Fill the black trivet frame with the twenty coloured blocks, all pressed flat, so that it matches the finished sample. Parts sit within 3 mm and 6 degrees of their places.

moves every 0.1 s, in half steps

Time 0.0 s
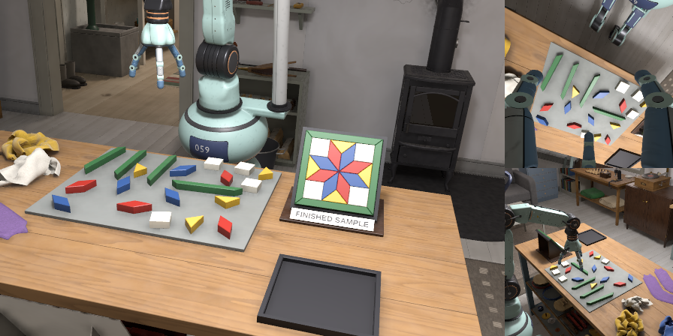C524 R440595621500600500596500471142t500418647i571541647m429541647e473507698

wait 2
R498500499
R498500501 B500500501
B500500502
R498500501500502500500 B500500503
R496500501 B500500503
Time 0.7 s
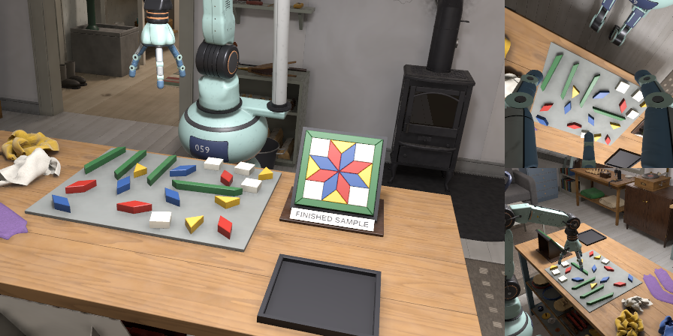C524 R440595621500600500596500471142t500418647i571541647m429541647e473507698

R496500501500502500500 B500500504
R495500503 B500500504
R495500503500502500500 B500500505
R495500503 B500500505
R493500502500502500500 B500500506
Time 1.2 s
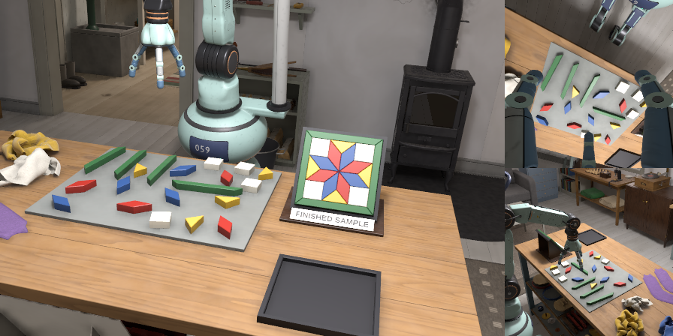C524 R440595621500600500596500471142t500418647i571541647m429541647e473507698

R493500504500504500500 B500500507
R493500504 B500500507
R493500504500502500500 B500500508
R491500503500504500500 B500500508
R491500503500504500500 B500500509
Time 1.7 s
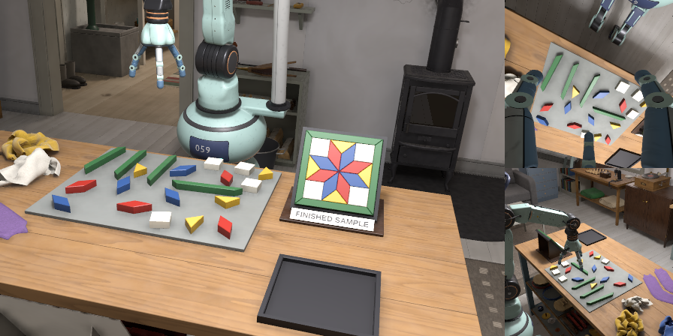C524 R440595621500600499596499471142t500418647i571541647m429541647e473507698

R491500503500504500500 B500500509
R488500505500504500500 B500500510
R488500505500504500500 B500500511
R488500507500504500500 B500500511
R486500506500504500500 B500500512
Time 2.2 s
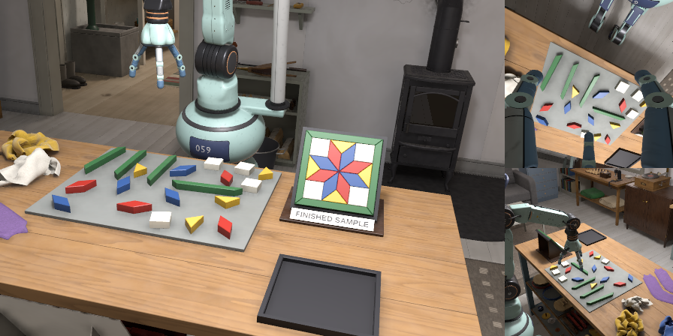C524 R440595621501600499596499471142t500418647i571541647m429541647e473507698

R486500506500504500500 B500500512
R486500506499506502500 B500500513
R486500506499506502500 B500500513
R486500506500506500500 B500500514
R486500506502506501500 B500500514
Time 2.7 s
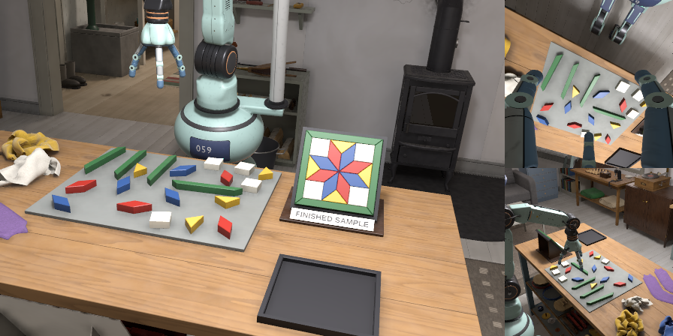C524 R440595621500600499596499471142t500418647i571541647m429541647e474507698

R483500508502506501500 B500500515
R483500508500506500500 B500500515
R483500508500506500500 B500500516
R483500508500506500500 B500500516
R481500507500506500500 B500500517
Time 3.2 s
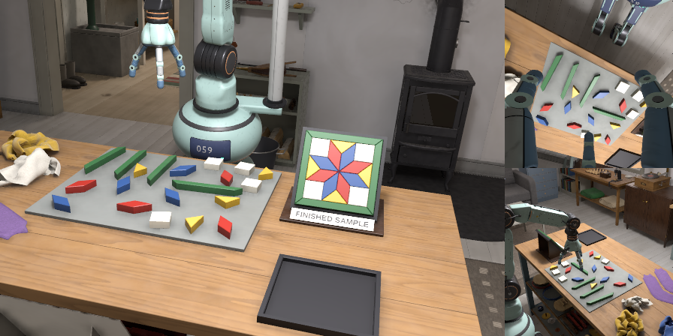C524 R440595621500600500596500471142t500418647i571541647m429541647e474507698

R481500509500506500500 B500500517
R481500509500508500500 B500500518
R481500509500508500500 B500500518
R481500509500506500500 B500500518
R479500508500508500500 B500500519
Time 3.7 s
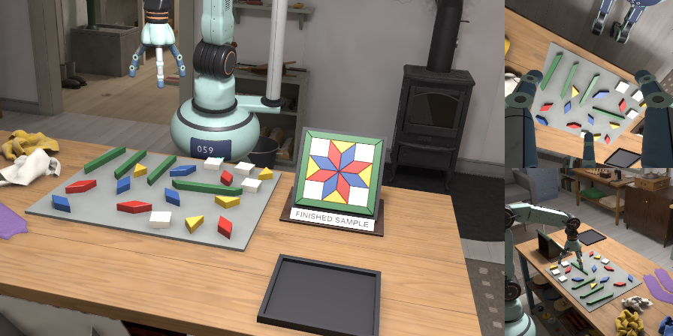C524 R440595621501600499596499471142t500418647i571541647m429541647e475507697

R479500508500508500500 B500500520
R478500510499508502500 B500500520
R478500510499508502500 B500500520
R478500510500508500500 B500500520
R478500510502508501500 B500500520
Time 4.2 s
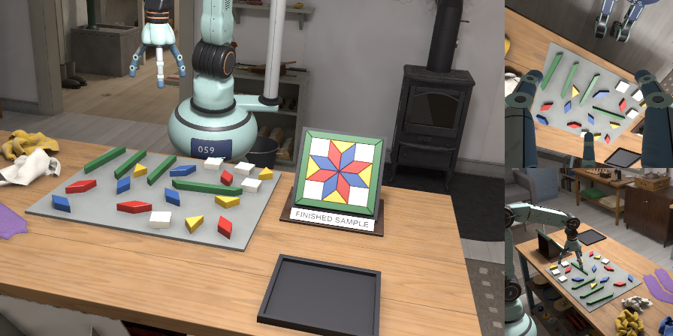C524 R440595621500600499596499471142t500418647i571541647m429541647e475507697

R476500510502508501500 B500500521
R476500510500508500500 B500500522
R476500510500508500500 B500500522
R476500512500510500500 B500500522
R476500512500510500500 B500500523
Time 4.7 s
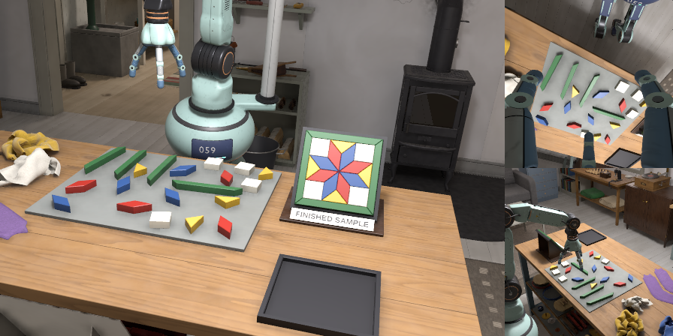C524 R440595621501600499596499471142t500418647i571541647m429541647e476508697

R476500512500508500500 B500500523
R474500511500508500500 B500500523
R474500511499510502500 B500500523
R476500512499510502500 B500500523
R476500512500510500500 B500500524
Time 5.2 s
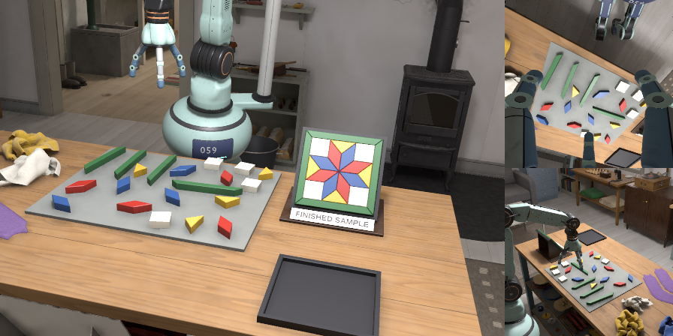C524 R440595621500600499596500471142t500418647i571541647m429541647e476508697

R474500511502510501500 B500500524
R472500510502510501500 B500500524
R474500511500508500500 B500500524
R473500513500508500500 B500500525
R473500513500510500500 B500500525
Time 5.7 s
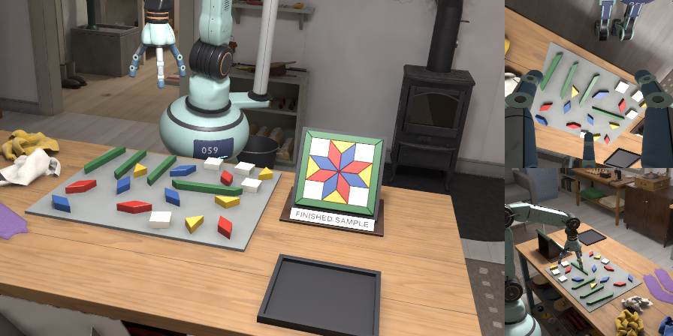C524 R440595621501600500596499472142t500418647i571541647m429541647e477508696

R474500511500510500500 B500500525
R474500511499510502500 B500500525
R471500512499510502500 B500500525
R471500512500510500500 B500500525
R471500512500510500500 B500500525
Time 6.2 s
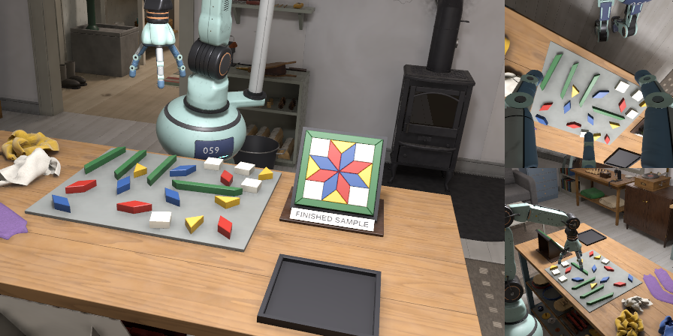C524 R440595621501600499596499471142t500418647i571541647m429541647e477508696

R474500511500510500500 B500500525
R473500513502510501500 B500500526
R473500513502510501500 B500500526
R471500512500510500500 B500500526
R471500512500510500500 B500500526
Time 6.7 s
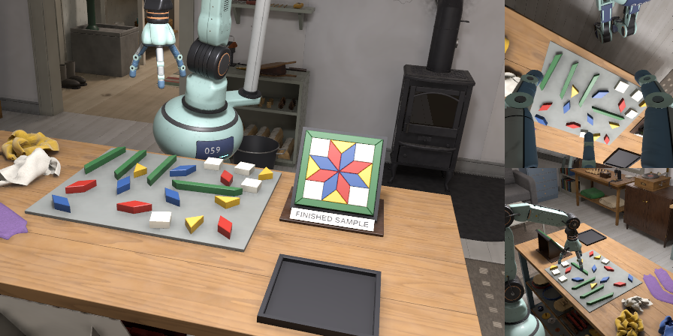C524 R440595621501600499596499472142t500418647i571541647m429541647e478508696

R471500512499510502500 B500500526
R473500513499510502500 B500500525
R473500513500510500500 B500500525
R471500512500510500500 B500500525
R471500512502510501500 B500500526
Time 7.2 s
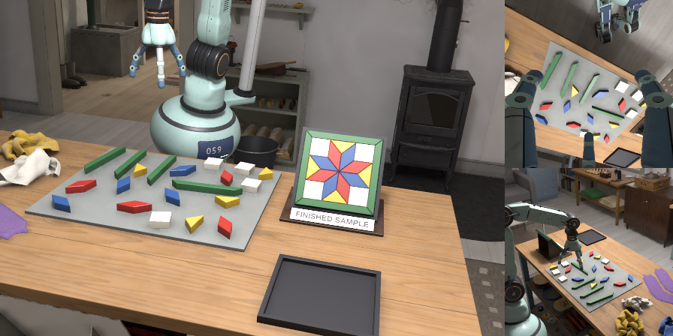C524 R440595621501600499596499472142t500418647i571541647m429541647e478508696

R473500513502510501500 B500500526
R474500511500510500500 B500500526
R474500511500510500500 B500500525
R471500512499510502500 B500500525
R471500512499510502500 B500500525
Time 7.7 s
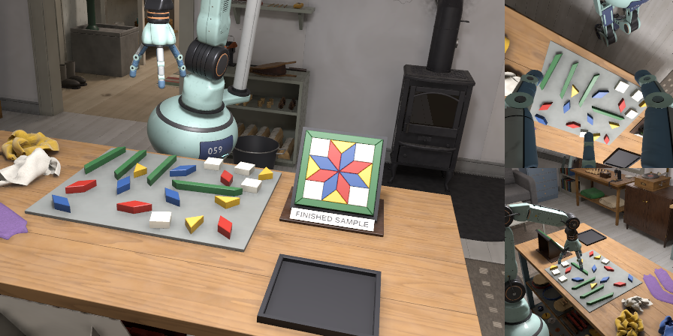C524 R441595621500600499596500472142t500418647i571541647m429541647e478508696

R473500513500510500500 B500500525
R474500511500510500500 B500500525
R474500511500510500500 B500500524
R474500511502510501500 B500500524
R474500511502510501500 B500500524
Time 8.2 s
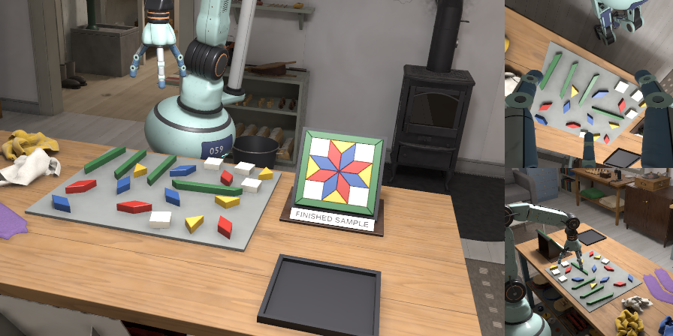C524 R441595621501600500596499472142t500418647i571541647m429541647e479508696

R474500511500510500500 B500500524
R474500511500510500500 B500500524
R474500511499508502500 B500500524
R474500511499508502500 B500500524
R476500512500510500500 B500500523
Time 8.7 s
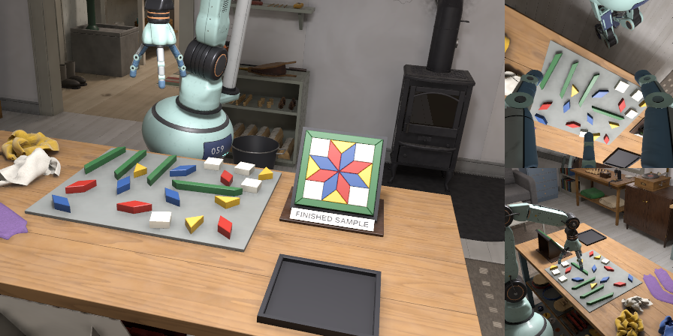C524 R441595621500600499596500472142t500418647i571541647m429541647e479508696

R476500512500510500500 B500500522
R476500512500508500500 B500500523
R476500512502508501500 B500500523
R476500510502510501500 B500500522
R476500510500508500500 B500500521
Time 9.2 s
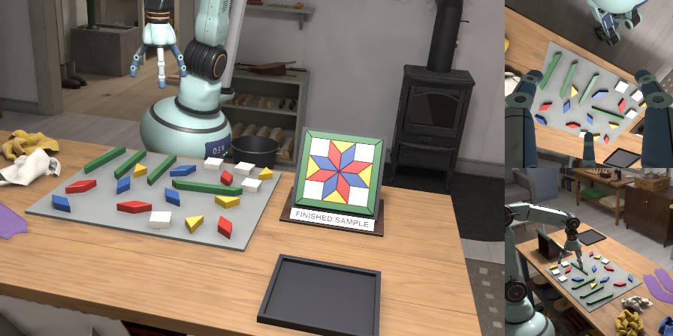C524 R441595621501600500596499472142t500418647i571541647m429541647e479508695

R476500510500508500500 B500500521
R476500510499508502500 B500500521
R478500510499508502500 B500500521
R478500510500508500500 B500500521
R478500510500508500500 B500500520
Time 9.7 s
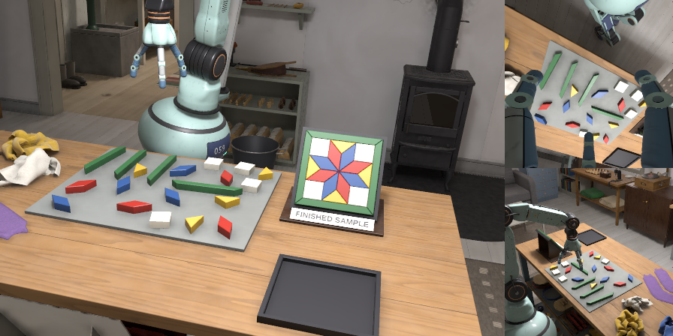C524 R441595621500600499596499472142t500418647i571541647m429541647e479508696

R477500508500508500500 B500500519
R479500508500508500500 B500500519
R481500509502508501500 B500500519
R481500509502508501500 B500500519
R479500508500506500500 B500500518
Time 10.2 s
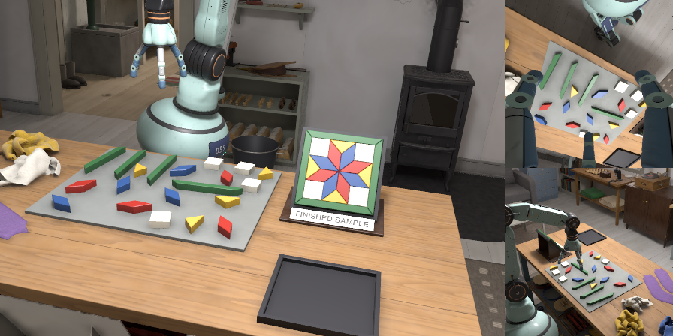C524 R441595621500600500596499472142t500418647i571541647m429541647e479508695

R481500509500506500500 B500500517
R483500508499508502500 B500500517
R483500508499506502500 B500500517
R483500508500506500500 B500500516
R481500507500506500500 B500500515
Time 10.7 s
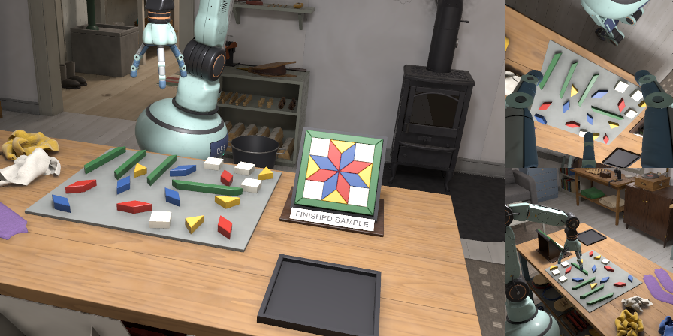C524 R441595621500600499596499472142t500418647i571541647m429541647e479508696

R483500508500506500500 B500500515
R486500506500506500500 B500500515
R486500506500506500500 B500500515
R484500506500506500500 B500500514
R484500506502506501500 B500500513
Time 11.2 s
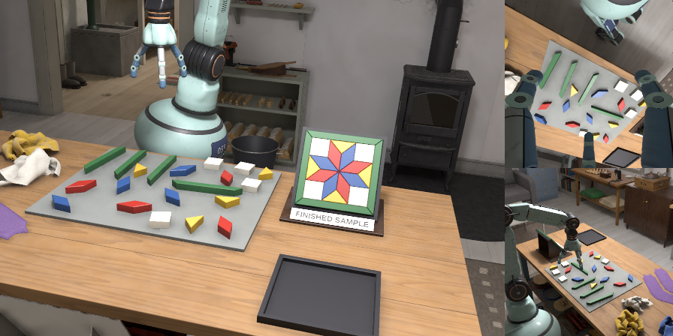C524 R441595620501600499596499472142t500418647i571541647m429541647e479508696

R486500506 B500500512
R488500507500504500500 B500500512
R488500507500506500500 B500500512
R488500505 B500500511
R489500503500504500500 B500500510
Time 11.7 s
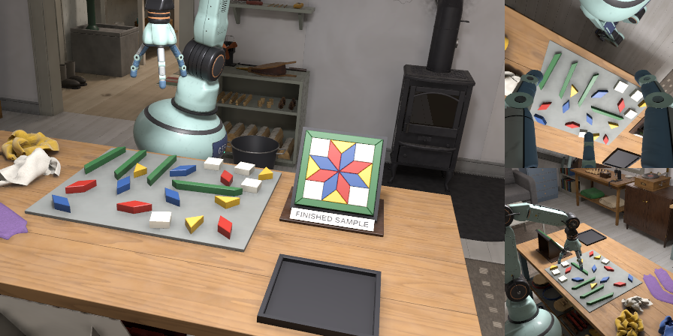C524 R441595620500600500596499473142t500418647i571541647m429541647e479508695

R491500503 B500500510
R490500505500504500500 B500500510
R490500505 B500500509
R491500503500504500500 B500500508
R493500502 B500500507
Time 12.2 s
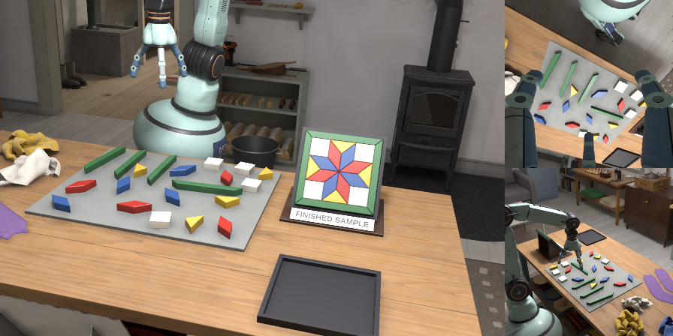C524 R441595621501600500596499472142t500418647i571541647m429541647e479508696

R493500502499502502500 B500500507
R493500504499502502500 B500500506
R493500504500502500500 B500500506
R493500502500502500500 B500500505
R496500501500502500500 B500500505
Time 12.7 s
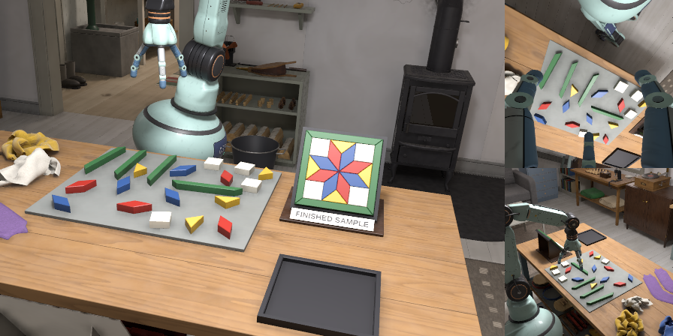C524 R441595621500600499596500473142t500418647i571541647m429541647e479508696

R496500501500502500500 B500500504
R496500501500502500500 B500500504
R498500501
R498500501 B500500502
hold
B500500501
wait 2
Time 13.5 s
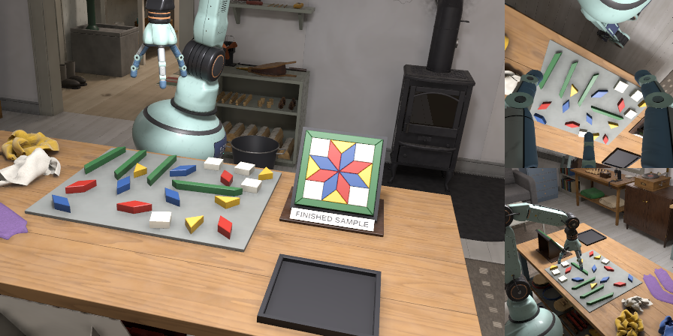C524 R441595620500600499596500473142t500418647i571541647m429541647e479508696

B502500500
B507499500
B516498500
B526498500
B535497500
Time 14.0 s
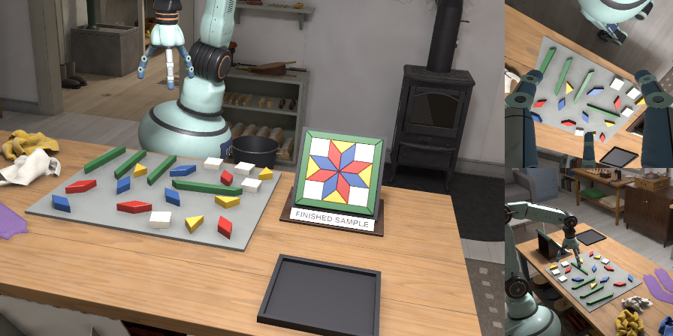C524 R449595618500600499596499473142t500418647i571541647m429541647e485508694

B543496500
B550495500
B556495500
B560494500
B564494501
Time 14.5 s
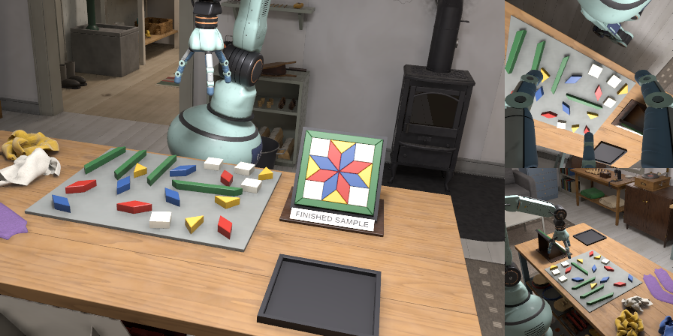C524 R477595609500600499596500473142t500418647i571541647m429541647e512508685

B567494501
B568494500
B568494500
B567494500
B566494500
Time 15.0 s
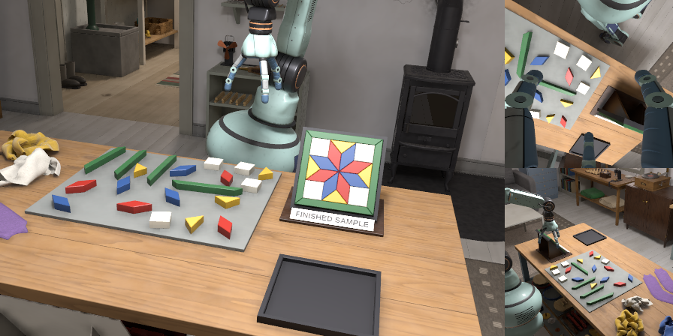C524 R513595597500600499596500473142t500418647i571541647m429541647e547508674

B562494500
B557494501
B552495501
B545496500
B538496500
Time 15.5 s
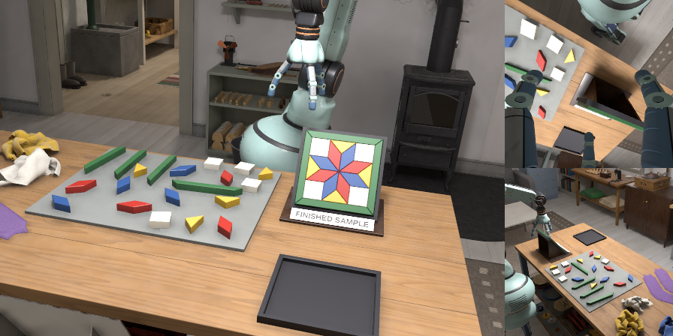C524 R539595589500600499596500473142t500418647i571541647m429541647e576508664

B530497500
B522498500
B512499500
hold
hold
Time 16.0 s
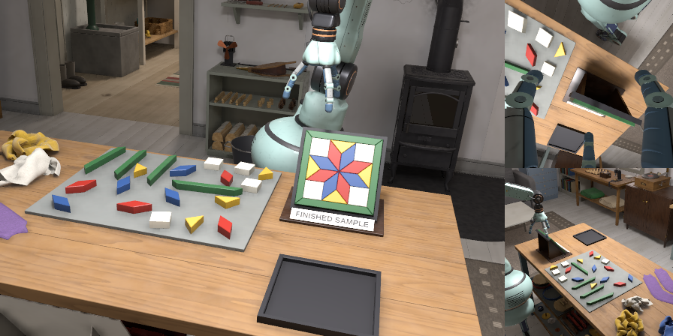C524 R548595586500600499596500473142t500418647i571541647m429541647e585508661

hold
hold
hold
hold
hold
B500499500
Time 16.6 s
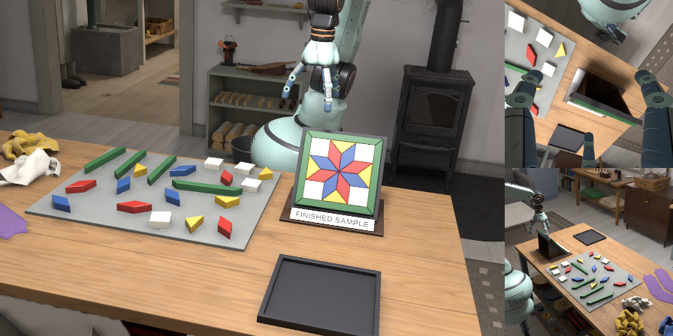C524 R548595586500600499596500473142t500418647i571541647m429541647e585508661

B500495500
B500492500
B500493500
hold
hold
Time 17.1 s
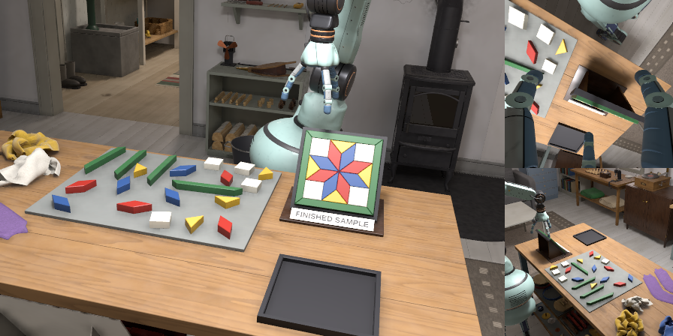C524 R547595583500600500596500473142t500418647i571541647m429541647e585508658

hold
hold
hold
hold
hold
R497500480t500512500i490494500m510494500
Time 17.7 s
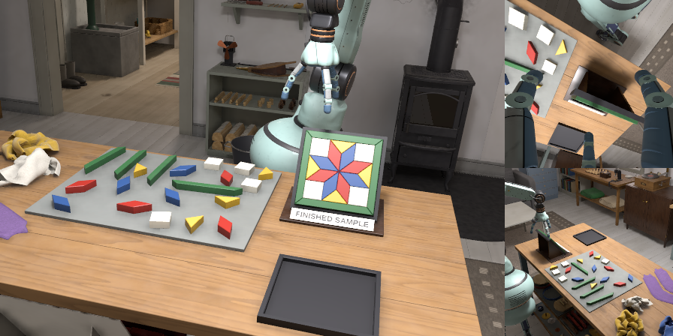C524 R547595583500600499596500473142t500418647i571541647m429541647e585508659

R496500457502500501500
R494504434502502501500t500510499i491495499m509495499
R492506414500504500500t500507499i491495499m509495499
R490508401500506500500t500506500i490495500m510495500
R489512395498508499500t500506500i490494500m510494500
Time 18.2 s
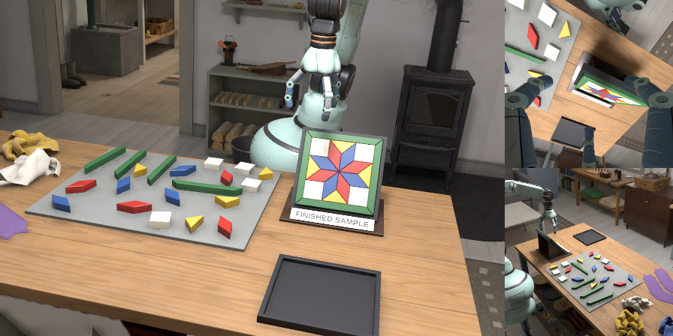C524 R546596564500600501596501471113t500434646i555532646m445532647e578510641

R491516389498512499500t500506500i489494500m511494500
R491518389498514499500t500507500i490494500m510494500
R489524390496516501500t500508500i496497500m504497500
R488528392491518502500t500508500i496498500m504498500
R490532393489520501500t500509500
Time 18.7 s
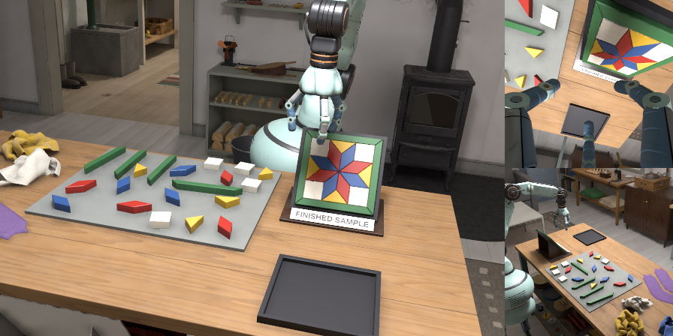C524 R543602535499600499591500458088t500445647i544525647m456525647e570521617

R490536393489520501500t500500501i494497499m506497499
R491540397487520500500t500513499i479488496m521488496
R490546399485522500500t500505500i494496500m506497500
R491550403484522499500t500502500i505503501m495503501
R491556403484520499500
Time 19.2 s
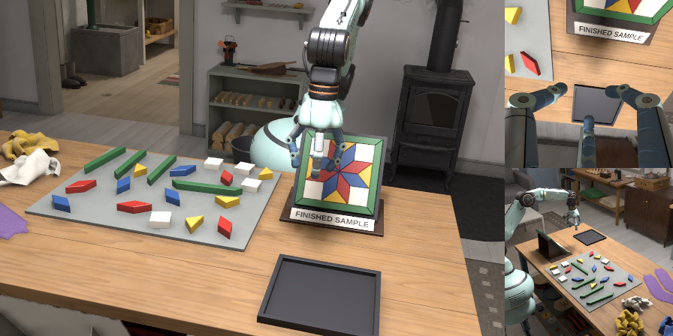C524 R541613507498599490581495441067t500454647i534520646m466520646e564537597

R490562407483518501500
R491568412483516501500
R493574419485512500500
R493582425490506499500i501500500m499500500
R493582440494502500500
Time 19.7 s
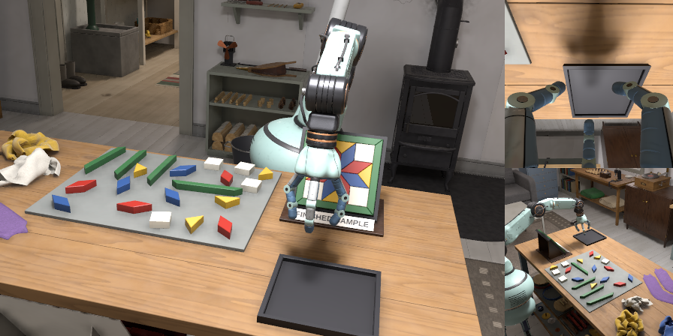C524 R539633484497598479573488433079t500452647i541524647m459524647e559561582

R495574455
R496558472
R496540484
R498520493
hold
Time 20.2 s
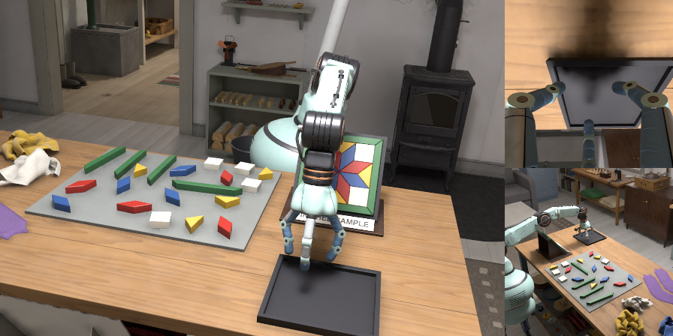C524 R538646477496597478573488433080t500452647i541524647m459524647e557578576

hold
hold
R501500498
hold
hold
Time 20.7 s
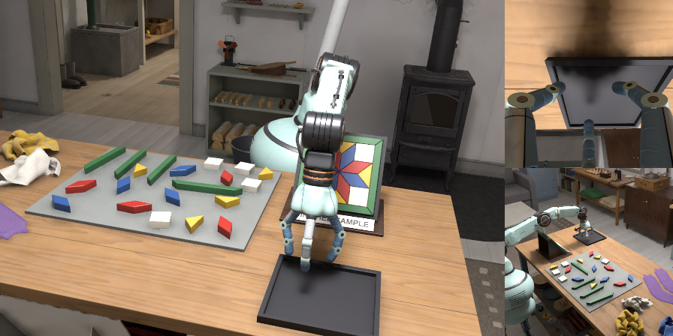C524 R538647477496597478573487433080t500452647i541524647m459524647e557578576

hold
R505512504
R509524505502500499500
R506530502
R499532502
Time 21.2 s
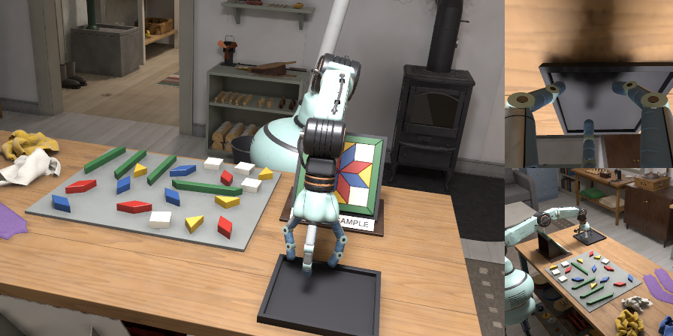C524 R540650478497598479573488433080t500452647i541524647m459524647e557579576

R497520512502500501500
R497506524
R495500538504500499500
R492502550509500498500
R491502560511500499500
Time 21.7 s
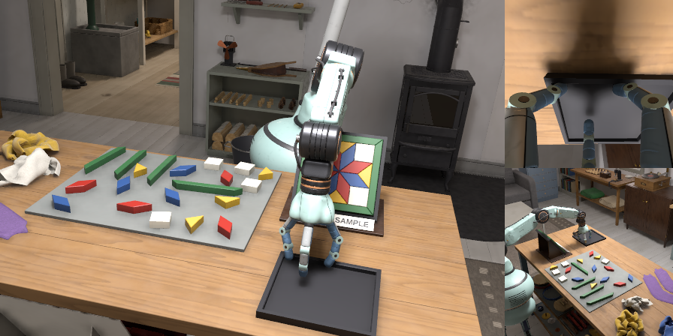C524 R538654483497598481573489433077t500455647i539526646m459524647e558569578

R492502562509500498500t500496500i503497500
R490502564509500498500t500495499i504497500
R490502564511500499500i505497500
R488502563513500500500t500494500i506496500
R488502561511500497500t500494500
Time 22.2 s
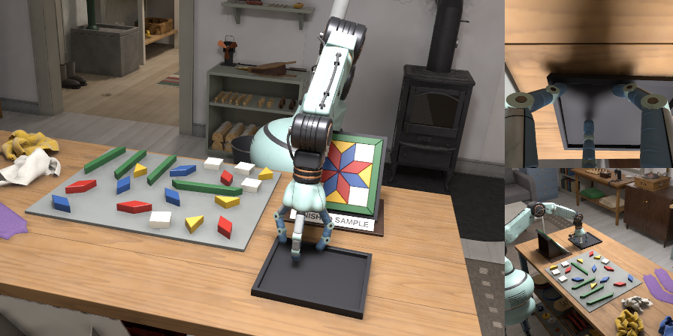C524 R536654501498599489573494432078t500454646i538526646m459524647e559556584

R490502562511500497500t500494501i507495500
R490504562511498499500t500494501i507496500
R491504560511498499500t500494501i508496500
R491504558511500499500
R492504548509500498500
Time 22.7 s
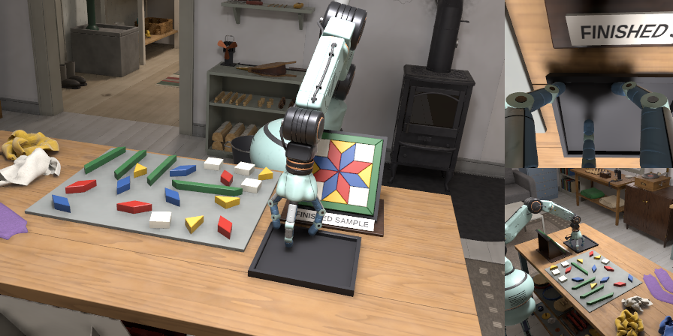C524 R533654516499600497573499431079t500452646i540523646m459524647e559548589

R494500536i508498501
R495488517504498499500
R498474506i507500500
R498466499i506500500
R499466498t500504499i493499499m505497499
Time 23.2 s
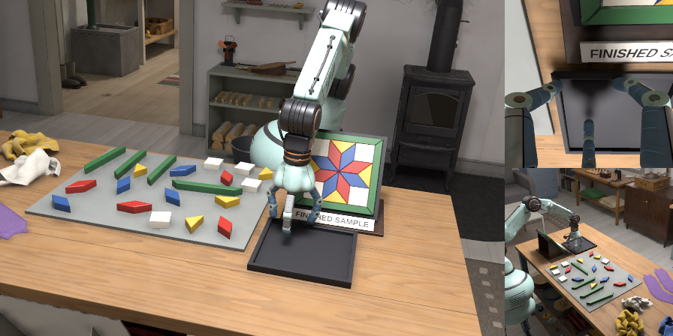C524 R532650520500600500573500432085t500448647i547522647m459524647e559545592

R499480498t500515498i479493497m516491497
Rt500525495i466485491m528484491
Rt500499501i503504501m494503501
hold
hold
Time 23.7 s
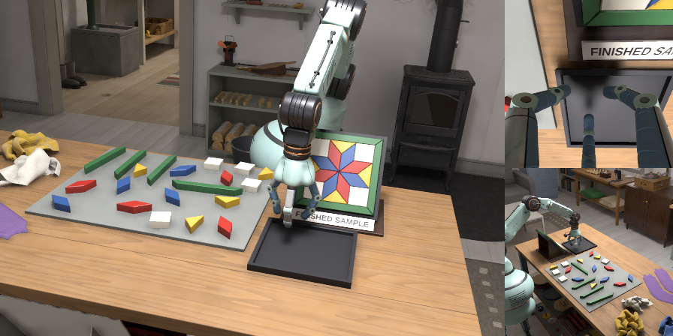C524 R532647520500600500573500432054t500461646i529516645m471516645e559544592

Rt500495500i508505500
hold
Rm499501500
R500498500t500505500i496498500m504498500
R494484498
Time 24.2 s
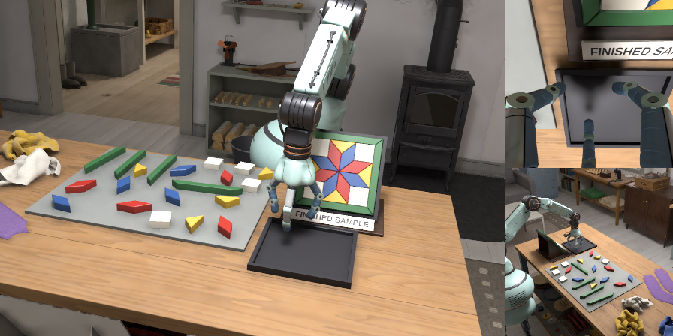C524 R532647520500600500573500432076t500455647i540523647m460523647e559544592

R484470497t500505500i496498500m504498500
R460466494498500499500t500505500i496497500m504498500
R434468491498500501500t500505500i496497500m504498500
R413476497498500501500t500501500i499499500m501499500
R401486504498500501500t500509498i489494497m511493497
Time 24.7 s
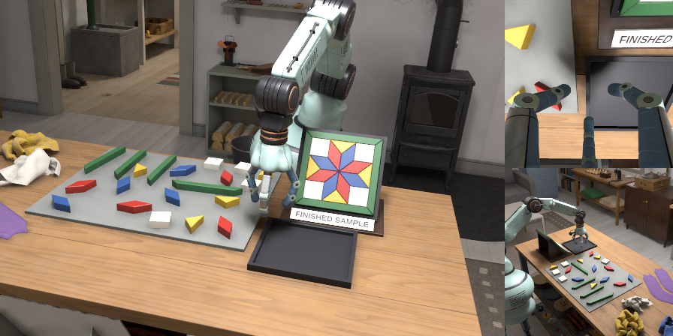C524 R516639519499600499573499432065t500461647i535520647m465520647e552544593

R397496509497500503500t500501500i499500500m501499500
R397500511495500503500t500509499i489494498m510494498
R396500507495500503500t500497501i503502501m497502501
R393500504497500503500
R394502500497500503500
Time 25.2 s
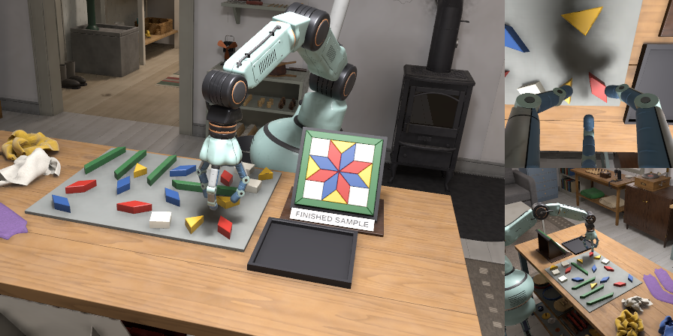C524 R490638520498600496573499432056t500464646i531518646m469518646e536551594

R396502501495500503500
R395504502t500499500
R397508503497500503500
R410520501497500503500
R427528499
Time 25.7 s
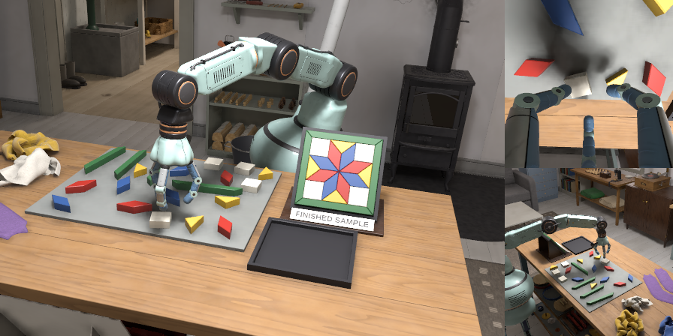C524 R460641520496600493574498432061t500462647i533519646m467519646e518571593

R454530499498500501500
R477528500
R492516498
R499506498499500502500
hold
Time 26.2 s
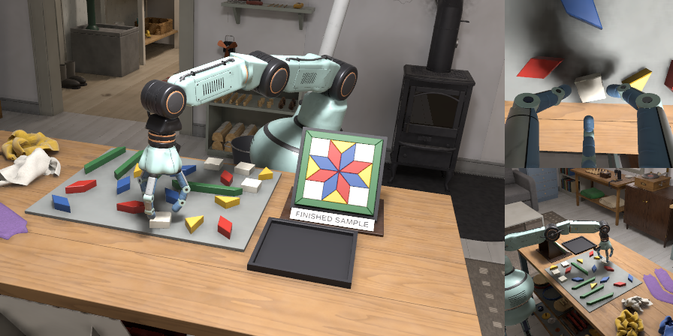C524 R456646520495600492574498432061t500462647i533519646m467519646e513583594

hold
hold
R499506504501500498500
R500512506
R500516506499498496500
R500514506499498496500
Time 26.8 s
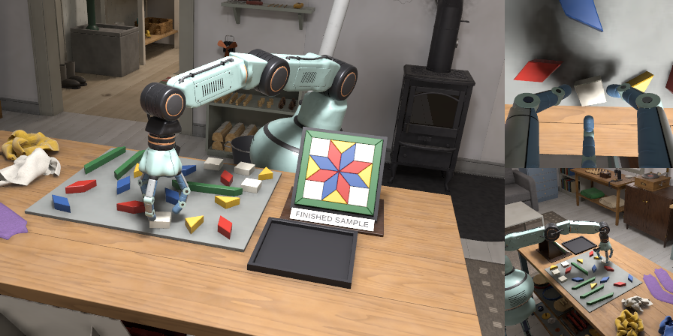C524 R456648521497600492574497433061t500462647i533519646m467519646e513582594

R500516506
R501516504501500498500
R500516500
R500518500
hold
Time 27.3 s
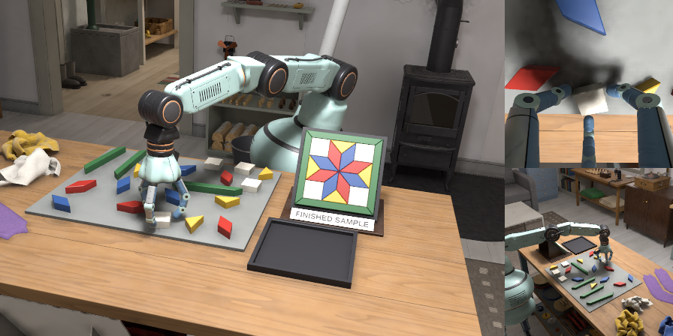C524 R456653522499600492574496433061t500462647i533519646m467519646e512583594

R500502500
hold
hold
Rt500505500i496498500m504498500
hold
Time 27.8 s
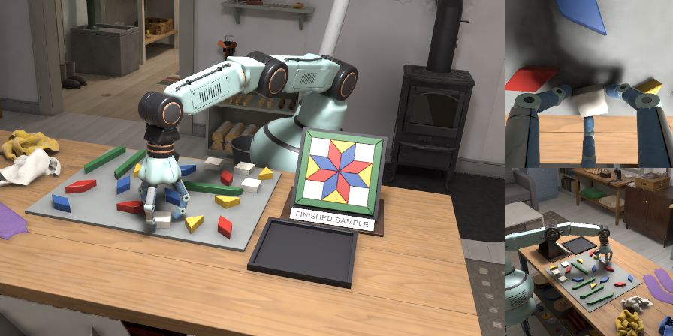C524 R456653522498600492574496433059t500463647i533519646m467519646e512583594

Rt500505500i496498500m504498500
Rt500505500i496498500m504498500
Rt500501500i499499500m501500500
Rt500504499i495497499m505497499
Rt500505498i494496498m506496498
Rt500506498i493495498m507495498
R500492500
R501478502m506496498
R514464496
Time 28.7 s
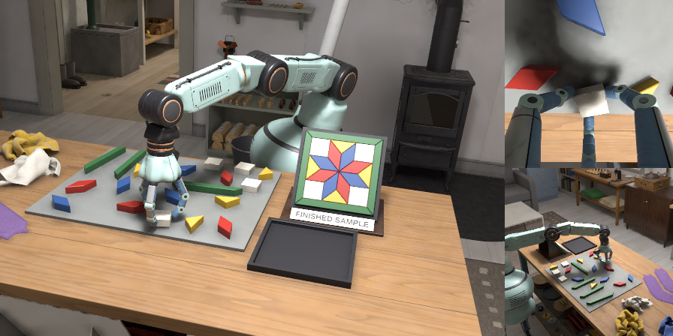C524 R456651522498600492574496433051t500467646i529517646m471517646e512582594

R537460486500502500500
R564466473500506500500
R585478465500508500500
R599490462500508500500
R601496461500508500500
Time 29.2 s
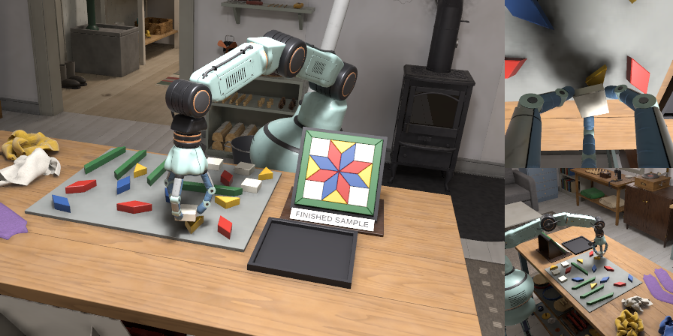C524 R471644516498600492571496430051t500467646i529517646m471517646e525567591

R601500461501508498500
R601500461501508498500
R601500461500510500500
R601500461500510500500
R601500461500510500500
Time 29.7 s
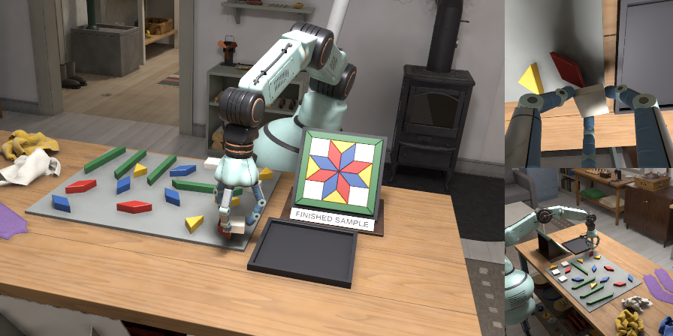C524 R502644505497600492564496423051t500467646i529517646m471517646e541561586

R601500461500510500500
R601498461501508498500
R601498461501508498500
R601502461498510499500
R601502461498508499500
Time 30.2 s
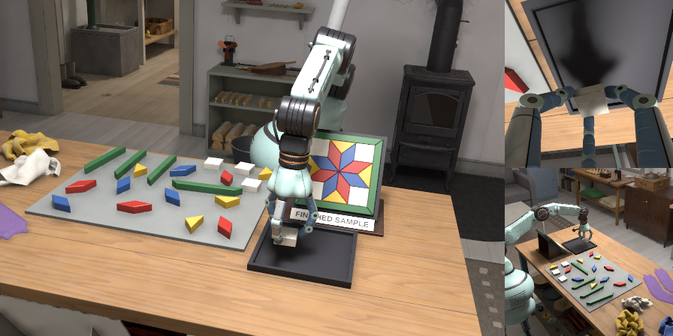C524 R530644494497600492557496418051t500467646i529517646m471517646e555564581

R594502463500506500500
R583508466500506500500
R561514476
R538516484499502498500
R517512492
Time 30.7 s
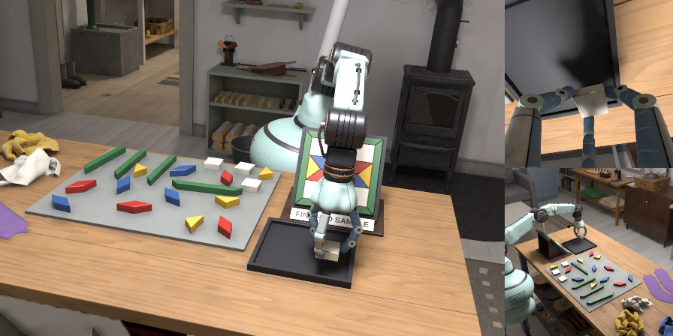C524 R549646487496600492553496415051t500467646i529517646m471517646e563572577

R505506497
R502502501500500500500
R500500500
hold
hold
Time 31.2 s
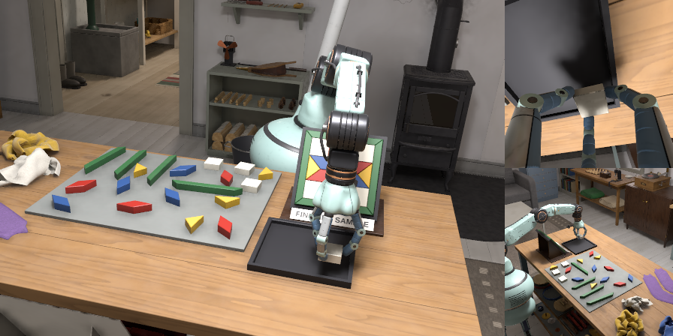C524 R550647487497600492553495415051t500467646i529517646m471517646e563573577

hold
R500502500
R497506497
R497510495
R497510497
R500510500
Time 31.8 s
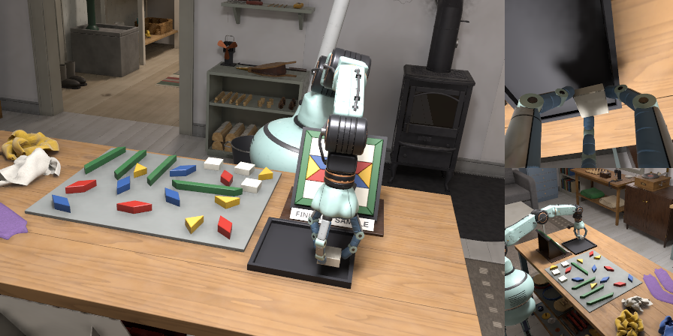C524 R549649486497600493553495415051t500467646i529517646m471517646e563575576

R500510500
R500510500
R500510500
R500510500
R500512500
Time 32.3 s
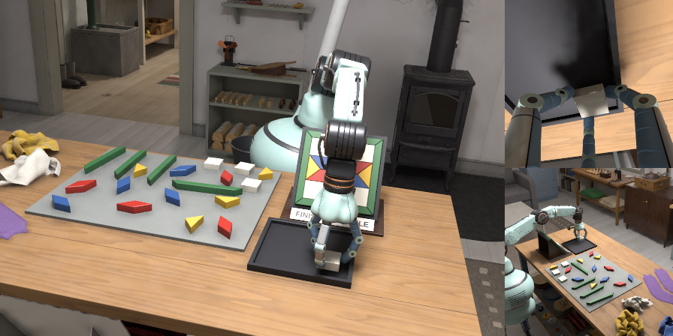C524 R550652486497600492553495415051t500467646i529517646m471517646e563576576

R500512500
R500510500
R500508500
hold
hold
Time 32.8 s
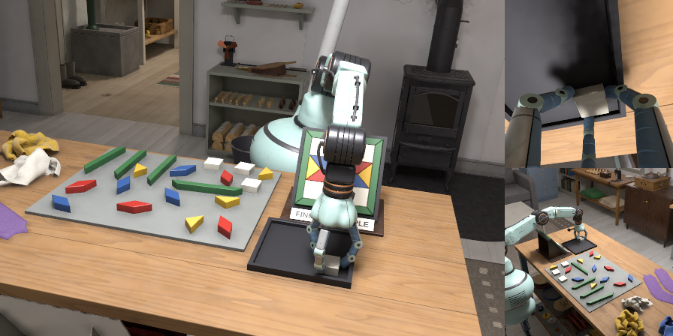C524 R549654486497600492553495415051t500467646i529517646m471517646e563577576

Rt500505499i494496498m505496499
Rt500502499i497498499m502498499
Rt500499500i501500500m499500500
Rt500497500i502501500m498501500
Rt500496500i504502500m497502500
hold
Ri502501500
Rt500499500m499501500
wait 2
R500498500
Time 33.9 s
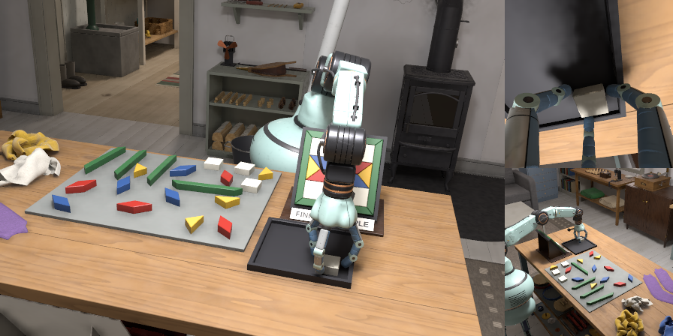C524 R549654486497600492553495415061t500462647i533519646m467519646e563576576

R500484500
R500468500
R486450511
R467440526
R447446547501498498500
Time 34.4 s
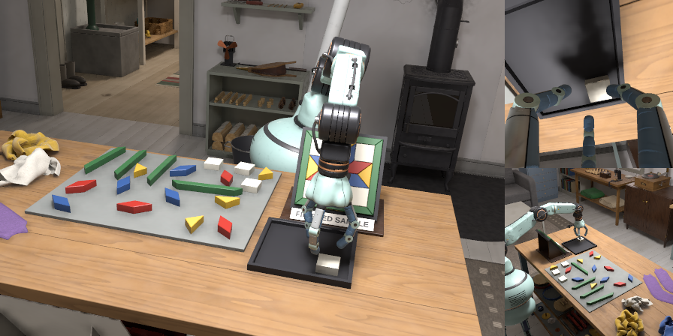C524 R546644488497600492553495415061t500462647i533519646m467519646e562568578

R428464562
R417482569
R415494571502500501500
R412498566
R405498560502500501500
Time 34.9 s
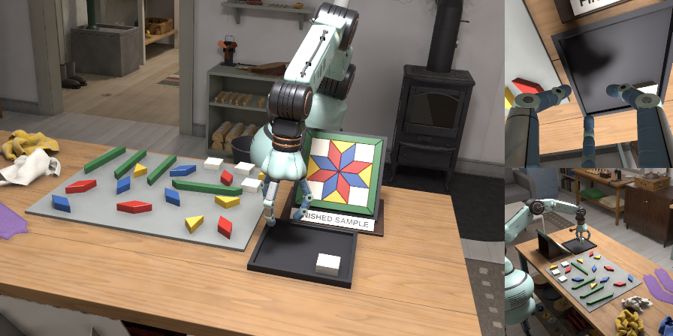C524 R521639508498600492554495416061t500462647i533519646m467519646e554550589

R406500556
R407502560
R420500572502500501500
R435498585
R457498598
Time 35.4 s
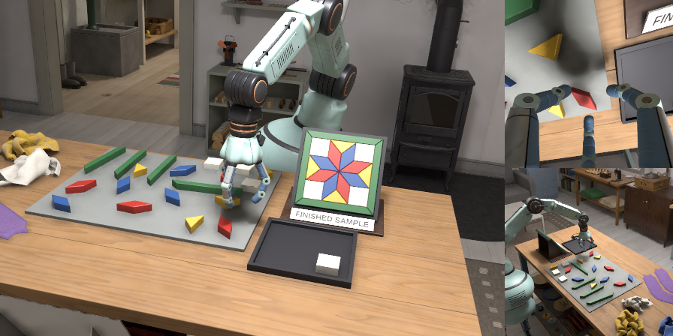C524 R500639527498600493554495416061t500462647i533519646m467519646e544542597

R475500607502498501500
R487500609
R491500610502500499500
R487500609
R479500608
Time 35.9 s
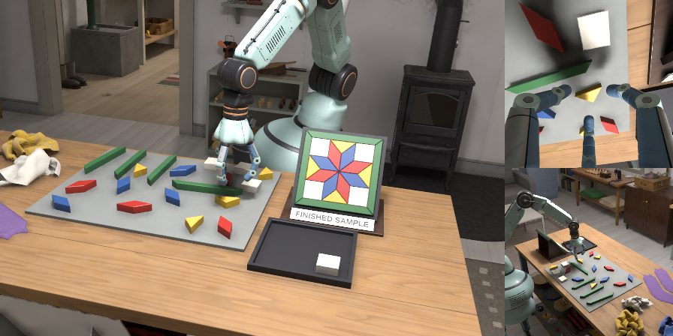C524 R495639557498600493554495416061t500462647i533519646m467519646e545528612

R472500609
R470500608
R471500606
R472500609502498499500
R473502607
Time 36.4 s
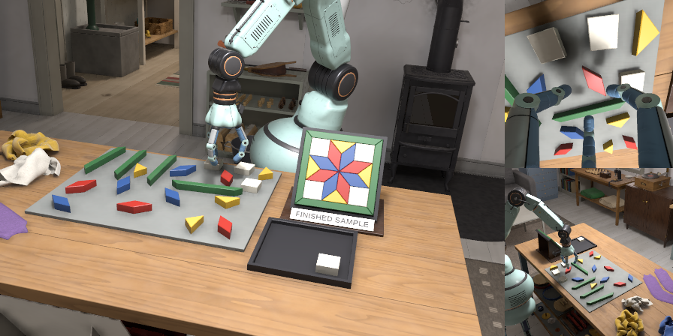C524 R487639587499600493555495417061t500462647i533519646m467519646e543520626

R471506606
R474514596
R477524585
R482530559
R491530531
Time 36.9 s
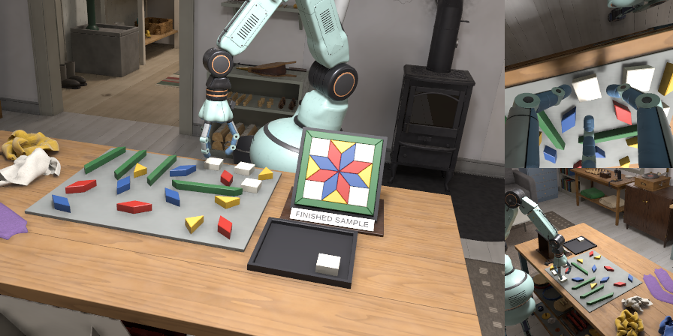C524 R481645608499600494555495417061t500462647i533519646m467519646e537518636

R497522512
R499508502502500501500
hold
hold
hold
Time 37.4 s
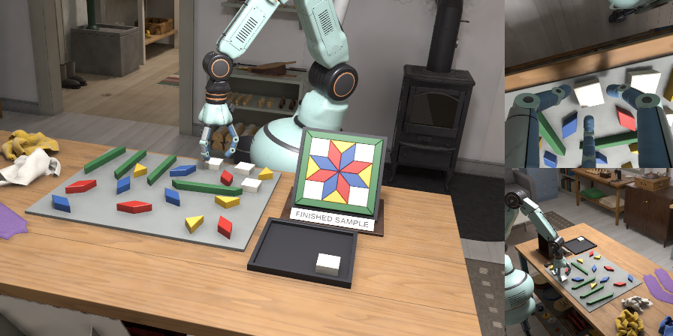C524 R481646609499600495555496417061t500462647i533519646m467519646e535519635

R498512499
R498522499
R498524499
R498518499
R498514499
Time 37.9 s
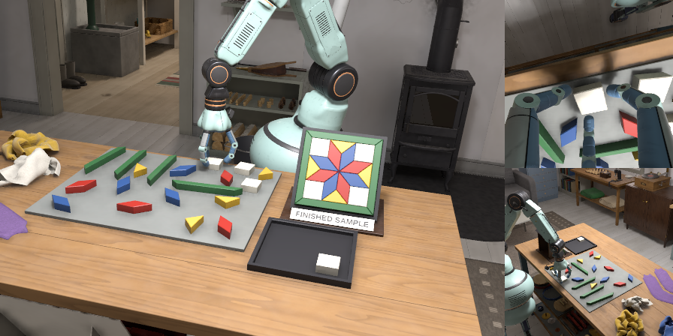C524 R480651609499600495555496417061t500462647i533519646m467519646e532521633

R500510500
R500506500
hold
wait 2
Rt500505500i496498500m504498500
hold
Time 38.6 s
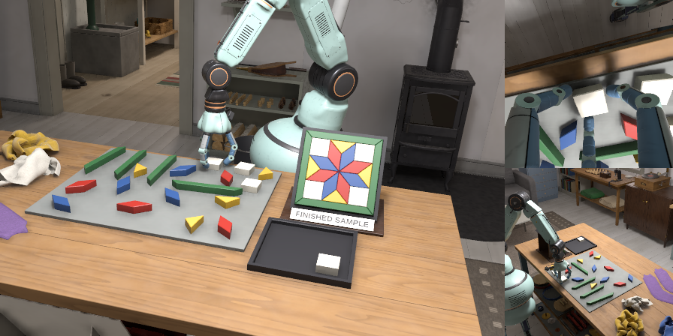C524 R480652609499600495555496417057t500464647i532518646m469518646e531522633

Rt500505500i496498500m504498500
Rt500505500i496498500m504498500
Rt500501500i499499500m501499500
Rt500504499i495497499m505496499
Rt500505498i494496498m506496498
Rt500506498i493495498m507495498
R500492500
R500476500
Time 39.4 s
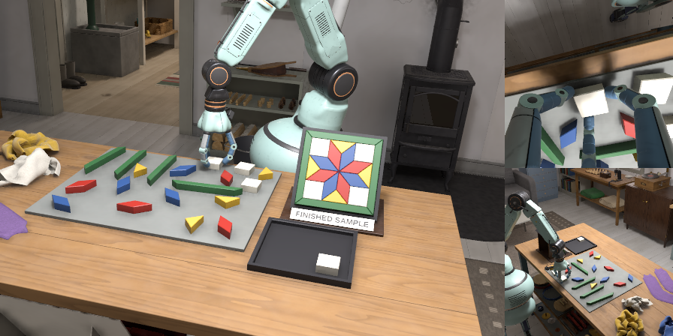C524 R480652609499600495555496417051t500467646i529517646m471517647e532521633

R505464485
R512462458
R518468430
R525482409500500500500
R528494398
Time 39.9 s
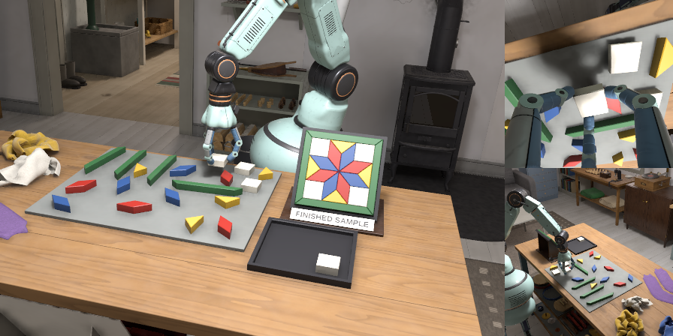C524 R485643592498600495555497417051t500467646i529517646m471517647e539520629

R529498394
R528500391
R529500394498502499500
R529500394
R529500394
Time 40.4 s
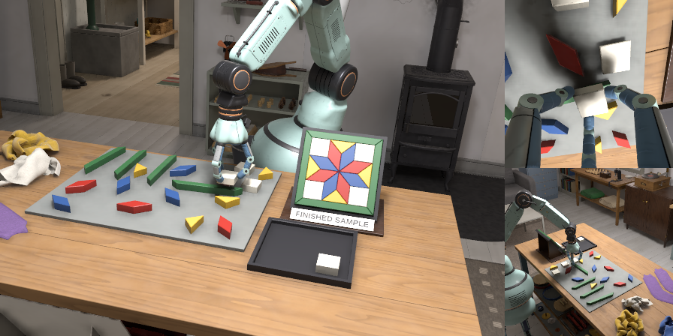C524 R493643563499600495554497416051t500467646i529517646m471517647e543526616

R527500393
R526500391
R518500391
R507500390498502499500
R509500392
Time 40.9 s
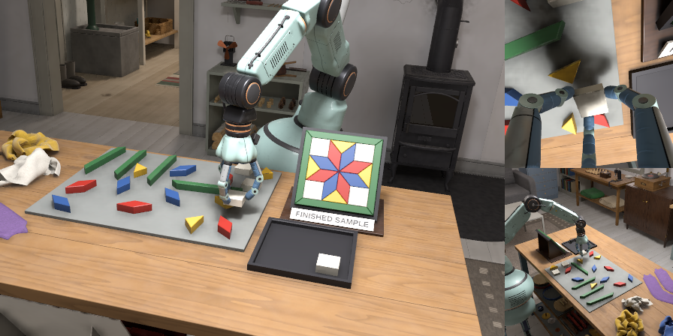C524 R498643534499600495554497416051t500467646i529517646m471517647e543538601

R524502397
R545500403
R565500415
R570500416
R562502410498502501500
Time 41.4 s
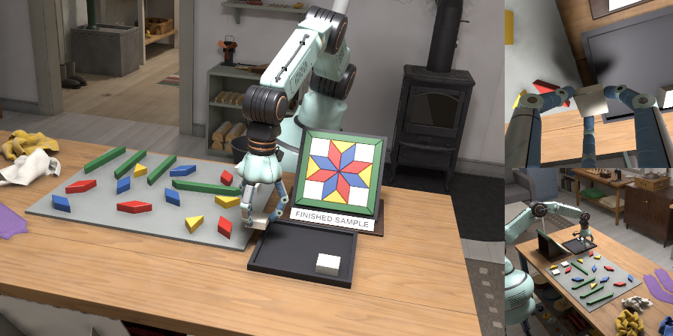C524 R514643509499600495553497416051t500467646i529517646m471517647e547552589

R549506412
R540508420
R533512439
R520518462
R508514481
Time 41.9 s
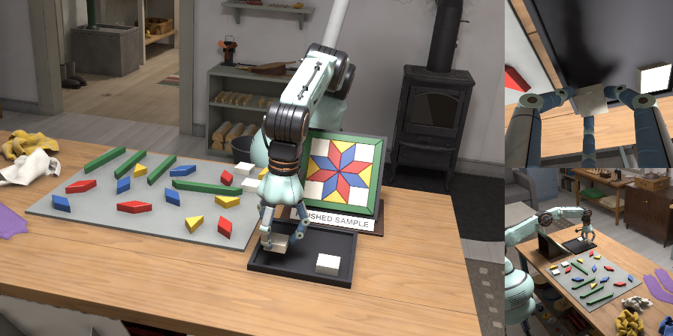C524 R522647493498600495553497415051t500467646i529517646m471517647e549573579

R502506492
hold
R500500500
hold
hold
R499502502
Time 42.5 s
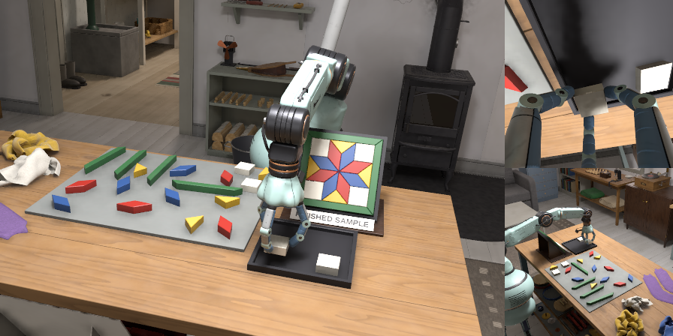C524 R523647492498600494553496415051t500467646i529517646m471517647e548575579

R501506502501498498500
R501510502
R500510500
R500510500
R500510500
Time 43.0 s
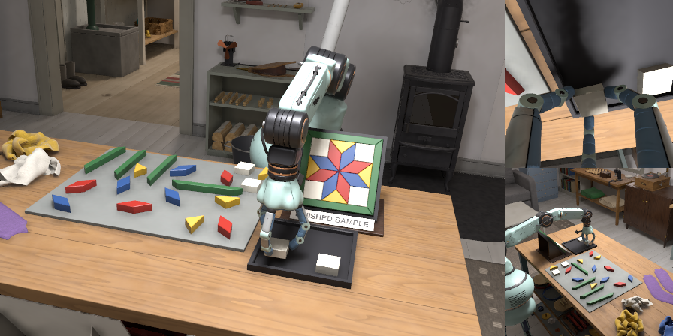C524 R523649492499600494554496416051t500467646i529517646m471517647e548575579

R500512500
R500510500
R500510500
R500510500
R500512500
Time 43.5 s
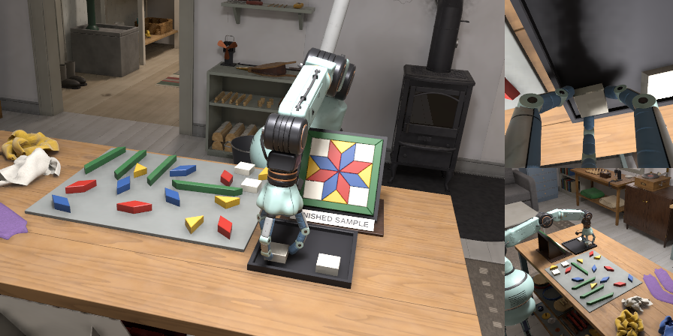C524 R523652492499600495554496416051t500467646i529517646m471517647e548576578

R500512500
R500508500
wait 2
Rt500503499i497498499m503498499
Rt500499500i499500500m501500500
Rt500498500i502501500m498501500
Rt500496500i504502500m496502500
hold
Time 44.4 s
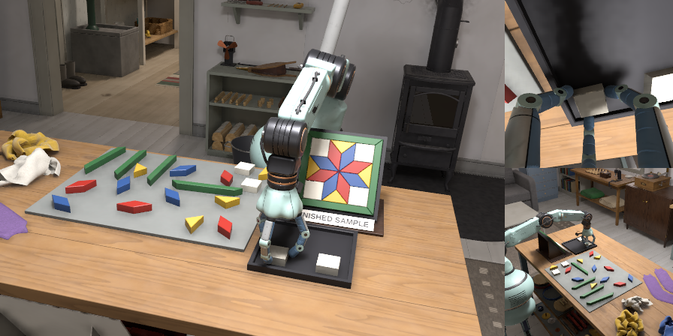C524 R523654492499600495554496416056t500464647i531518647m469518647e548577578

hold
Rt500499500
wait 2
R500498500
R500488500
R500474500
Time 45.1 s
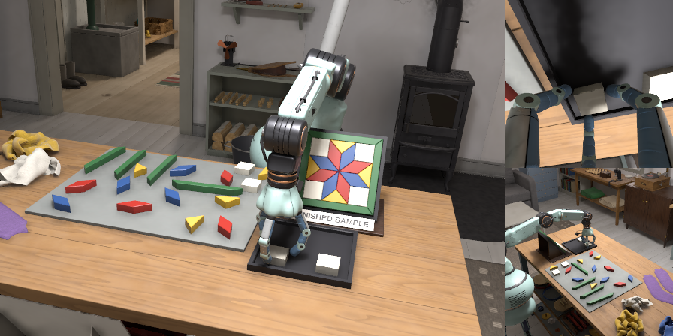C524 R523652492499600495554496416061t500462647i533519647m467519647e548576578

R495458511
R485444529500502500500
R473444550
R460458574502502499500
R450478585502504499500
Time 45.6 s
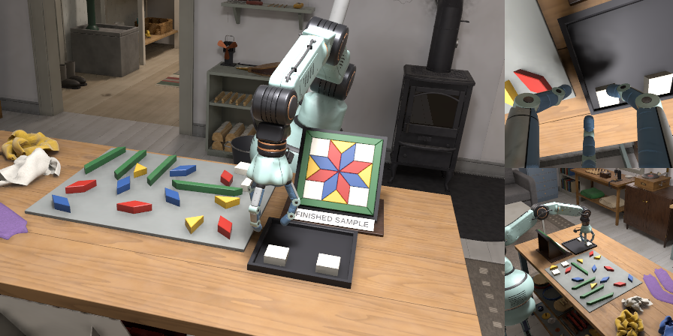C524 R516640505500600495552496415061t500462647i533519647m467519647e548558585

R440490584502504499500
R436496583502504499500
R436500583504504501500
R444500590504504501500
R461500597
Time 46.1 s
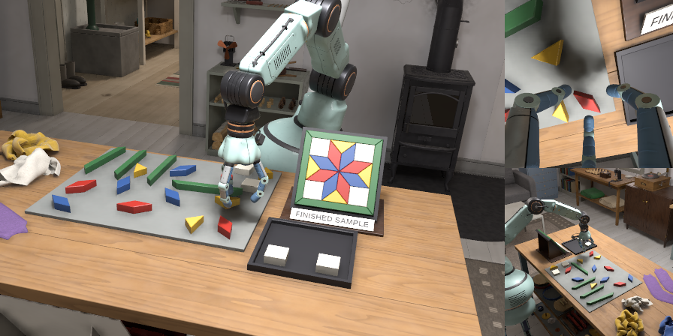C524 R500639526500600496549497413061t500462647i533519647m467519647e543543597

R483500601502504499500
R501500604504506499500
R513498604
R521498604504504501500
R521500604
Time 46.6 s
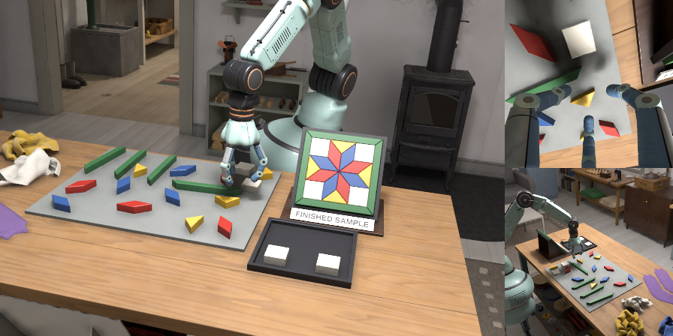C524 R501639557499600497545498411061t500462647i533519647m467519647e547528611

R515500605504504499500
R509500605
R504500606502504499500
R504502606502504499500
R504506606504504499500
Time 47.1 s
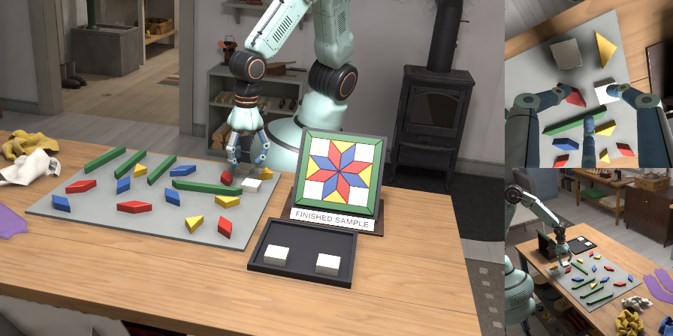C524 R503640586500600499542499409061t500462647i533519647m467519647e551518626

R503514595
R503522582502502501500
R501528559502502501500
R501528534
R500524515
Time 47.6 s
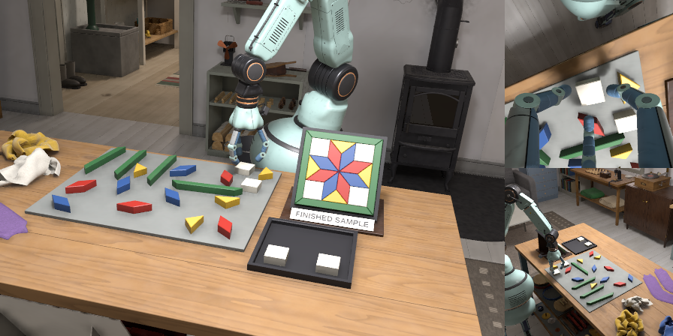C524 R503646603500600500541500409061t500462647i533519647m467519647e550515632

hold
hold
hold
hold
hold
R500510500
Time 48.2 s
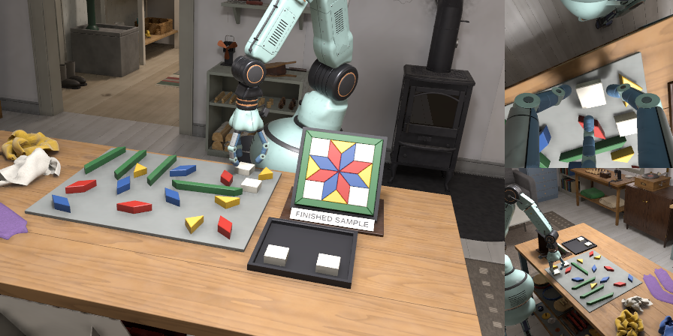C524 R503647603500600500541500409061t500462647i533519647m467519647e549516631

R500520500
R501522498
R501518498
R500514500
R500510500
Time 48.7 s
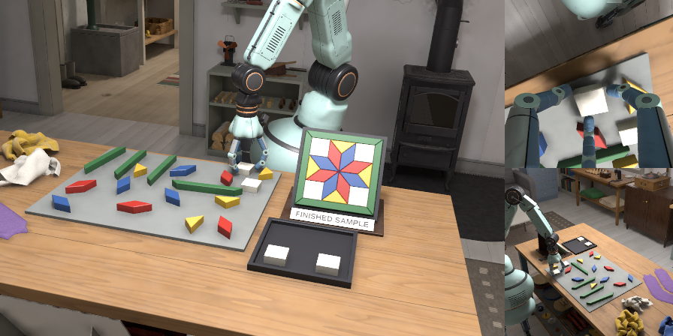C524 R503652603500600500541500409061t500462647i533519647m467519647e546518629

hold
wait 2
Rt500505500i496498500m504497500
hold
Rt500505500i496497500m504498500
Rt500505500i496497500m505498500
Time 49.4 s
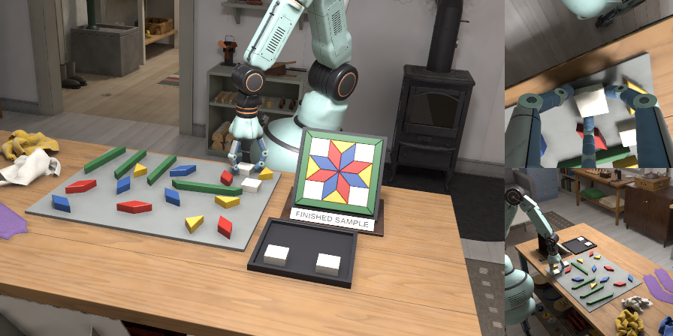C524 R503652603500600500541500409053t500466647i530518647m470517647e546518628

Rt500502500i498499500m502499500
Rt500505498i494497498m506496498
R500492500i493496498m507496498
R500478500
R501468488m506496498
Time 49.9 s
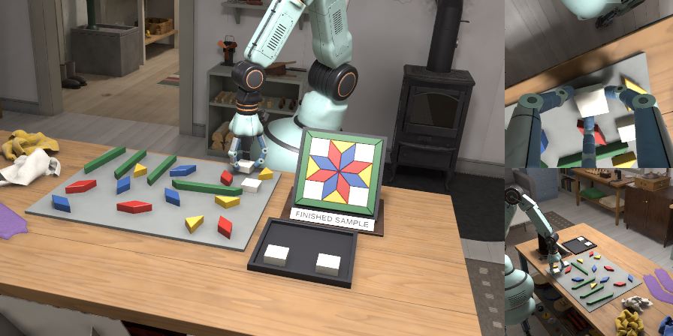C524 R503649603500600500541500409051t500467646i529517647m471517647e547517629

R504462466
R506468437500498500500
R507480412
R505492399500498500500
R501498396500498500500
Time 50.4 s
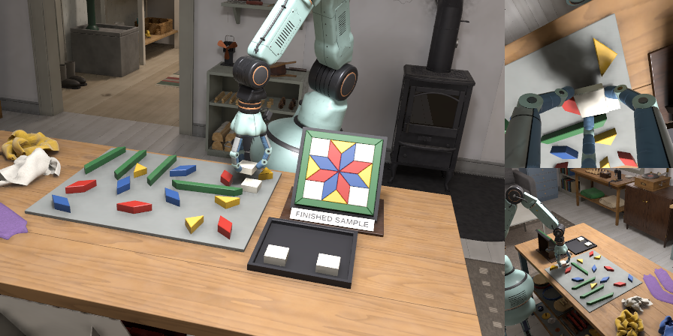C524 R505643582500600501542501409051t500467646i529517647m471517647e551518624

R494498394498496499500
R484500397
R477500400498498499500
R476500397498496499500
R476500397
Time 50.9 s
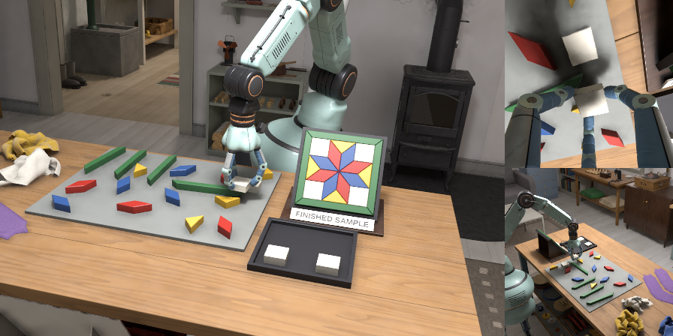C524 R501643556500600501545501411051t500467646i529517647m471516647e546529610

R477500395498496499500
R484500397
R497502397498498501500
R515502400498496501500
R535500402
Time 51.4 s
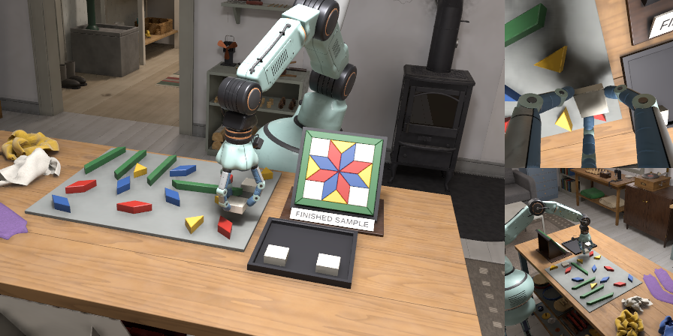C524 R500643526500600501548500412051t500467646i529517647m471516647e542545596

R553500411500496500500
R570500425
R582500441498498499500
R592500456498496499500
R599500475
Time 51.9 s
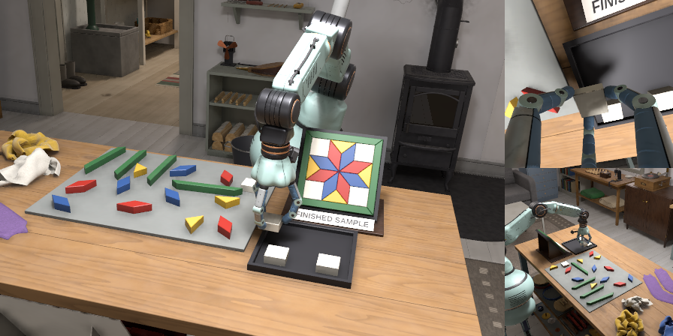C524 R522643509500600501550501414051t500467646i529517647m471516647e550555587

R602498494498498499500
R602500507498498499500
R602502513500496500500
R595504516
R583506514
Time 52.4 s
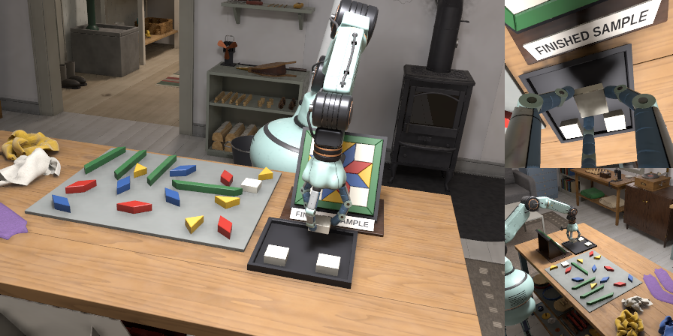C524 R549644512500600500552500415051t500467646i529517647m471516647e566547589

R560512509
R536516506
R516514503
hold
Rm505495498
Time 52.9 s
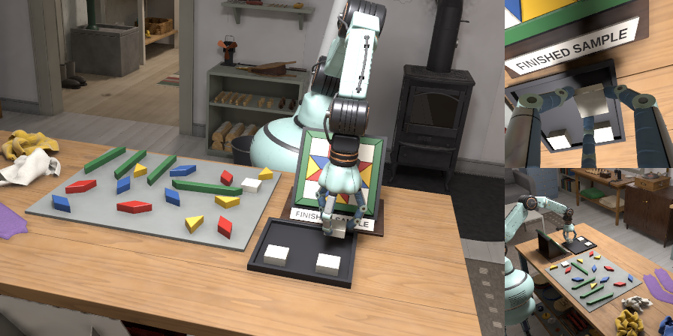C524 R556647513500600500552500415051t500467646i529517647m471516647e571546590

hold
R500500500
hold
hold
R500502500498498499500t500505499i495496498m506497498
R498506499497496497500
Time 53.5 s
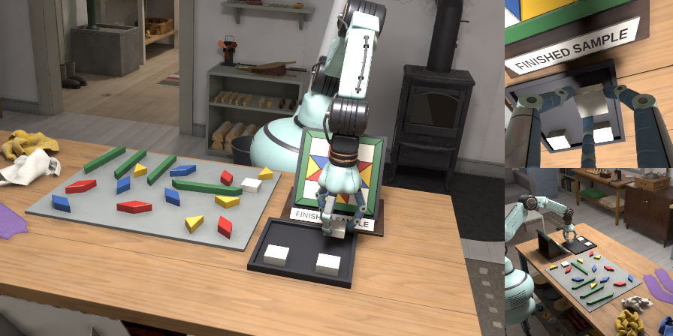C524 R556647513500600500553499415051t500466646i529517646m471516646e571546590

R499508498
R501510498
R502510501
R499510502
R500510500
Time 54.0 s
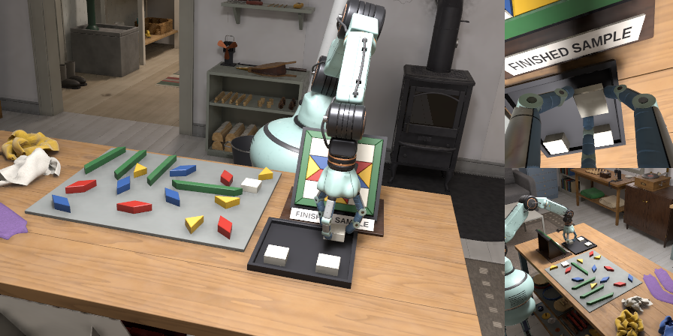C524 R556650513501600499554499416051t500466646i529516646m471516646e570547589

R500512500
R500512500
R500510500
R500510500
R500510500
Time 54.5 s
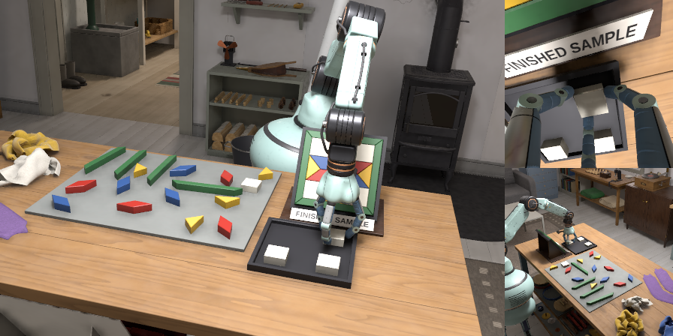C524 R556653513501600499554499416051t500466646i529516646m471516646e570548588

R500508500
hold
hold
Rt500504499i496497499m504497499
Rt500501500i499499500m501499500
Rt500499500i501501500m499501500
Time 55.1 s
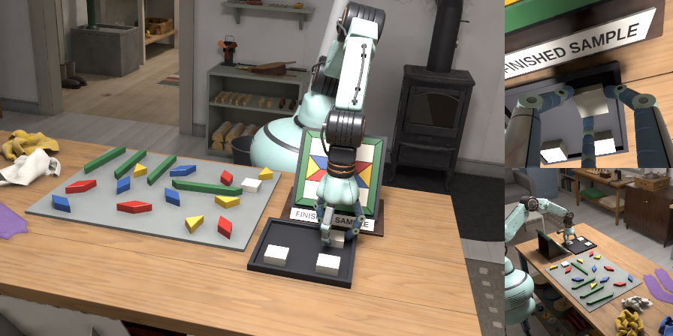C524 R556654513501600499554499416052t500466646i529517646m471516646e570548588

Rt500497500i503502500m497502500
Rt500496500i503502500m497502500
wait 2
Rm499501500
hold
R500498500
R500494500
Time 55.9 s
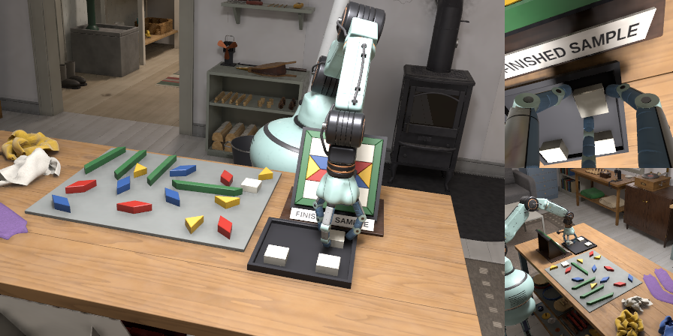C524 R556654513501600499554499416060t500462647i533519647m467519647e570548588

R500482500
R496468499500498500500
R480452498500496500500
R458444494500494500500
R433454488500492500500
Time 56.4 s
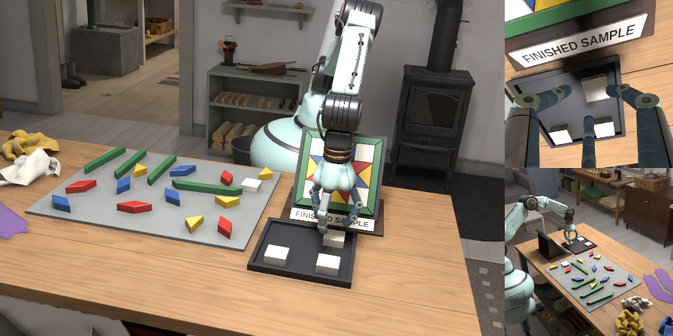C524 R553645512501600499555498417060t500462647i533519647m467519647e568545591

R411470484502492501500
R399486483502490501500
R396496486500490500500
R396500499500490500500
R398500514499488502500
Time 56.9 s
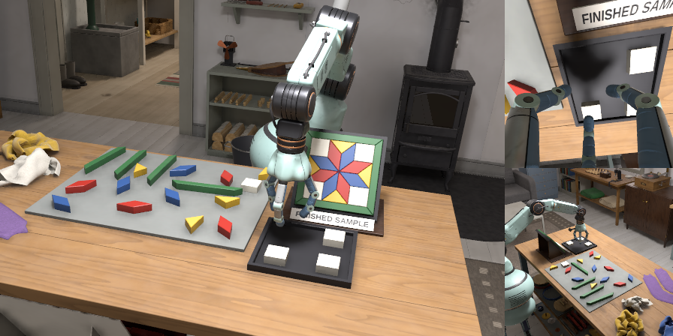C524 R528639509502600500563499422060t500462647i533519647m467519647e553552588

R406500531499488502500
R410500544499488502500
R421500562500488500500
R434500576500488500500
R451498590499488502500
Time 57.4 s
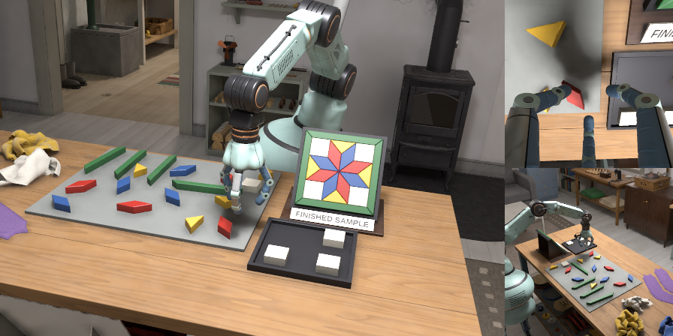C524 R502640523501600499572499431060t500462647i533519647m467519647e542547594

R470498595501488502500
R490500599502488501500
R505500604502488501500
R516500603502488501500
R522500602502488501500
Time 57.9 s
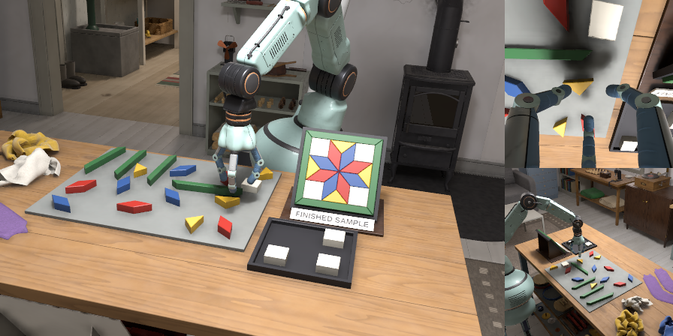C524 R499640547501600499579499438060t500462647i533519647m467519647e545531608

R528504598502490501500
R531508594502490501500
R535518579502492501500
R534526560502494499500
R525530535502496499500
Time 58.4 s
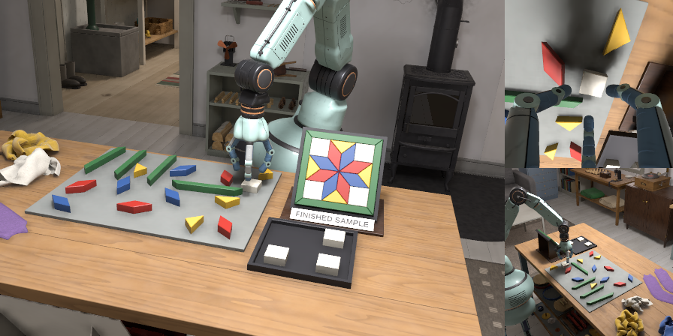C524 R507643573500600499584500446060t500462647i533519647m467519647e552521619

R512528516502496501500
R505516506
hold
R500500500
hold
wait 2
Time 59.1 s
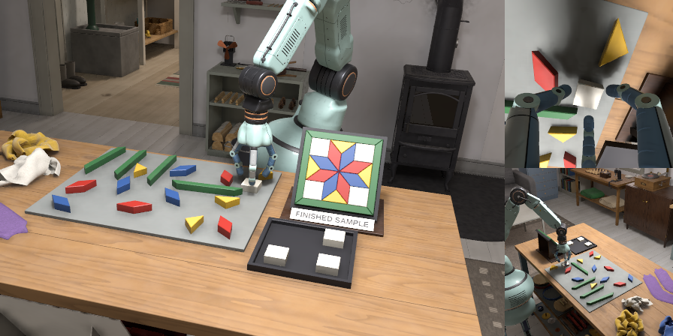C524 R509647575500600500585500448060t500462647i533519647m467519647e552522618

R500510500
R500520500
R501522498
R502520499
R502514499
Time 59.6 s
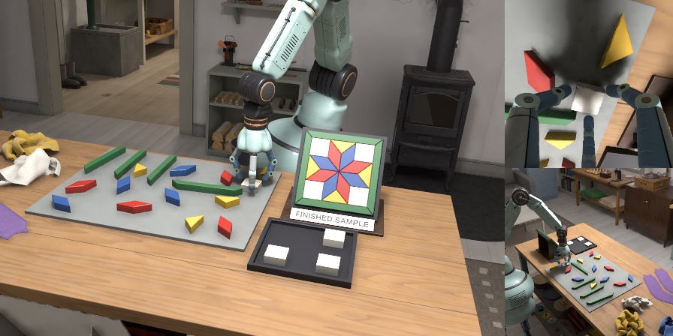C524 R509651575500600500585500448060t500462647i533519647m467519647e550524616

R500510500
hold
R500502500
hold
hold
Rt500505500i496498500m504498500
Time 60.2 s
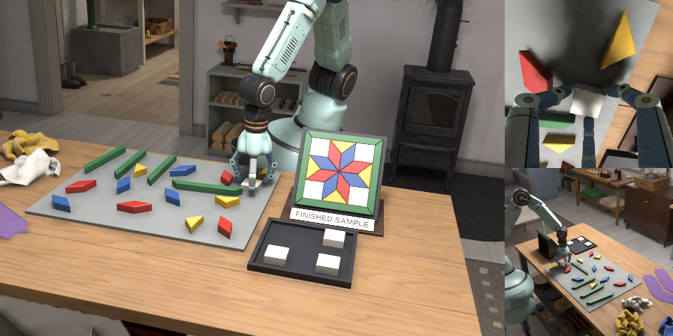C524 R509653575500600500585500448060t500462647i533519647m467519647e550524615

hold
Rt500505500i496498500m504498500
Rt500505500i496497500m504498500
Rt500502499i498499499m502499499
Rt500505498i493496498m506496498
R500492500m507496498
R500478500
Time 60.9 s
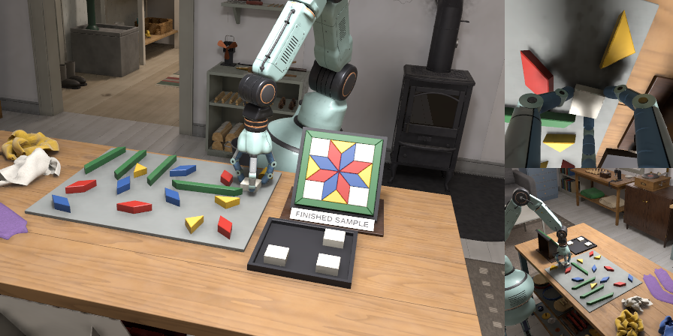C524 R509651575500600500585500448051t500467646i529517647m471517646e550524615

R493466490t500504499
R481460472
R469468449500498500500
R459480425
R463492408500498500500
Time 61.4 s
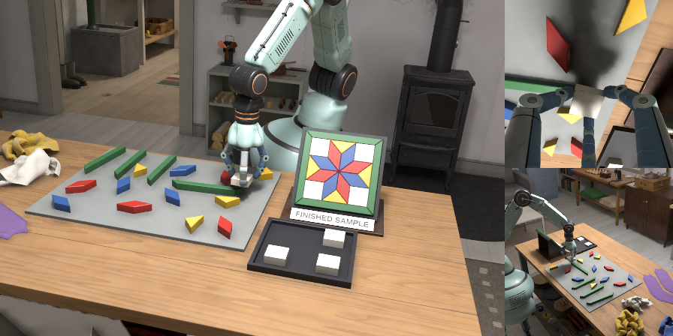C524 R503644564500600500586500448051t500467646i529517647m471517646e549525614

R471498402
R477500400498498499500
R480500398498498499500
R494500398
R517500401498498501500
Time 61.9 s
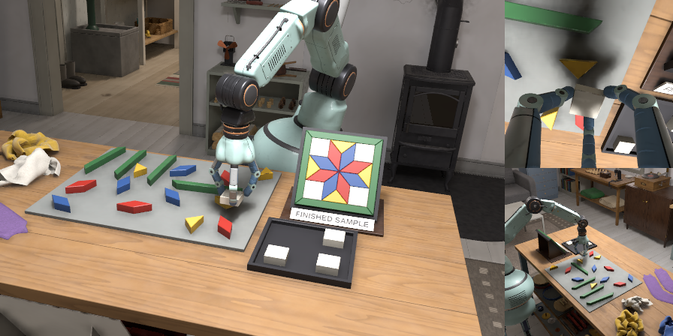C524 R498643537501600501586500450051t500467646i529517647m471517646e542540600

R543500411498496501500
R562500422
R578500440
R593502461498498499500
R593504482
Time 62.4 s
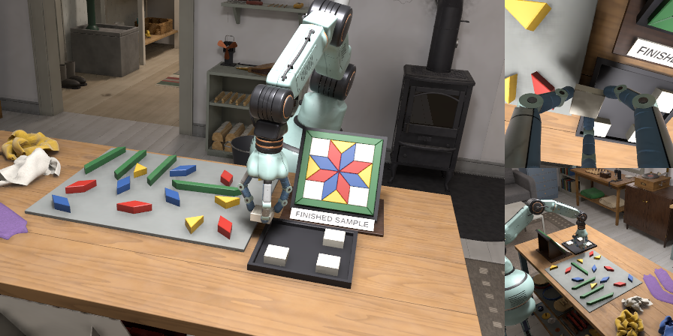C524 R516644518500600500588500452051t500467646i529517647m471517646e550548591

R580506498500498500500
R560510507
R536516506
R518514503
hold
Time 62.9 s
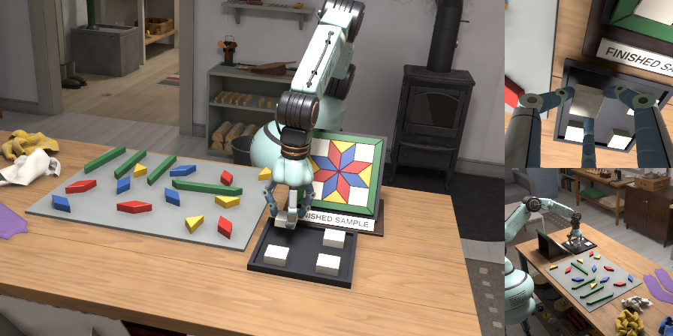C524 R530647519500600500588500452051t500467646i529517647m471517646e558545592

hold
hold
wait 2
R499502502m506498498
R499508502499498498500
R500510500
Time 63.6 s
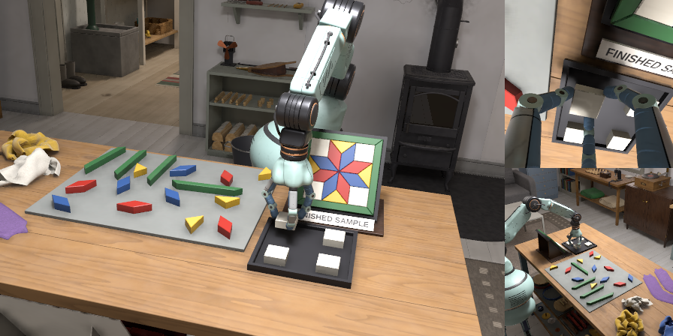C524 R530648519501600500588499453051t500467646i529517647m471517646e558545591

R500510500
R500510500
R500510500
R500510500
R500510500
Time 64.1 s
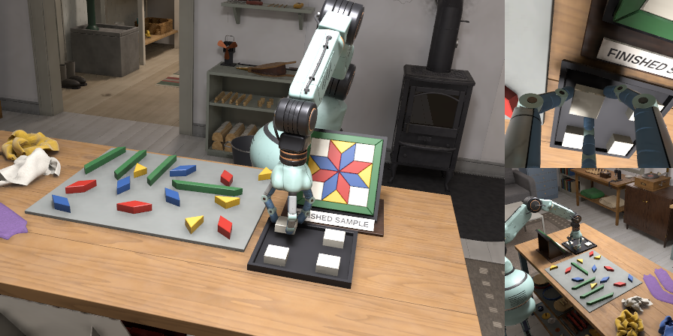C524 R530651519501600500588499453051t500467646i529517647m471517646e558546591

R500510500
R500512500
R500512500
R500510500
R500508500
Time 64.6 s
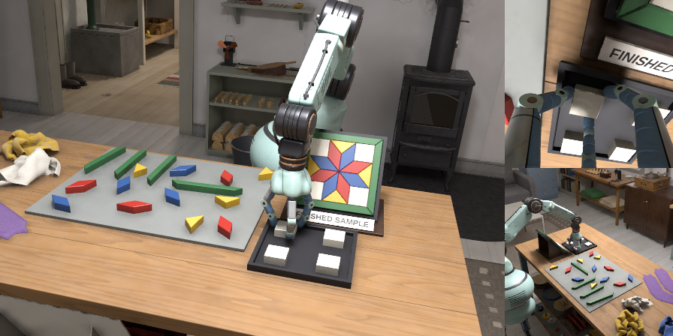C524 R530654519501600500588499453051t500467646i529517647m471517646e557548590

hold
hold
Rt500503499i494497498m505498499
Rt500501500i498499500m502499500
Rt500499500i501500500m499500500
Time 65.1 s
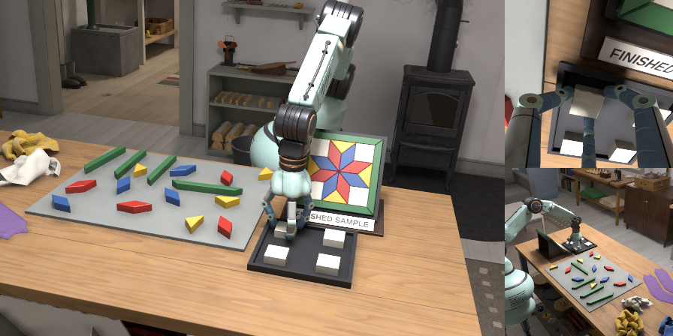C524 R530654519501600500588499453052t500467646i530517647m470517646e557548590

Rt500497500i502501500m498501500
Rt500496500i503502500m497502500
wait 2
Rt500499500i501501500
hold
Rt500499500
R500498500m499500500
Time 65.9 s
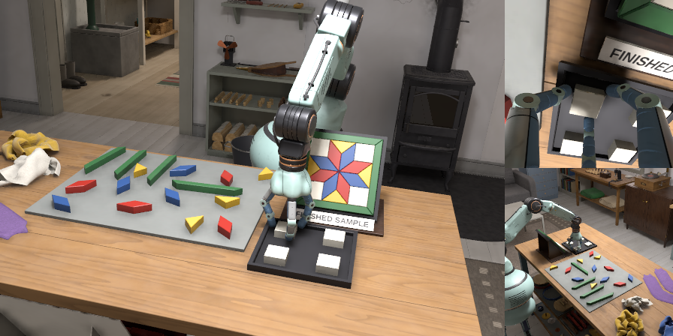C524 R530654519501600500588499453060t500462646i533519647m467519646e557548590

R500484500
R500468500
R496454505
R491448510
R484460512
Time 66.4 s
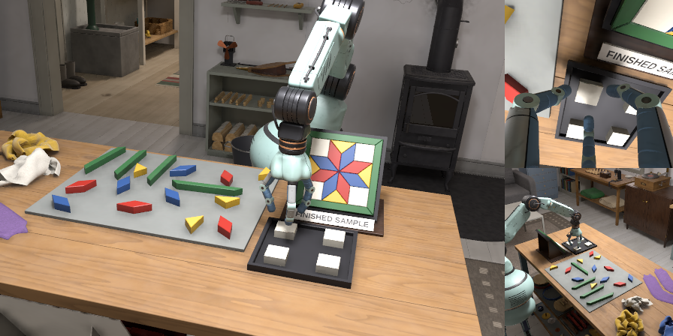C524 R529643520501600499588499453061t500462646i533519647m467519646e558543593

R481484515
R486498513
hold
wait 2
Rt500499501i502500501m499501501
Rt500490503i509505502m491505503
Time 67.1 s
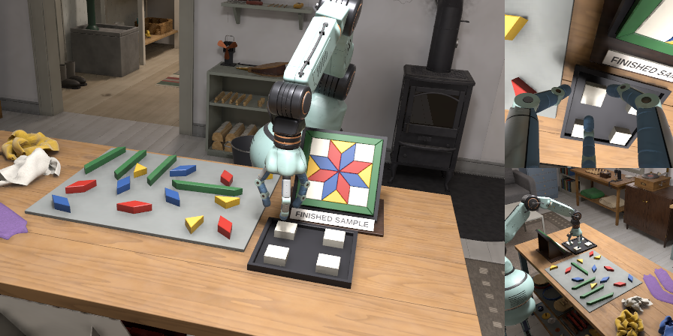C524 R527642522501600500588499453061t500461647i533519647m466519647e557541595

Rt500479503i522512503m478513503
Rt500466501i531518500m469518500
Rt500470498i529517497m471517497
Rt500481497
Rt500488497
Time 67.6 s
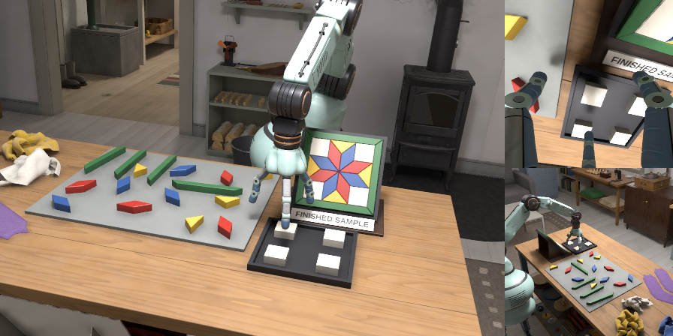C524 R527642522501600500588499453141t500423648i568539647m431540647e557541595

hold
Rt500497500
hold
R496494499t500512500i490494500m509495500
R490480499500504500500t500513500i489494500m510494500
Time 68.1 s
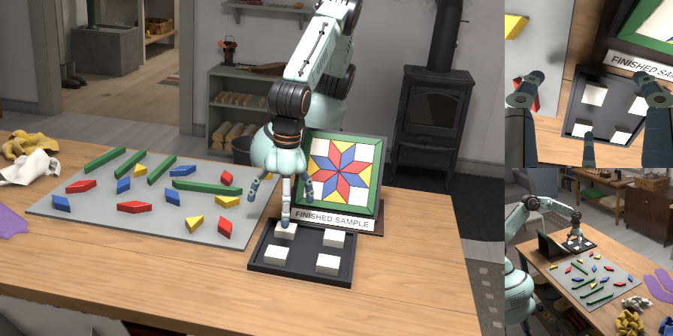C524 R526641522501600500588499453136t500424647i565538647m434538647e557541595

R473470500501506498500i490494500m510494500
R448468501501510498500t500507499i490495499m509495499
R431476509501512498500t500506500i490494500m510495500
R424486525499514498500t500506500i490494500m510494500
R428492546499516496500t500506500i489493500m510494500
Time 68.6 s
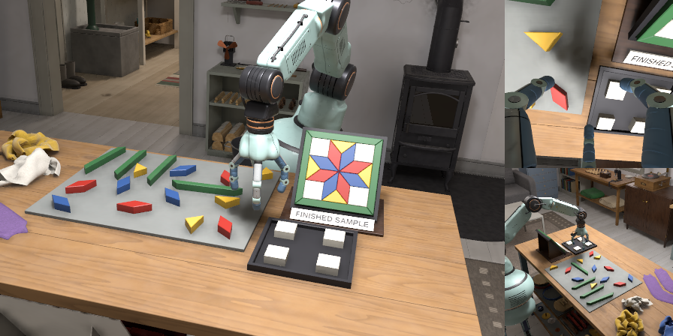C524 R512635524503600500583497445107t500435647i551530647m448530647e549541597

R438496561499516496500t500507500i489494500m510494500
R447500572501516496500t500508500i489494500m510494500
R456500579501518496500t500509500i489494495m510494497
R457500575501518496500t500509500i490494491m510494493
R450500571501518496500t500509500i489494487m510494489
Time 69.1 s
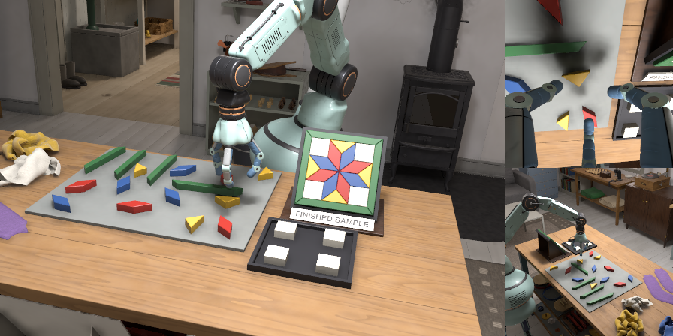C524 R496635545507600498572493431070t500449647i532519640m465520642e542534606

R442500564501518496500t500509499i491494491m511494489
R436500562503520497500t500512493i491495495m510494493
R434500562503520497500t500512489i497498498m508496496
R434502560501518496500t500512488i496498499m502499499
R434502560502518494500t500511492m503499499
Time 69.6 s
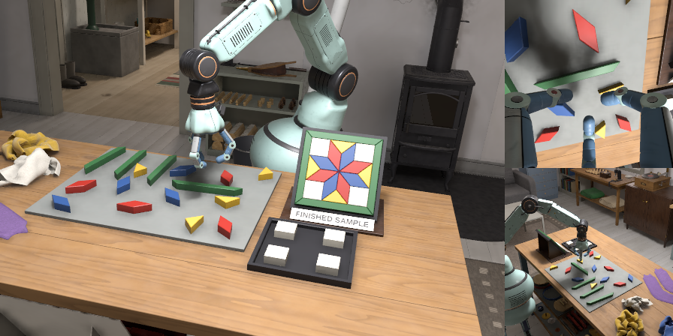C524 R479635562511599498558491419042t500468635i523513633m477514633e532533613

R434500560504520495500t500508496
R435500558503518497500t500503501
R437500559503518497500t500496503i496498498m504497498
R434500560503518497500t500498499i500500501m500499500
R434502560503516497500t500503498i501500500
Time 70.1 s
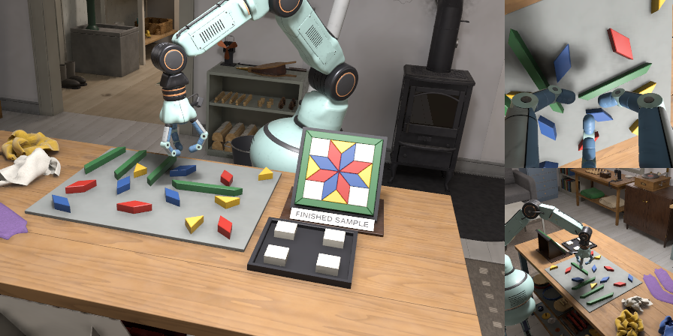C524 R463635576515599498544491411035t500470635i520512632m480512632e520535620

R434506560501516496500t500505498i502501501
R437516559501516496500
R442528554503514497500
R452542544502512499500
R466548530502510499500
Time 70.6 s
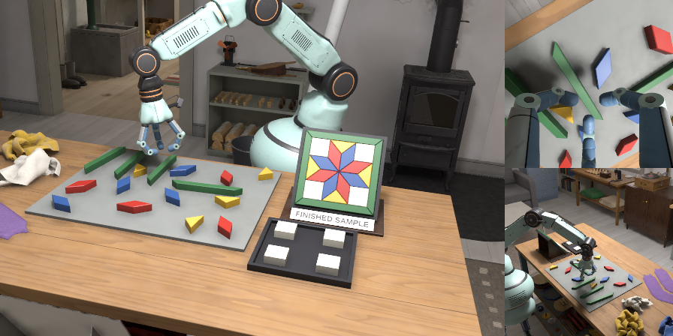C524 R446642592518598497530491405034t500475633i522512633m478512632e507543627

R483542516502508499500
R494530507
hold
hold
R501500498
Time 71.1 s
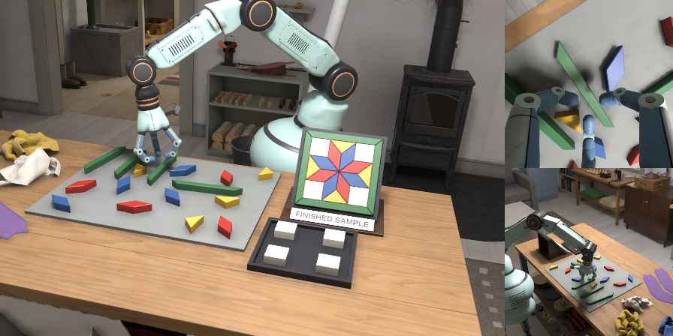C524 R444647594519598497528492404034t500475633i522512633m478512632e504546627

hold
hold
hold
R500514500
R499528502
R499530502498500499500
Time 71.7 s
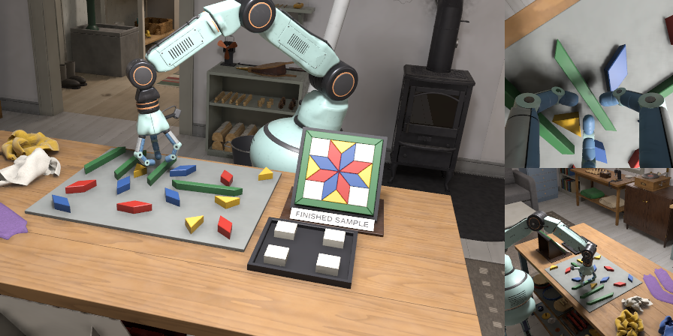C524 R444651593519598497528492404034t500475633i522512633m478512632e503548626

R498524499
R498520499
R500514500
R500506500
hold
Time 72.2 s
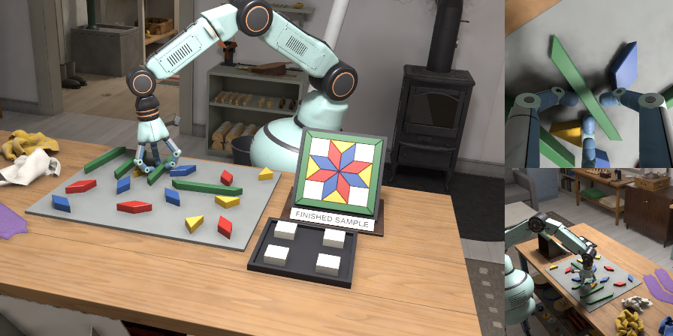C524 R444655594519598497528491404034t500475633i522512633m478512632e501550626

hold
Rt500510500i496498500m508495500
hold
Rt500504500i496497500m504498500
Rt500498500i499500500m501500500
Rt500499498i497498497m502499498
hold
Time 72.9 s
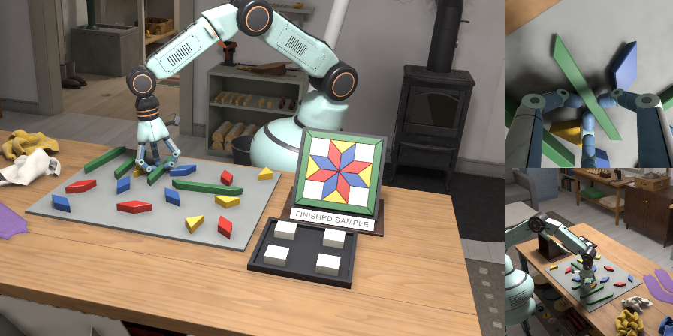C524 R444655593519598497528491404023t500481632i519511633m484508632e501550626

R500492500t500502499i496497498m504499498
R500478500
R509464490499504502500
R523456471501510502500t500502499m503500499
R542462448502516501500i496498498
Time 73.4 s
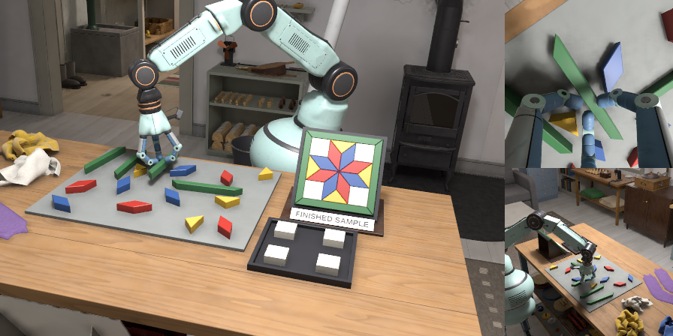C524 R446648591517598496525492403020t500482632i518510632m486507631e505546626

R558478430502522501500
R565488419501528502500
R567496415501530502500
R569500416502532501500
R567500415501534502500
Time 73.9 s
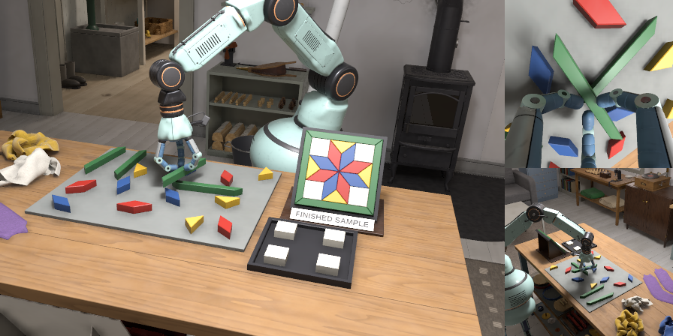C524 R463645569514599494499494400020t500483631i518510632m486507631e518541616

R569500416501536502500
R568498418499536502500
R565498419499536502500
R565500419500536500500
R564500419499536502500
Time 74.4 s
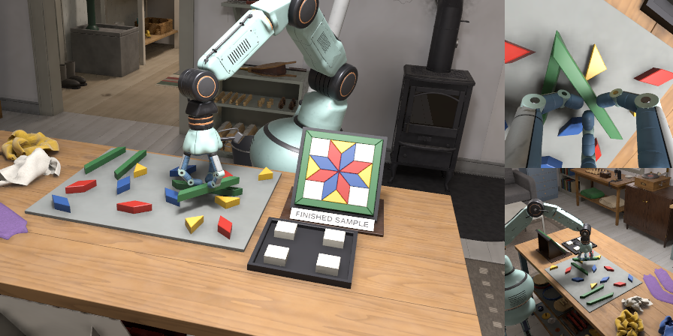C524 R482645547509599491466495406020t500483631i518510632m486507631e530540606

R563500421498536501500
R563498421498536501500
R563498421498536499500
R565500419498538499500
R565502419498538501500
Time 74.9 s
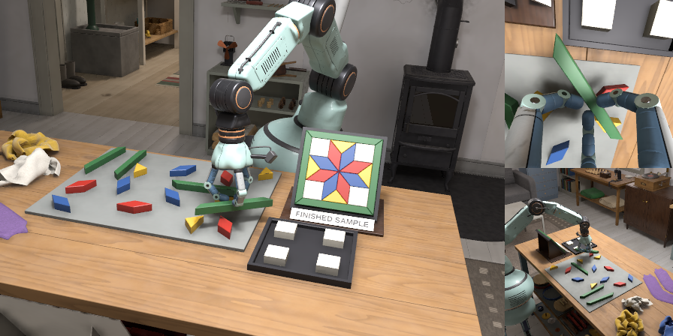C524 R500645525505599488436494423020t500483631i518510632m486507631e541544597

R565500419496536501500
R566498417496536499500
R567500415496536499500
R567500413496534501500
R567502415496532499500
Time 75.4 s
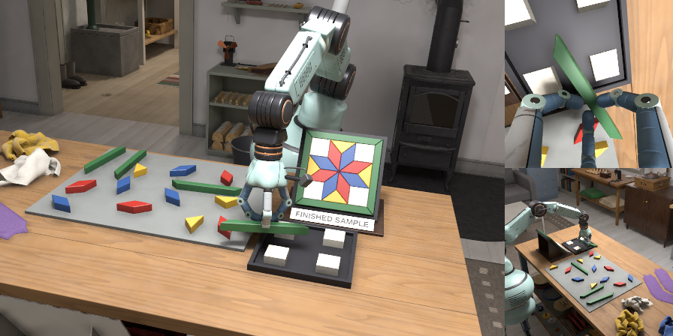C524 R518645502500599485414492449020t500483631i518510632m486507631e550554587

R567502415494530498500m502500499
R562506422494526498500
R553510432496522499500
R538514449496516501500
R524518468498508501500
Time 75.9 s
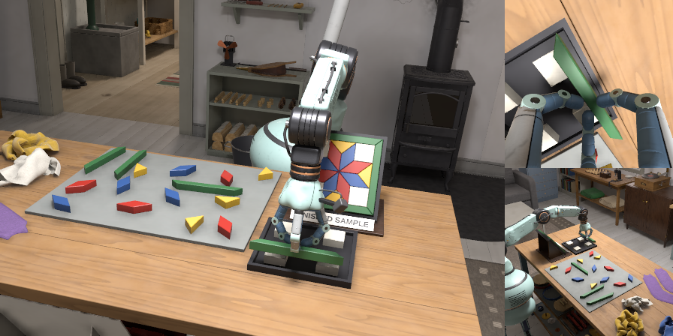C524 R533647483497598483405492470020t500483631i518510632m486507631e555572578

R513514485498504499500
R504508495
hold
hold
hold
hold
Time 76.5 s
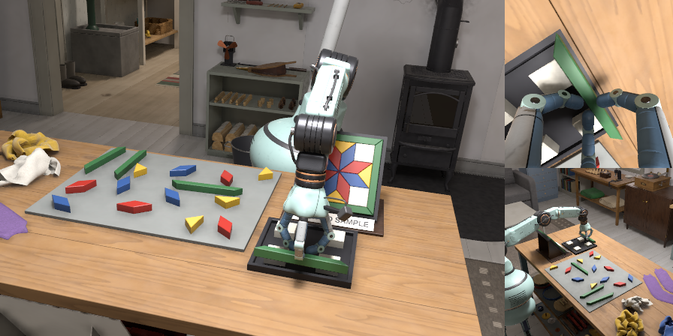C524 R535649481497598482404492472020t500483631i518510632m486507631e555576577

R499500502
R501502504503500497500
R501502504506500495500
R499502504507500496500
R501504504
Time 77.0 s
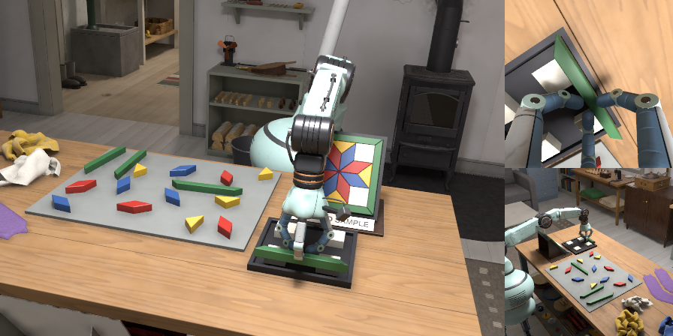C524 R535650482499599486404495472020t500483631i518510632m486507631e554580576

R501508502
R502508501501498498500
R500510500
R498510499500500500500
R500508500
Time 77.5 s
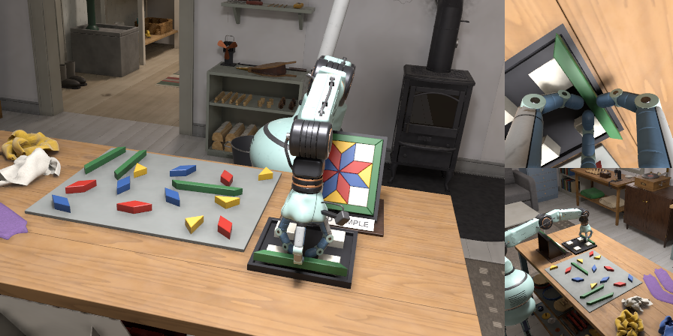C524 R535652482500599486404496471020t500483631i518510632m486507631e553582576

R500510500
R500510500
R500510500
R500510500
R500508500
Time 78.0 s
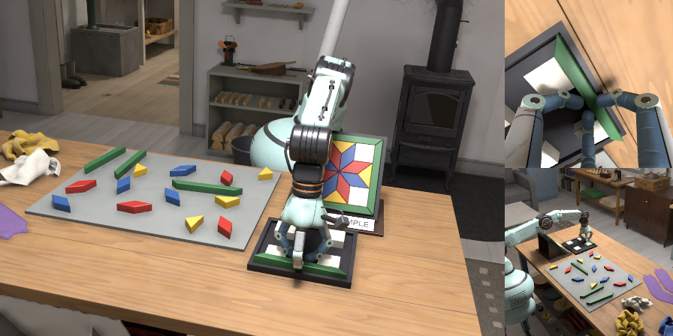C524 R535655482500599486404496471019t500483631i518510632m487506631e554582576

hold
hold
Ri498499499m501500500
Rt500499500i499500500m499500500
Rt500498500i502501500m498501500
Rt500495500i504502500m496502500
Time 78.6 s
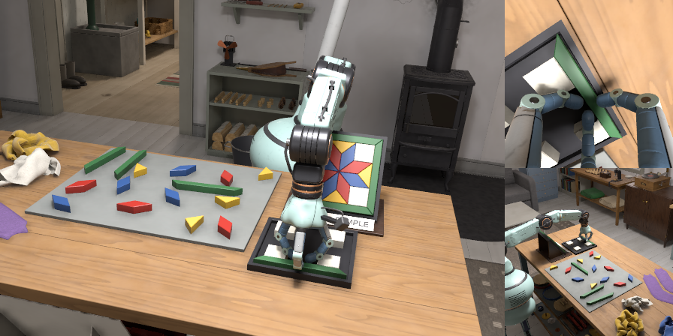C524 R535655482500599486404496471020t500482631i518510633m486506631e554583576

Rt500494501i504502500m492505501
Rt500495501m491506502
Rt500497501i501501500m491506502
Rm493505502
R500500500
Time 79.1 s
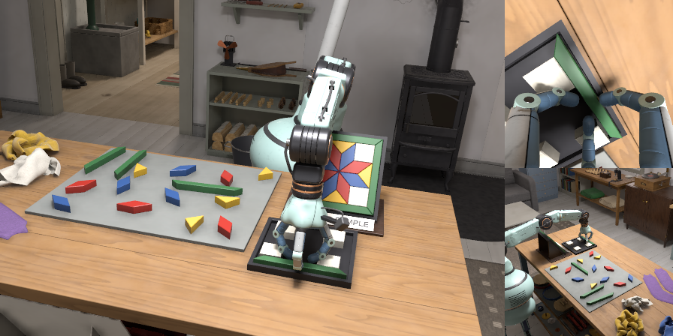C524 R535655482500599486404496471035t500476632i522512633m477513632e554583576

R500498500t500499500m498503501
R500488500
R498472499500502500500m503499500
R488458511m503497499
R471448529501504498500
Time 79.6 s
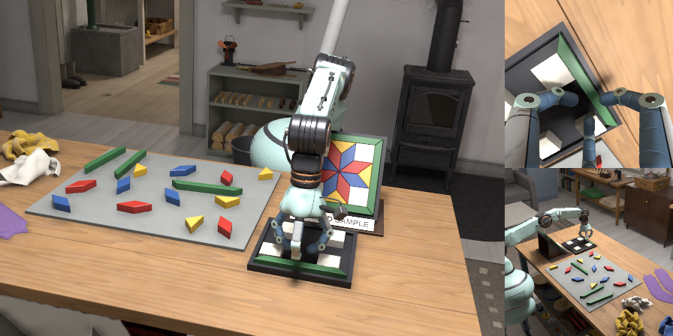C524 R533648484500599486404496472036t500475632i522512633m477514633e553578577

R451450546502508499500m502498500
R434466562502508499500
R425482572502508499500
R422492575502510499500
R422498573502510499500
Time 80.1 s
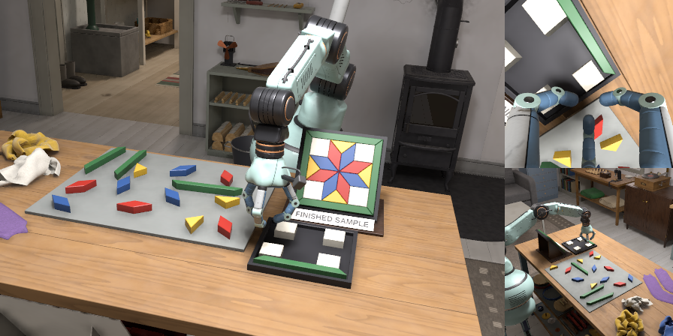C524 R514642502500599487402498481035t500475632i522513633m478512633e548558586

R420500574504510499500
R422500575504512499500
R422500575504512499500
R422500575504512499500
R422500573504512499500
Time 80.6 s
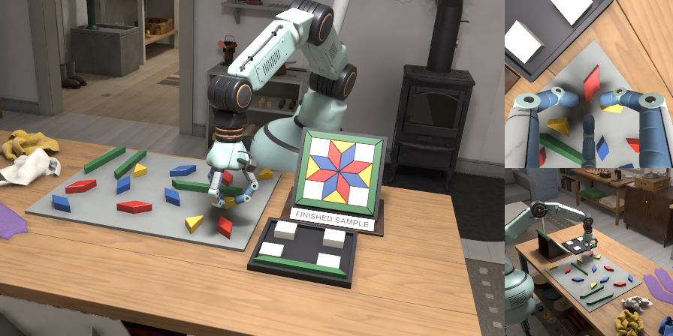C524 R492641522500600490400500491035t500475632i522513633m478512633e539548595

R422500573504512499500
R420500572502512501500
R422500573502512501500
R422500575504512499500
R420500572504514499500
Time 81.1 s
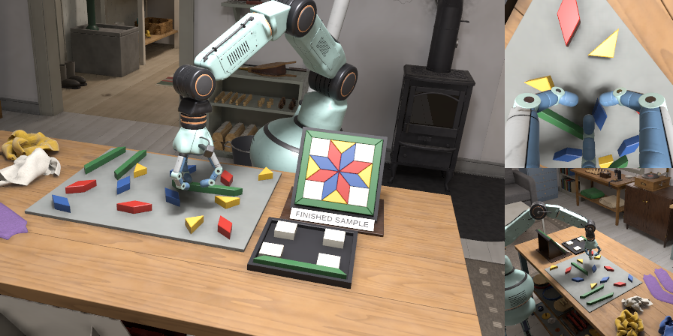C524 R473641540500600492400500501035t500475632i522513633m478512633e528545603

R420500574504514499500
R422500575504512499500
R422500573504512501500
R420500572502512501500
R420500574502512499500
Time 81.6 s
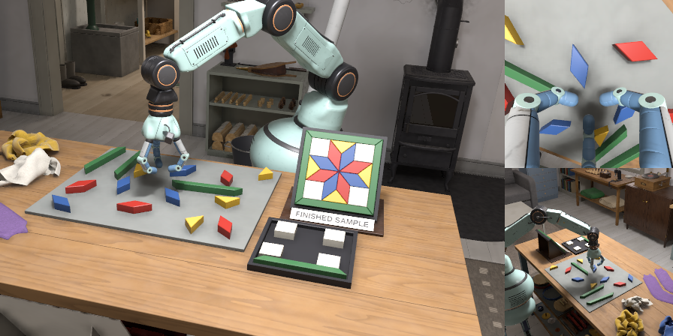C524 R449641562500600495401501515035t500475632i522513633m478512633e515546612

R422500575504512499500
R422500573504512501500
R423502571504512501500
R420502572502512501500
R420500574502512501500
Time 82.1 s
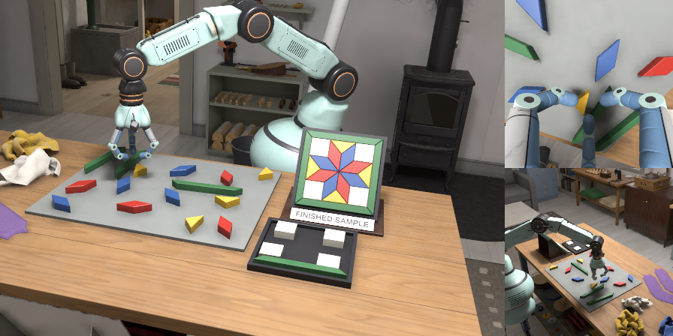C524 R427641582501600498403501526035t500475632i522513633m478512633e502553621

R422500575504510501500
R422502573504510501500
R420506572502510501500
R426514568502508501500
R435522558502506501500
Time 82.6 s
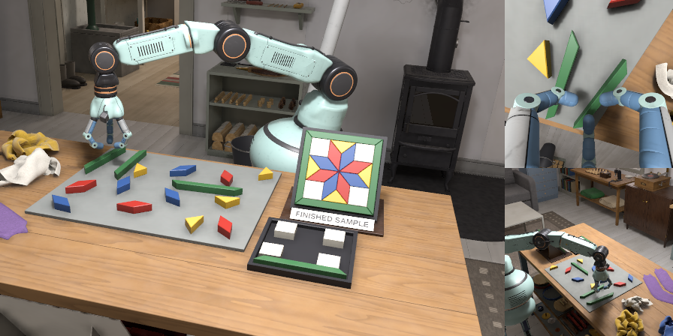C524 R406643602501600500406501534035t500475632i522513633m478512633e488570632

R454528543502506501500
R474532524
R489526509
hold
R498502499
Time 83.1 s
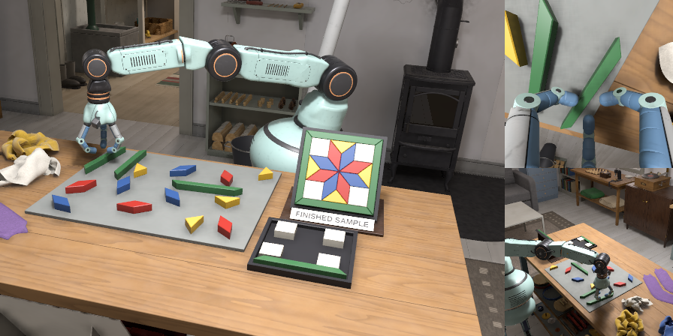C524 R401649606501600500407500536035t500475632i522513633m478512633e482584635

hold
hold
hold
R506492493t500492503i510506506m489506506
R517486484t500487510i514508512m486508512
R537488465498496499500t500485512i514508511m486508511
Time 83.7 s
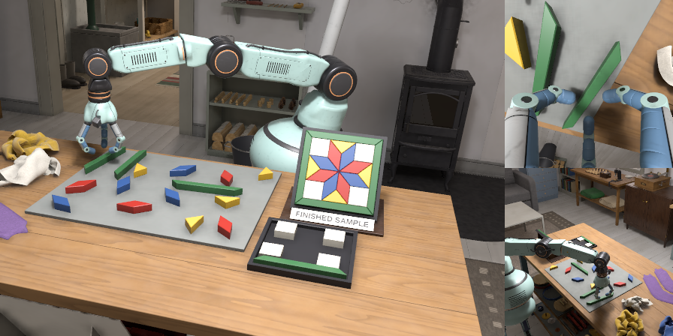C524 R402648605500600500407500536051t500468636i530517639m470517639e484580634

R558494446499492498500
R569498435499490498500
R575500428497490497500
R578500425495488494500
R578498427495488494500t500498500
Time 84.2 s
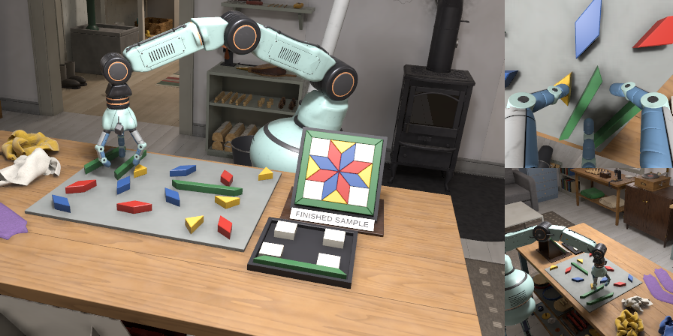C524 R419647589502600498404503529070t500459645i538522645m462521645e495562625

R578498427495486496500
R578498427495486496500
R578500427495486494500
R578500427495486494500
R576500425493486494500
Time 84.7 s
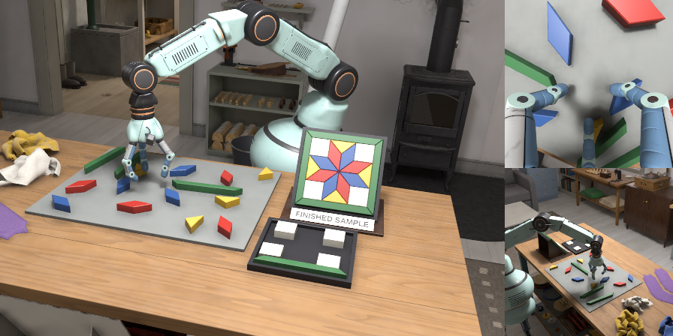C524 R440647569507600495402507516071t500457645i538522645m462521645e507553615

R576500426493484496500
R578500427493484496500
R578500427493484496500
R578500425493484496500
R576500426493484496500
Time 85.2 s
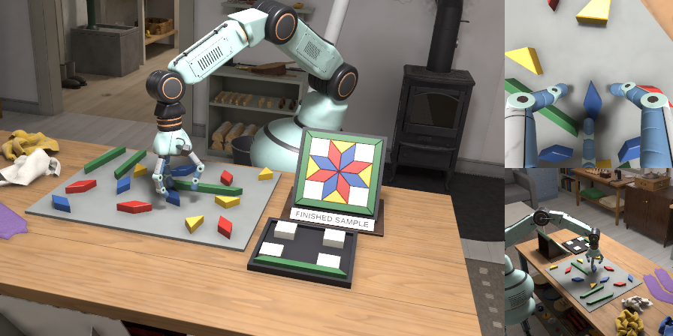C524 R462647549511599490401511501071t500457645i538522645m462521645e517551606

R576500426493484496500
R578500427493486496500
R578500427493486496500
R576500426493486496500
R576500426493486496500
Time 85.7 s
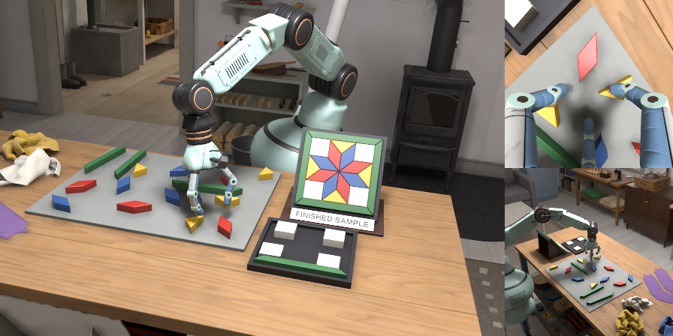C524 R485647527516598486402514484071t500457645i538522645m462521645e527553597

R578500425492486498500
R576500426492486498500
R576500426494488498500
R576502426494490498500
R578502427492488498500
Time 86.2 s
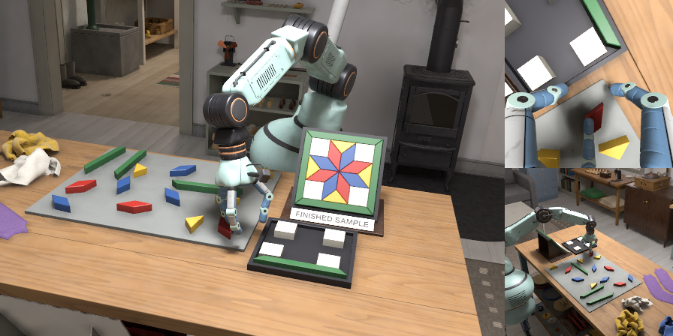C524 R507647507520597483405514472071t500457645i538522645m462521645e536559589

R569504435493490496500
R558506444494492498500
R540512462
R526512476498498499500
R510506488
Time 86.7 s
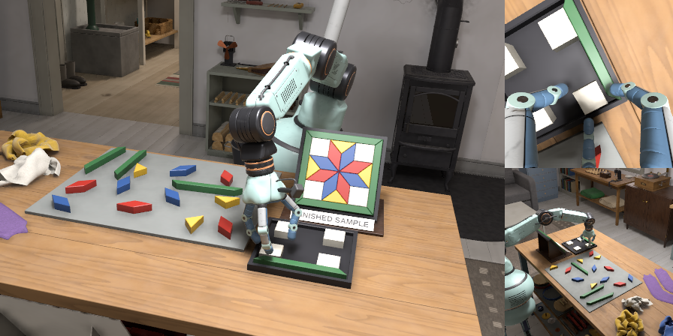C524 R521649494522596481407515465071t500457645i538522645m462521645e542568583

hold
hold
R500500500
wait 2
R499502498
R499504498
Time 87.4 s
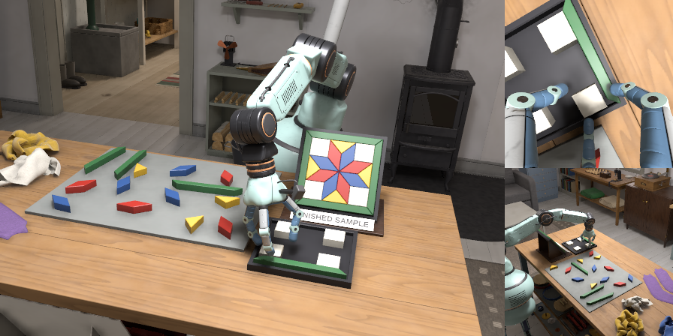C524 R521649493522596481407515465071t500457645i538522645m462521645e541569583

R504504495
R506500493
R509500492
R509500492
R509500492
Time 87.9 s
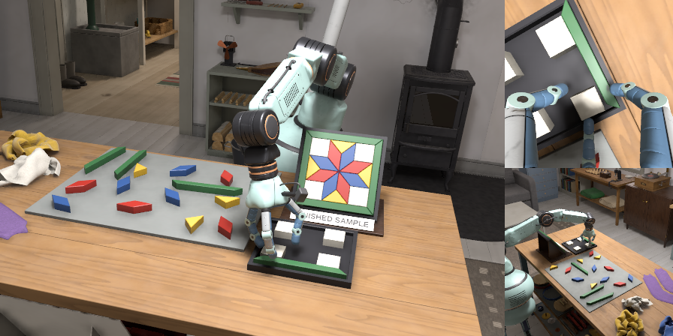C524 R523650492522596481407515465071t500457645i538522645m462521645e542571582

R508500494
R508500494
R508500494
hold
hold
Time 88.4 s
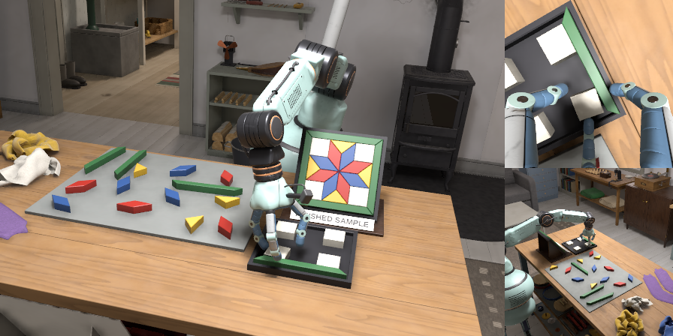C524 R525650490522596481407515465071t500457645i538522645m462521645e543572581

R498498501
R498494501
R498492501
R500494500
R500496500
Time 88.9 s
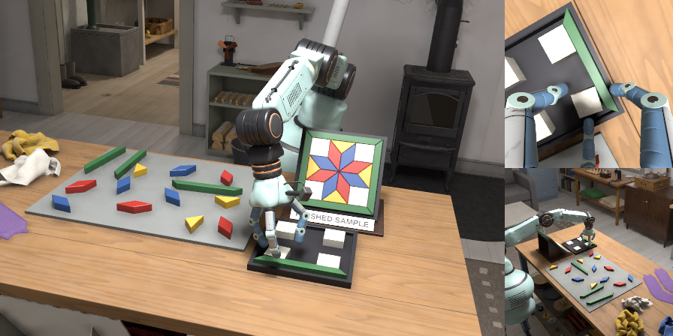C524 R524649490522596481407515465071t500457645i538522645m462521645e543571581

hold
hold
hold
hold
R500490500501500502500t500505494i495497494m505497494
R500480500505500506500
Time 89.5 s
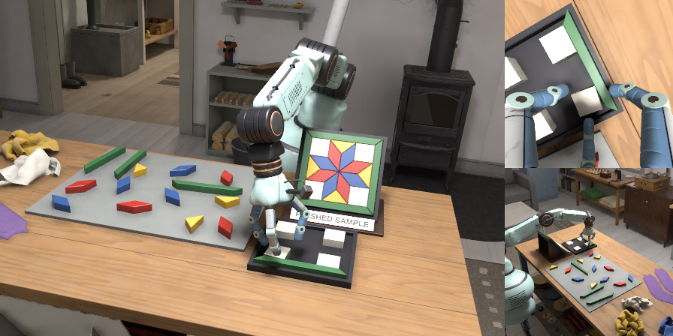C524 R524647490521596482407514466064t500460642i534520642m466520642e543571581

R503478505513500514500t500505494i495498494m504498494
R505482510517500520500t500504495i496498494m504498494
R509490513519500522500i496498494m504498494
R508496515519500522500t500502497i498498496
R504500514516500517500t500502498
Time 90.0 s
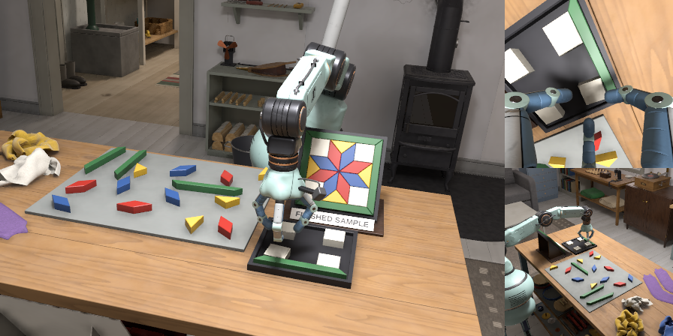C524 R525644494503600496406502467051t500465635i529516634m472516634e548573579

R503500509511500512500t500502500i498499499m502499499
R503500505t500501502i496498499m504498499
Rt500500499i500501500m499500500
Rt500500498i501501501
Ri502501501m498501501
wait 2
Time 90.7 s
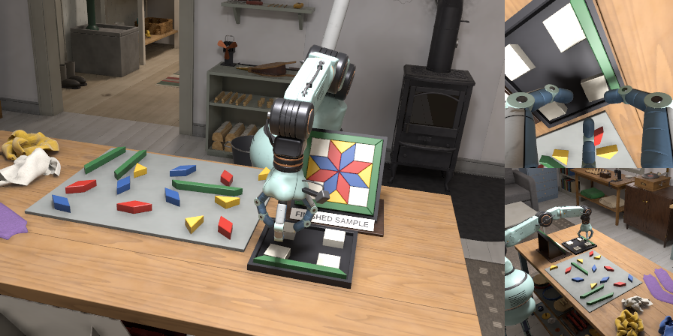C524 R525644495500600500406500467050t500467634i528516634m472516634e549574579

R499500498498494499500t500497506i509505512m491505512
R497500495498486501500t500492511
R497500495495480503500
R498500493493474502500i502501502
R497498491491468503500
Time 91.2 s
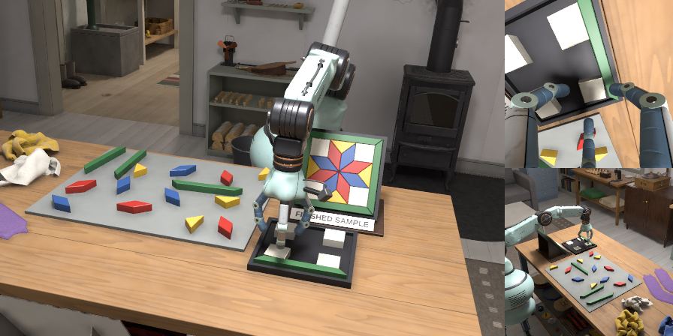C524 R525644494499600496411498454069t500459645i537521646m462521646e550572579

R495500490490466505500t500499500
R496502493490464505500t500498500
R497506495490464505500
R497506495490466507500
R497508497490466507500
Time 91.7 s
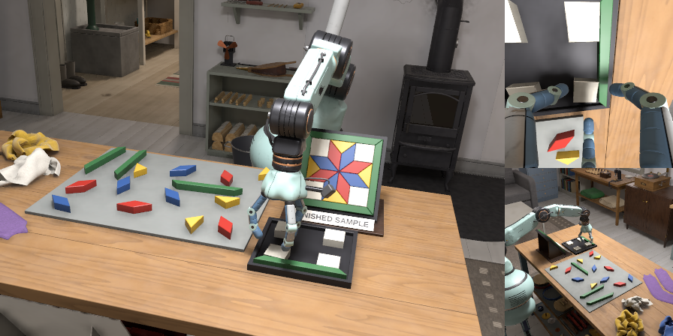C524 R524645491497599486432488428070t500457645i537521645m462521646e551565581

R499508498491464508500
R501508498491466510500
R501510498491466510500
R500510500493466510500
R498510499493468510500
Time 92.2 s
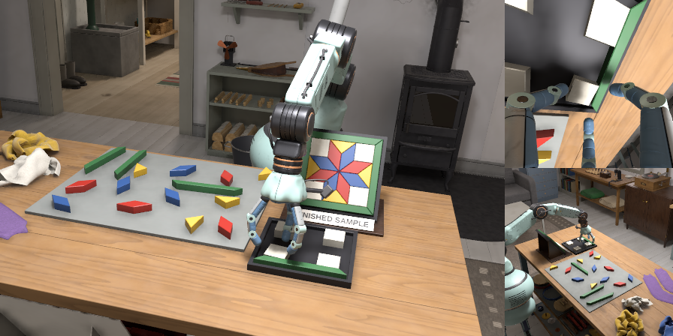C524 R523647491494597477460476411070t500457645i537521645m462521646e554559584

R500510500493472508500
R500508500494480507500
R499506502496486505500
R499504502499492504500
hold
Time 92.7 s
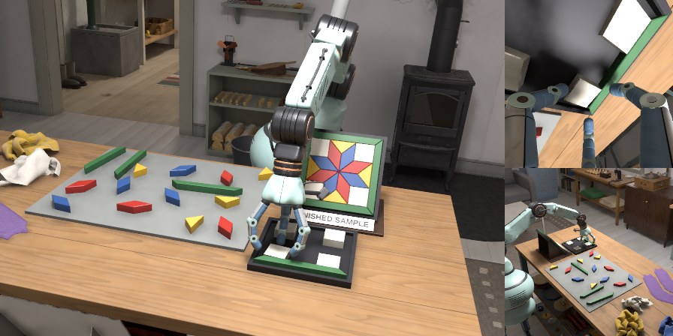C524 R523649491493596471478471407070t500457645i537521645m462521646e554556585

hold
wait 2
R500506500
R498510499
R497508495
R498504493
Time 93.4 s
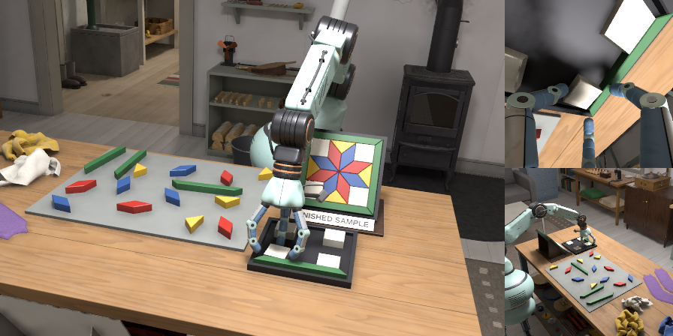C524 R523651490493596471478471407070t500457645i537521645m462521646e554558584

R497500495
R495500494
R495500496
R497500497
hold
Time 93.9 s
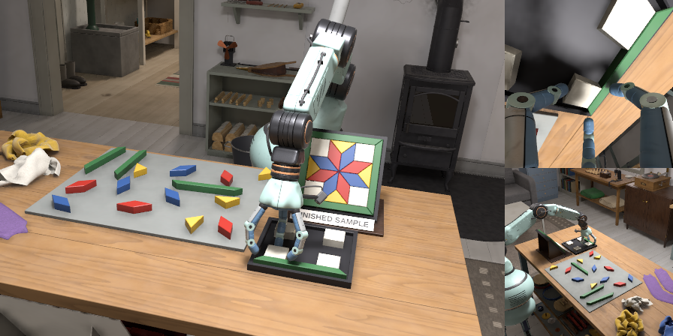C524 R522651489493596471478471407070t500457645i537521645m462521646e553559584

hold
R501498502
R501494502
R501490502
R500490500
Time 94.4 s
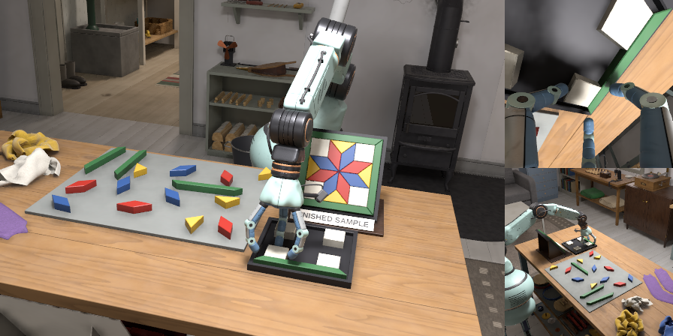C524 R522650489493596471478471407070t500457645i537521645m462521646e554558584

hold
R500498500
hold
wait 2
R498484501t500507494i490494487m510494487
R494466505500498500500t500511489
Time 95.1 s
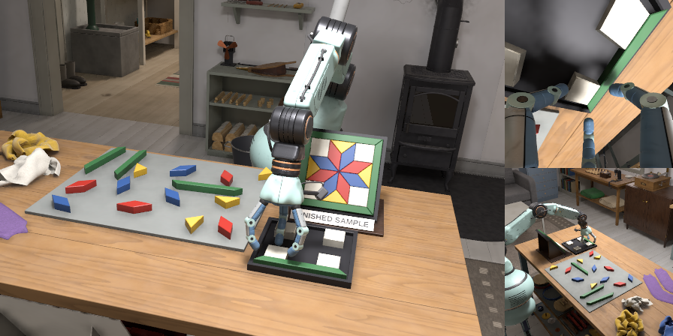C524 R522648489493596471478471407065t500459644i534520643m465519643e554557585

R479458523502492501500t500511488i491495489m509495489
R458462544503486503500t500509493i493496497m507496496
R439470559505484504500i496498499m503499499
R428482568507482504500t500504499i496498500m504498500
R424494574507480504500t500499501m502499499
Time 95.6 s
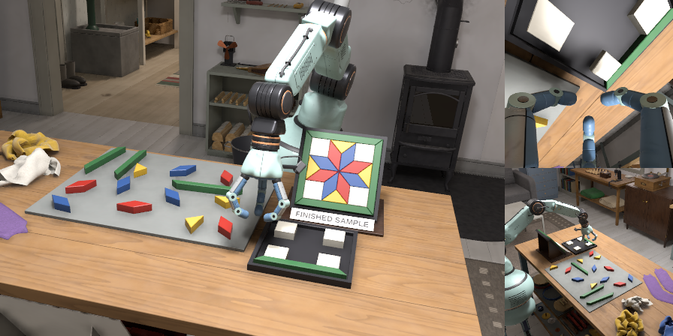C524 R512639500494596473489473405039t500472633i523513633m476514633e549548592

R425500576507478504500t500496502i495497498m505497498
R426500574507476504500t500502500i500499500m501500500
R425500572507476504500
R424500574509474505500i502501501m499501501
R424500575509474505500
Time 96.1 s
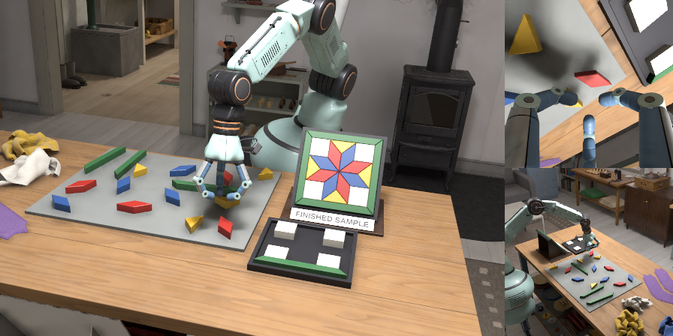C524 R491639520495597477511478403034t500474633i521512632m479512632e539542600

R424500574507474504500
R424500574507472504500
R424500574509472505500
R426500574509472505500
R424500574507472504500
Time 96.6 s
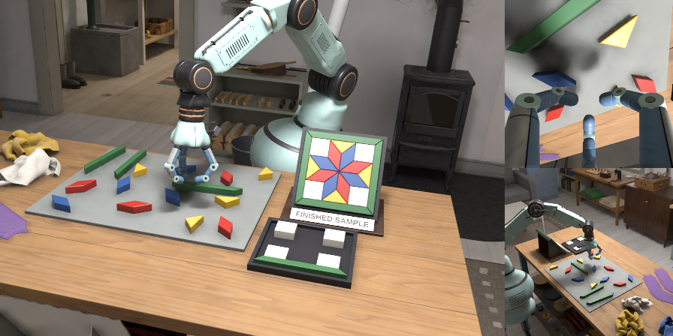C524 R468639542497599484539486409034t500475633i522512633m479513632e527541607

R424500574507472504500
R424500574508472502500
R426500574508472502500
R426502574508472502500
R424500574508472502500
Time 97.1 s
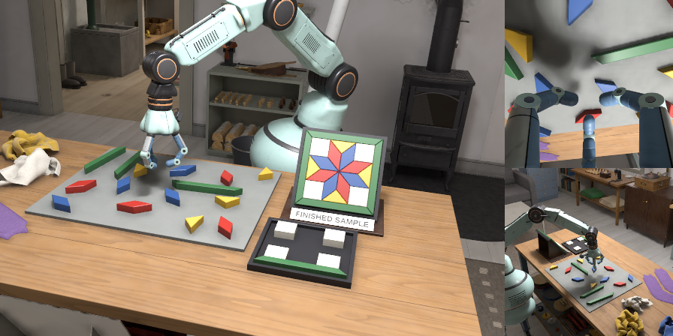C524 R447639562498599489563493423034t500475633i522512633m479513632e515544615

R424500574508472502500
R424500574508472502500
R424500574506474502500
R424500574506476502500
R424502574506476500500
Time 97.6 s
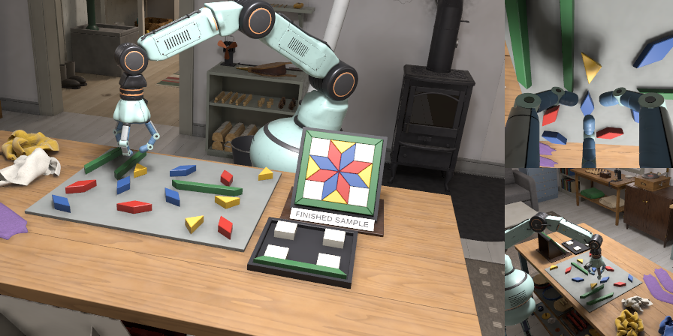C524 R426638583499600495580498441034t500475633i522512633m479513632e501552624

R424504574506476500500
R424508574506478502500
R427514572504480501500
R439528559504482499500
R453540545504486499500
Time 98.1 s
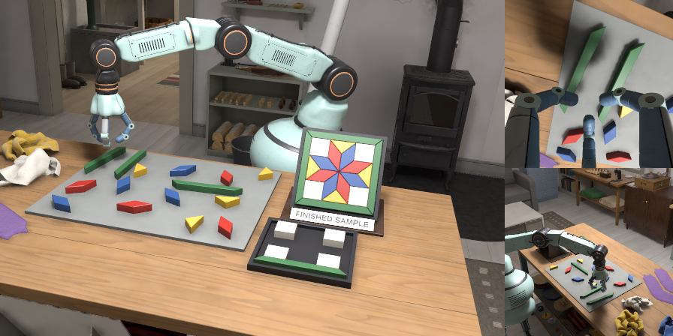C524 R407642602500600499591499458034t500475633i522512633m479513632e487570633

R471540527502490501500
R486534513501494502500
R496518501
R501506498500498500500
hold
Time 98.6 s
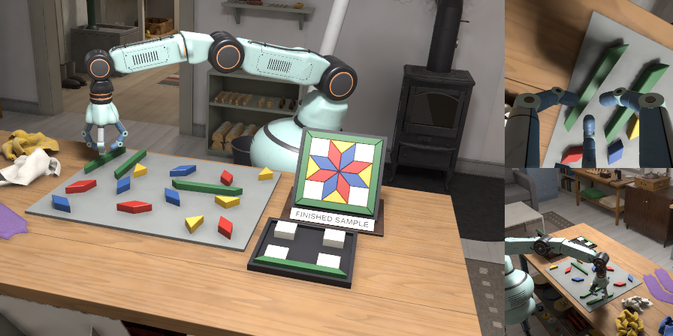C524 R403649605500600500593500463034t500475633i522512633m479513632e484578635

R500500500
hold
hold
R500510500
R500518500
R500522500
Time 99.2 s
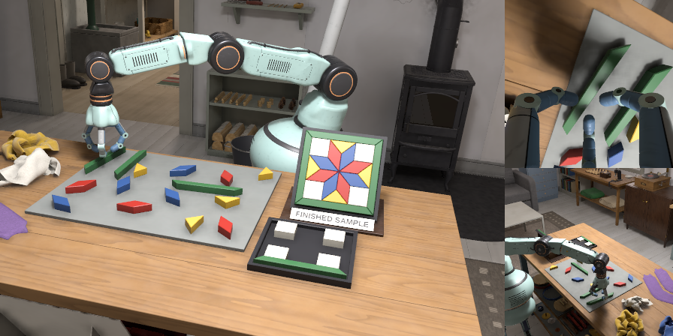C524 R403651605500600500593500464034t500475633i522512633m479513632e484579634

R498518499
R498514499
R500510500
hold
hold
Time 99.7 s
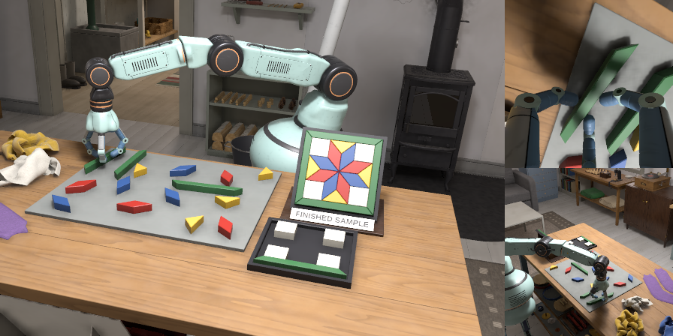C524 R402654605500600500593500464034t500475633i522512633m479513632e484580634

hold
hold
Rt500510500i491495500m504497500
hold
Rt500504500i495497500m504497500
Rt500497499i500499499m504498500
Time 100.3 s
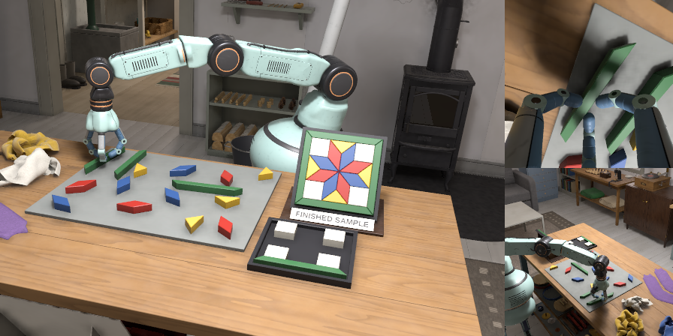C524 R402654605500600500593500464024t500481634i516510634m482511633e484580634

Rm505497500
Rt500500499i499499499m502498499
Rt500503499i496497498m502499498
Ri495497498m502499498
R500492500t500504498
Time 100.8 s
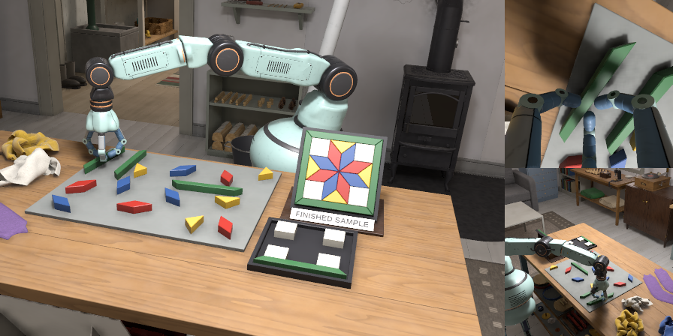C524 R403654605500600500593500464020t500479633i514509632m486509632e484580634

R500476500
R510462493i498497499m501498499
R530456476
R552462457
R571476442500498500500
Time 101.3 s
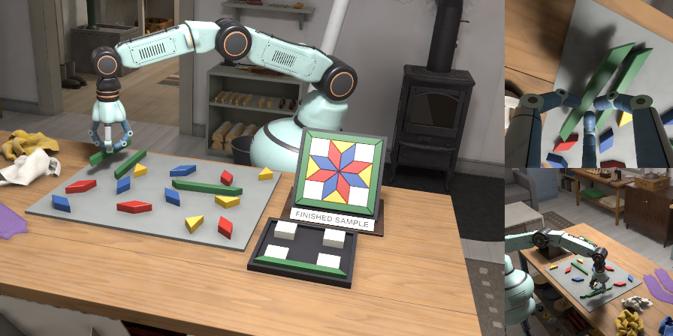C524 R409645600500600500593500464019t500480633i513509632m486509632e489568632

R582490433
R585496429500498500500
R585498429
R585498431500498500500
R585500431
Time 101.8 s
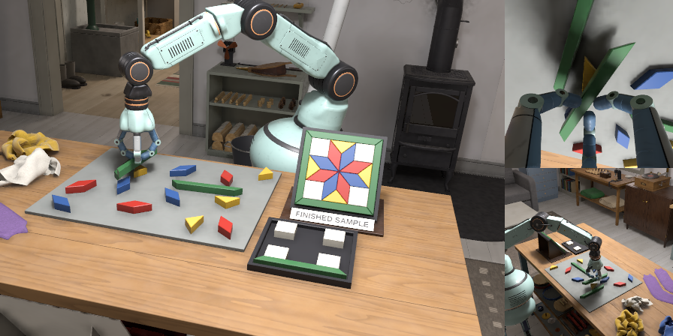C524 R434644580499600500594501466019t500480633i513509632m486509632e504551621

R585500431501498498500
R583500431499496498500
R583498431
R585498431500498500500
R585500431500498500500
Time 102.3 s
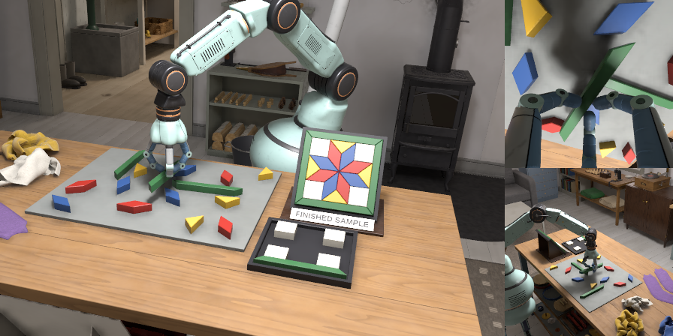C524 R457644561499600500595501468019t500480633i513509632m486509632e518545611

R583500431501498498500t500504498i499496498m500498500
R583500431501496498500
R584500429
R585500431498498499500
R585500431498498499500
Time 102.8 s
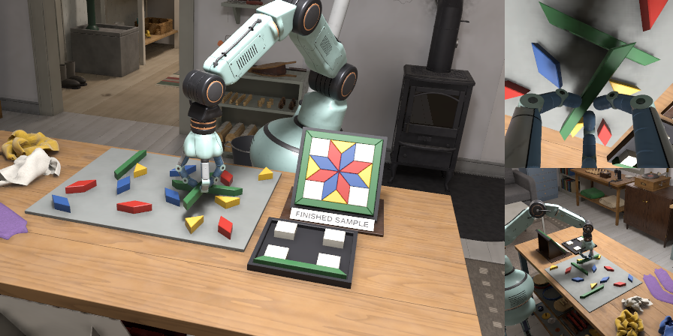C524 R481644542500600500595500470019t500480633i513509632m486509632e531544602

R583498431500496500500
R584498427
R580500426
R575502422499498498500
R570500418499496498500
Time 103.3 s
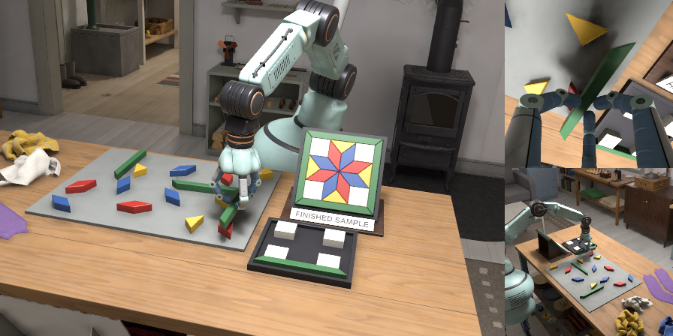C524 R501644524500600501596500472019t500480633i513509632m486509632e542548593

R573500421
R584500435500498500500
R593500452
R602498465498498499500
R604500472498496499500
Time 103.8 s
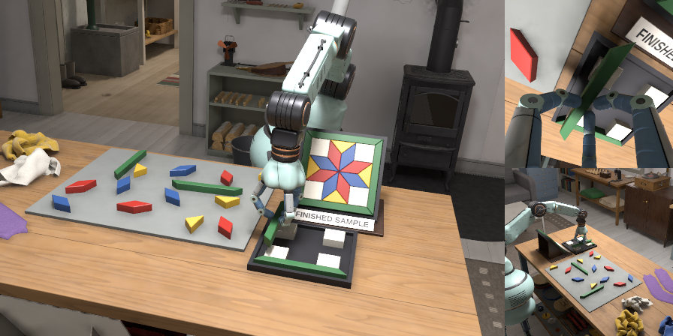C524 R525644509500600500597500474019t500480633i513509632m486509632e553554586

R605500475i500496499
R604500472
R604502466500498500500
R596506464
R583510466
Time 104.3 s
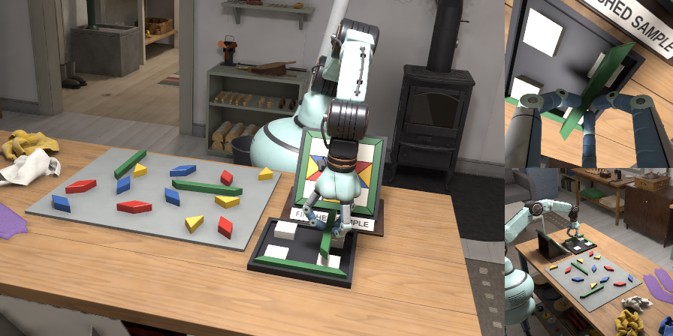C524 R555645500499600501597501476019t500480633i513509632m486509632e567558583

R562514474499498498500
R536518485
R517516492
R505508497
hold
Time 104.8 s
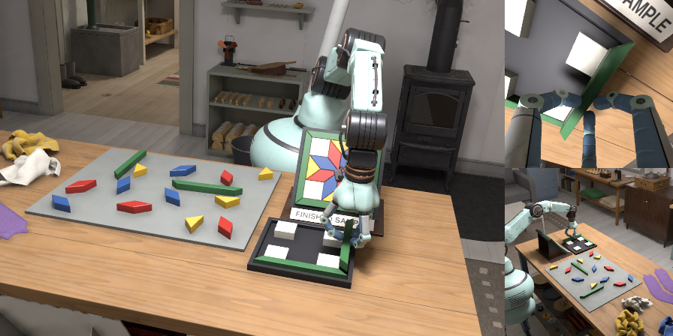C524 R562648497500600500597500477019t500480633i513509632m486509632e571563580

hold
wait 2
R500500500499500502500
R502502499501500504500
R503504497500502506500
R504504495500502508500
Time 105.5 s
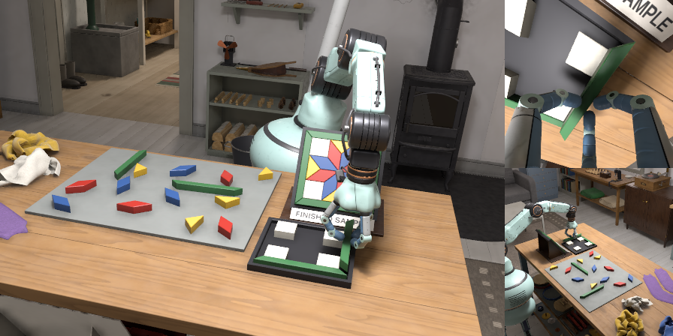C524 R563649496498600500597502476019t500480633i513509632m486509632e571563580

R503506497
R502508501499500502500
R500510500
R500510500
R500510500
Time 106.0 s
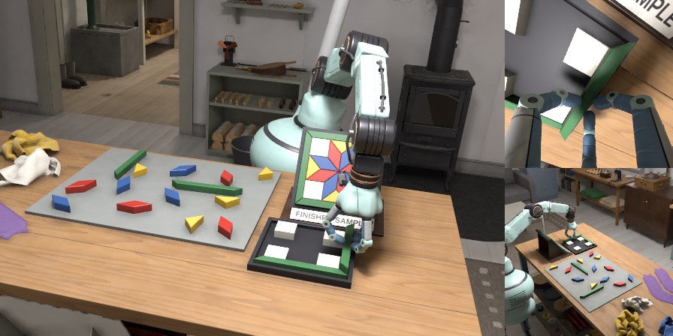C524 R563651496495600500597505476019t500480633i513509632m486509632e572564580

R500510500
R500510500
R500510500
R500510500
R500510500
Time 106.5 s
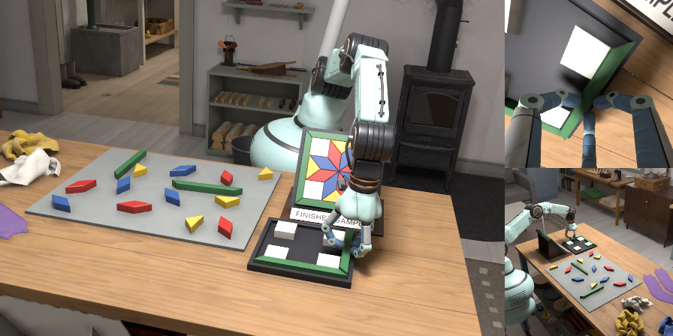C524 R563654496495600500597505476019t500480633i513509632m486509632e572566579

R500508500
hold
R500502500
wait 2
Rt500502499i500498500m500499500
Rt500501500i499500500m501500500
Rt500498500i502501500m498501500
Rt500495500i504502500m496502500
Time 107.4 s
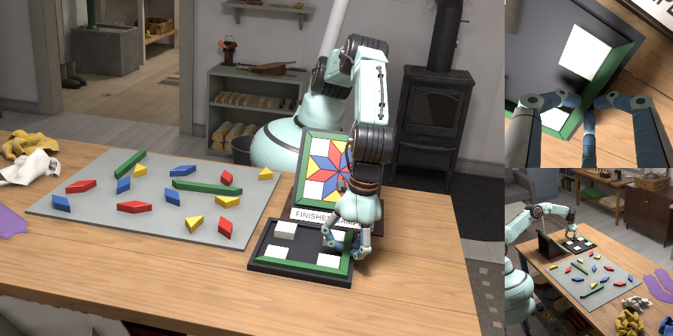C524 R563655496495600500597505476019t500479633i513509632m486509632e573566579

Rt500493500i508504500m493504500
Rt500497499
Ri505502500
Rt500501500
Rm499500500
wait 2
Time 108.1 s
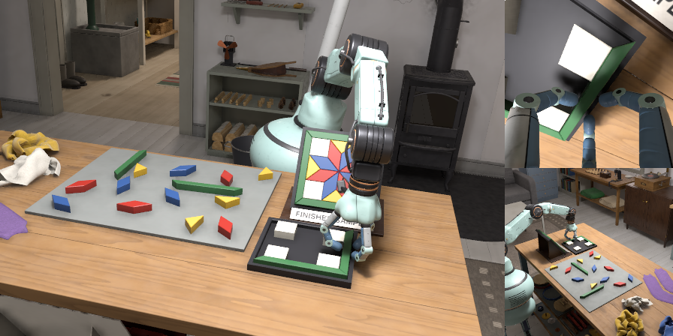C524 R563655496495600500597505476034t500475633i521512632m479513632e573566579

R500498500
R498488501500502500500
R498472501500504500500
R484456506500510500500
R462444516498516499500
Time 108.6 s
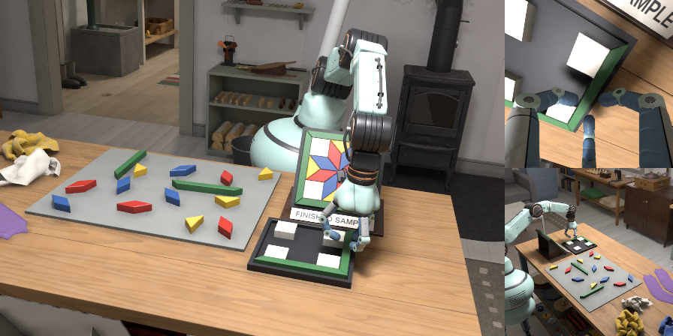C524 R561649496495600500596505472034t500475633i521512632m479513632e572563580

R436452527498524499500
R415468535500530500500
R404482536501534498500
R398492535499536498500
R397498530498538499500
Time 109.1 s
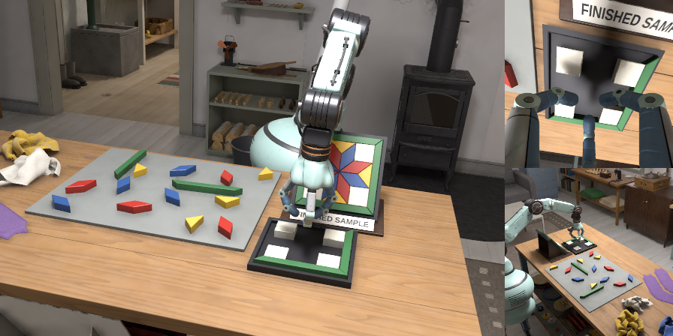C524 R536641506497600499583502444034t500475633i521512632m479513632e561553586

R401500525500538500500
R403502526500538500500
R407502527501538498500
R413500535500538500500
R419500549500538500500
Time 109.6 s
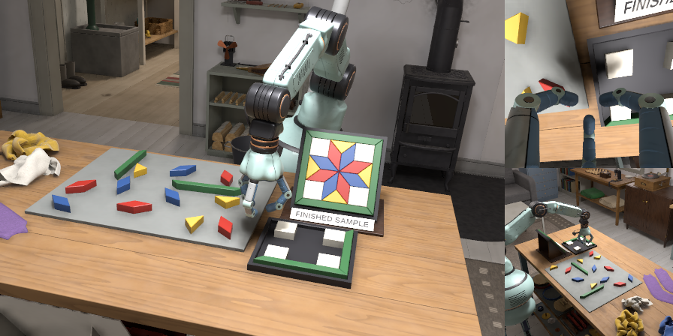C524 R512642513497600500560502420034t500475633i521512632m479513632e548553589

R432498561498536499500
R441498574498538499500
R454500585500538500500
R467500590501538498500
R467500592501538498500
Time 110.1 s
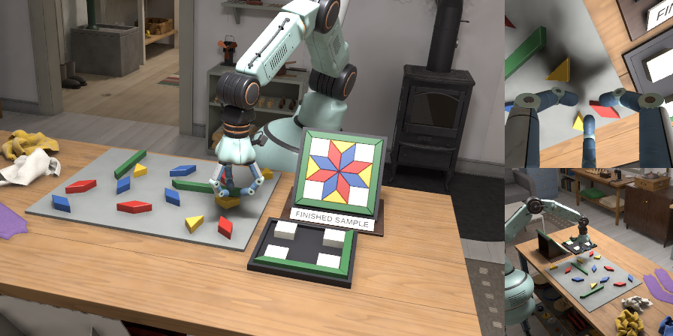C524 R497642536499600499524500403034t500475633i521512632m479513632e542541599

R454498591502538501500
R444500590502536501500
R442506591501534498500
R445514586501532498500
R453520576502526499500
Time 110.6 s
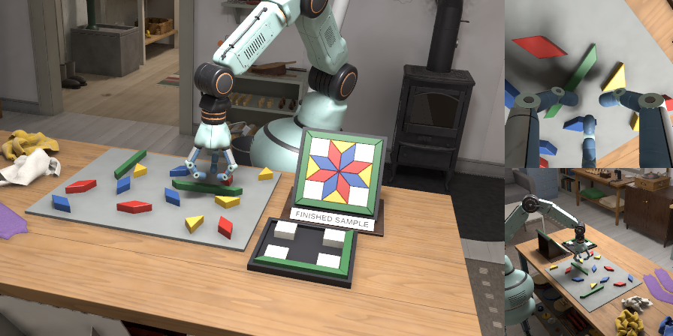C524 R483643558500600499495499400034t500475633i521512632m479513632e536534610

R465528556502520501500
R478532531502514501500
R492524512502508501500
hold
R500502500
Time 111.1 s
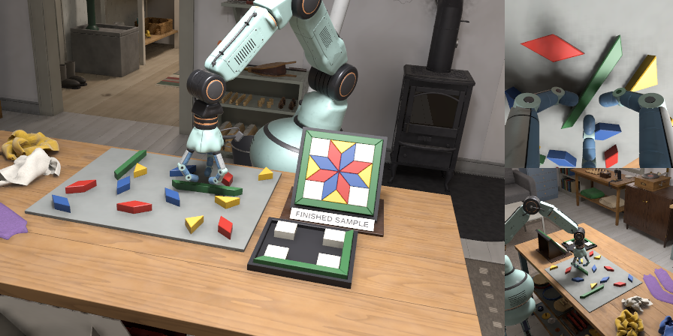C524 R478649566500600501483501401034t500475633i521512632m479513632e531535611

R500500500
hold
hold
R502510501
R502520501
R502522499498500499500
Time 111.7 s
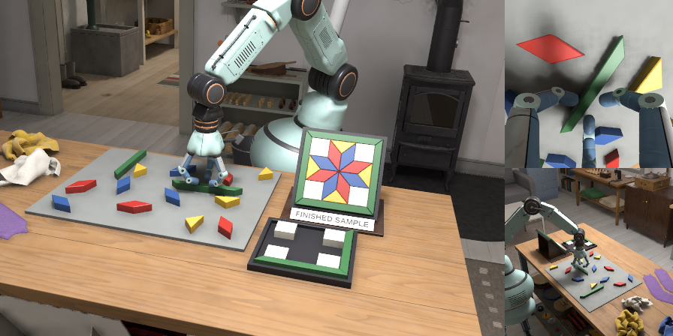C524 R478652566500600501484501401034t500475633i521512632m479513632e531535611

R502518499
R502512501
R500508500
R500506500
hold
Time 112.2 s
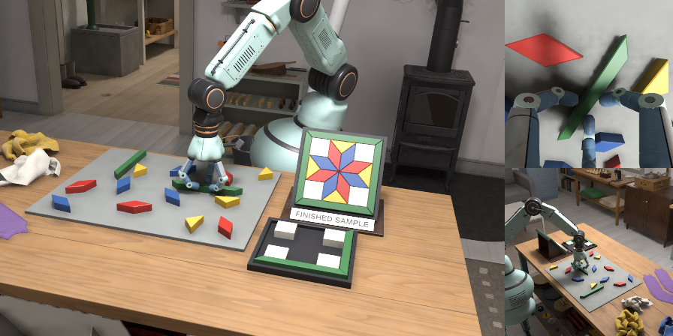C524 R479654566500600500483500401034t500475633i521512632m479513632e530537610

R500500500
hold
Rt500506500i496498501m504497501
Rm508495501
Ri496497500m504497500
Rt500503500i495497500m505497500
Rt500499499i497498499m501499499
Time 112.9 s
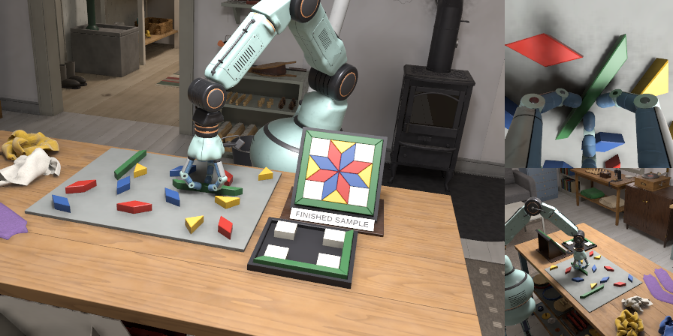C524 R479654566500600500483500401023t500480633i517510633m484510633e530537610

Rt500501499i497498498m504497498
R500498500t500502498i498498497m504497497
R500486500i497498498m504497498
R502472499t500503499i498498499
R515462486
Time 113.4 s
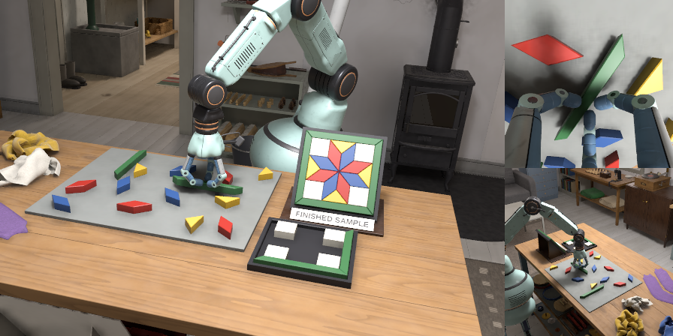C524 R479651566500600500484500401019t500479633i514509631m487509632e531535611

R531456472t500504498
R551468453
R568482439500502500500
R574492432
R569496429500502500500
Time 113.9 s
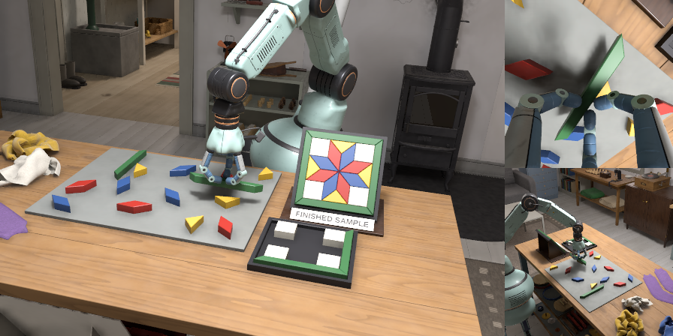C524 R491644554500600500483500402019t500480633i513509631m488509632e541533607

R546500415500502500500
R523502407i500498500m501496499
R524502405499502498500
R541500410498504499500
R561498422
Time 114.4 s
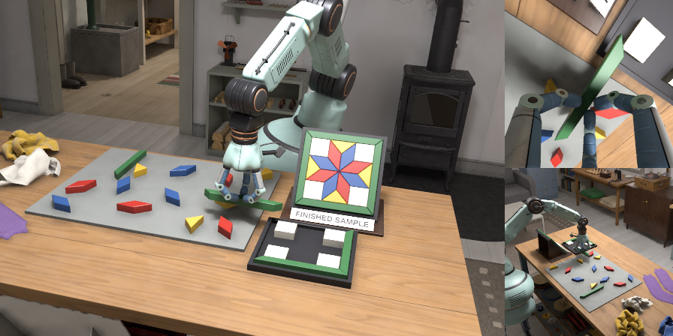C524 R504644529500600501480501402018t500480633i513509632m488509632e545544596

R576498435498502499500
R588500457498502499500
R595500480500502500500
R600502500500502500500
R597506512
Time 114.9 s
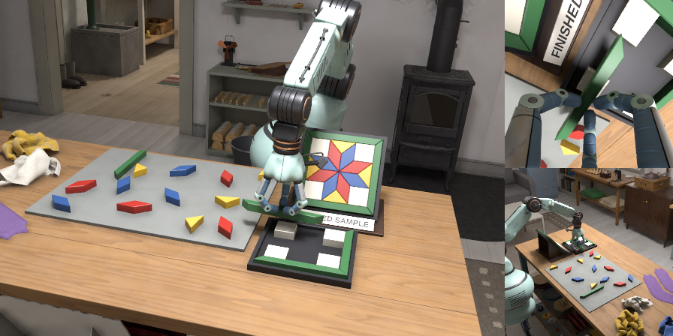C524 R528644519499600500478500402018t500480633i513509632m488509632e557544592

R586508513
R569512512501502498500
R546516507i501498500m500496499
R524518505
R508512502
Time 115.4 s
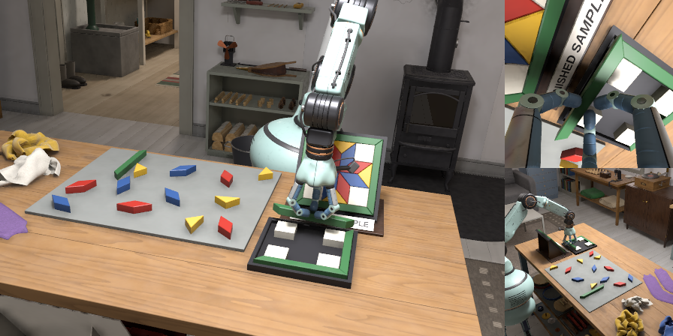C524 R545648522500600500477500403019t500480633i513509632m488508632e566541594

R502504501
hold
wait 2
R498502499
R499502498499500496500
R499502496500500492500
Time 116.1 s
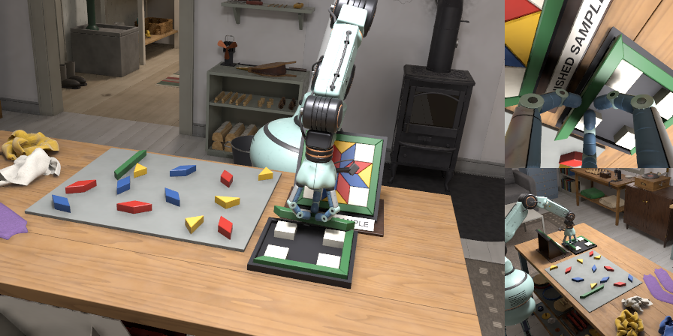C524 R545649522502600500477501403019t500480633i514509632m488508632e566542593

R499502498503500490500
R499504498
R499508498
R501510498
R500510500
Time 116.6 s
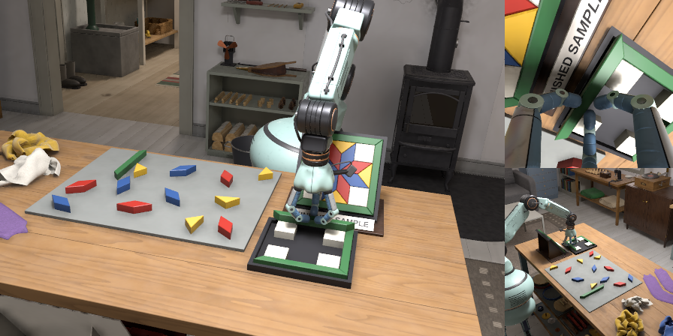C524 R545650521506600502477503403019t500480633i514509632m488508632e564544592

R500510500
R500512500
R500512500
R500510500
R500510500t500503498i498499498m502498497
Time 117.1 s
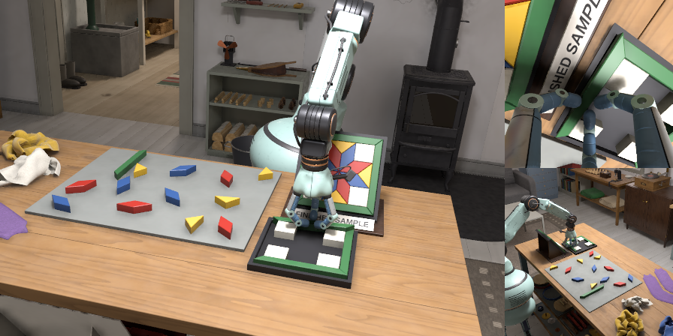C524 R545653521506600502477503403019t500479633i514509632m487508633e564545591

R500510500
R500508500
hold
Ri500497500m501496500
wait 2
R500500500
hold
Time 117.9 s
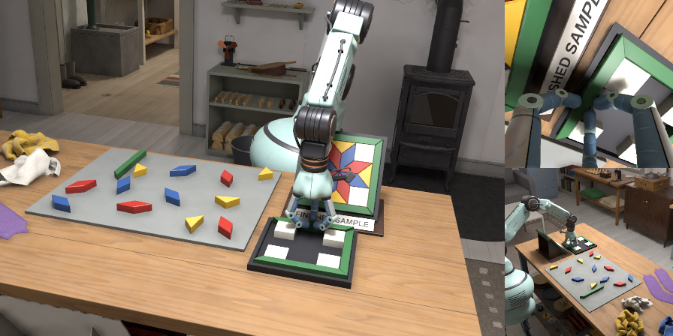C524 R544654521506600502477503403018t500479632i513509632m489509632e564545591

hold
hold
R500500500
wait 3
Rt500502499i500498499m500498499
R500504500t500501500i500499500m500499500
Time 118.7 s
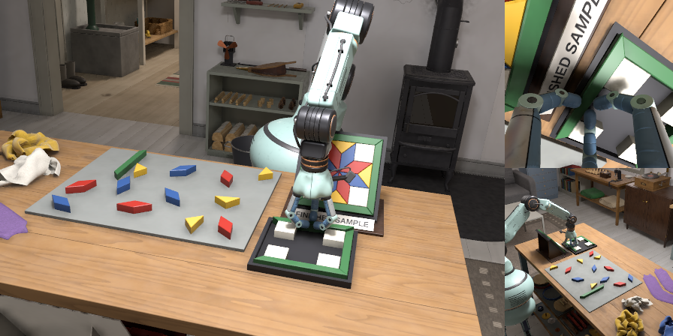C524 R544654521506600502477503403018t500479632i513509632m489508632e564545591

R502506501t500499500i501501500m499501500
Rt500496500i503502500m497502500
Rt500494500i506503500m494503500
Rt500497500i507503500m491504500
Ri506502501
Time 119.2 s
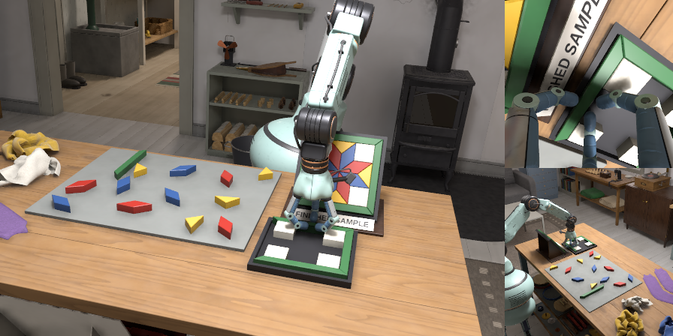C524 R545655521506600502477503403028t500474632i518511631m484511632e564546590

Rm494502500
hold
Rm499500500
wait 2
R500494500
R498478499500502500500
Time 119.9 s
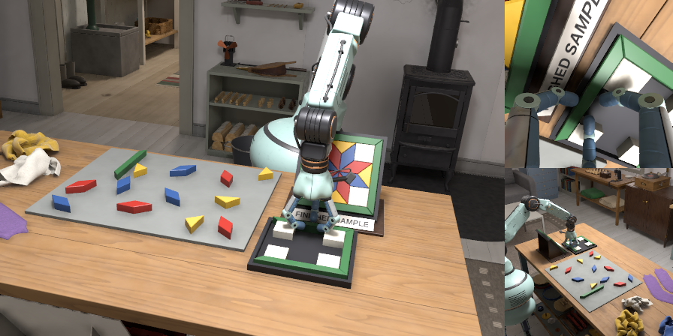C524 R545654521506600502477503403034t500475632i521512632m478513632e564545591

R490462499500508500500
R468450495502518501500
R447446491502528501500
R424460488502534501500
R410476488502538501500
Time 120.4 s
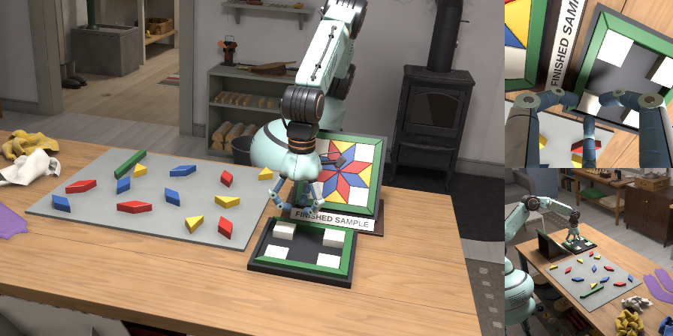C524 R536643520506600501462503408034t500475632i521512632m478513632e558543593

R407490491502538501500
R413498499501538502500
R421500514501538502500
R429500529501538502500
R435500543501538502500
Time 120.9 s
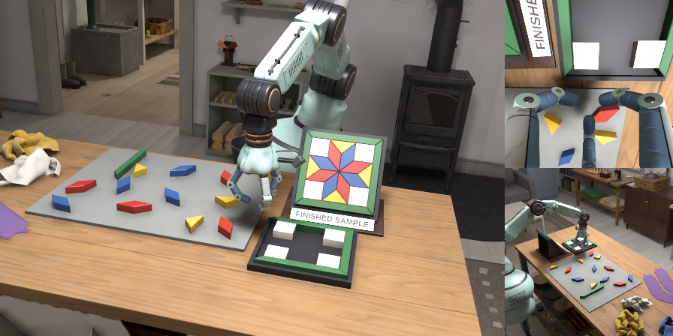C524 R513641520505600501432505427034t500475632i521512632m478513632e546548593

R443500552501538502500
R453500561501538502500
R462500564501538502500
R474500567504538501500
R480498567504538501500
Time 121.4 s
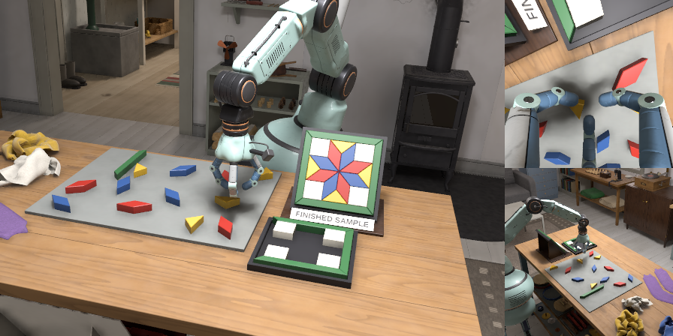C524 R499641537504600501409504460034t500475632i521512632m478513632e541540600

R476500562501536502500
R465500556501538502500
R452500550502538501500
R445500544502538501500
R444500542502538501500
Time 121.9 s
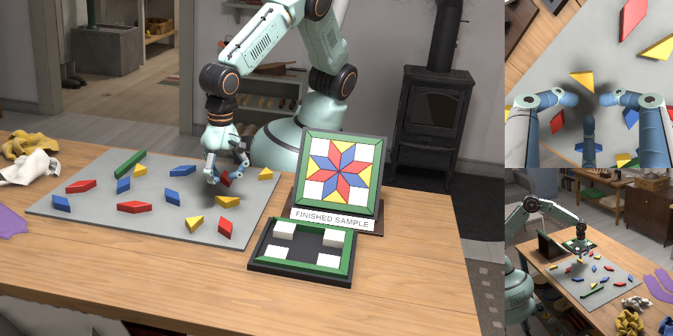C524 R488641552503600500400503495034t500475632i521512632m478513632e537535607

R444500542501538502500
R443500544501538502500
R443500544502538501500
R441500543502538501500
R441500543501538502500
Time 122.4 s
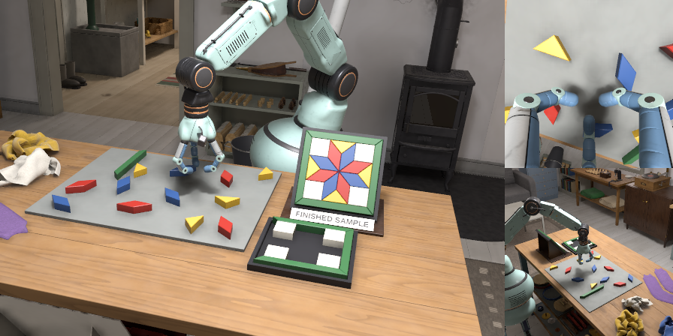C524 R472641564503600500405503531034t500475632i521512632m478513632e528536613

R441500543501538502500
R441500543501536502500
R439500545501536502500
R438500546501538502500
R438502548501538502500
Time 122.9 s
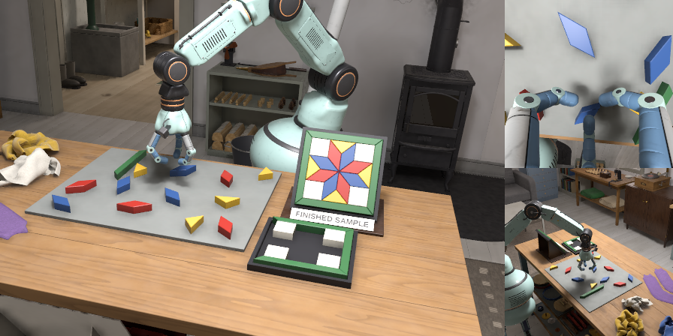C524 R455641576502600501422501562034t500475632i521512632m478513632e519538618

R436500548501538502500
R431500551500538500500
R428500552499538502500
R425504555501538502500
R425510555501536502500
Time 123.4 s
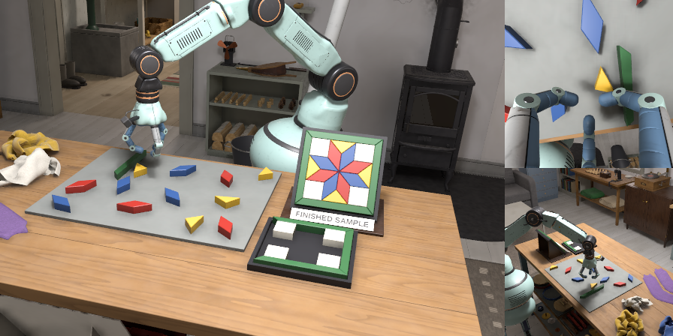C524 R436641590501600500449500586034t500475632i521512632m478513632e507544625

R430518552499534502500
R441526545499528502500
R462530529501520502500
R481528513501512502500
R494516505500506500500
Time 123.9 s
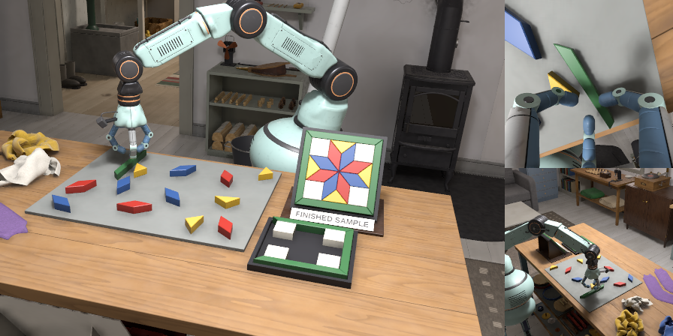C524 R423647599500600500469500595034t500475632i521512632m478513632e498552630

R499506502500502500500
hold
hold
hold
R506492493t500493501i507504501m494503501
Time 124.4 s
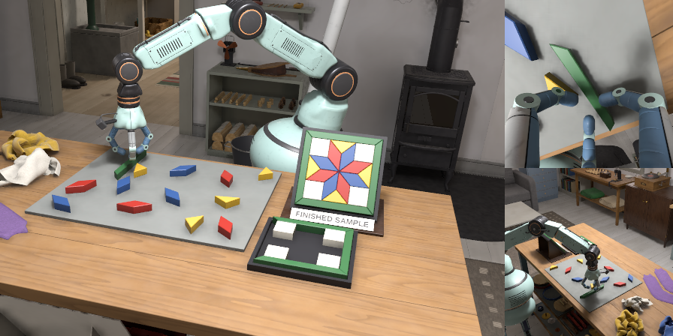C524 R423649600500600501471500596034t500475632i521512632m478513632e497553630

R517486484500498500500t500490507i514508512m487507512
R539488468501496498500t500485512
R558494450501496496500i510506510m490506510
R574500439502494494500
R580500432500492494500
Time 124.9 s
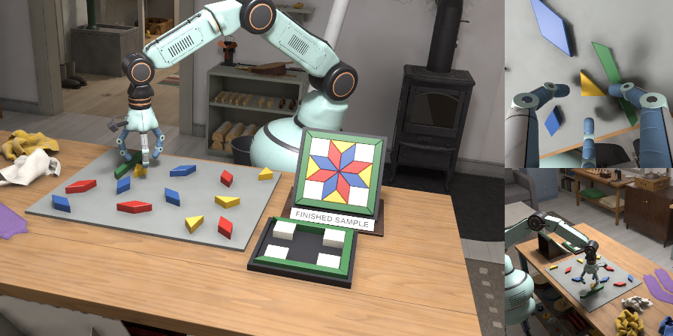C524 R435647590502600501468500595068t500459645i537521645m464521645e505547624

R582500433500492494500
R582500433500492494500t500498500
R583500431500492492500
R583500431500490492500
R583498431498490491500
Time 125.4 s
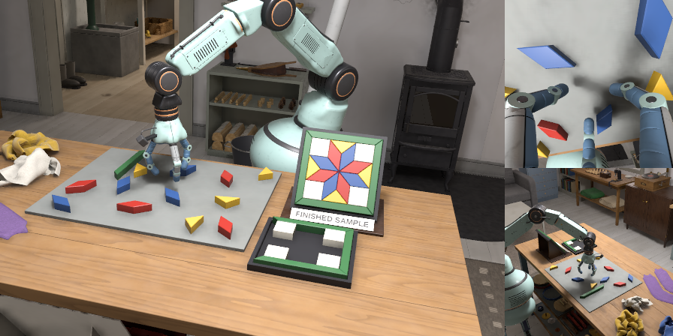C524 R458647571508600502460501592070t500457645i537521646m463522645e516544614

R583500431498490491500
R583500431500492492500
R581500430500490492500
R581500430499490489500
R582500433499490489500
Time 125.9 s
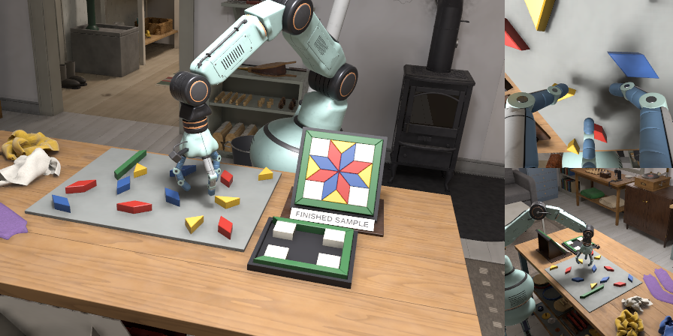C524 R481647552515599503452505587070t500457645i537521646m463522645e527544605

R582500433498490491500
R577500429498490493500
R555500418498492491500
R538500405498492491500
R546502409498492491500
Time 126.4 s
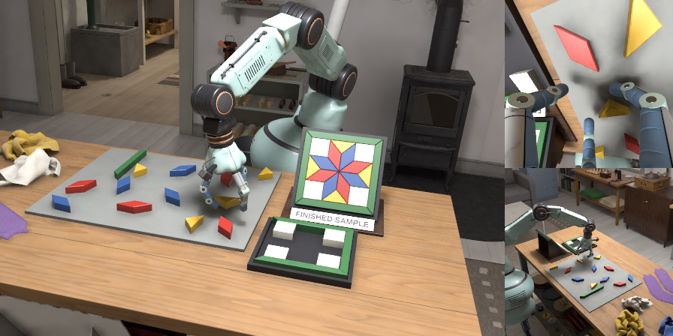C524 R499646531522597504445509583070t500457645i537521646m463522645e533553594

R565502421498492493500
R584502441498492493500
R593502461498494493500
R589504482497494495500
R579506500497496495500
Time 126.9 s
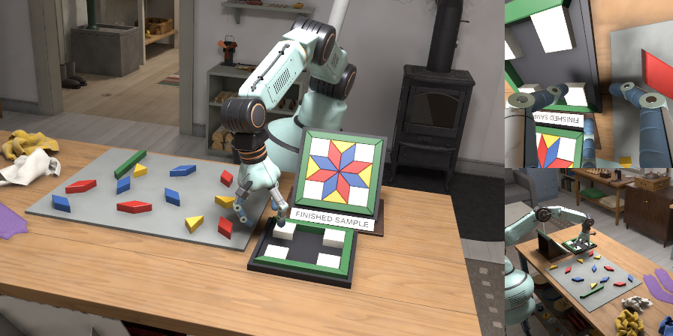C524 R519647517527596505440512579070t500457645i537521646m463522645e542558587

R557510506497498495500
R534512506499498498500
R516508503
hold
hold
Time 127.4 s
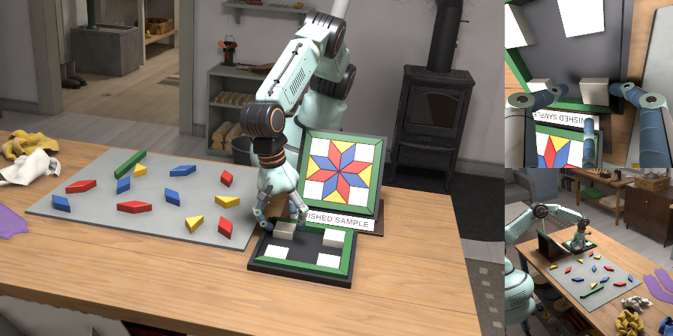C524 R530649518529596505439515578070t500457645i537521646m463522645e547555588

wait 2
R498502499
hold
R504502501
R510502503
R510500503
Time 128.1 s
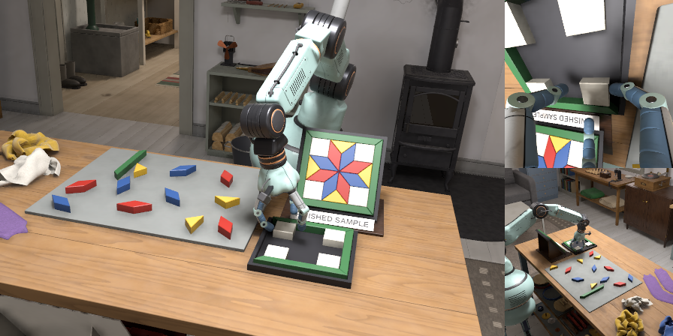C524 R531650519529596505439515578070t500457645i537522646m463522645e547555588

R508500500
hold
hold
R498496499
R496494499
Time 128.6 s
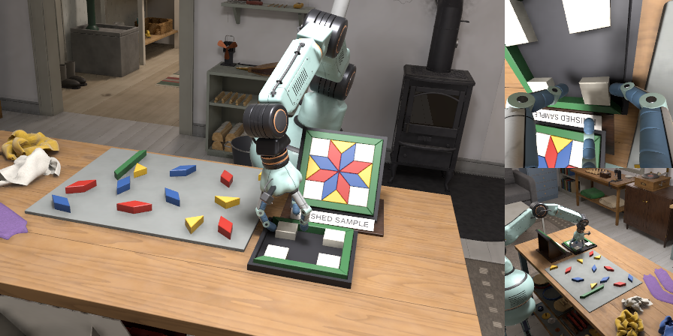C524 R532650519529596505439515578070t500457645i537522646m463522645e548554588

R498492499
R500494500
R500496500
hold
hold
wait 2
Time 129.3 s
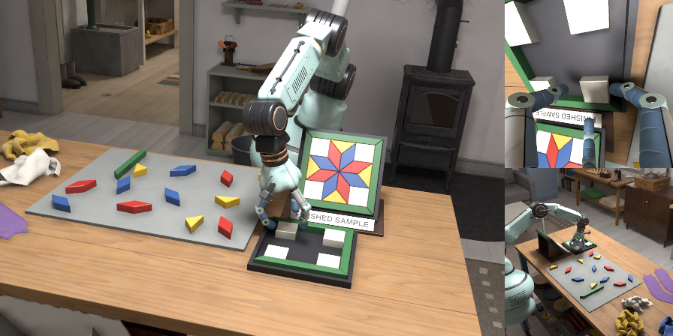C524 R531648519529596505439515578070t500457645i537522646m463522645e547554588

R500490500499500502500t500505494i491495488m508495488
R500480500500500508500
R502482501497500518500t500505494i497498494m503498494
R504488501496500526500t500504495i499499497m501499497
R504492501495500530500
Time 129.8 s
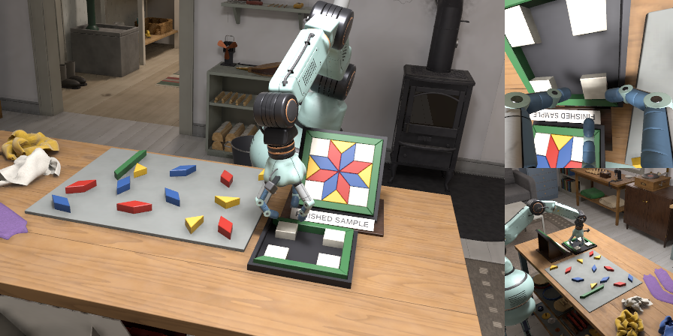C524 R531645519520598503438510578055t500463639i530517636m470517636e552548590

R504492501496500528500
R502494501496500522500t500502498i500500499
R502496499497500516500t500501502i497499499m503498499
R500498500t500499502i500500499m500501500
Rt500500499m501500500
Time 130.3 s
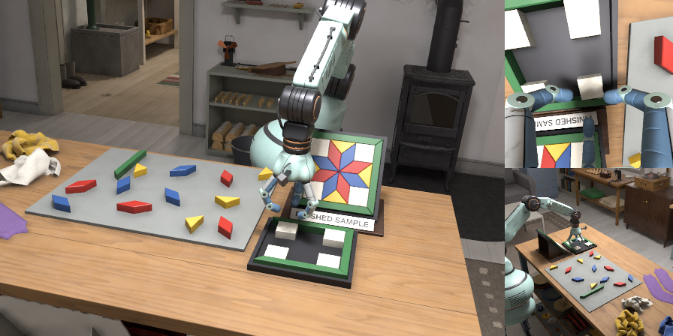C524 R531644519500600500437500577049t500466636i527516634m472516634e559543593

Rm499501500
Rt500501497
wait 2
R492486500t500505499i496498499m504497499
R482472497
R456468493500502500500
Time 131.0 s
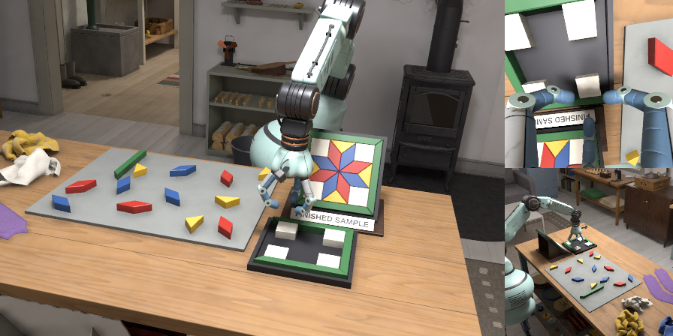C524 R530641518500600500437500577044t500470633i526515633m474515633e558543593

R431472492500506500500i496498500m504498500
R412482503500506500500i497498500
R405492520500506500500t500503500
R408496542500508500500t500504499i499499499m502499499
R419498562500508500500t500505498i498499498m503498497
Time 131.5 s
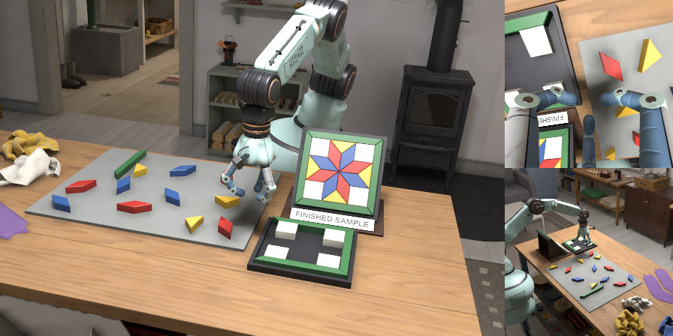C524 R507636522501600500441500581036t500474633i522513632m478513633e546545594

R441500579499508502500t500500499i498499500m502499499
R459500590501508502500t500501500i496498499m503498499
R455498589502508501500t500499501i501500501m498501501
R441500581500508500500m498501501
R427502572502508501500i502501501
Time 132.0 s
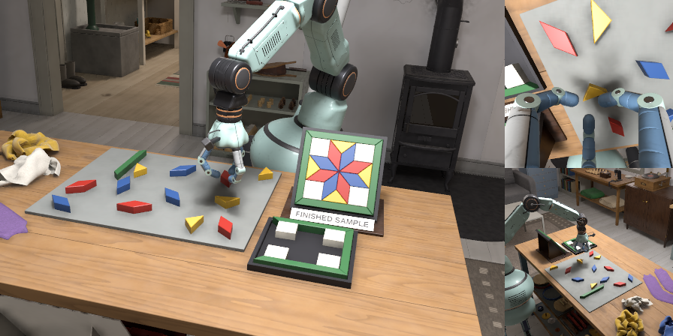C524 R491636544500600499448501585033t500475632i521512632m479512632e540535606

R422500567502510501500
R420500566502510501500
R418500566500508500500
R418500566500508500500
R420500566502510501500
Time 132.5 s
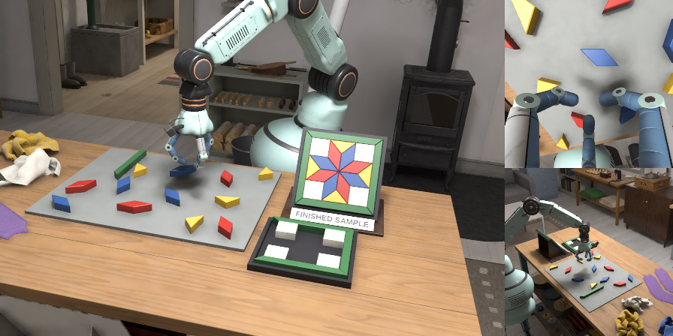C524 R471636561501600500454501589034t500475632i521512632m479512632e528535613

R420500566502510501500
R418500567500508500500
R418500567499508502500
R418500566501508502500
R421500564502508501500
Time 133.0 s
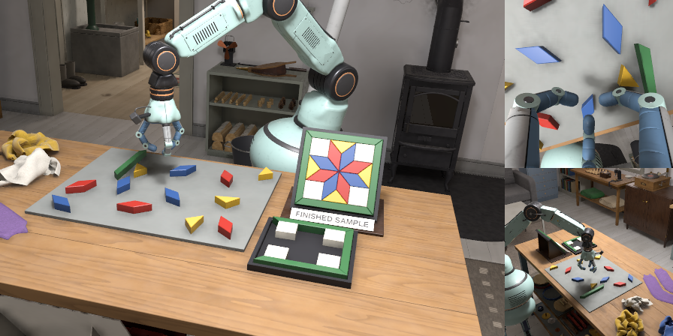C524 R446636581500600500463500593034t500475632i521512632m479512632e515539621

R420504566500508500500
R420512566499508502500
R423522563501506502500
R437538550502506501500
R456550535
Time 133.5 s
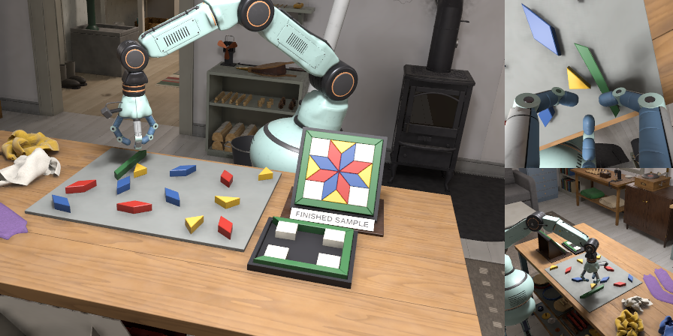C524 R426641597501600500469500595034t500475632i521512632m479512632e501548629

R475546520499502502500
R489534509499502502500
R498518501
hold
hold
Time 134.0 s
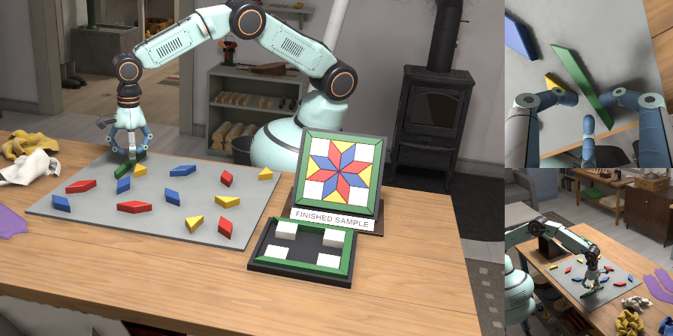C524 R423649600500600500470500595034t500475632i521512632m479512632e497553630

hold
hold
R500512500
R500522500
R500522500
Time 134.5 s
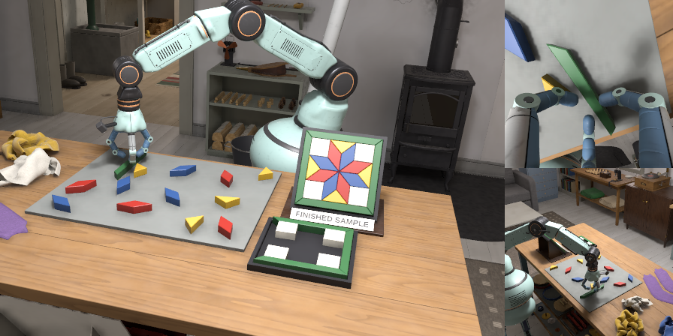C524 R423652600500600500470500595034t500475632i521512632m479512632e497554629

R500518500
R500514500
R500510500
hold
R500502500
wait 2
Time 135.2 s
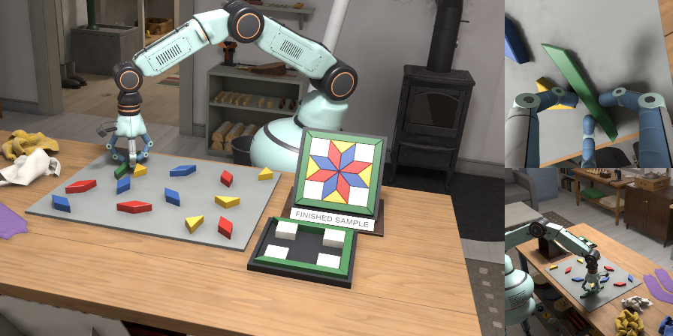C524 R423654600500600500470500595034t500475632i521512632m479512632e496555629

Rt500506500i496498500m505497500
Rm508495500
Ri496498500m504498500
Rt500503500i496498500m504498500
Rt500503500i499500500m503499500
Rt500503500i501500500
Rt500500499i498499499m501500499
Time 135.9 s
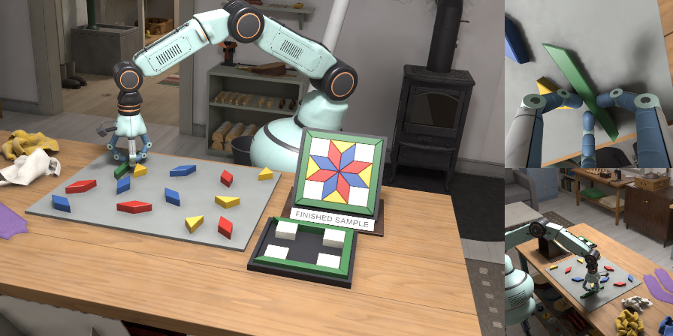C524 R423654600500600500470500595022t500482633i519511633m485508633e496555629

Rt500501498i495497497m503498497
R500498500
R500484500t500502499i495497498m504499498
R502468499
R514460487500490500500m502501500
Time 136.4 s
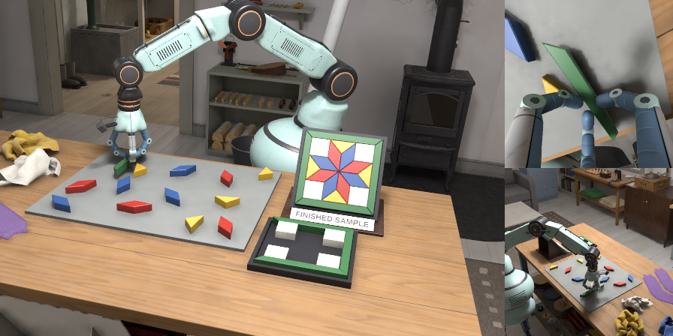C524 R423650599500600500469500595020t500483632i518510633m486506631e497554629

R527460472500478500500t500501500i496498498
R539472459500468500500
R547484453500464500500i496497498
R547492453500462500500
R547496453500462500500
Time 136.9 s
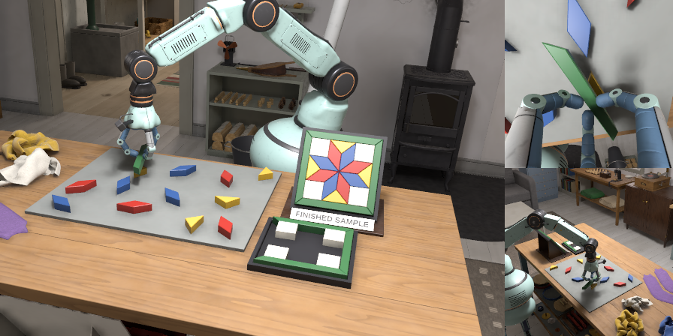C524 R435644588499600500441499581020t500483632i518510633m486507632e505546625

R545498455501462498500
R544500457501462498500
R541500460498462499500
R540500462498462499500
R538498461500462500500
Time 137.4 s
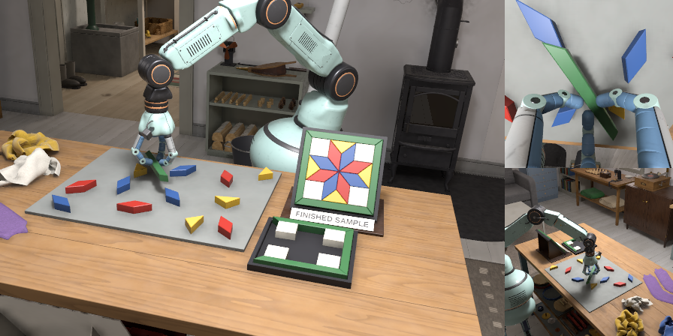C524 R446644577500600500416500555020t500483632i518510633m486507632e512543619

R538500461501462498500
R536500463501464498500
R536500463498462499500
R536500463498462499500
R535500465500462500500i496496497m501502500
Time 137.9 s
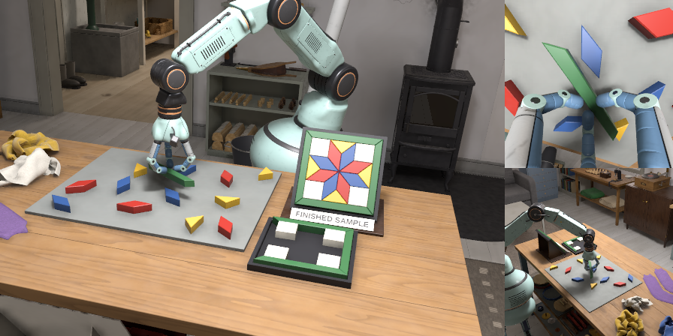C524 R456644567500600500402500522020t500483632i518510633m486507632e518542614

R535500465500462500500
R535498466500462500500
R535500466500462500500i496498498m502500499
R535500466500462500500
R535500465499462498500
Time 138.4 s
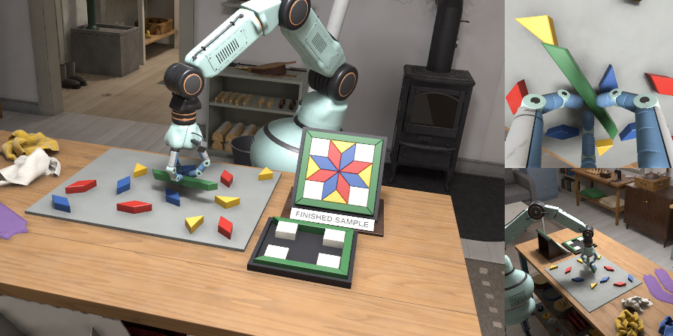C524 R466644557500600500401500486020t500482632i518510633m486507632e524542609

R535498465499462498500
R533500466500464500500
R534500464500462500500
R535500465500462500500
R535500466500462500500
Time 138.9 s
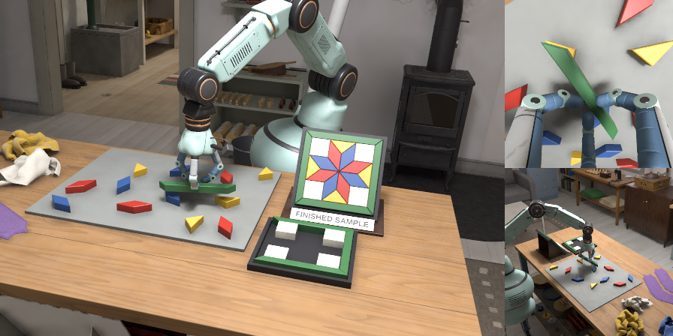C524 R476644548500600500412500452020t500482632i518510633m486507632e529542605

R535498466500462500500
R535500465498462499500
R535500465498462499500
R535500465500462500500
R535500465500462500500
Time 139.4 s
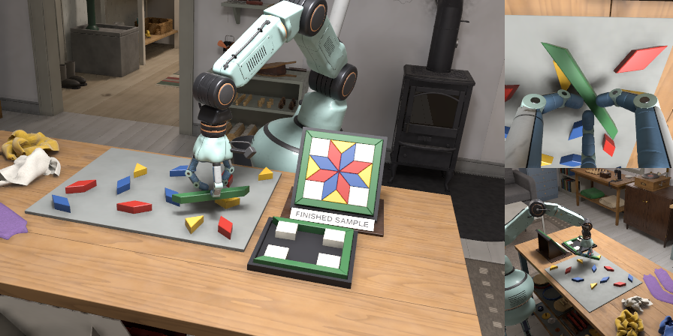C524 R486644538500600500435500424020t500482632i518510633m486507632e534544600

R535500465500464500500
R536500463500462500500
R536500463500462500500
R538500461501462498500
R538500461501462498500
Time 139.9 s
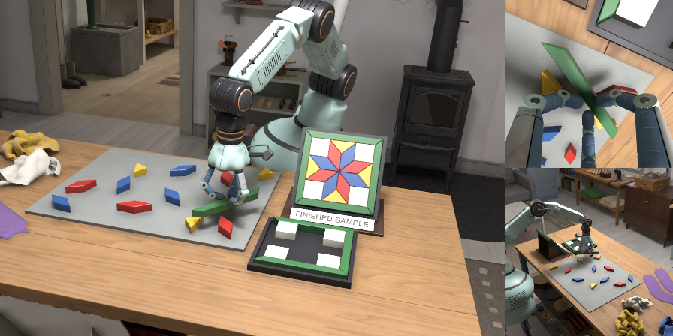C524 R495644529500600500463500407020t500482632i518510633m486507632e539547596

R539500459498462499500
R540500457498462499500
R540500456500462500500
R541502454500464500500
R545502453498462499500
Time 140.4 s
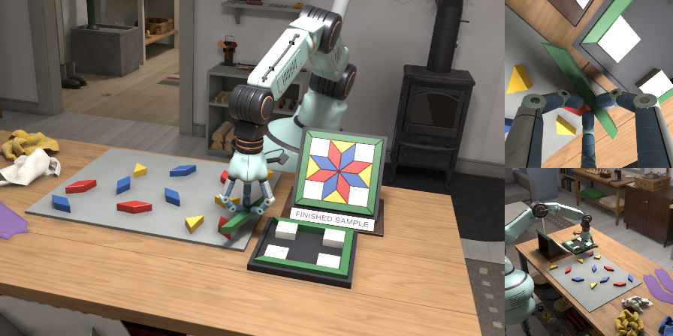C524 R507644516500600500502500400020t500482632i518510633m486507632e544552590

R550504456498462499500
R548506458500468500500
R540510462500472500500
R526516474500480500500
R515516486498488499500
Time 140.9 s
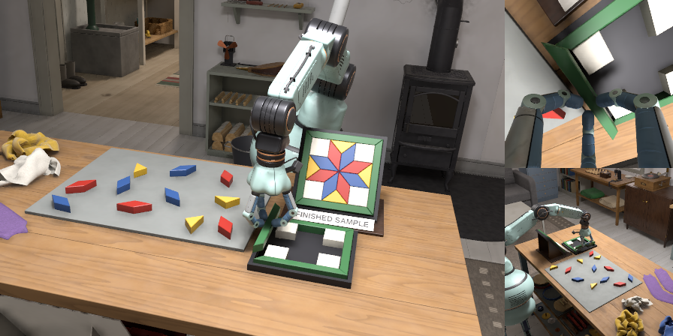C524 R518647507500600500527500404020t500482632i518510633m486507632e548559585

R506512493
hold
R498500499500500500500
hold
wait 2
R499500502498500499500
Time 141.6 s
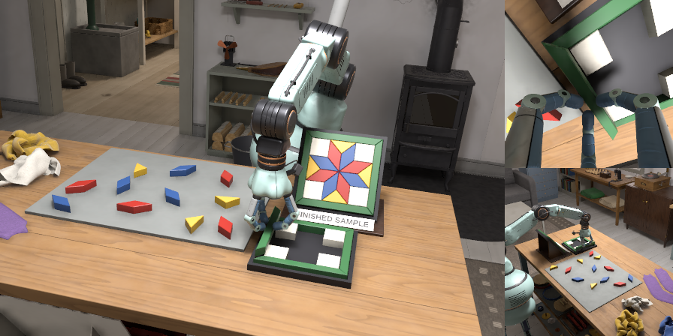C524 R518648507500600500529500404020t500482632i518510633m486507632e548560584

R498502501497500497500
R495502503495500494500
R495504503494498492500
R498504501495498494500
R498508499
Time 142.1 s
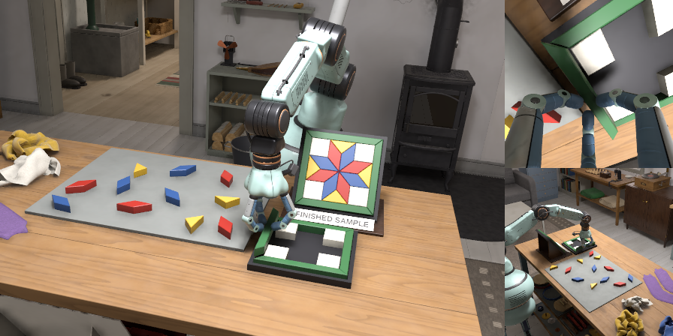C524 R517649507505600496529495405020t500482632i518510633m486507632e547559585

R500510500
R500510500
R500510500
R500512500
R500512500
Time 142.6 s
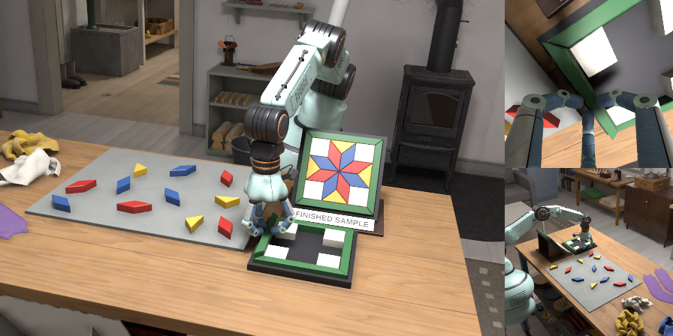C524 R517652507505600496529495405020t500482632i518510633m486507632e547560585

R500510500
R500510500m502501499
R499510502
R499508502
R500504500
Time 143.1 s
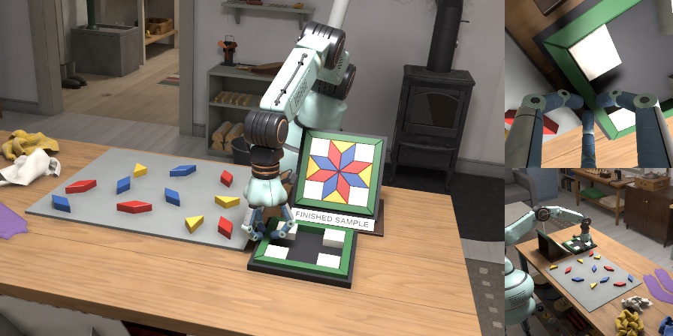C524 R517655507505600496529495405020t500483632i518510633m486507632e546561584

Rt500500499
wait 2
Ri498499499m501500500
Rt500500501i500500501m501500500
Rt500498501i502501500m498501500
Rt500496500i504502500m496502500
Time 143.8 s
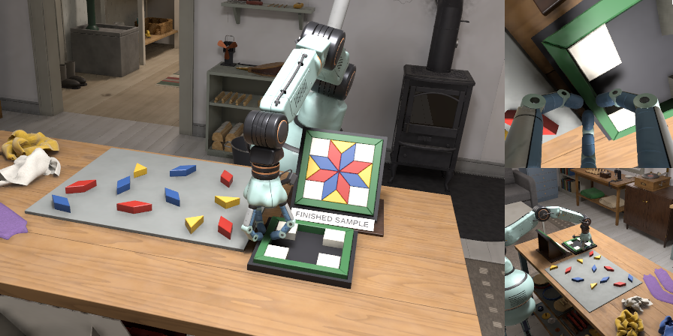C524 R517655507505600496529494405020t500482632i518510634m486507632e546561584

Rt500493500i506504499m492505500
Ri503502499
Rm496503501
Rm499502501
hold
R500498500
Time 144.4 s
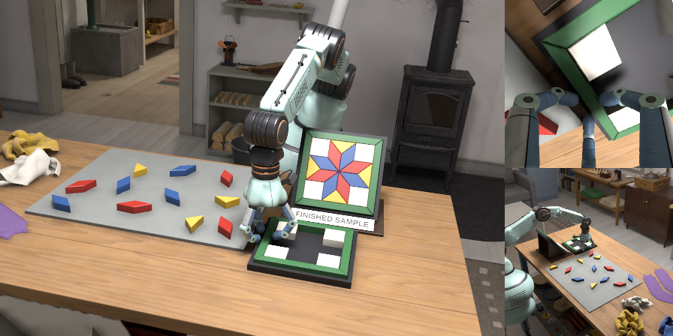C524 R517655507505600496529495405035t500475632i522513633m479512633e546561584

R500488500
R499474502500502500500
R490460512500506500500
R477448529502510501500
R460450544502514501500
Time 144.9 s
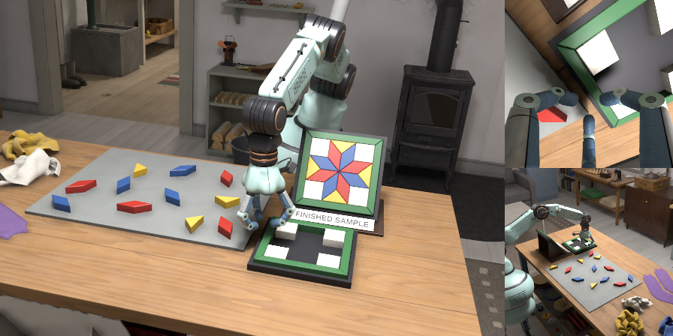C524 R515647510504600496525495403035t500475632i522513633m479512633e546555587

R440466555504518501500
R430482567506520502500
R439492580505522504500
R456498591503522503500
R475504599503522503500
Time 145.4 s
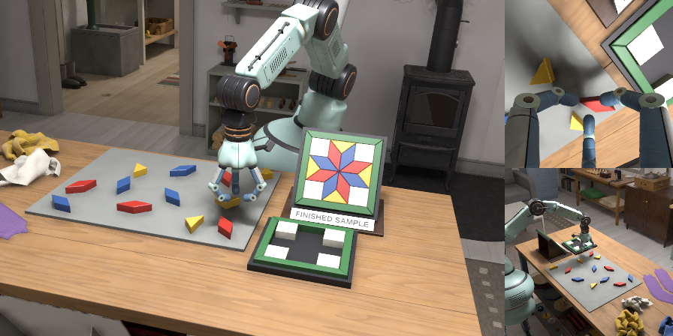C524 R499642529502600498507498400035t500475632i522513633m479512633e542543597

R479514592503520503500
R478522575504516501500
R478528552504512501500
R486528527504506501500
R494522513
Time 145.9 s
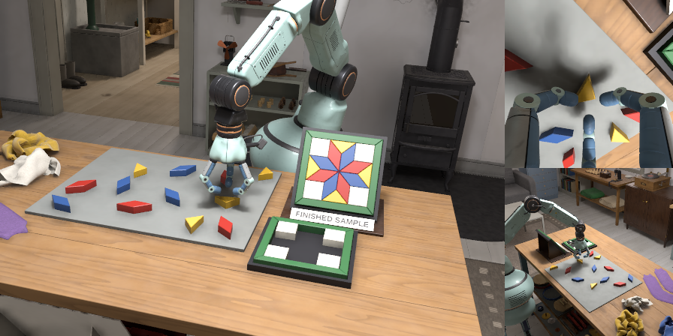C524 R494647547501600500494500400035t500475632i522513633m479512633e540537603

R499512504502502501500
R500502500
hold
hold
hold
R506492493t500492503i510506506m489506506
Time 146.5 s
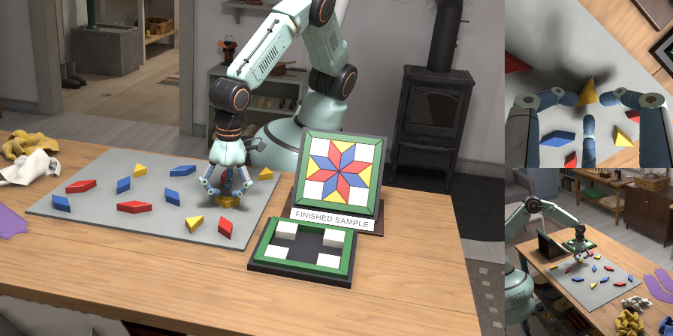C524 R493649548500600501492501400035t500475632i522513633m479512633e540538603

R511486483501498502500t500488509i513508512m486508512
R518488459502498507500t500484512i513508511m486508511
R521494435503496509500
R523500415507494512500
R524502403509494513500
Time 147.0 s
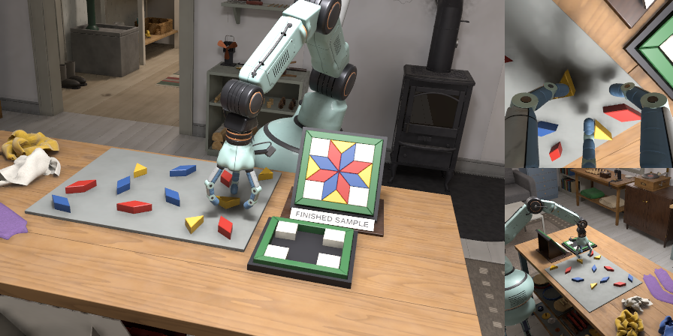C524 R498647534494600504495504400069t500458645i537521645m463521645e544543597

R540502407508494515500t500499500i500500501
R561500422508494517500
R582500441508492517500
R590502462508492515500
R586506484507494512500
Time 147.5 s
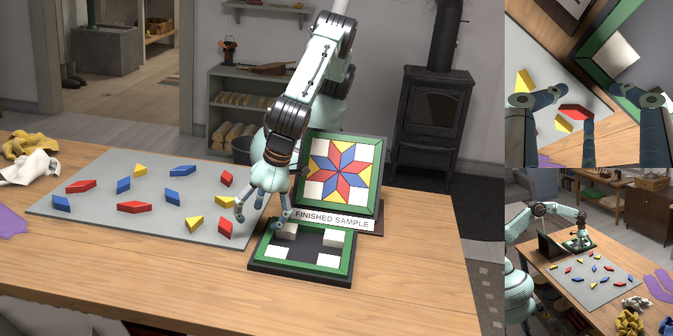C524 R516647516479597511501512401070t500457645i537522646m463522645e555555586

R575508499504496507500
R555510506503498505500
R534510506503498503500
R515510505
Ri508496501
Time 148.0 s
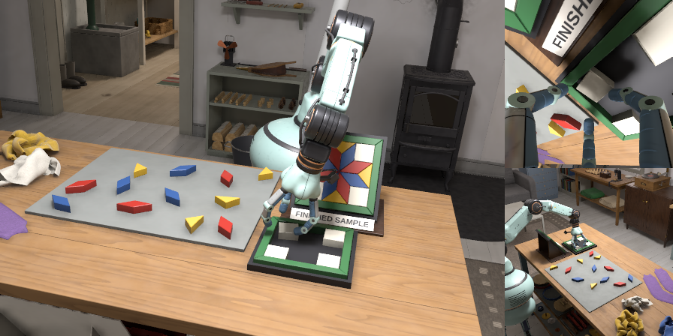C524 R528648516474596513502514401067t500457645i529525644m463522645e564553585

Ri511496501
Ri513496502
R498506506502500501500i514495502
Ri514495502
Ri515494502
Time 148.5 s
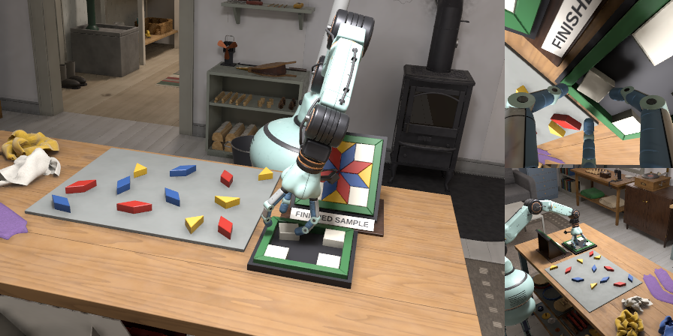C524 R528648516474596513502513401069t500457645i532525644m463522645e564553586

Ri514496502
Ri514495502
R500510506i514495502
Ri514494502
Ri512492502
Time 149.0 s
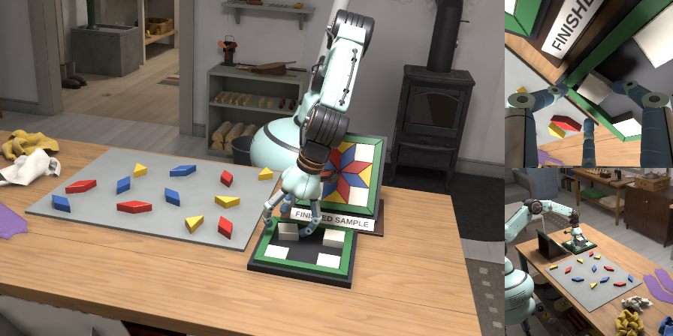C524 R529649517474596513502514401075t500457645i545521646m463522645e564553585

Ri497499500
R501502502i491502499
R505510506i491502499
R508514509i494501499
R508514509
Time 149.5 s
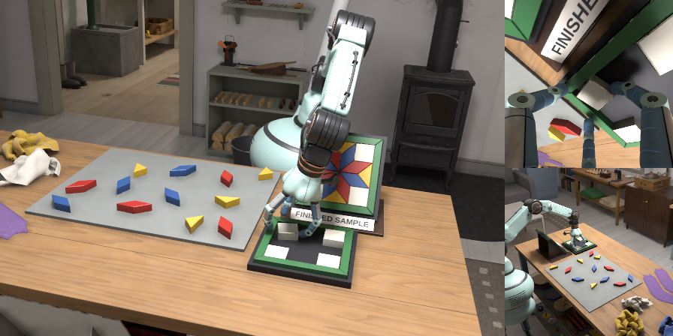C524 R529651518474595514502515401071t500457645i539521646m463522645e565553585

R504510507
R496504505
R492504506
hold
Rm500499501
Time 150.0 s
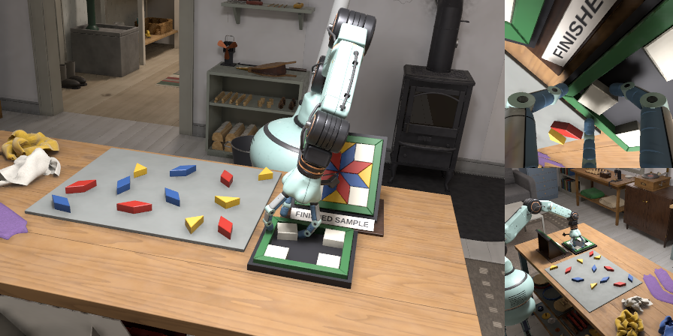C524 R529652519473595513502514401070t500457645i537521645m463522645e565552586

R498502501
R499500502
R500496500m499499501
R501490498
R501488498
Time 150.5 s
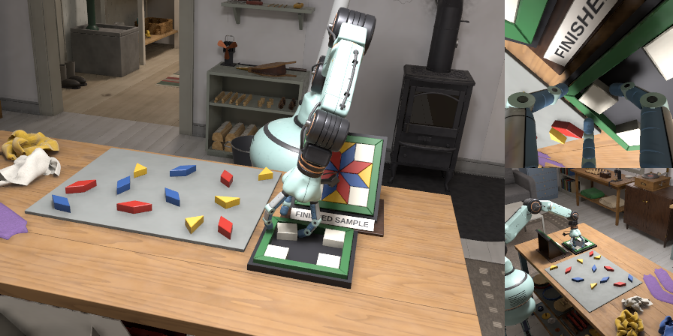C524 R529651519474595514502515401071t500457645i537521645m462521646e565552586

R500490500
hold
R500500500
hold
hold
R500498500t500501499i499500499m501500499
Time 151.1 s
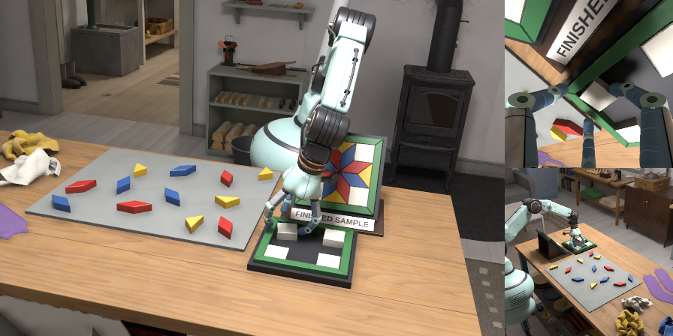C524 R529650519474596514502515401070t500457645i537521645m462521646e565551586

R500488500499500498500t500505494i495498494m509495488
R499480502496500493500
R499482502492500485500t500505494i496498494m503499494
R498488501488500476500t500504495i497498494m501500497
R498492501487500473500i497498494
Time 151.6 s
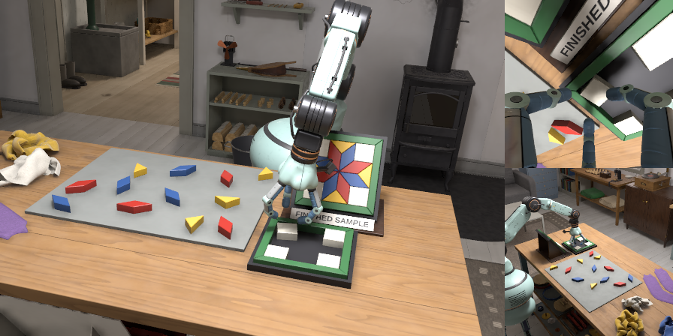C524 R529646519484598508503509400055t500464638i531518638m470517636e562547589

R498492501487500473500
R498492499489500480500t500502498i500499500
R498494499491500487500t500501502i496498499m504498498
Rt500500501i499500500m500500499
R500500500499500498500t500501500i499500500m501500500
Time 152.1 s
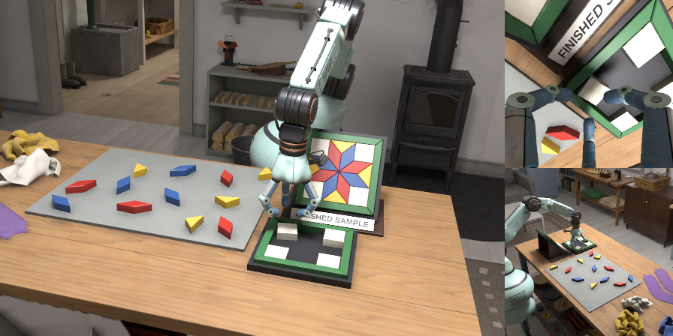C524 R529645519499600500504500400049t500466637i527516634m473516633e558544592

Rt500501498i501501500m498501501
Rt500501498i501500500
hold
Rt500500499
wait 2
R500500500502494499500t500496506i509505512m491505512
R500500500504488499500t500491511
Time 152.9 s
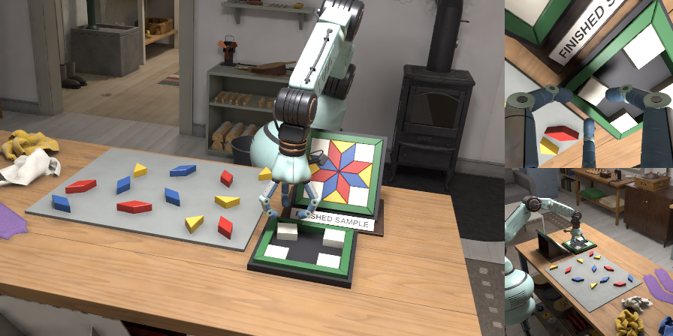C524 R529645519500600501506501400054t500466635i530517637m469518637e558544592

R499500498507480498500
R499500498509474497500
R499500498511468497500
R499500496511466497500
R501500496512466495500t500499500
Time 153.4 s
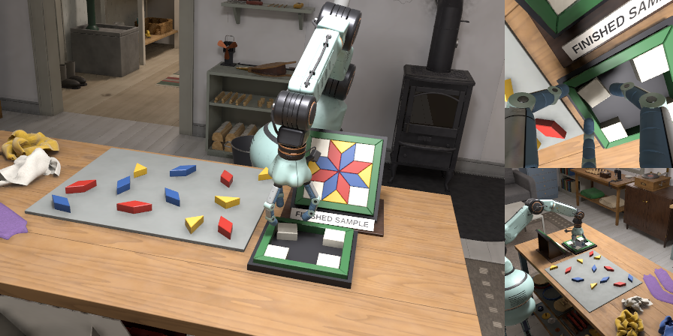C524 R529645518501599510534509406070t500458645i537521646m462522646e556549589

R501502498512464493500
R499502496510464493500
R499502496511466491500
R501502498511466491500
R501502498511466491500
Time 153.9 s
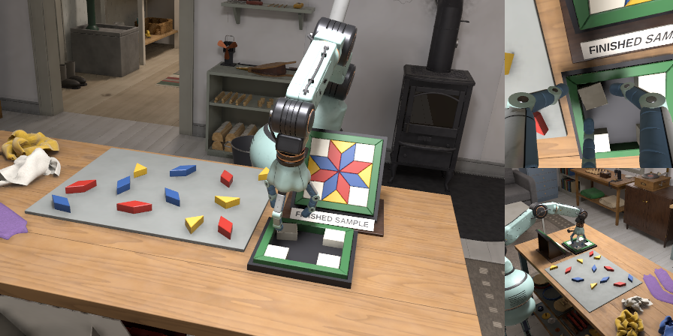C524 R529645518504598522564515424070t500458645i537521646m462522646e554558584

R501502498511470491500
R498504499509474492500
R498504499506480493500
R500500500504486495500
R500502500503492497500
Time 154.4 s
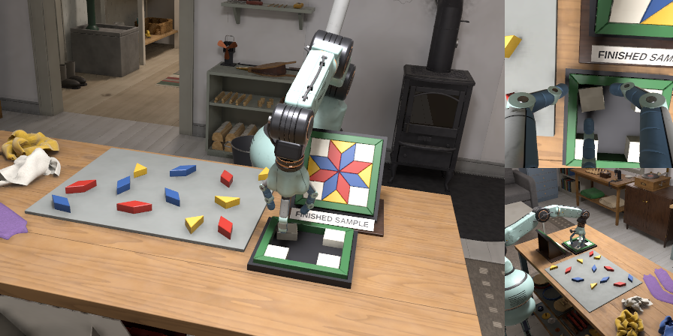C524 R529646518505596529578514439070t500458645i537521646m462522646e552565581

R500500500
hold
hold
hold
R500510500
R500520500
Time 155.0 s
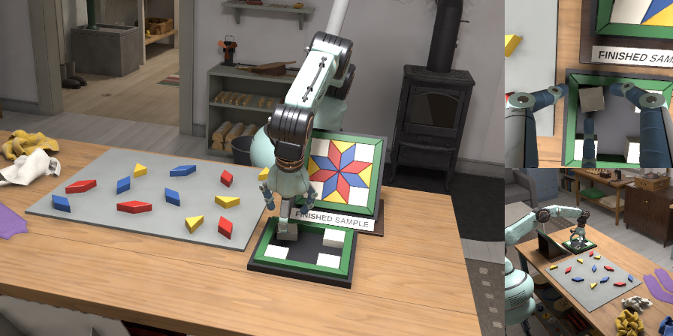C524 R529646518505596529578515440070t500458645i537521646m462522646e552566581

R500524500
R500520500
R501514504
R500504508
R497500510
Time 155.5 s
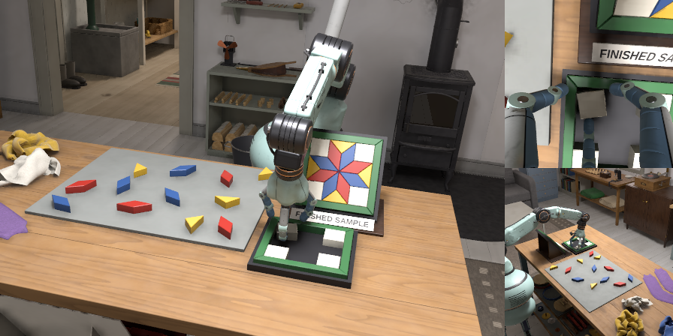C524 R529651519505595529578515440070t500458645i537521646m462522646e552567581

R493500510
R491500510
R491498510
hold
hold
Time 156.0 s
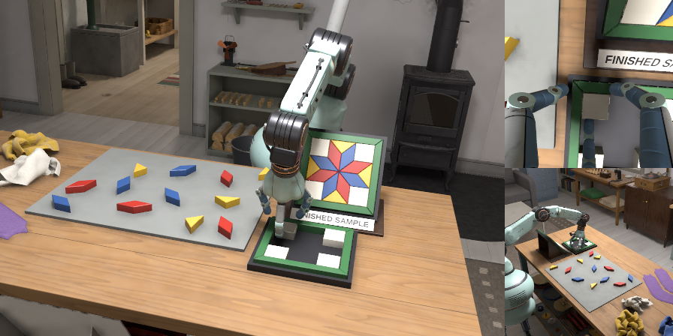C524 R527650521505596529578515440070t500458645i537521646m462522646e551564582

R499502496
R500500494
R499492496
R501484498
R500478500
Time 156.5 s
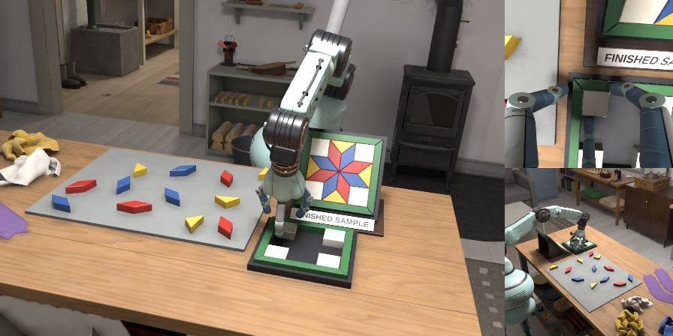C524 R527649520505596529578515440070t500458645i537521646m462522646e551565581

R500478500
R500486500
hold
hold
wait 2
R492486498t500506494i490494487m510494487
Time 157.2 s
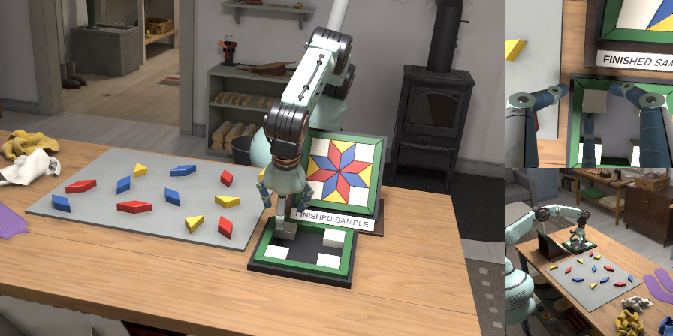C524 R527646520505596529578515440070t500458645i537521646m462522646e551564582

R482472497498498499500t500511490
R457468498496496501500t500511488i491495489m509495489
R432472503494494500500t500509493i493496496m508496496
R417482521492492498500i497499499m503498499
R412490543492492498500t500503499i496498500m504497500
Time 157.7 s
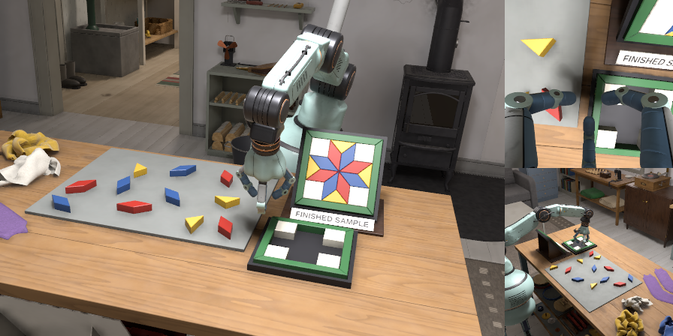C524 R513639522504597525581512442039t500472633i524514633m476514633e544562585

R423494565492492500500t500501501i499500500m501499500
R440498582492490500500t500495502i496497498m504497498
R464498596491490502500t500503500i499499500m501499500
R482498603491490502500m501500500
R502498607489488501500t500505498
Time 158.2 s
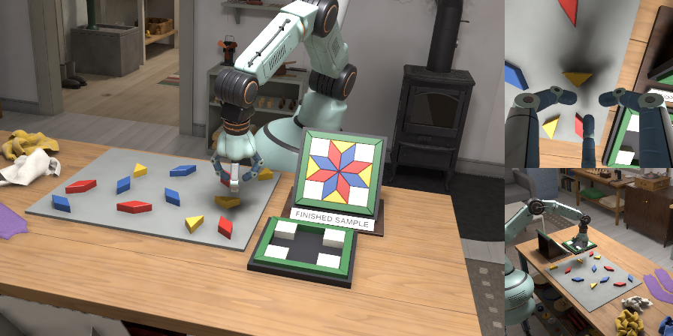C524 R499638544503599517586506449034t500474634i521512632m479512632e542541599

R517500605492488500500
R525500605492490500500
R528500604492490500500
R535500602494490500500
R543502596494490500500
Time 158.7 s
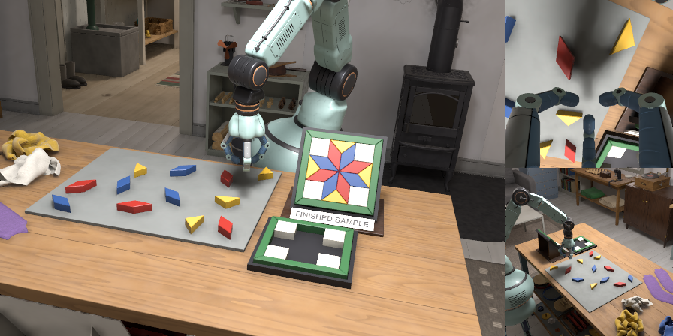C524 R504638569501600508590502457033t500476633i522512633m479512632e551522618

R552508592494490500500
R556516585494492500500
R552528572494492500500
R541538552496494501500
R525538528498496499500
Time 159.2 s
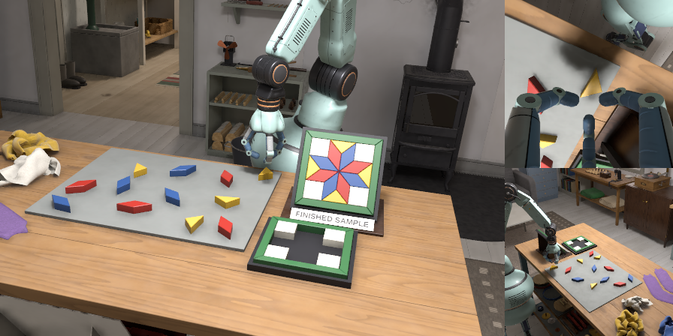C524 R517643592500600501594500465033t500476633i522512633m479512632e560515629

R511532512
R503520503
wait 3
R500500500
hold
hold
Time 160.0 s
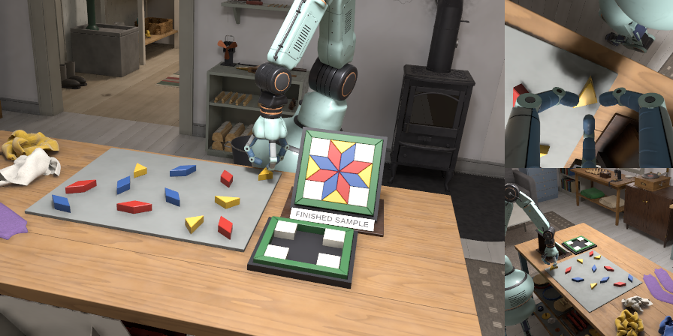C524 R519649594500600501594500466033t500476633i522512633m479512632e558516627

R500510500
R501520498
R499522498
R499516498498500501500
R500512500
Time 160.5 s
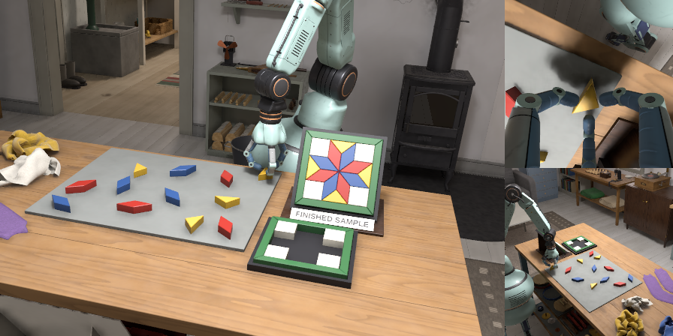C524 R519652594500600501594500466033t500476633i522512633m479512632e556517625

R500510500
R500506500
hold
hold
hold
Rt500504500i495498500m504497500
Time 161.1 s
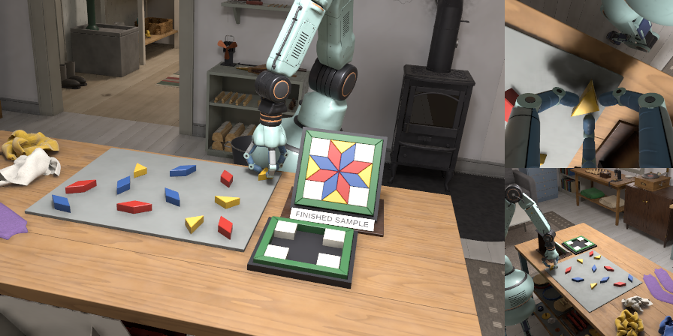C524 R519654594500600500594500466033t500476633i522512633m479512632e556518624

hold
Rt500504500i495497500m504498500
Rt500503500i496497500m504498500
Rt500503500i498498500m504498500
Rt500499500i499499499m501500500
Rt500501498i496497497m503498497
Rt500502498i495497497m504498497
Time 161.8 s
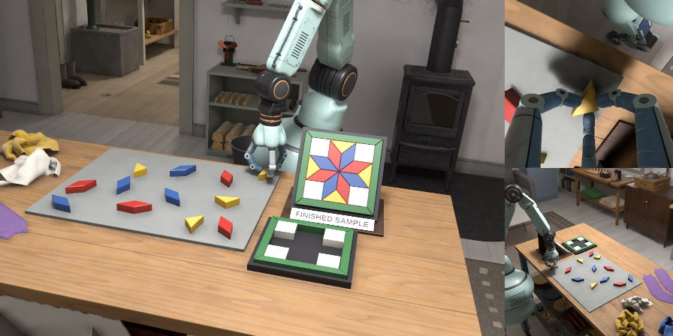C524 R519654594500600500594500466023t500480633i517510633m484510633e556518624

R500492500i496498498m503498498
R500478500t500502499
R492468491
R476462474
R460468451500498500500
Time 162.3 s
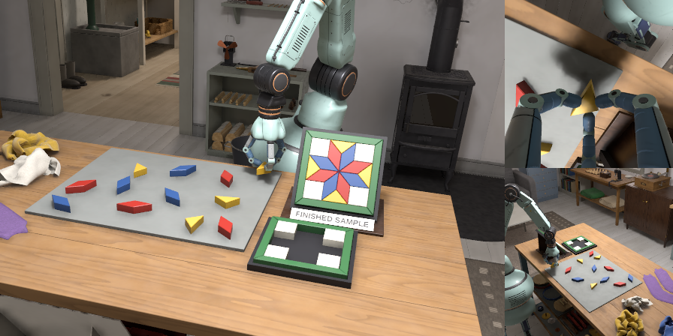C524 R517648591500600500594500466023t500480632i516510633m484509632e557516627

R448482430
R444492415500496500500
R447498409500496500500
R455500405500496500500
R466500402i497497498m503497498
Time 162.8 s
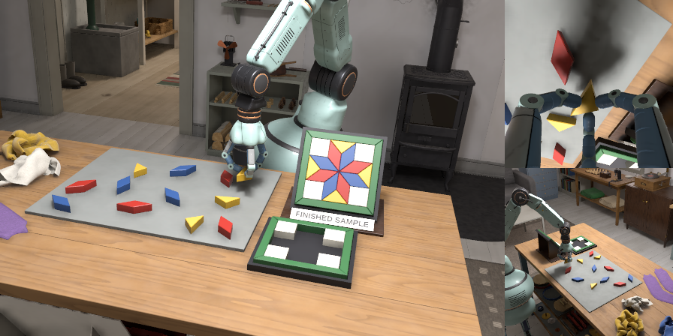C524 R504645569500600501595500469023t500480632i516510633m484509632e549524615

R476500399499496502500
R478500398
R478500398498496499500
R481500396498496499500
R494500398498496501500
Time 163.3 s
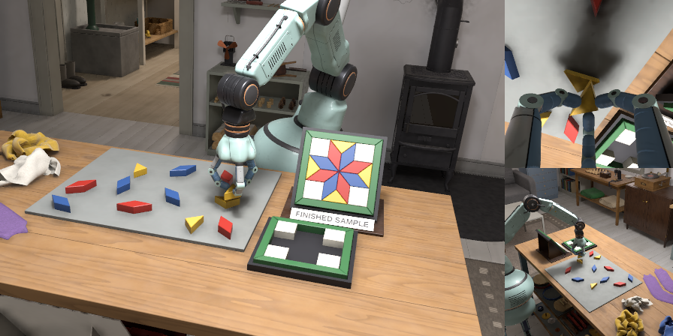C524 R498645544500600501596500472023t500479632i516509633m484509632e542538601

R512500397498496501500
R531500403498496499500
R547500410498496499500
R563500421
R577502435498498501500m502498498
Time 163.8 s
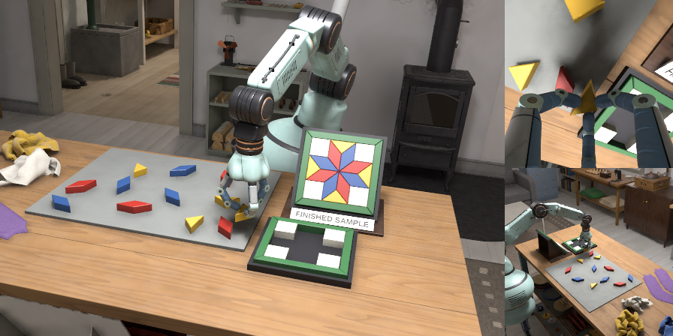C524 R506645518500600501597500475023t500479632i516509633m484509632e545553589

R579504450498496499500i498498498
R570506462t500502499m501498499
R550510471
R528514477
R513512485i499498499
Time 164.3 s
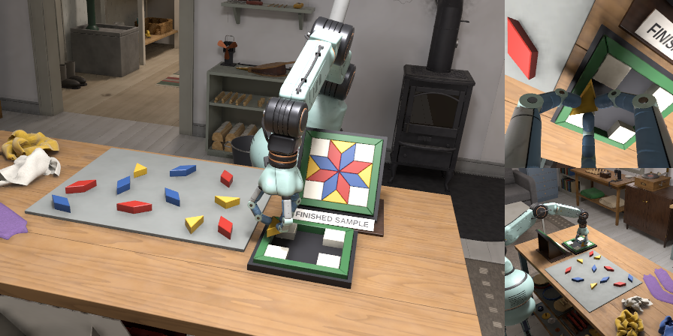C524 R524647506500600500597500477023t500479632i516509632m484509632e552559584

hold
hold
hold
hold
hold
R500502500499498502500
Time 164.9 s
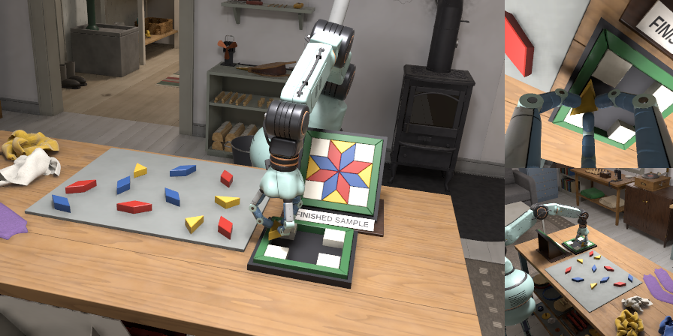C524 R524648505500600500597500477023t500479633i516509632m484509632e552559584

R500504500500498506500
R502506501500500506500
R502508501500500506500
R500508500500500506500
R502508501
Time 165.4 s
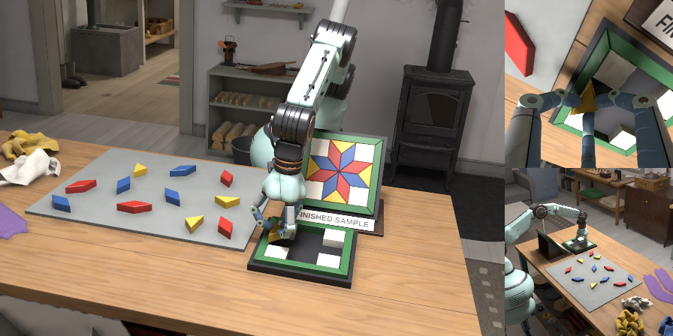C524 R524650505495600500597505477023t500479633i516509632m484509632e554559584

R502510501
R500510500
R498510499
R500510500
R500510500
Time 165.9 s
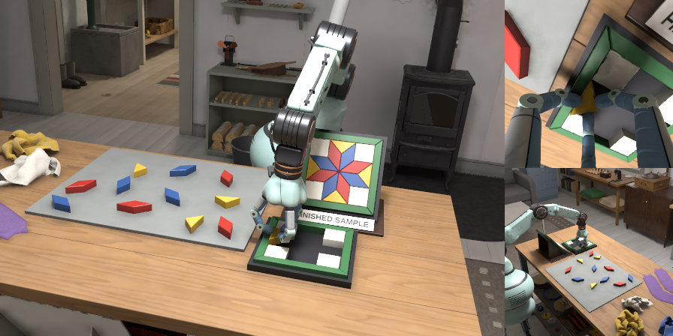C524 R525653505495600500597505477023t500479633i516509632m484509632e554560583

R500510500
R500508500
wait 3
Rt500501499i500499499m501499499
Rt500499500i499500500m501500500
Rt500498500i502501500m498501500
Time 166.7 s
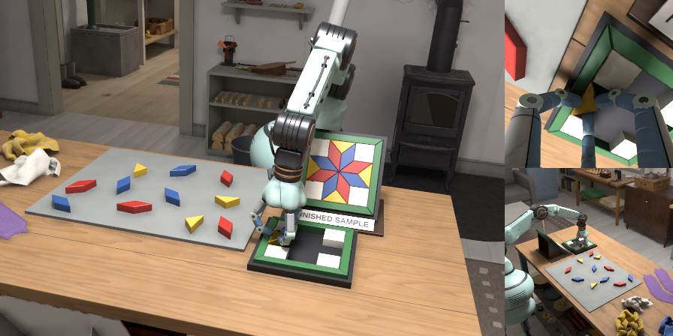C524 R525654505494600500597505477023t500479632i516509632m484509632e554561583

Rt500495500i504502500m496502500
Rt500497500i505503500m495503500
hold
hold
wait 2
R500498500
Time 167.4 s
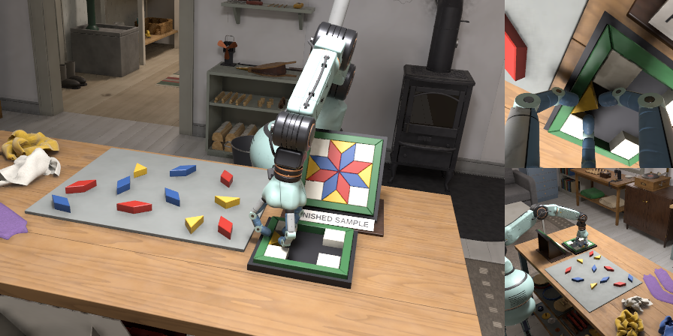C524 R525654505494600500597505477033t500475632i521512632m479512632e554561583

R500488500
R498476501500504500500
R491464508500512500500
R483460516500522500500
R472462523498530499500
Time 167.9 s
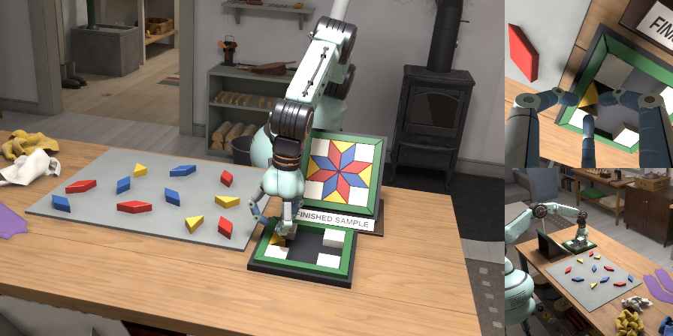C524 R523647507495600500595505469033t500475632i521512632m479512632e553557585

R460470524499536498500
R451480523499536498500
R450490523498536499500
R455494526498538499500
R458496529501538498500
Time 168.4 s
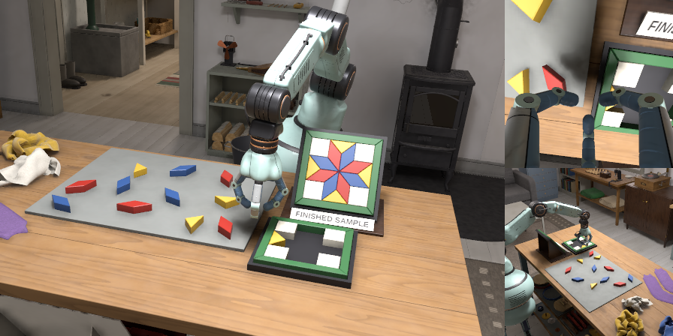C524 R510642513496600500579503439033t500475632i521512632m479512632e548552589

R461498532501538498500
R465498535498536499500
R470498539498536499500
R473500542501538498500
R477500543501536498500
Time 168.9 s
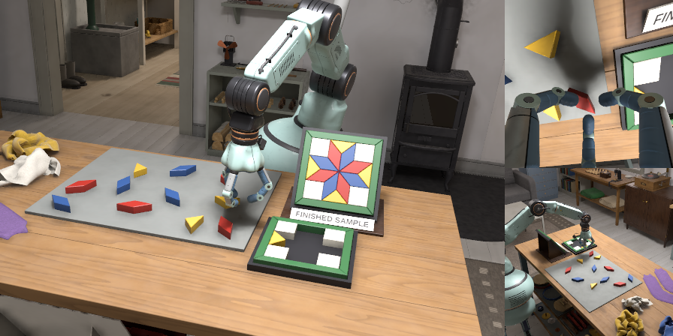C524 R501641523498600500553501415033t500475632i521512632m479512632e543547594

R480500546500536500500
R486502548500538500500
R489502551501538498500
R491506552501536498500
R486510554501536498500
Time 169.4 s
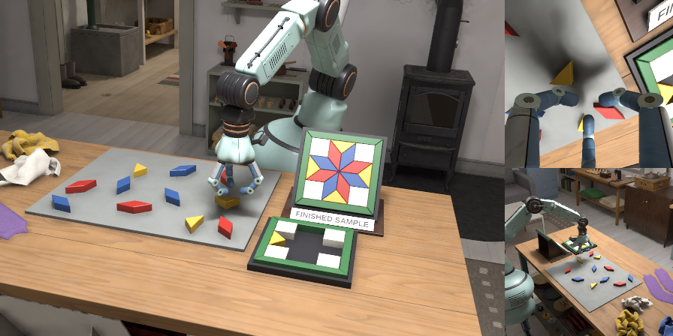C524 R497642537499600500520500402033t500475632i521512632m479512632e542540600

R483514551501534498500
R481520544500530500500
R484524533500524500500
R491526518500518500500
R496520507500512500500
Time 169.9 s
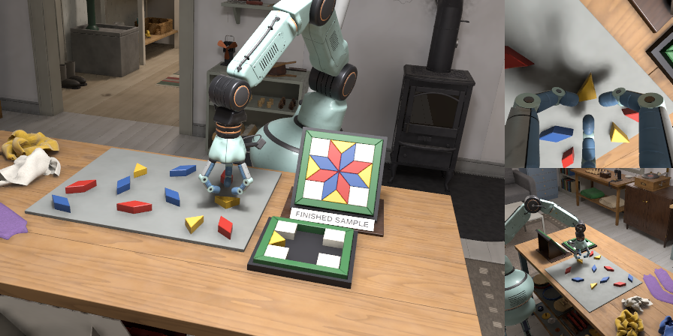C524 R493648547500600500494500400033t500475632i521512632m479512632e540538603

hold
hold
R500500500
hold
hold
R502510501
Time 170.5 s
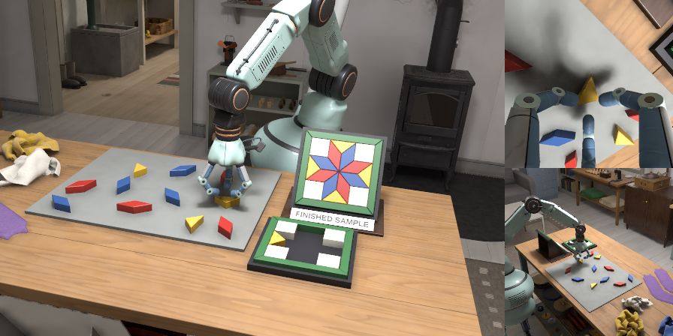C524 R493649547500600500492500400033t500475632i521512632m479512632e539538603

R504520501500498500500
R504522501
R502518501
R502514501
R500510500
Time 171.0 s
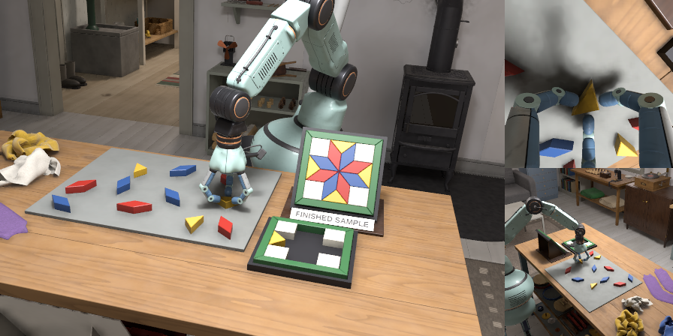C524 R494654548500600500493500400033t500475632i521512632m479512632e539540602

hold
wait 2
Rt500506500i496498500m504498500
hold
Ri496498500m504498500
Rt500503500i496498500m504498500
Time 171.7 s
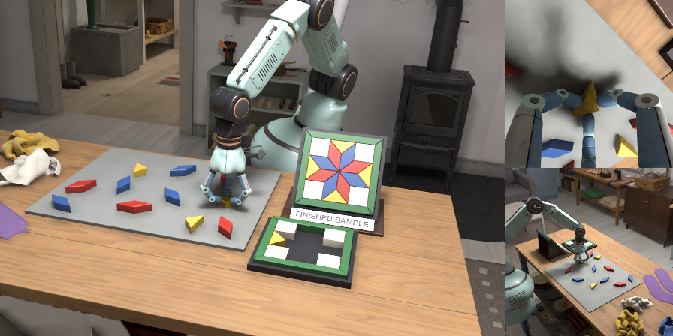C524 R493654548500600500493500400025t500480632i518510632m482510632e539540601

Rt500498500i500500501m504498500
Rt500499499i498499499m502499499
Rt500502498i496498497m504498497
hold
R500492500i496497498
R500478500t500503499
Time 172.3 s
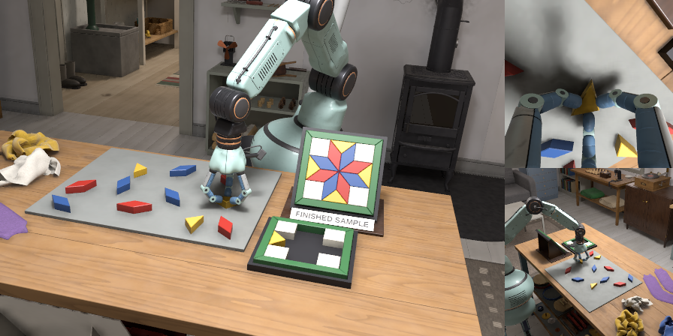C524 R493654548500600500493500400023t500480632i517510632m484509632e539540602

R509466492
R526462476
R527468450500502500500
R515480419500506500500
R512492401500508500500
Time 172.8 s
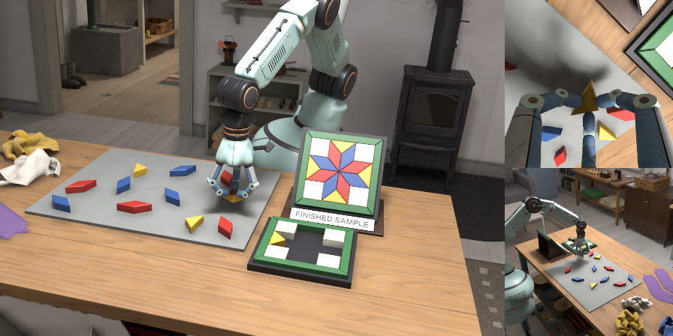C524 R498645537500600500491500400023t500480632i517510633m484509632e542541599

R524498399500506500500
R545498411500506500500
R565500427498508499500
R582500447498508499500
R594500469498508499500
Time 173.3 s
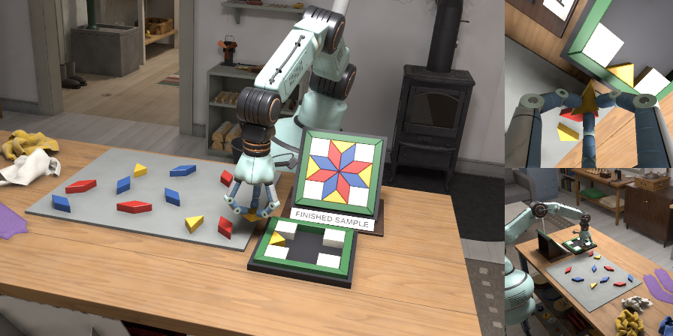C524 R512645515500600501484501401023t500480632i517510633m484509632e547552589

R601500490498508499500
R603500505498506499500
R596504514500506500500
R583508514
R561512512501502498500
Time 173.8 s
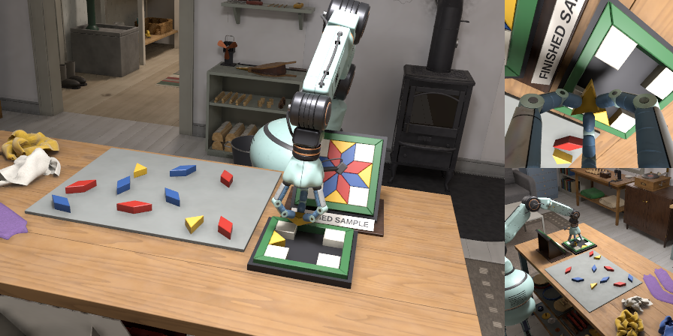C524 R538646516499600500478500402023t500480632i517510633m484509632e562545591

R536514506501502498500
R518512503
hold
R500502500
hold
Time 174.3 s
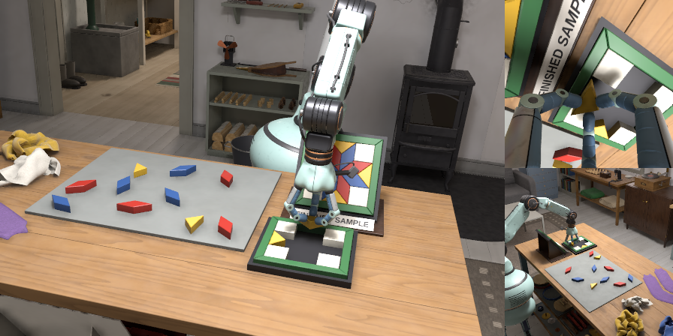C524 R543648517500600500477500403023t500480632i517510633m484509632e565545591

R500500500m502498499
hold
hold
R500502500502500501500
R500506500506500500500
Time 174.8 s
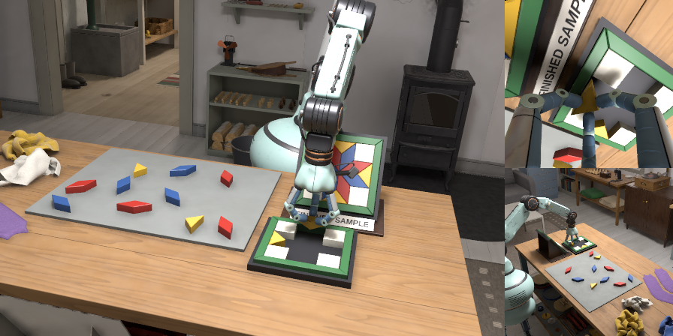C524 R543649517500600501477501403023t500480632i517510633m484509632e565545591

R500508500507500498500
R500510500504500499500
R500510500
R500510500
R500510500
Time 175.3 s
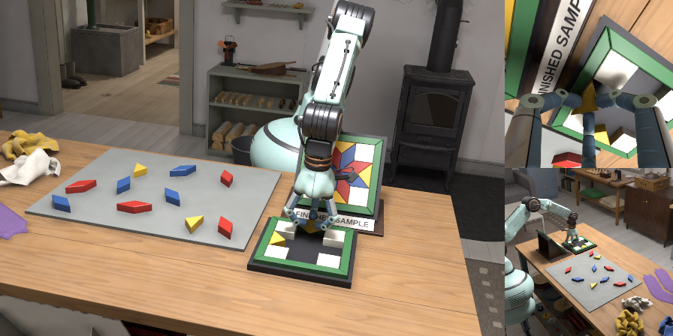C524 R543651517501600504477504403023t500480632i517510633m484509632e564548589

R500510500
R500510500
R500510500
R500508500
hold
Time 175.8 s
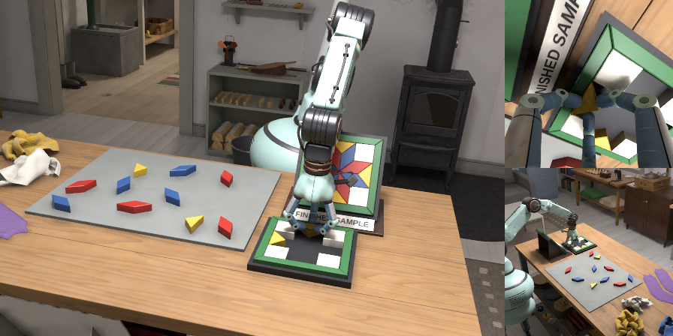C524 R543654517501600504477504403023t500480632i517510633m484509632e564549588

hold
Rt500504498
hold
Rt500502499i498499499m501499500
Rt500499500i500499500m500499500
Rt500497500i502501500m498501500
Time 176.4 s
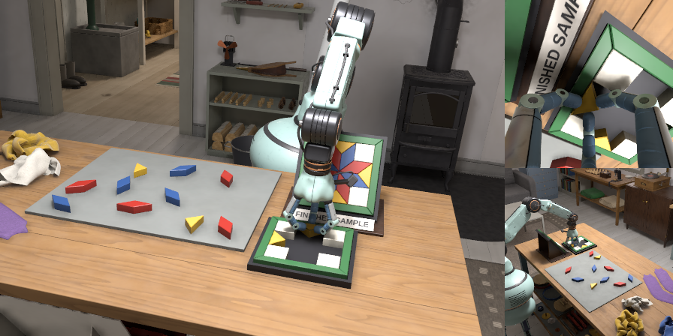C524 R543654517501600504477504403023t500480632i517510633m484509632e564549588

Rt500495500i504502500m496502500
Ri504503500m496503500
Rt500498500i503502500m497502500
hold
Rm499501500
hold
R500498500
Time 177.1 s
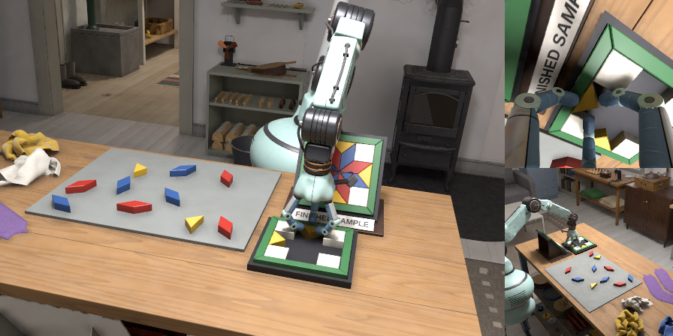C524 R543654517501600504477504403033t500475632i521512633m479512632e564549588

R500488500
R498472499
R484458497500502500500
R460448494
R434452489499502502500
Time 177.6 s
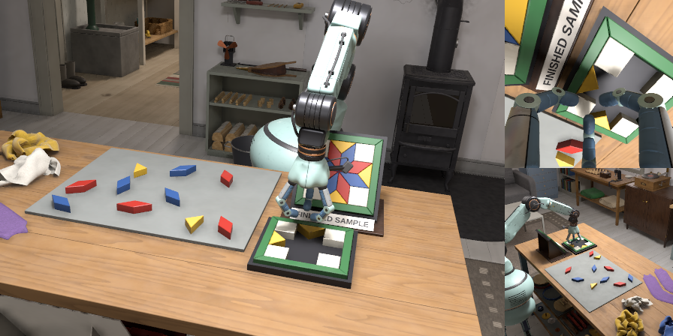C524 R538644516500600504476504403033t500475632i521512633m479512632e562546590

R413468485499504502500
R398482487499504502500
R393494496499504502500
R396500513499504504500
R404500536499504504500
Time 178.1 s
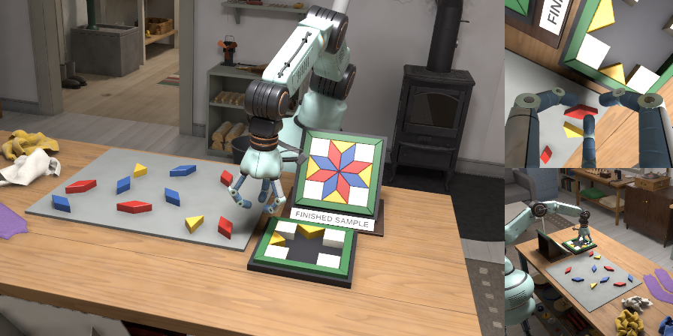C524 R510640516499600503472503404033t500475632i521512633m479512632e548552589

R420498560499504504500
R438500582499506504500
R455500595499506504500
R469500599499504504500
R462500593499504504500
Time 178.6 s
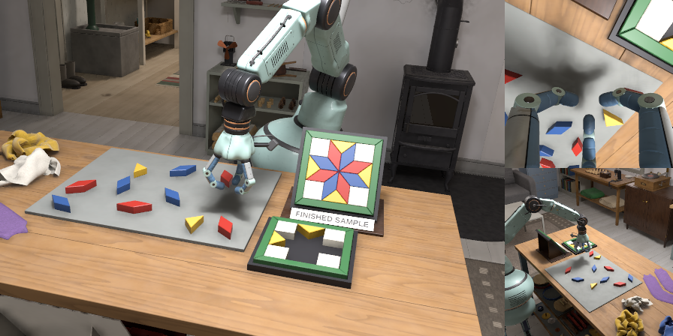C524 R496640539496600501468500405033t500475632i521512633m479512632e543539600

R439498578499506502500
R420500568499506502500
R414502564499506502500
R414500566501504502500
R416500567501504504500
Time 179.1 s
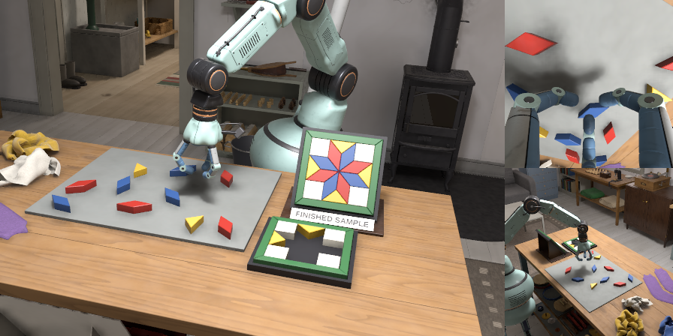C524 R476640556495600501464499407033t500475632i521512633m479512632e534535609

R416500565499506504500
R416500565499506504500
R414500566499504504500
R414500566499504504500
R416502565499504502500
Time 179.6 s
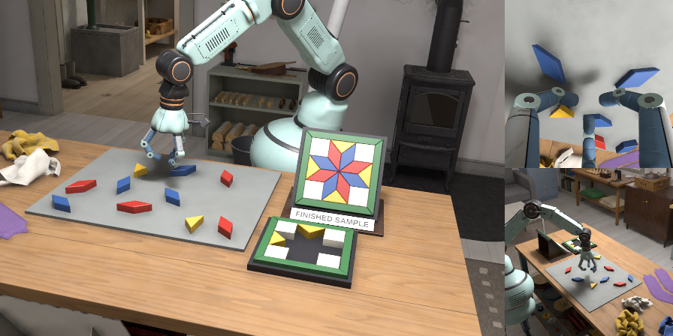C524 R452640574492600499460496409033t500475632i521512633m479512632e521536618

R416506565499504502500
R422514560
R433522551499502504500
R452528536
R473530521501502502500
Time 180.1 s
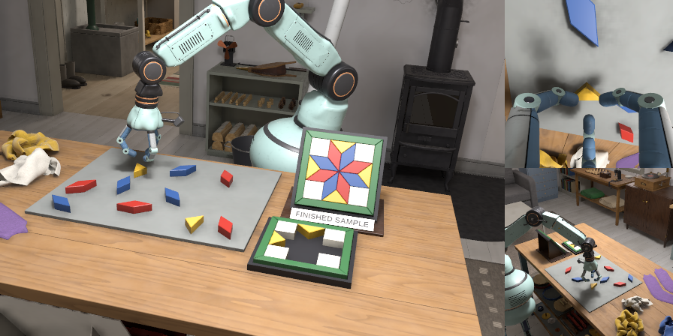C524 R432646589491600499458495410033t500475632i521512633m479512632e509543624

R489524509
hold
hold
hold
hold
hold
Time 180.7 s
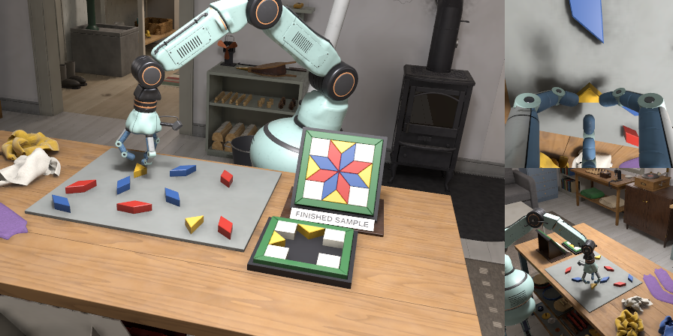C524 R432648590490599500457495410033t500475632i521512633m479512632e507544624

R500512500
R498524499498502499500
R498526501
R499522502
R500516500
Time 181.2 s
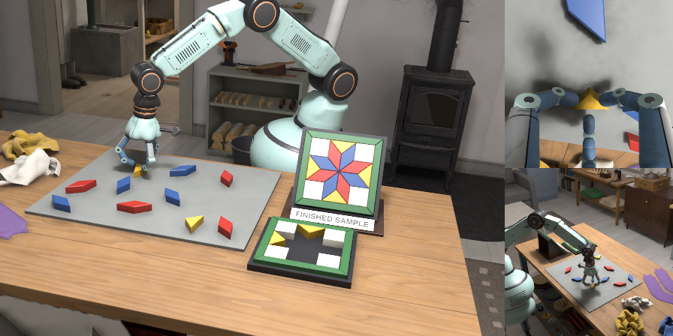C524 R431653590490600499456495410033t500475632i521512633m479512632e506547624

R500512500
hold
hold
hold
Rt500505500i496497500m504498500
hold
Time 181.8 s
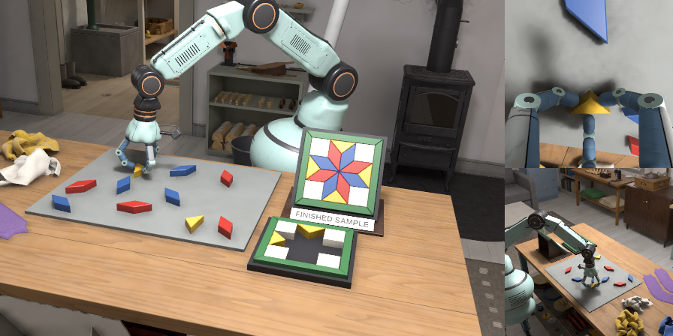C524 R431654590490600499456495410033t500476632i521512633m479512632e505547623

Rt500505500i496497500m504498500
Rt500503500i495497500m504497500
Rt500503500i495498500m504497500
Rt500501500i500500499m499500500
Rt500501499i496498497m503499498
R500502500t500502498i495497496m505498497
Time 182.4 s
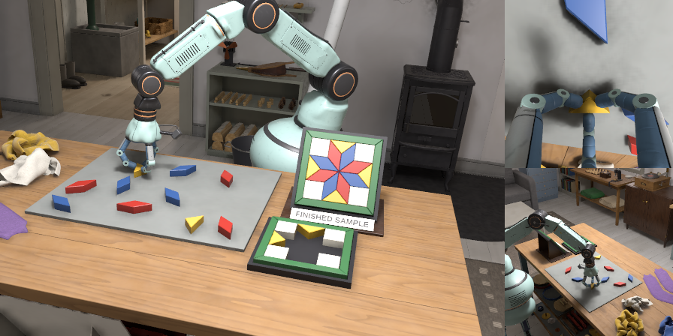C524 R431654590490600499456495410023t500481633i517509633m483510633e505547623

R500492500
R500478500i495498497
R509466490500496500500
R527462472500492500500
R548468451500486500500
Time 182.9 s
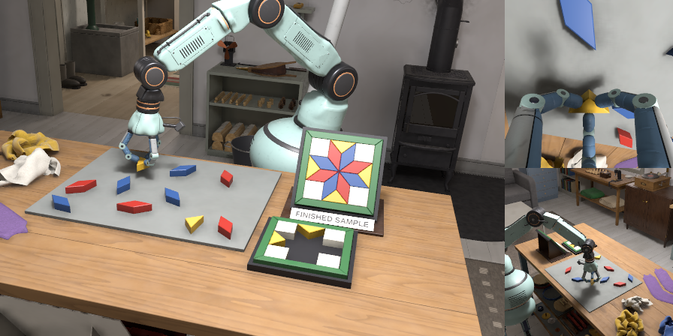C524 R435647586490599498460494408023t500481632i517509633m483510633e508544623

R567480434501482498500
R575490424501478498500
R577498423501476498500
R577500423501474498500
R575500422501472498500
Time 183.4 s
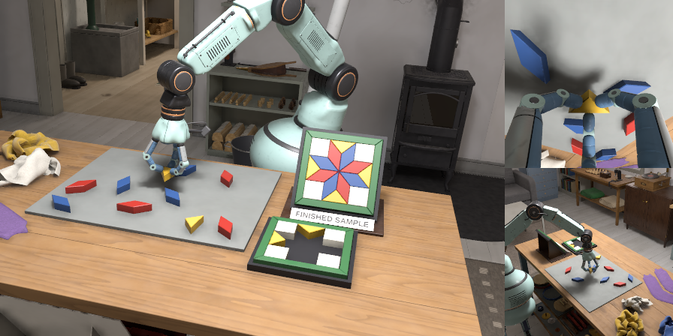C524 R456645566491600497481496402023t500481632i517509633m483510633e521540614

R575500422501472498500
R576500425501472498500
R576500425498470499500
R575500424498470499500
R575498424499470498500
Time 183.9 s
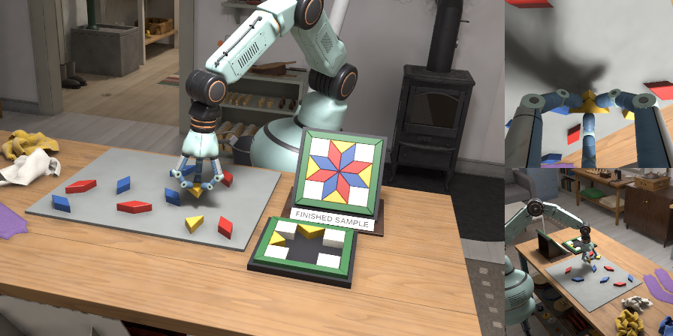C524 R477645545493600495509496400023t500481632i517509633m483510633e532540605

R575500424499470498500
R575500424498468499500
R575500424500468500500
R576500425500470500500
R577500423498470499500
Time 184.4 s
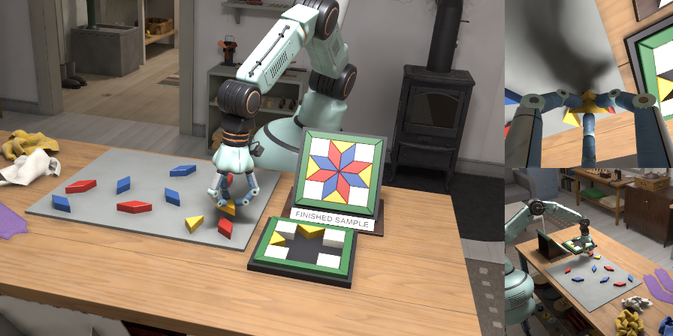C524 R498645524495600494537496407023t500481632i517509633m483510633e542545596

R577500423498470499500
R575500424498470499500
R574500426498472499500
R575500424498474499500
R575502422498474499500
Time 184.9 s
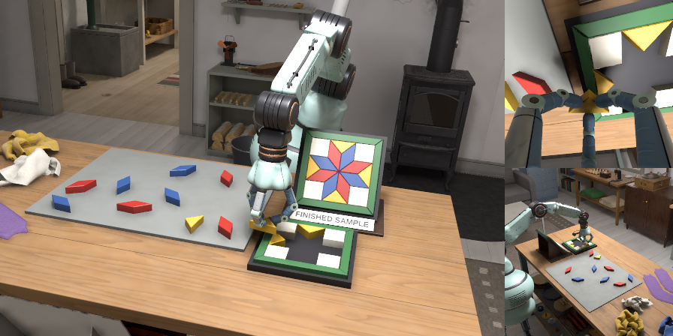C524 R519645503497600492560495420023t500481632i517509633m483510633e550554587

R575502422498476499500
R571504427498480499500
R562508437498484499500
R545512453498488499500i495499498m505497496
R527516471498492499500
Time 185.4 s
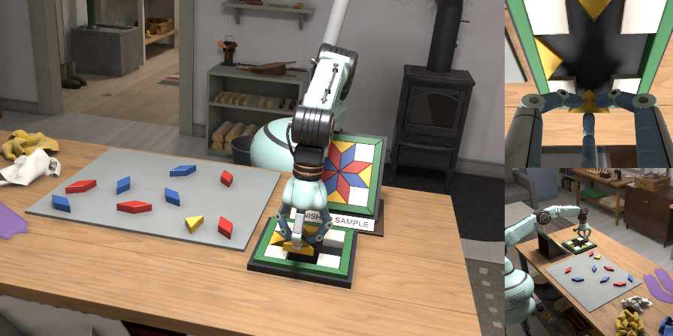C524 R535647488498600491572495430023t500481632i517509633m483510633e555573578

R512514487498496499500
R504508495498498499500t500501499i497500499m504498498
hold
hold
hold
hold
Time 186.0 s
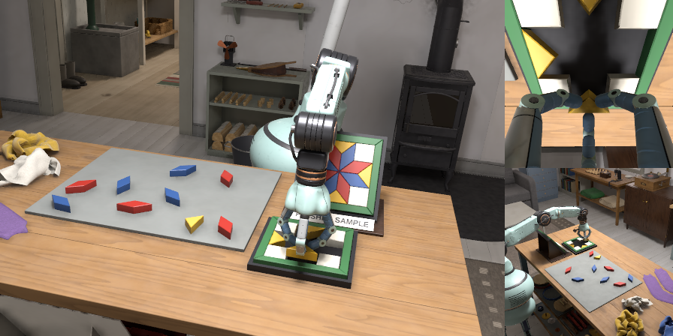C524 R536649486498599490573494432023t500481632i516509633m483510632e555576577

hold
R500504500502500501500
R500508500
R501512498
R500512500
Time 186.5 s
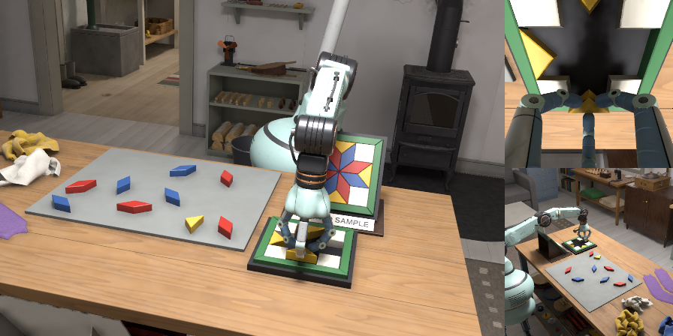C524 R536651486498600491573495432023t500481632i516509633m483510632e555578576

R500510500
R500510500
R500512500
R500510500
R500510500
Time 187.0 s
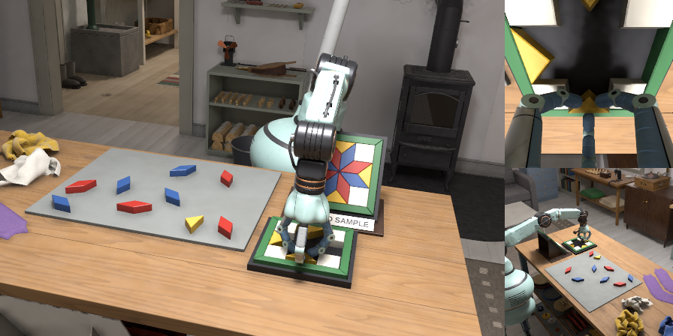C524 R536653486498600491573495432023t500481632i516509633m483510632e555578576

R500508500
hold
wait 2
Rt500500499i499499499m502499499
Rt500500501i499500500m501500500
Rt500498500i502501500m498501500
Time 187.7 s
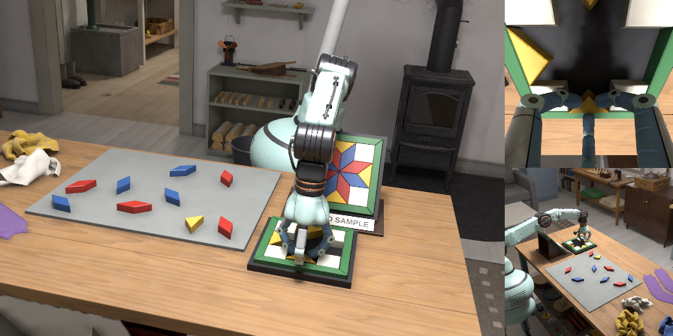C524 R536654486498600491573495432023t500480632i517509633m483509632e555579576

Rt500496500i504503500m496502500
Rt500496500m496502500
Rt500497500i504502500m497502500
Ri502501500
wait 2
R500498500
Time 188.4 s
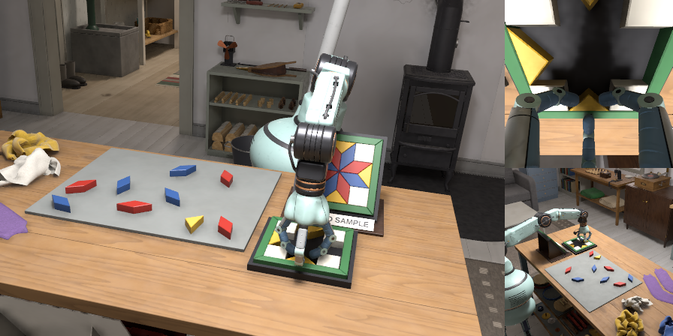C524 R536654486498600491573495432033t500476632i521512633m479512633e555579576

R500488500
R500474500
R488462507502506499500
R468452518502512499500
R445456530502518499500
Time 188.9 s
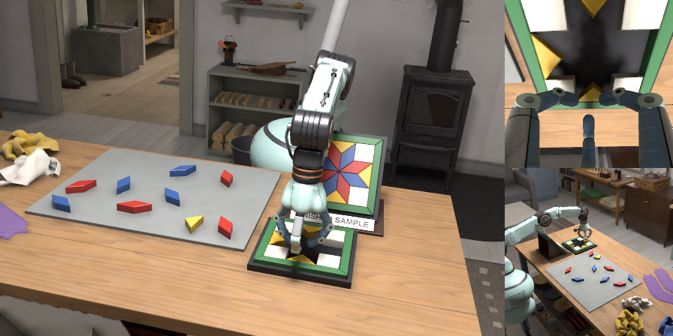C524 R534648487498600492571495430033t500476632i521512633m479512633e554575577

R427466541503522497500
R415482548503524497500
R411492549505528497500
R410496551505530497500
R411500549504530499500
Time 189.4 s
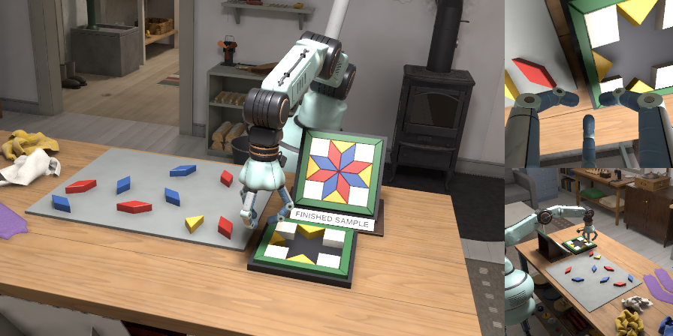C524 R513641499500600495553496415033t500476632i521512633m479512633e543566583

R411500549504528499500
R408502550504528499500
R409504548504528499500
R413506547504528499500
R421514543504524499500
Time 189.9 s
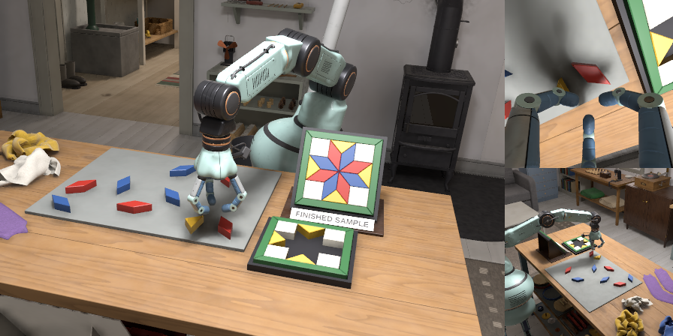C524 R486642513500600499526499403033t500476632i521512633m479512633e530567588

R430522538502518501500
R450528527502514501500
R473528515502508501500
R488522505502504501500
hold
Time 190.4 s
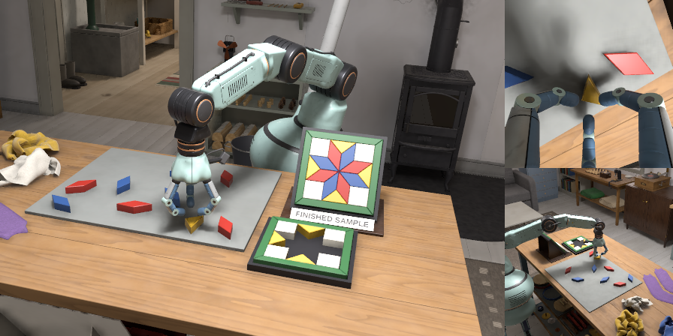C524 R474649519500600501515501401033t500476632i521512633m479512633e523572590

R500502500
hold
hold
hold
R502510501
R502520501
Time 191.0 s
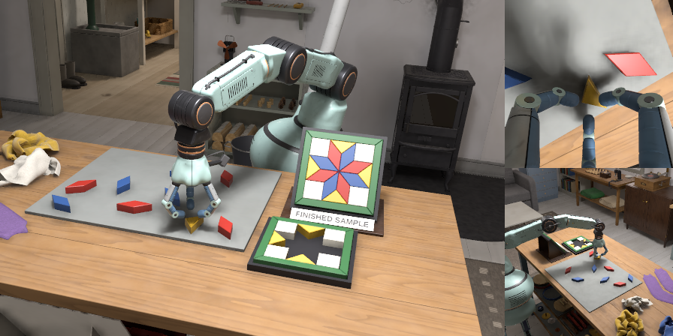C524 R474650519500600501515501401033t500476632i521512633m479512633e523573590

R502522499498500499500
R502518499
R502514501
R500510500
hold
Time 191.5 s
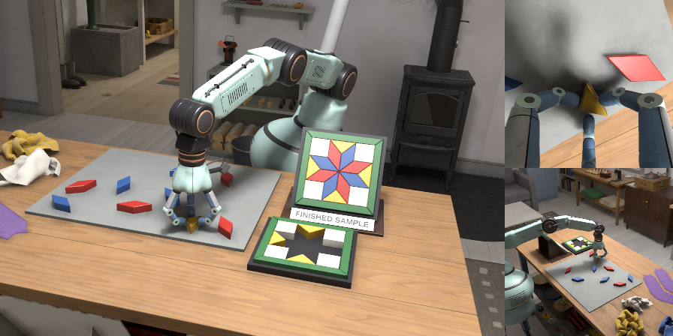C524 R475654519500600500515500401033t500476632i521512633m479512633e523573589

hold
R500500500
hold
Rt500505500i495497499m504498500
hold
Rt500505500i495498500m504498500
Rt500503500i496498500m504498500
Rt500498500i500501500m504498500
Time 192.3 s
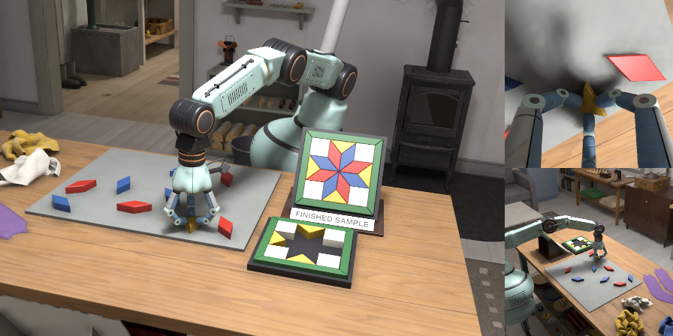C524 R475654519500600500515500401024t500481633i517510633m482510633e523573589

Rt500500499i498498498m502499498
R500500500t500501498i496498497m503498497
R500486500t500501499i497498498m502499498
R504472499
R520462495i498499499
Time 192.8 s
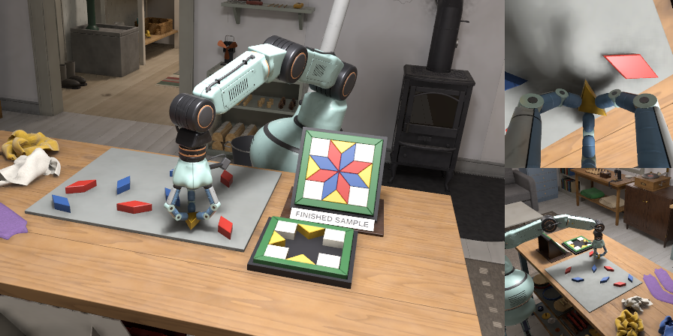C524 R476650519500600500515500401023t500480632i516509632m483509632e524572590

R543460488500498500500
R572470482502496501500
R593484475502496501500
R600494471500496500500
R600498473500494500500
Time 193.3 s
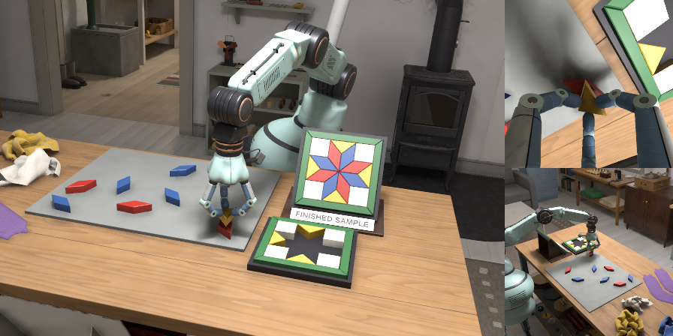C524 R498645513500600500518500402023t500480632i516509632m483509632e536561588

R600498473500494500500
R600498473500494500500
R602500472501494498500
R602500472501494498500
R598500472500494500500
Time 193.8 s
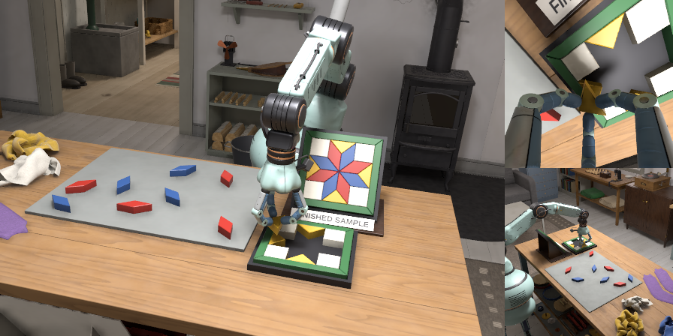C524 R525645506500600500524501403023t500480632i516509632m483509632e551557585

R600500473498494499500
R600502473
R595504474501496498500
R586506475
R570510481500496500500
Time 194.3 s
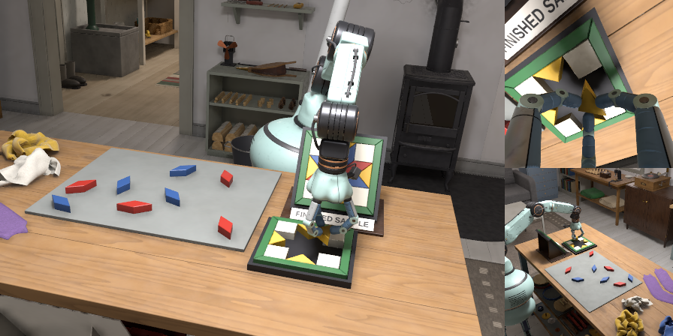C524 R550646499500600500528500404023t500480632i516509632m483509632e564559582

R545514488
R525516493
R509510497
R502504499
Rt500502499
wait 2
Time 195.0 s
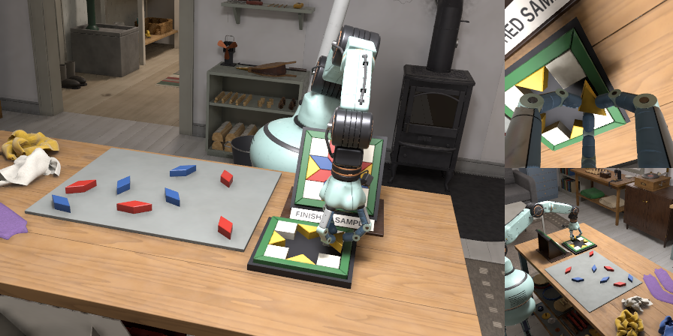C524 R556648498500600500529500404023t500480632i516509632m483509632e567562581

R500500500499500498500
R500502500499500496500m502499499
R500506500499500496500
R501506498498500493500
R501508498
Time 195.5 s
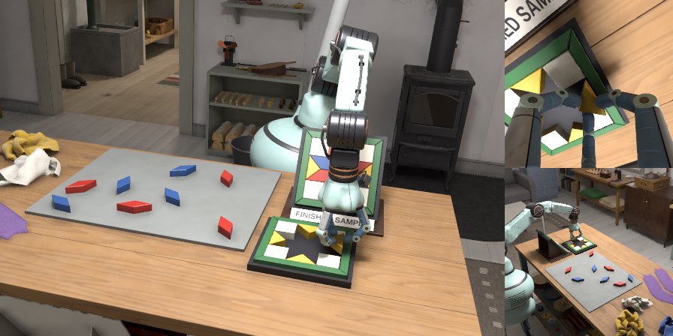C524 R556649498504600499528498404023t500480632i516509632m483509632e566562581

R500510500
R502510501
R502510501
R500512500
R500512500
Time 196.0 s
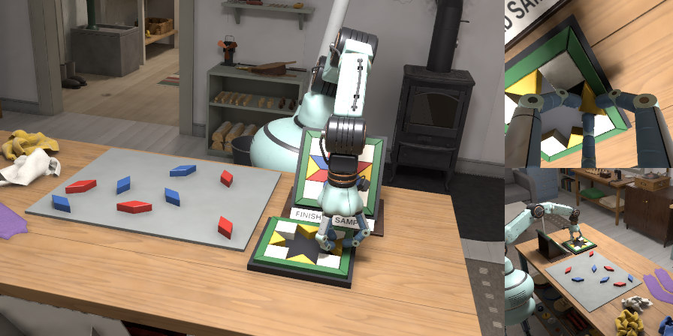C524 R556653498504600499528498404023t500480632i516509632m483509632e566563580

R500510500
R500510500
R500508500
hold
hold
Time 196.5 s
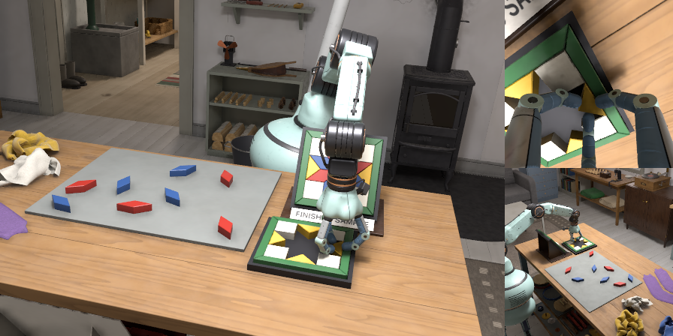C524 R556654498504600499529498404023t500480632i516509632m483509632e566564580

Rt500501499m501500500
Ri499500500
Rt500499500i501501500m499501500
Rt500496500i503502500m497502500
Rt500494500i505503500m495503500
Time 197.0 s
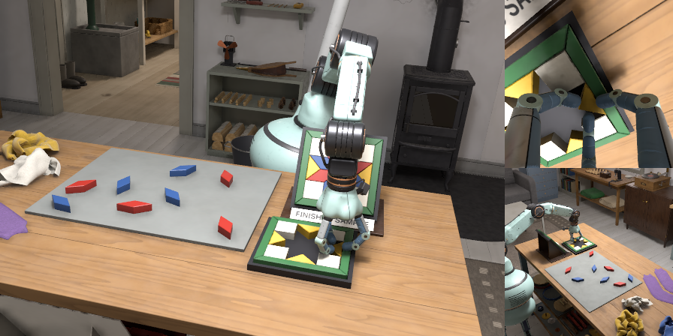C524 R556654498504600499529498404025t500479632i517510632m482510632e566564580

Rt500491500i508505500m492505500
Ri507504501
Rt500496501
hold
Ri502501500
R500496500i502501500
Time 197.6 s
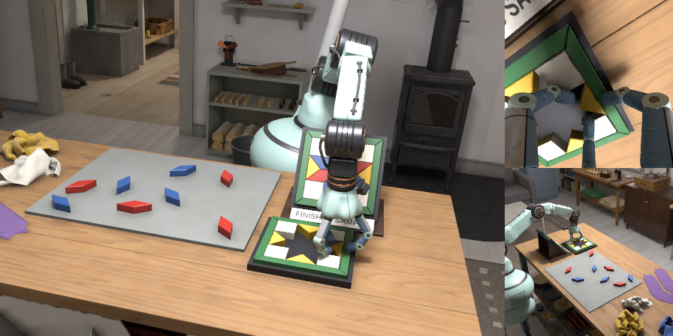C524 R556654498505600499528497404044t500470633i525515632m474515632e566564580

R500482500i502501501
R495464503i501500500
R476452510500498500500
R455448520500496500500
R431456530500496500500
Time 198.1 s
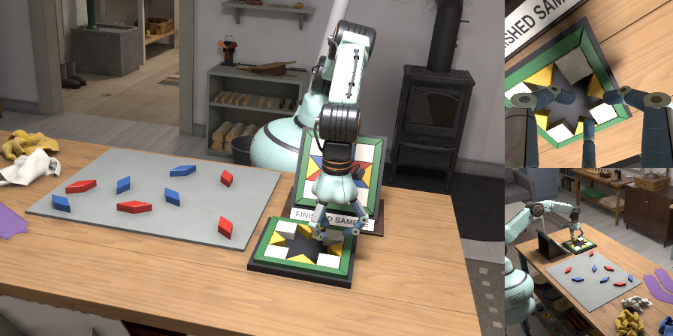C524 R552646499504600499529497404045t500470633i526515632m474515632e564558583

R414472537500494500500
R402486536502494501500
R399494531501494502500
R398500526501492502500
R398500526499492502500
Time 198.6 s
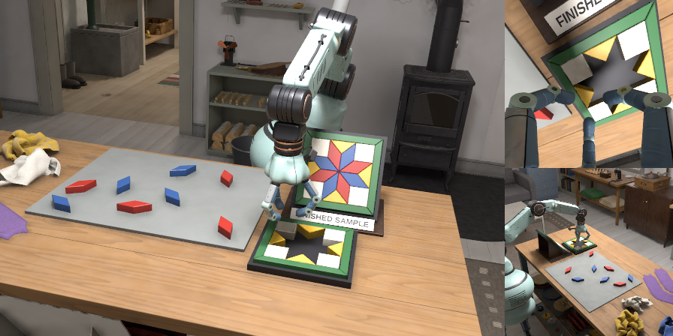C524 R528641508504600499535498406045t500470633i526515632m474515632e552553587

R404500536499494502500
R410500551501492502500
R422500567501492502500
R435500579499492502500
R453500590499492502500
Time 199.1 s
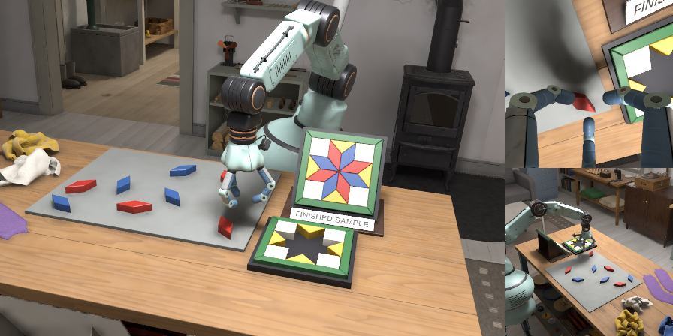C524 R502641524503600499542498409045t500470633i526515632m474515632e542547594

R465500598501492502500
R463498598502492501500
R454498593502492501500
R446500591501492502500
R444500590501492502500
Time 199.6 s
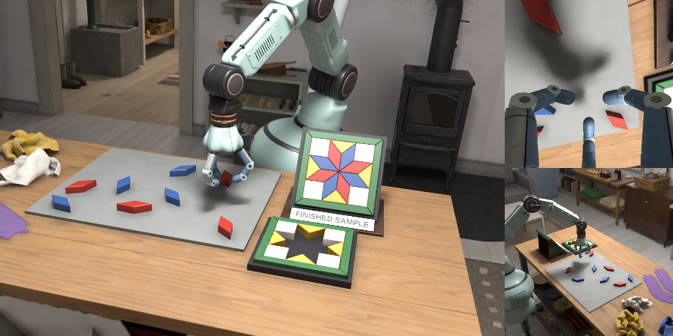C524 R489641549502600499549498413045t500470633i526515632m474515632e538535607

R445500588502494501500
R444500590504494501500
R444502590504492501500
R445502588501492502500
R445504588501494502500
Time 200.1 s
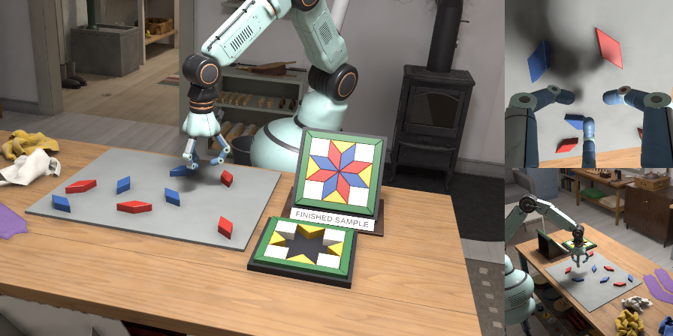C524 R475641571501600500555499416045t500470633i526515632m474515632e531530618

R446508584502496501500
R453518576502496501500
R461526562499496502500
R476528539
R489526517502498501500
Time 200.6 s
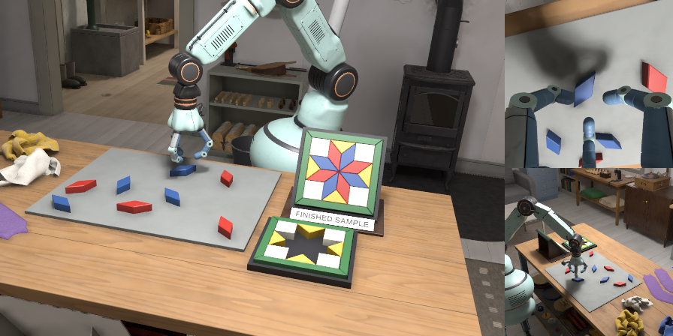C524 R462646592500600499558499419045t500470633i526515632m474515632e523530625

R496518505
hold
hold
hold
hold
R498510499
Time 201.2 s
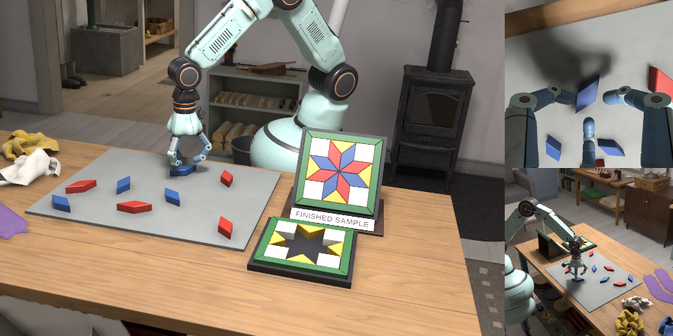C524 R461648593500600500559500419045t500470633i526515632m474515632e522531625

R498520499
R496524499
R496520499
R498514499
R500510500
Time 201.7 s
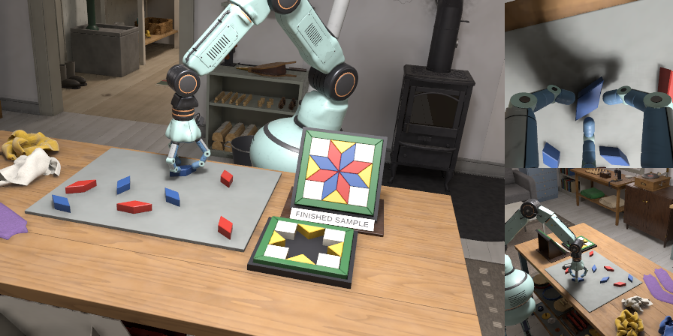C524 R461653592500600500559500419045t500470633i526515632m474515632e519534623

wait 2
R500500500
hold
Rt500506500i496498500m504498500
hold
Rt500506500i496498500m504498500
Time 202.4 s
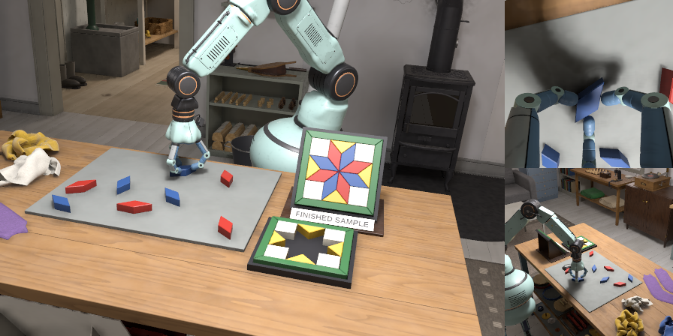C524 R461654592500600500559500419037t500475633i523513632m477513632e519534623

Rt500504500i496498500m504497500
Rt500499499i499499499m501499499
Rt500501498i496497498m504497498
R500498500
R500484500t500503499
R503470497i498498499
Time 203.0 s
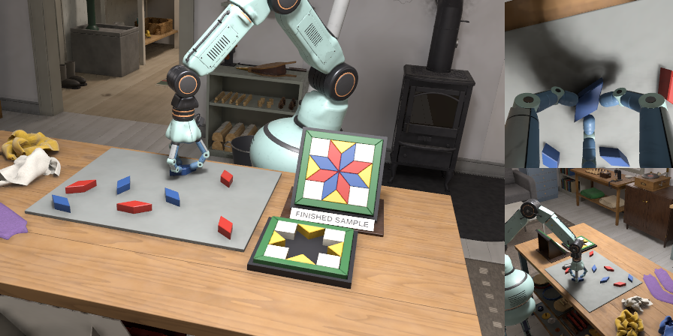C524 R461653592500600500559500419034t500474632i521513632m479513632e520533623

R515462477m502498499
R531464453500498500500
R544476428500494500500
R555488414500494500500
R559496407498492499500
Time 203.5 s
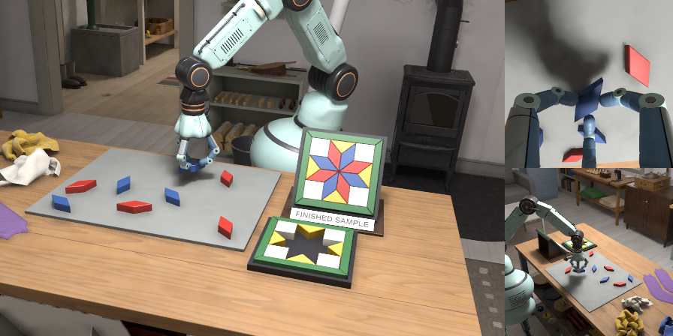C524 R470645578500600500561501421034t500474633i521513632m479513632e528531618

R559498407498492499500
R561500407500492500500
R559500407500492500500
R558500409498492499500
R559500407498490499500i499497499m501497499
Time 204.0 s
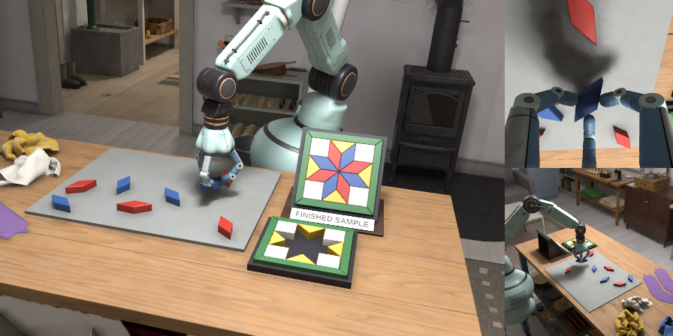C524 R486645553499600500567501426034t500474633i521513632m479513632e537536607

R559500407498490499500
R554500408498490499500
R543502402499492498500
R536500398498492499500
R545500403500490500500
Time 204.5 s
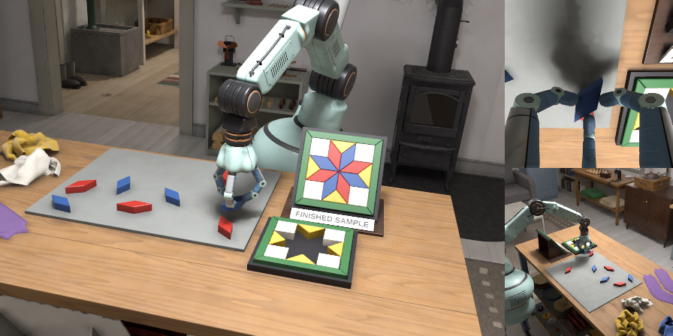C524 R500645526500600500573500432034t500474633i521513632m479512632e542547594

R561500414500490500500
R578500427498492499500
R587500438498492499500
R586500434498492499500
R578504427498494499500
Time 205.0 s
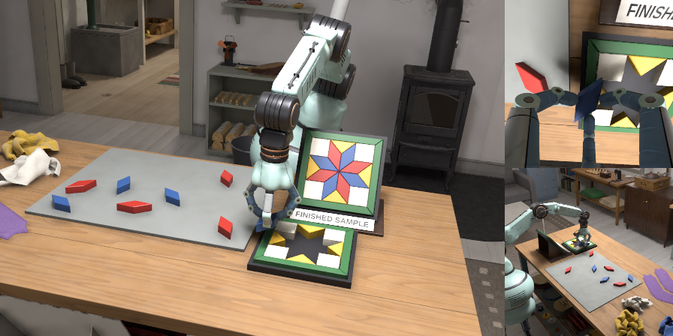C524 R521645507499600500579501438034t500474633i521513632m479512632e551558585

R567508428498494499500
R555510439
R535514460498498499500
R521516479
R507510492
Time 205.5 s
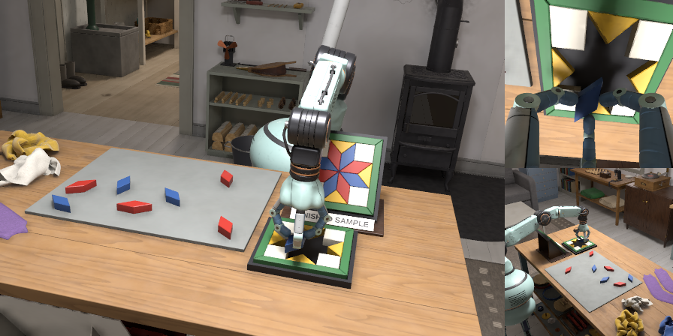C524 R534648493499600500581500441034t500474633i521513632m479512632e554574577

hold
R500500500
hold
R500500500500498500500
hold
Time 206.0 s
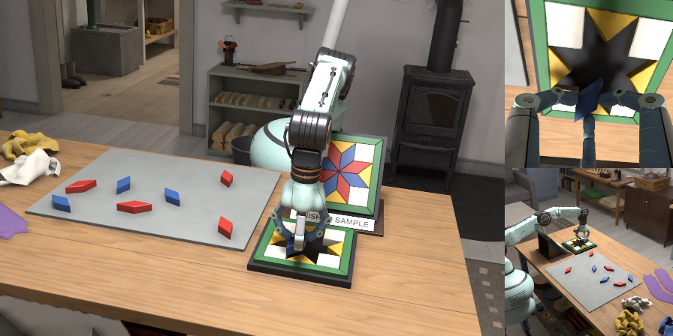C524 R534649493500600499581500441034t500474633i521513632m479512632e554575577

hold
hold
R501502498502500501500
R501502498503500503500
R501504498505498506500
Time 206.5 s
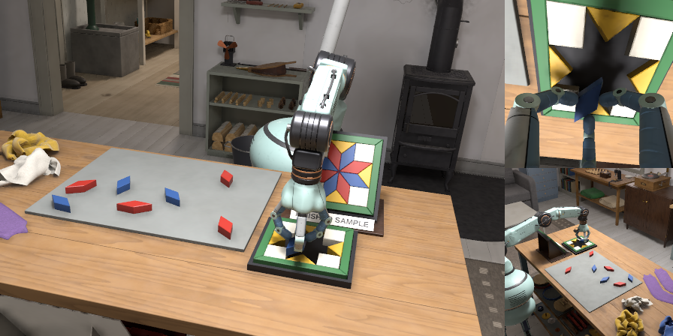C524 R534649493498600501581502442034t500474633i521513632m479512632e554577577

R501504498505498506500
R501508498
R500510500
R500510500
R500510500
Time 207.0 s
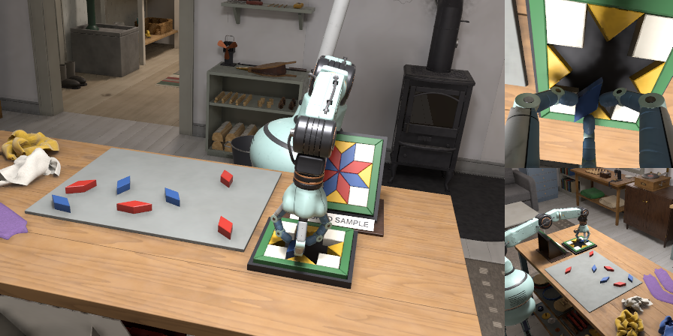C524 R534651492496600503582504442034t500474633i521513632m479512632e554581576

R498510499
R498510499
R500510500
R500508500
R500506500
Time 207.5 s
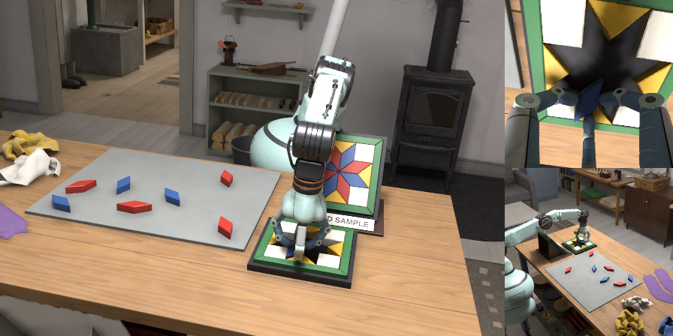C524 R534654492496600503582504442034t500474633i521513632m479512632e554582576

hold
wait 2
Rt500502499i500499500m500499500
Rt500499500i499500500m501500500
R500498500t500498500i502501500m498501500
Rt500495500i504502500m496502500
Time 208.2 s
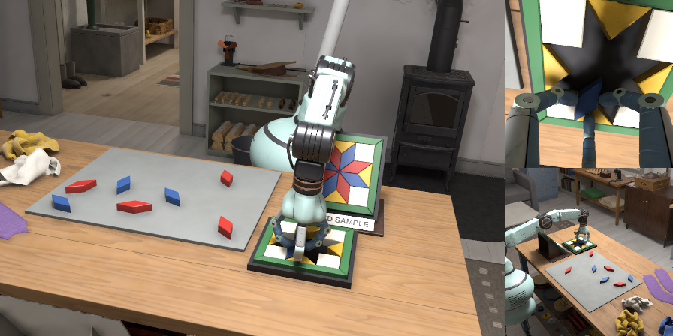C524 R534654492496600503582504442035t500474633i521513632m479512632e554582576

Rm495502500
Rt500498500
Rm498501500
hold
hold
hold
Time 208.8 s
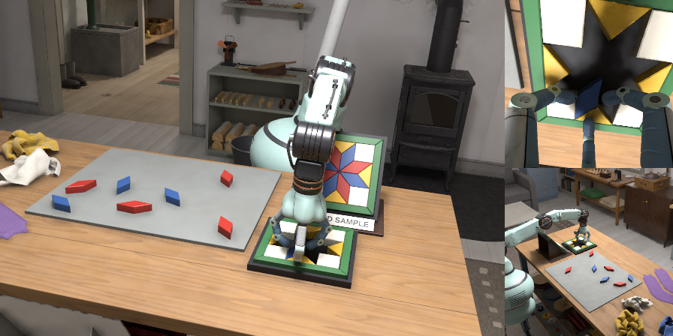C524 R534654492496600503582504442044t500470633i525515632m474515632e554582576

R499490502500502500500
R499474502500506500500
R491460510500512500500
R479452523500522500500
R466456538498532499500
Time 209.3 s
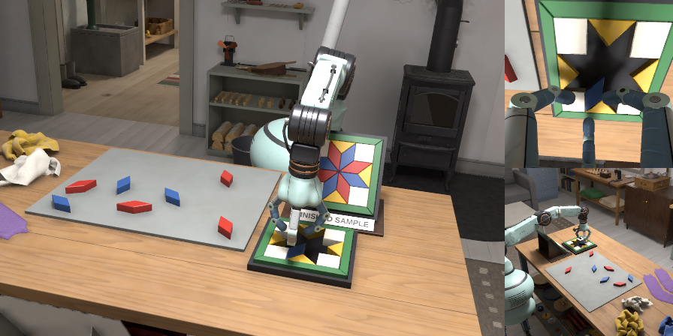C524 R532646495497600503575504434044t500470633i525515632m474515632e554575578

R459470548498536501500
R453480553499538502500
R454488551500538500500
R453496547498538499500
R451498540498536499500
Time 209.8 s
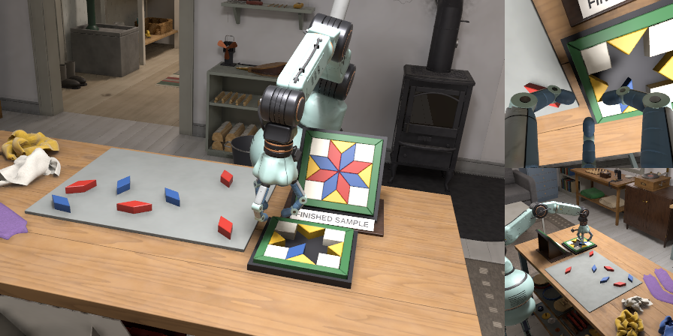C524 R518641509497600501545502411044t500470633i525515632m474515632e551556586

R450498535500538500500
R447500530500538500500
R451500533499538502500
R456500537499538502500
R461500541500536500500
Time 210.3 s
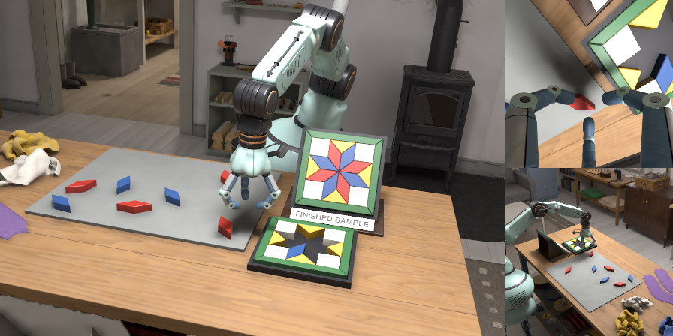C524 R505641518498600502511502401044t500470633i525515632m474515632e545551590

R464500546498538499500
R469500547498538499500
R477500550500538500500
R482500553500538500500
R488500555500536500500
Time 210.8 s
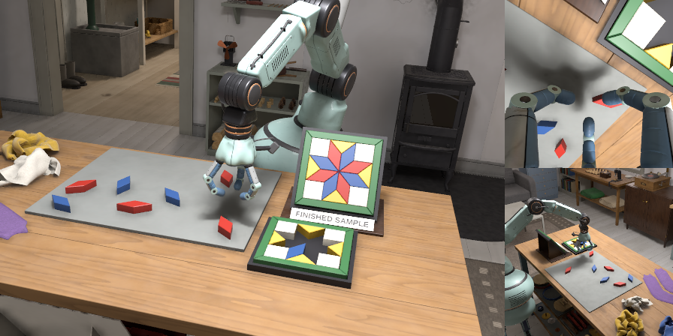C524 R498641532499600501475500403044t500470633i525515632m474515632e542543597

R494500555500538500500
R498500556500538500500
R502498557500538500500
R506498558500538500500
R502500557500538500500
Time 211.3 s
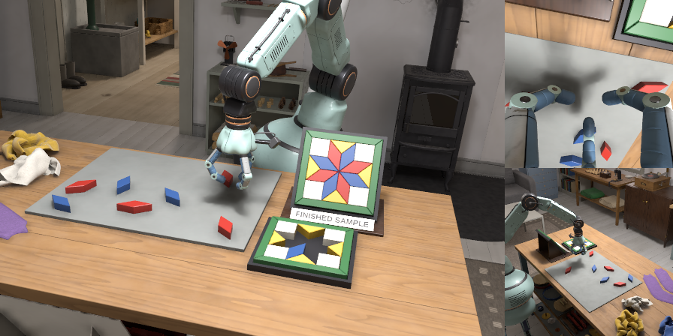C524 R498641547499600500442500418044t500470633i525515632m474515632e544534605

R494500557500536500500
R489500559500536500500
R488500561500538500500
R488502563501538498500
R486502563501538498500
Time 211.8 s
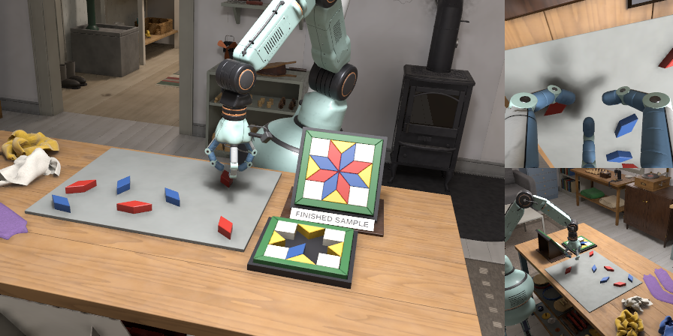C524 R495641564500600500417500444044t500470633i525515632m474515632e544527613

R487504567500538500500
R486506569500538500500
R487512567500534500500
R486522561500532500500
R490528547500526500500
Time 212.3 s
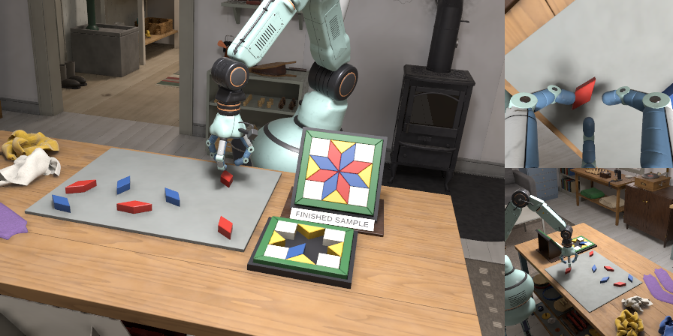C524 R491645581500600499404499474044t500470633i525515632m474515632e542523621

R494528527501518498500
R499522512502510499500
R499510502502504501500
hold
hold
R500500500
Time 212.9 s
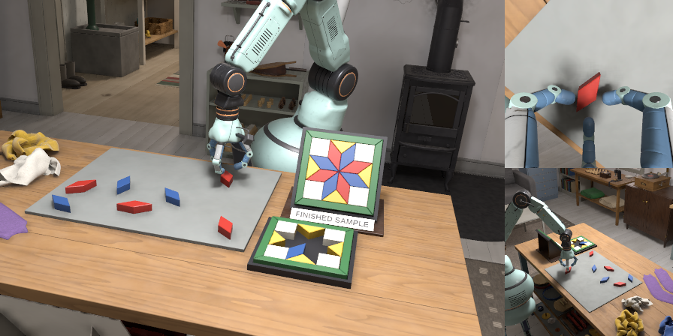C524 R490648584500600500402500480044t500470633i525515632m474515632e540524621

hold
hold
R502510501
R502520501
R502522499
R502520499498498499500
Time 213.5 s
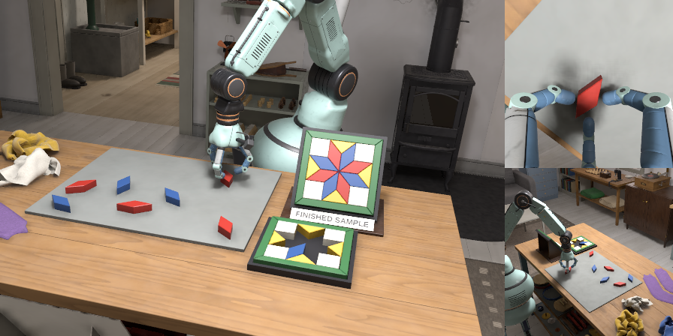C524 R491652583500600500402500480044t500470633i525515632m474515632e539525619

R502514501
R499508502
R500504500
hold
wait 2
Rt500506499i496498500m504498500
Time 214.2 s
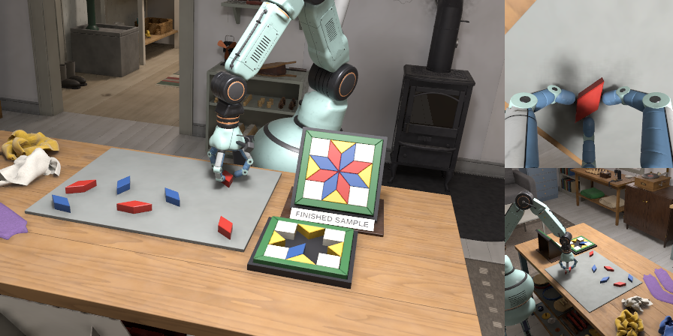C524 R491654583500600499402500479044t500470633i525515632m474515632e538526618

hold
Rt500506500i496498500m504498500
Ri496498500m504498500
Rt500498500i499499500m501499500
Rt500500499i497497498m503497498
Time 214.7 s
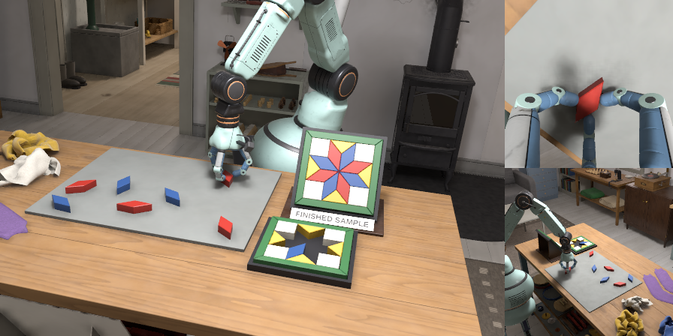C524 R491654584500600499402500479035t500475633i522513633m478513633e538526618

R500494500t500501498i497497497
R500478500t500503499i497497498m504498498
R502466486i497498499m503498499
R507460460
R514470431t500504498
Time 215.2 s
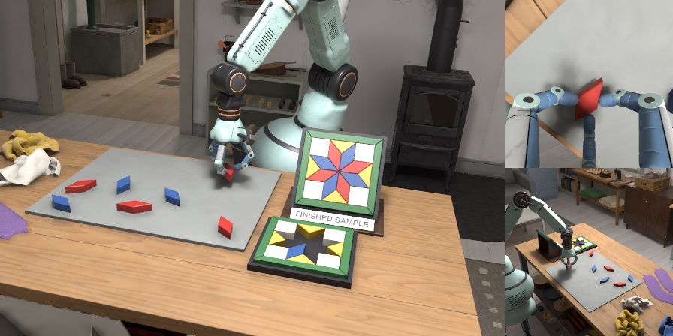C524 R492646578500600499402500479034t500474633i521513632m480512632e541524619

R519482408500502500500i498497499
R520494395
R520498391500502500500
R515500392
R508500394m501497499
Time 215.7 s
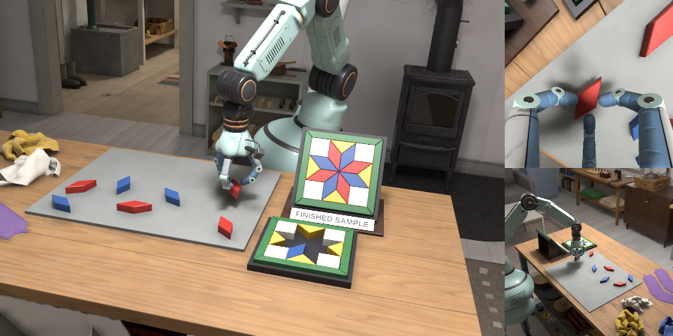C524 R497645552500600500402500481033t500475632i520512632m480512632e543532607

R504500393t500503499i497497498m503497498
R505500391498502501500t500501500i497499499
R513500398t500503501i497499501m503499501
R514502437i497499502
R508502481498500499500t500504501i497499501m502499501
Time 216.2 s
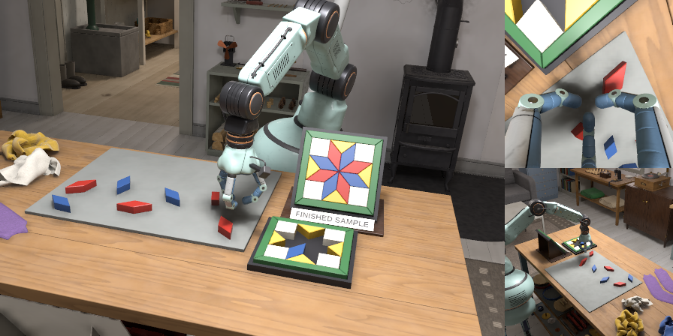C524 R500645526500600500402500482022t500480632i516509632m484509632e542546595

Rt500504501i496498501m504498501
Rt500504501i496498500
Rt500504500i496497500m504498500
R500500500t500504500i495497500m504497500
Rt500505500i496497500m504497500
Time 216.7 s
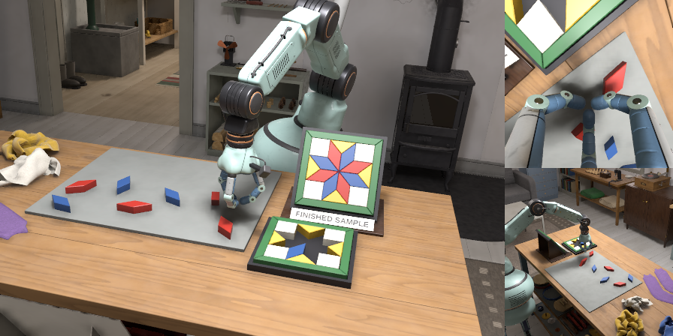C524 R500645527500600499402500482011t500486633i511506633m488507633e542546595

Rt500504500i495497500m504498500
Rt500505500i495497500m505498500
Rt500502500i498499500m502499500
R498498501500496500500t500486500i514508500m488507500
R494492505500492500500t500477501i524514503m477513503
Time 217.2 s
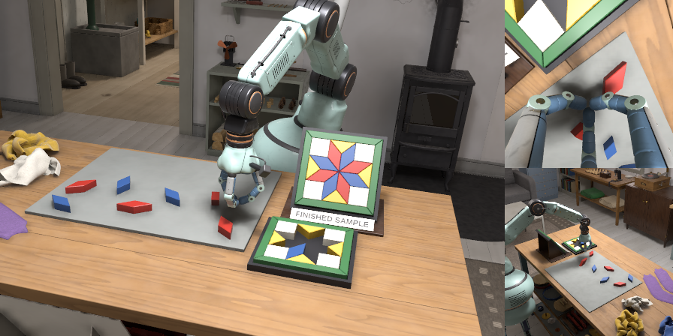C524 R500645527500600499402500480015t500483633i512507633m487507633e542546595

R492490512500486500500t500476508i529517512m472516512
R492490521500478500500t500479512
R493492525502472501500
R493496529502468501500i503502502
R493498531500466500500
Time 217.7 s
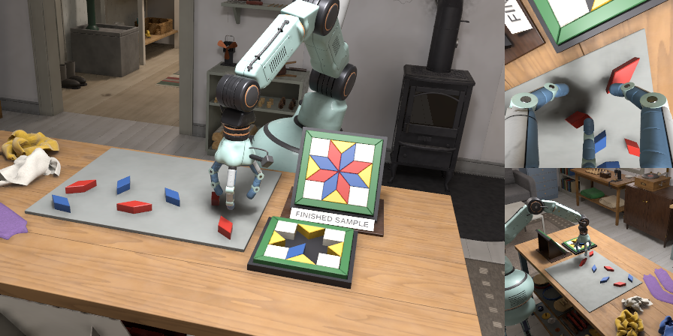C524 R498643533500600499410500457070t500458646i537521645m463521645e542542598

R492498529500466500500
R492498529502468501500
R492500527502466501500
R490500526500466500500
R490502528500466500500
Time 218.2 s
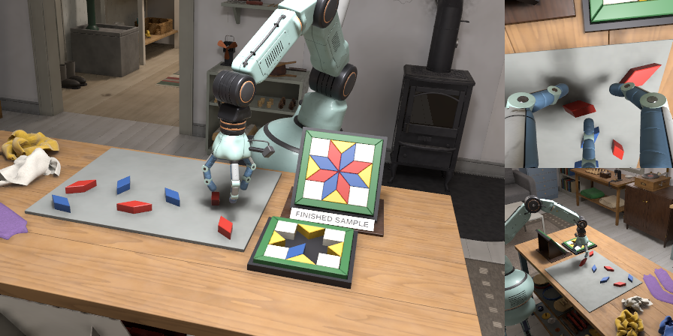C524 R495643541500600499428499431070t500457645i537521645m463521645e542538602

R489502530502466501500
R492502529502466501500
R492504529501470498500
R490506526501474498500
R492508521500480500500
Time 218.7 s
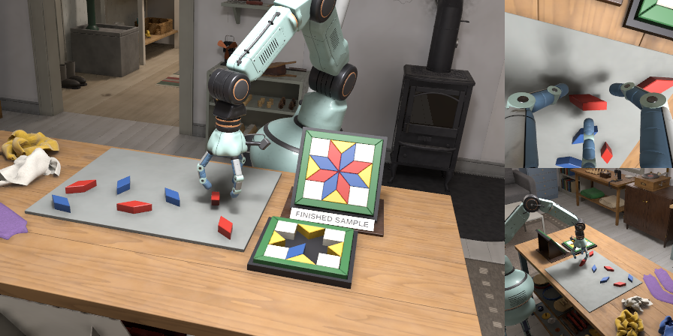C524 R492644548500600500451500413070t500457645i537521645m463521645e540535605

R497510512500486500500
R498508506502492501500
hold
R500500500500500500500
hold
hold
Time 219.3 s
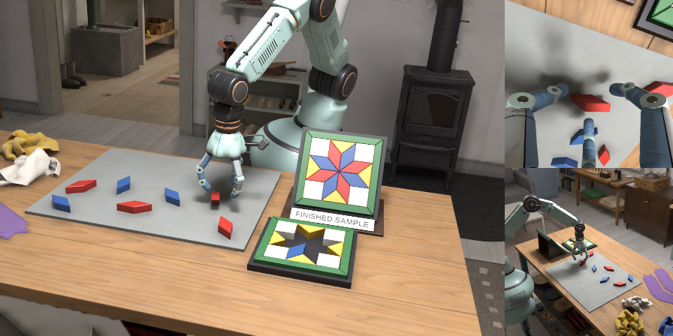C524 R492645550500600500455500411070t500457645i537521645m463521645e540535605

R500510500
R498520499
R498522499
R498520499
R504512501
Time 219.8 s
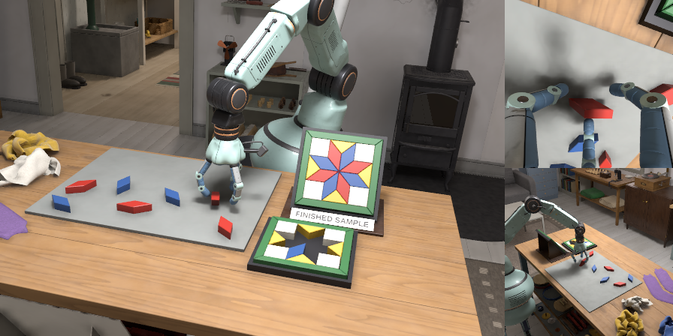C524 R492649550500600500455500411070t500457645i537521645m463521645e539537604

R510504501
R513496500
R513492500
R512492501
R512492501
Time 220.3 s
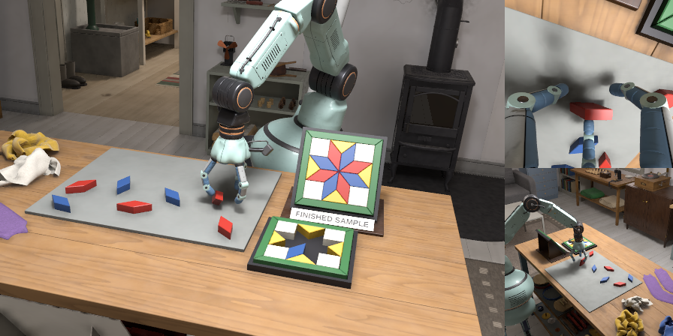C524 R495648550500600500455500411070t500457645i537521645m463521645e541536604

R512494501
R513494500
R513496500
R514496502
R514498502
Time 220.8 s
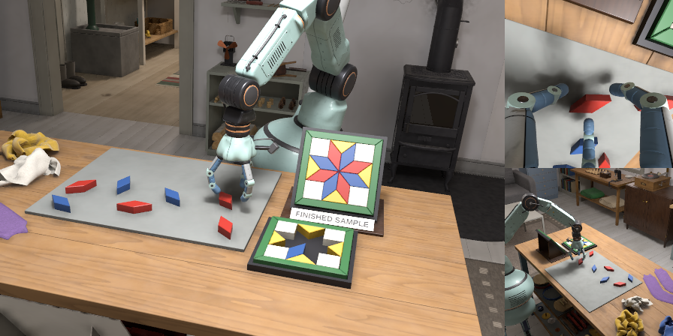C524 R499647550500600500455500411070t500457645i537521645m463521645e543534605

R515498500
R513500500
R513502500
R512502501
R512502501
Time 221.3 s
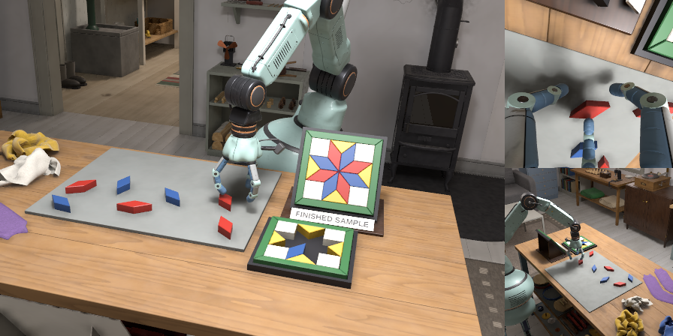C524 R502647550500600500455500411070t500457645i537521645m463521645e546533605

R508502500
R502500501
R498496499
R496494501
R498494501
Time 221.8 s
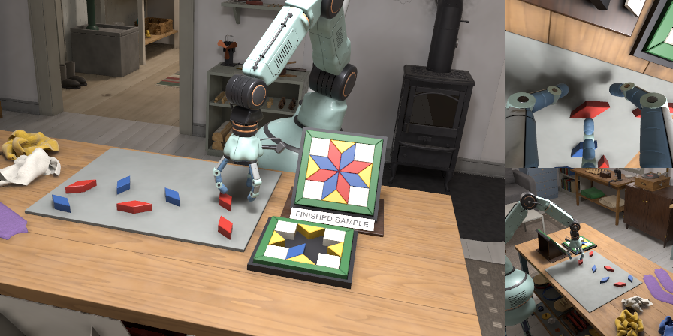C524 R502647550500600500455500411070t500457645i537521645m463521645e546533606

R500494500
hold
hold
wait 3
R496496499500506500500t500506494i490494487m511494488
R492492500500512500500t500511489
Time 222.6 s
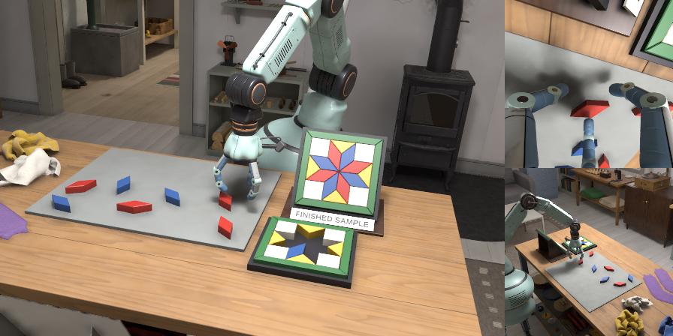C524 R502646550500600500453500411065t500459644i534520643m466520643e546532606

R487492500500520500500t500511489i492495490
R484496499500528500500t500506497i500500501m500500501
R480498498500532500500t500499502i499500502m501500501
R480498498500534500500t500496501i499500499m501499499
R480500498500536500500t500500496i498499497
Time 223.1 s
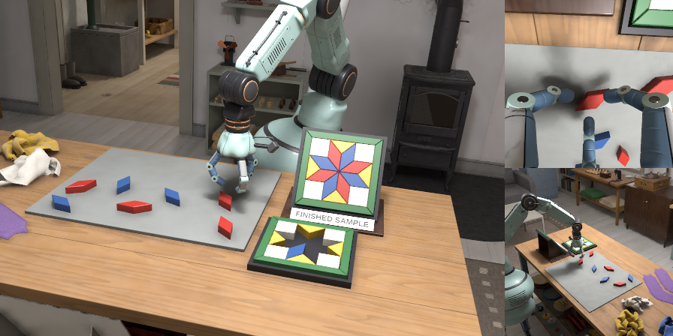C524 R498645550500600500435500424048t500468637i527516636m473516635e543533606

R480502498498536501500t500501498i501500500m499501500
R480506498498536501500t500505496i496498497m503498497
R482508499500536500500t500500499i498499499m502499499
R486512498500532500500t500501499i496497497m504497497
R490514497500528500500i502501500m498501500
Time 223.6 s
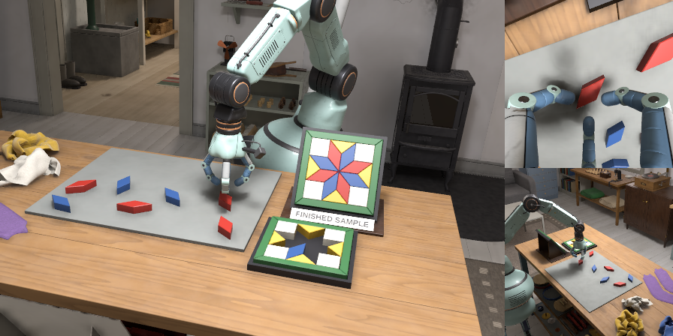C524 R493646549500600500412500453041t500469633i524514632m476514632e540536605

R494512500500522500500i502501501
R498510501500514500500
R500506500m499501501
hold
hold
hold
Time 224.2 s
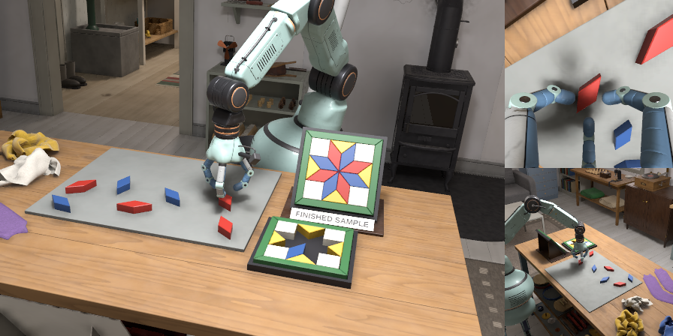C524 R492649549500600500407500463044t500470633i526515633m474515633e539537604

hold
R500510500
R500520500
R500522500
R500520500
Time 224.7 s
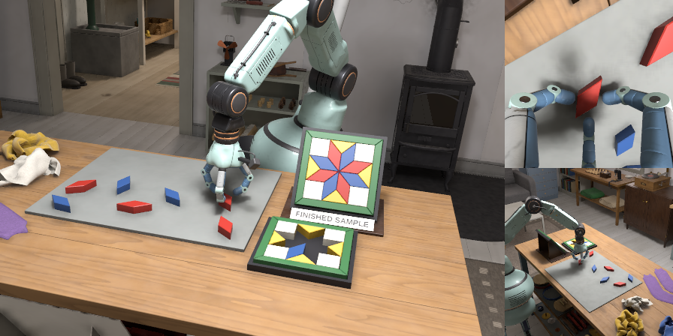C524 R492652549500600500407500463044t500470633i526515633m474515633e538538603

R502514501
R502510501
hold
hold
hold
Rt500506500i495498500m504497500
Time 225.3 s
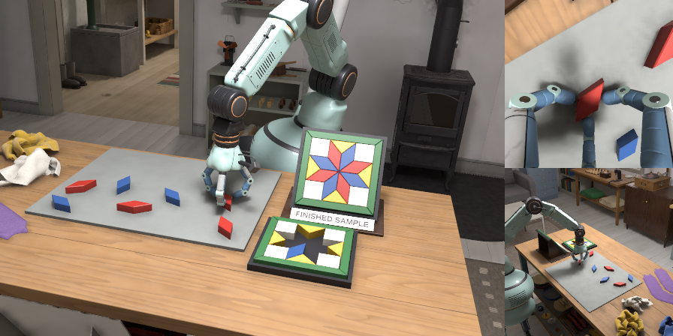C524 R492654549500600500407500463044t500470633i526515633m474515633e538539603

hold
Rt500506500i495497500m505497500
Rt500504500i496497500m505498500
Rt500500499i498498499m502499499
Rt500501498i496497497m504497497
R500494500m503497497
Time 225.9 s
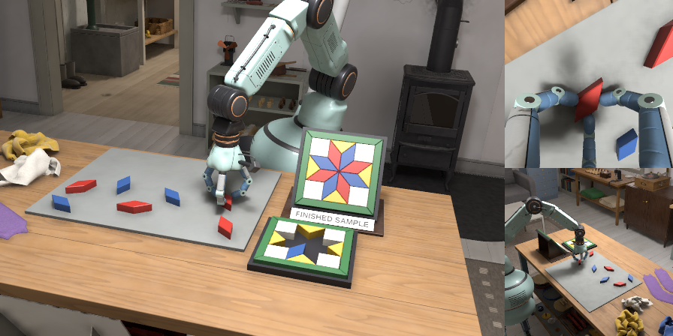C524 R492654549500600500407500463034t500475633i521513633m479513633e538539603

R500476500t500503499i496497498m503497498
R506464485
R520460462500502500500
R527468431500506500500
R527482408500508500500
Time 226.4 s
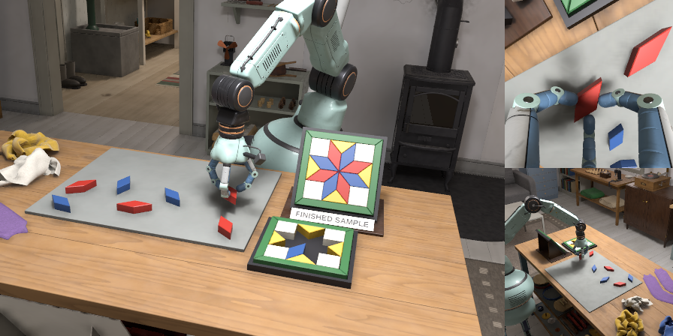C524 R496645541500600499406500465033t500474633i519512632m479512632e541539602

R530494398500508500500
R537498396500508500500t500504498i499497499m501496499
R551500405498510499500
R570502418498510499500
R585500431498510499500
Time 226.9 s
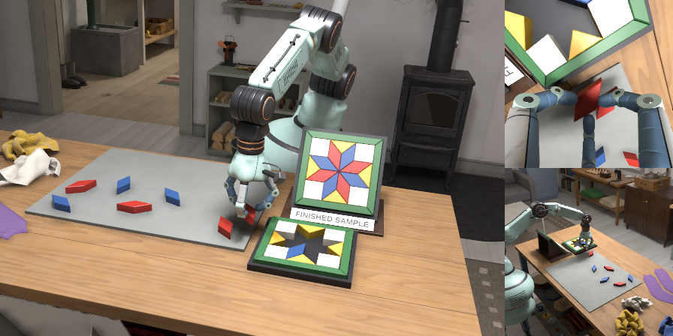C524 R509645515500600500404500473033t500474633i519512632m479512632e545553589

R592500442498508499500
R592500442498508501500
R588502434500510500500
R579504431500508500500
R566510438498506499500
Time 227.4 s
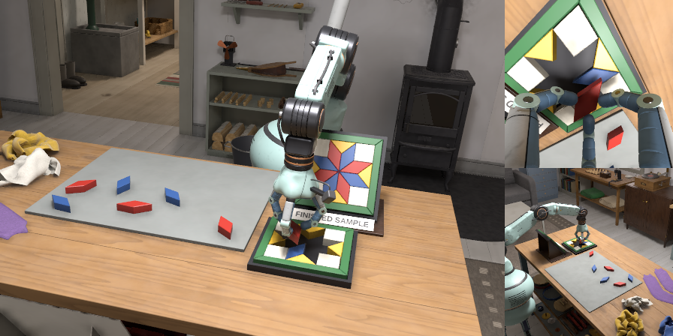C524 R533645498499600500402499481033t500474633i519512632m479512632e555565581

R551512453498504499500
R532516470
R515516486
R506508495
hold
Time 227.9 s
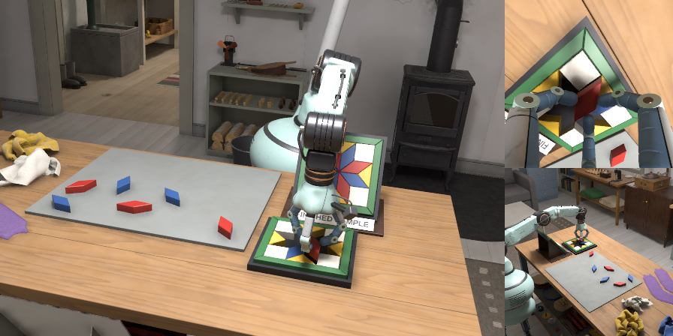C524 R541649491499600500401499483033t500474633i519512632m479512632e557576577

hold
hold
hold
R500500500501502498500
R498502499500502494500
R496504499500502492500
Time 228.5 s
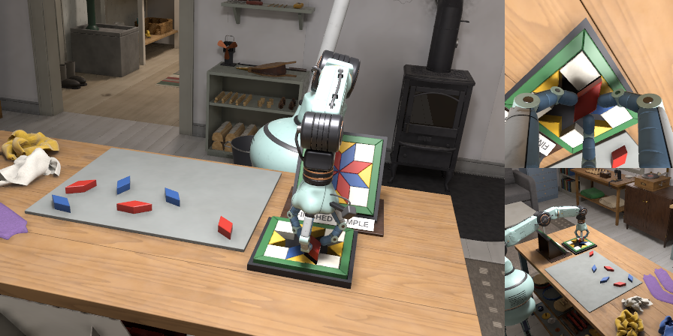C524 R541649491502600499401502484033t500474633i519512632m479512632e557577576

R496506501501502490500
R498506499
R498506499501500496500
R500510500
R498512499
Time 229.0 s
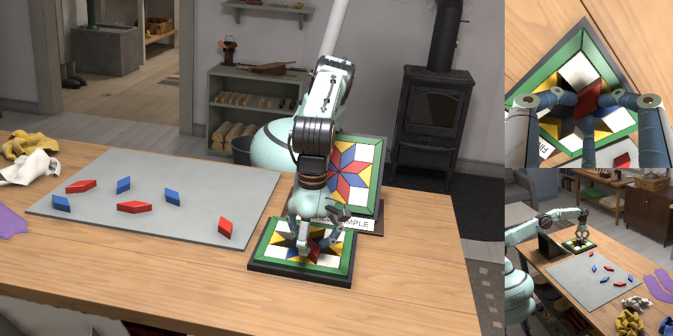C524 R541651491507600500401507485033t500474633i519512632m479512632e554581576

R500510500
R500508500
R500508500
R500510500
R500508500
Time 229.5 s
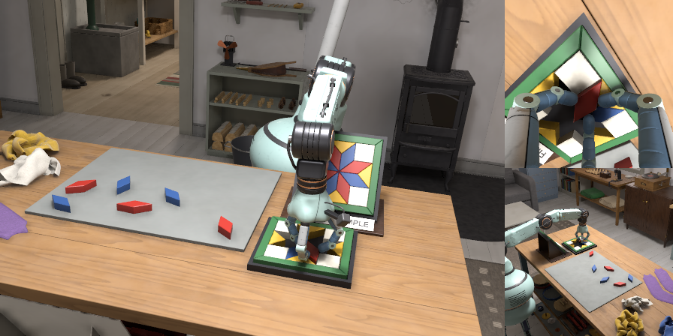C524 R541653491507600500401507485033t500474633i519512632m479512632e554582576

R500504500
hold
hold
Rt500504498i500497500m501498500
Rt500501499i500499500m500499500
Rt500499500i501501500m499501500
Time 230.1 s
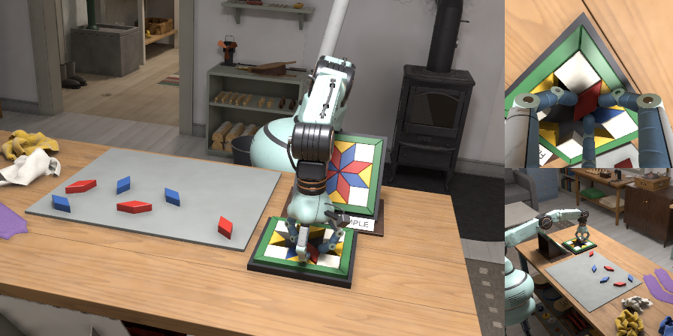C524 R541653491507600500401507485033t500474633i520512633m479512633e554582576

Rt500496500i503502500m497502500
Rt500494500i504503500m495503500
Rt500497500i505503500
hold
Ri503501500
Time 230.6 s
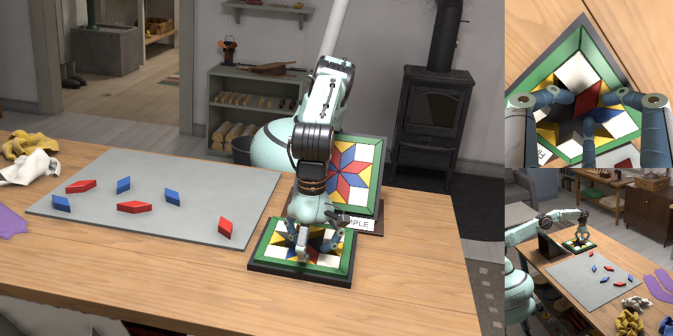C524 R541653491507600500401507485044t500469633i524515633m474515633e554582576

hold
R500498500
R500494500
R499480502
R494466505
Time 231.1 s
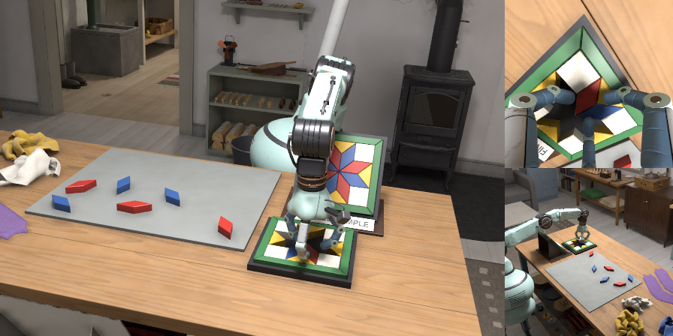C524 R540651491507600500401507485045t500469633i526516633m474515633e554581576

R473454515499496502500
R450452527499494502500
R427462541501492502500
R413478549501492504500
R406490551501492504500
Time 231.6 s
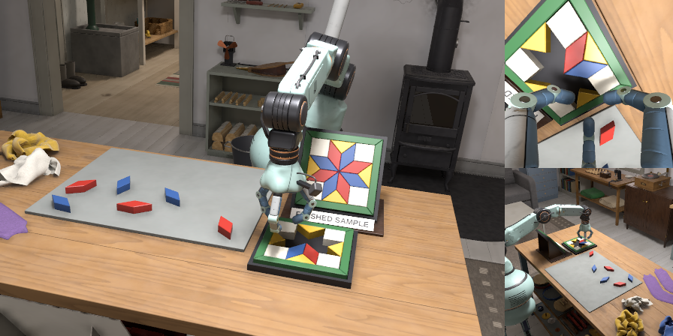C524 R523641501504600500402504479045t500469633i526516633m474515633e549567581

R405496553501490504500
R406502551501490504500
R408508552501492504500
R418518545501492504500
R430526538501494504500
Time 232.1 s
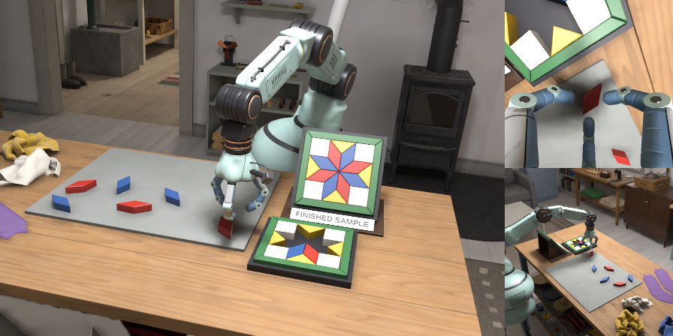C524 R498644514501600501404501470045t500469633i526516633m474515633e539560587

R458530523501496502500
R480528511
R494518505
hold
hold
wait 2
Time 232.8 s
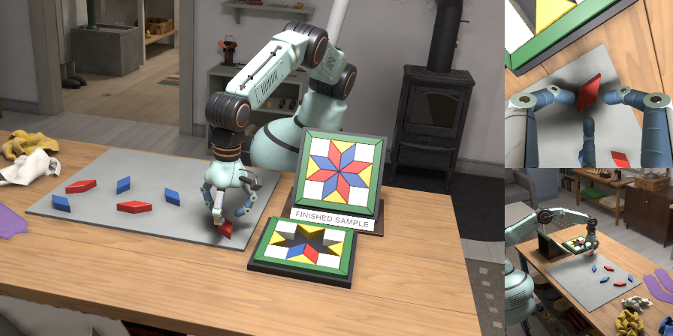C524 R494649516500600501405500469045t500469633i526516633m474515633e536561588

R500510500500498500500
R500520500
R502522501
R502518501498500499500
R500514500
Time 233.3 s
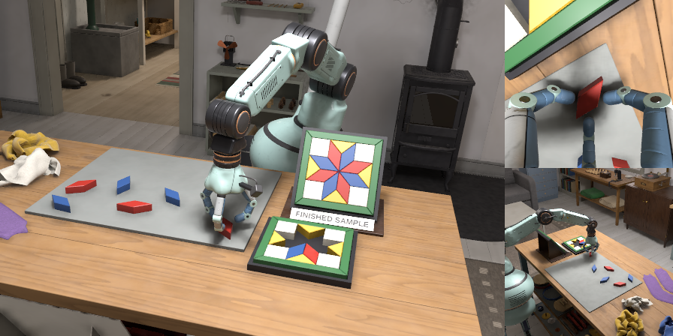C524 R494653516500600501405500469045t500469633i526516633m474515633e536563587

R500510500
hold
hold
hold
Rt500503500i496497500m504497500
hold
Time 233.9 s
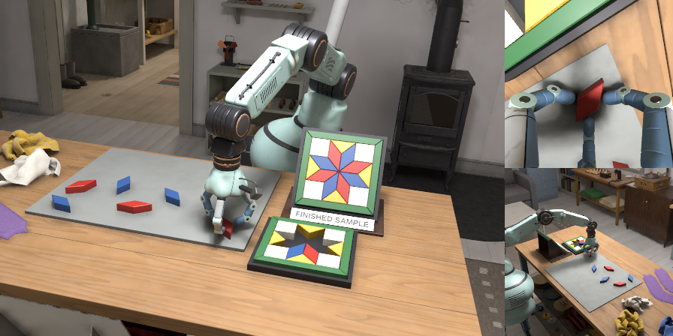C524 R494654516500600500405500469044t500470633i526515633m475515633e535563587

Rt500506500i496497500m505497500
Rt500505500i495497500m505498500
Rt500505500i495497500m505498500
Rt500500499i498499499m502499499
Rt500502498i496497497m503497497
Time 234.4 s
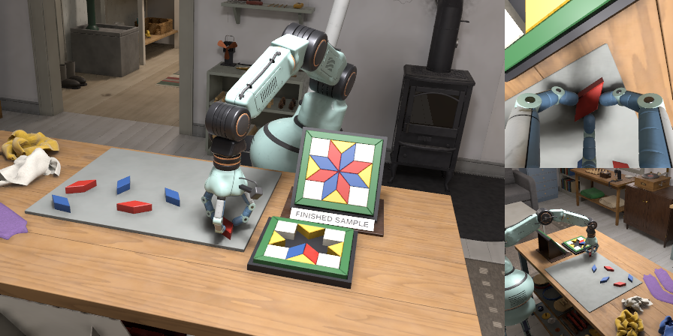C524 R494654516500600500405500469034t500474634i521513634m479513634e535563587

hold
R500494500t500504498i496496497m504496497
R500480500m503496498
R505468497499494502500
R512464495500486500500
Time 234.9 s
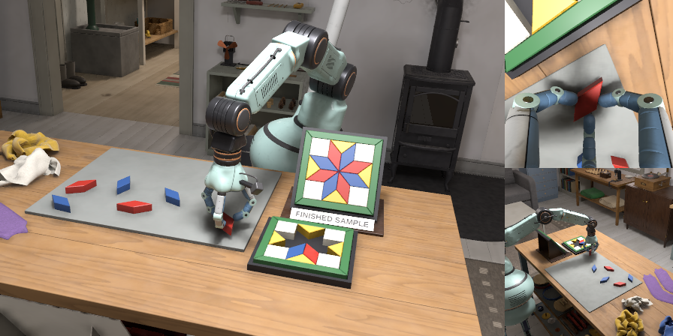C524 R494651516500600500405500468033t500474633i520512632m480512632e536561588

R521472492500478500500
R529482486500470500500
R534490483502466501500i498496499m502496499
R534494483500464500500
R532496484501464498500
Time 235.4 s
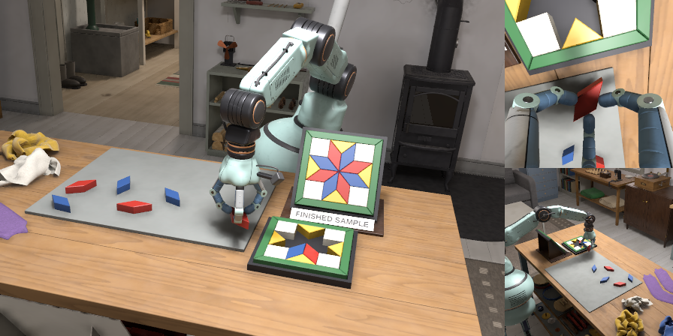C524 R501645513499600500416500445033t500473633i520512632m480512632e541559587

R529498486501464498500
R527500485500464500500
R529498486500464500500
R529498488500464500500
R529500488500466500500
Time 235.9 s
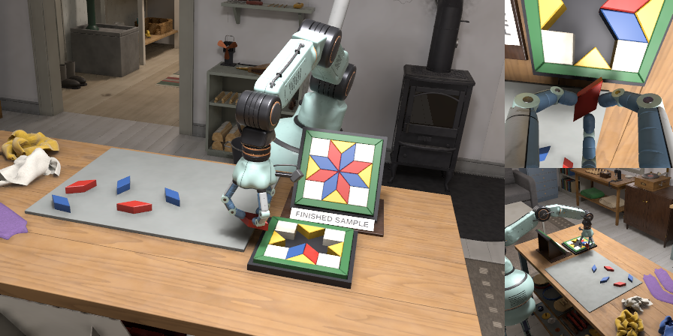C524 R510645509500600500443500418033t500473633i520512633m480512633e544560585

R529500488500466500500
R527500487500464500500
R527500487501464498500
R529502486501464498500
R530502484500464500500
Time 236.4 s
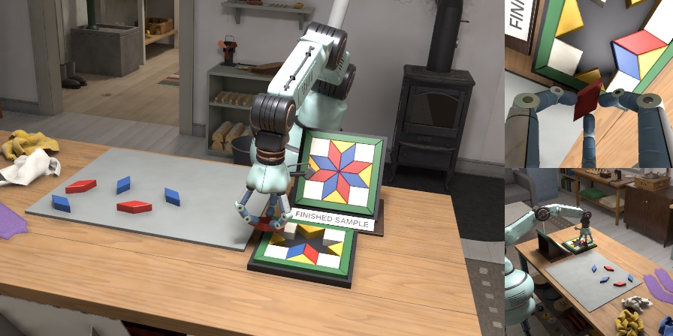C524 R518645505500600501473501404033t500473633i520512633m480512633e548561584

R529502486500464500500
R531502486498466499500
R534502483498466499500
R532504482500468500500
R529508486500472500500
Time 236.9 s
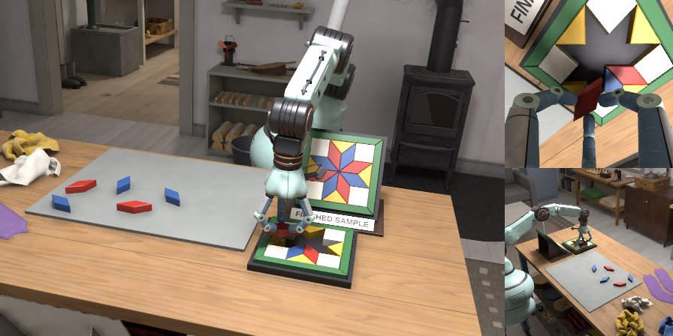C524 R526646501500600500503500400033t500473633i520512633m480512633e552564582

R522512490500478500500
R514512494500486500500
R505510497500494500500
hold
R500502500
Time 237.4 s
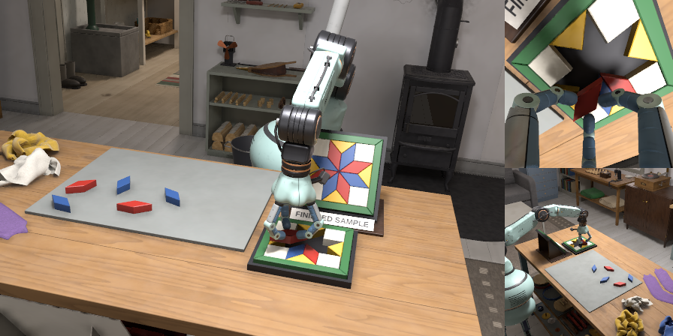C524 R530648499500600500517500401033t500473633i520512633m480512633e554566581

hold
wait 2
R500500500502498501500
R500502500504498499500
R499504498506498500500
R497504495506498500500
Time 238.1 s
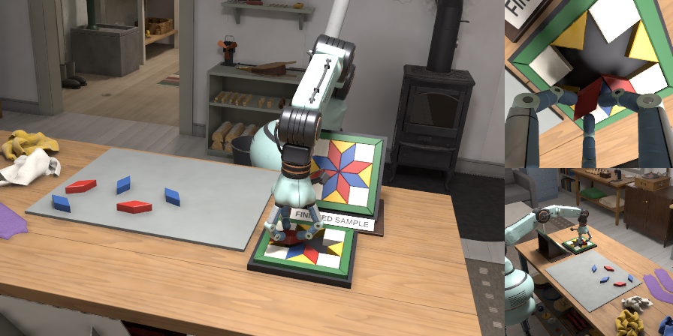C524 R530649499500600503518503402033t500473633i520512633m480512633e553569580

R499506498506498500500
R500508500
R500510500
R500510500
R500510500
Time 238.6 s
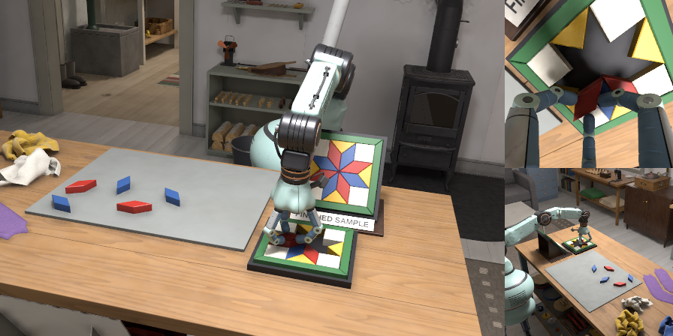C524 R530651499500600506519506402033t500473633i520512633m480512633e552573578

R500510500
R500510500
R500510500
R500508500
hold
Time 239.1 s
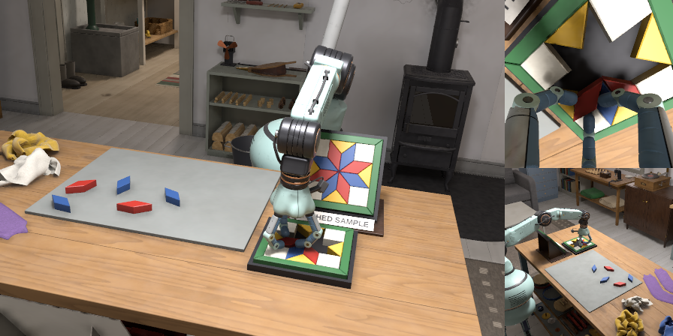C524 R530653499500600506519506402033t500473633i520512633m480512633e552574578

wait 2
Rt500503498i499498499m501498499
Rt500501500i499500500m501500500
Rt500498500i502501500m498501500
Rt500495500i504502500m496502500
Ri506503500m494503500
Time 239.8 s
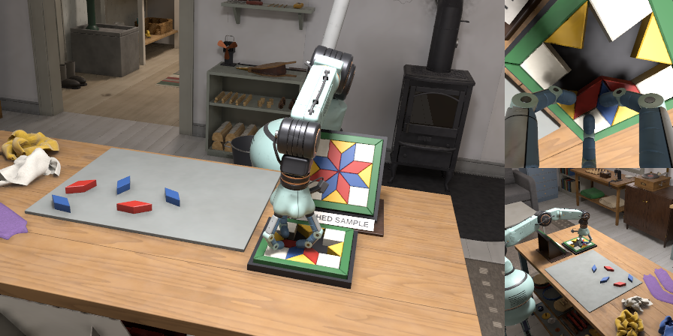C524 R530654499500600506519506402038t500470633i522513633m478513633e552574578

Rt500498500
Rt500500499
hold
R500498500t500501500
Rt500501500
R500490500
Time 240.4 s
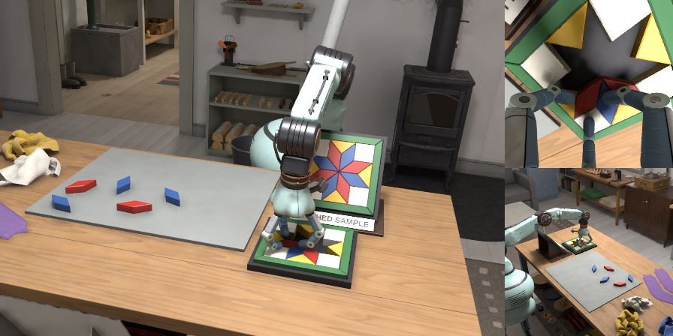C524 R530653499500600506519506402044t500470633i526515633m475515633e552574578

R499474502500502500500
R487460509499508502500
R468452524499516502500
R449456539498524499500
R432468553498532499500
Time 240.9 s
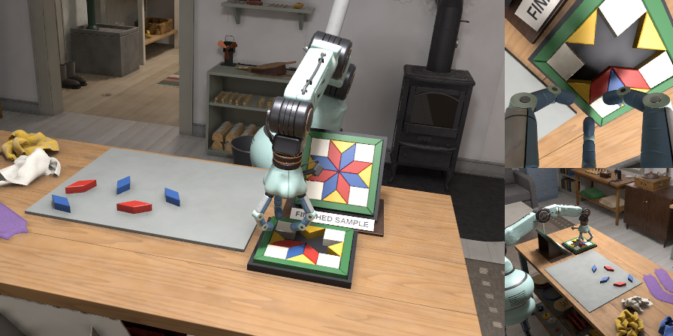C524 R523643503500600505508505400044t500470633i526515633m474515633e550564582

R422482558499534502500
R422492558499536502500
R425498557499536502500
R427498556499536502500
R430500554499536502500
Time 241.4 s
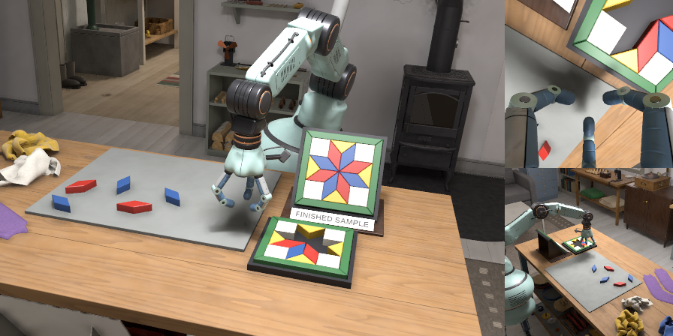C524 R504641517500600503478503403044t500470633i526515633m474515633e542553590

R430500552499534502500
R432500553499534502500
R430500552499536502500
R428500554499536502500
R428500554500536500500
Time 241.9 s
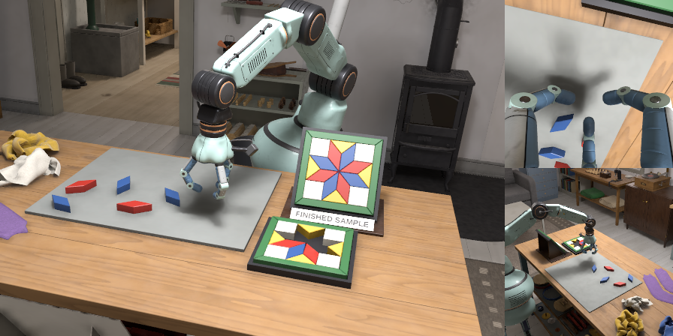C524 R483641533500600502444502417044t500470633i526515633m474515633e533549597

R425502557498536499500
R420506560498534501500
R425514557499530502500
R435522550500526500500
R454528535500520500500
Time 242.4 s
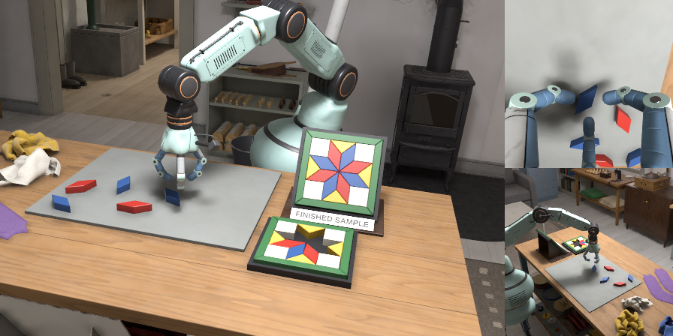C524 R465643547500600501423501436044t500470633i526515633m474515633e521550604

R474528517499512502500
R490522507501508502500
R497510503
R500502500500500500500
hold
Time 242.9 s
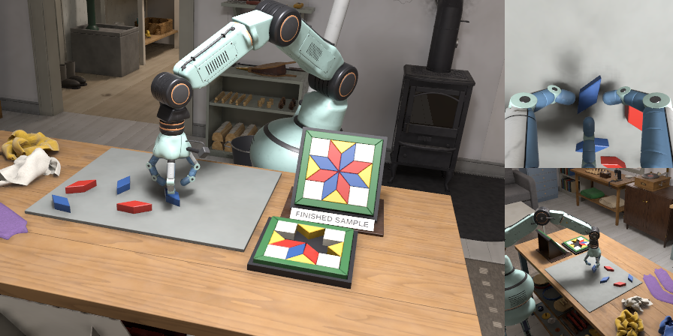C524 R459648551500600501418501443044t500470633i526515633m474515633e519552604

hold
hold
R498512499
R496522501
R496524501
R498518501
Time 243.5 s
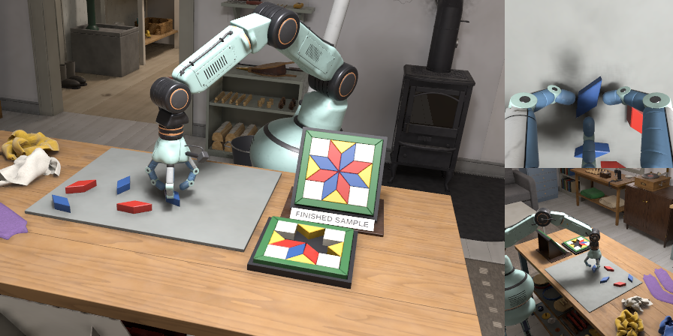C524 R459652551500600501418501443044t500470633i526515633m474515633e518554604

R498512501
R499510502
R500506500
hold
hold
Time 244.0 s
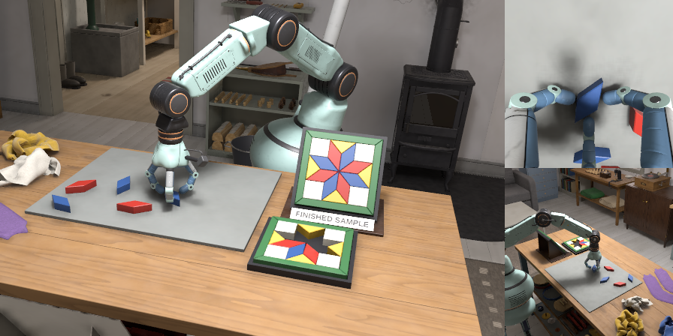C524 R459654551500600501418501443044t500470633i526515633m474515633e517555604

hold
Rt500506500i496497500m505497500
hold
Rt500505500i496497500
Rt500499500i495497500m501500500
Ri499499499m502499499
Rt500501498i496498497m504497497
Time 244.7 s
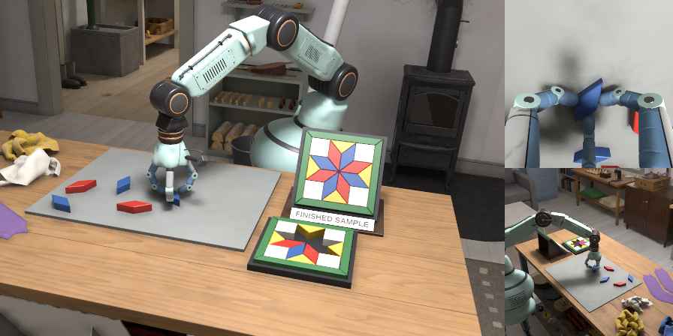C524 R459654551500600501418501443035t500474633i521513633m478513633e517554604

R500494500t500502499i499499498m503498498
R500478500i498499499
R510466493498498501500t500503499
R528460481498496499500
R551468467500494500500i499498500
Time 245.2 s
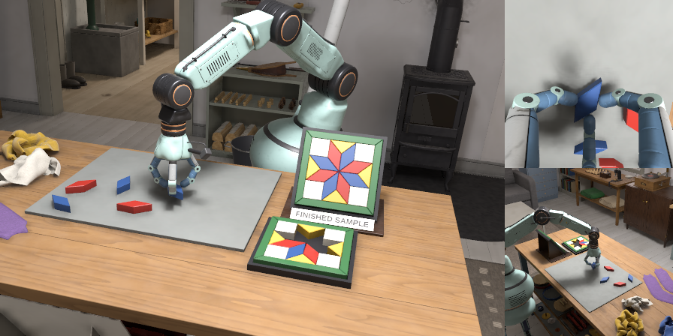C524 R461648549500600500418500442033t500474633i520512632m479513632e520551604

R572480453502494501500
R585492444502492501500
R590496443500490500500
R587500444499490498500i499498499m501497500
R588500442499490498500
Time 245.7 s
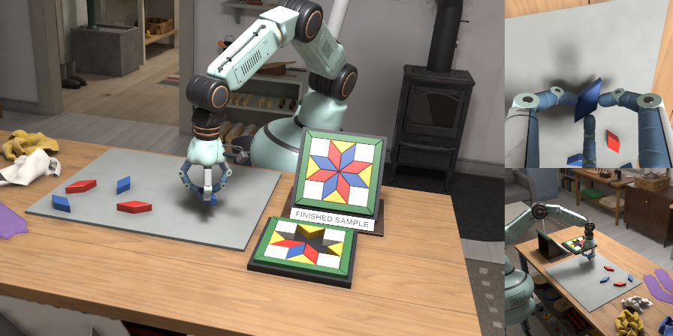C524 R483645535500600500423500436033t500474633i520512633m480513632e533548598

R586500440500490500500m501497499
R585500439500490500500i499497499
R579500436501490498500
R573500430501488498500m502497499
R577500431498488499500
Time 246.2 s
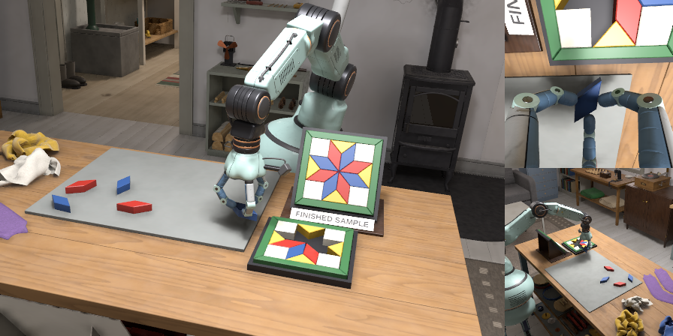C524 R506645518500600501430501428033t500474633i520511632m480513632e544552590

R585502444498488499500m501496499
R593500454498490499500
R595500461500490500500
R593500461500490500500
R593502454500490500500
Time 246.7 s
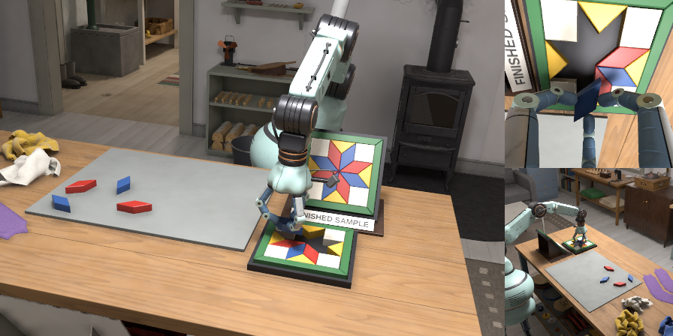C524 R531645505499600501438500422033t500473633i520511632m480512633e556557584

R583504451501492498500
R569508456499494498500
R551512467498496499500
R531514480
R515512490
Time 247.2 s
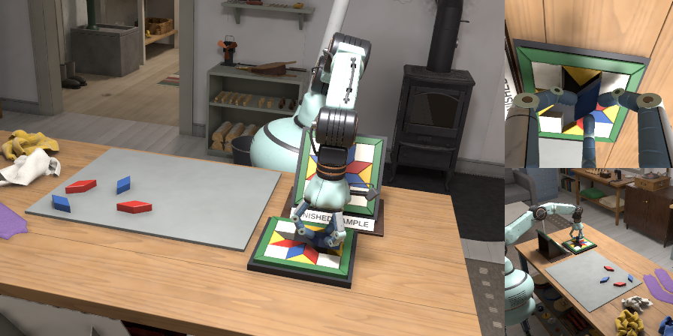C524 R547647496500600500442500419033t500473633i520511632m480512633e563567579

hold
hold
hold
hold
hold
R498502499502500499500
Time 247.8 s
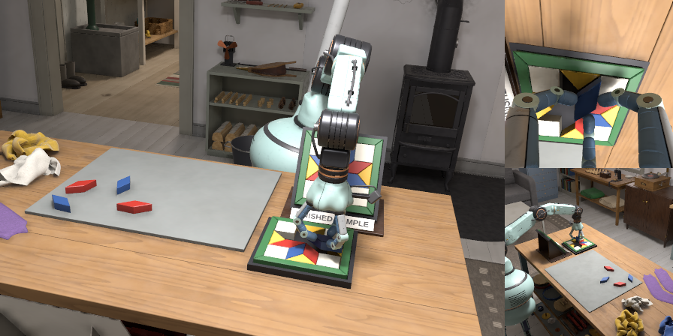C524 R548648495500600500442500419033t500473633i520511632m479512633e563567579

R497506497506500495500
R497508497506502495500
R499510498
R500508500
R500510500
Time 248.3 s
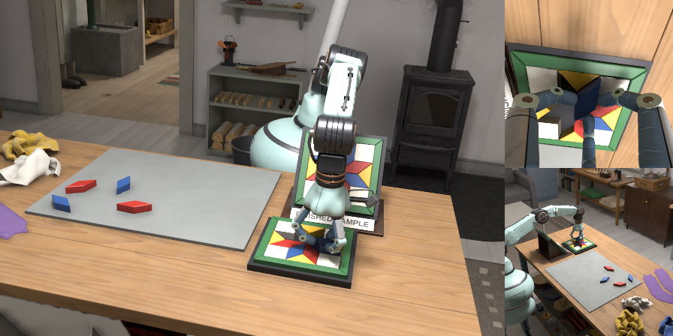C524 R548650495502600503441504419033t500473633i520511632m479512633e561573577

R500510500
R500510500
R500508500
R500510500
R500508500
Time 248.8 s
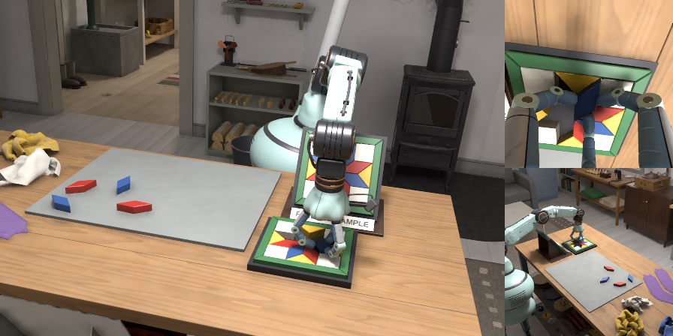C524 R548653495502600503441504419033t500473633i520511632m479512633e561574577

hold
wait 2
Rt500502499i500499500m500499500
Rt500501500i499500500m501500500
Rt500498500i502501500m498501500
Rt500495500i504502500m496502500
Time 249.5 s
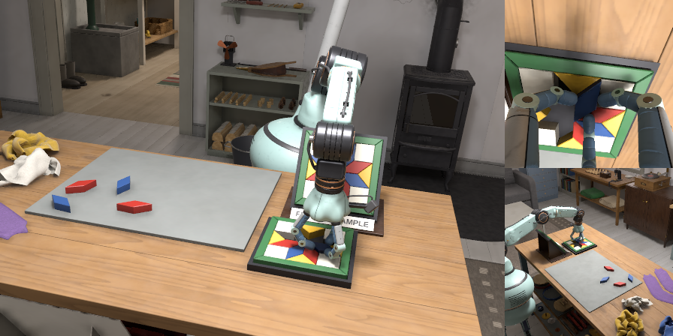C524 R548653495502600503441504419034t500473633i520512632m479512633e561574577

Ri506503500m495503500
Rt500498500
hold
Rt500501500i501501500
R500498500
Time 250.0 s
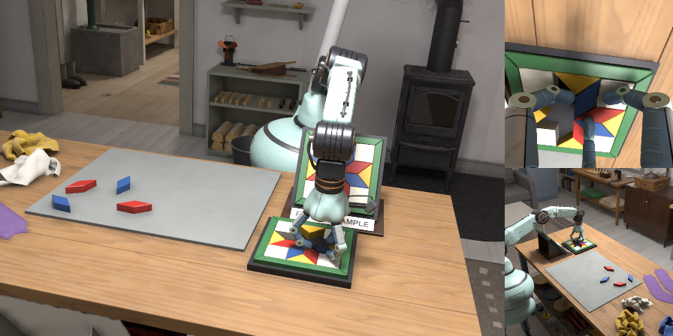C524 R548653495502600503441504419044t500469633i526515633m474515633e561574577

hold
R500488500
R500474500
R489456503
R471442508
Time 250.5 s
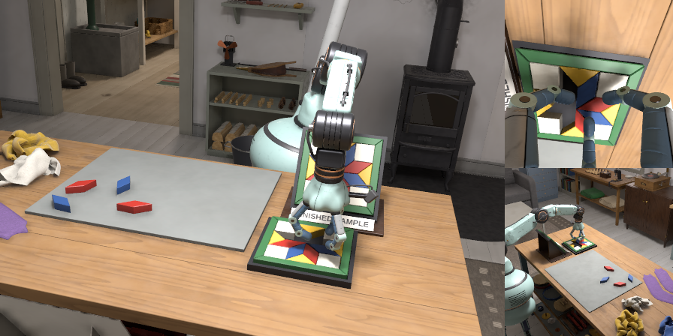C524 R546646495502600503441504419044t500470633i526515633m474515633e560571578

R445442515499502502500
R419456520497504503500
R405474524498504501500
R398488526498504501500
R396498528497504503500
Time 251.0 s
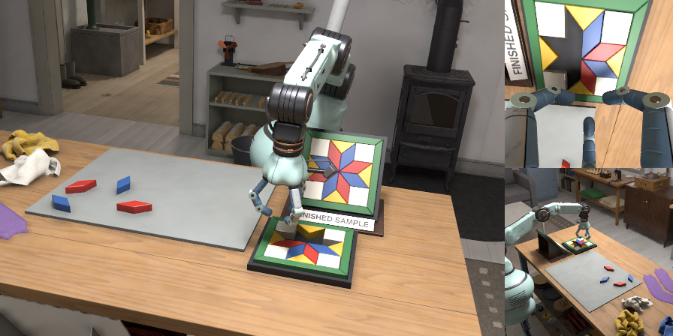C524 R523638501501600501438501421044t500470633i526515633m474515633e551564582

R398500526496504505500
R398500528497504503500
R398500526497504503500
R396500526495504503500
R395500525495504503500
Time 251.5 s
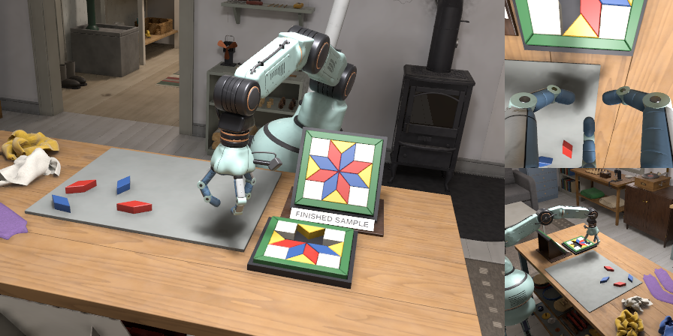C524 R497638507498600497436497423044t500470633i526515633m474515633e537564586

R396502528497504503500
R398506526497504503500
R405514524497504503500
R417524521497502503500
R440528514
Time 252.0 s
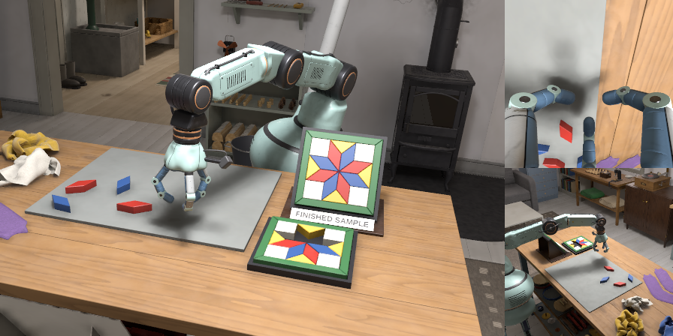C524 R471640514496600494434493426044t500470633i526515633m474515633e522576590

R467530507499502502500
R487524502
R496510501
hold
hold
hold
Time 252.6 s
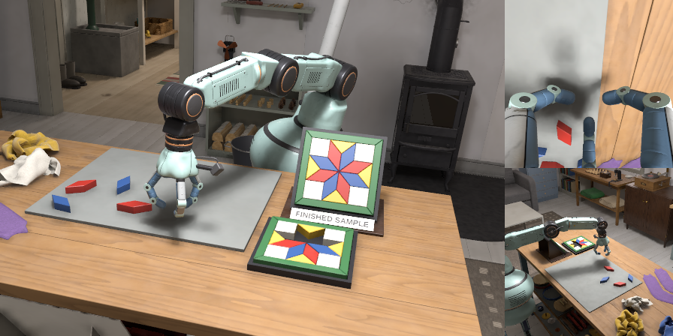C524 R466645515495600494433492426044t500470633i526515633m474515633e519581590

B497500500
B489500500
B476501500
B464501500
B454502500
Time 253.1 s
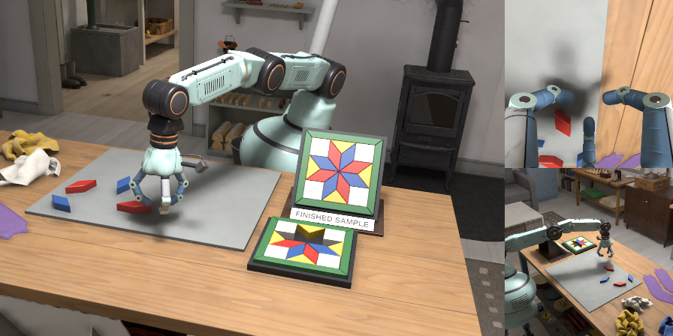C524 R455645517495600494433492426044t500470633i526515633m474515633e510581592

B446502500
B439502500
B436502500
B436502501
B439502501
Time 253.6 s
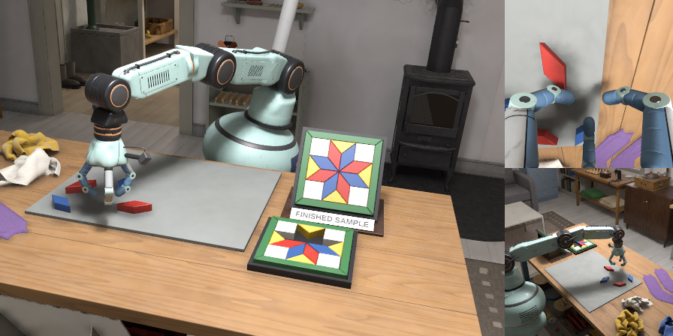C524 R422645526495600494433492426044t500470633i526515633m474515633e478581600

B443502500
B449502500
B459501500
B469501500
B481501500
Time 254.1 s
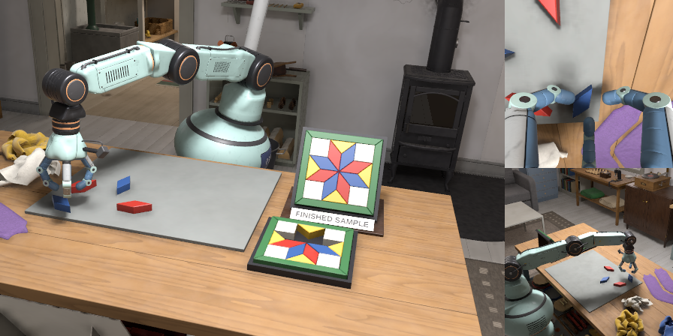C524 R400645531495600494433492426044t500470633i526515633m474515633e454581607

hold
hold
hold
hold
hold
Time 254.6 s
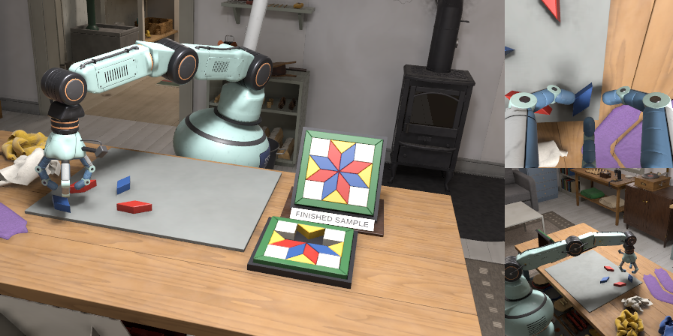C524 R400645532495600494433492426044t500470633i526515633m474515633e452581607

hold
hold
R488500507
R475500514
R478512512498500499500
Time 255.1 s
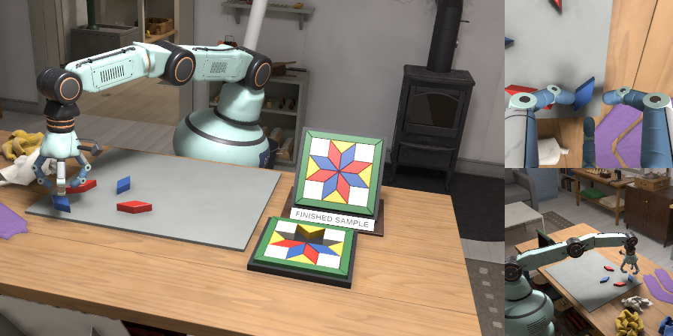C524 R396645533495600494433492426044t500470633i526515633m474515633e450582608

R488522505
R496514501
hold
R498500499
hold
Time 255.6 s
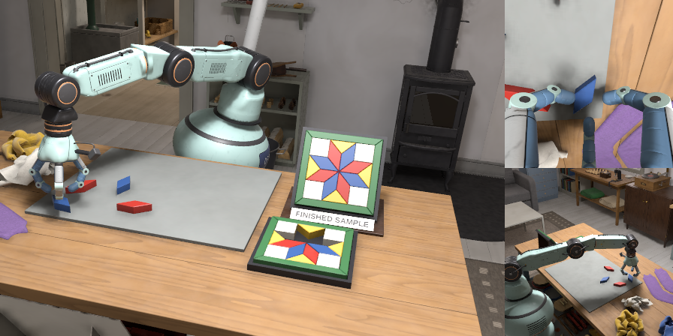C524 R395648534495600493433492426044t500470633i526515633m474515633e449583608

hold
hold
R499506504
R496512505
R496512505
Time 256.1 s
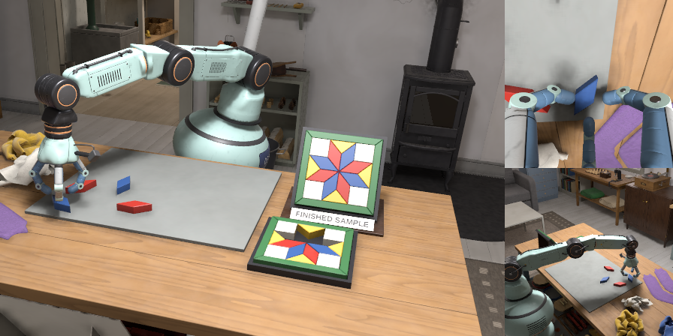C524 R395649534495600493433492426044t500470633i526515633m474515633e449582608

R496512505
R496512505500498500500
R497514503
R498516501
R500514500
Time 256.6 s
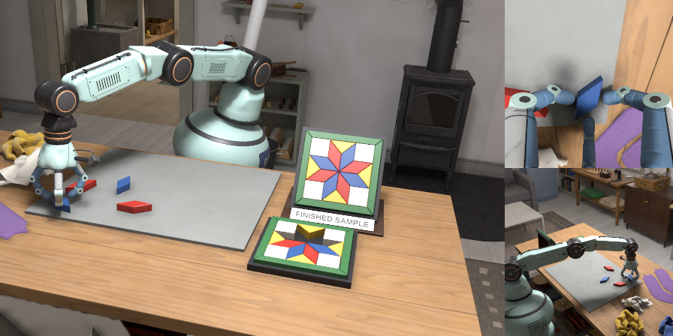C524 R394653535496600493434492426044t500470633i526515633m474515633e449583609

R501508498
hold
hold
hold
Rt500507500i496497500m505497500
hold
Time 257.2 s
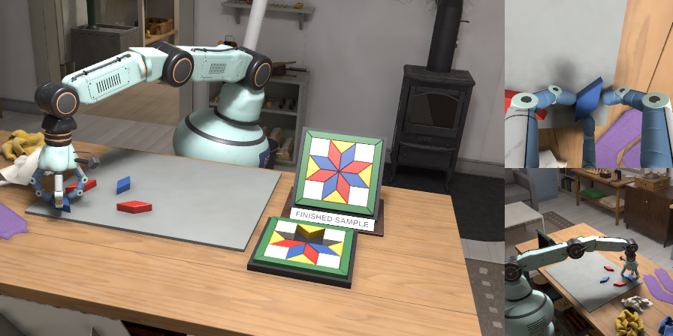C524 R394654535495600493434492426039t500473633i524514633m476514633e449583608

Ri496498500
Rt500501500
Rt500500498i497498498m503498497
Rt500501498i496497498m504497497
R499492502t500503498m505497497
R501476502m503497499
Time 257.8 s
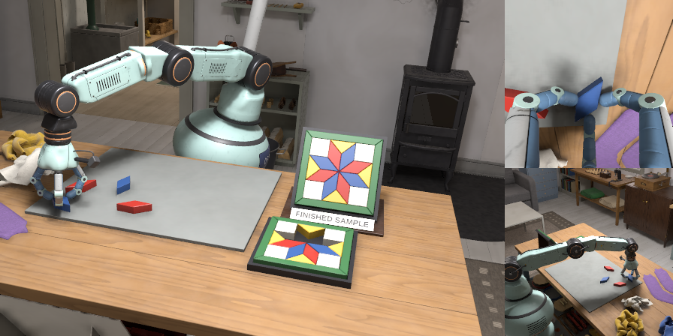C524 R394653535495600493434492426034t500474632i521513632m480513632e449583609

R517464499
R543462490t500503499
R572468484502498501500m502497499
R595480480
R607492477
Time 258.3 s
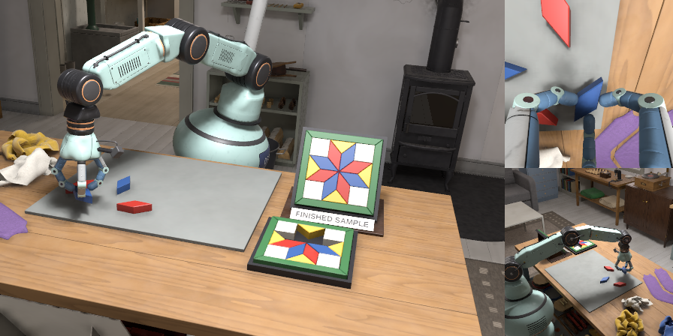C524 R411645532495600494434492425034t500474633i521513632m480512632e459567607

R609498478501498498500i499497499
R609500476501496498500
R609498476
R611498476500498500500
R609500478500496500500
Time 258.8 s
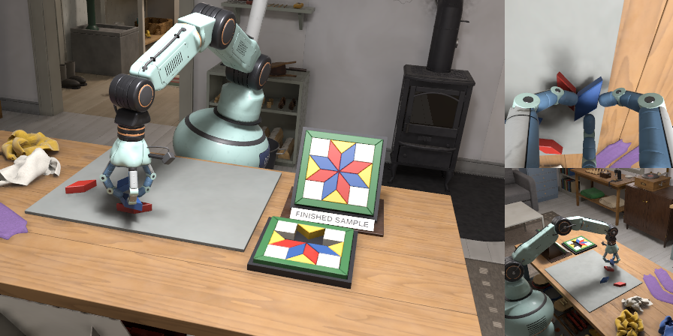C524 R441645526495600494436492423032t500475633i521512632m480512632e477556605

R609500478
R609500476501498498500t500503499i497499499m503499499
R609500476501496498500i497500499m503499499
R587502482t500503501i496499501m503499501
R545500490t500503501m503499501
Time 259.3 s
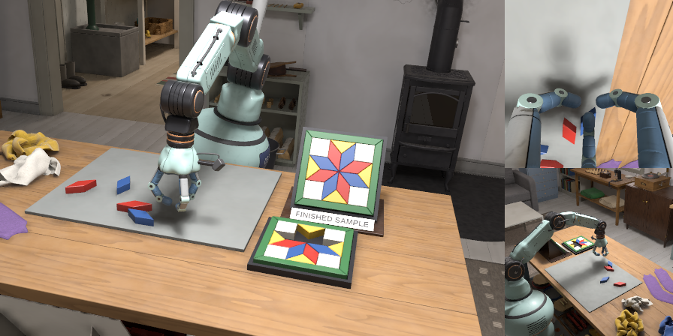C524 R467645520496600494438493422024t500479631i517510631m484509631e492553603

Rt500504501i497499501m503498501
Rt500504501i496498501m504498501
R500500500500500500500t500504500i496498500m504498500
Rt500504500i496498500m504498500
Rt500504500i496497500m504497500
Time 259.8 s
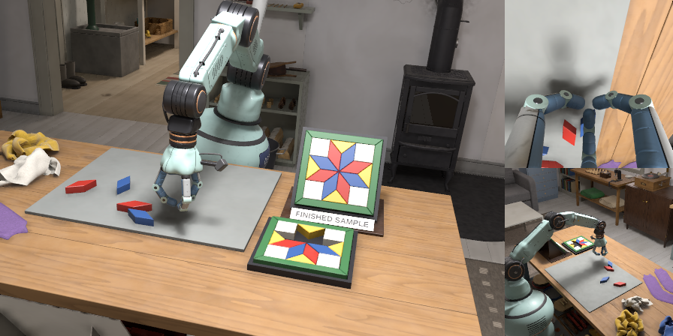C524 R468645520496600494438493422012t500486633i512507633m489507632e493553603

Rt500504500i496497500m504497500
Rt500504500i496497500m504497500
Rt500505500i495498500m504498500
Rt500499500i500501500m500501500
R491492502t500485500i514508500m485509500
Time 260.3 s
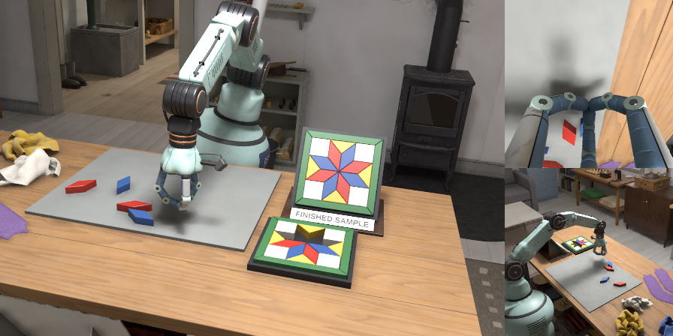C524 R468645520496600494438493422004t500489633i508505633m493504633e493553603

R476482503501498498500t500480500i518511500m481511500
R450482506503496497500t500484500
R426490510503494497500m491505500
R416504509503494497500
R418518509504494495500
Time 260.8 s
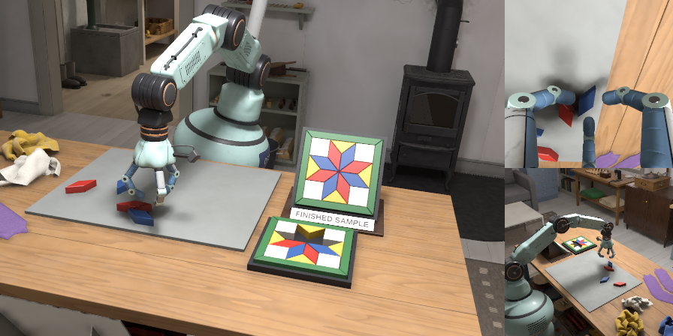C524 R451643522499600496442496419044t500470633i525515633m474515633e484556603

R440528507503494497500
R468532503502496499500
R491522502
R498510499
hold
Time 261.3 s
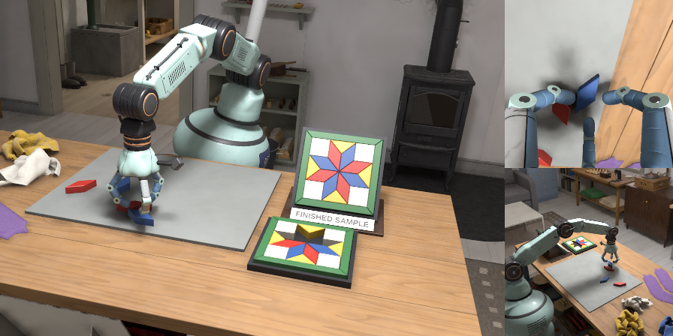C524 R445648523500600498444498417044t500470633i526515633m474515633e478563601

hold
hold
R500510500
R499520502
R499524502
R498520501
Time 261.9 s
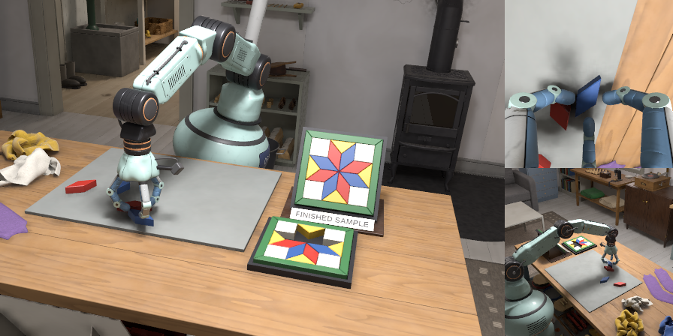C524 R445652523500600498444498417044t500470633i526515633m474515633e478564601

R498516501
R499510502
R500506500
hold
hold
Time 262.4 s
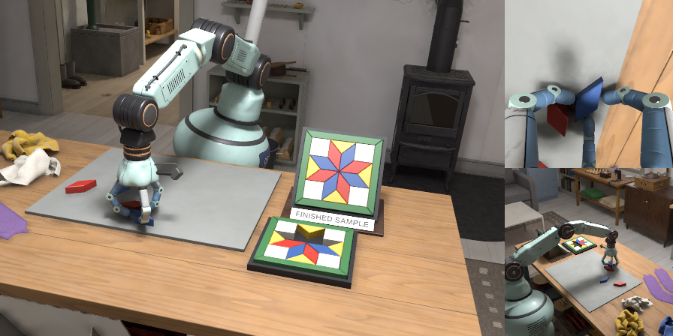C524 R444654523500600498444498417044t500470633i526515633m474515633e477565601

hold
Rt500502500i495497500m505497500
hold
Rt500504500
Rt500506500i495497500m505497500
Ri495497500m505497500
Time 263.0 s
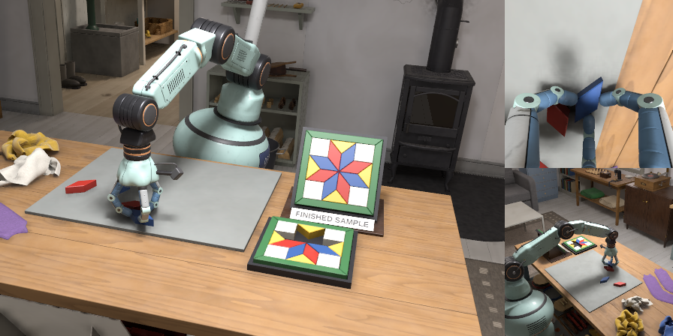C524 R444654523500600498444498417034t500474633i521513634m479512634e477565601

Rt500500499i498498499m501499499
Rt500502498i496496496m504497497
hold
R500492500
R500476500i497497498m502498498
R515466498
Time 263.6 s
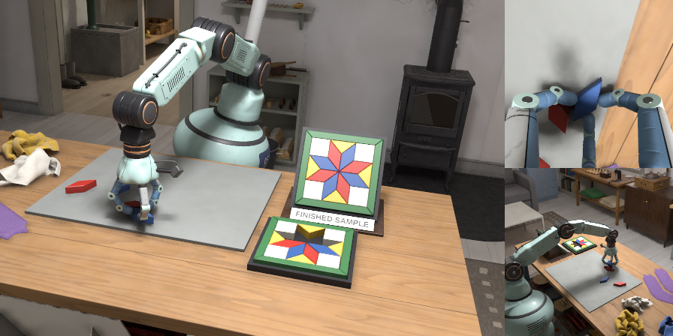C524 R444653523500600498444498417033t500473633i519512632m481512633e477564601

R540462493
R568470489
R589482482
R604492481
R606498479
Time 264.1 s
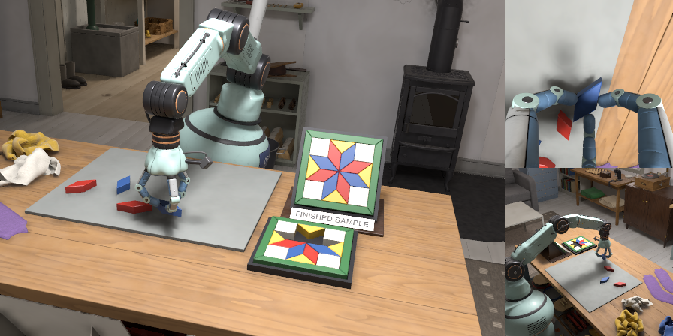C524 R464645520500600498443498418033t500473633i519512633m481512632e488558601

R606498479
R604500481
R604500481t500503498i498497499m501497499
R606500479
R606500479
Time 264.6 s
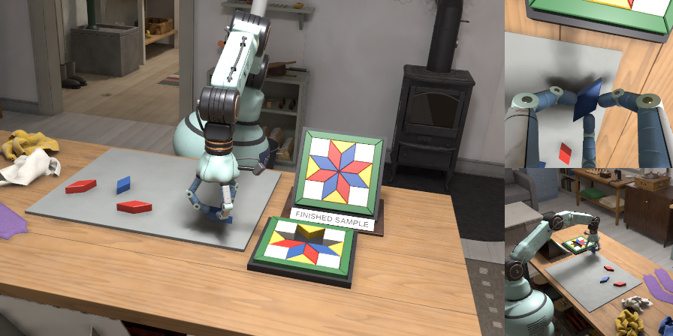C524 R490645515500600498443498418033t500473633i519512633m481512632e503559599

R606500479
R604502481500502500500
R604502479
R596504478
R585506481
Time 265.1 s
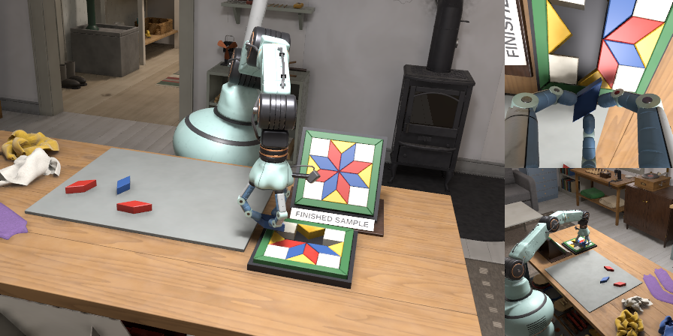C524 R521646509500600498443498418033t500473633i519512633m480511632e515569596

R564510488i499496499
R540514493
R520512497
R506506500
hold
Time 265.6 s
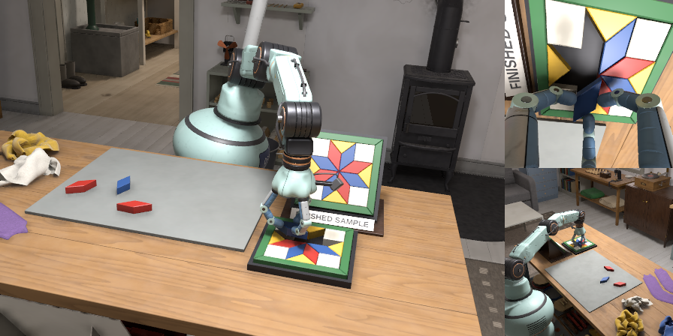C524 R531648507500600498443498418033t500472633i519511633m481511632e519576594

hold
hold
hold
R500500500501500498500
R500502500502500494500
R498504499504500493500
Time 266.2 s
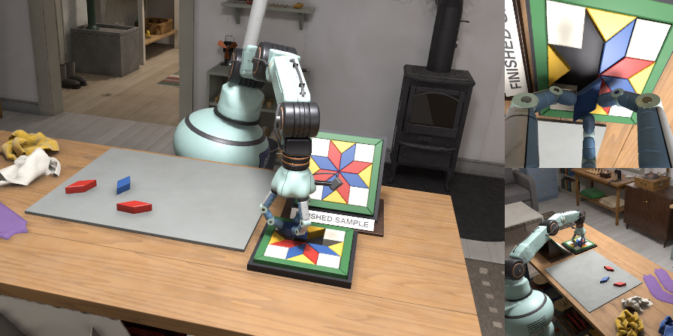C524 R531648507502600498443500418033t500472633i519511633m481511632e519576594

R498506501507500492500
R498508501504500493500
R498508499
R500508500
R500510500
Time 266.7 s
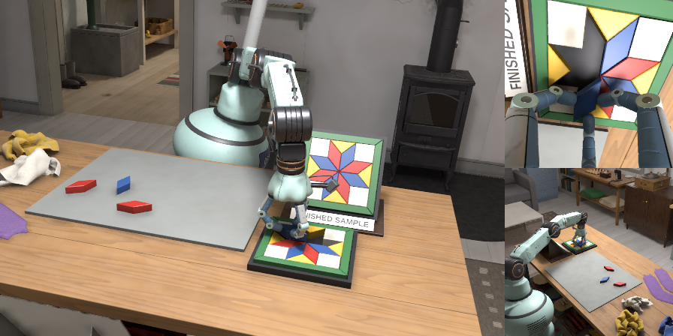C524 R531650508506600501443505418033t500472633i519511633m481511632e517580593

R500510500
R500510500
R500510500
R500510500
R500506500
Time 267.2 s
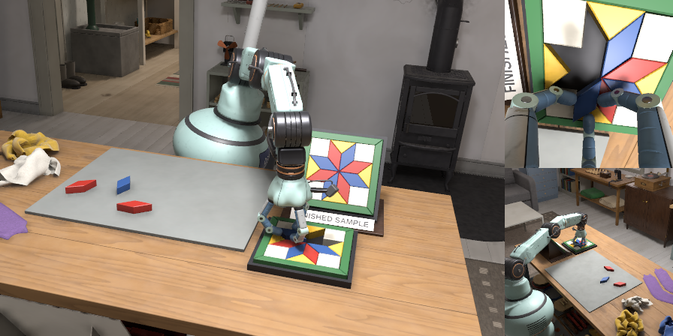C524 R531653508506600501443505418033t500472633i519511633m481511632e517581593

hold
hold
Rt500503498i499498499m500498500
Rt500501500i500499500m500499500
Rt500499500i501501500m499501500
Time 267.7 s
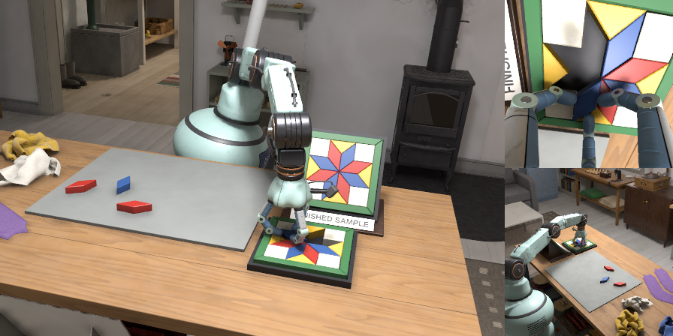C524 R531653508506600501443505418033t500472633i519511633m480511632e517581593

Rt500496500i503502500m497502500
Rt500494500i505503500m495503500
Rt500498500i506503500m495503500
hold
Rt500502500
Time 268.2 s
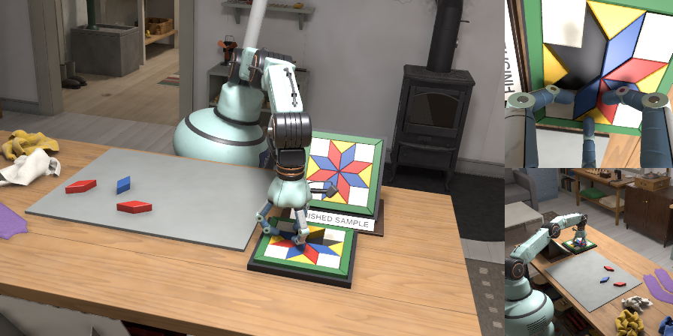C524 R531653508506600501443505418044t500468633i525514633m475514632e517581593

R500496500
R498482499500498500500
R493466502500496500500
R474456505500492500500
R450454508500486500500
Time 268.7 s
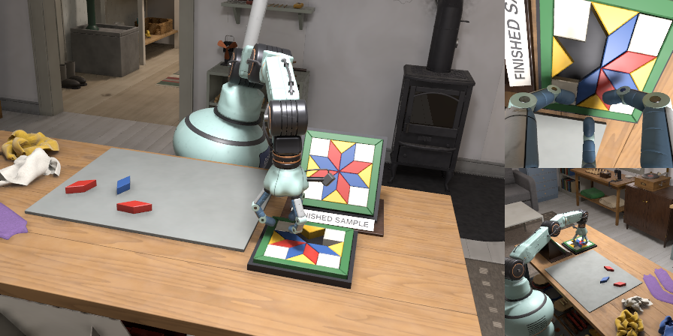C524 R527646508506600501447504415044t500470633i526515633m475515632e516577593

R424464517500482500500
R408478529499478502500
R407488546498476501500
R413494556498474501500
R411498553499474502500
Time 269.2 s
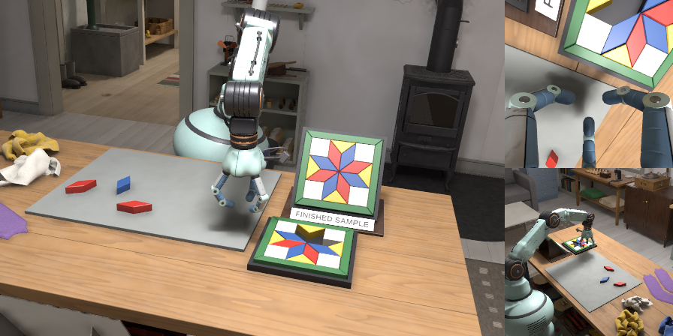C524 R503641518505600500466502406044t500470633i526515633m475515632e508556601

R408500544499472502500
R403502540499470502500
R403500540499472502500
R403498540499470502500
R403500540499470502500
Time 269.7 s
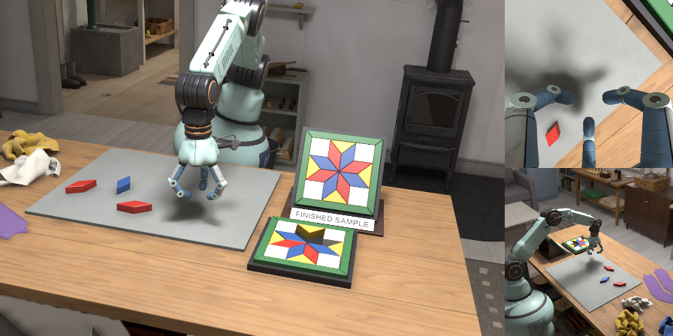C524 R477641529504600500494501400044t500470633i526515633m475515632e497547607

R403500540499470502500
R403500540499468502500
R403500540501468502500
R405500539501470502500
R405500539499470502500
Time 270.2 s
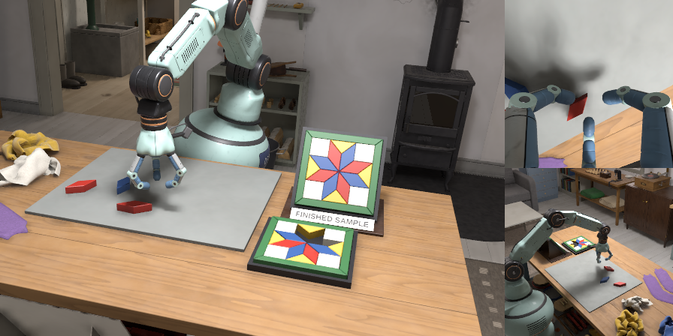C524 R450641540503600501523500403044t500470633i526515633m475515632e485544611

R405500539499470502500
R403500540499472502500
R403500538499472502500
R405500539499474502500
R405502539499474502500
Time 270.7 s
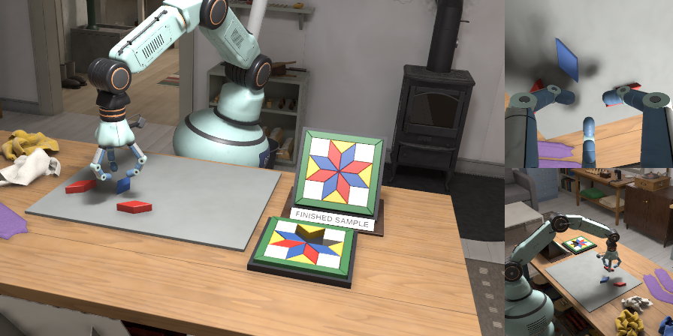C524 R423641550502600500548499412044t500470633i526515633m475515632e471545615

R405504539499476504500
R407510539499478502500
R417518534499482502500
R434526526499486502500
R459530517501490502500
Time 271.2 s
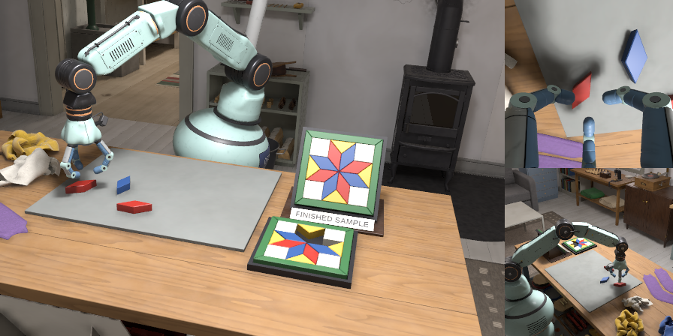C524 R401646559501600500562500422044t500470633i526515633m475515632e458551618

R481528507499492502500
R493516502
hold
hold
hold
hold
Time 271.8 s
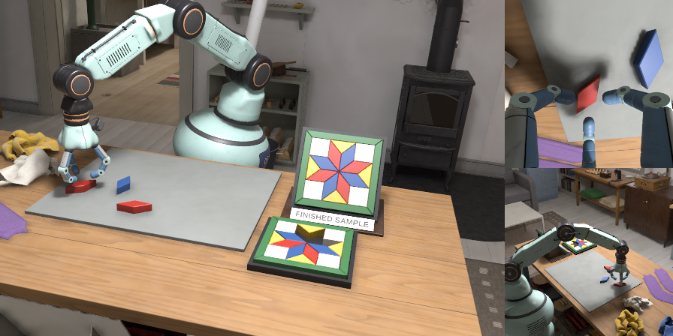C524 R400649560500600500564500424044t500470633i526515633m475515632e456553618

R500510500
R498520499500498500500
R498522499
R498516499500498500500
R500512500
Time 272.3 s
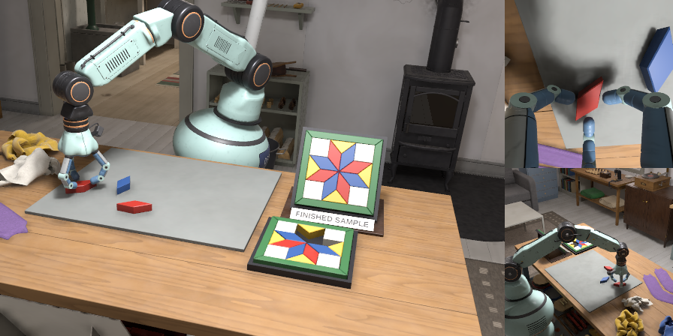C524 R400653560500600500566500425044t500470633i526515633m475515632e455555617

R500508500
hold
R500502500
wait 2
Rt500503500i495497500m504498501
hold
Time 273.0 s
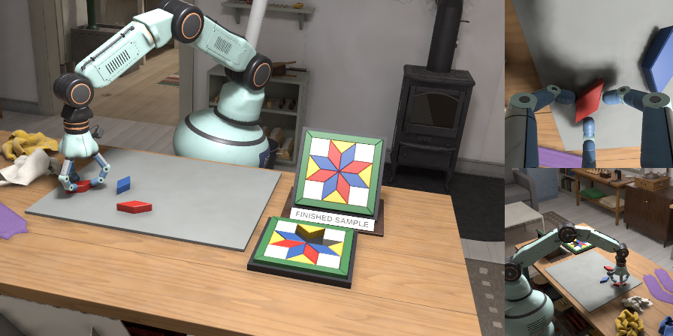C524 R400654560500600500566500424043t500470633i525514633m475514632e455555617

Rt500506500i495497500m504498500
Rt500505500i495497500m505497500
Rt500504500i495497500m505497500
Rt500500499i497498498m502498498
R498498499t500502497i496497496m504497496
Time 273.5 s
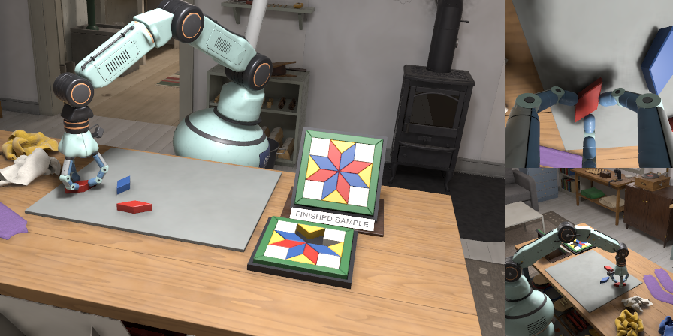C524 R400654560500600500566500424034t500474634i520512634m479513634e455555617

R498486499
R504470499500498500500t500503498i498498498m502498498
R528462491500494500500t500503499
R556462481500490500500
R582474470500488500500
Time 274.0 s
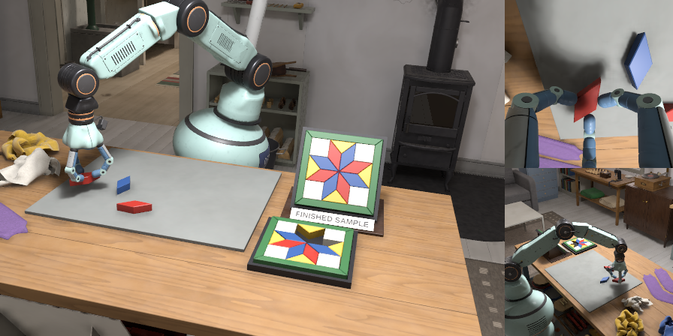C524 R405647558500600500569500427033t500473633i519512632m481512632e459550617

R598488464500484500500i499498499m501497499
R604496464500480500500
R604498464500480500500
R605500462501478498500
R605500462501478498500
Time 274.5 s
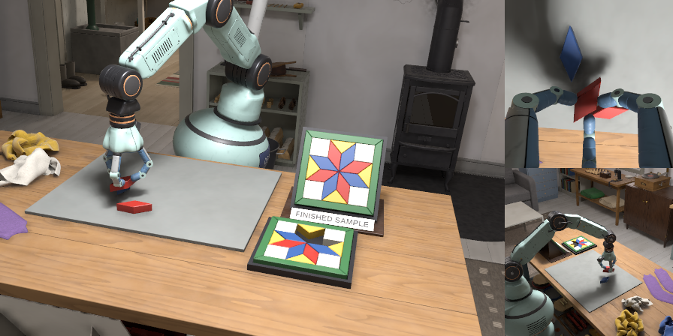C524 R433645548500600500580500440033t500473633i519511632m480512632e476544614

R604500464501478498500
R604498464500476500500
R606500465500476500500t500504498i500497500m500497500
R604500464500476500500
R603500462501474498500
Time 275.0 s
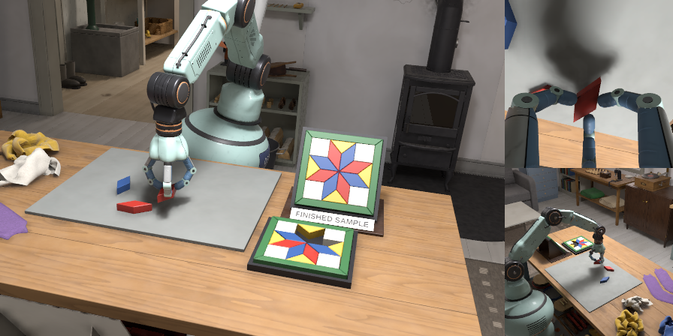C524 R459645540499600500590501457033t500473633i519511632m480512632e491542611

R603500462501474498500
R604500464501476498500
R604500464498476499500
R602500463498476499500
R602500459500476500500
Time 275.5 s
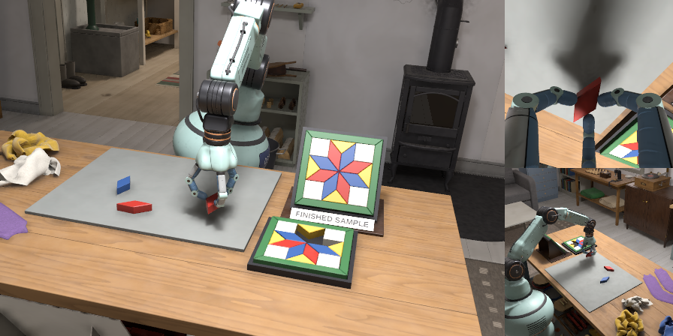C524 R491645529499600500598501482033t500473633i520511633m480512633e505546607

R590500441501476498500
R578500427501476498500
R580502428499478498500
R589502439498480499500
R599500469498480499500
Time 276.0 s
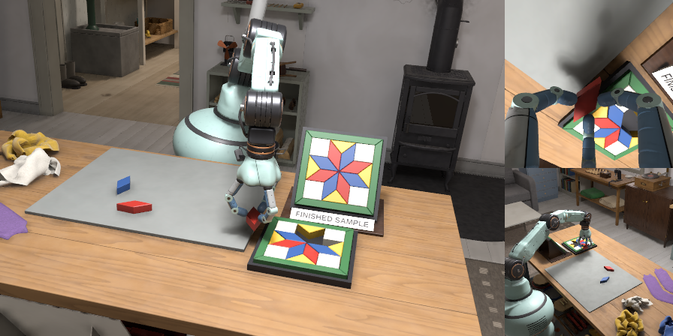C524 R512645513500600500600500502033t500473633i520511633m479512633e513565597

R604502495498482499500
R596504507498484499500
R580508511501488498500
R554514508501492498500
R530516505
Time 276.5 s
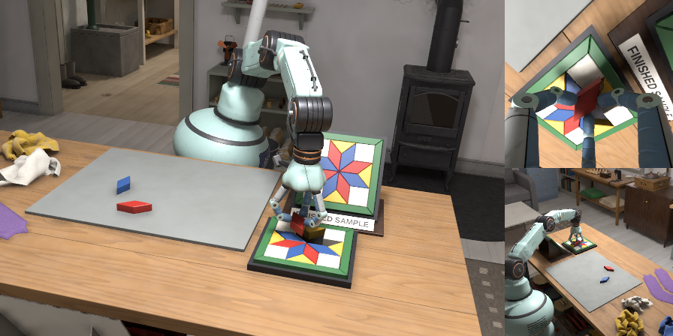C524 R537646513500600500599500516033t500473633i520511633m479512633e524569598

R513510504500498500500
hold
R500500500
hold
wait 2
R501504498498502499500
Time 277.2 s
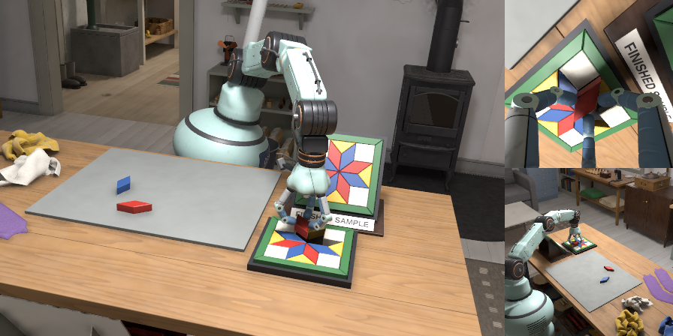C524 R539648513500600500598500518033t500473633i520511633m479512633e525570598

R502508499498504501500
R502510501
R502510501
R500510500
R500510500
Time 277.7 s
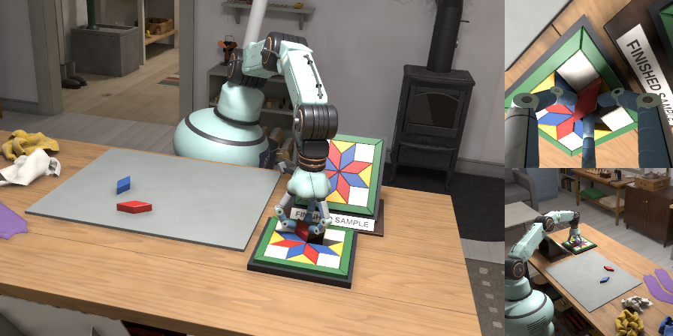C524 R540651513499600499599501516033t500473633i520511633m479512633e525570598

R500510500
R500508500
R500508500
R500508500
R500506500
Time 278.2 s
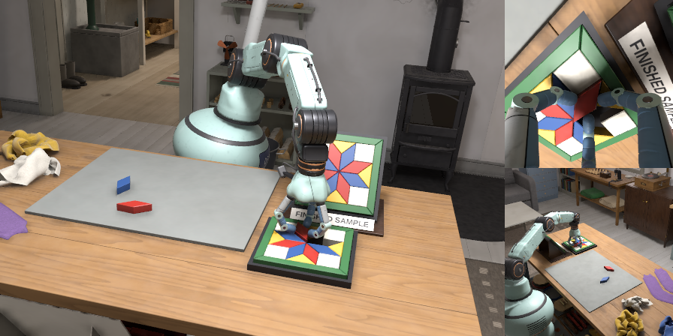C524 R540653513499600499599501516033t500473633i520511633m479512633e525571597

hold
hold
Rt500503499i499498499m501498499
Rt500501500i500499500m500499500
Rt500499500i501501500m499501500
Rt500497500i503502500m497502500
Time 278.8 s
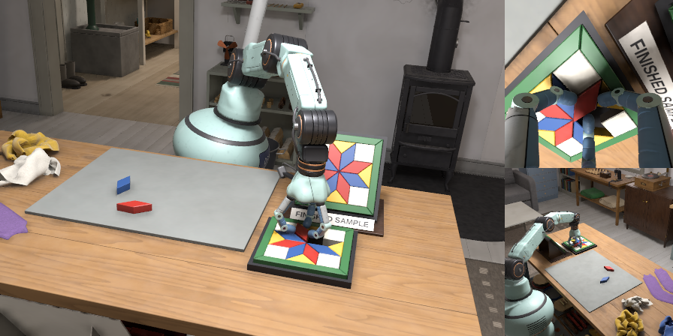C524 R540653513499600499599501516034t500472633i520511633m479512633e525571597

Rt500494500i505503500m495503500
Rt500497500i505503500
hold
R500498500t500501500
R500494500t500501500
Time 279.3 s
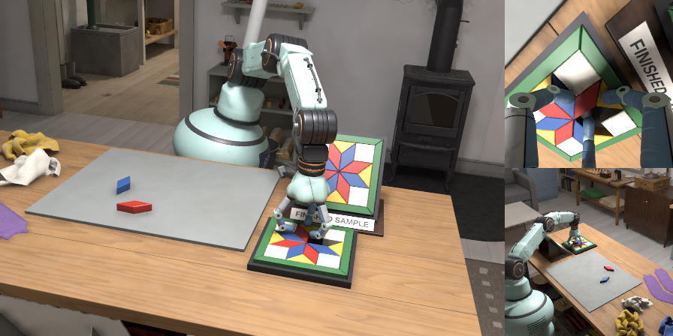C524 R540653513499600499599501516044t500469633i526514633m474515633e525571597

R500482500t500501500
R494468498500502500500
R472456496500504500500
R446452492500504500500
R420462487500504500500
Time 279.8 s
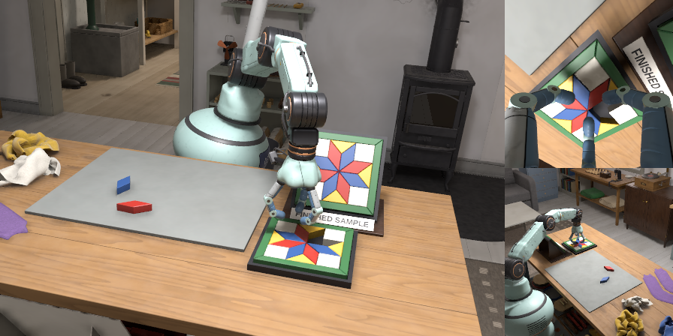C524 R534644512499600499599501514044t500470633i526514633m474515633e522567598

R406478487500506500500
R399490504500508500500
R403496526502508501500
R413498549500508500500
R424500567500508500500
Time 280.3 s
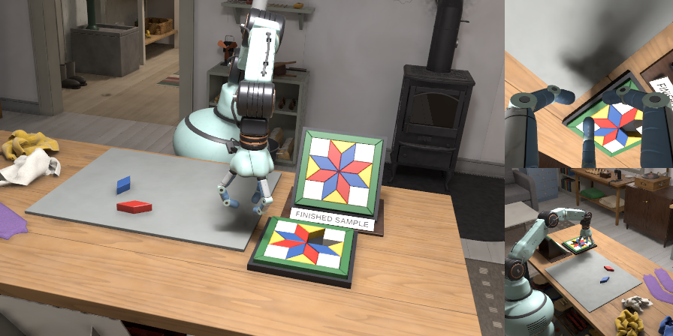C524 R506641518500600499600500506044t500470633i526514633m474515633e511557601

R433500580502508501500
R436500581502508501500
R426500568502508501500
R413498556502508501500
R407500548502508501500
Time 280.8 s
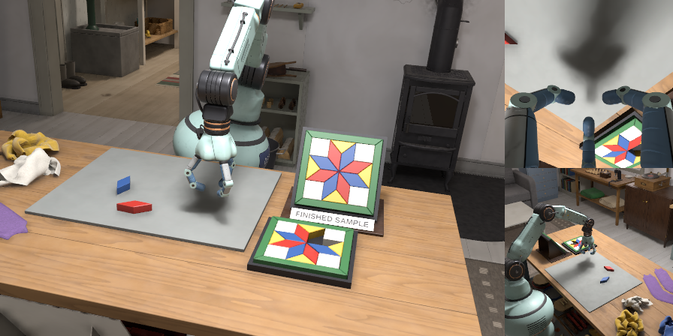C524 R485641536500600499600500499044t500470633i526514633m474515633e504540612

R407500548502510501500
R406500550502510501500
R407500548500508500500
R407500548500508500500
R407500548501508502500
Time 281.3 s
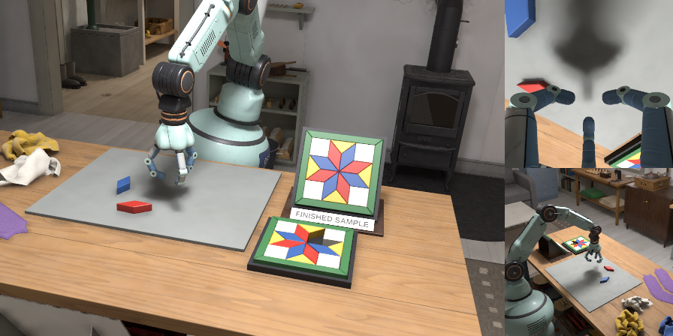C524 R459641549501600499600499490044t500470633i526514633m474515633e492535617

R407500548501508502500
R407502548502508501500
R407504548502508501500
R409508546502506501500
R419518541500506500500
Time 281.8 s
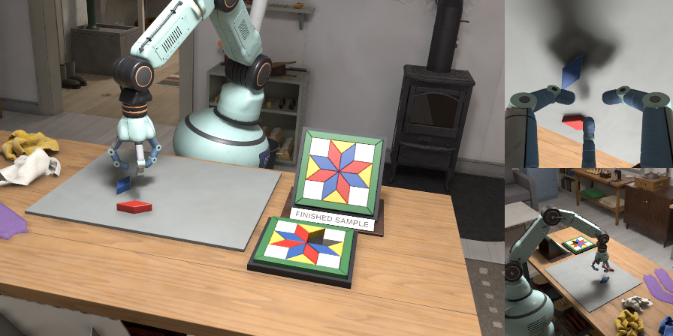C524 R436642560501600500599500484044t500470633i526514633m474515633e479534621

R436526533
R458530521501502502500
R480528511501502502500
R495518503
hold
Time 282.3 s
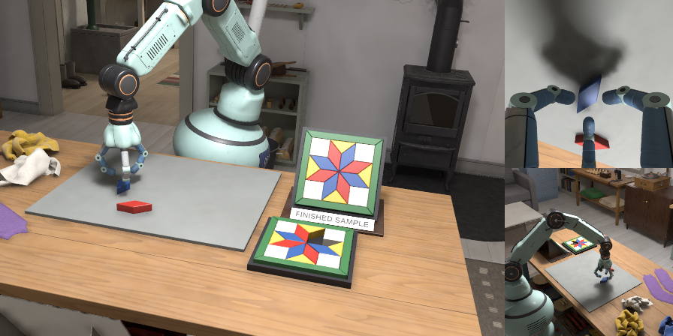C524 R426649566500600501598500482044t500470633i526514633m474515633e472538621

hold
hold
hold
R500510500
R500520500
R501522498498502499500
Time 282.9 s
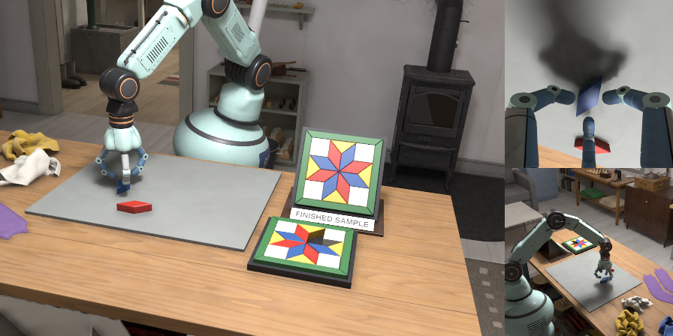C524 R426651565500600501598500482044t500470633i526514633m474515633e472538620

R501518498
R500512500
R500508500
R500504500
R500502500
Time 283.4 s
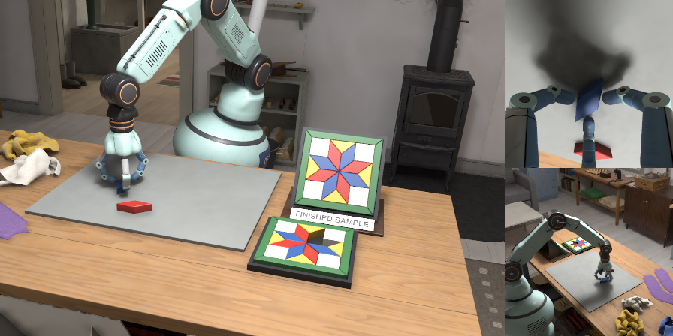C524 R426654565500600500598500481044t500470633i526514633m474515633e472540619

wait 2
Rt500506500i495498500m505497500
hold
Rt500506500i495498500
Rt500504500i495497500m505497500
Rt500500499i497498498m503498498
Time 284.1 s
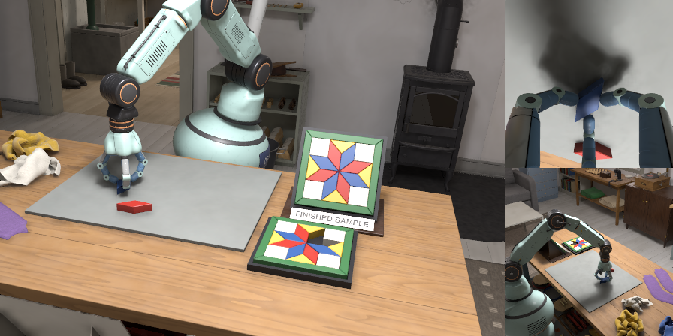C524 R426654565500600500598500481035t500475633i522513634m478513634e472540619

Rt500501498i496497497m504497497
R500494500
R500478500i498497498m502498498
R512464493
R537462480500502500500
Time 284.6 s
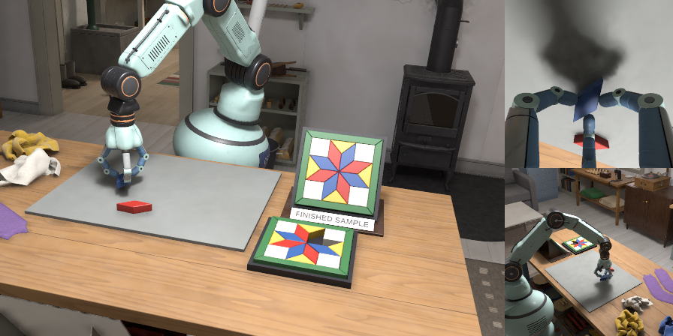C524 R428649564500600499598500481033t500473633i520512632m480512632e473538620

R564470467500506500500
R584482456500508500500
R594494450500508500500
R599498448500508500500t500503498i499497499m500498500
R598500450501510498500
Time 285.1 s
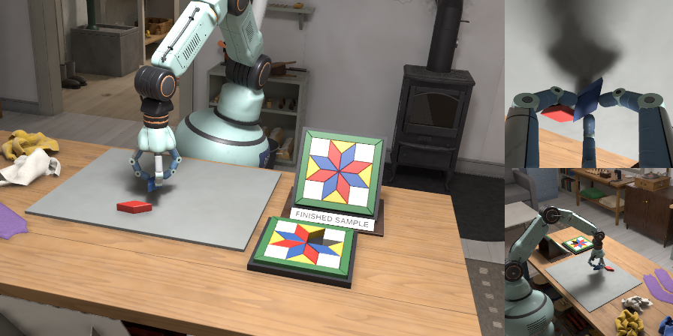C524 R452645552499600500596501473033t500473633i521512632m480512632e486536618

R596500449501510498500
R596500449500510500500
R596500449500510500500
R596500449499512498500
R597500447499512498500
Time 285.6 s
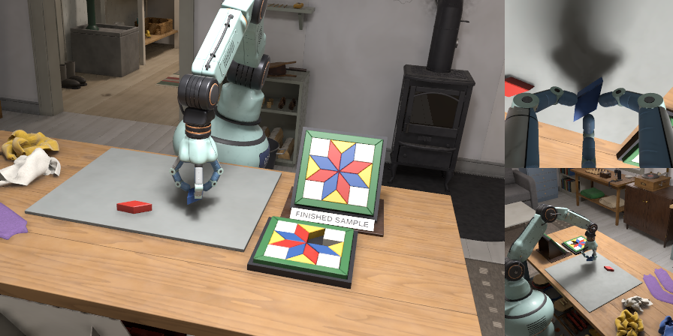C524 R476645540500600500593500464034t500473632i521512632m480511632e499540612

R596500449500512500500
R598500450500510500500
R588500441498510499500
R574500426498512499500
R569500420499512498500
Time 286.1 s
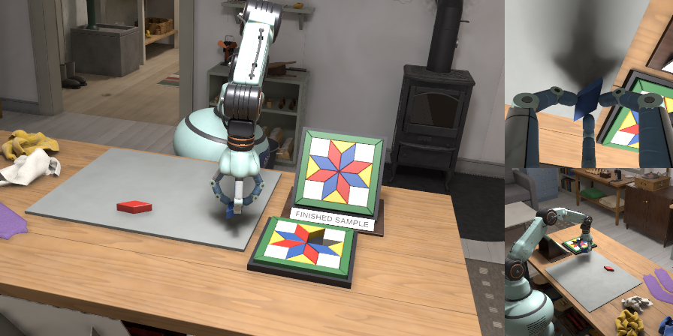C524 R503645521499600500588501453034t500473632i521512632m480511632e509551604

R575500422499510498500
R586500436498510499500
R595502453498510499500
R602502472498508499500
R606502487498508499500
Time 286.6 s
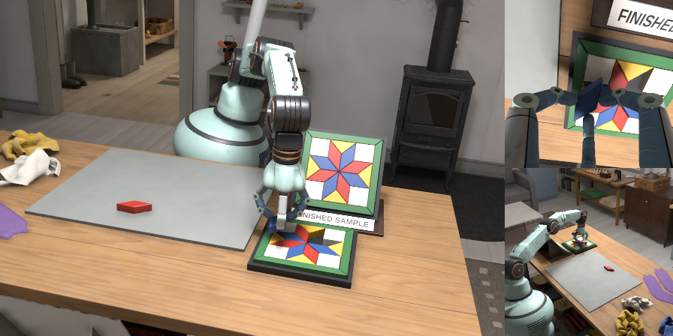C524 R528645509499600500584501446034t500473632i521512632m480511632e517573595

R601502498501508498500
R588506507501506498500
R566512509498504499500
R544514507
R522510502501502498500
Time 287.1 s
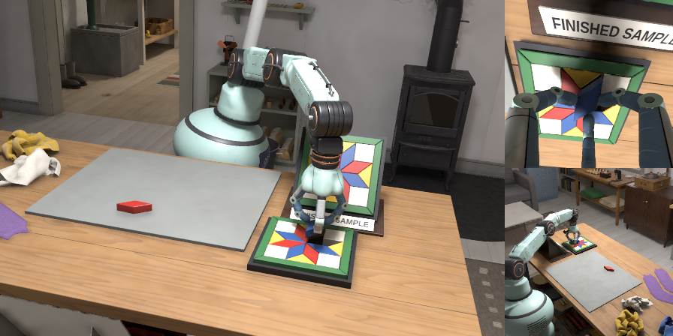C524 R547648510500600500581500442034t500473632i521512632m480511632e526580595

R506506500
hold
hold
hold
hold
R500502500499500504500
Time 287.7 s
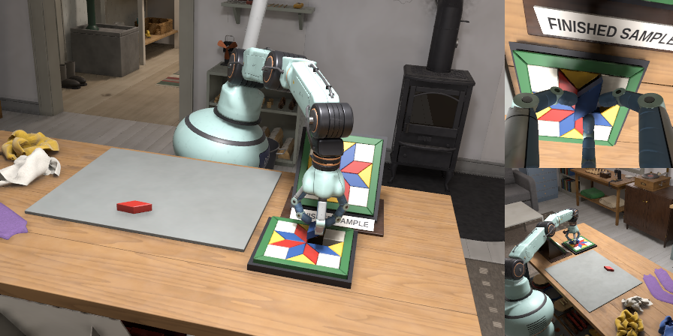C524 R547648510500600500581500442034t500473632i521512632m480511632e526581595

R502506501498500508500
R504510501498500508500
R502510501
R500510500
R498510499
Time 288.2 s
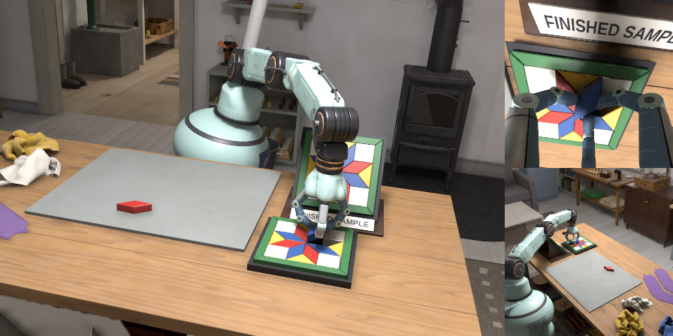C524 R547651510496600499581503441034t500473632i521512632m480511632e528581595

R500508500
R500508500
R500508500
R500510500
R500508500
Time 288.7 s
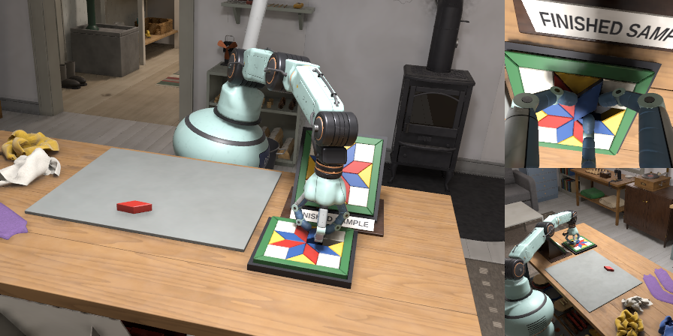C524 R547653510496600499581503441034t500473632i521512632m479511632e528582595

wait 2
Ri500498499
Rt500501500i500499500m500499500
Rt500499500i501500500m499500500
Rt500497500i503502500m497502500
Rt500495500i504503500m496503500
Rt500497500i504503500m496503500
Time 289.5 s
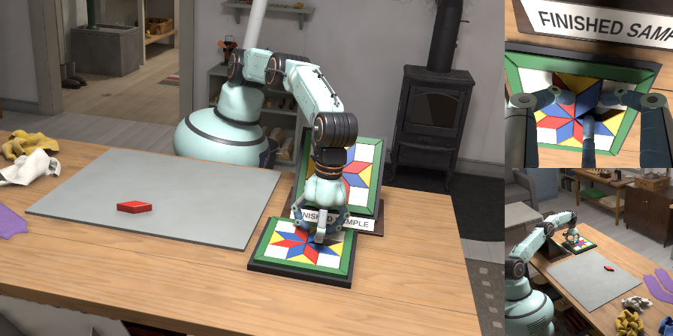C524 R547653510496600499581503441039t500470633i523513632m477513632e528582595

Rt500499500m497502500
R500498500
R500496500t500501500
R498482501
R494466500500502500500
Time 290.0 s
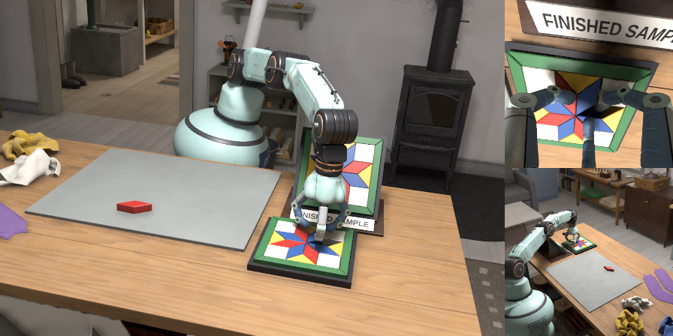C524 R547651510496600499581503441044t500470632i526515632m474515632e528581595

R470454497500508500500
R442452491500512500500
R417464490501516498500
R401480490501520498500
R393490502498522499500
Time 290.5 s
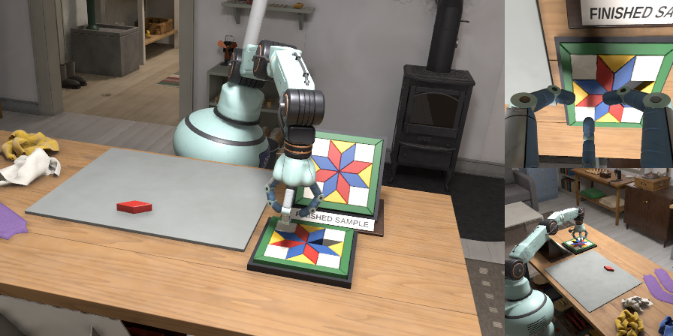C524 R527642508497600499572502430044t500470632i526515632m474515632e519575595

R394496521498524499500
R398498543500524500500
R407500554501524498500
R408500556501526498500
R406498551500526500500
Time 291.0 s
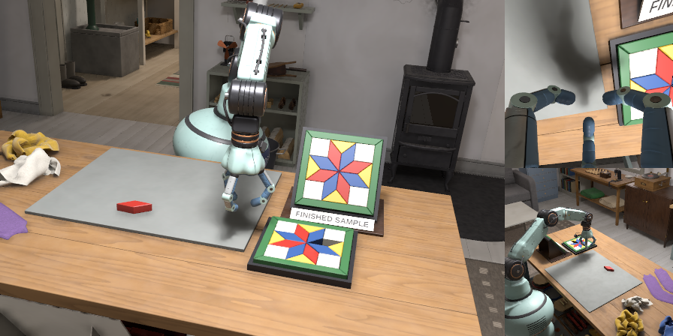C524 R500641520499600499554500416044t500470632i526515632m474515632e509553603

R399498539502526501500
R395500530502526501500
R395502525500526500500
R392500527500526500500
R392500527502524499500
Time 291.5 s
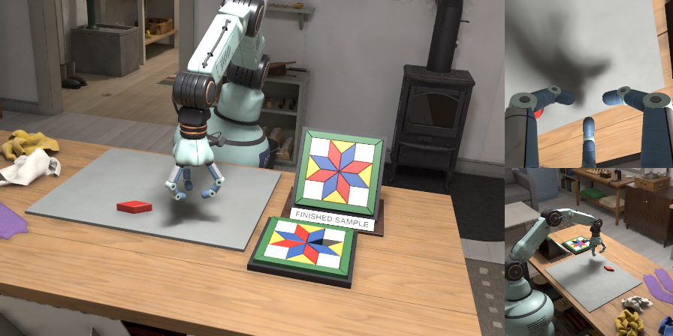C524 R472641528499600500531500405044t500470632i526515632m474515632e496547606

R393500525502524499500
R393504525500524500500
R395506525500522500500
R405516524500518500500
R420526518500514500500
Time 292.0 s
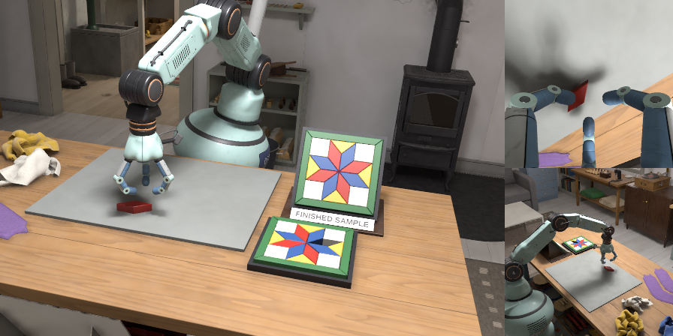C524 R446643534501600500513500401044t500470632i526515632m474515632e481550607

R449530512500510500500
R476528505
R491518502501502502500
R498506499
hold
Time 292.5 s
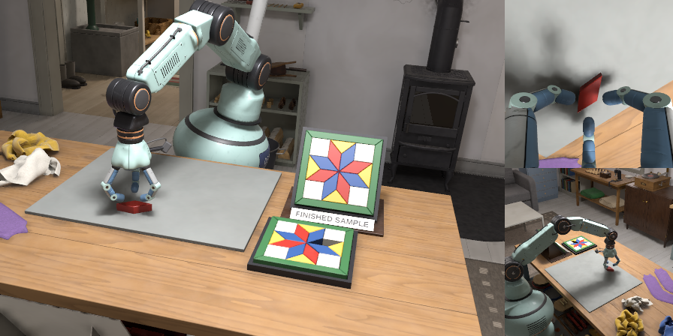C524 R438649535500600501509501400044t500470632i526515632m474515632e476554607

hold
R500500500
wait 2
R500510500
R502520501498500499500
R502522499
R501518498
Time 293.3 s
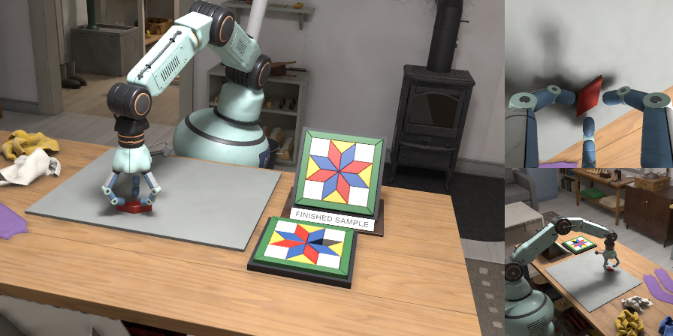C524 R439652535500600500509500400044t500470632i526515632m474515632e476555606

R500514500
R500508500
R500504500
hold
hold
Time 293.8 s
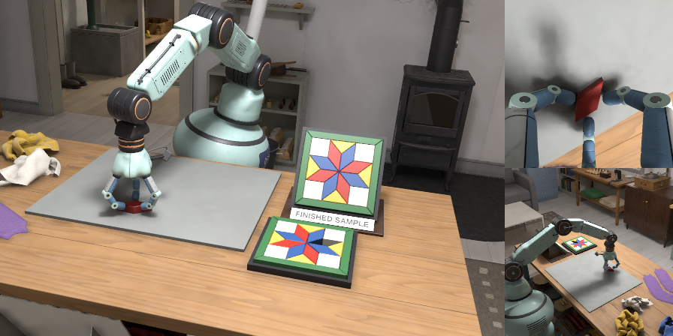C524 R439654535500600500509500400044t500470632i526515632m474515632e476556605

hold
Rt500506500i496497500m504498500
hold
Rt500505500i496497500m504498500
Rt500503500i496498500m504498500
Rt500499499i498499499m502499499
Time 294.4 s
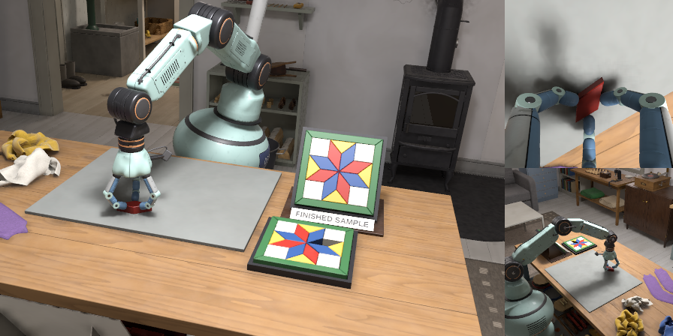C524 R439654535500600500509500400036t500475633i523513633m478513633e476556605

Rt500501499i496498498m503497498
R500494500
R500478500t500503499i497497498m503497498
R514466496500498500500
R537466488
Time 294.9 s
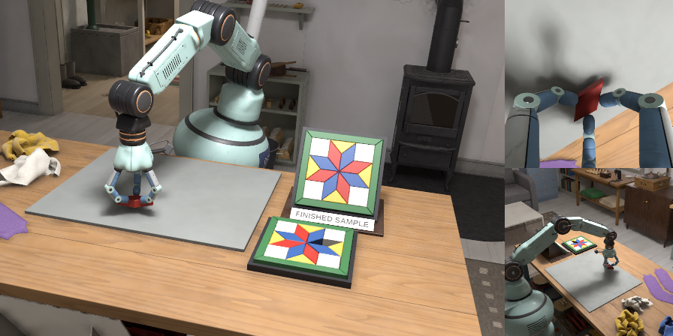C524 R441649534500600500509500400034t500474633i521513632m479512632e477554606

R563474477500498500500i498497499m502498499
R584486469500496500500
R596494466500496500500
R598498464500494500500
R591500466
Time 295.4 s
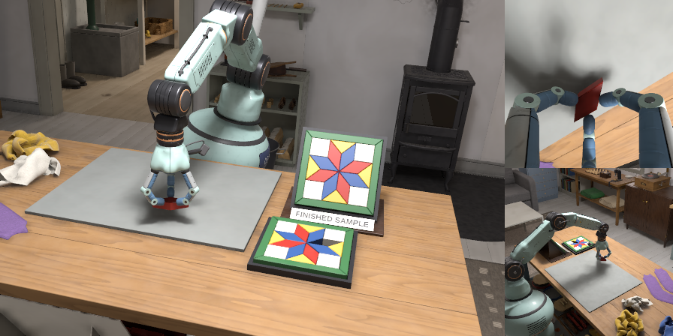C524 R462646527500600500513500401034t500474633i521513632m479512632e489552604

R580500469500496500500
R561500476
R542500483
R524500490i499496498
hold
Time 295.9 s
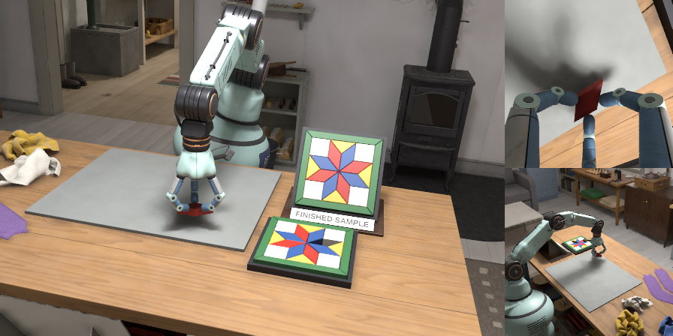C524 R477646521500600500514500401034t500474633i521512632m479512632e496555602

hold
hold
Ri498497499m500497500 B503500500
B511500500
B522500500
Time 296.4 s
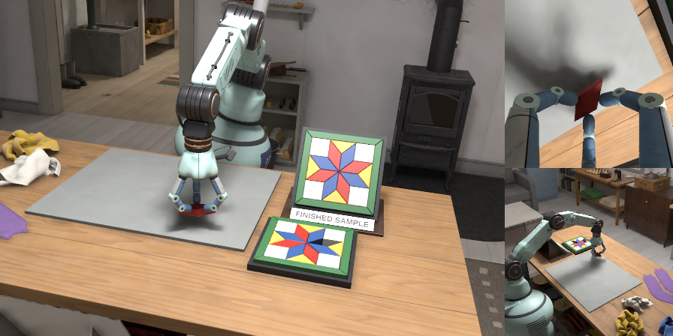C524 R479646521500600500514500401034t500474633i521512632m479512633e498555601

B534499500
B545499500
B554499500
B559499500
B562499500
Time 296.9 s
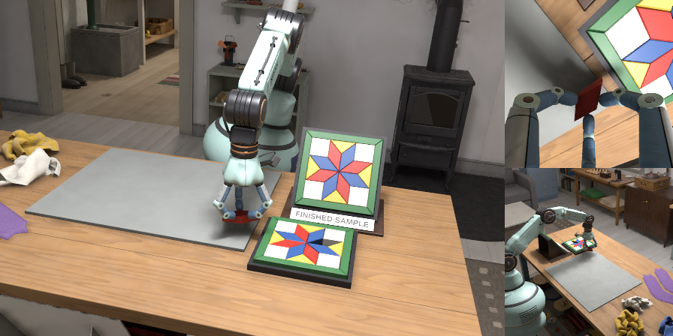C524 R507646514500600500514500401034t500474633i521512632m479512633e522555595

B565499501
B565499501
B562499500
B557499500
B550499500
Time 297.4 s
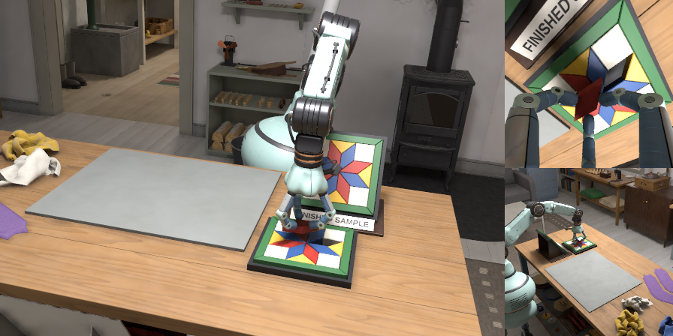C524 R540646506500600500515500401034t500474633i521512632m479512633e556555588

B540499500
B530500500
B519500500
hold
hold
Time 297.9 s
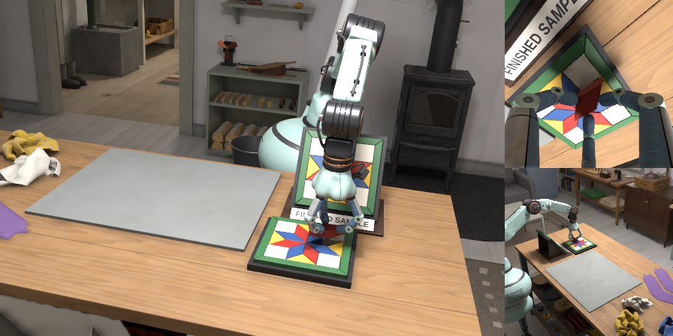C524 R551646504500600500514500401034t500474633i521512632m479512633e570555584

hold
hold
hold
hold
hold
hold
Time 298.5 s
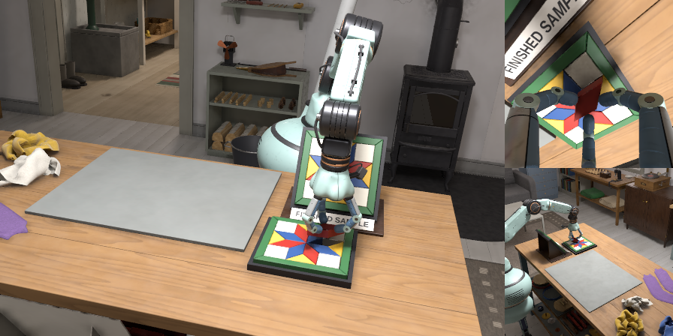C524 R550646504500600500514500401034t500474633i521512632m479512633e569555584

R501504498502500501500
R501508496503500503500
R502510494503500503500
R504510495503500503500
R502510494503500503500
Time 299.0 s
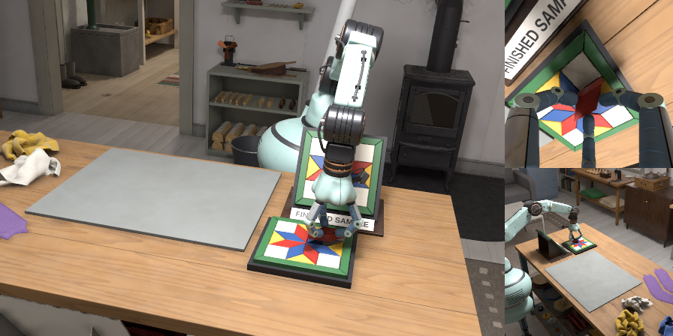C524 R551648503498600502515503401034t500474633i521512632m479512633e570558583

R502510494503500503500
R501510496504500501500
R501508498
R500510500
R500510500
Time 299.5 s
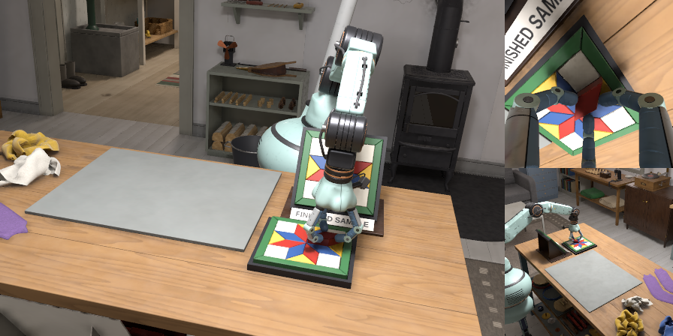C524 R551651502497600505515505401034t500474633i521512632m479512633e569562581

R500510500
R500512500
R502512501
R502510501t500505497i500498500m502498498
Rt500503499i497499499m504500498
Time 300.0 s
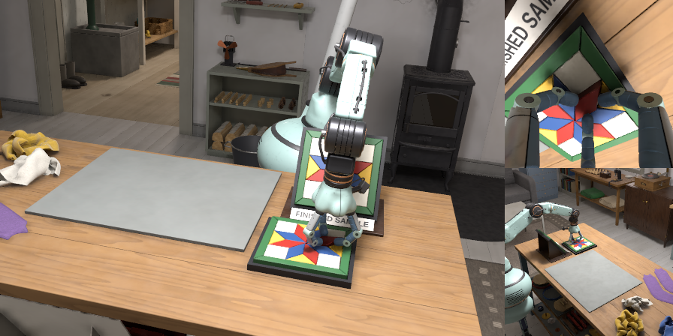C524 R551653503497600505514505401031t500475632i520511632m480510632e569563580

Rm503501499
Rt500502500
hold
Ri499499499
Rt500501499i500499500
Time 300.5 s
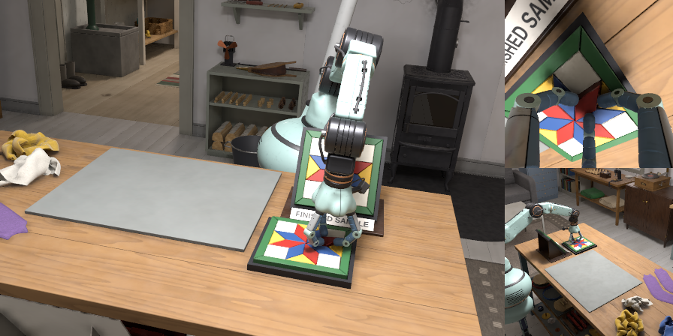C524 R551653502497600505514505401030t500475633i519511632m482511631e569563580

Rt500499499i501501500m499500500
Rt500497499i503502500m497502500
Rt500494500i505503500m495503500
Ri506503501m493504501
Rm494503501
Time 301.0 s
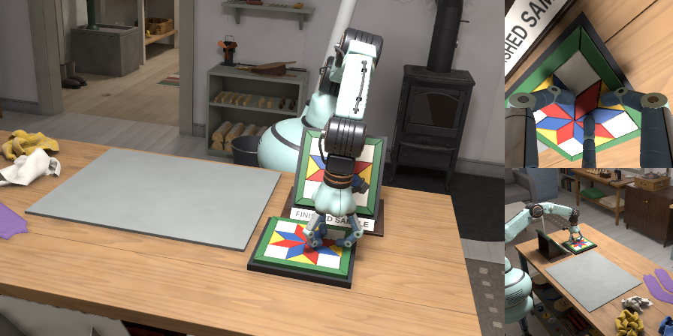C524 R551653502497600505514505401041t500469633i524514632m477514631e569563580

Ri503502500
Ri502501500
hold
R500496500
R500488500m499500501
R500482500
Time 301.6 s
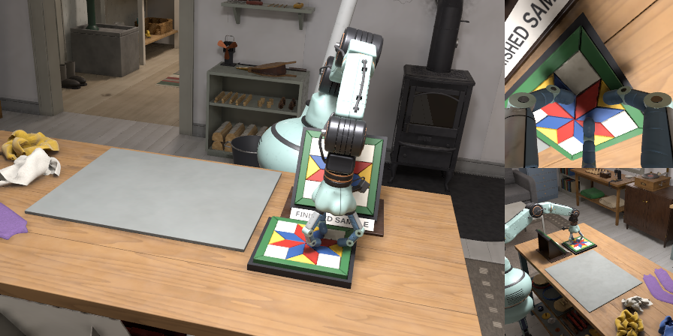C524 R551652502497600505515505401046t500469633i526515632m474515632e569562581

R500488500
R500496500
hold
hold
hold
R500500500498492499500t500496506i511506514m489507513
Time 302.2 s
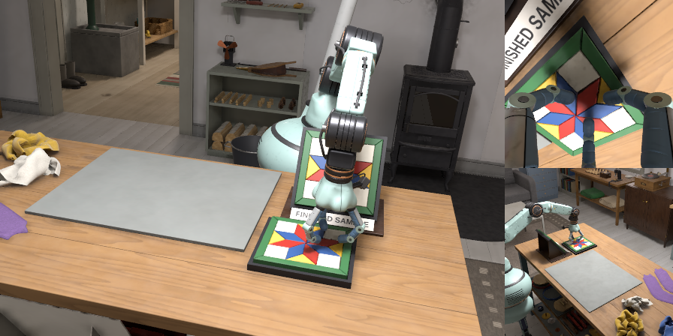C524 R551651502497600504515505401047t500469633i527516633m473515633e569562581

R500498500499484498500t500486513i512507513m488507512
R500496500499480498500t500484513i513507511m488507511
R501496498499474498500
R501496498499468498500i504503502m497502502
R501496498499466498500i503502501
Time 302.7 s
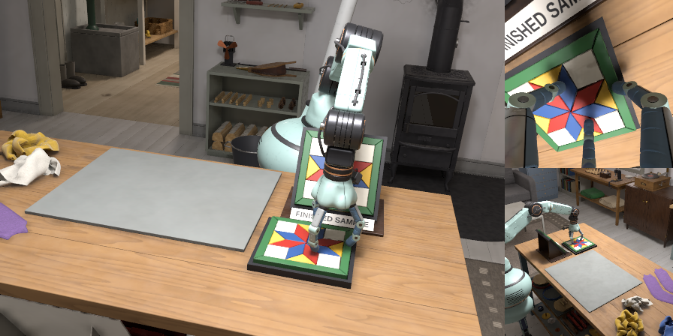C524 R551650502498600502539503408080t500452647i541524647m459524647e569560582

R501494498499466498500i501501500
R500494500497468497500
R500496500497472497500i499499500
R500496500498478499500
R498498499500484500500
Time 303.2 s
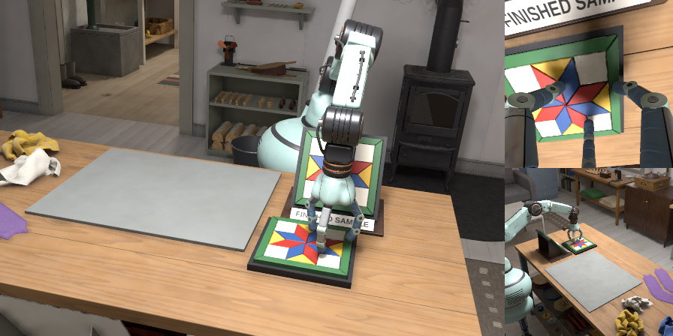C524 R551648502500600500561500421080t500452647i541524647m459524647e569558583

R501500498500490500500
R500508500500494500500
R500514500
R500514500
R500510500
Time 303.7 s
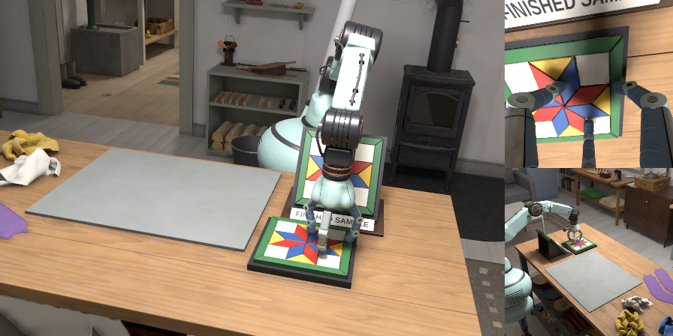C524 R551650502500600500564500424080t500452647i541523647m459524647e569559582

hold
R500506500
R500496500i501501500
R497488497500500500500m500501500
R484488489500492500500
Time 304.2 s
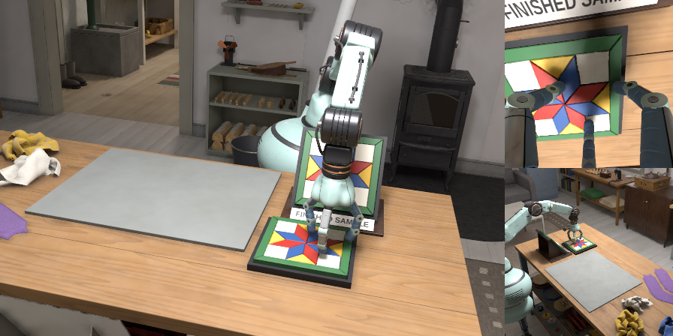C524 R551649501500600500565499424081t500452647i542524647m459524647e569559582

R474494482500486500500
R473500479500484500500
R476502482500486500500
R486508490
R495514496
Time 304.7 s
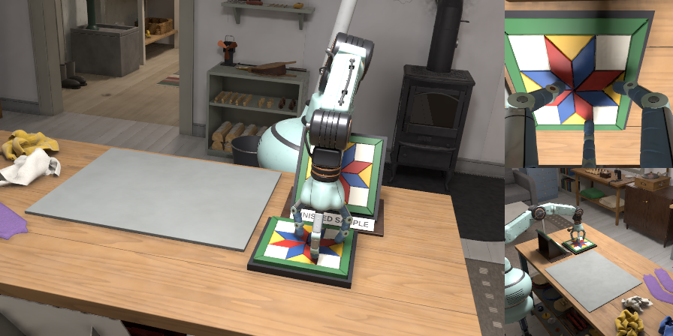C524 R545649497500600500573500431081t500452647i542524647m459524647e564566580

R500514500
R500510500
Ri499500500
R500506500
R500496500m500499500
R499486498t500500499
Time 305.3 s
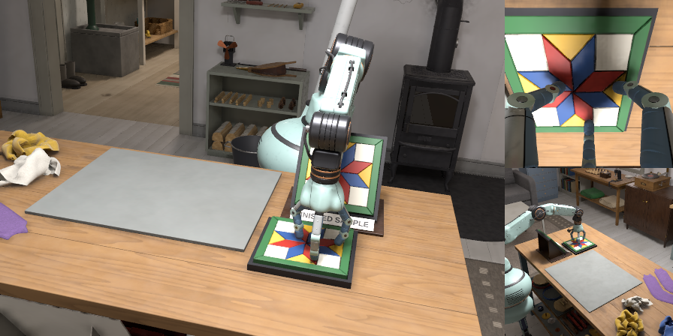C524 R545650497500600499573499431081t500452647i542524646m459524647e564566580

R491486489500508500500
R483494480500516500500
R481500478500516500500
R485502481500512500500
R491508489500508500500
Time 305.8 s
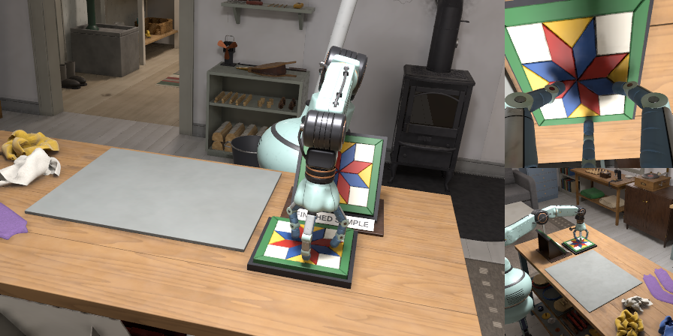C524 R541648493500600500565500424080t500452646i541524647m458524647e561575577

R497516497
R500516500500500500500
R502508501
R500506500m500501500
Ri501500500
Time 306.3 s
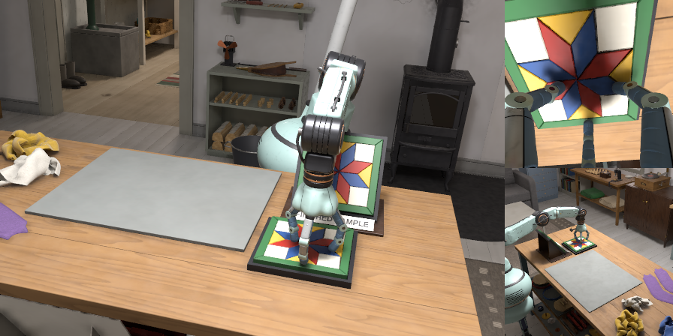C524 R541650492500600499564499423080t500452646i541524646m458523646e560577577

R500496500
R499486502
R488486513500492500500
R476494526500484500500
R473498528500484500500
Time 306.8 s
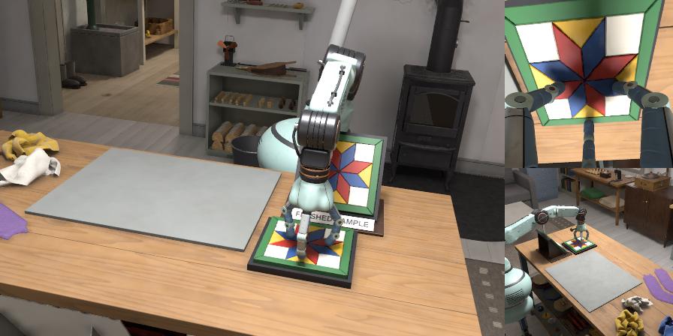C524 R538648495500600500568499427080t500452646i542524646m459524646e560572578

R477500520500486500500
R488508511
R496514505
R499514502
R500510500
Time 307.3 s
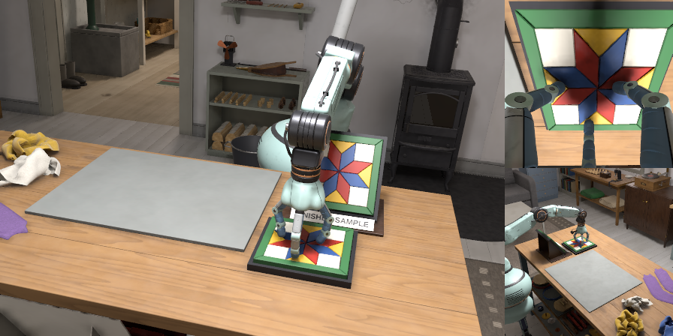C524 R535650498501600499573499431080t500452646i542524646m459524646e559568580

hold
R500504500
R500496500i500500501
R500486500
R500486500
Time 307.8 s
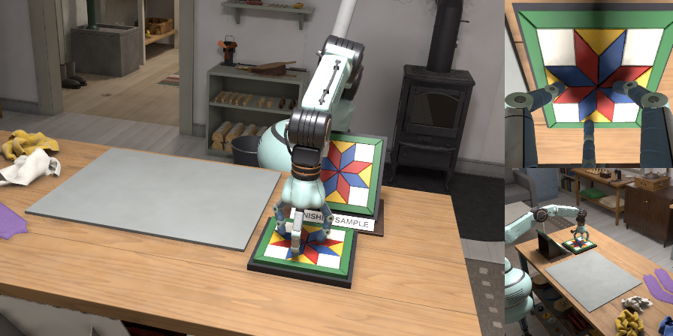C524 R535649498501600499573499431081t500452646i542524647m458524646e559568580

hold
hold
hold
R484500504500492500500
R470500510500484500500
R467500511500484500500
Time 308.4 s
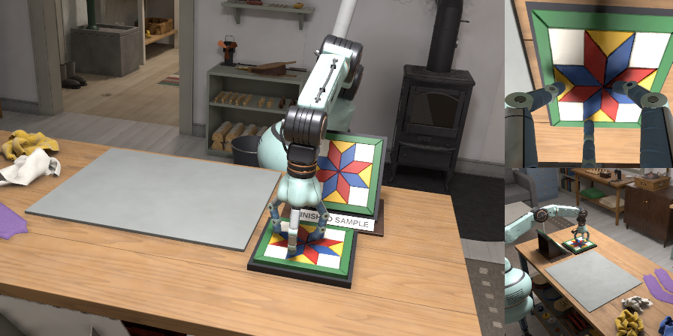C524 R532648499501600500577499436081t500452646i542524647m458524646e557568580

R475500507500486500500
R486508504
R495516503
R500514500
R500508500
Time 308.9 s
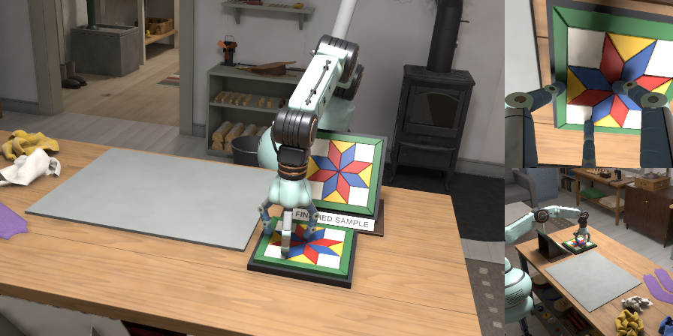C524 R529650500501600500581499441081t500452646i542524647m458524646e555568580

hold
hold
R500496500i499500500
R502486501
R514486508501508502500
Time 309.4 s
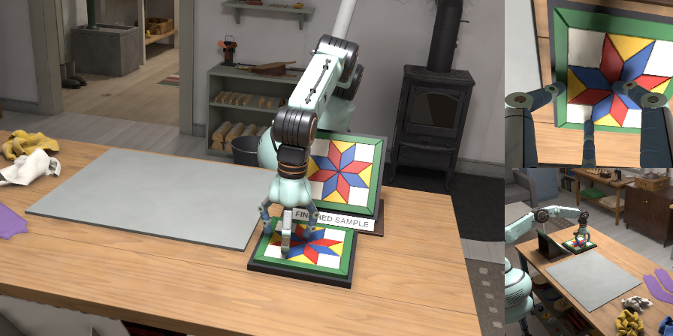C524 R529649500501600500580499441081t500452646i541524647m458524646e555567581

R530494519499518502500
R539498524500524500500
R540498526500526500500
R534500520500522500500
R525502516500516500500
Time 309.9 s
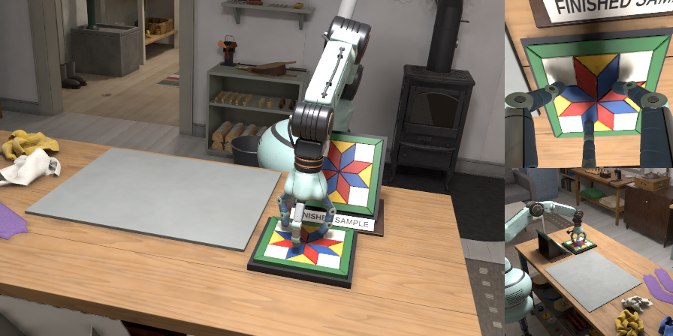C524 R538648506500600499567499426080t500452646i541524647m458524646e563556584

R514510510
R505514504
R501514498
R501510498
Ri500501500
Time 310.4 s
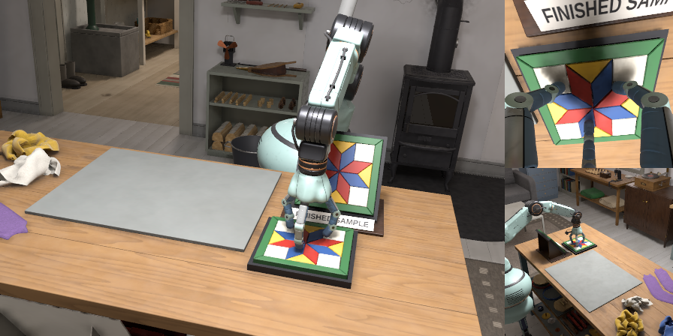C524 R540650507500600499565499424080t500452646i541523646m458524646e564556585

R500506500502502501500
R498496499
R499486504
R496486522
R492494541
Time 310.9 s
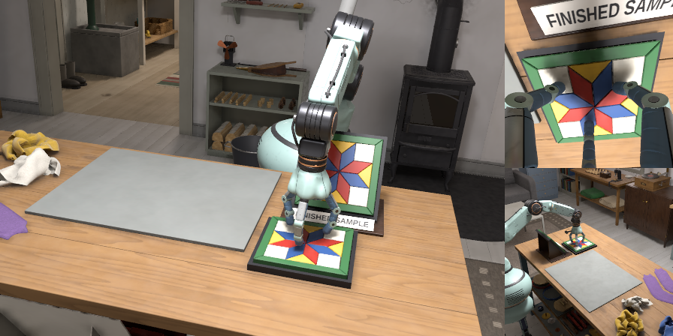C524 R539649509500600500564500423081t500452646i541524646m458524646e564553586

R489498545
R491500537
R496508522
R498516506
R500516500
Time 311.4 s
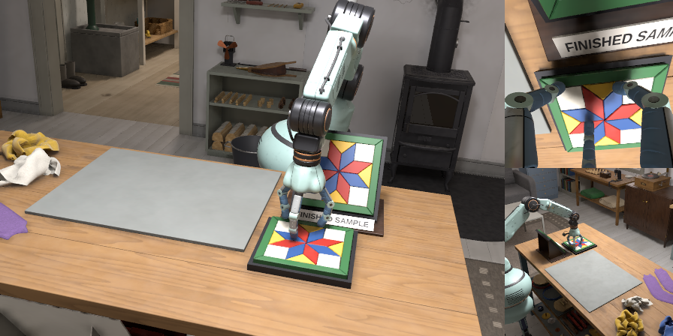C524 R537650516500600500564500423081t500452646i541524646m458524646e564548589

R500510500
hold
R500506500
R500496500i500500501
R500486500
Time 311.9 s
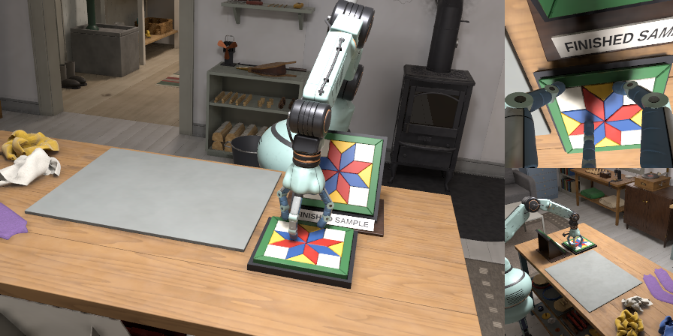C524 R537650516500600500564500423081t500452646i542524647m458524646e564548589

R500486500
hold
hold
hold
R500486500t500490500i509505499m492505500
R500466500
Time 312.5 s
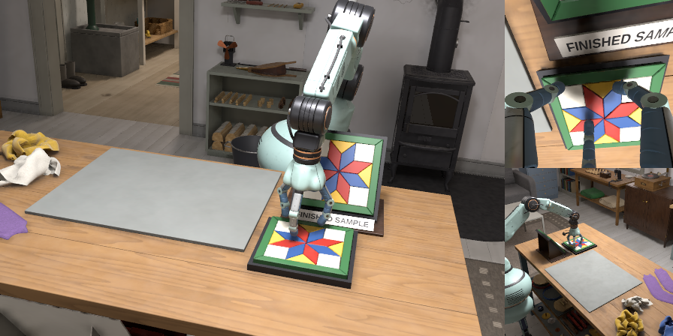C524 R537648516500600500564500423081t500452646i542524647m458524646e564547590

R498444499m493504500
R492430498i503502500
R480418496
R466412496
R446420492
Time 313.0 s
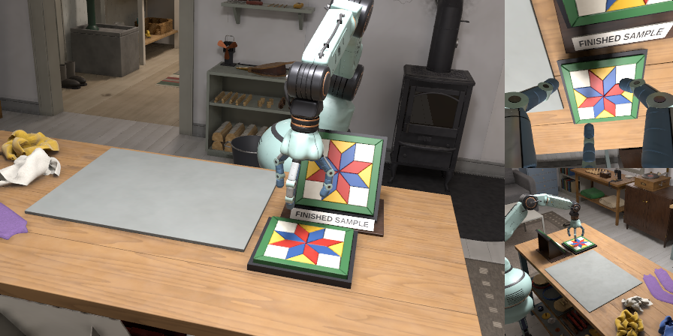C524 R533628516500600500564500423100t500442646i550529646m450529647e563542594

R430436490
R416462494
R407480504
R404492522
R412498539
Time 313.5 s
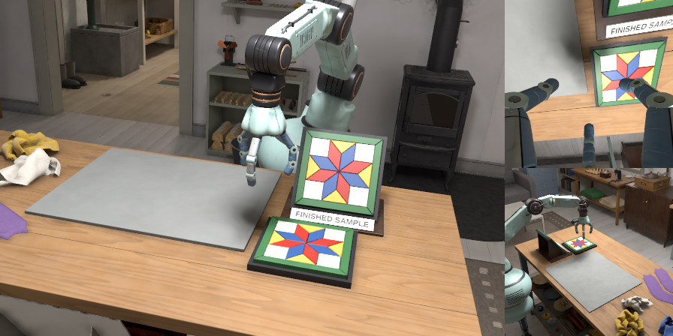C524 R510617516500600500564500423100t500442646i550529646m450529647e550547594

R429502563
R446500576
R448498562
R445500538
R455504520
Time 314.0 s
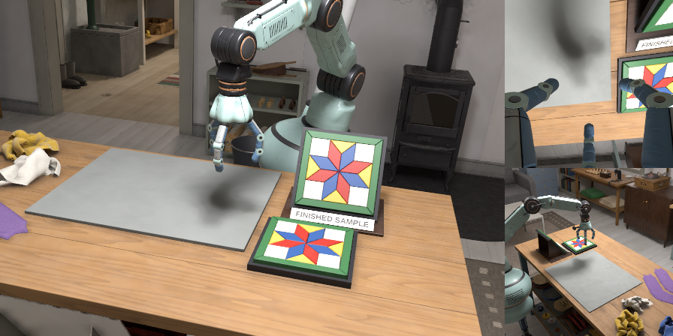C524 R493617531500600500564500423100t500442646i550529646m450529647e543541602

R469502512
R486498506
hold
hold
hold
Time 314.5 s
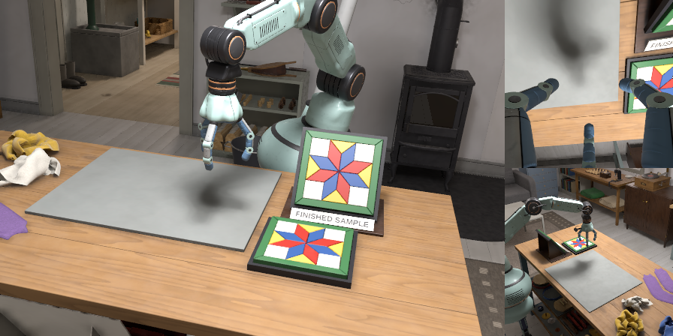C524 R489618533500600500564500423100t500442646i550529646m450529647e541542602

R500500500
hold
hold
hold
hold
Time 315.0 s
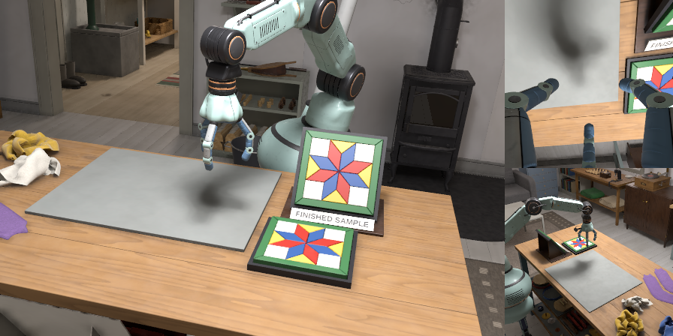C524 R489618533500600500564500423100t500442646i550529646m450529647e541542602

done
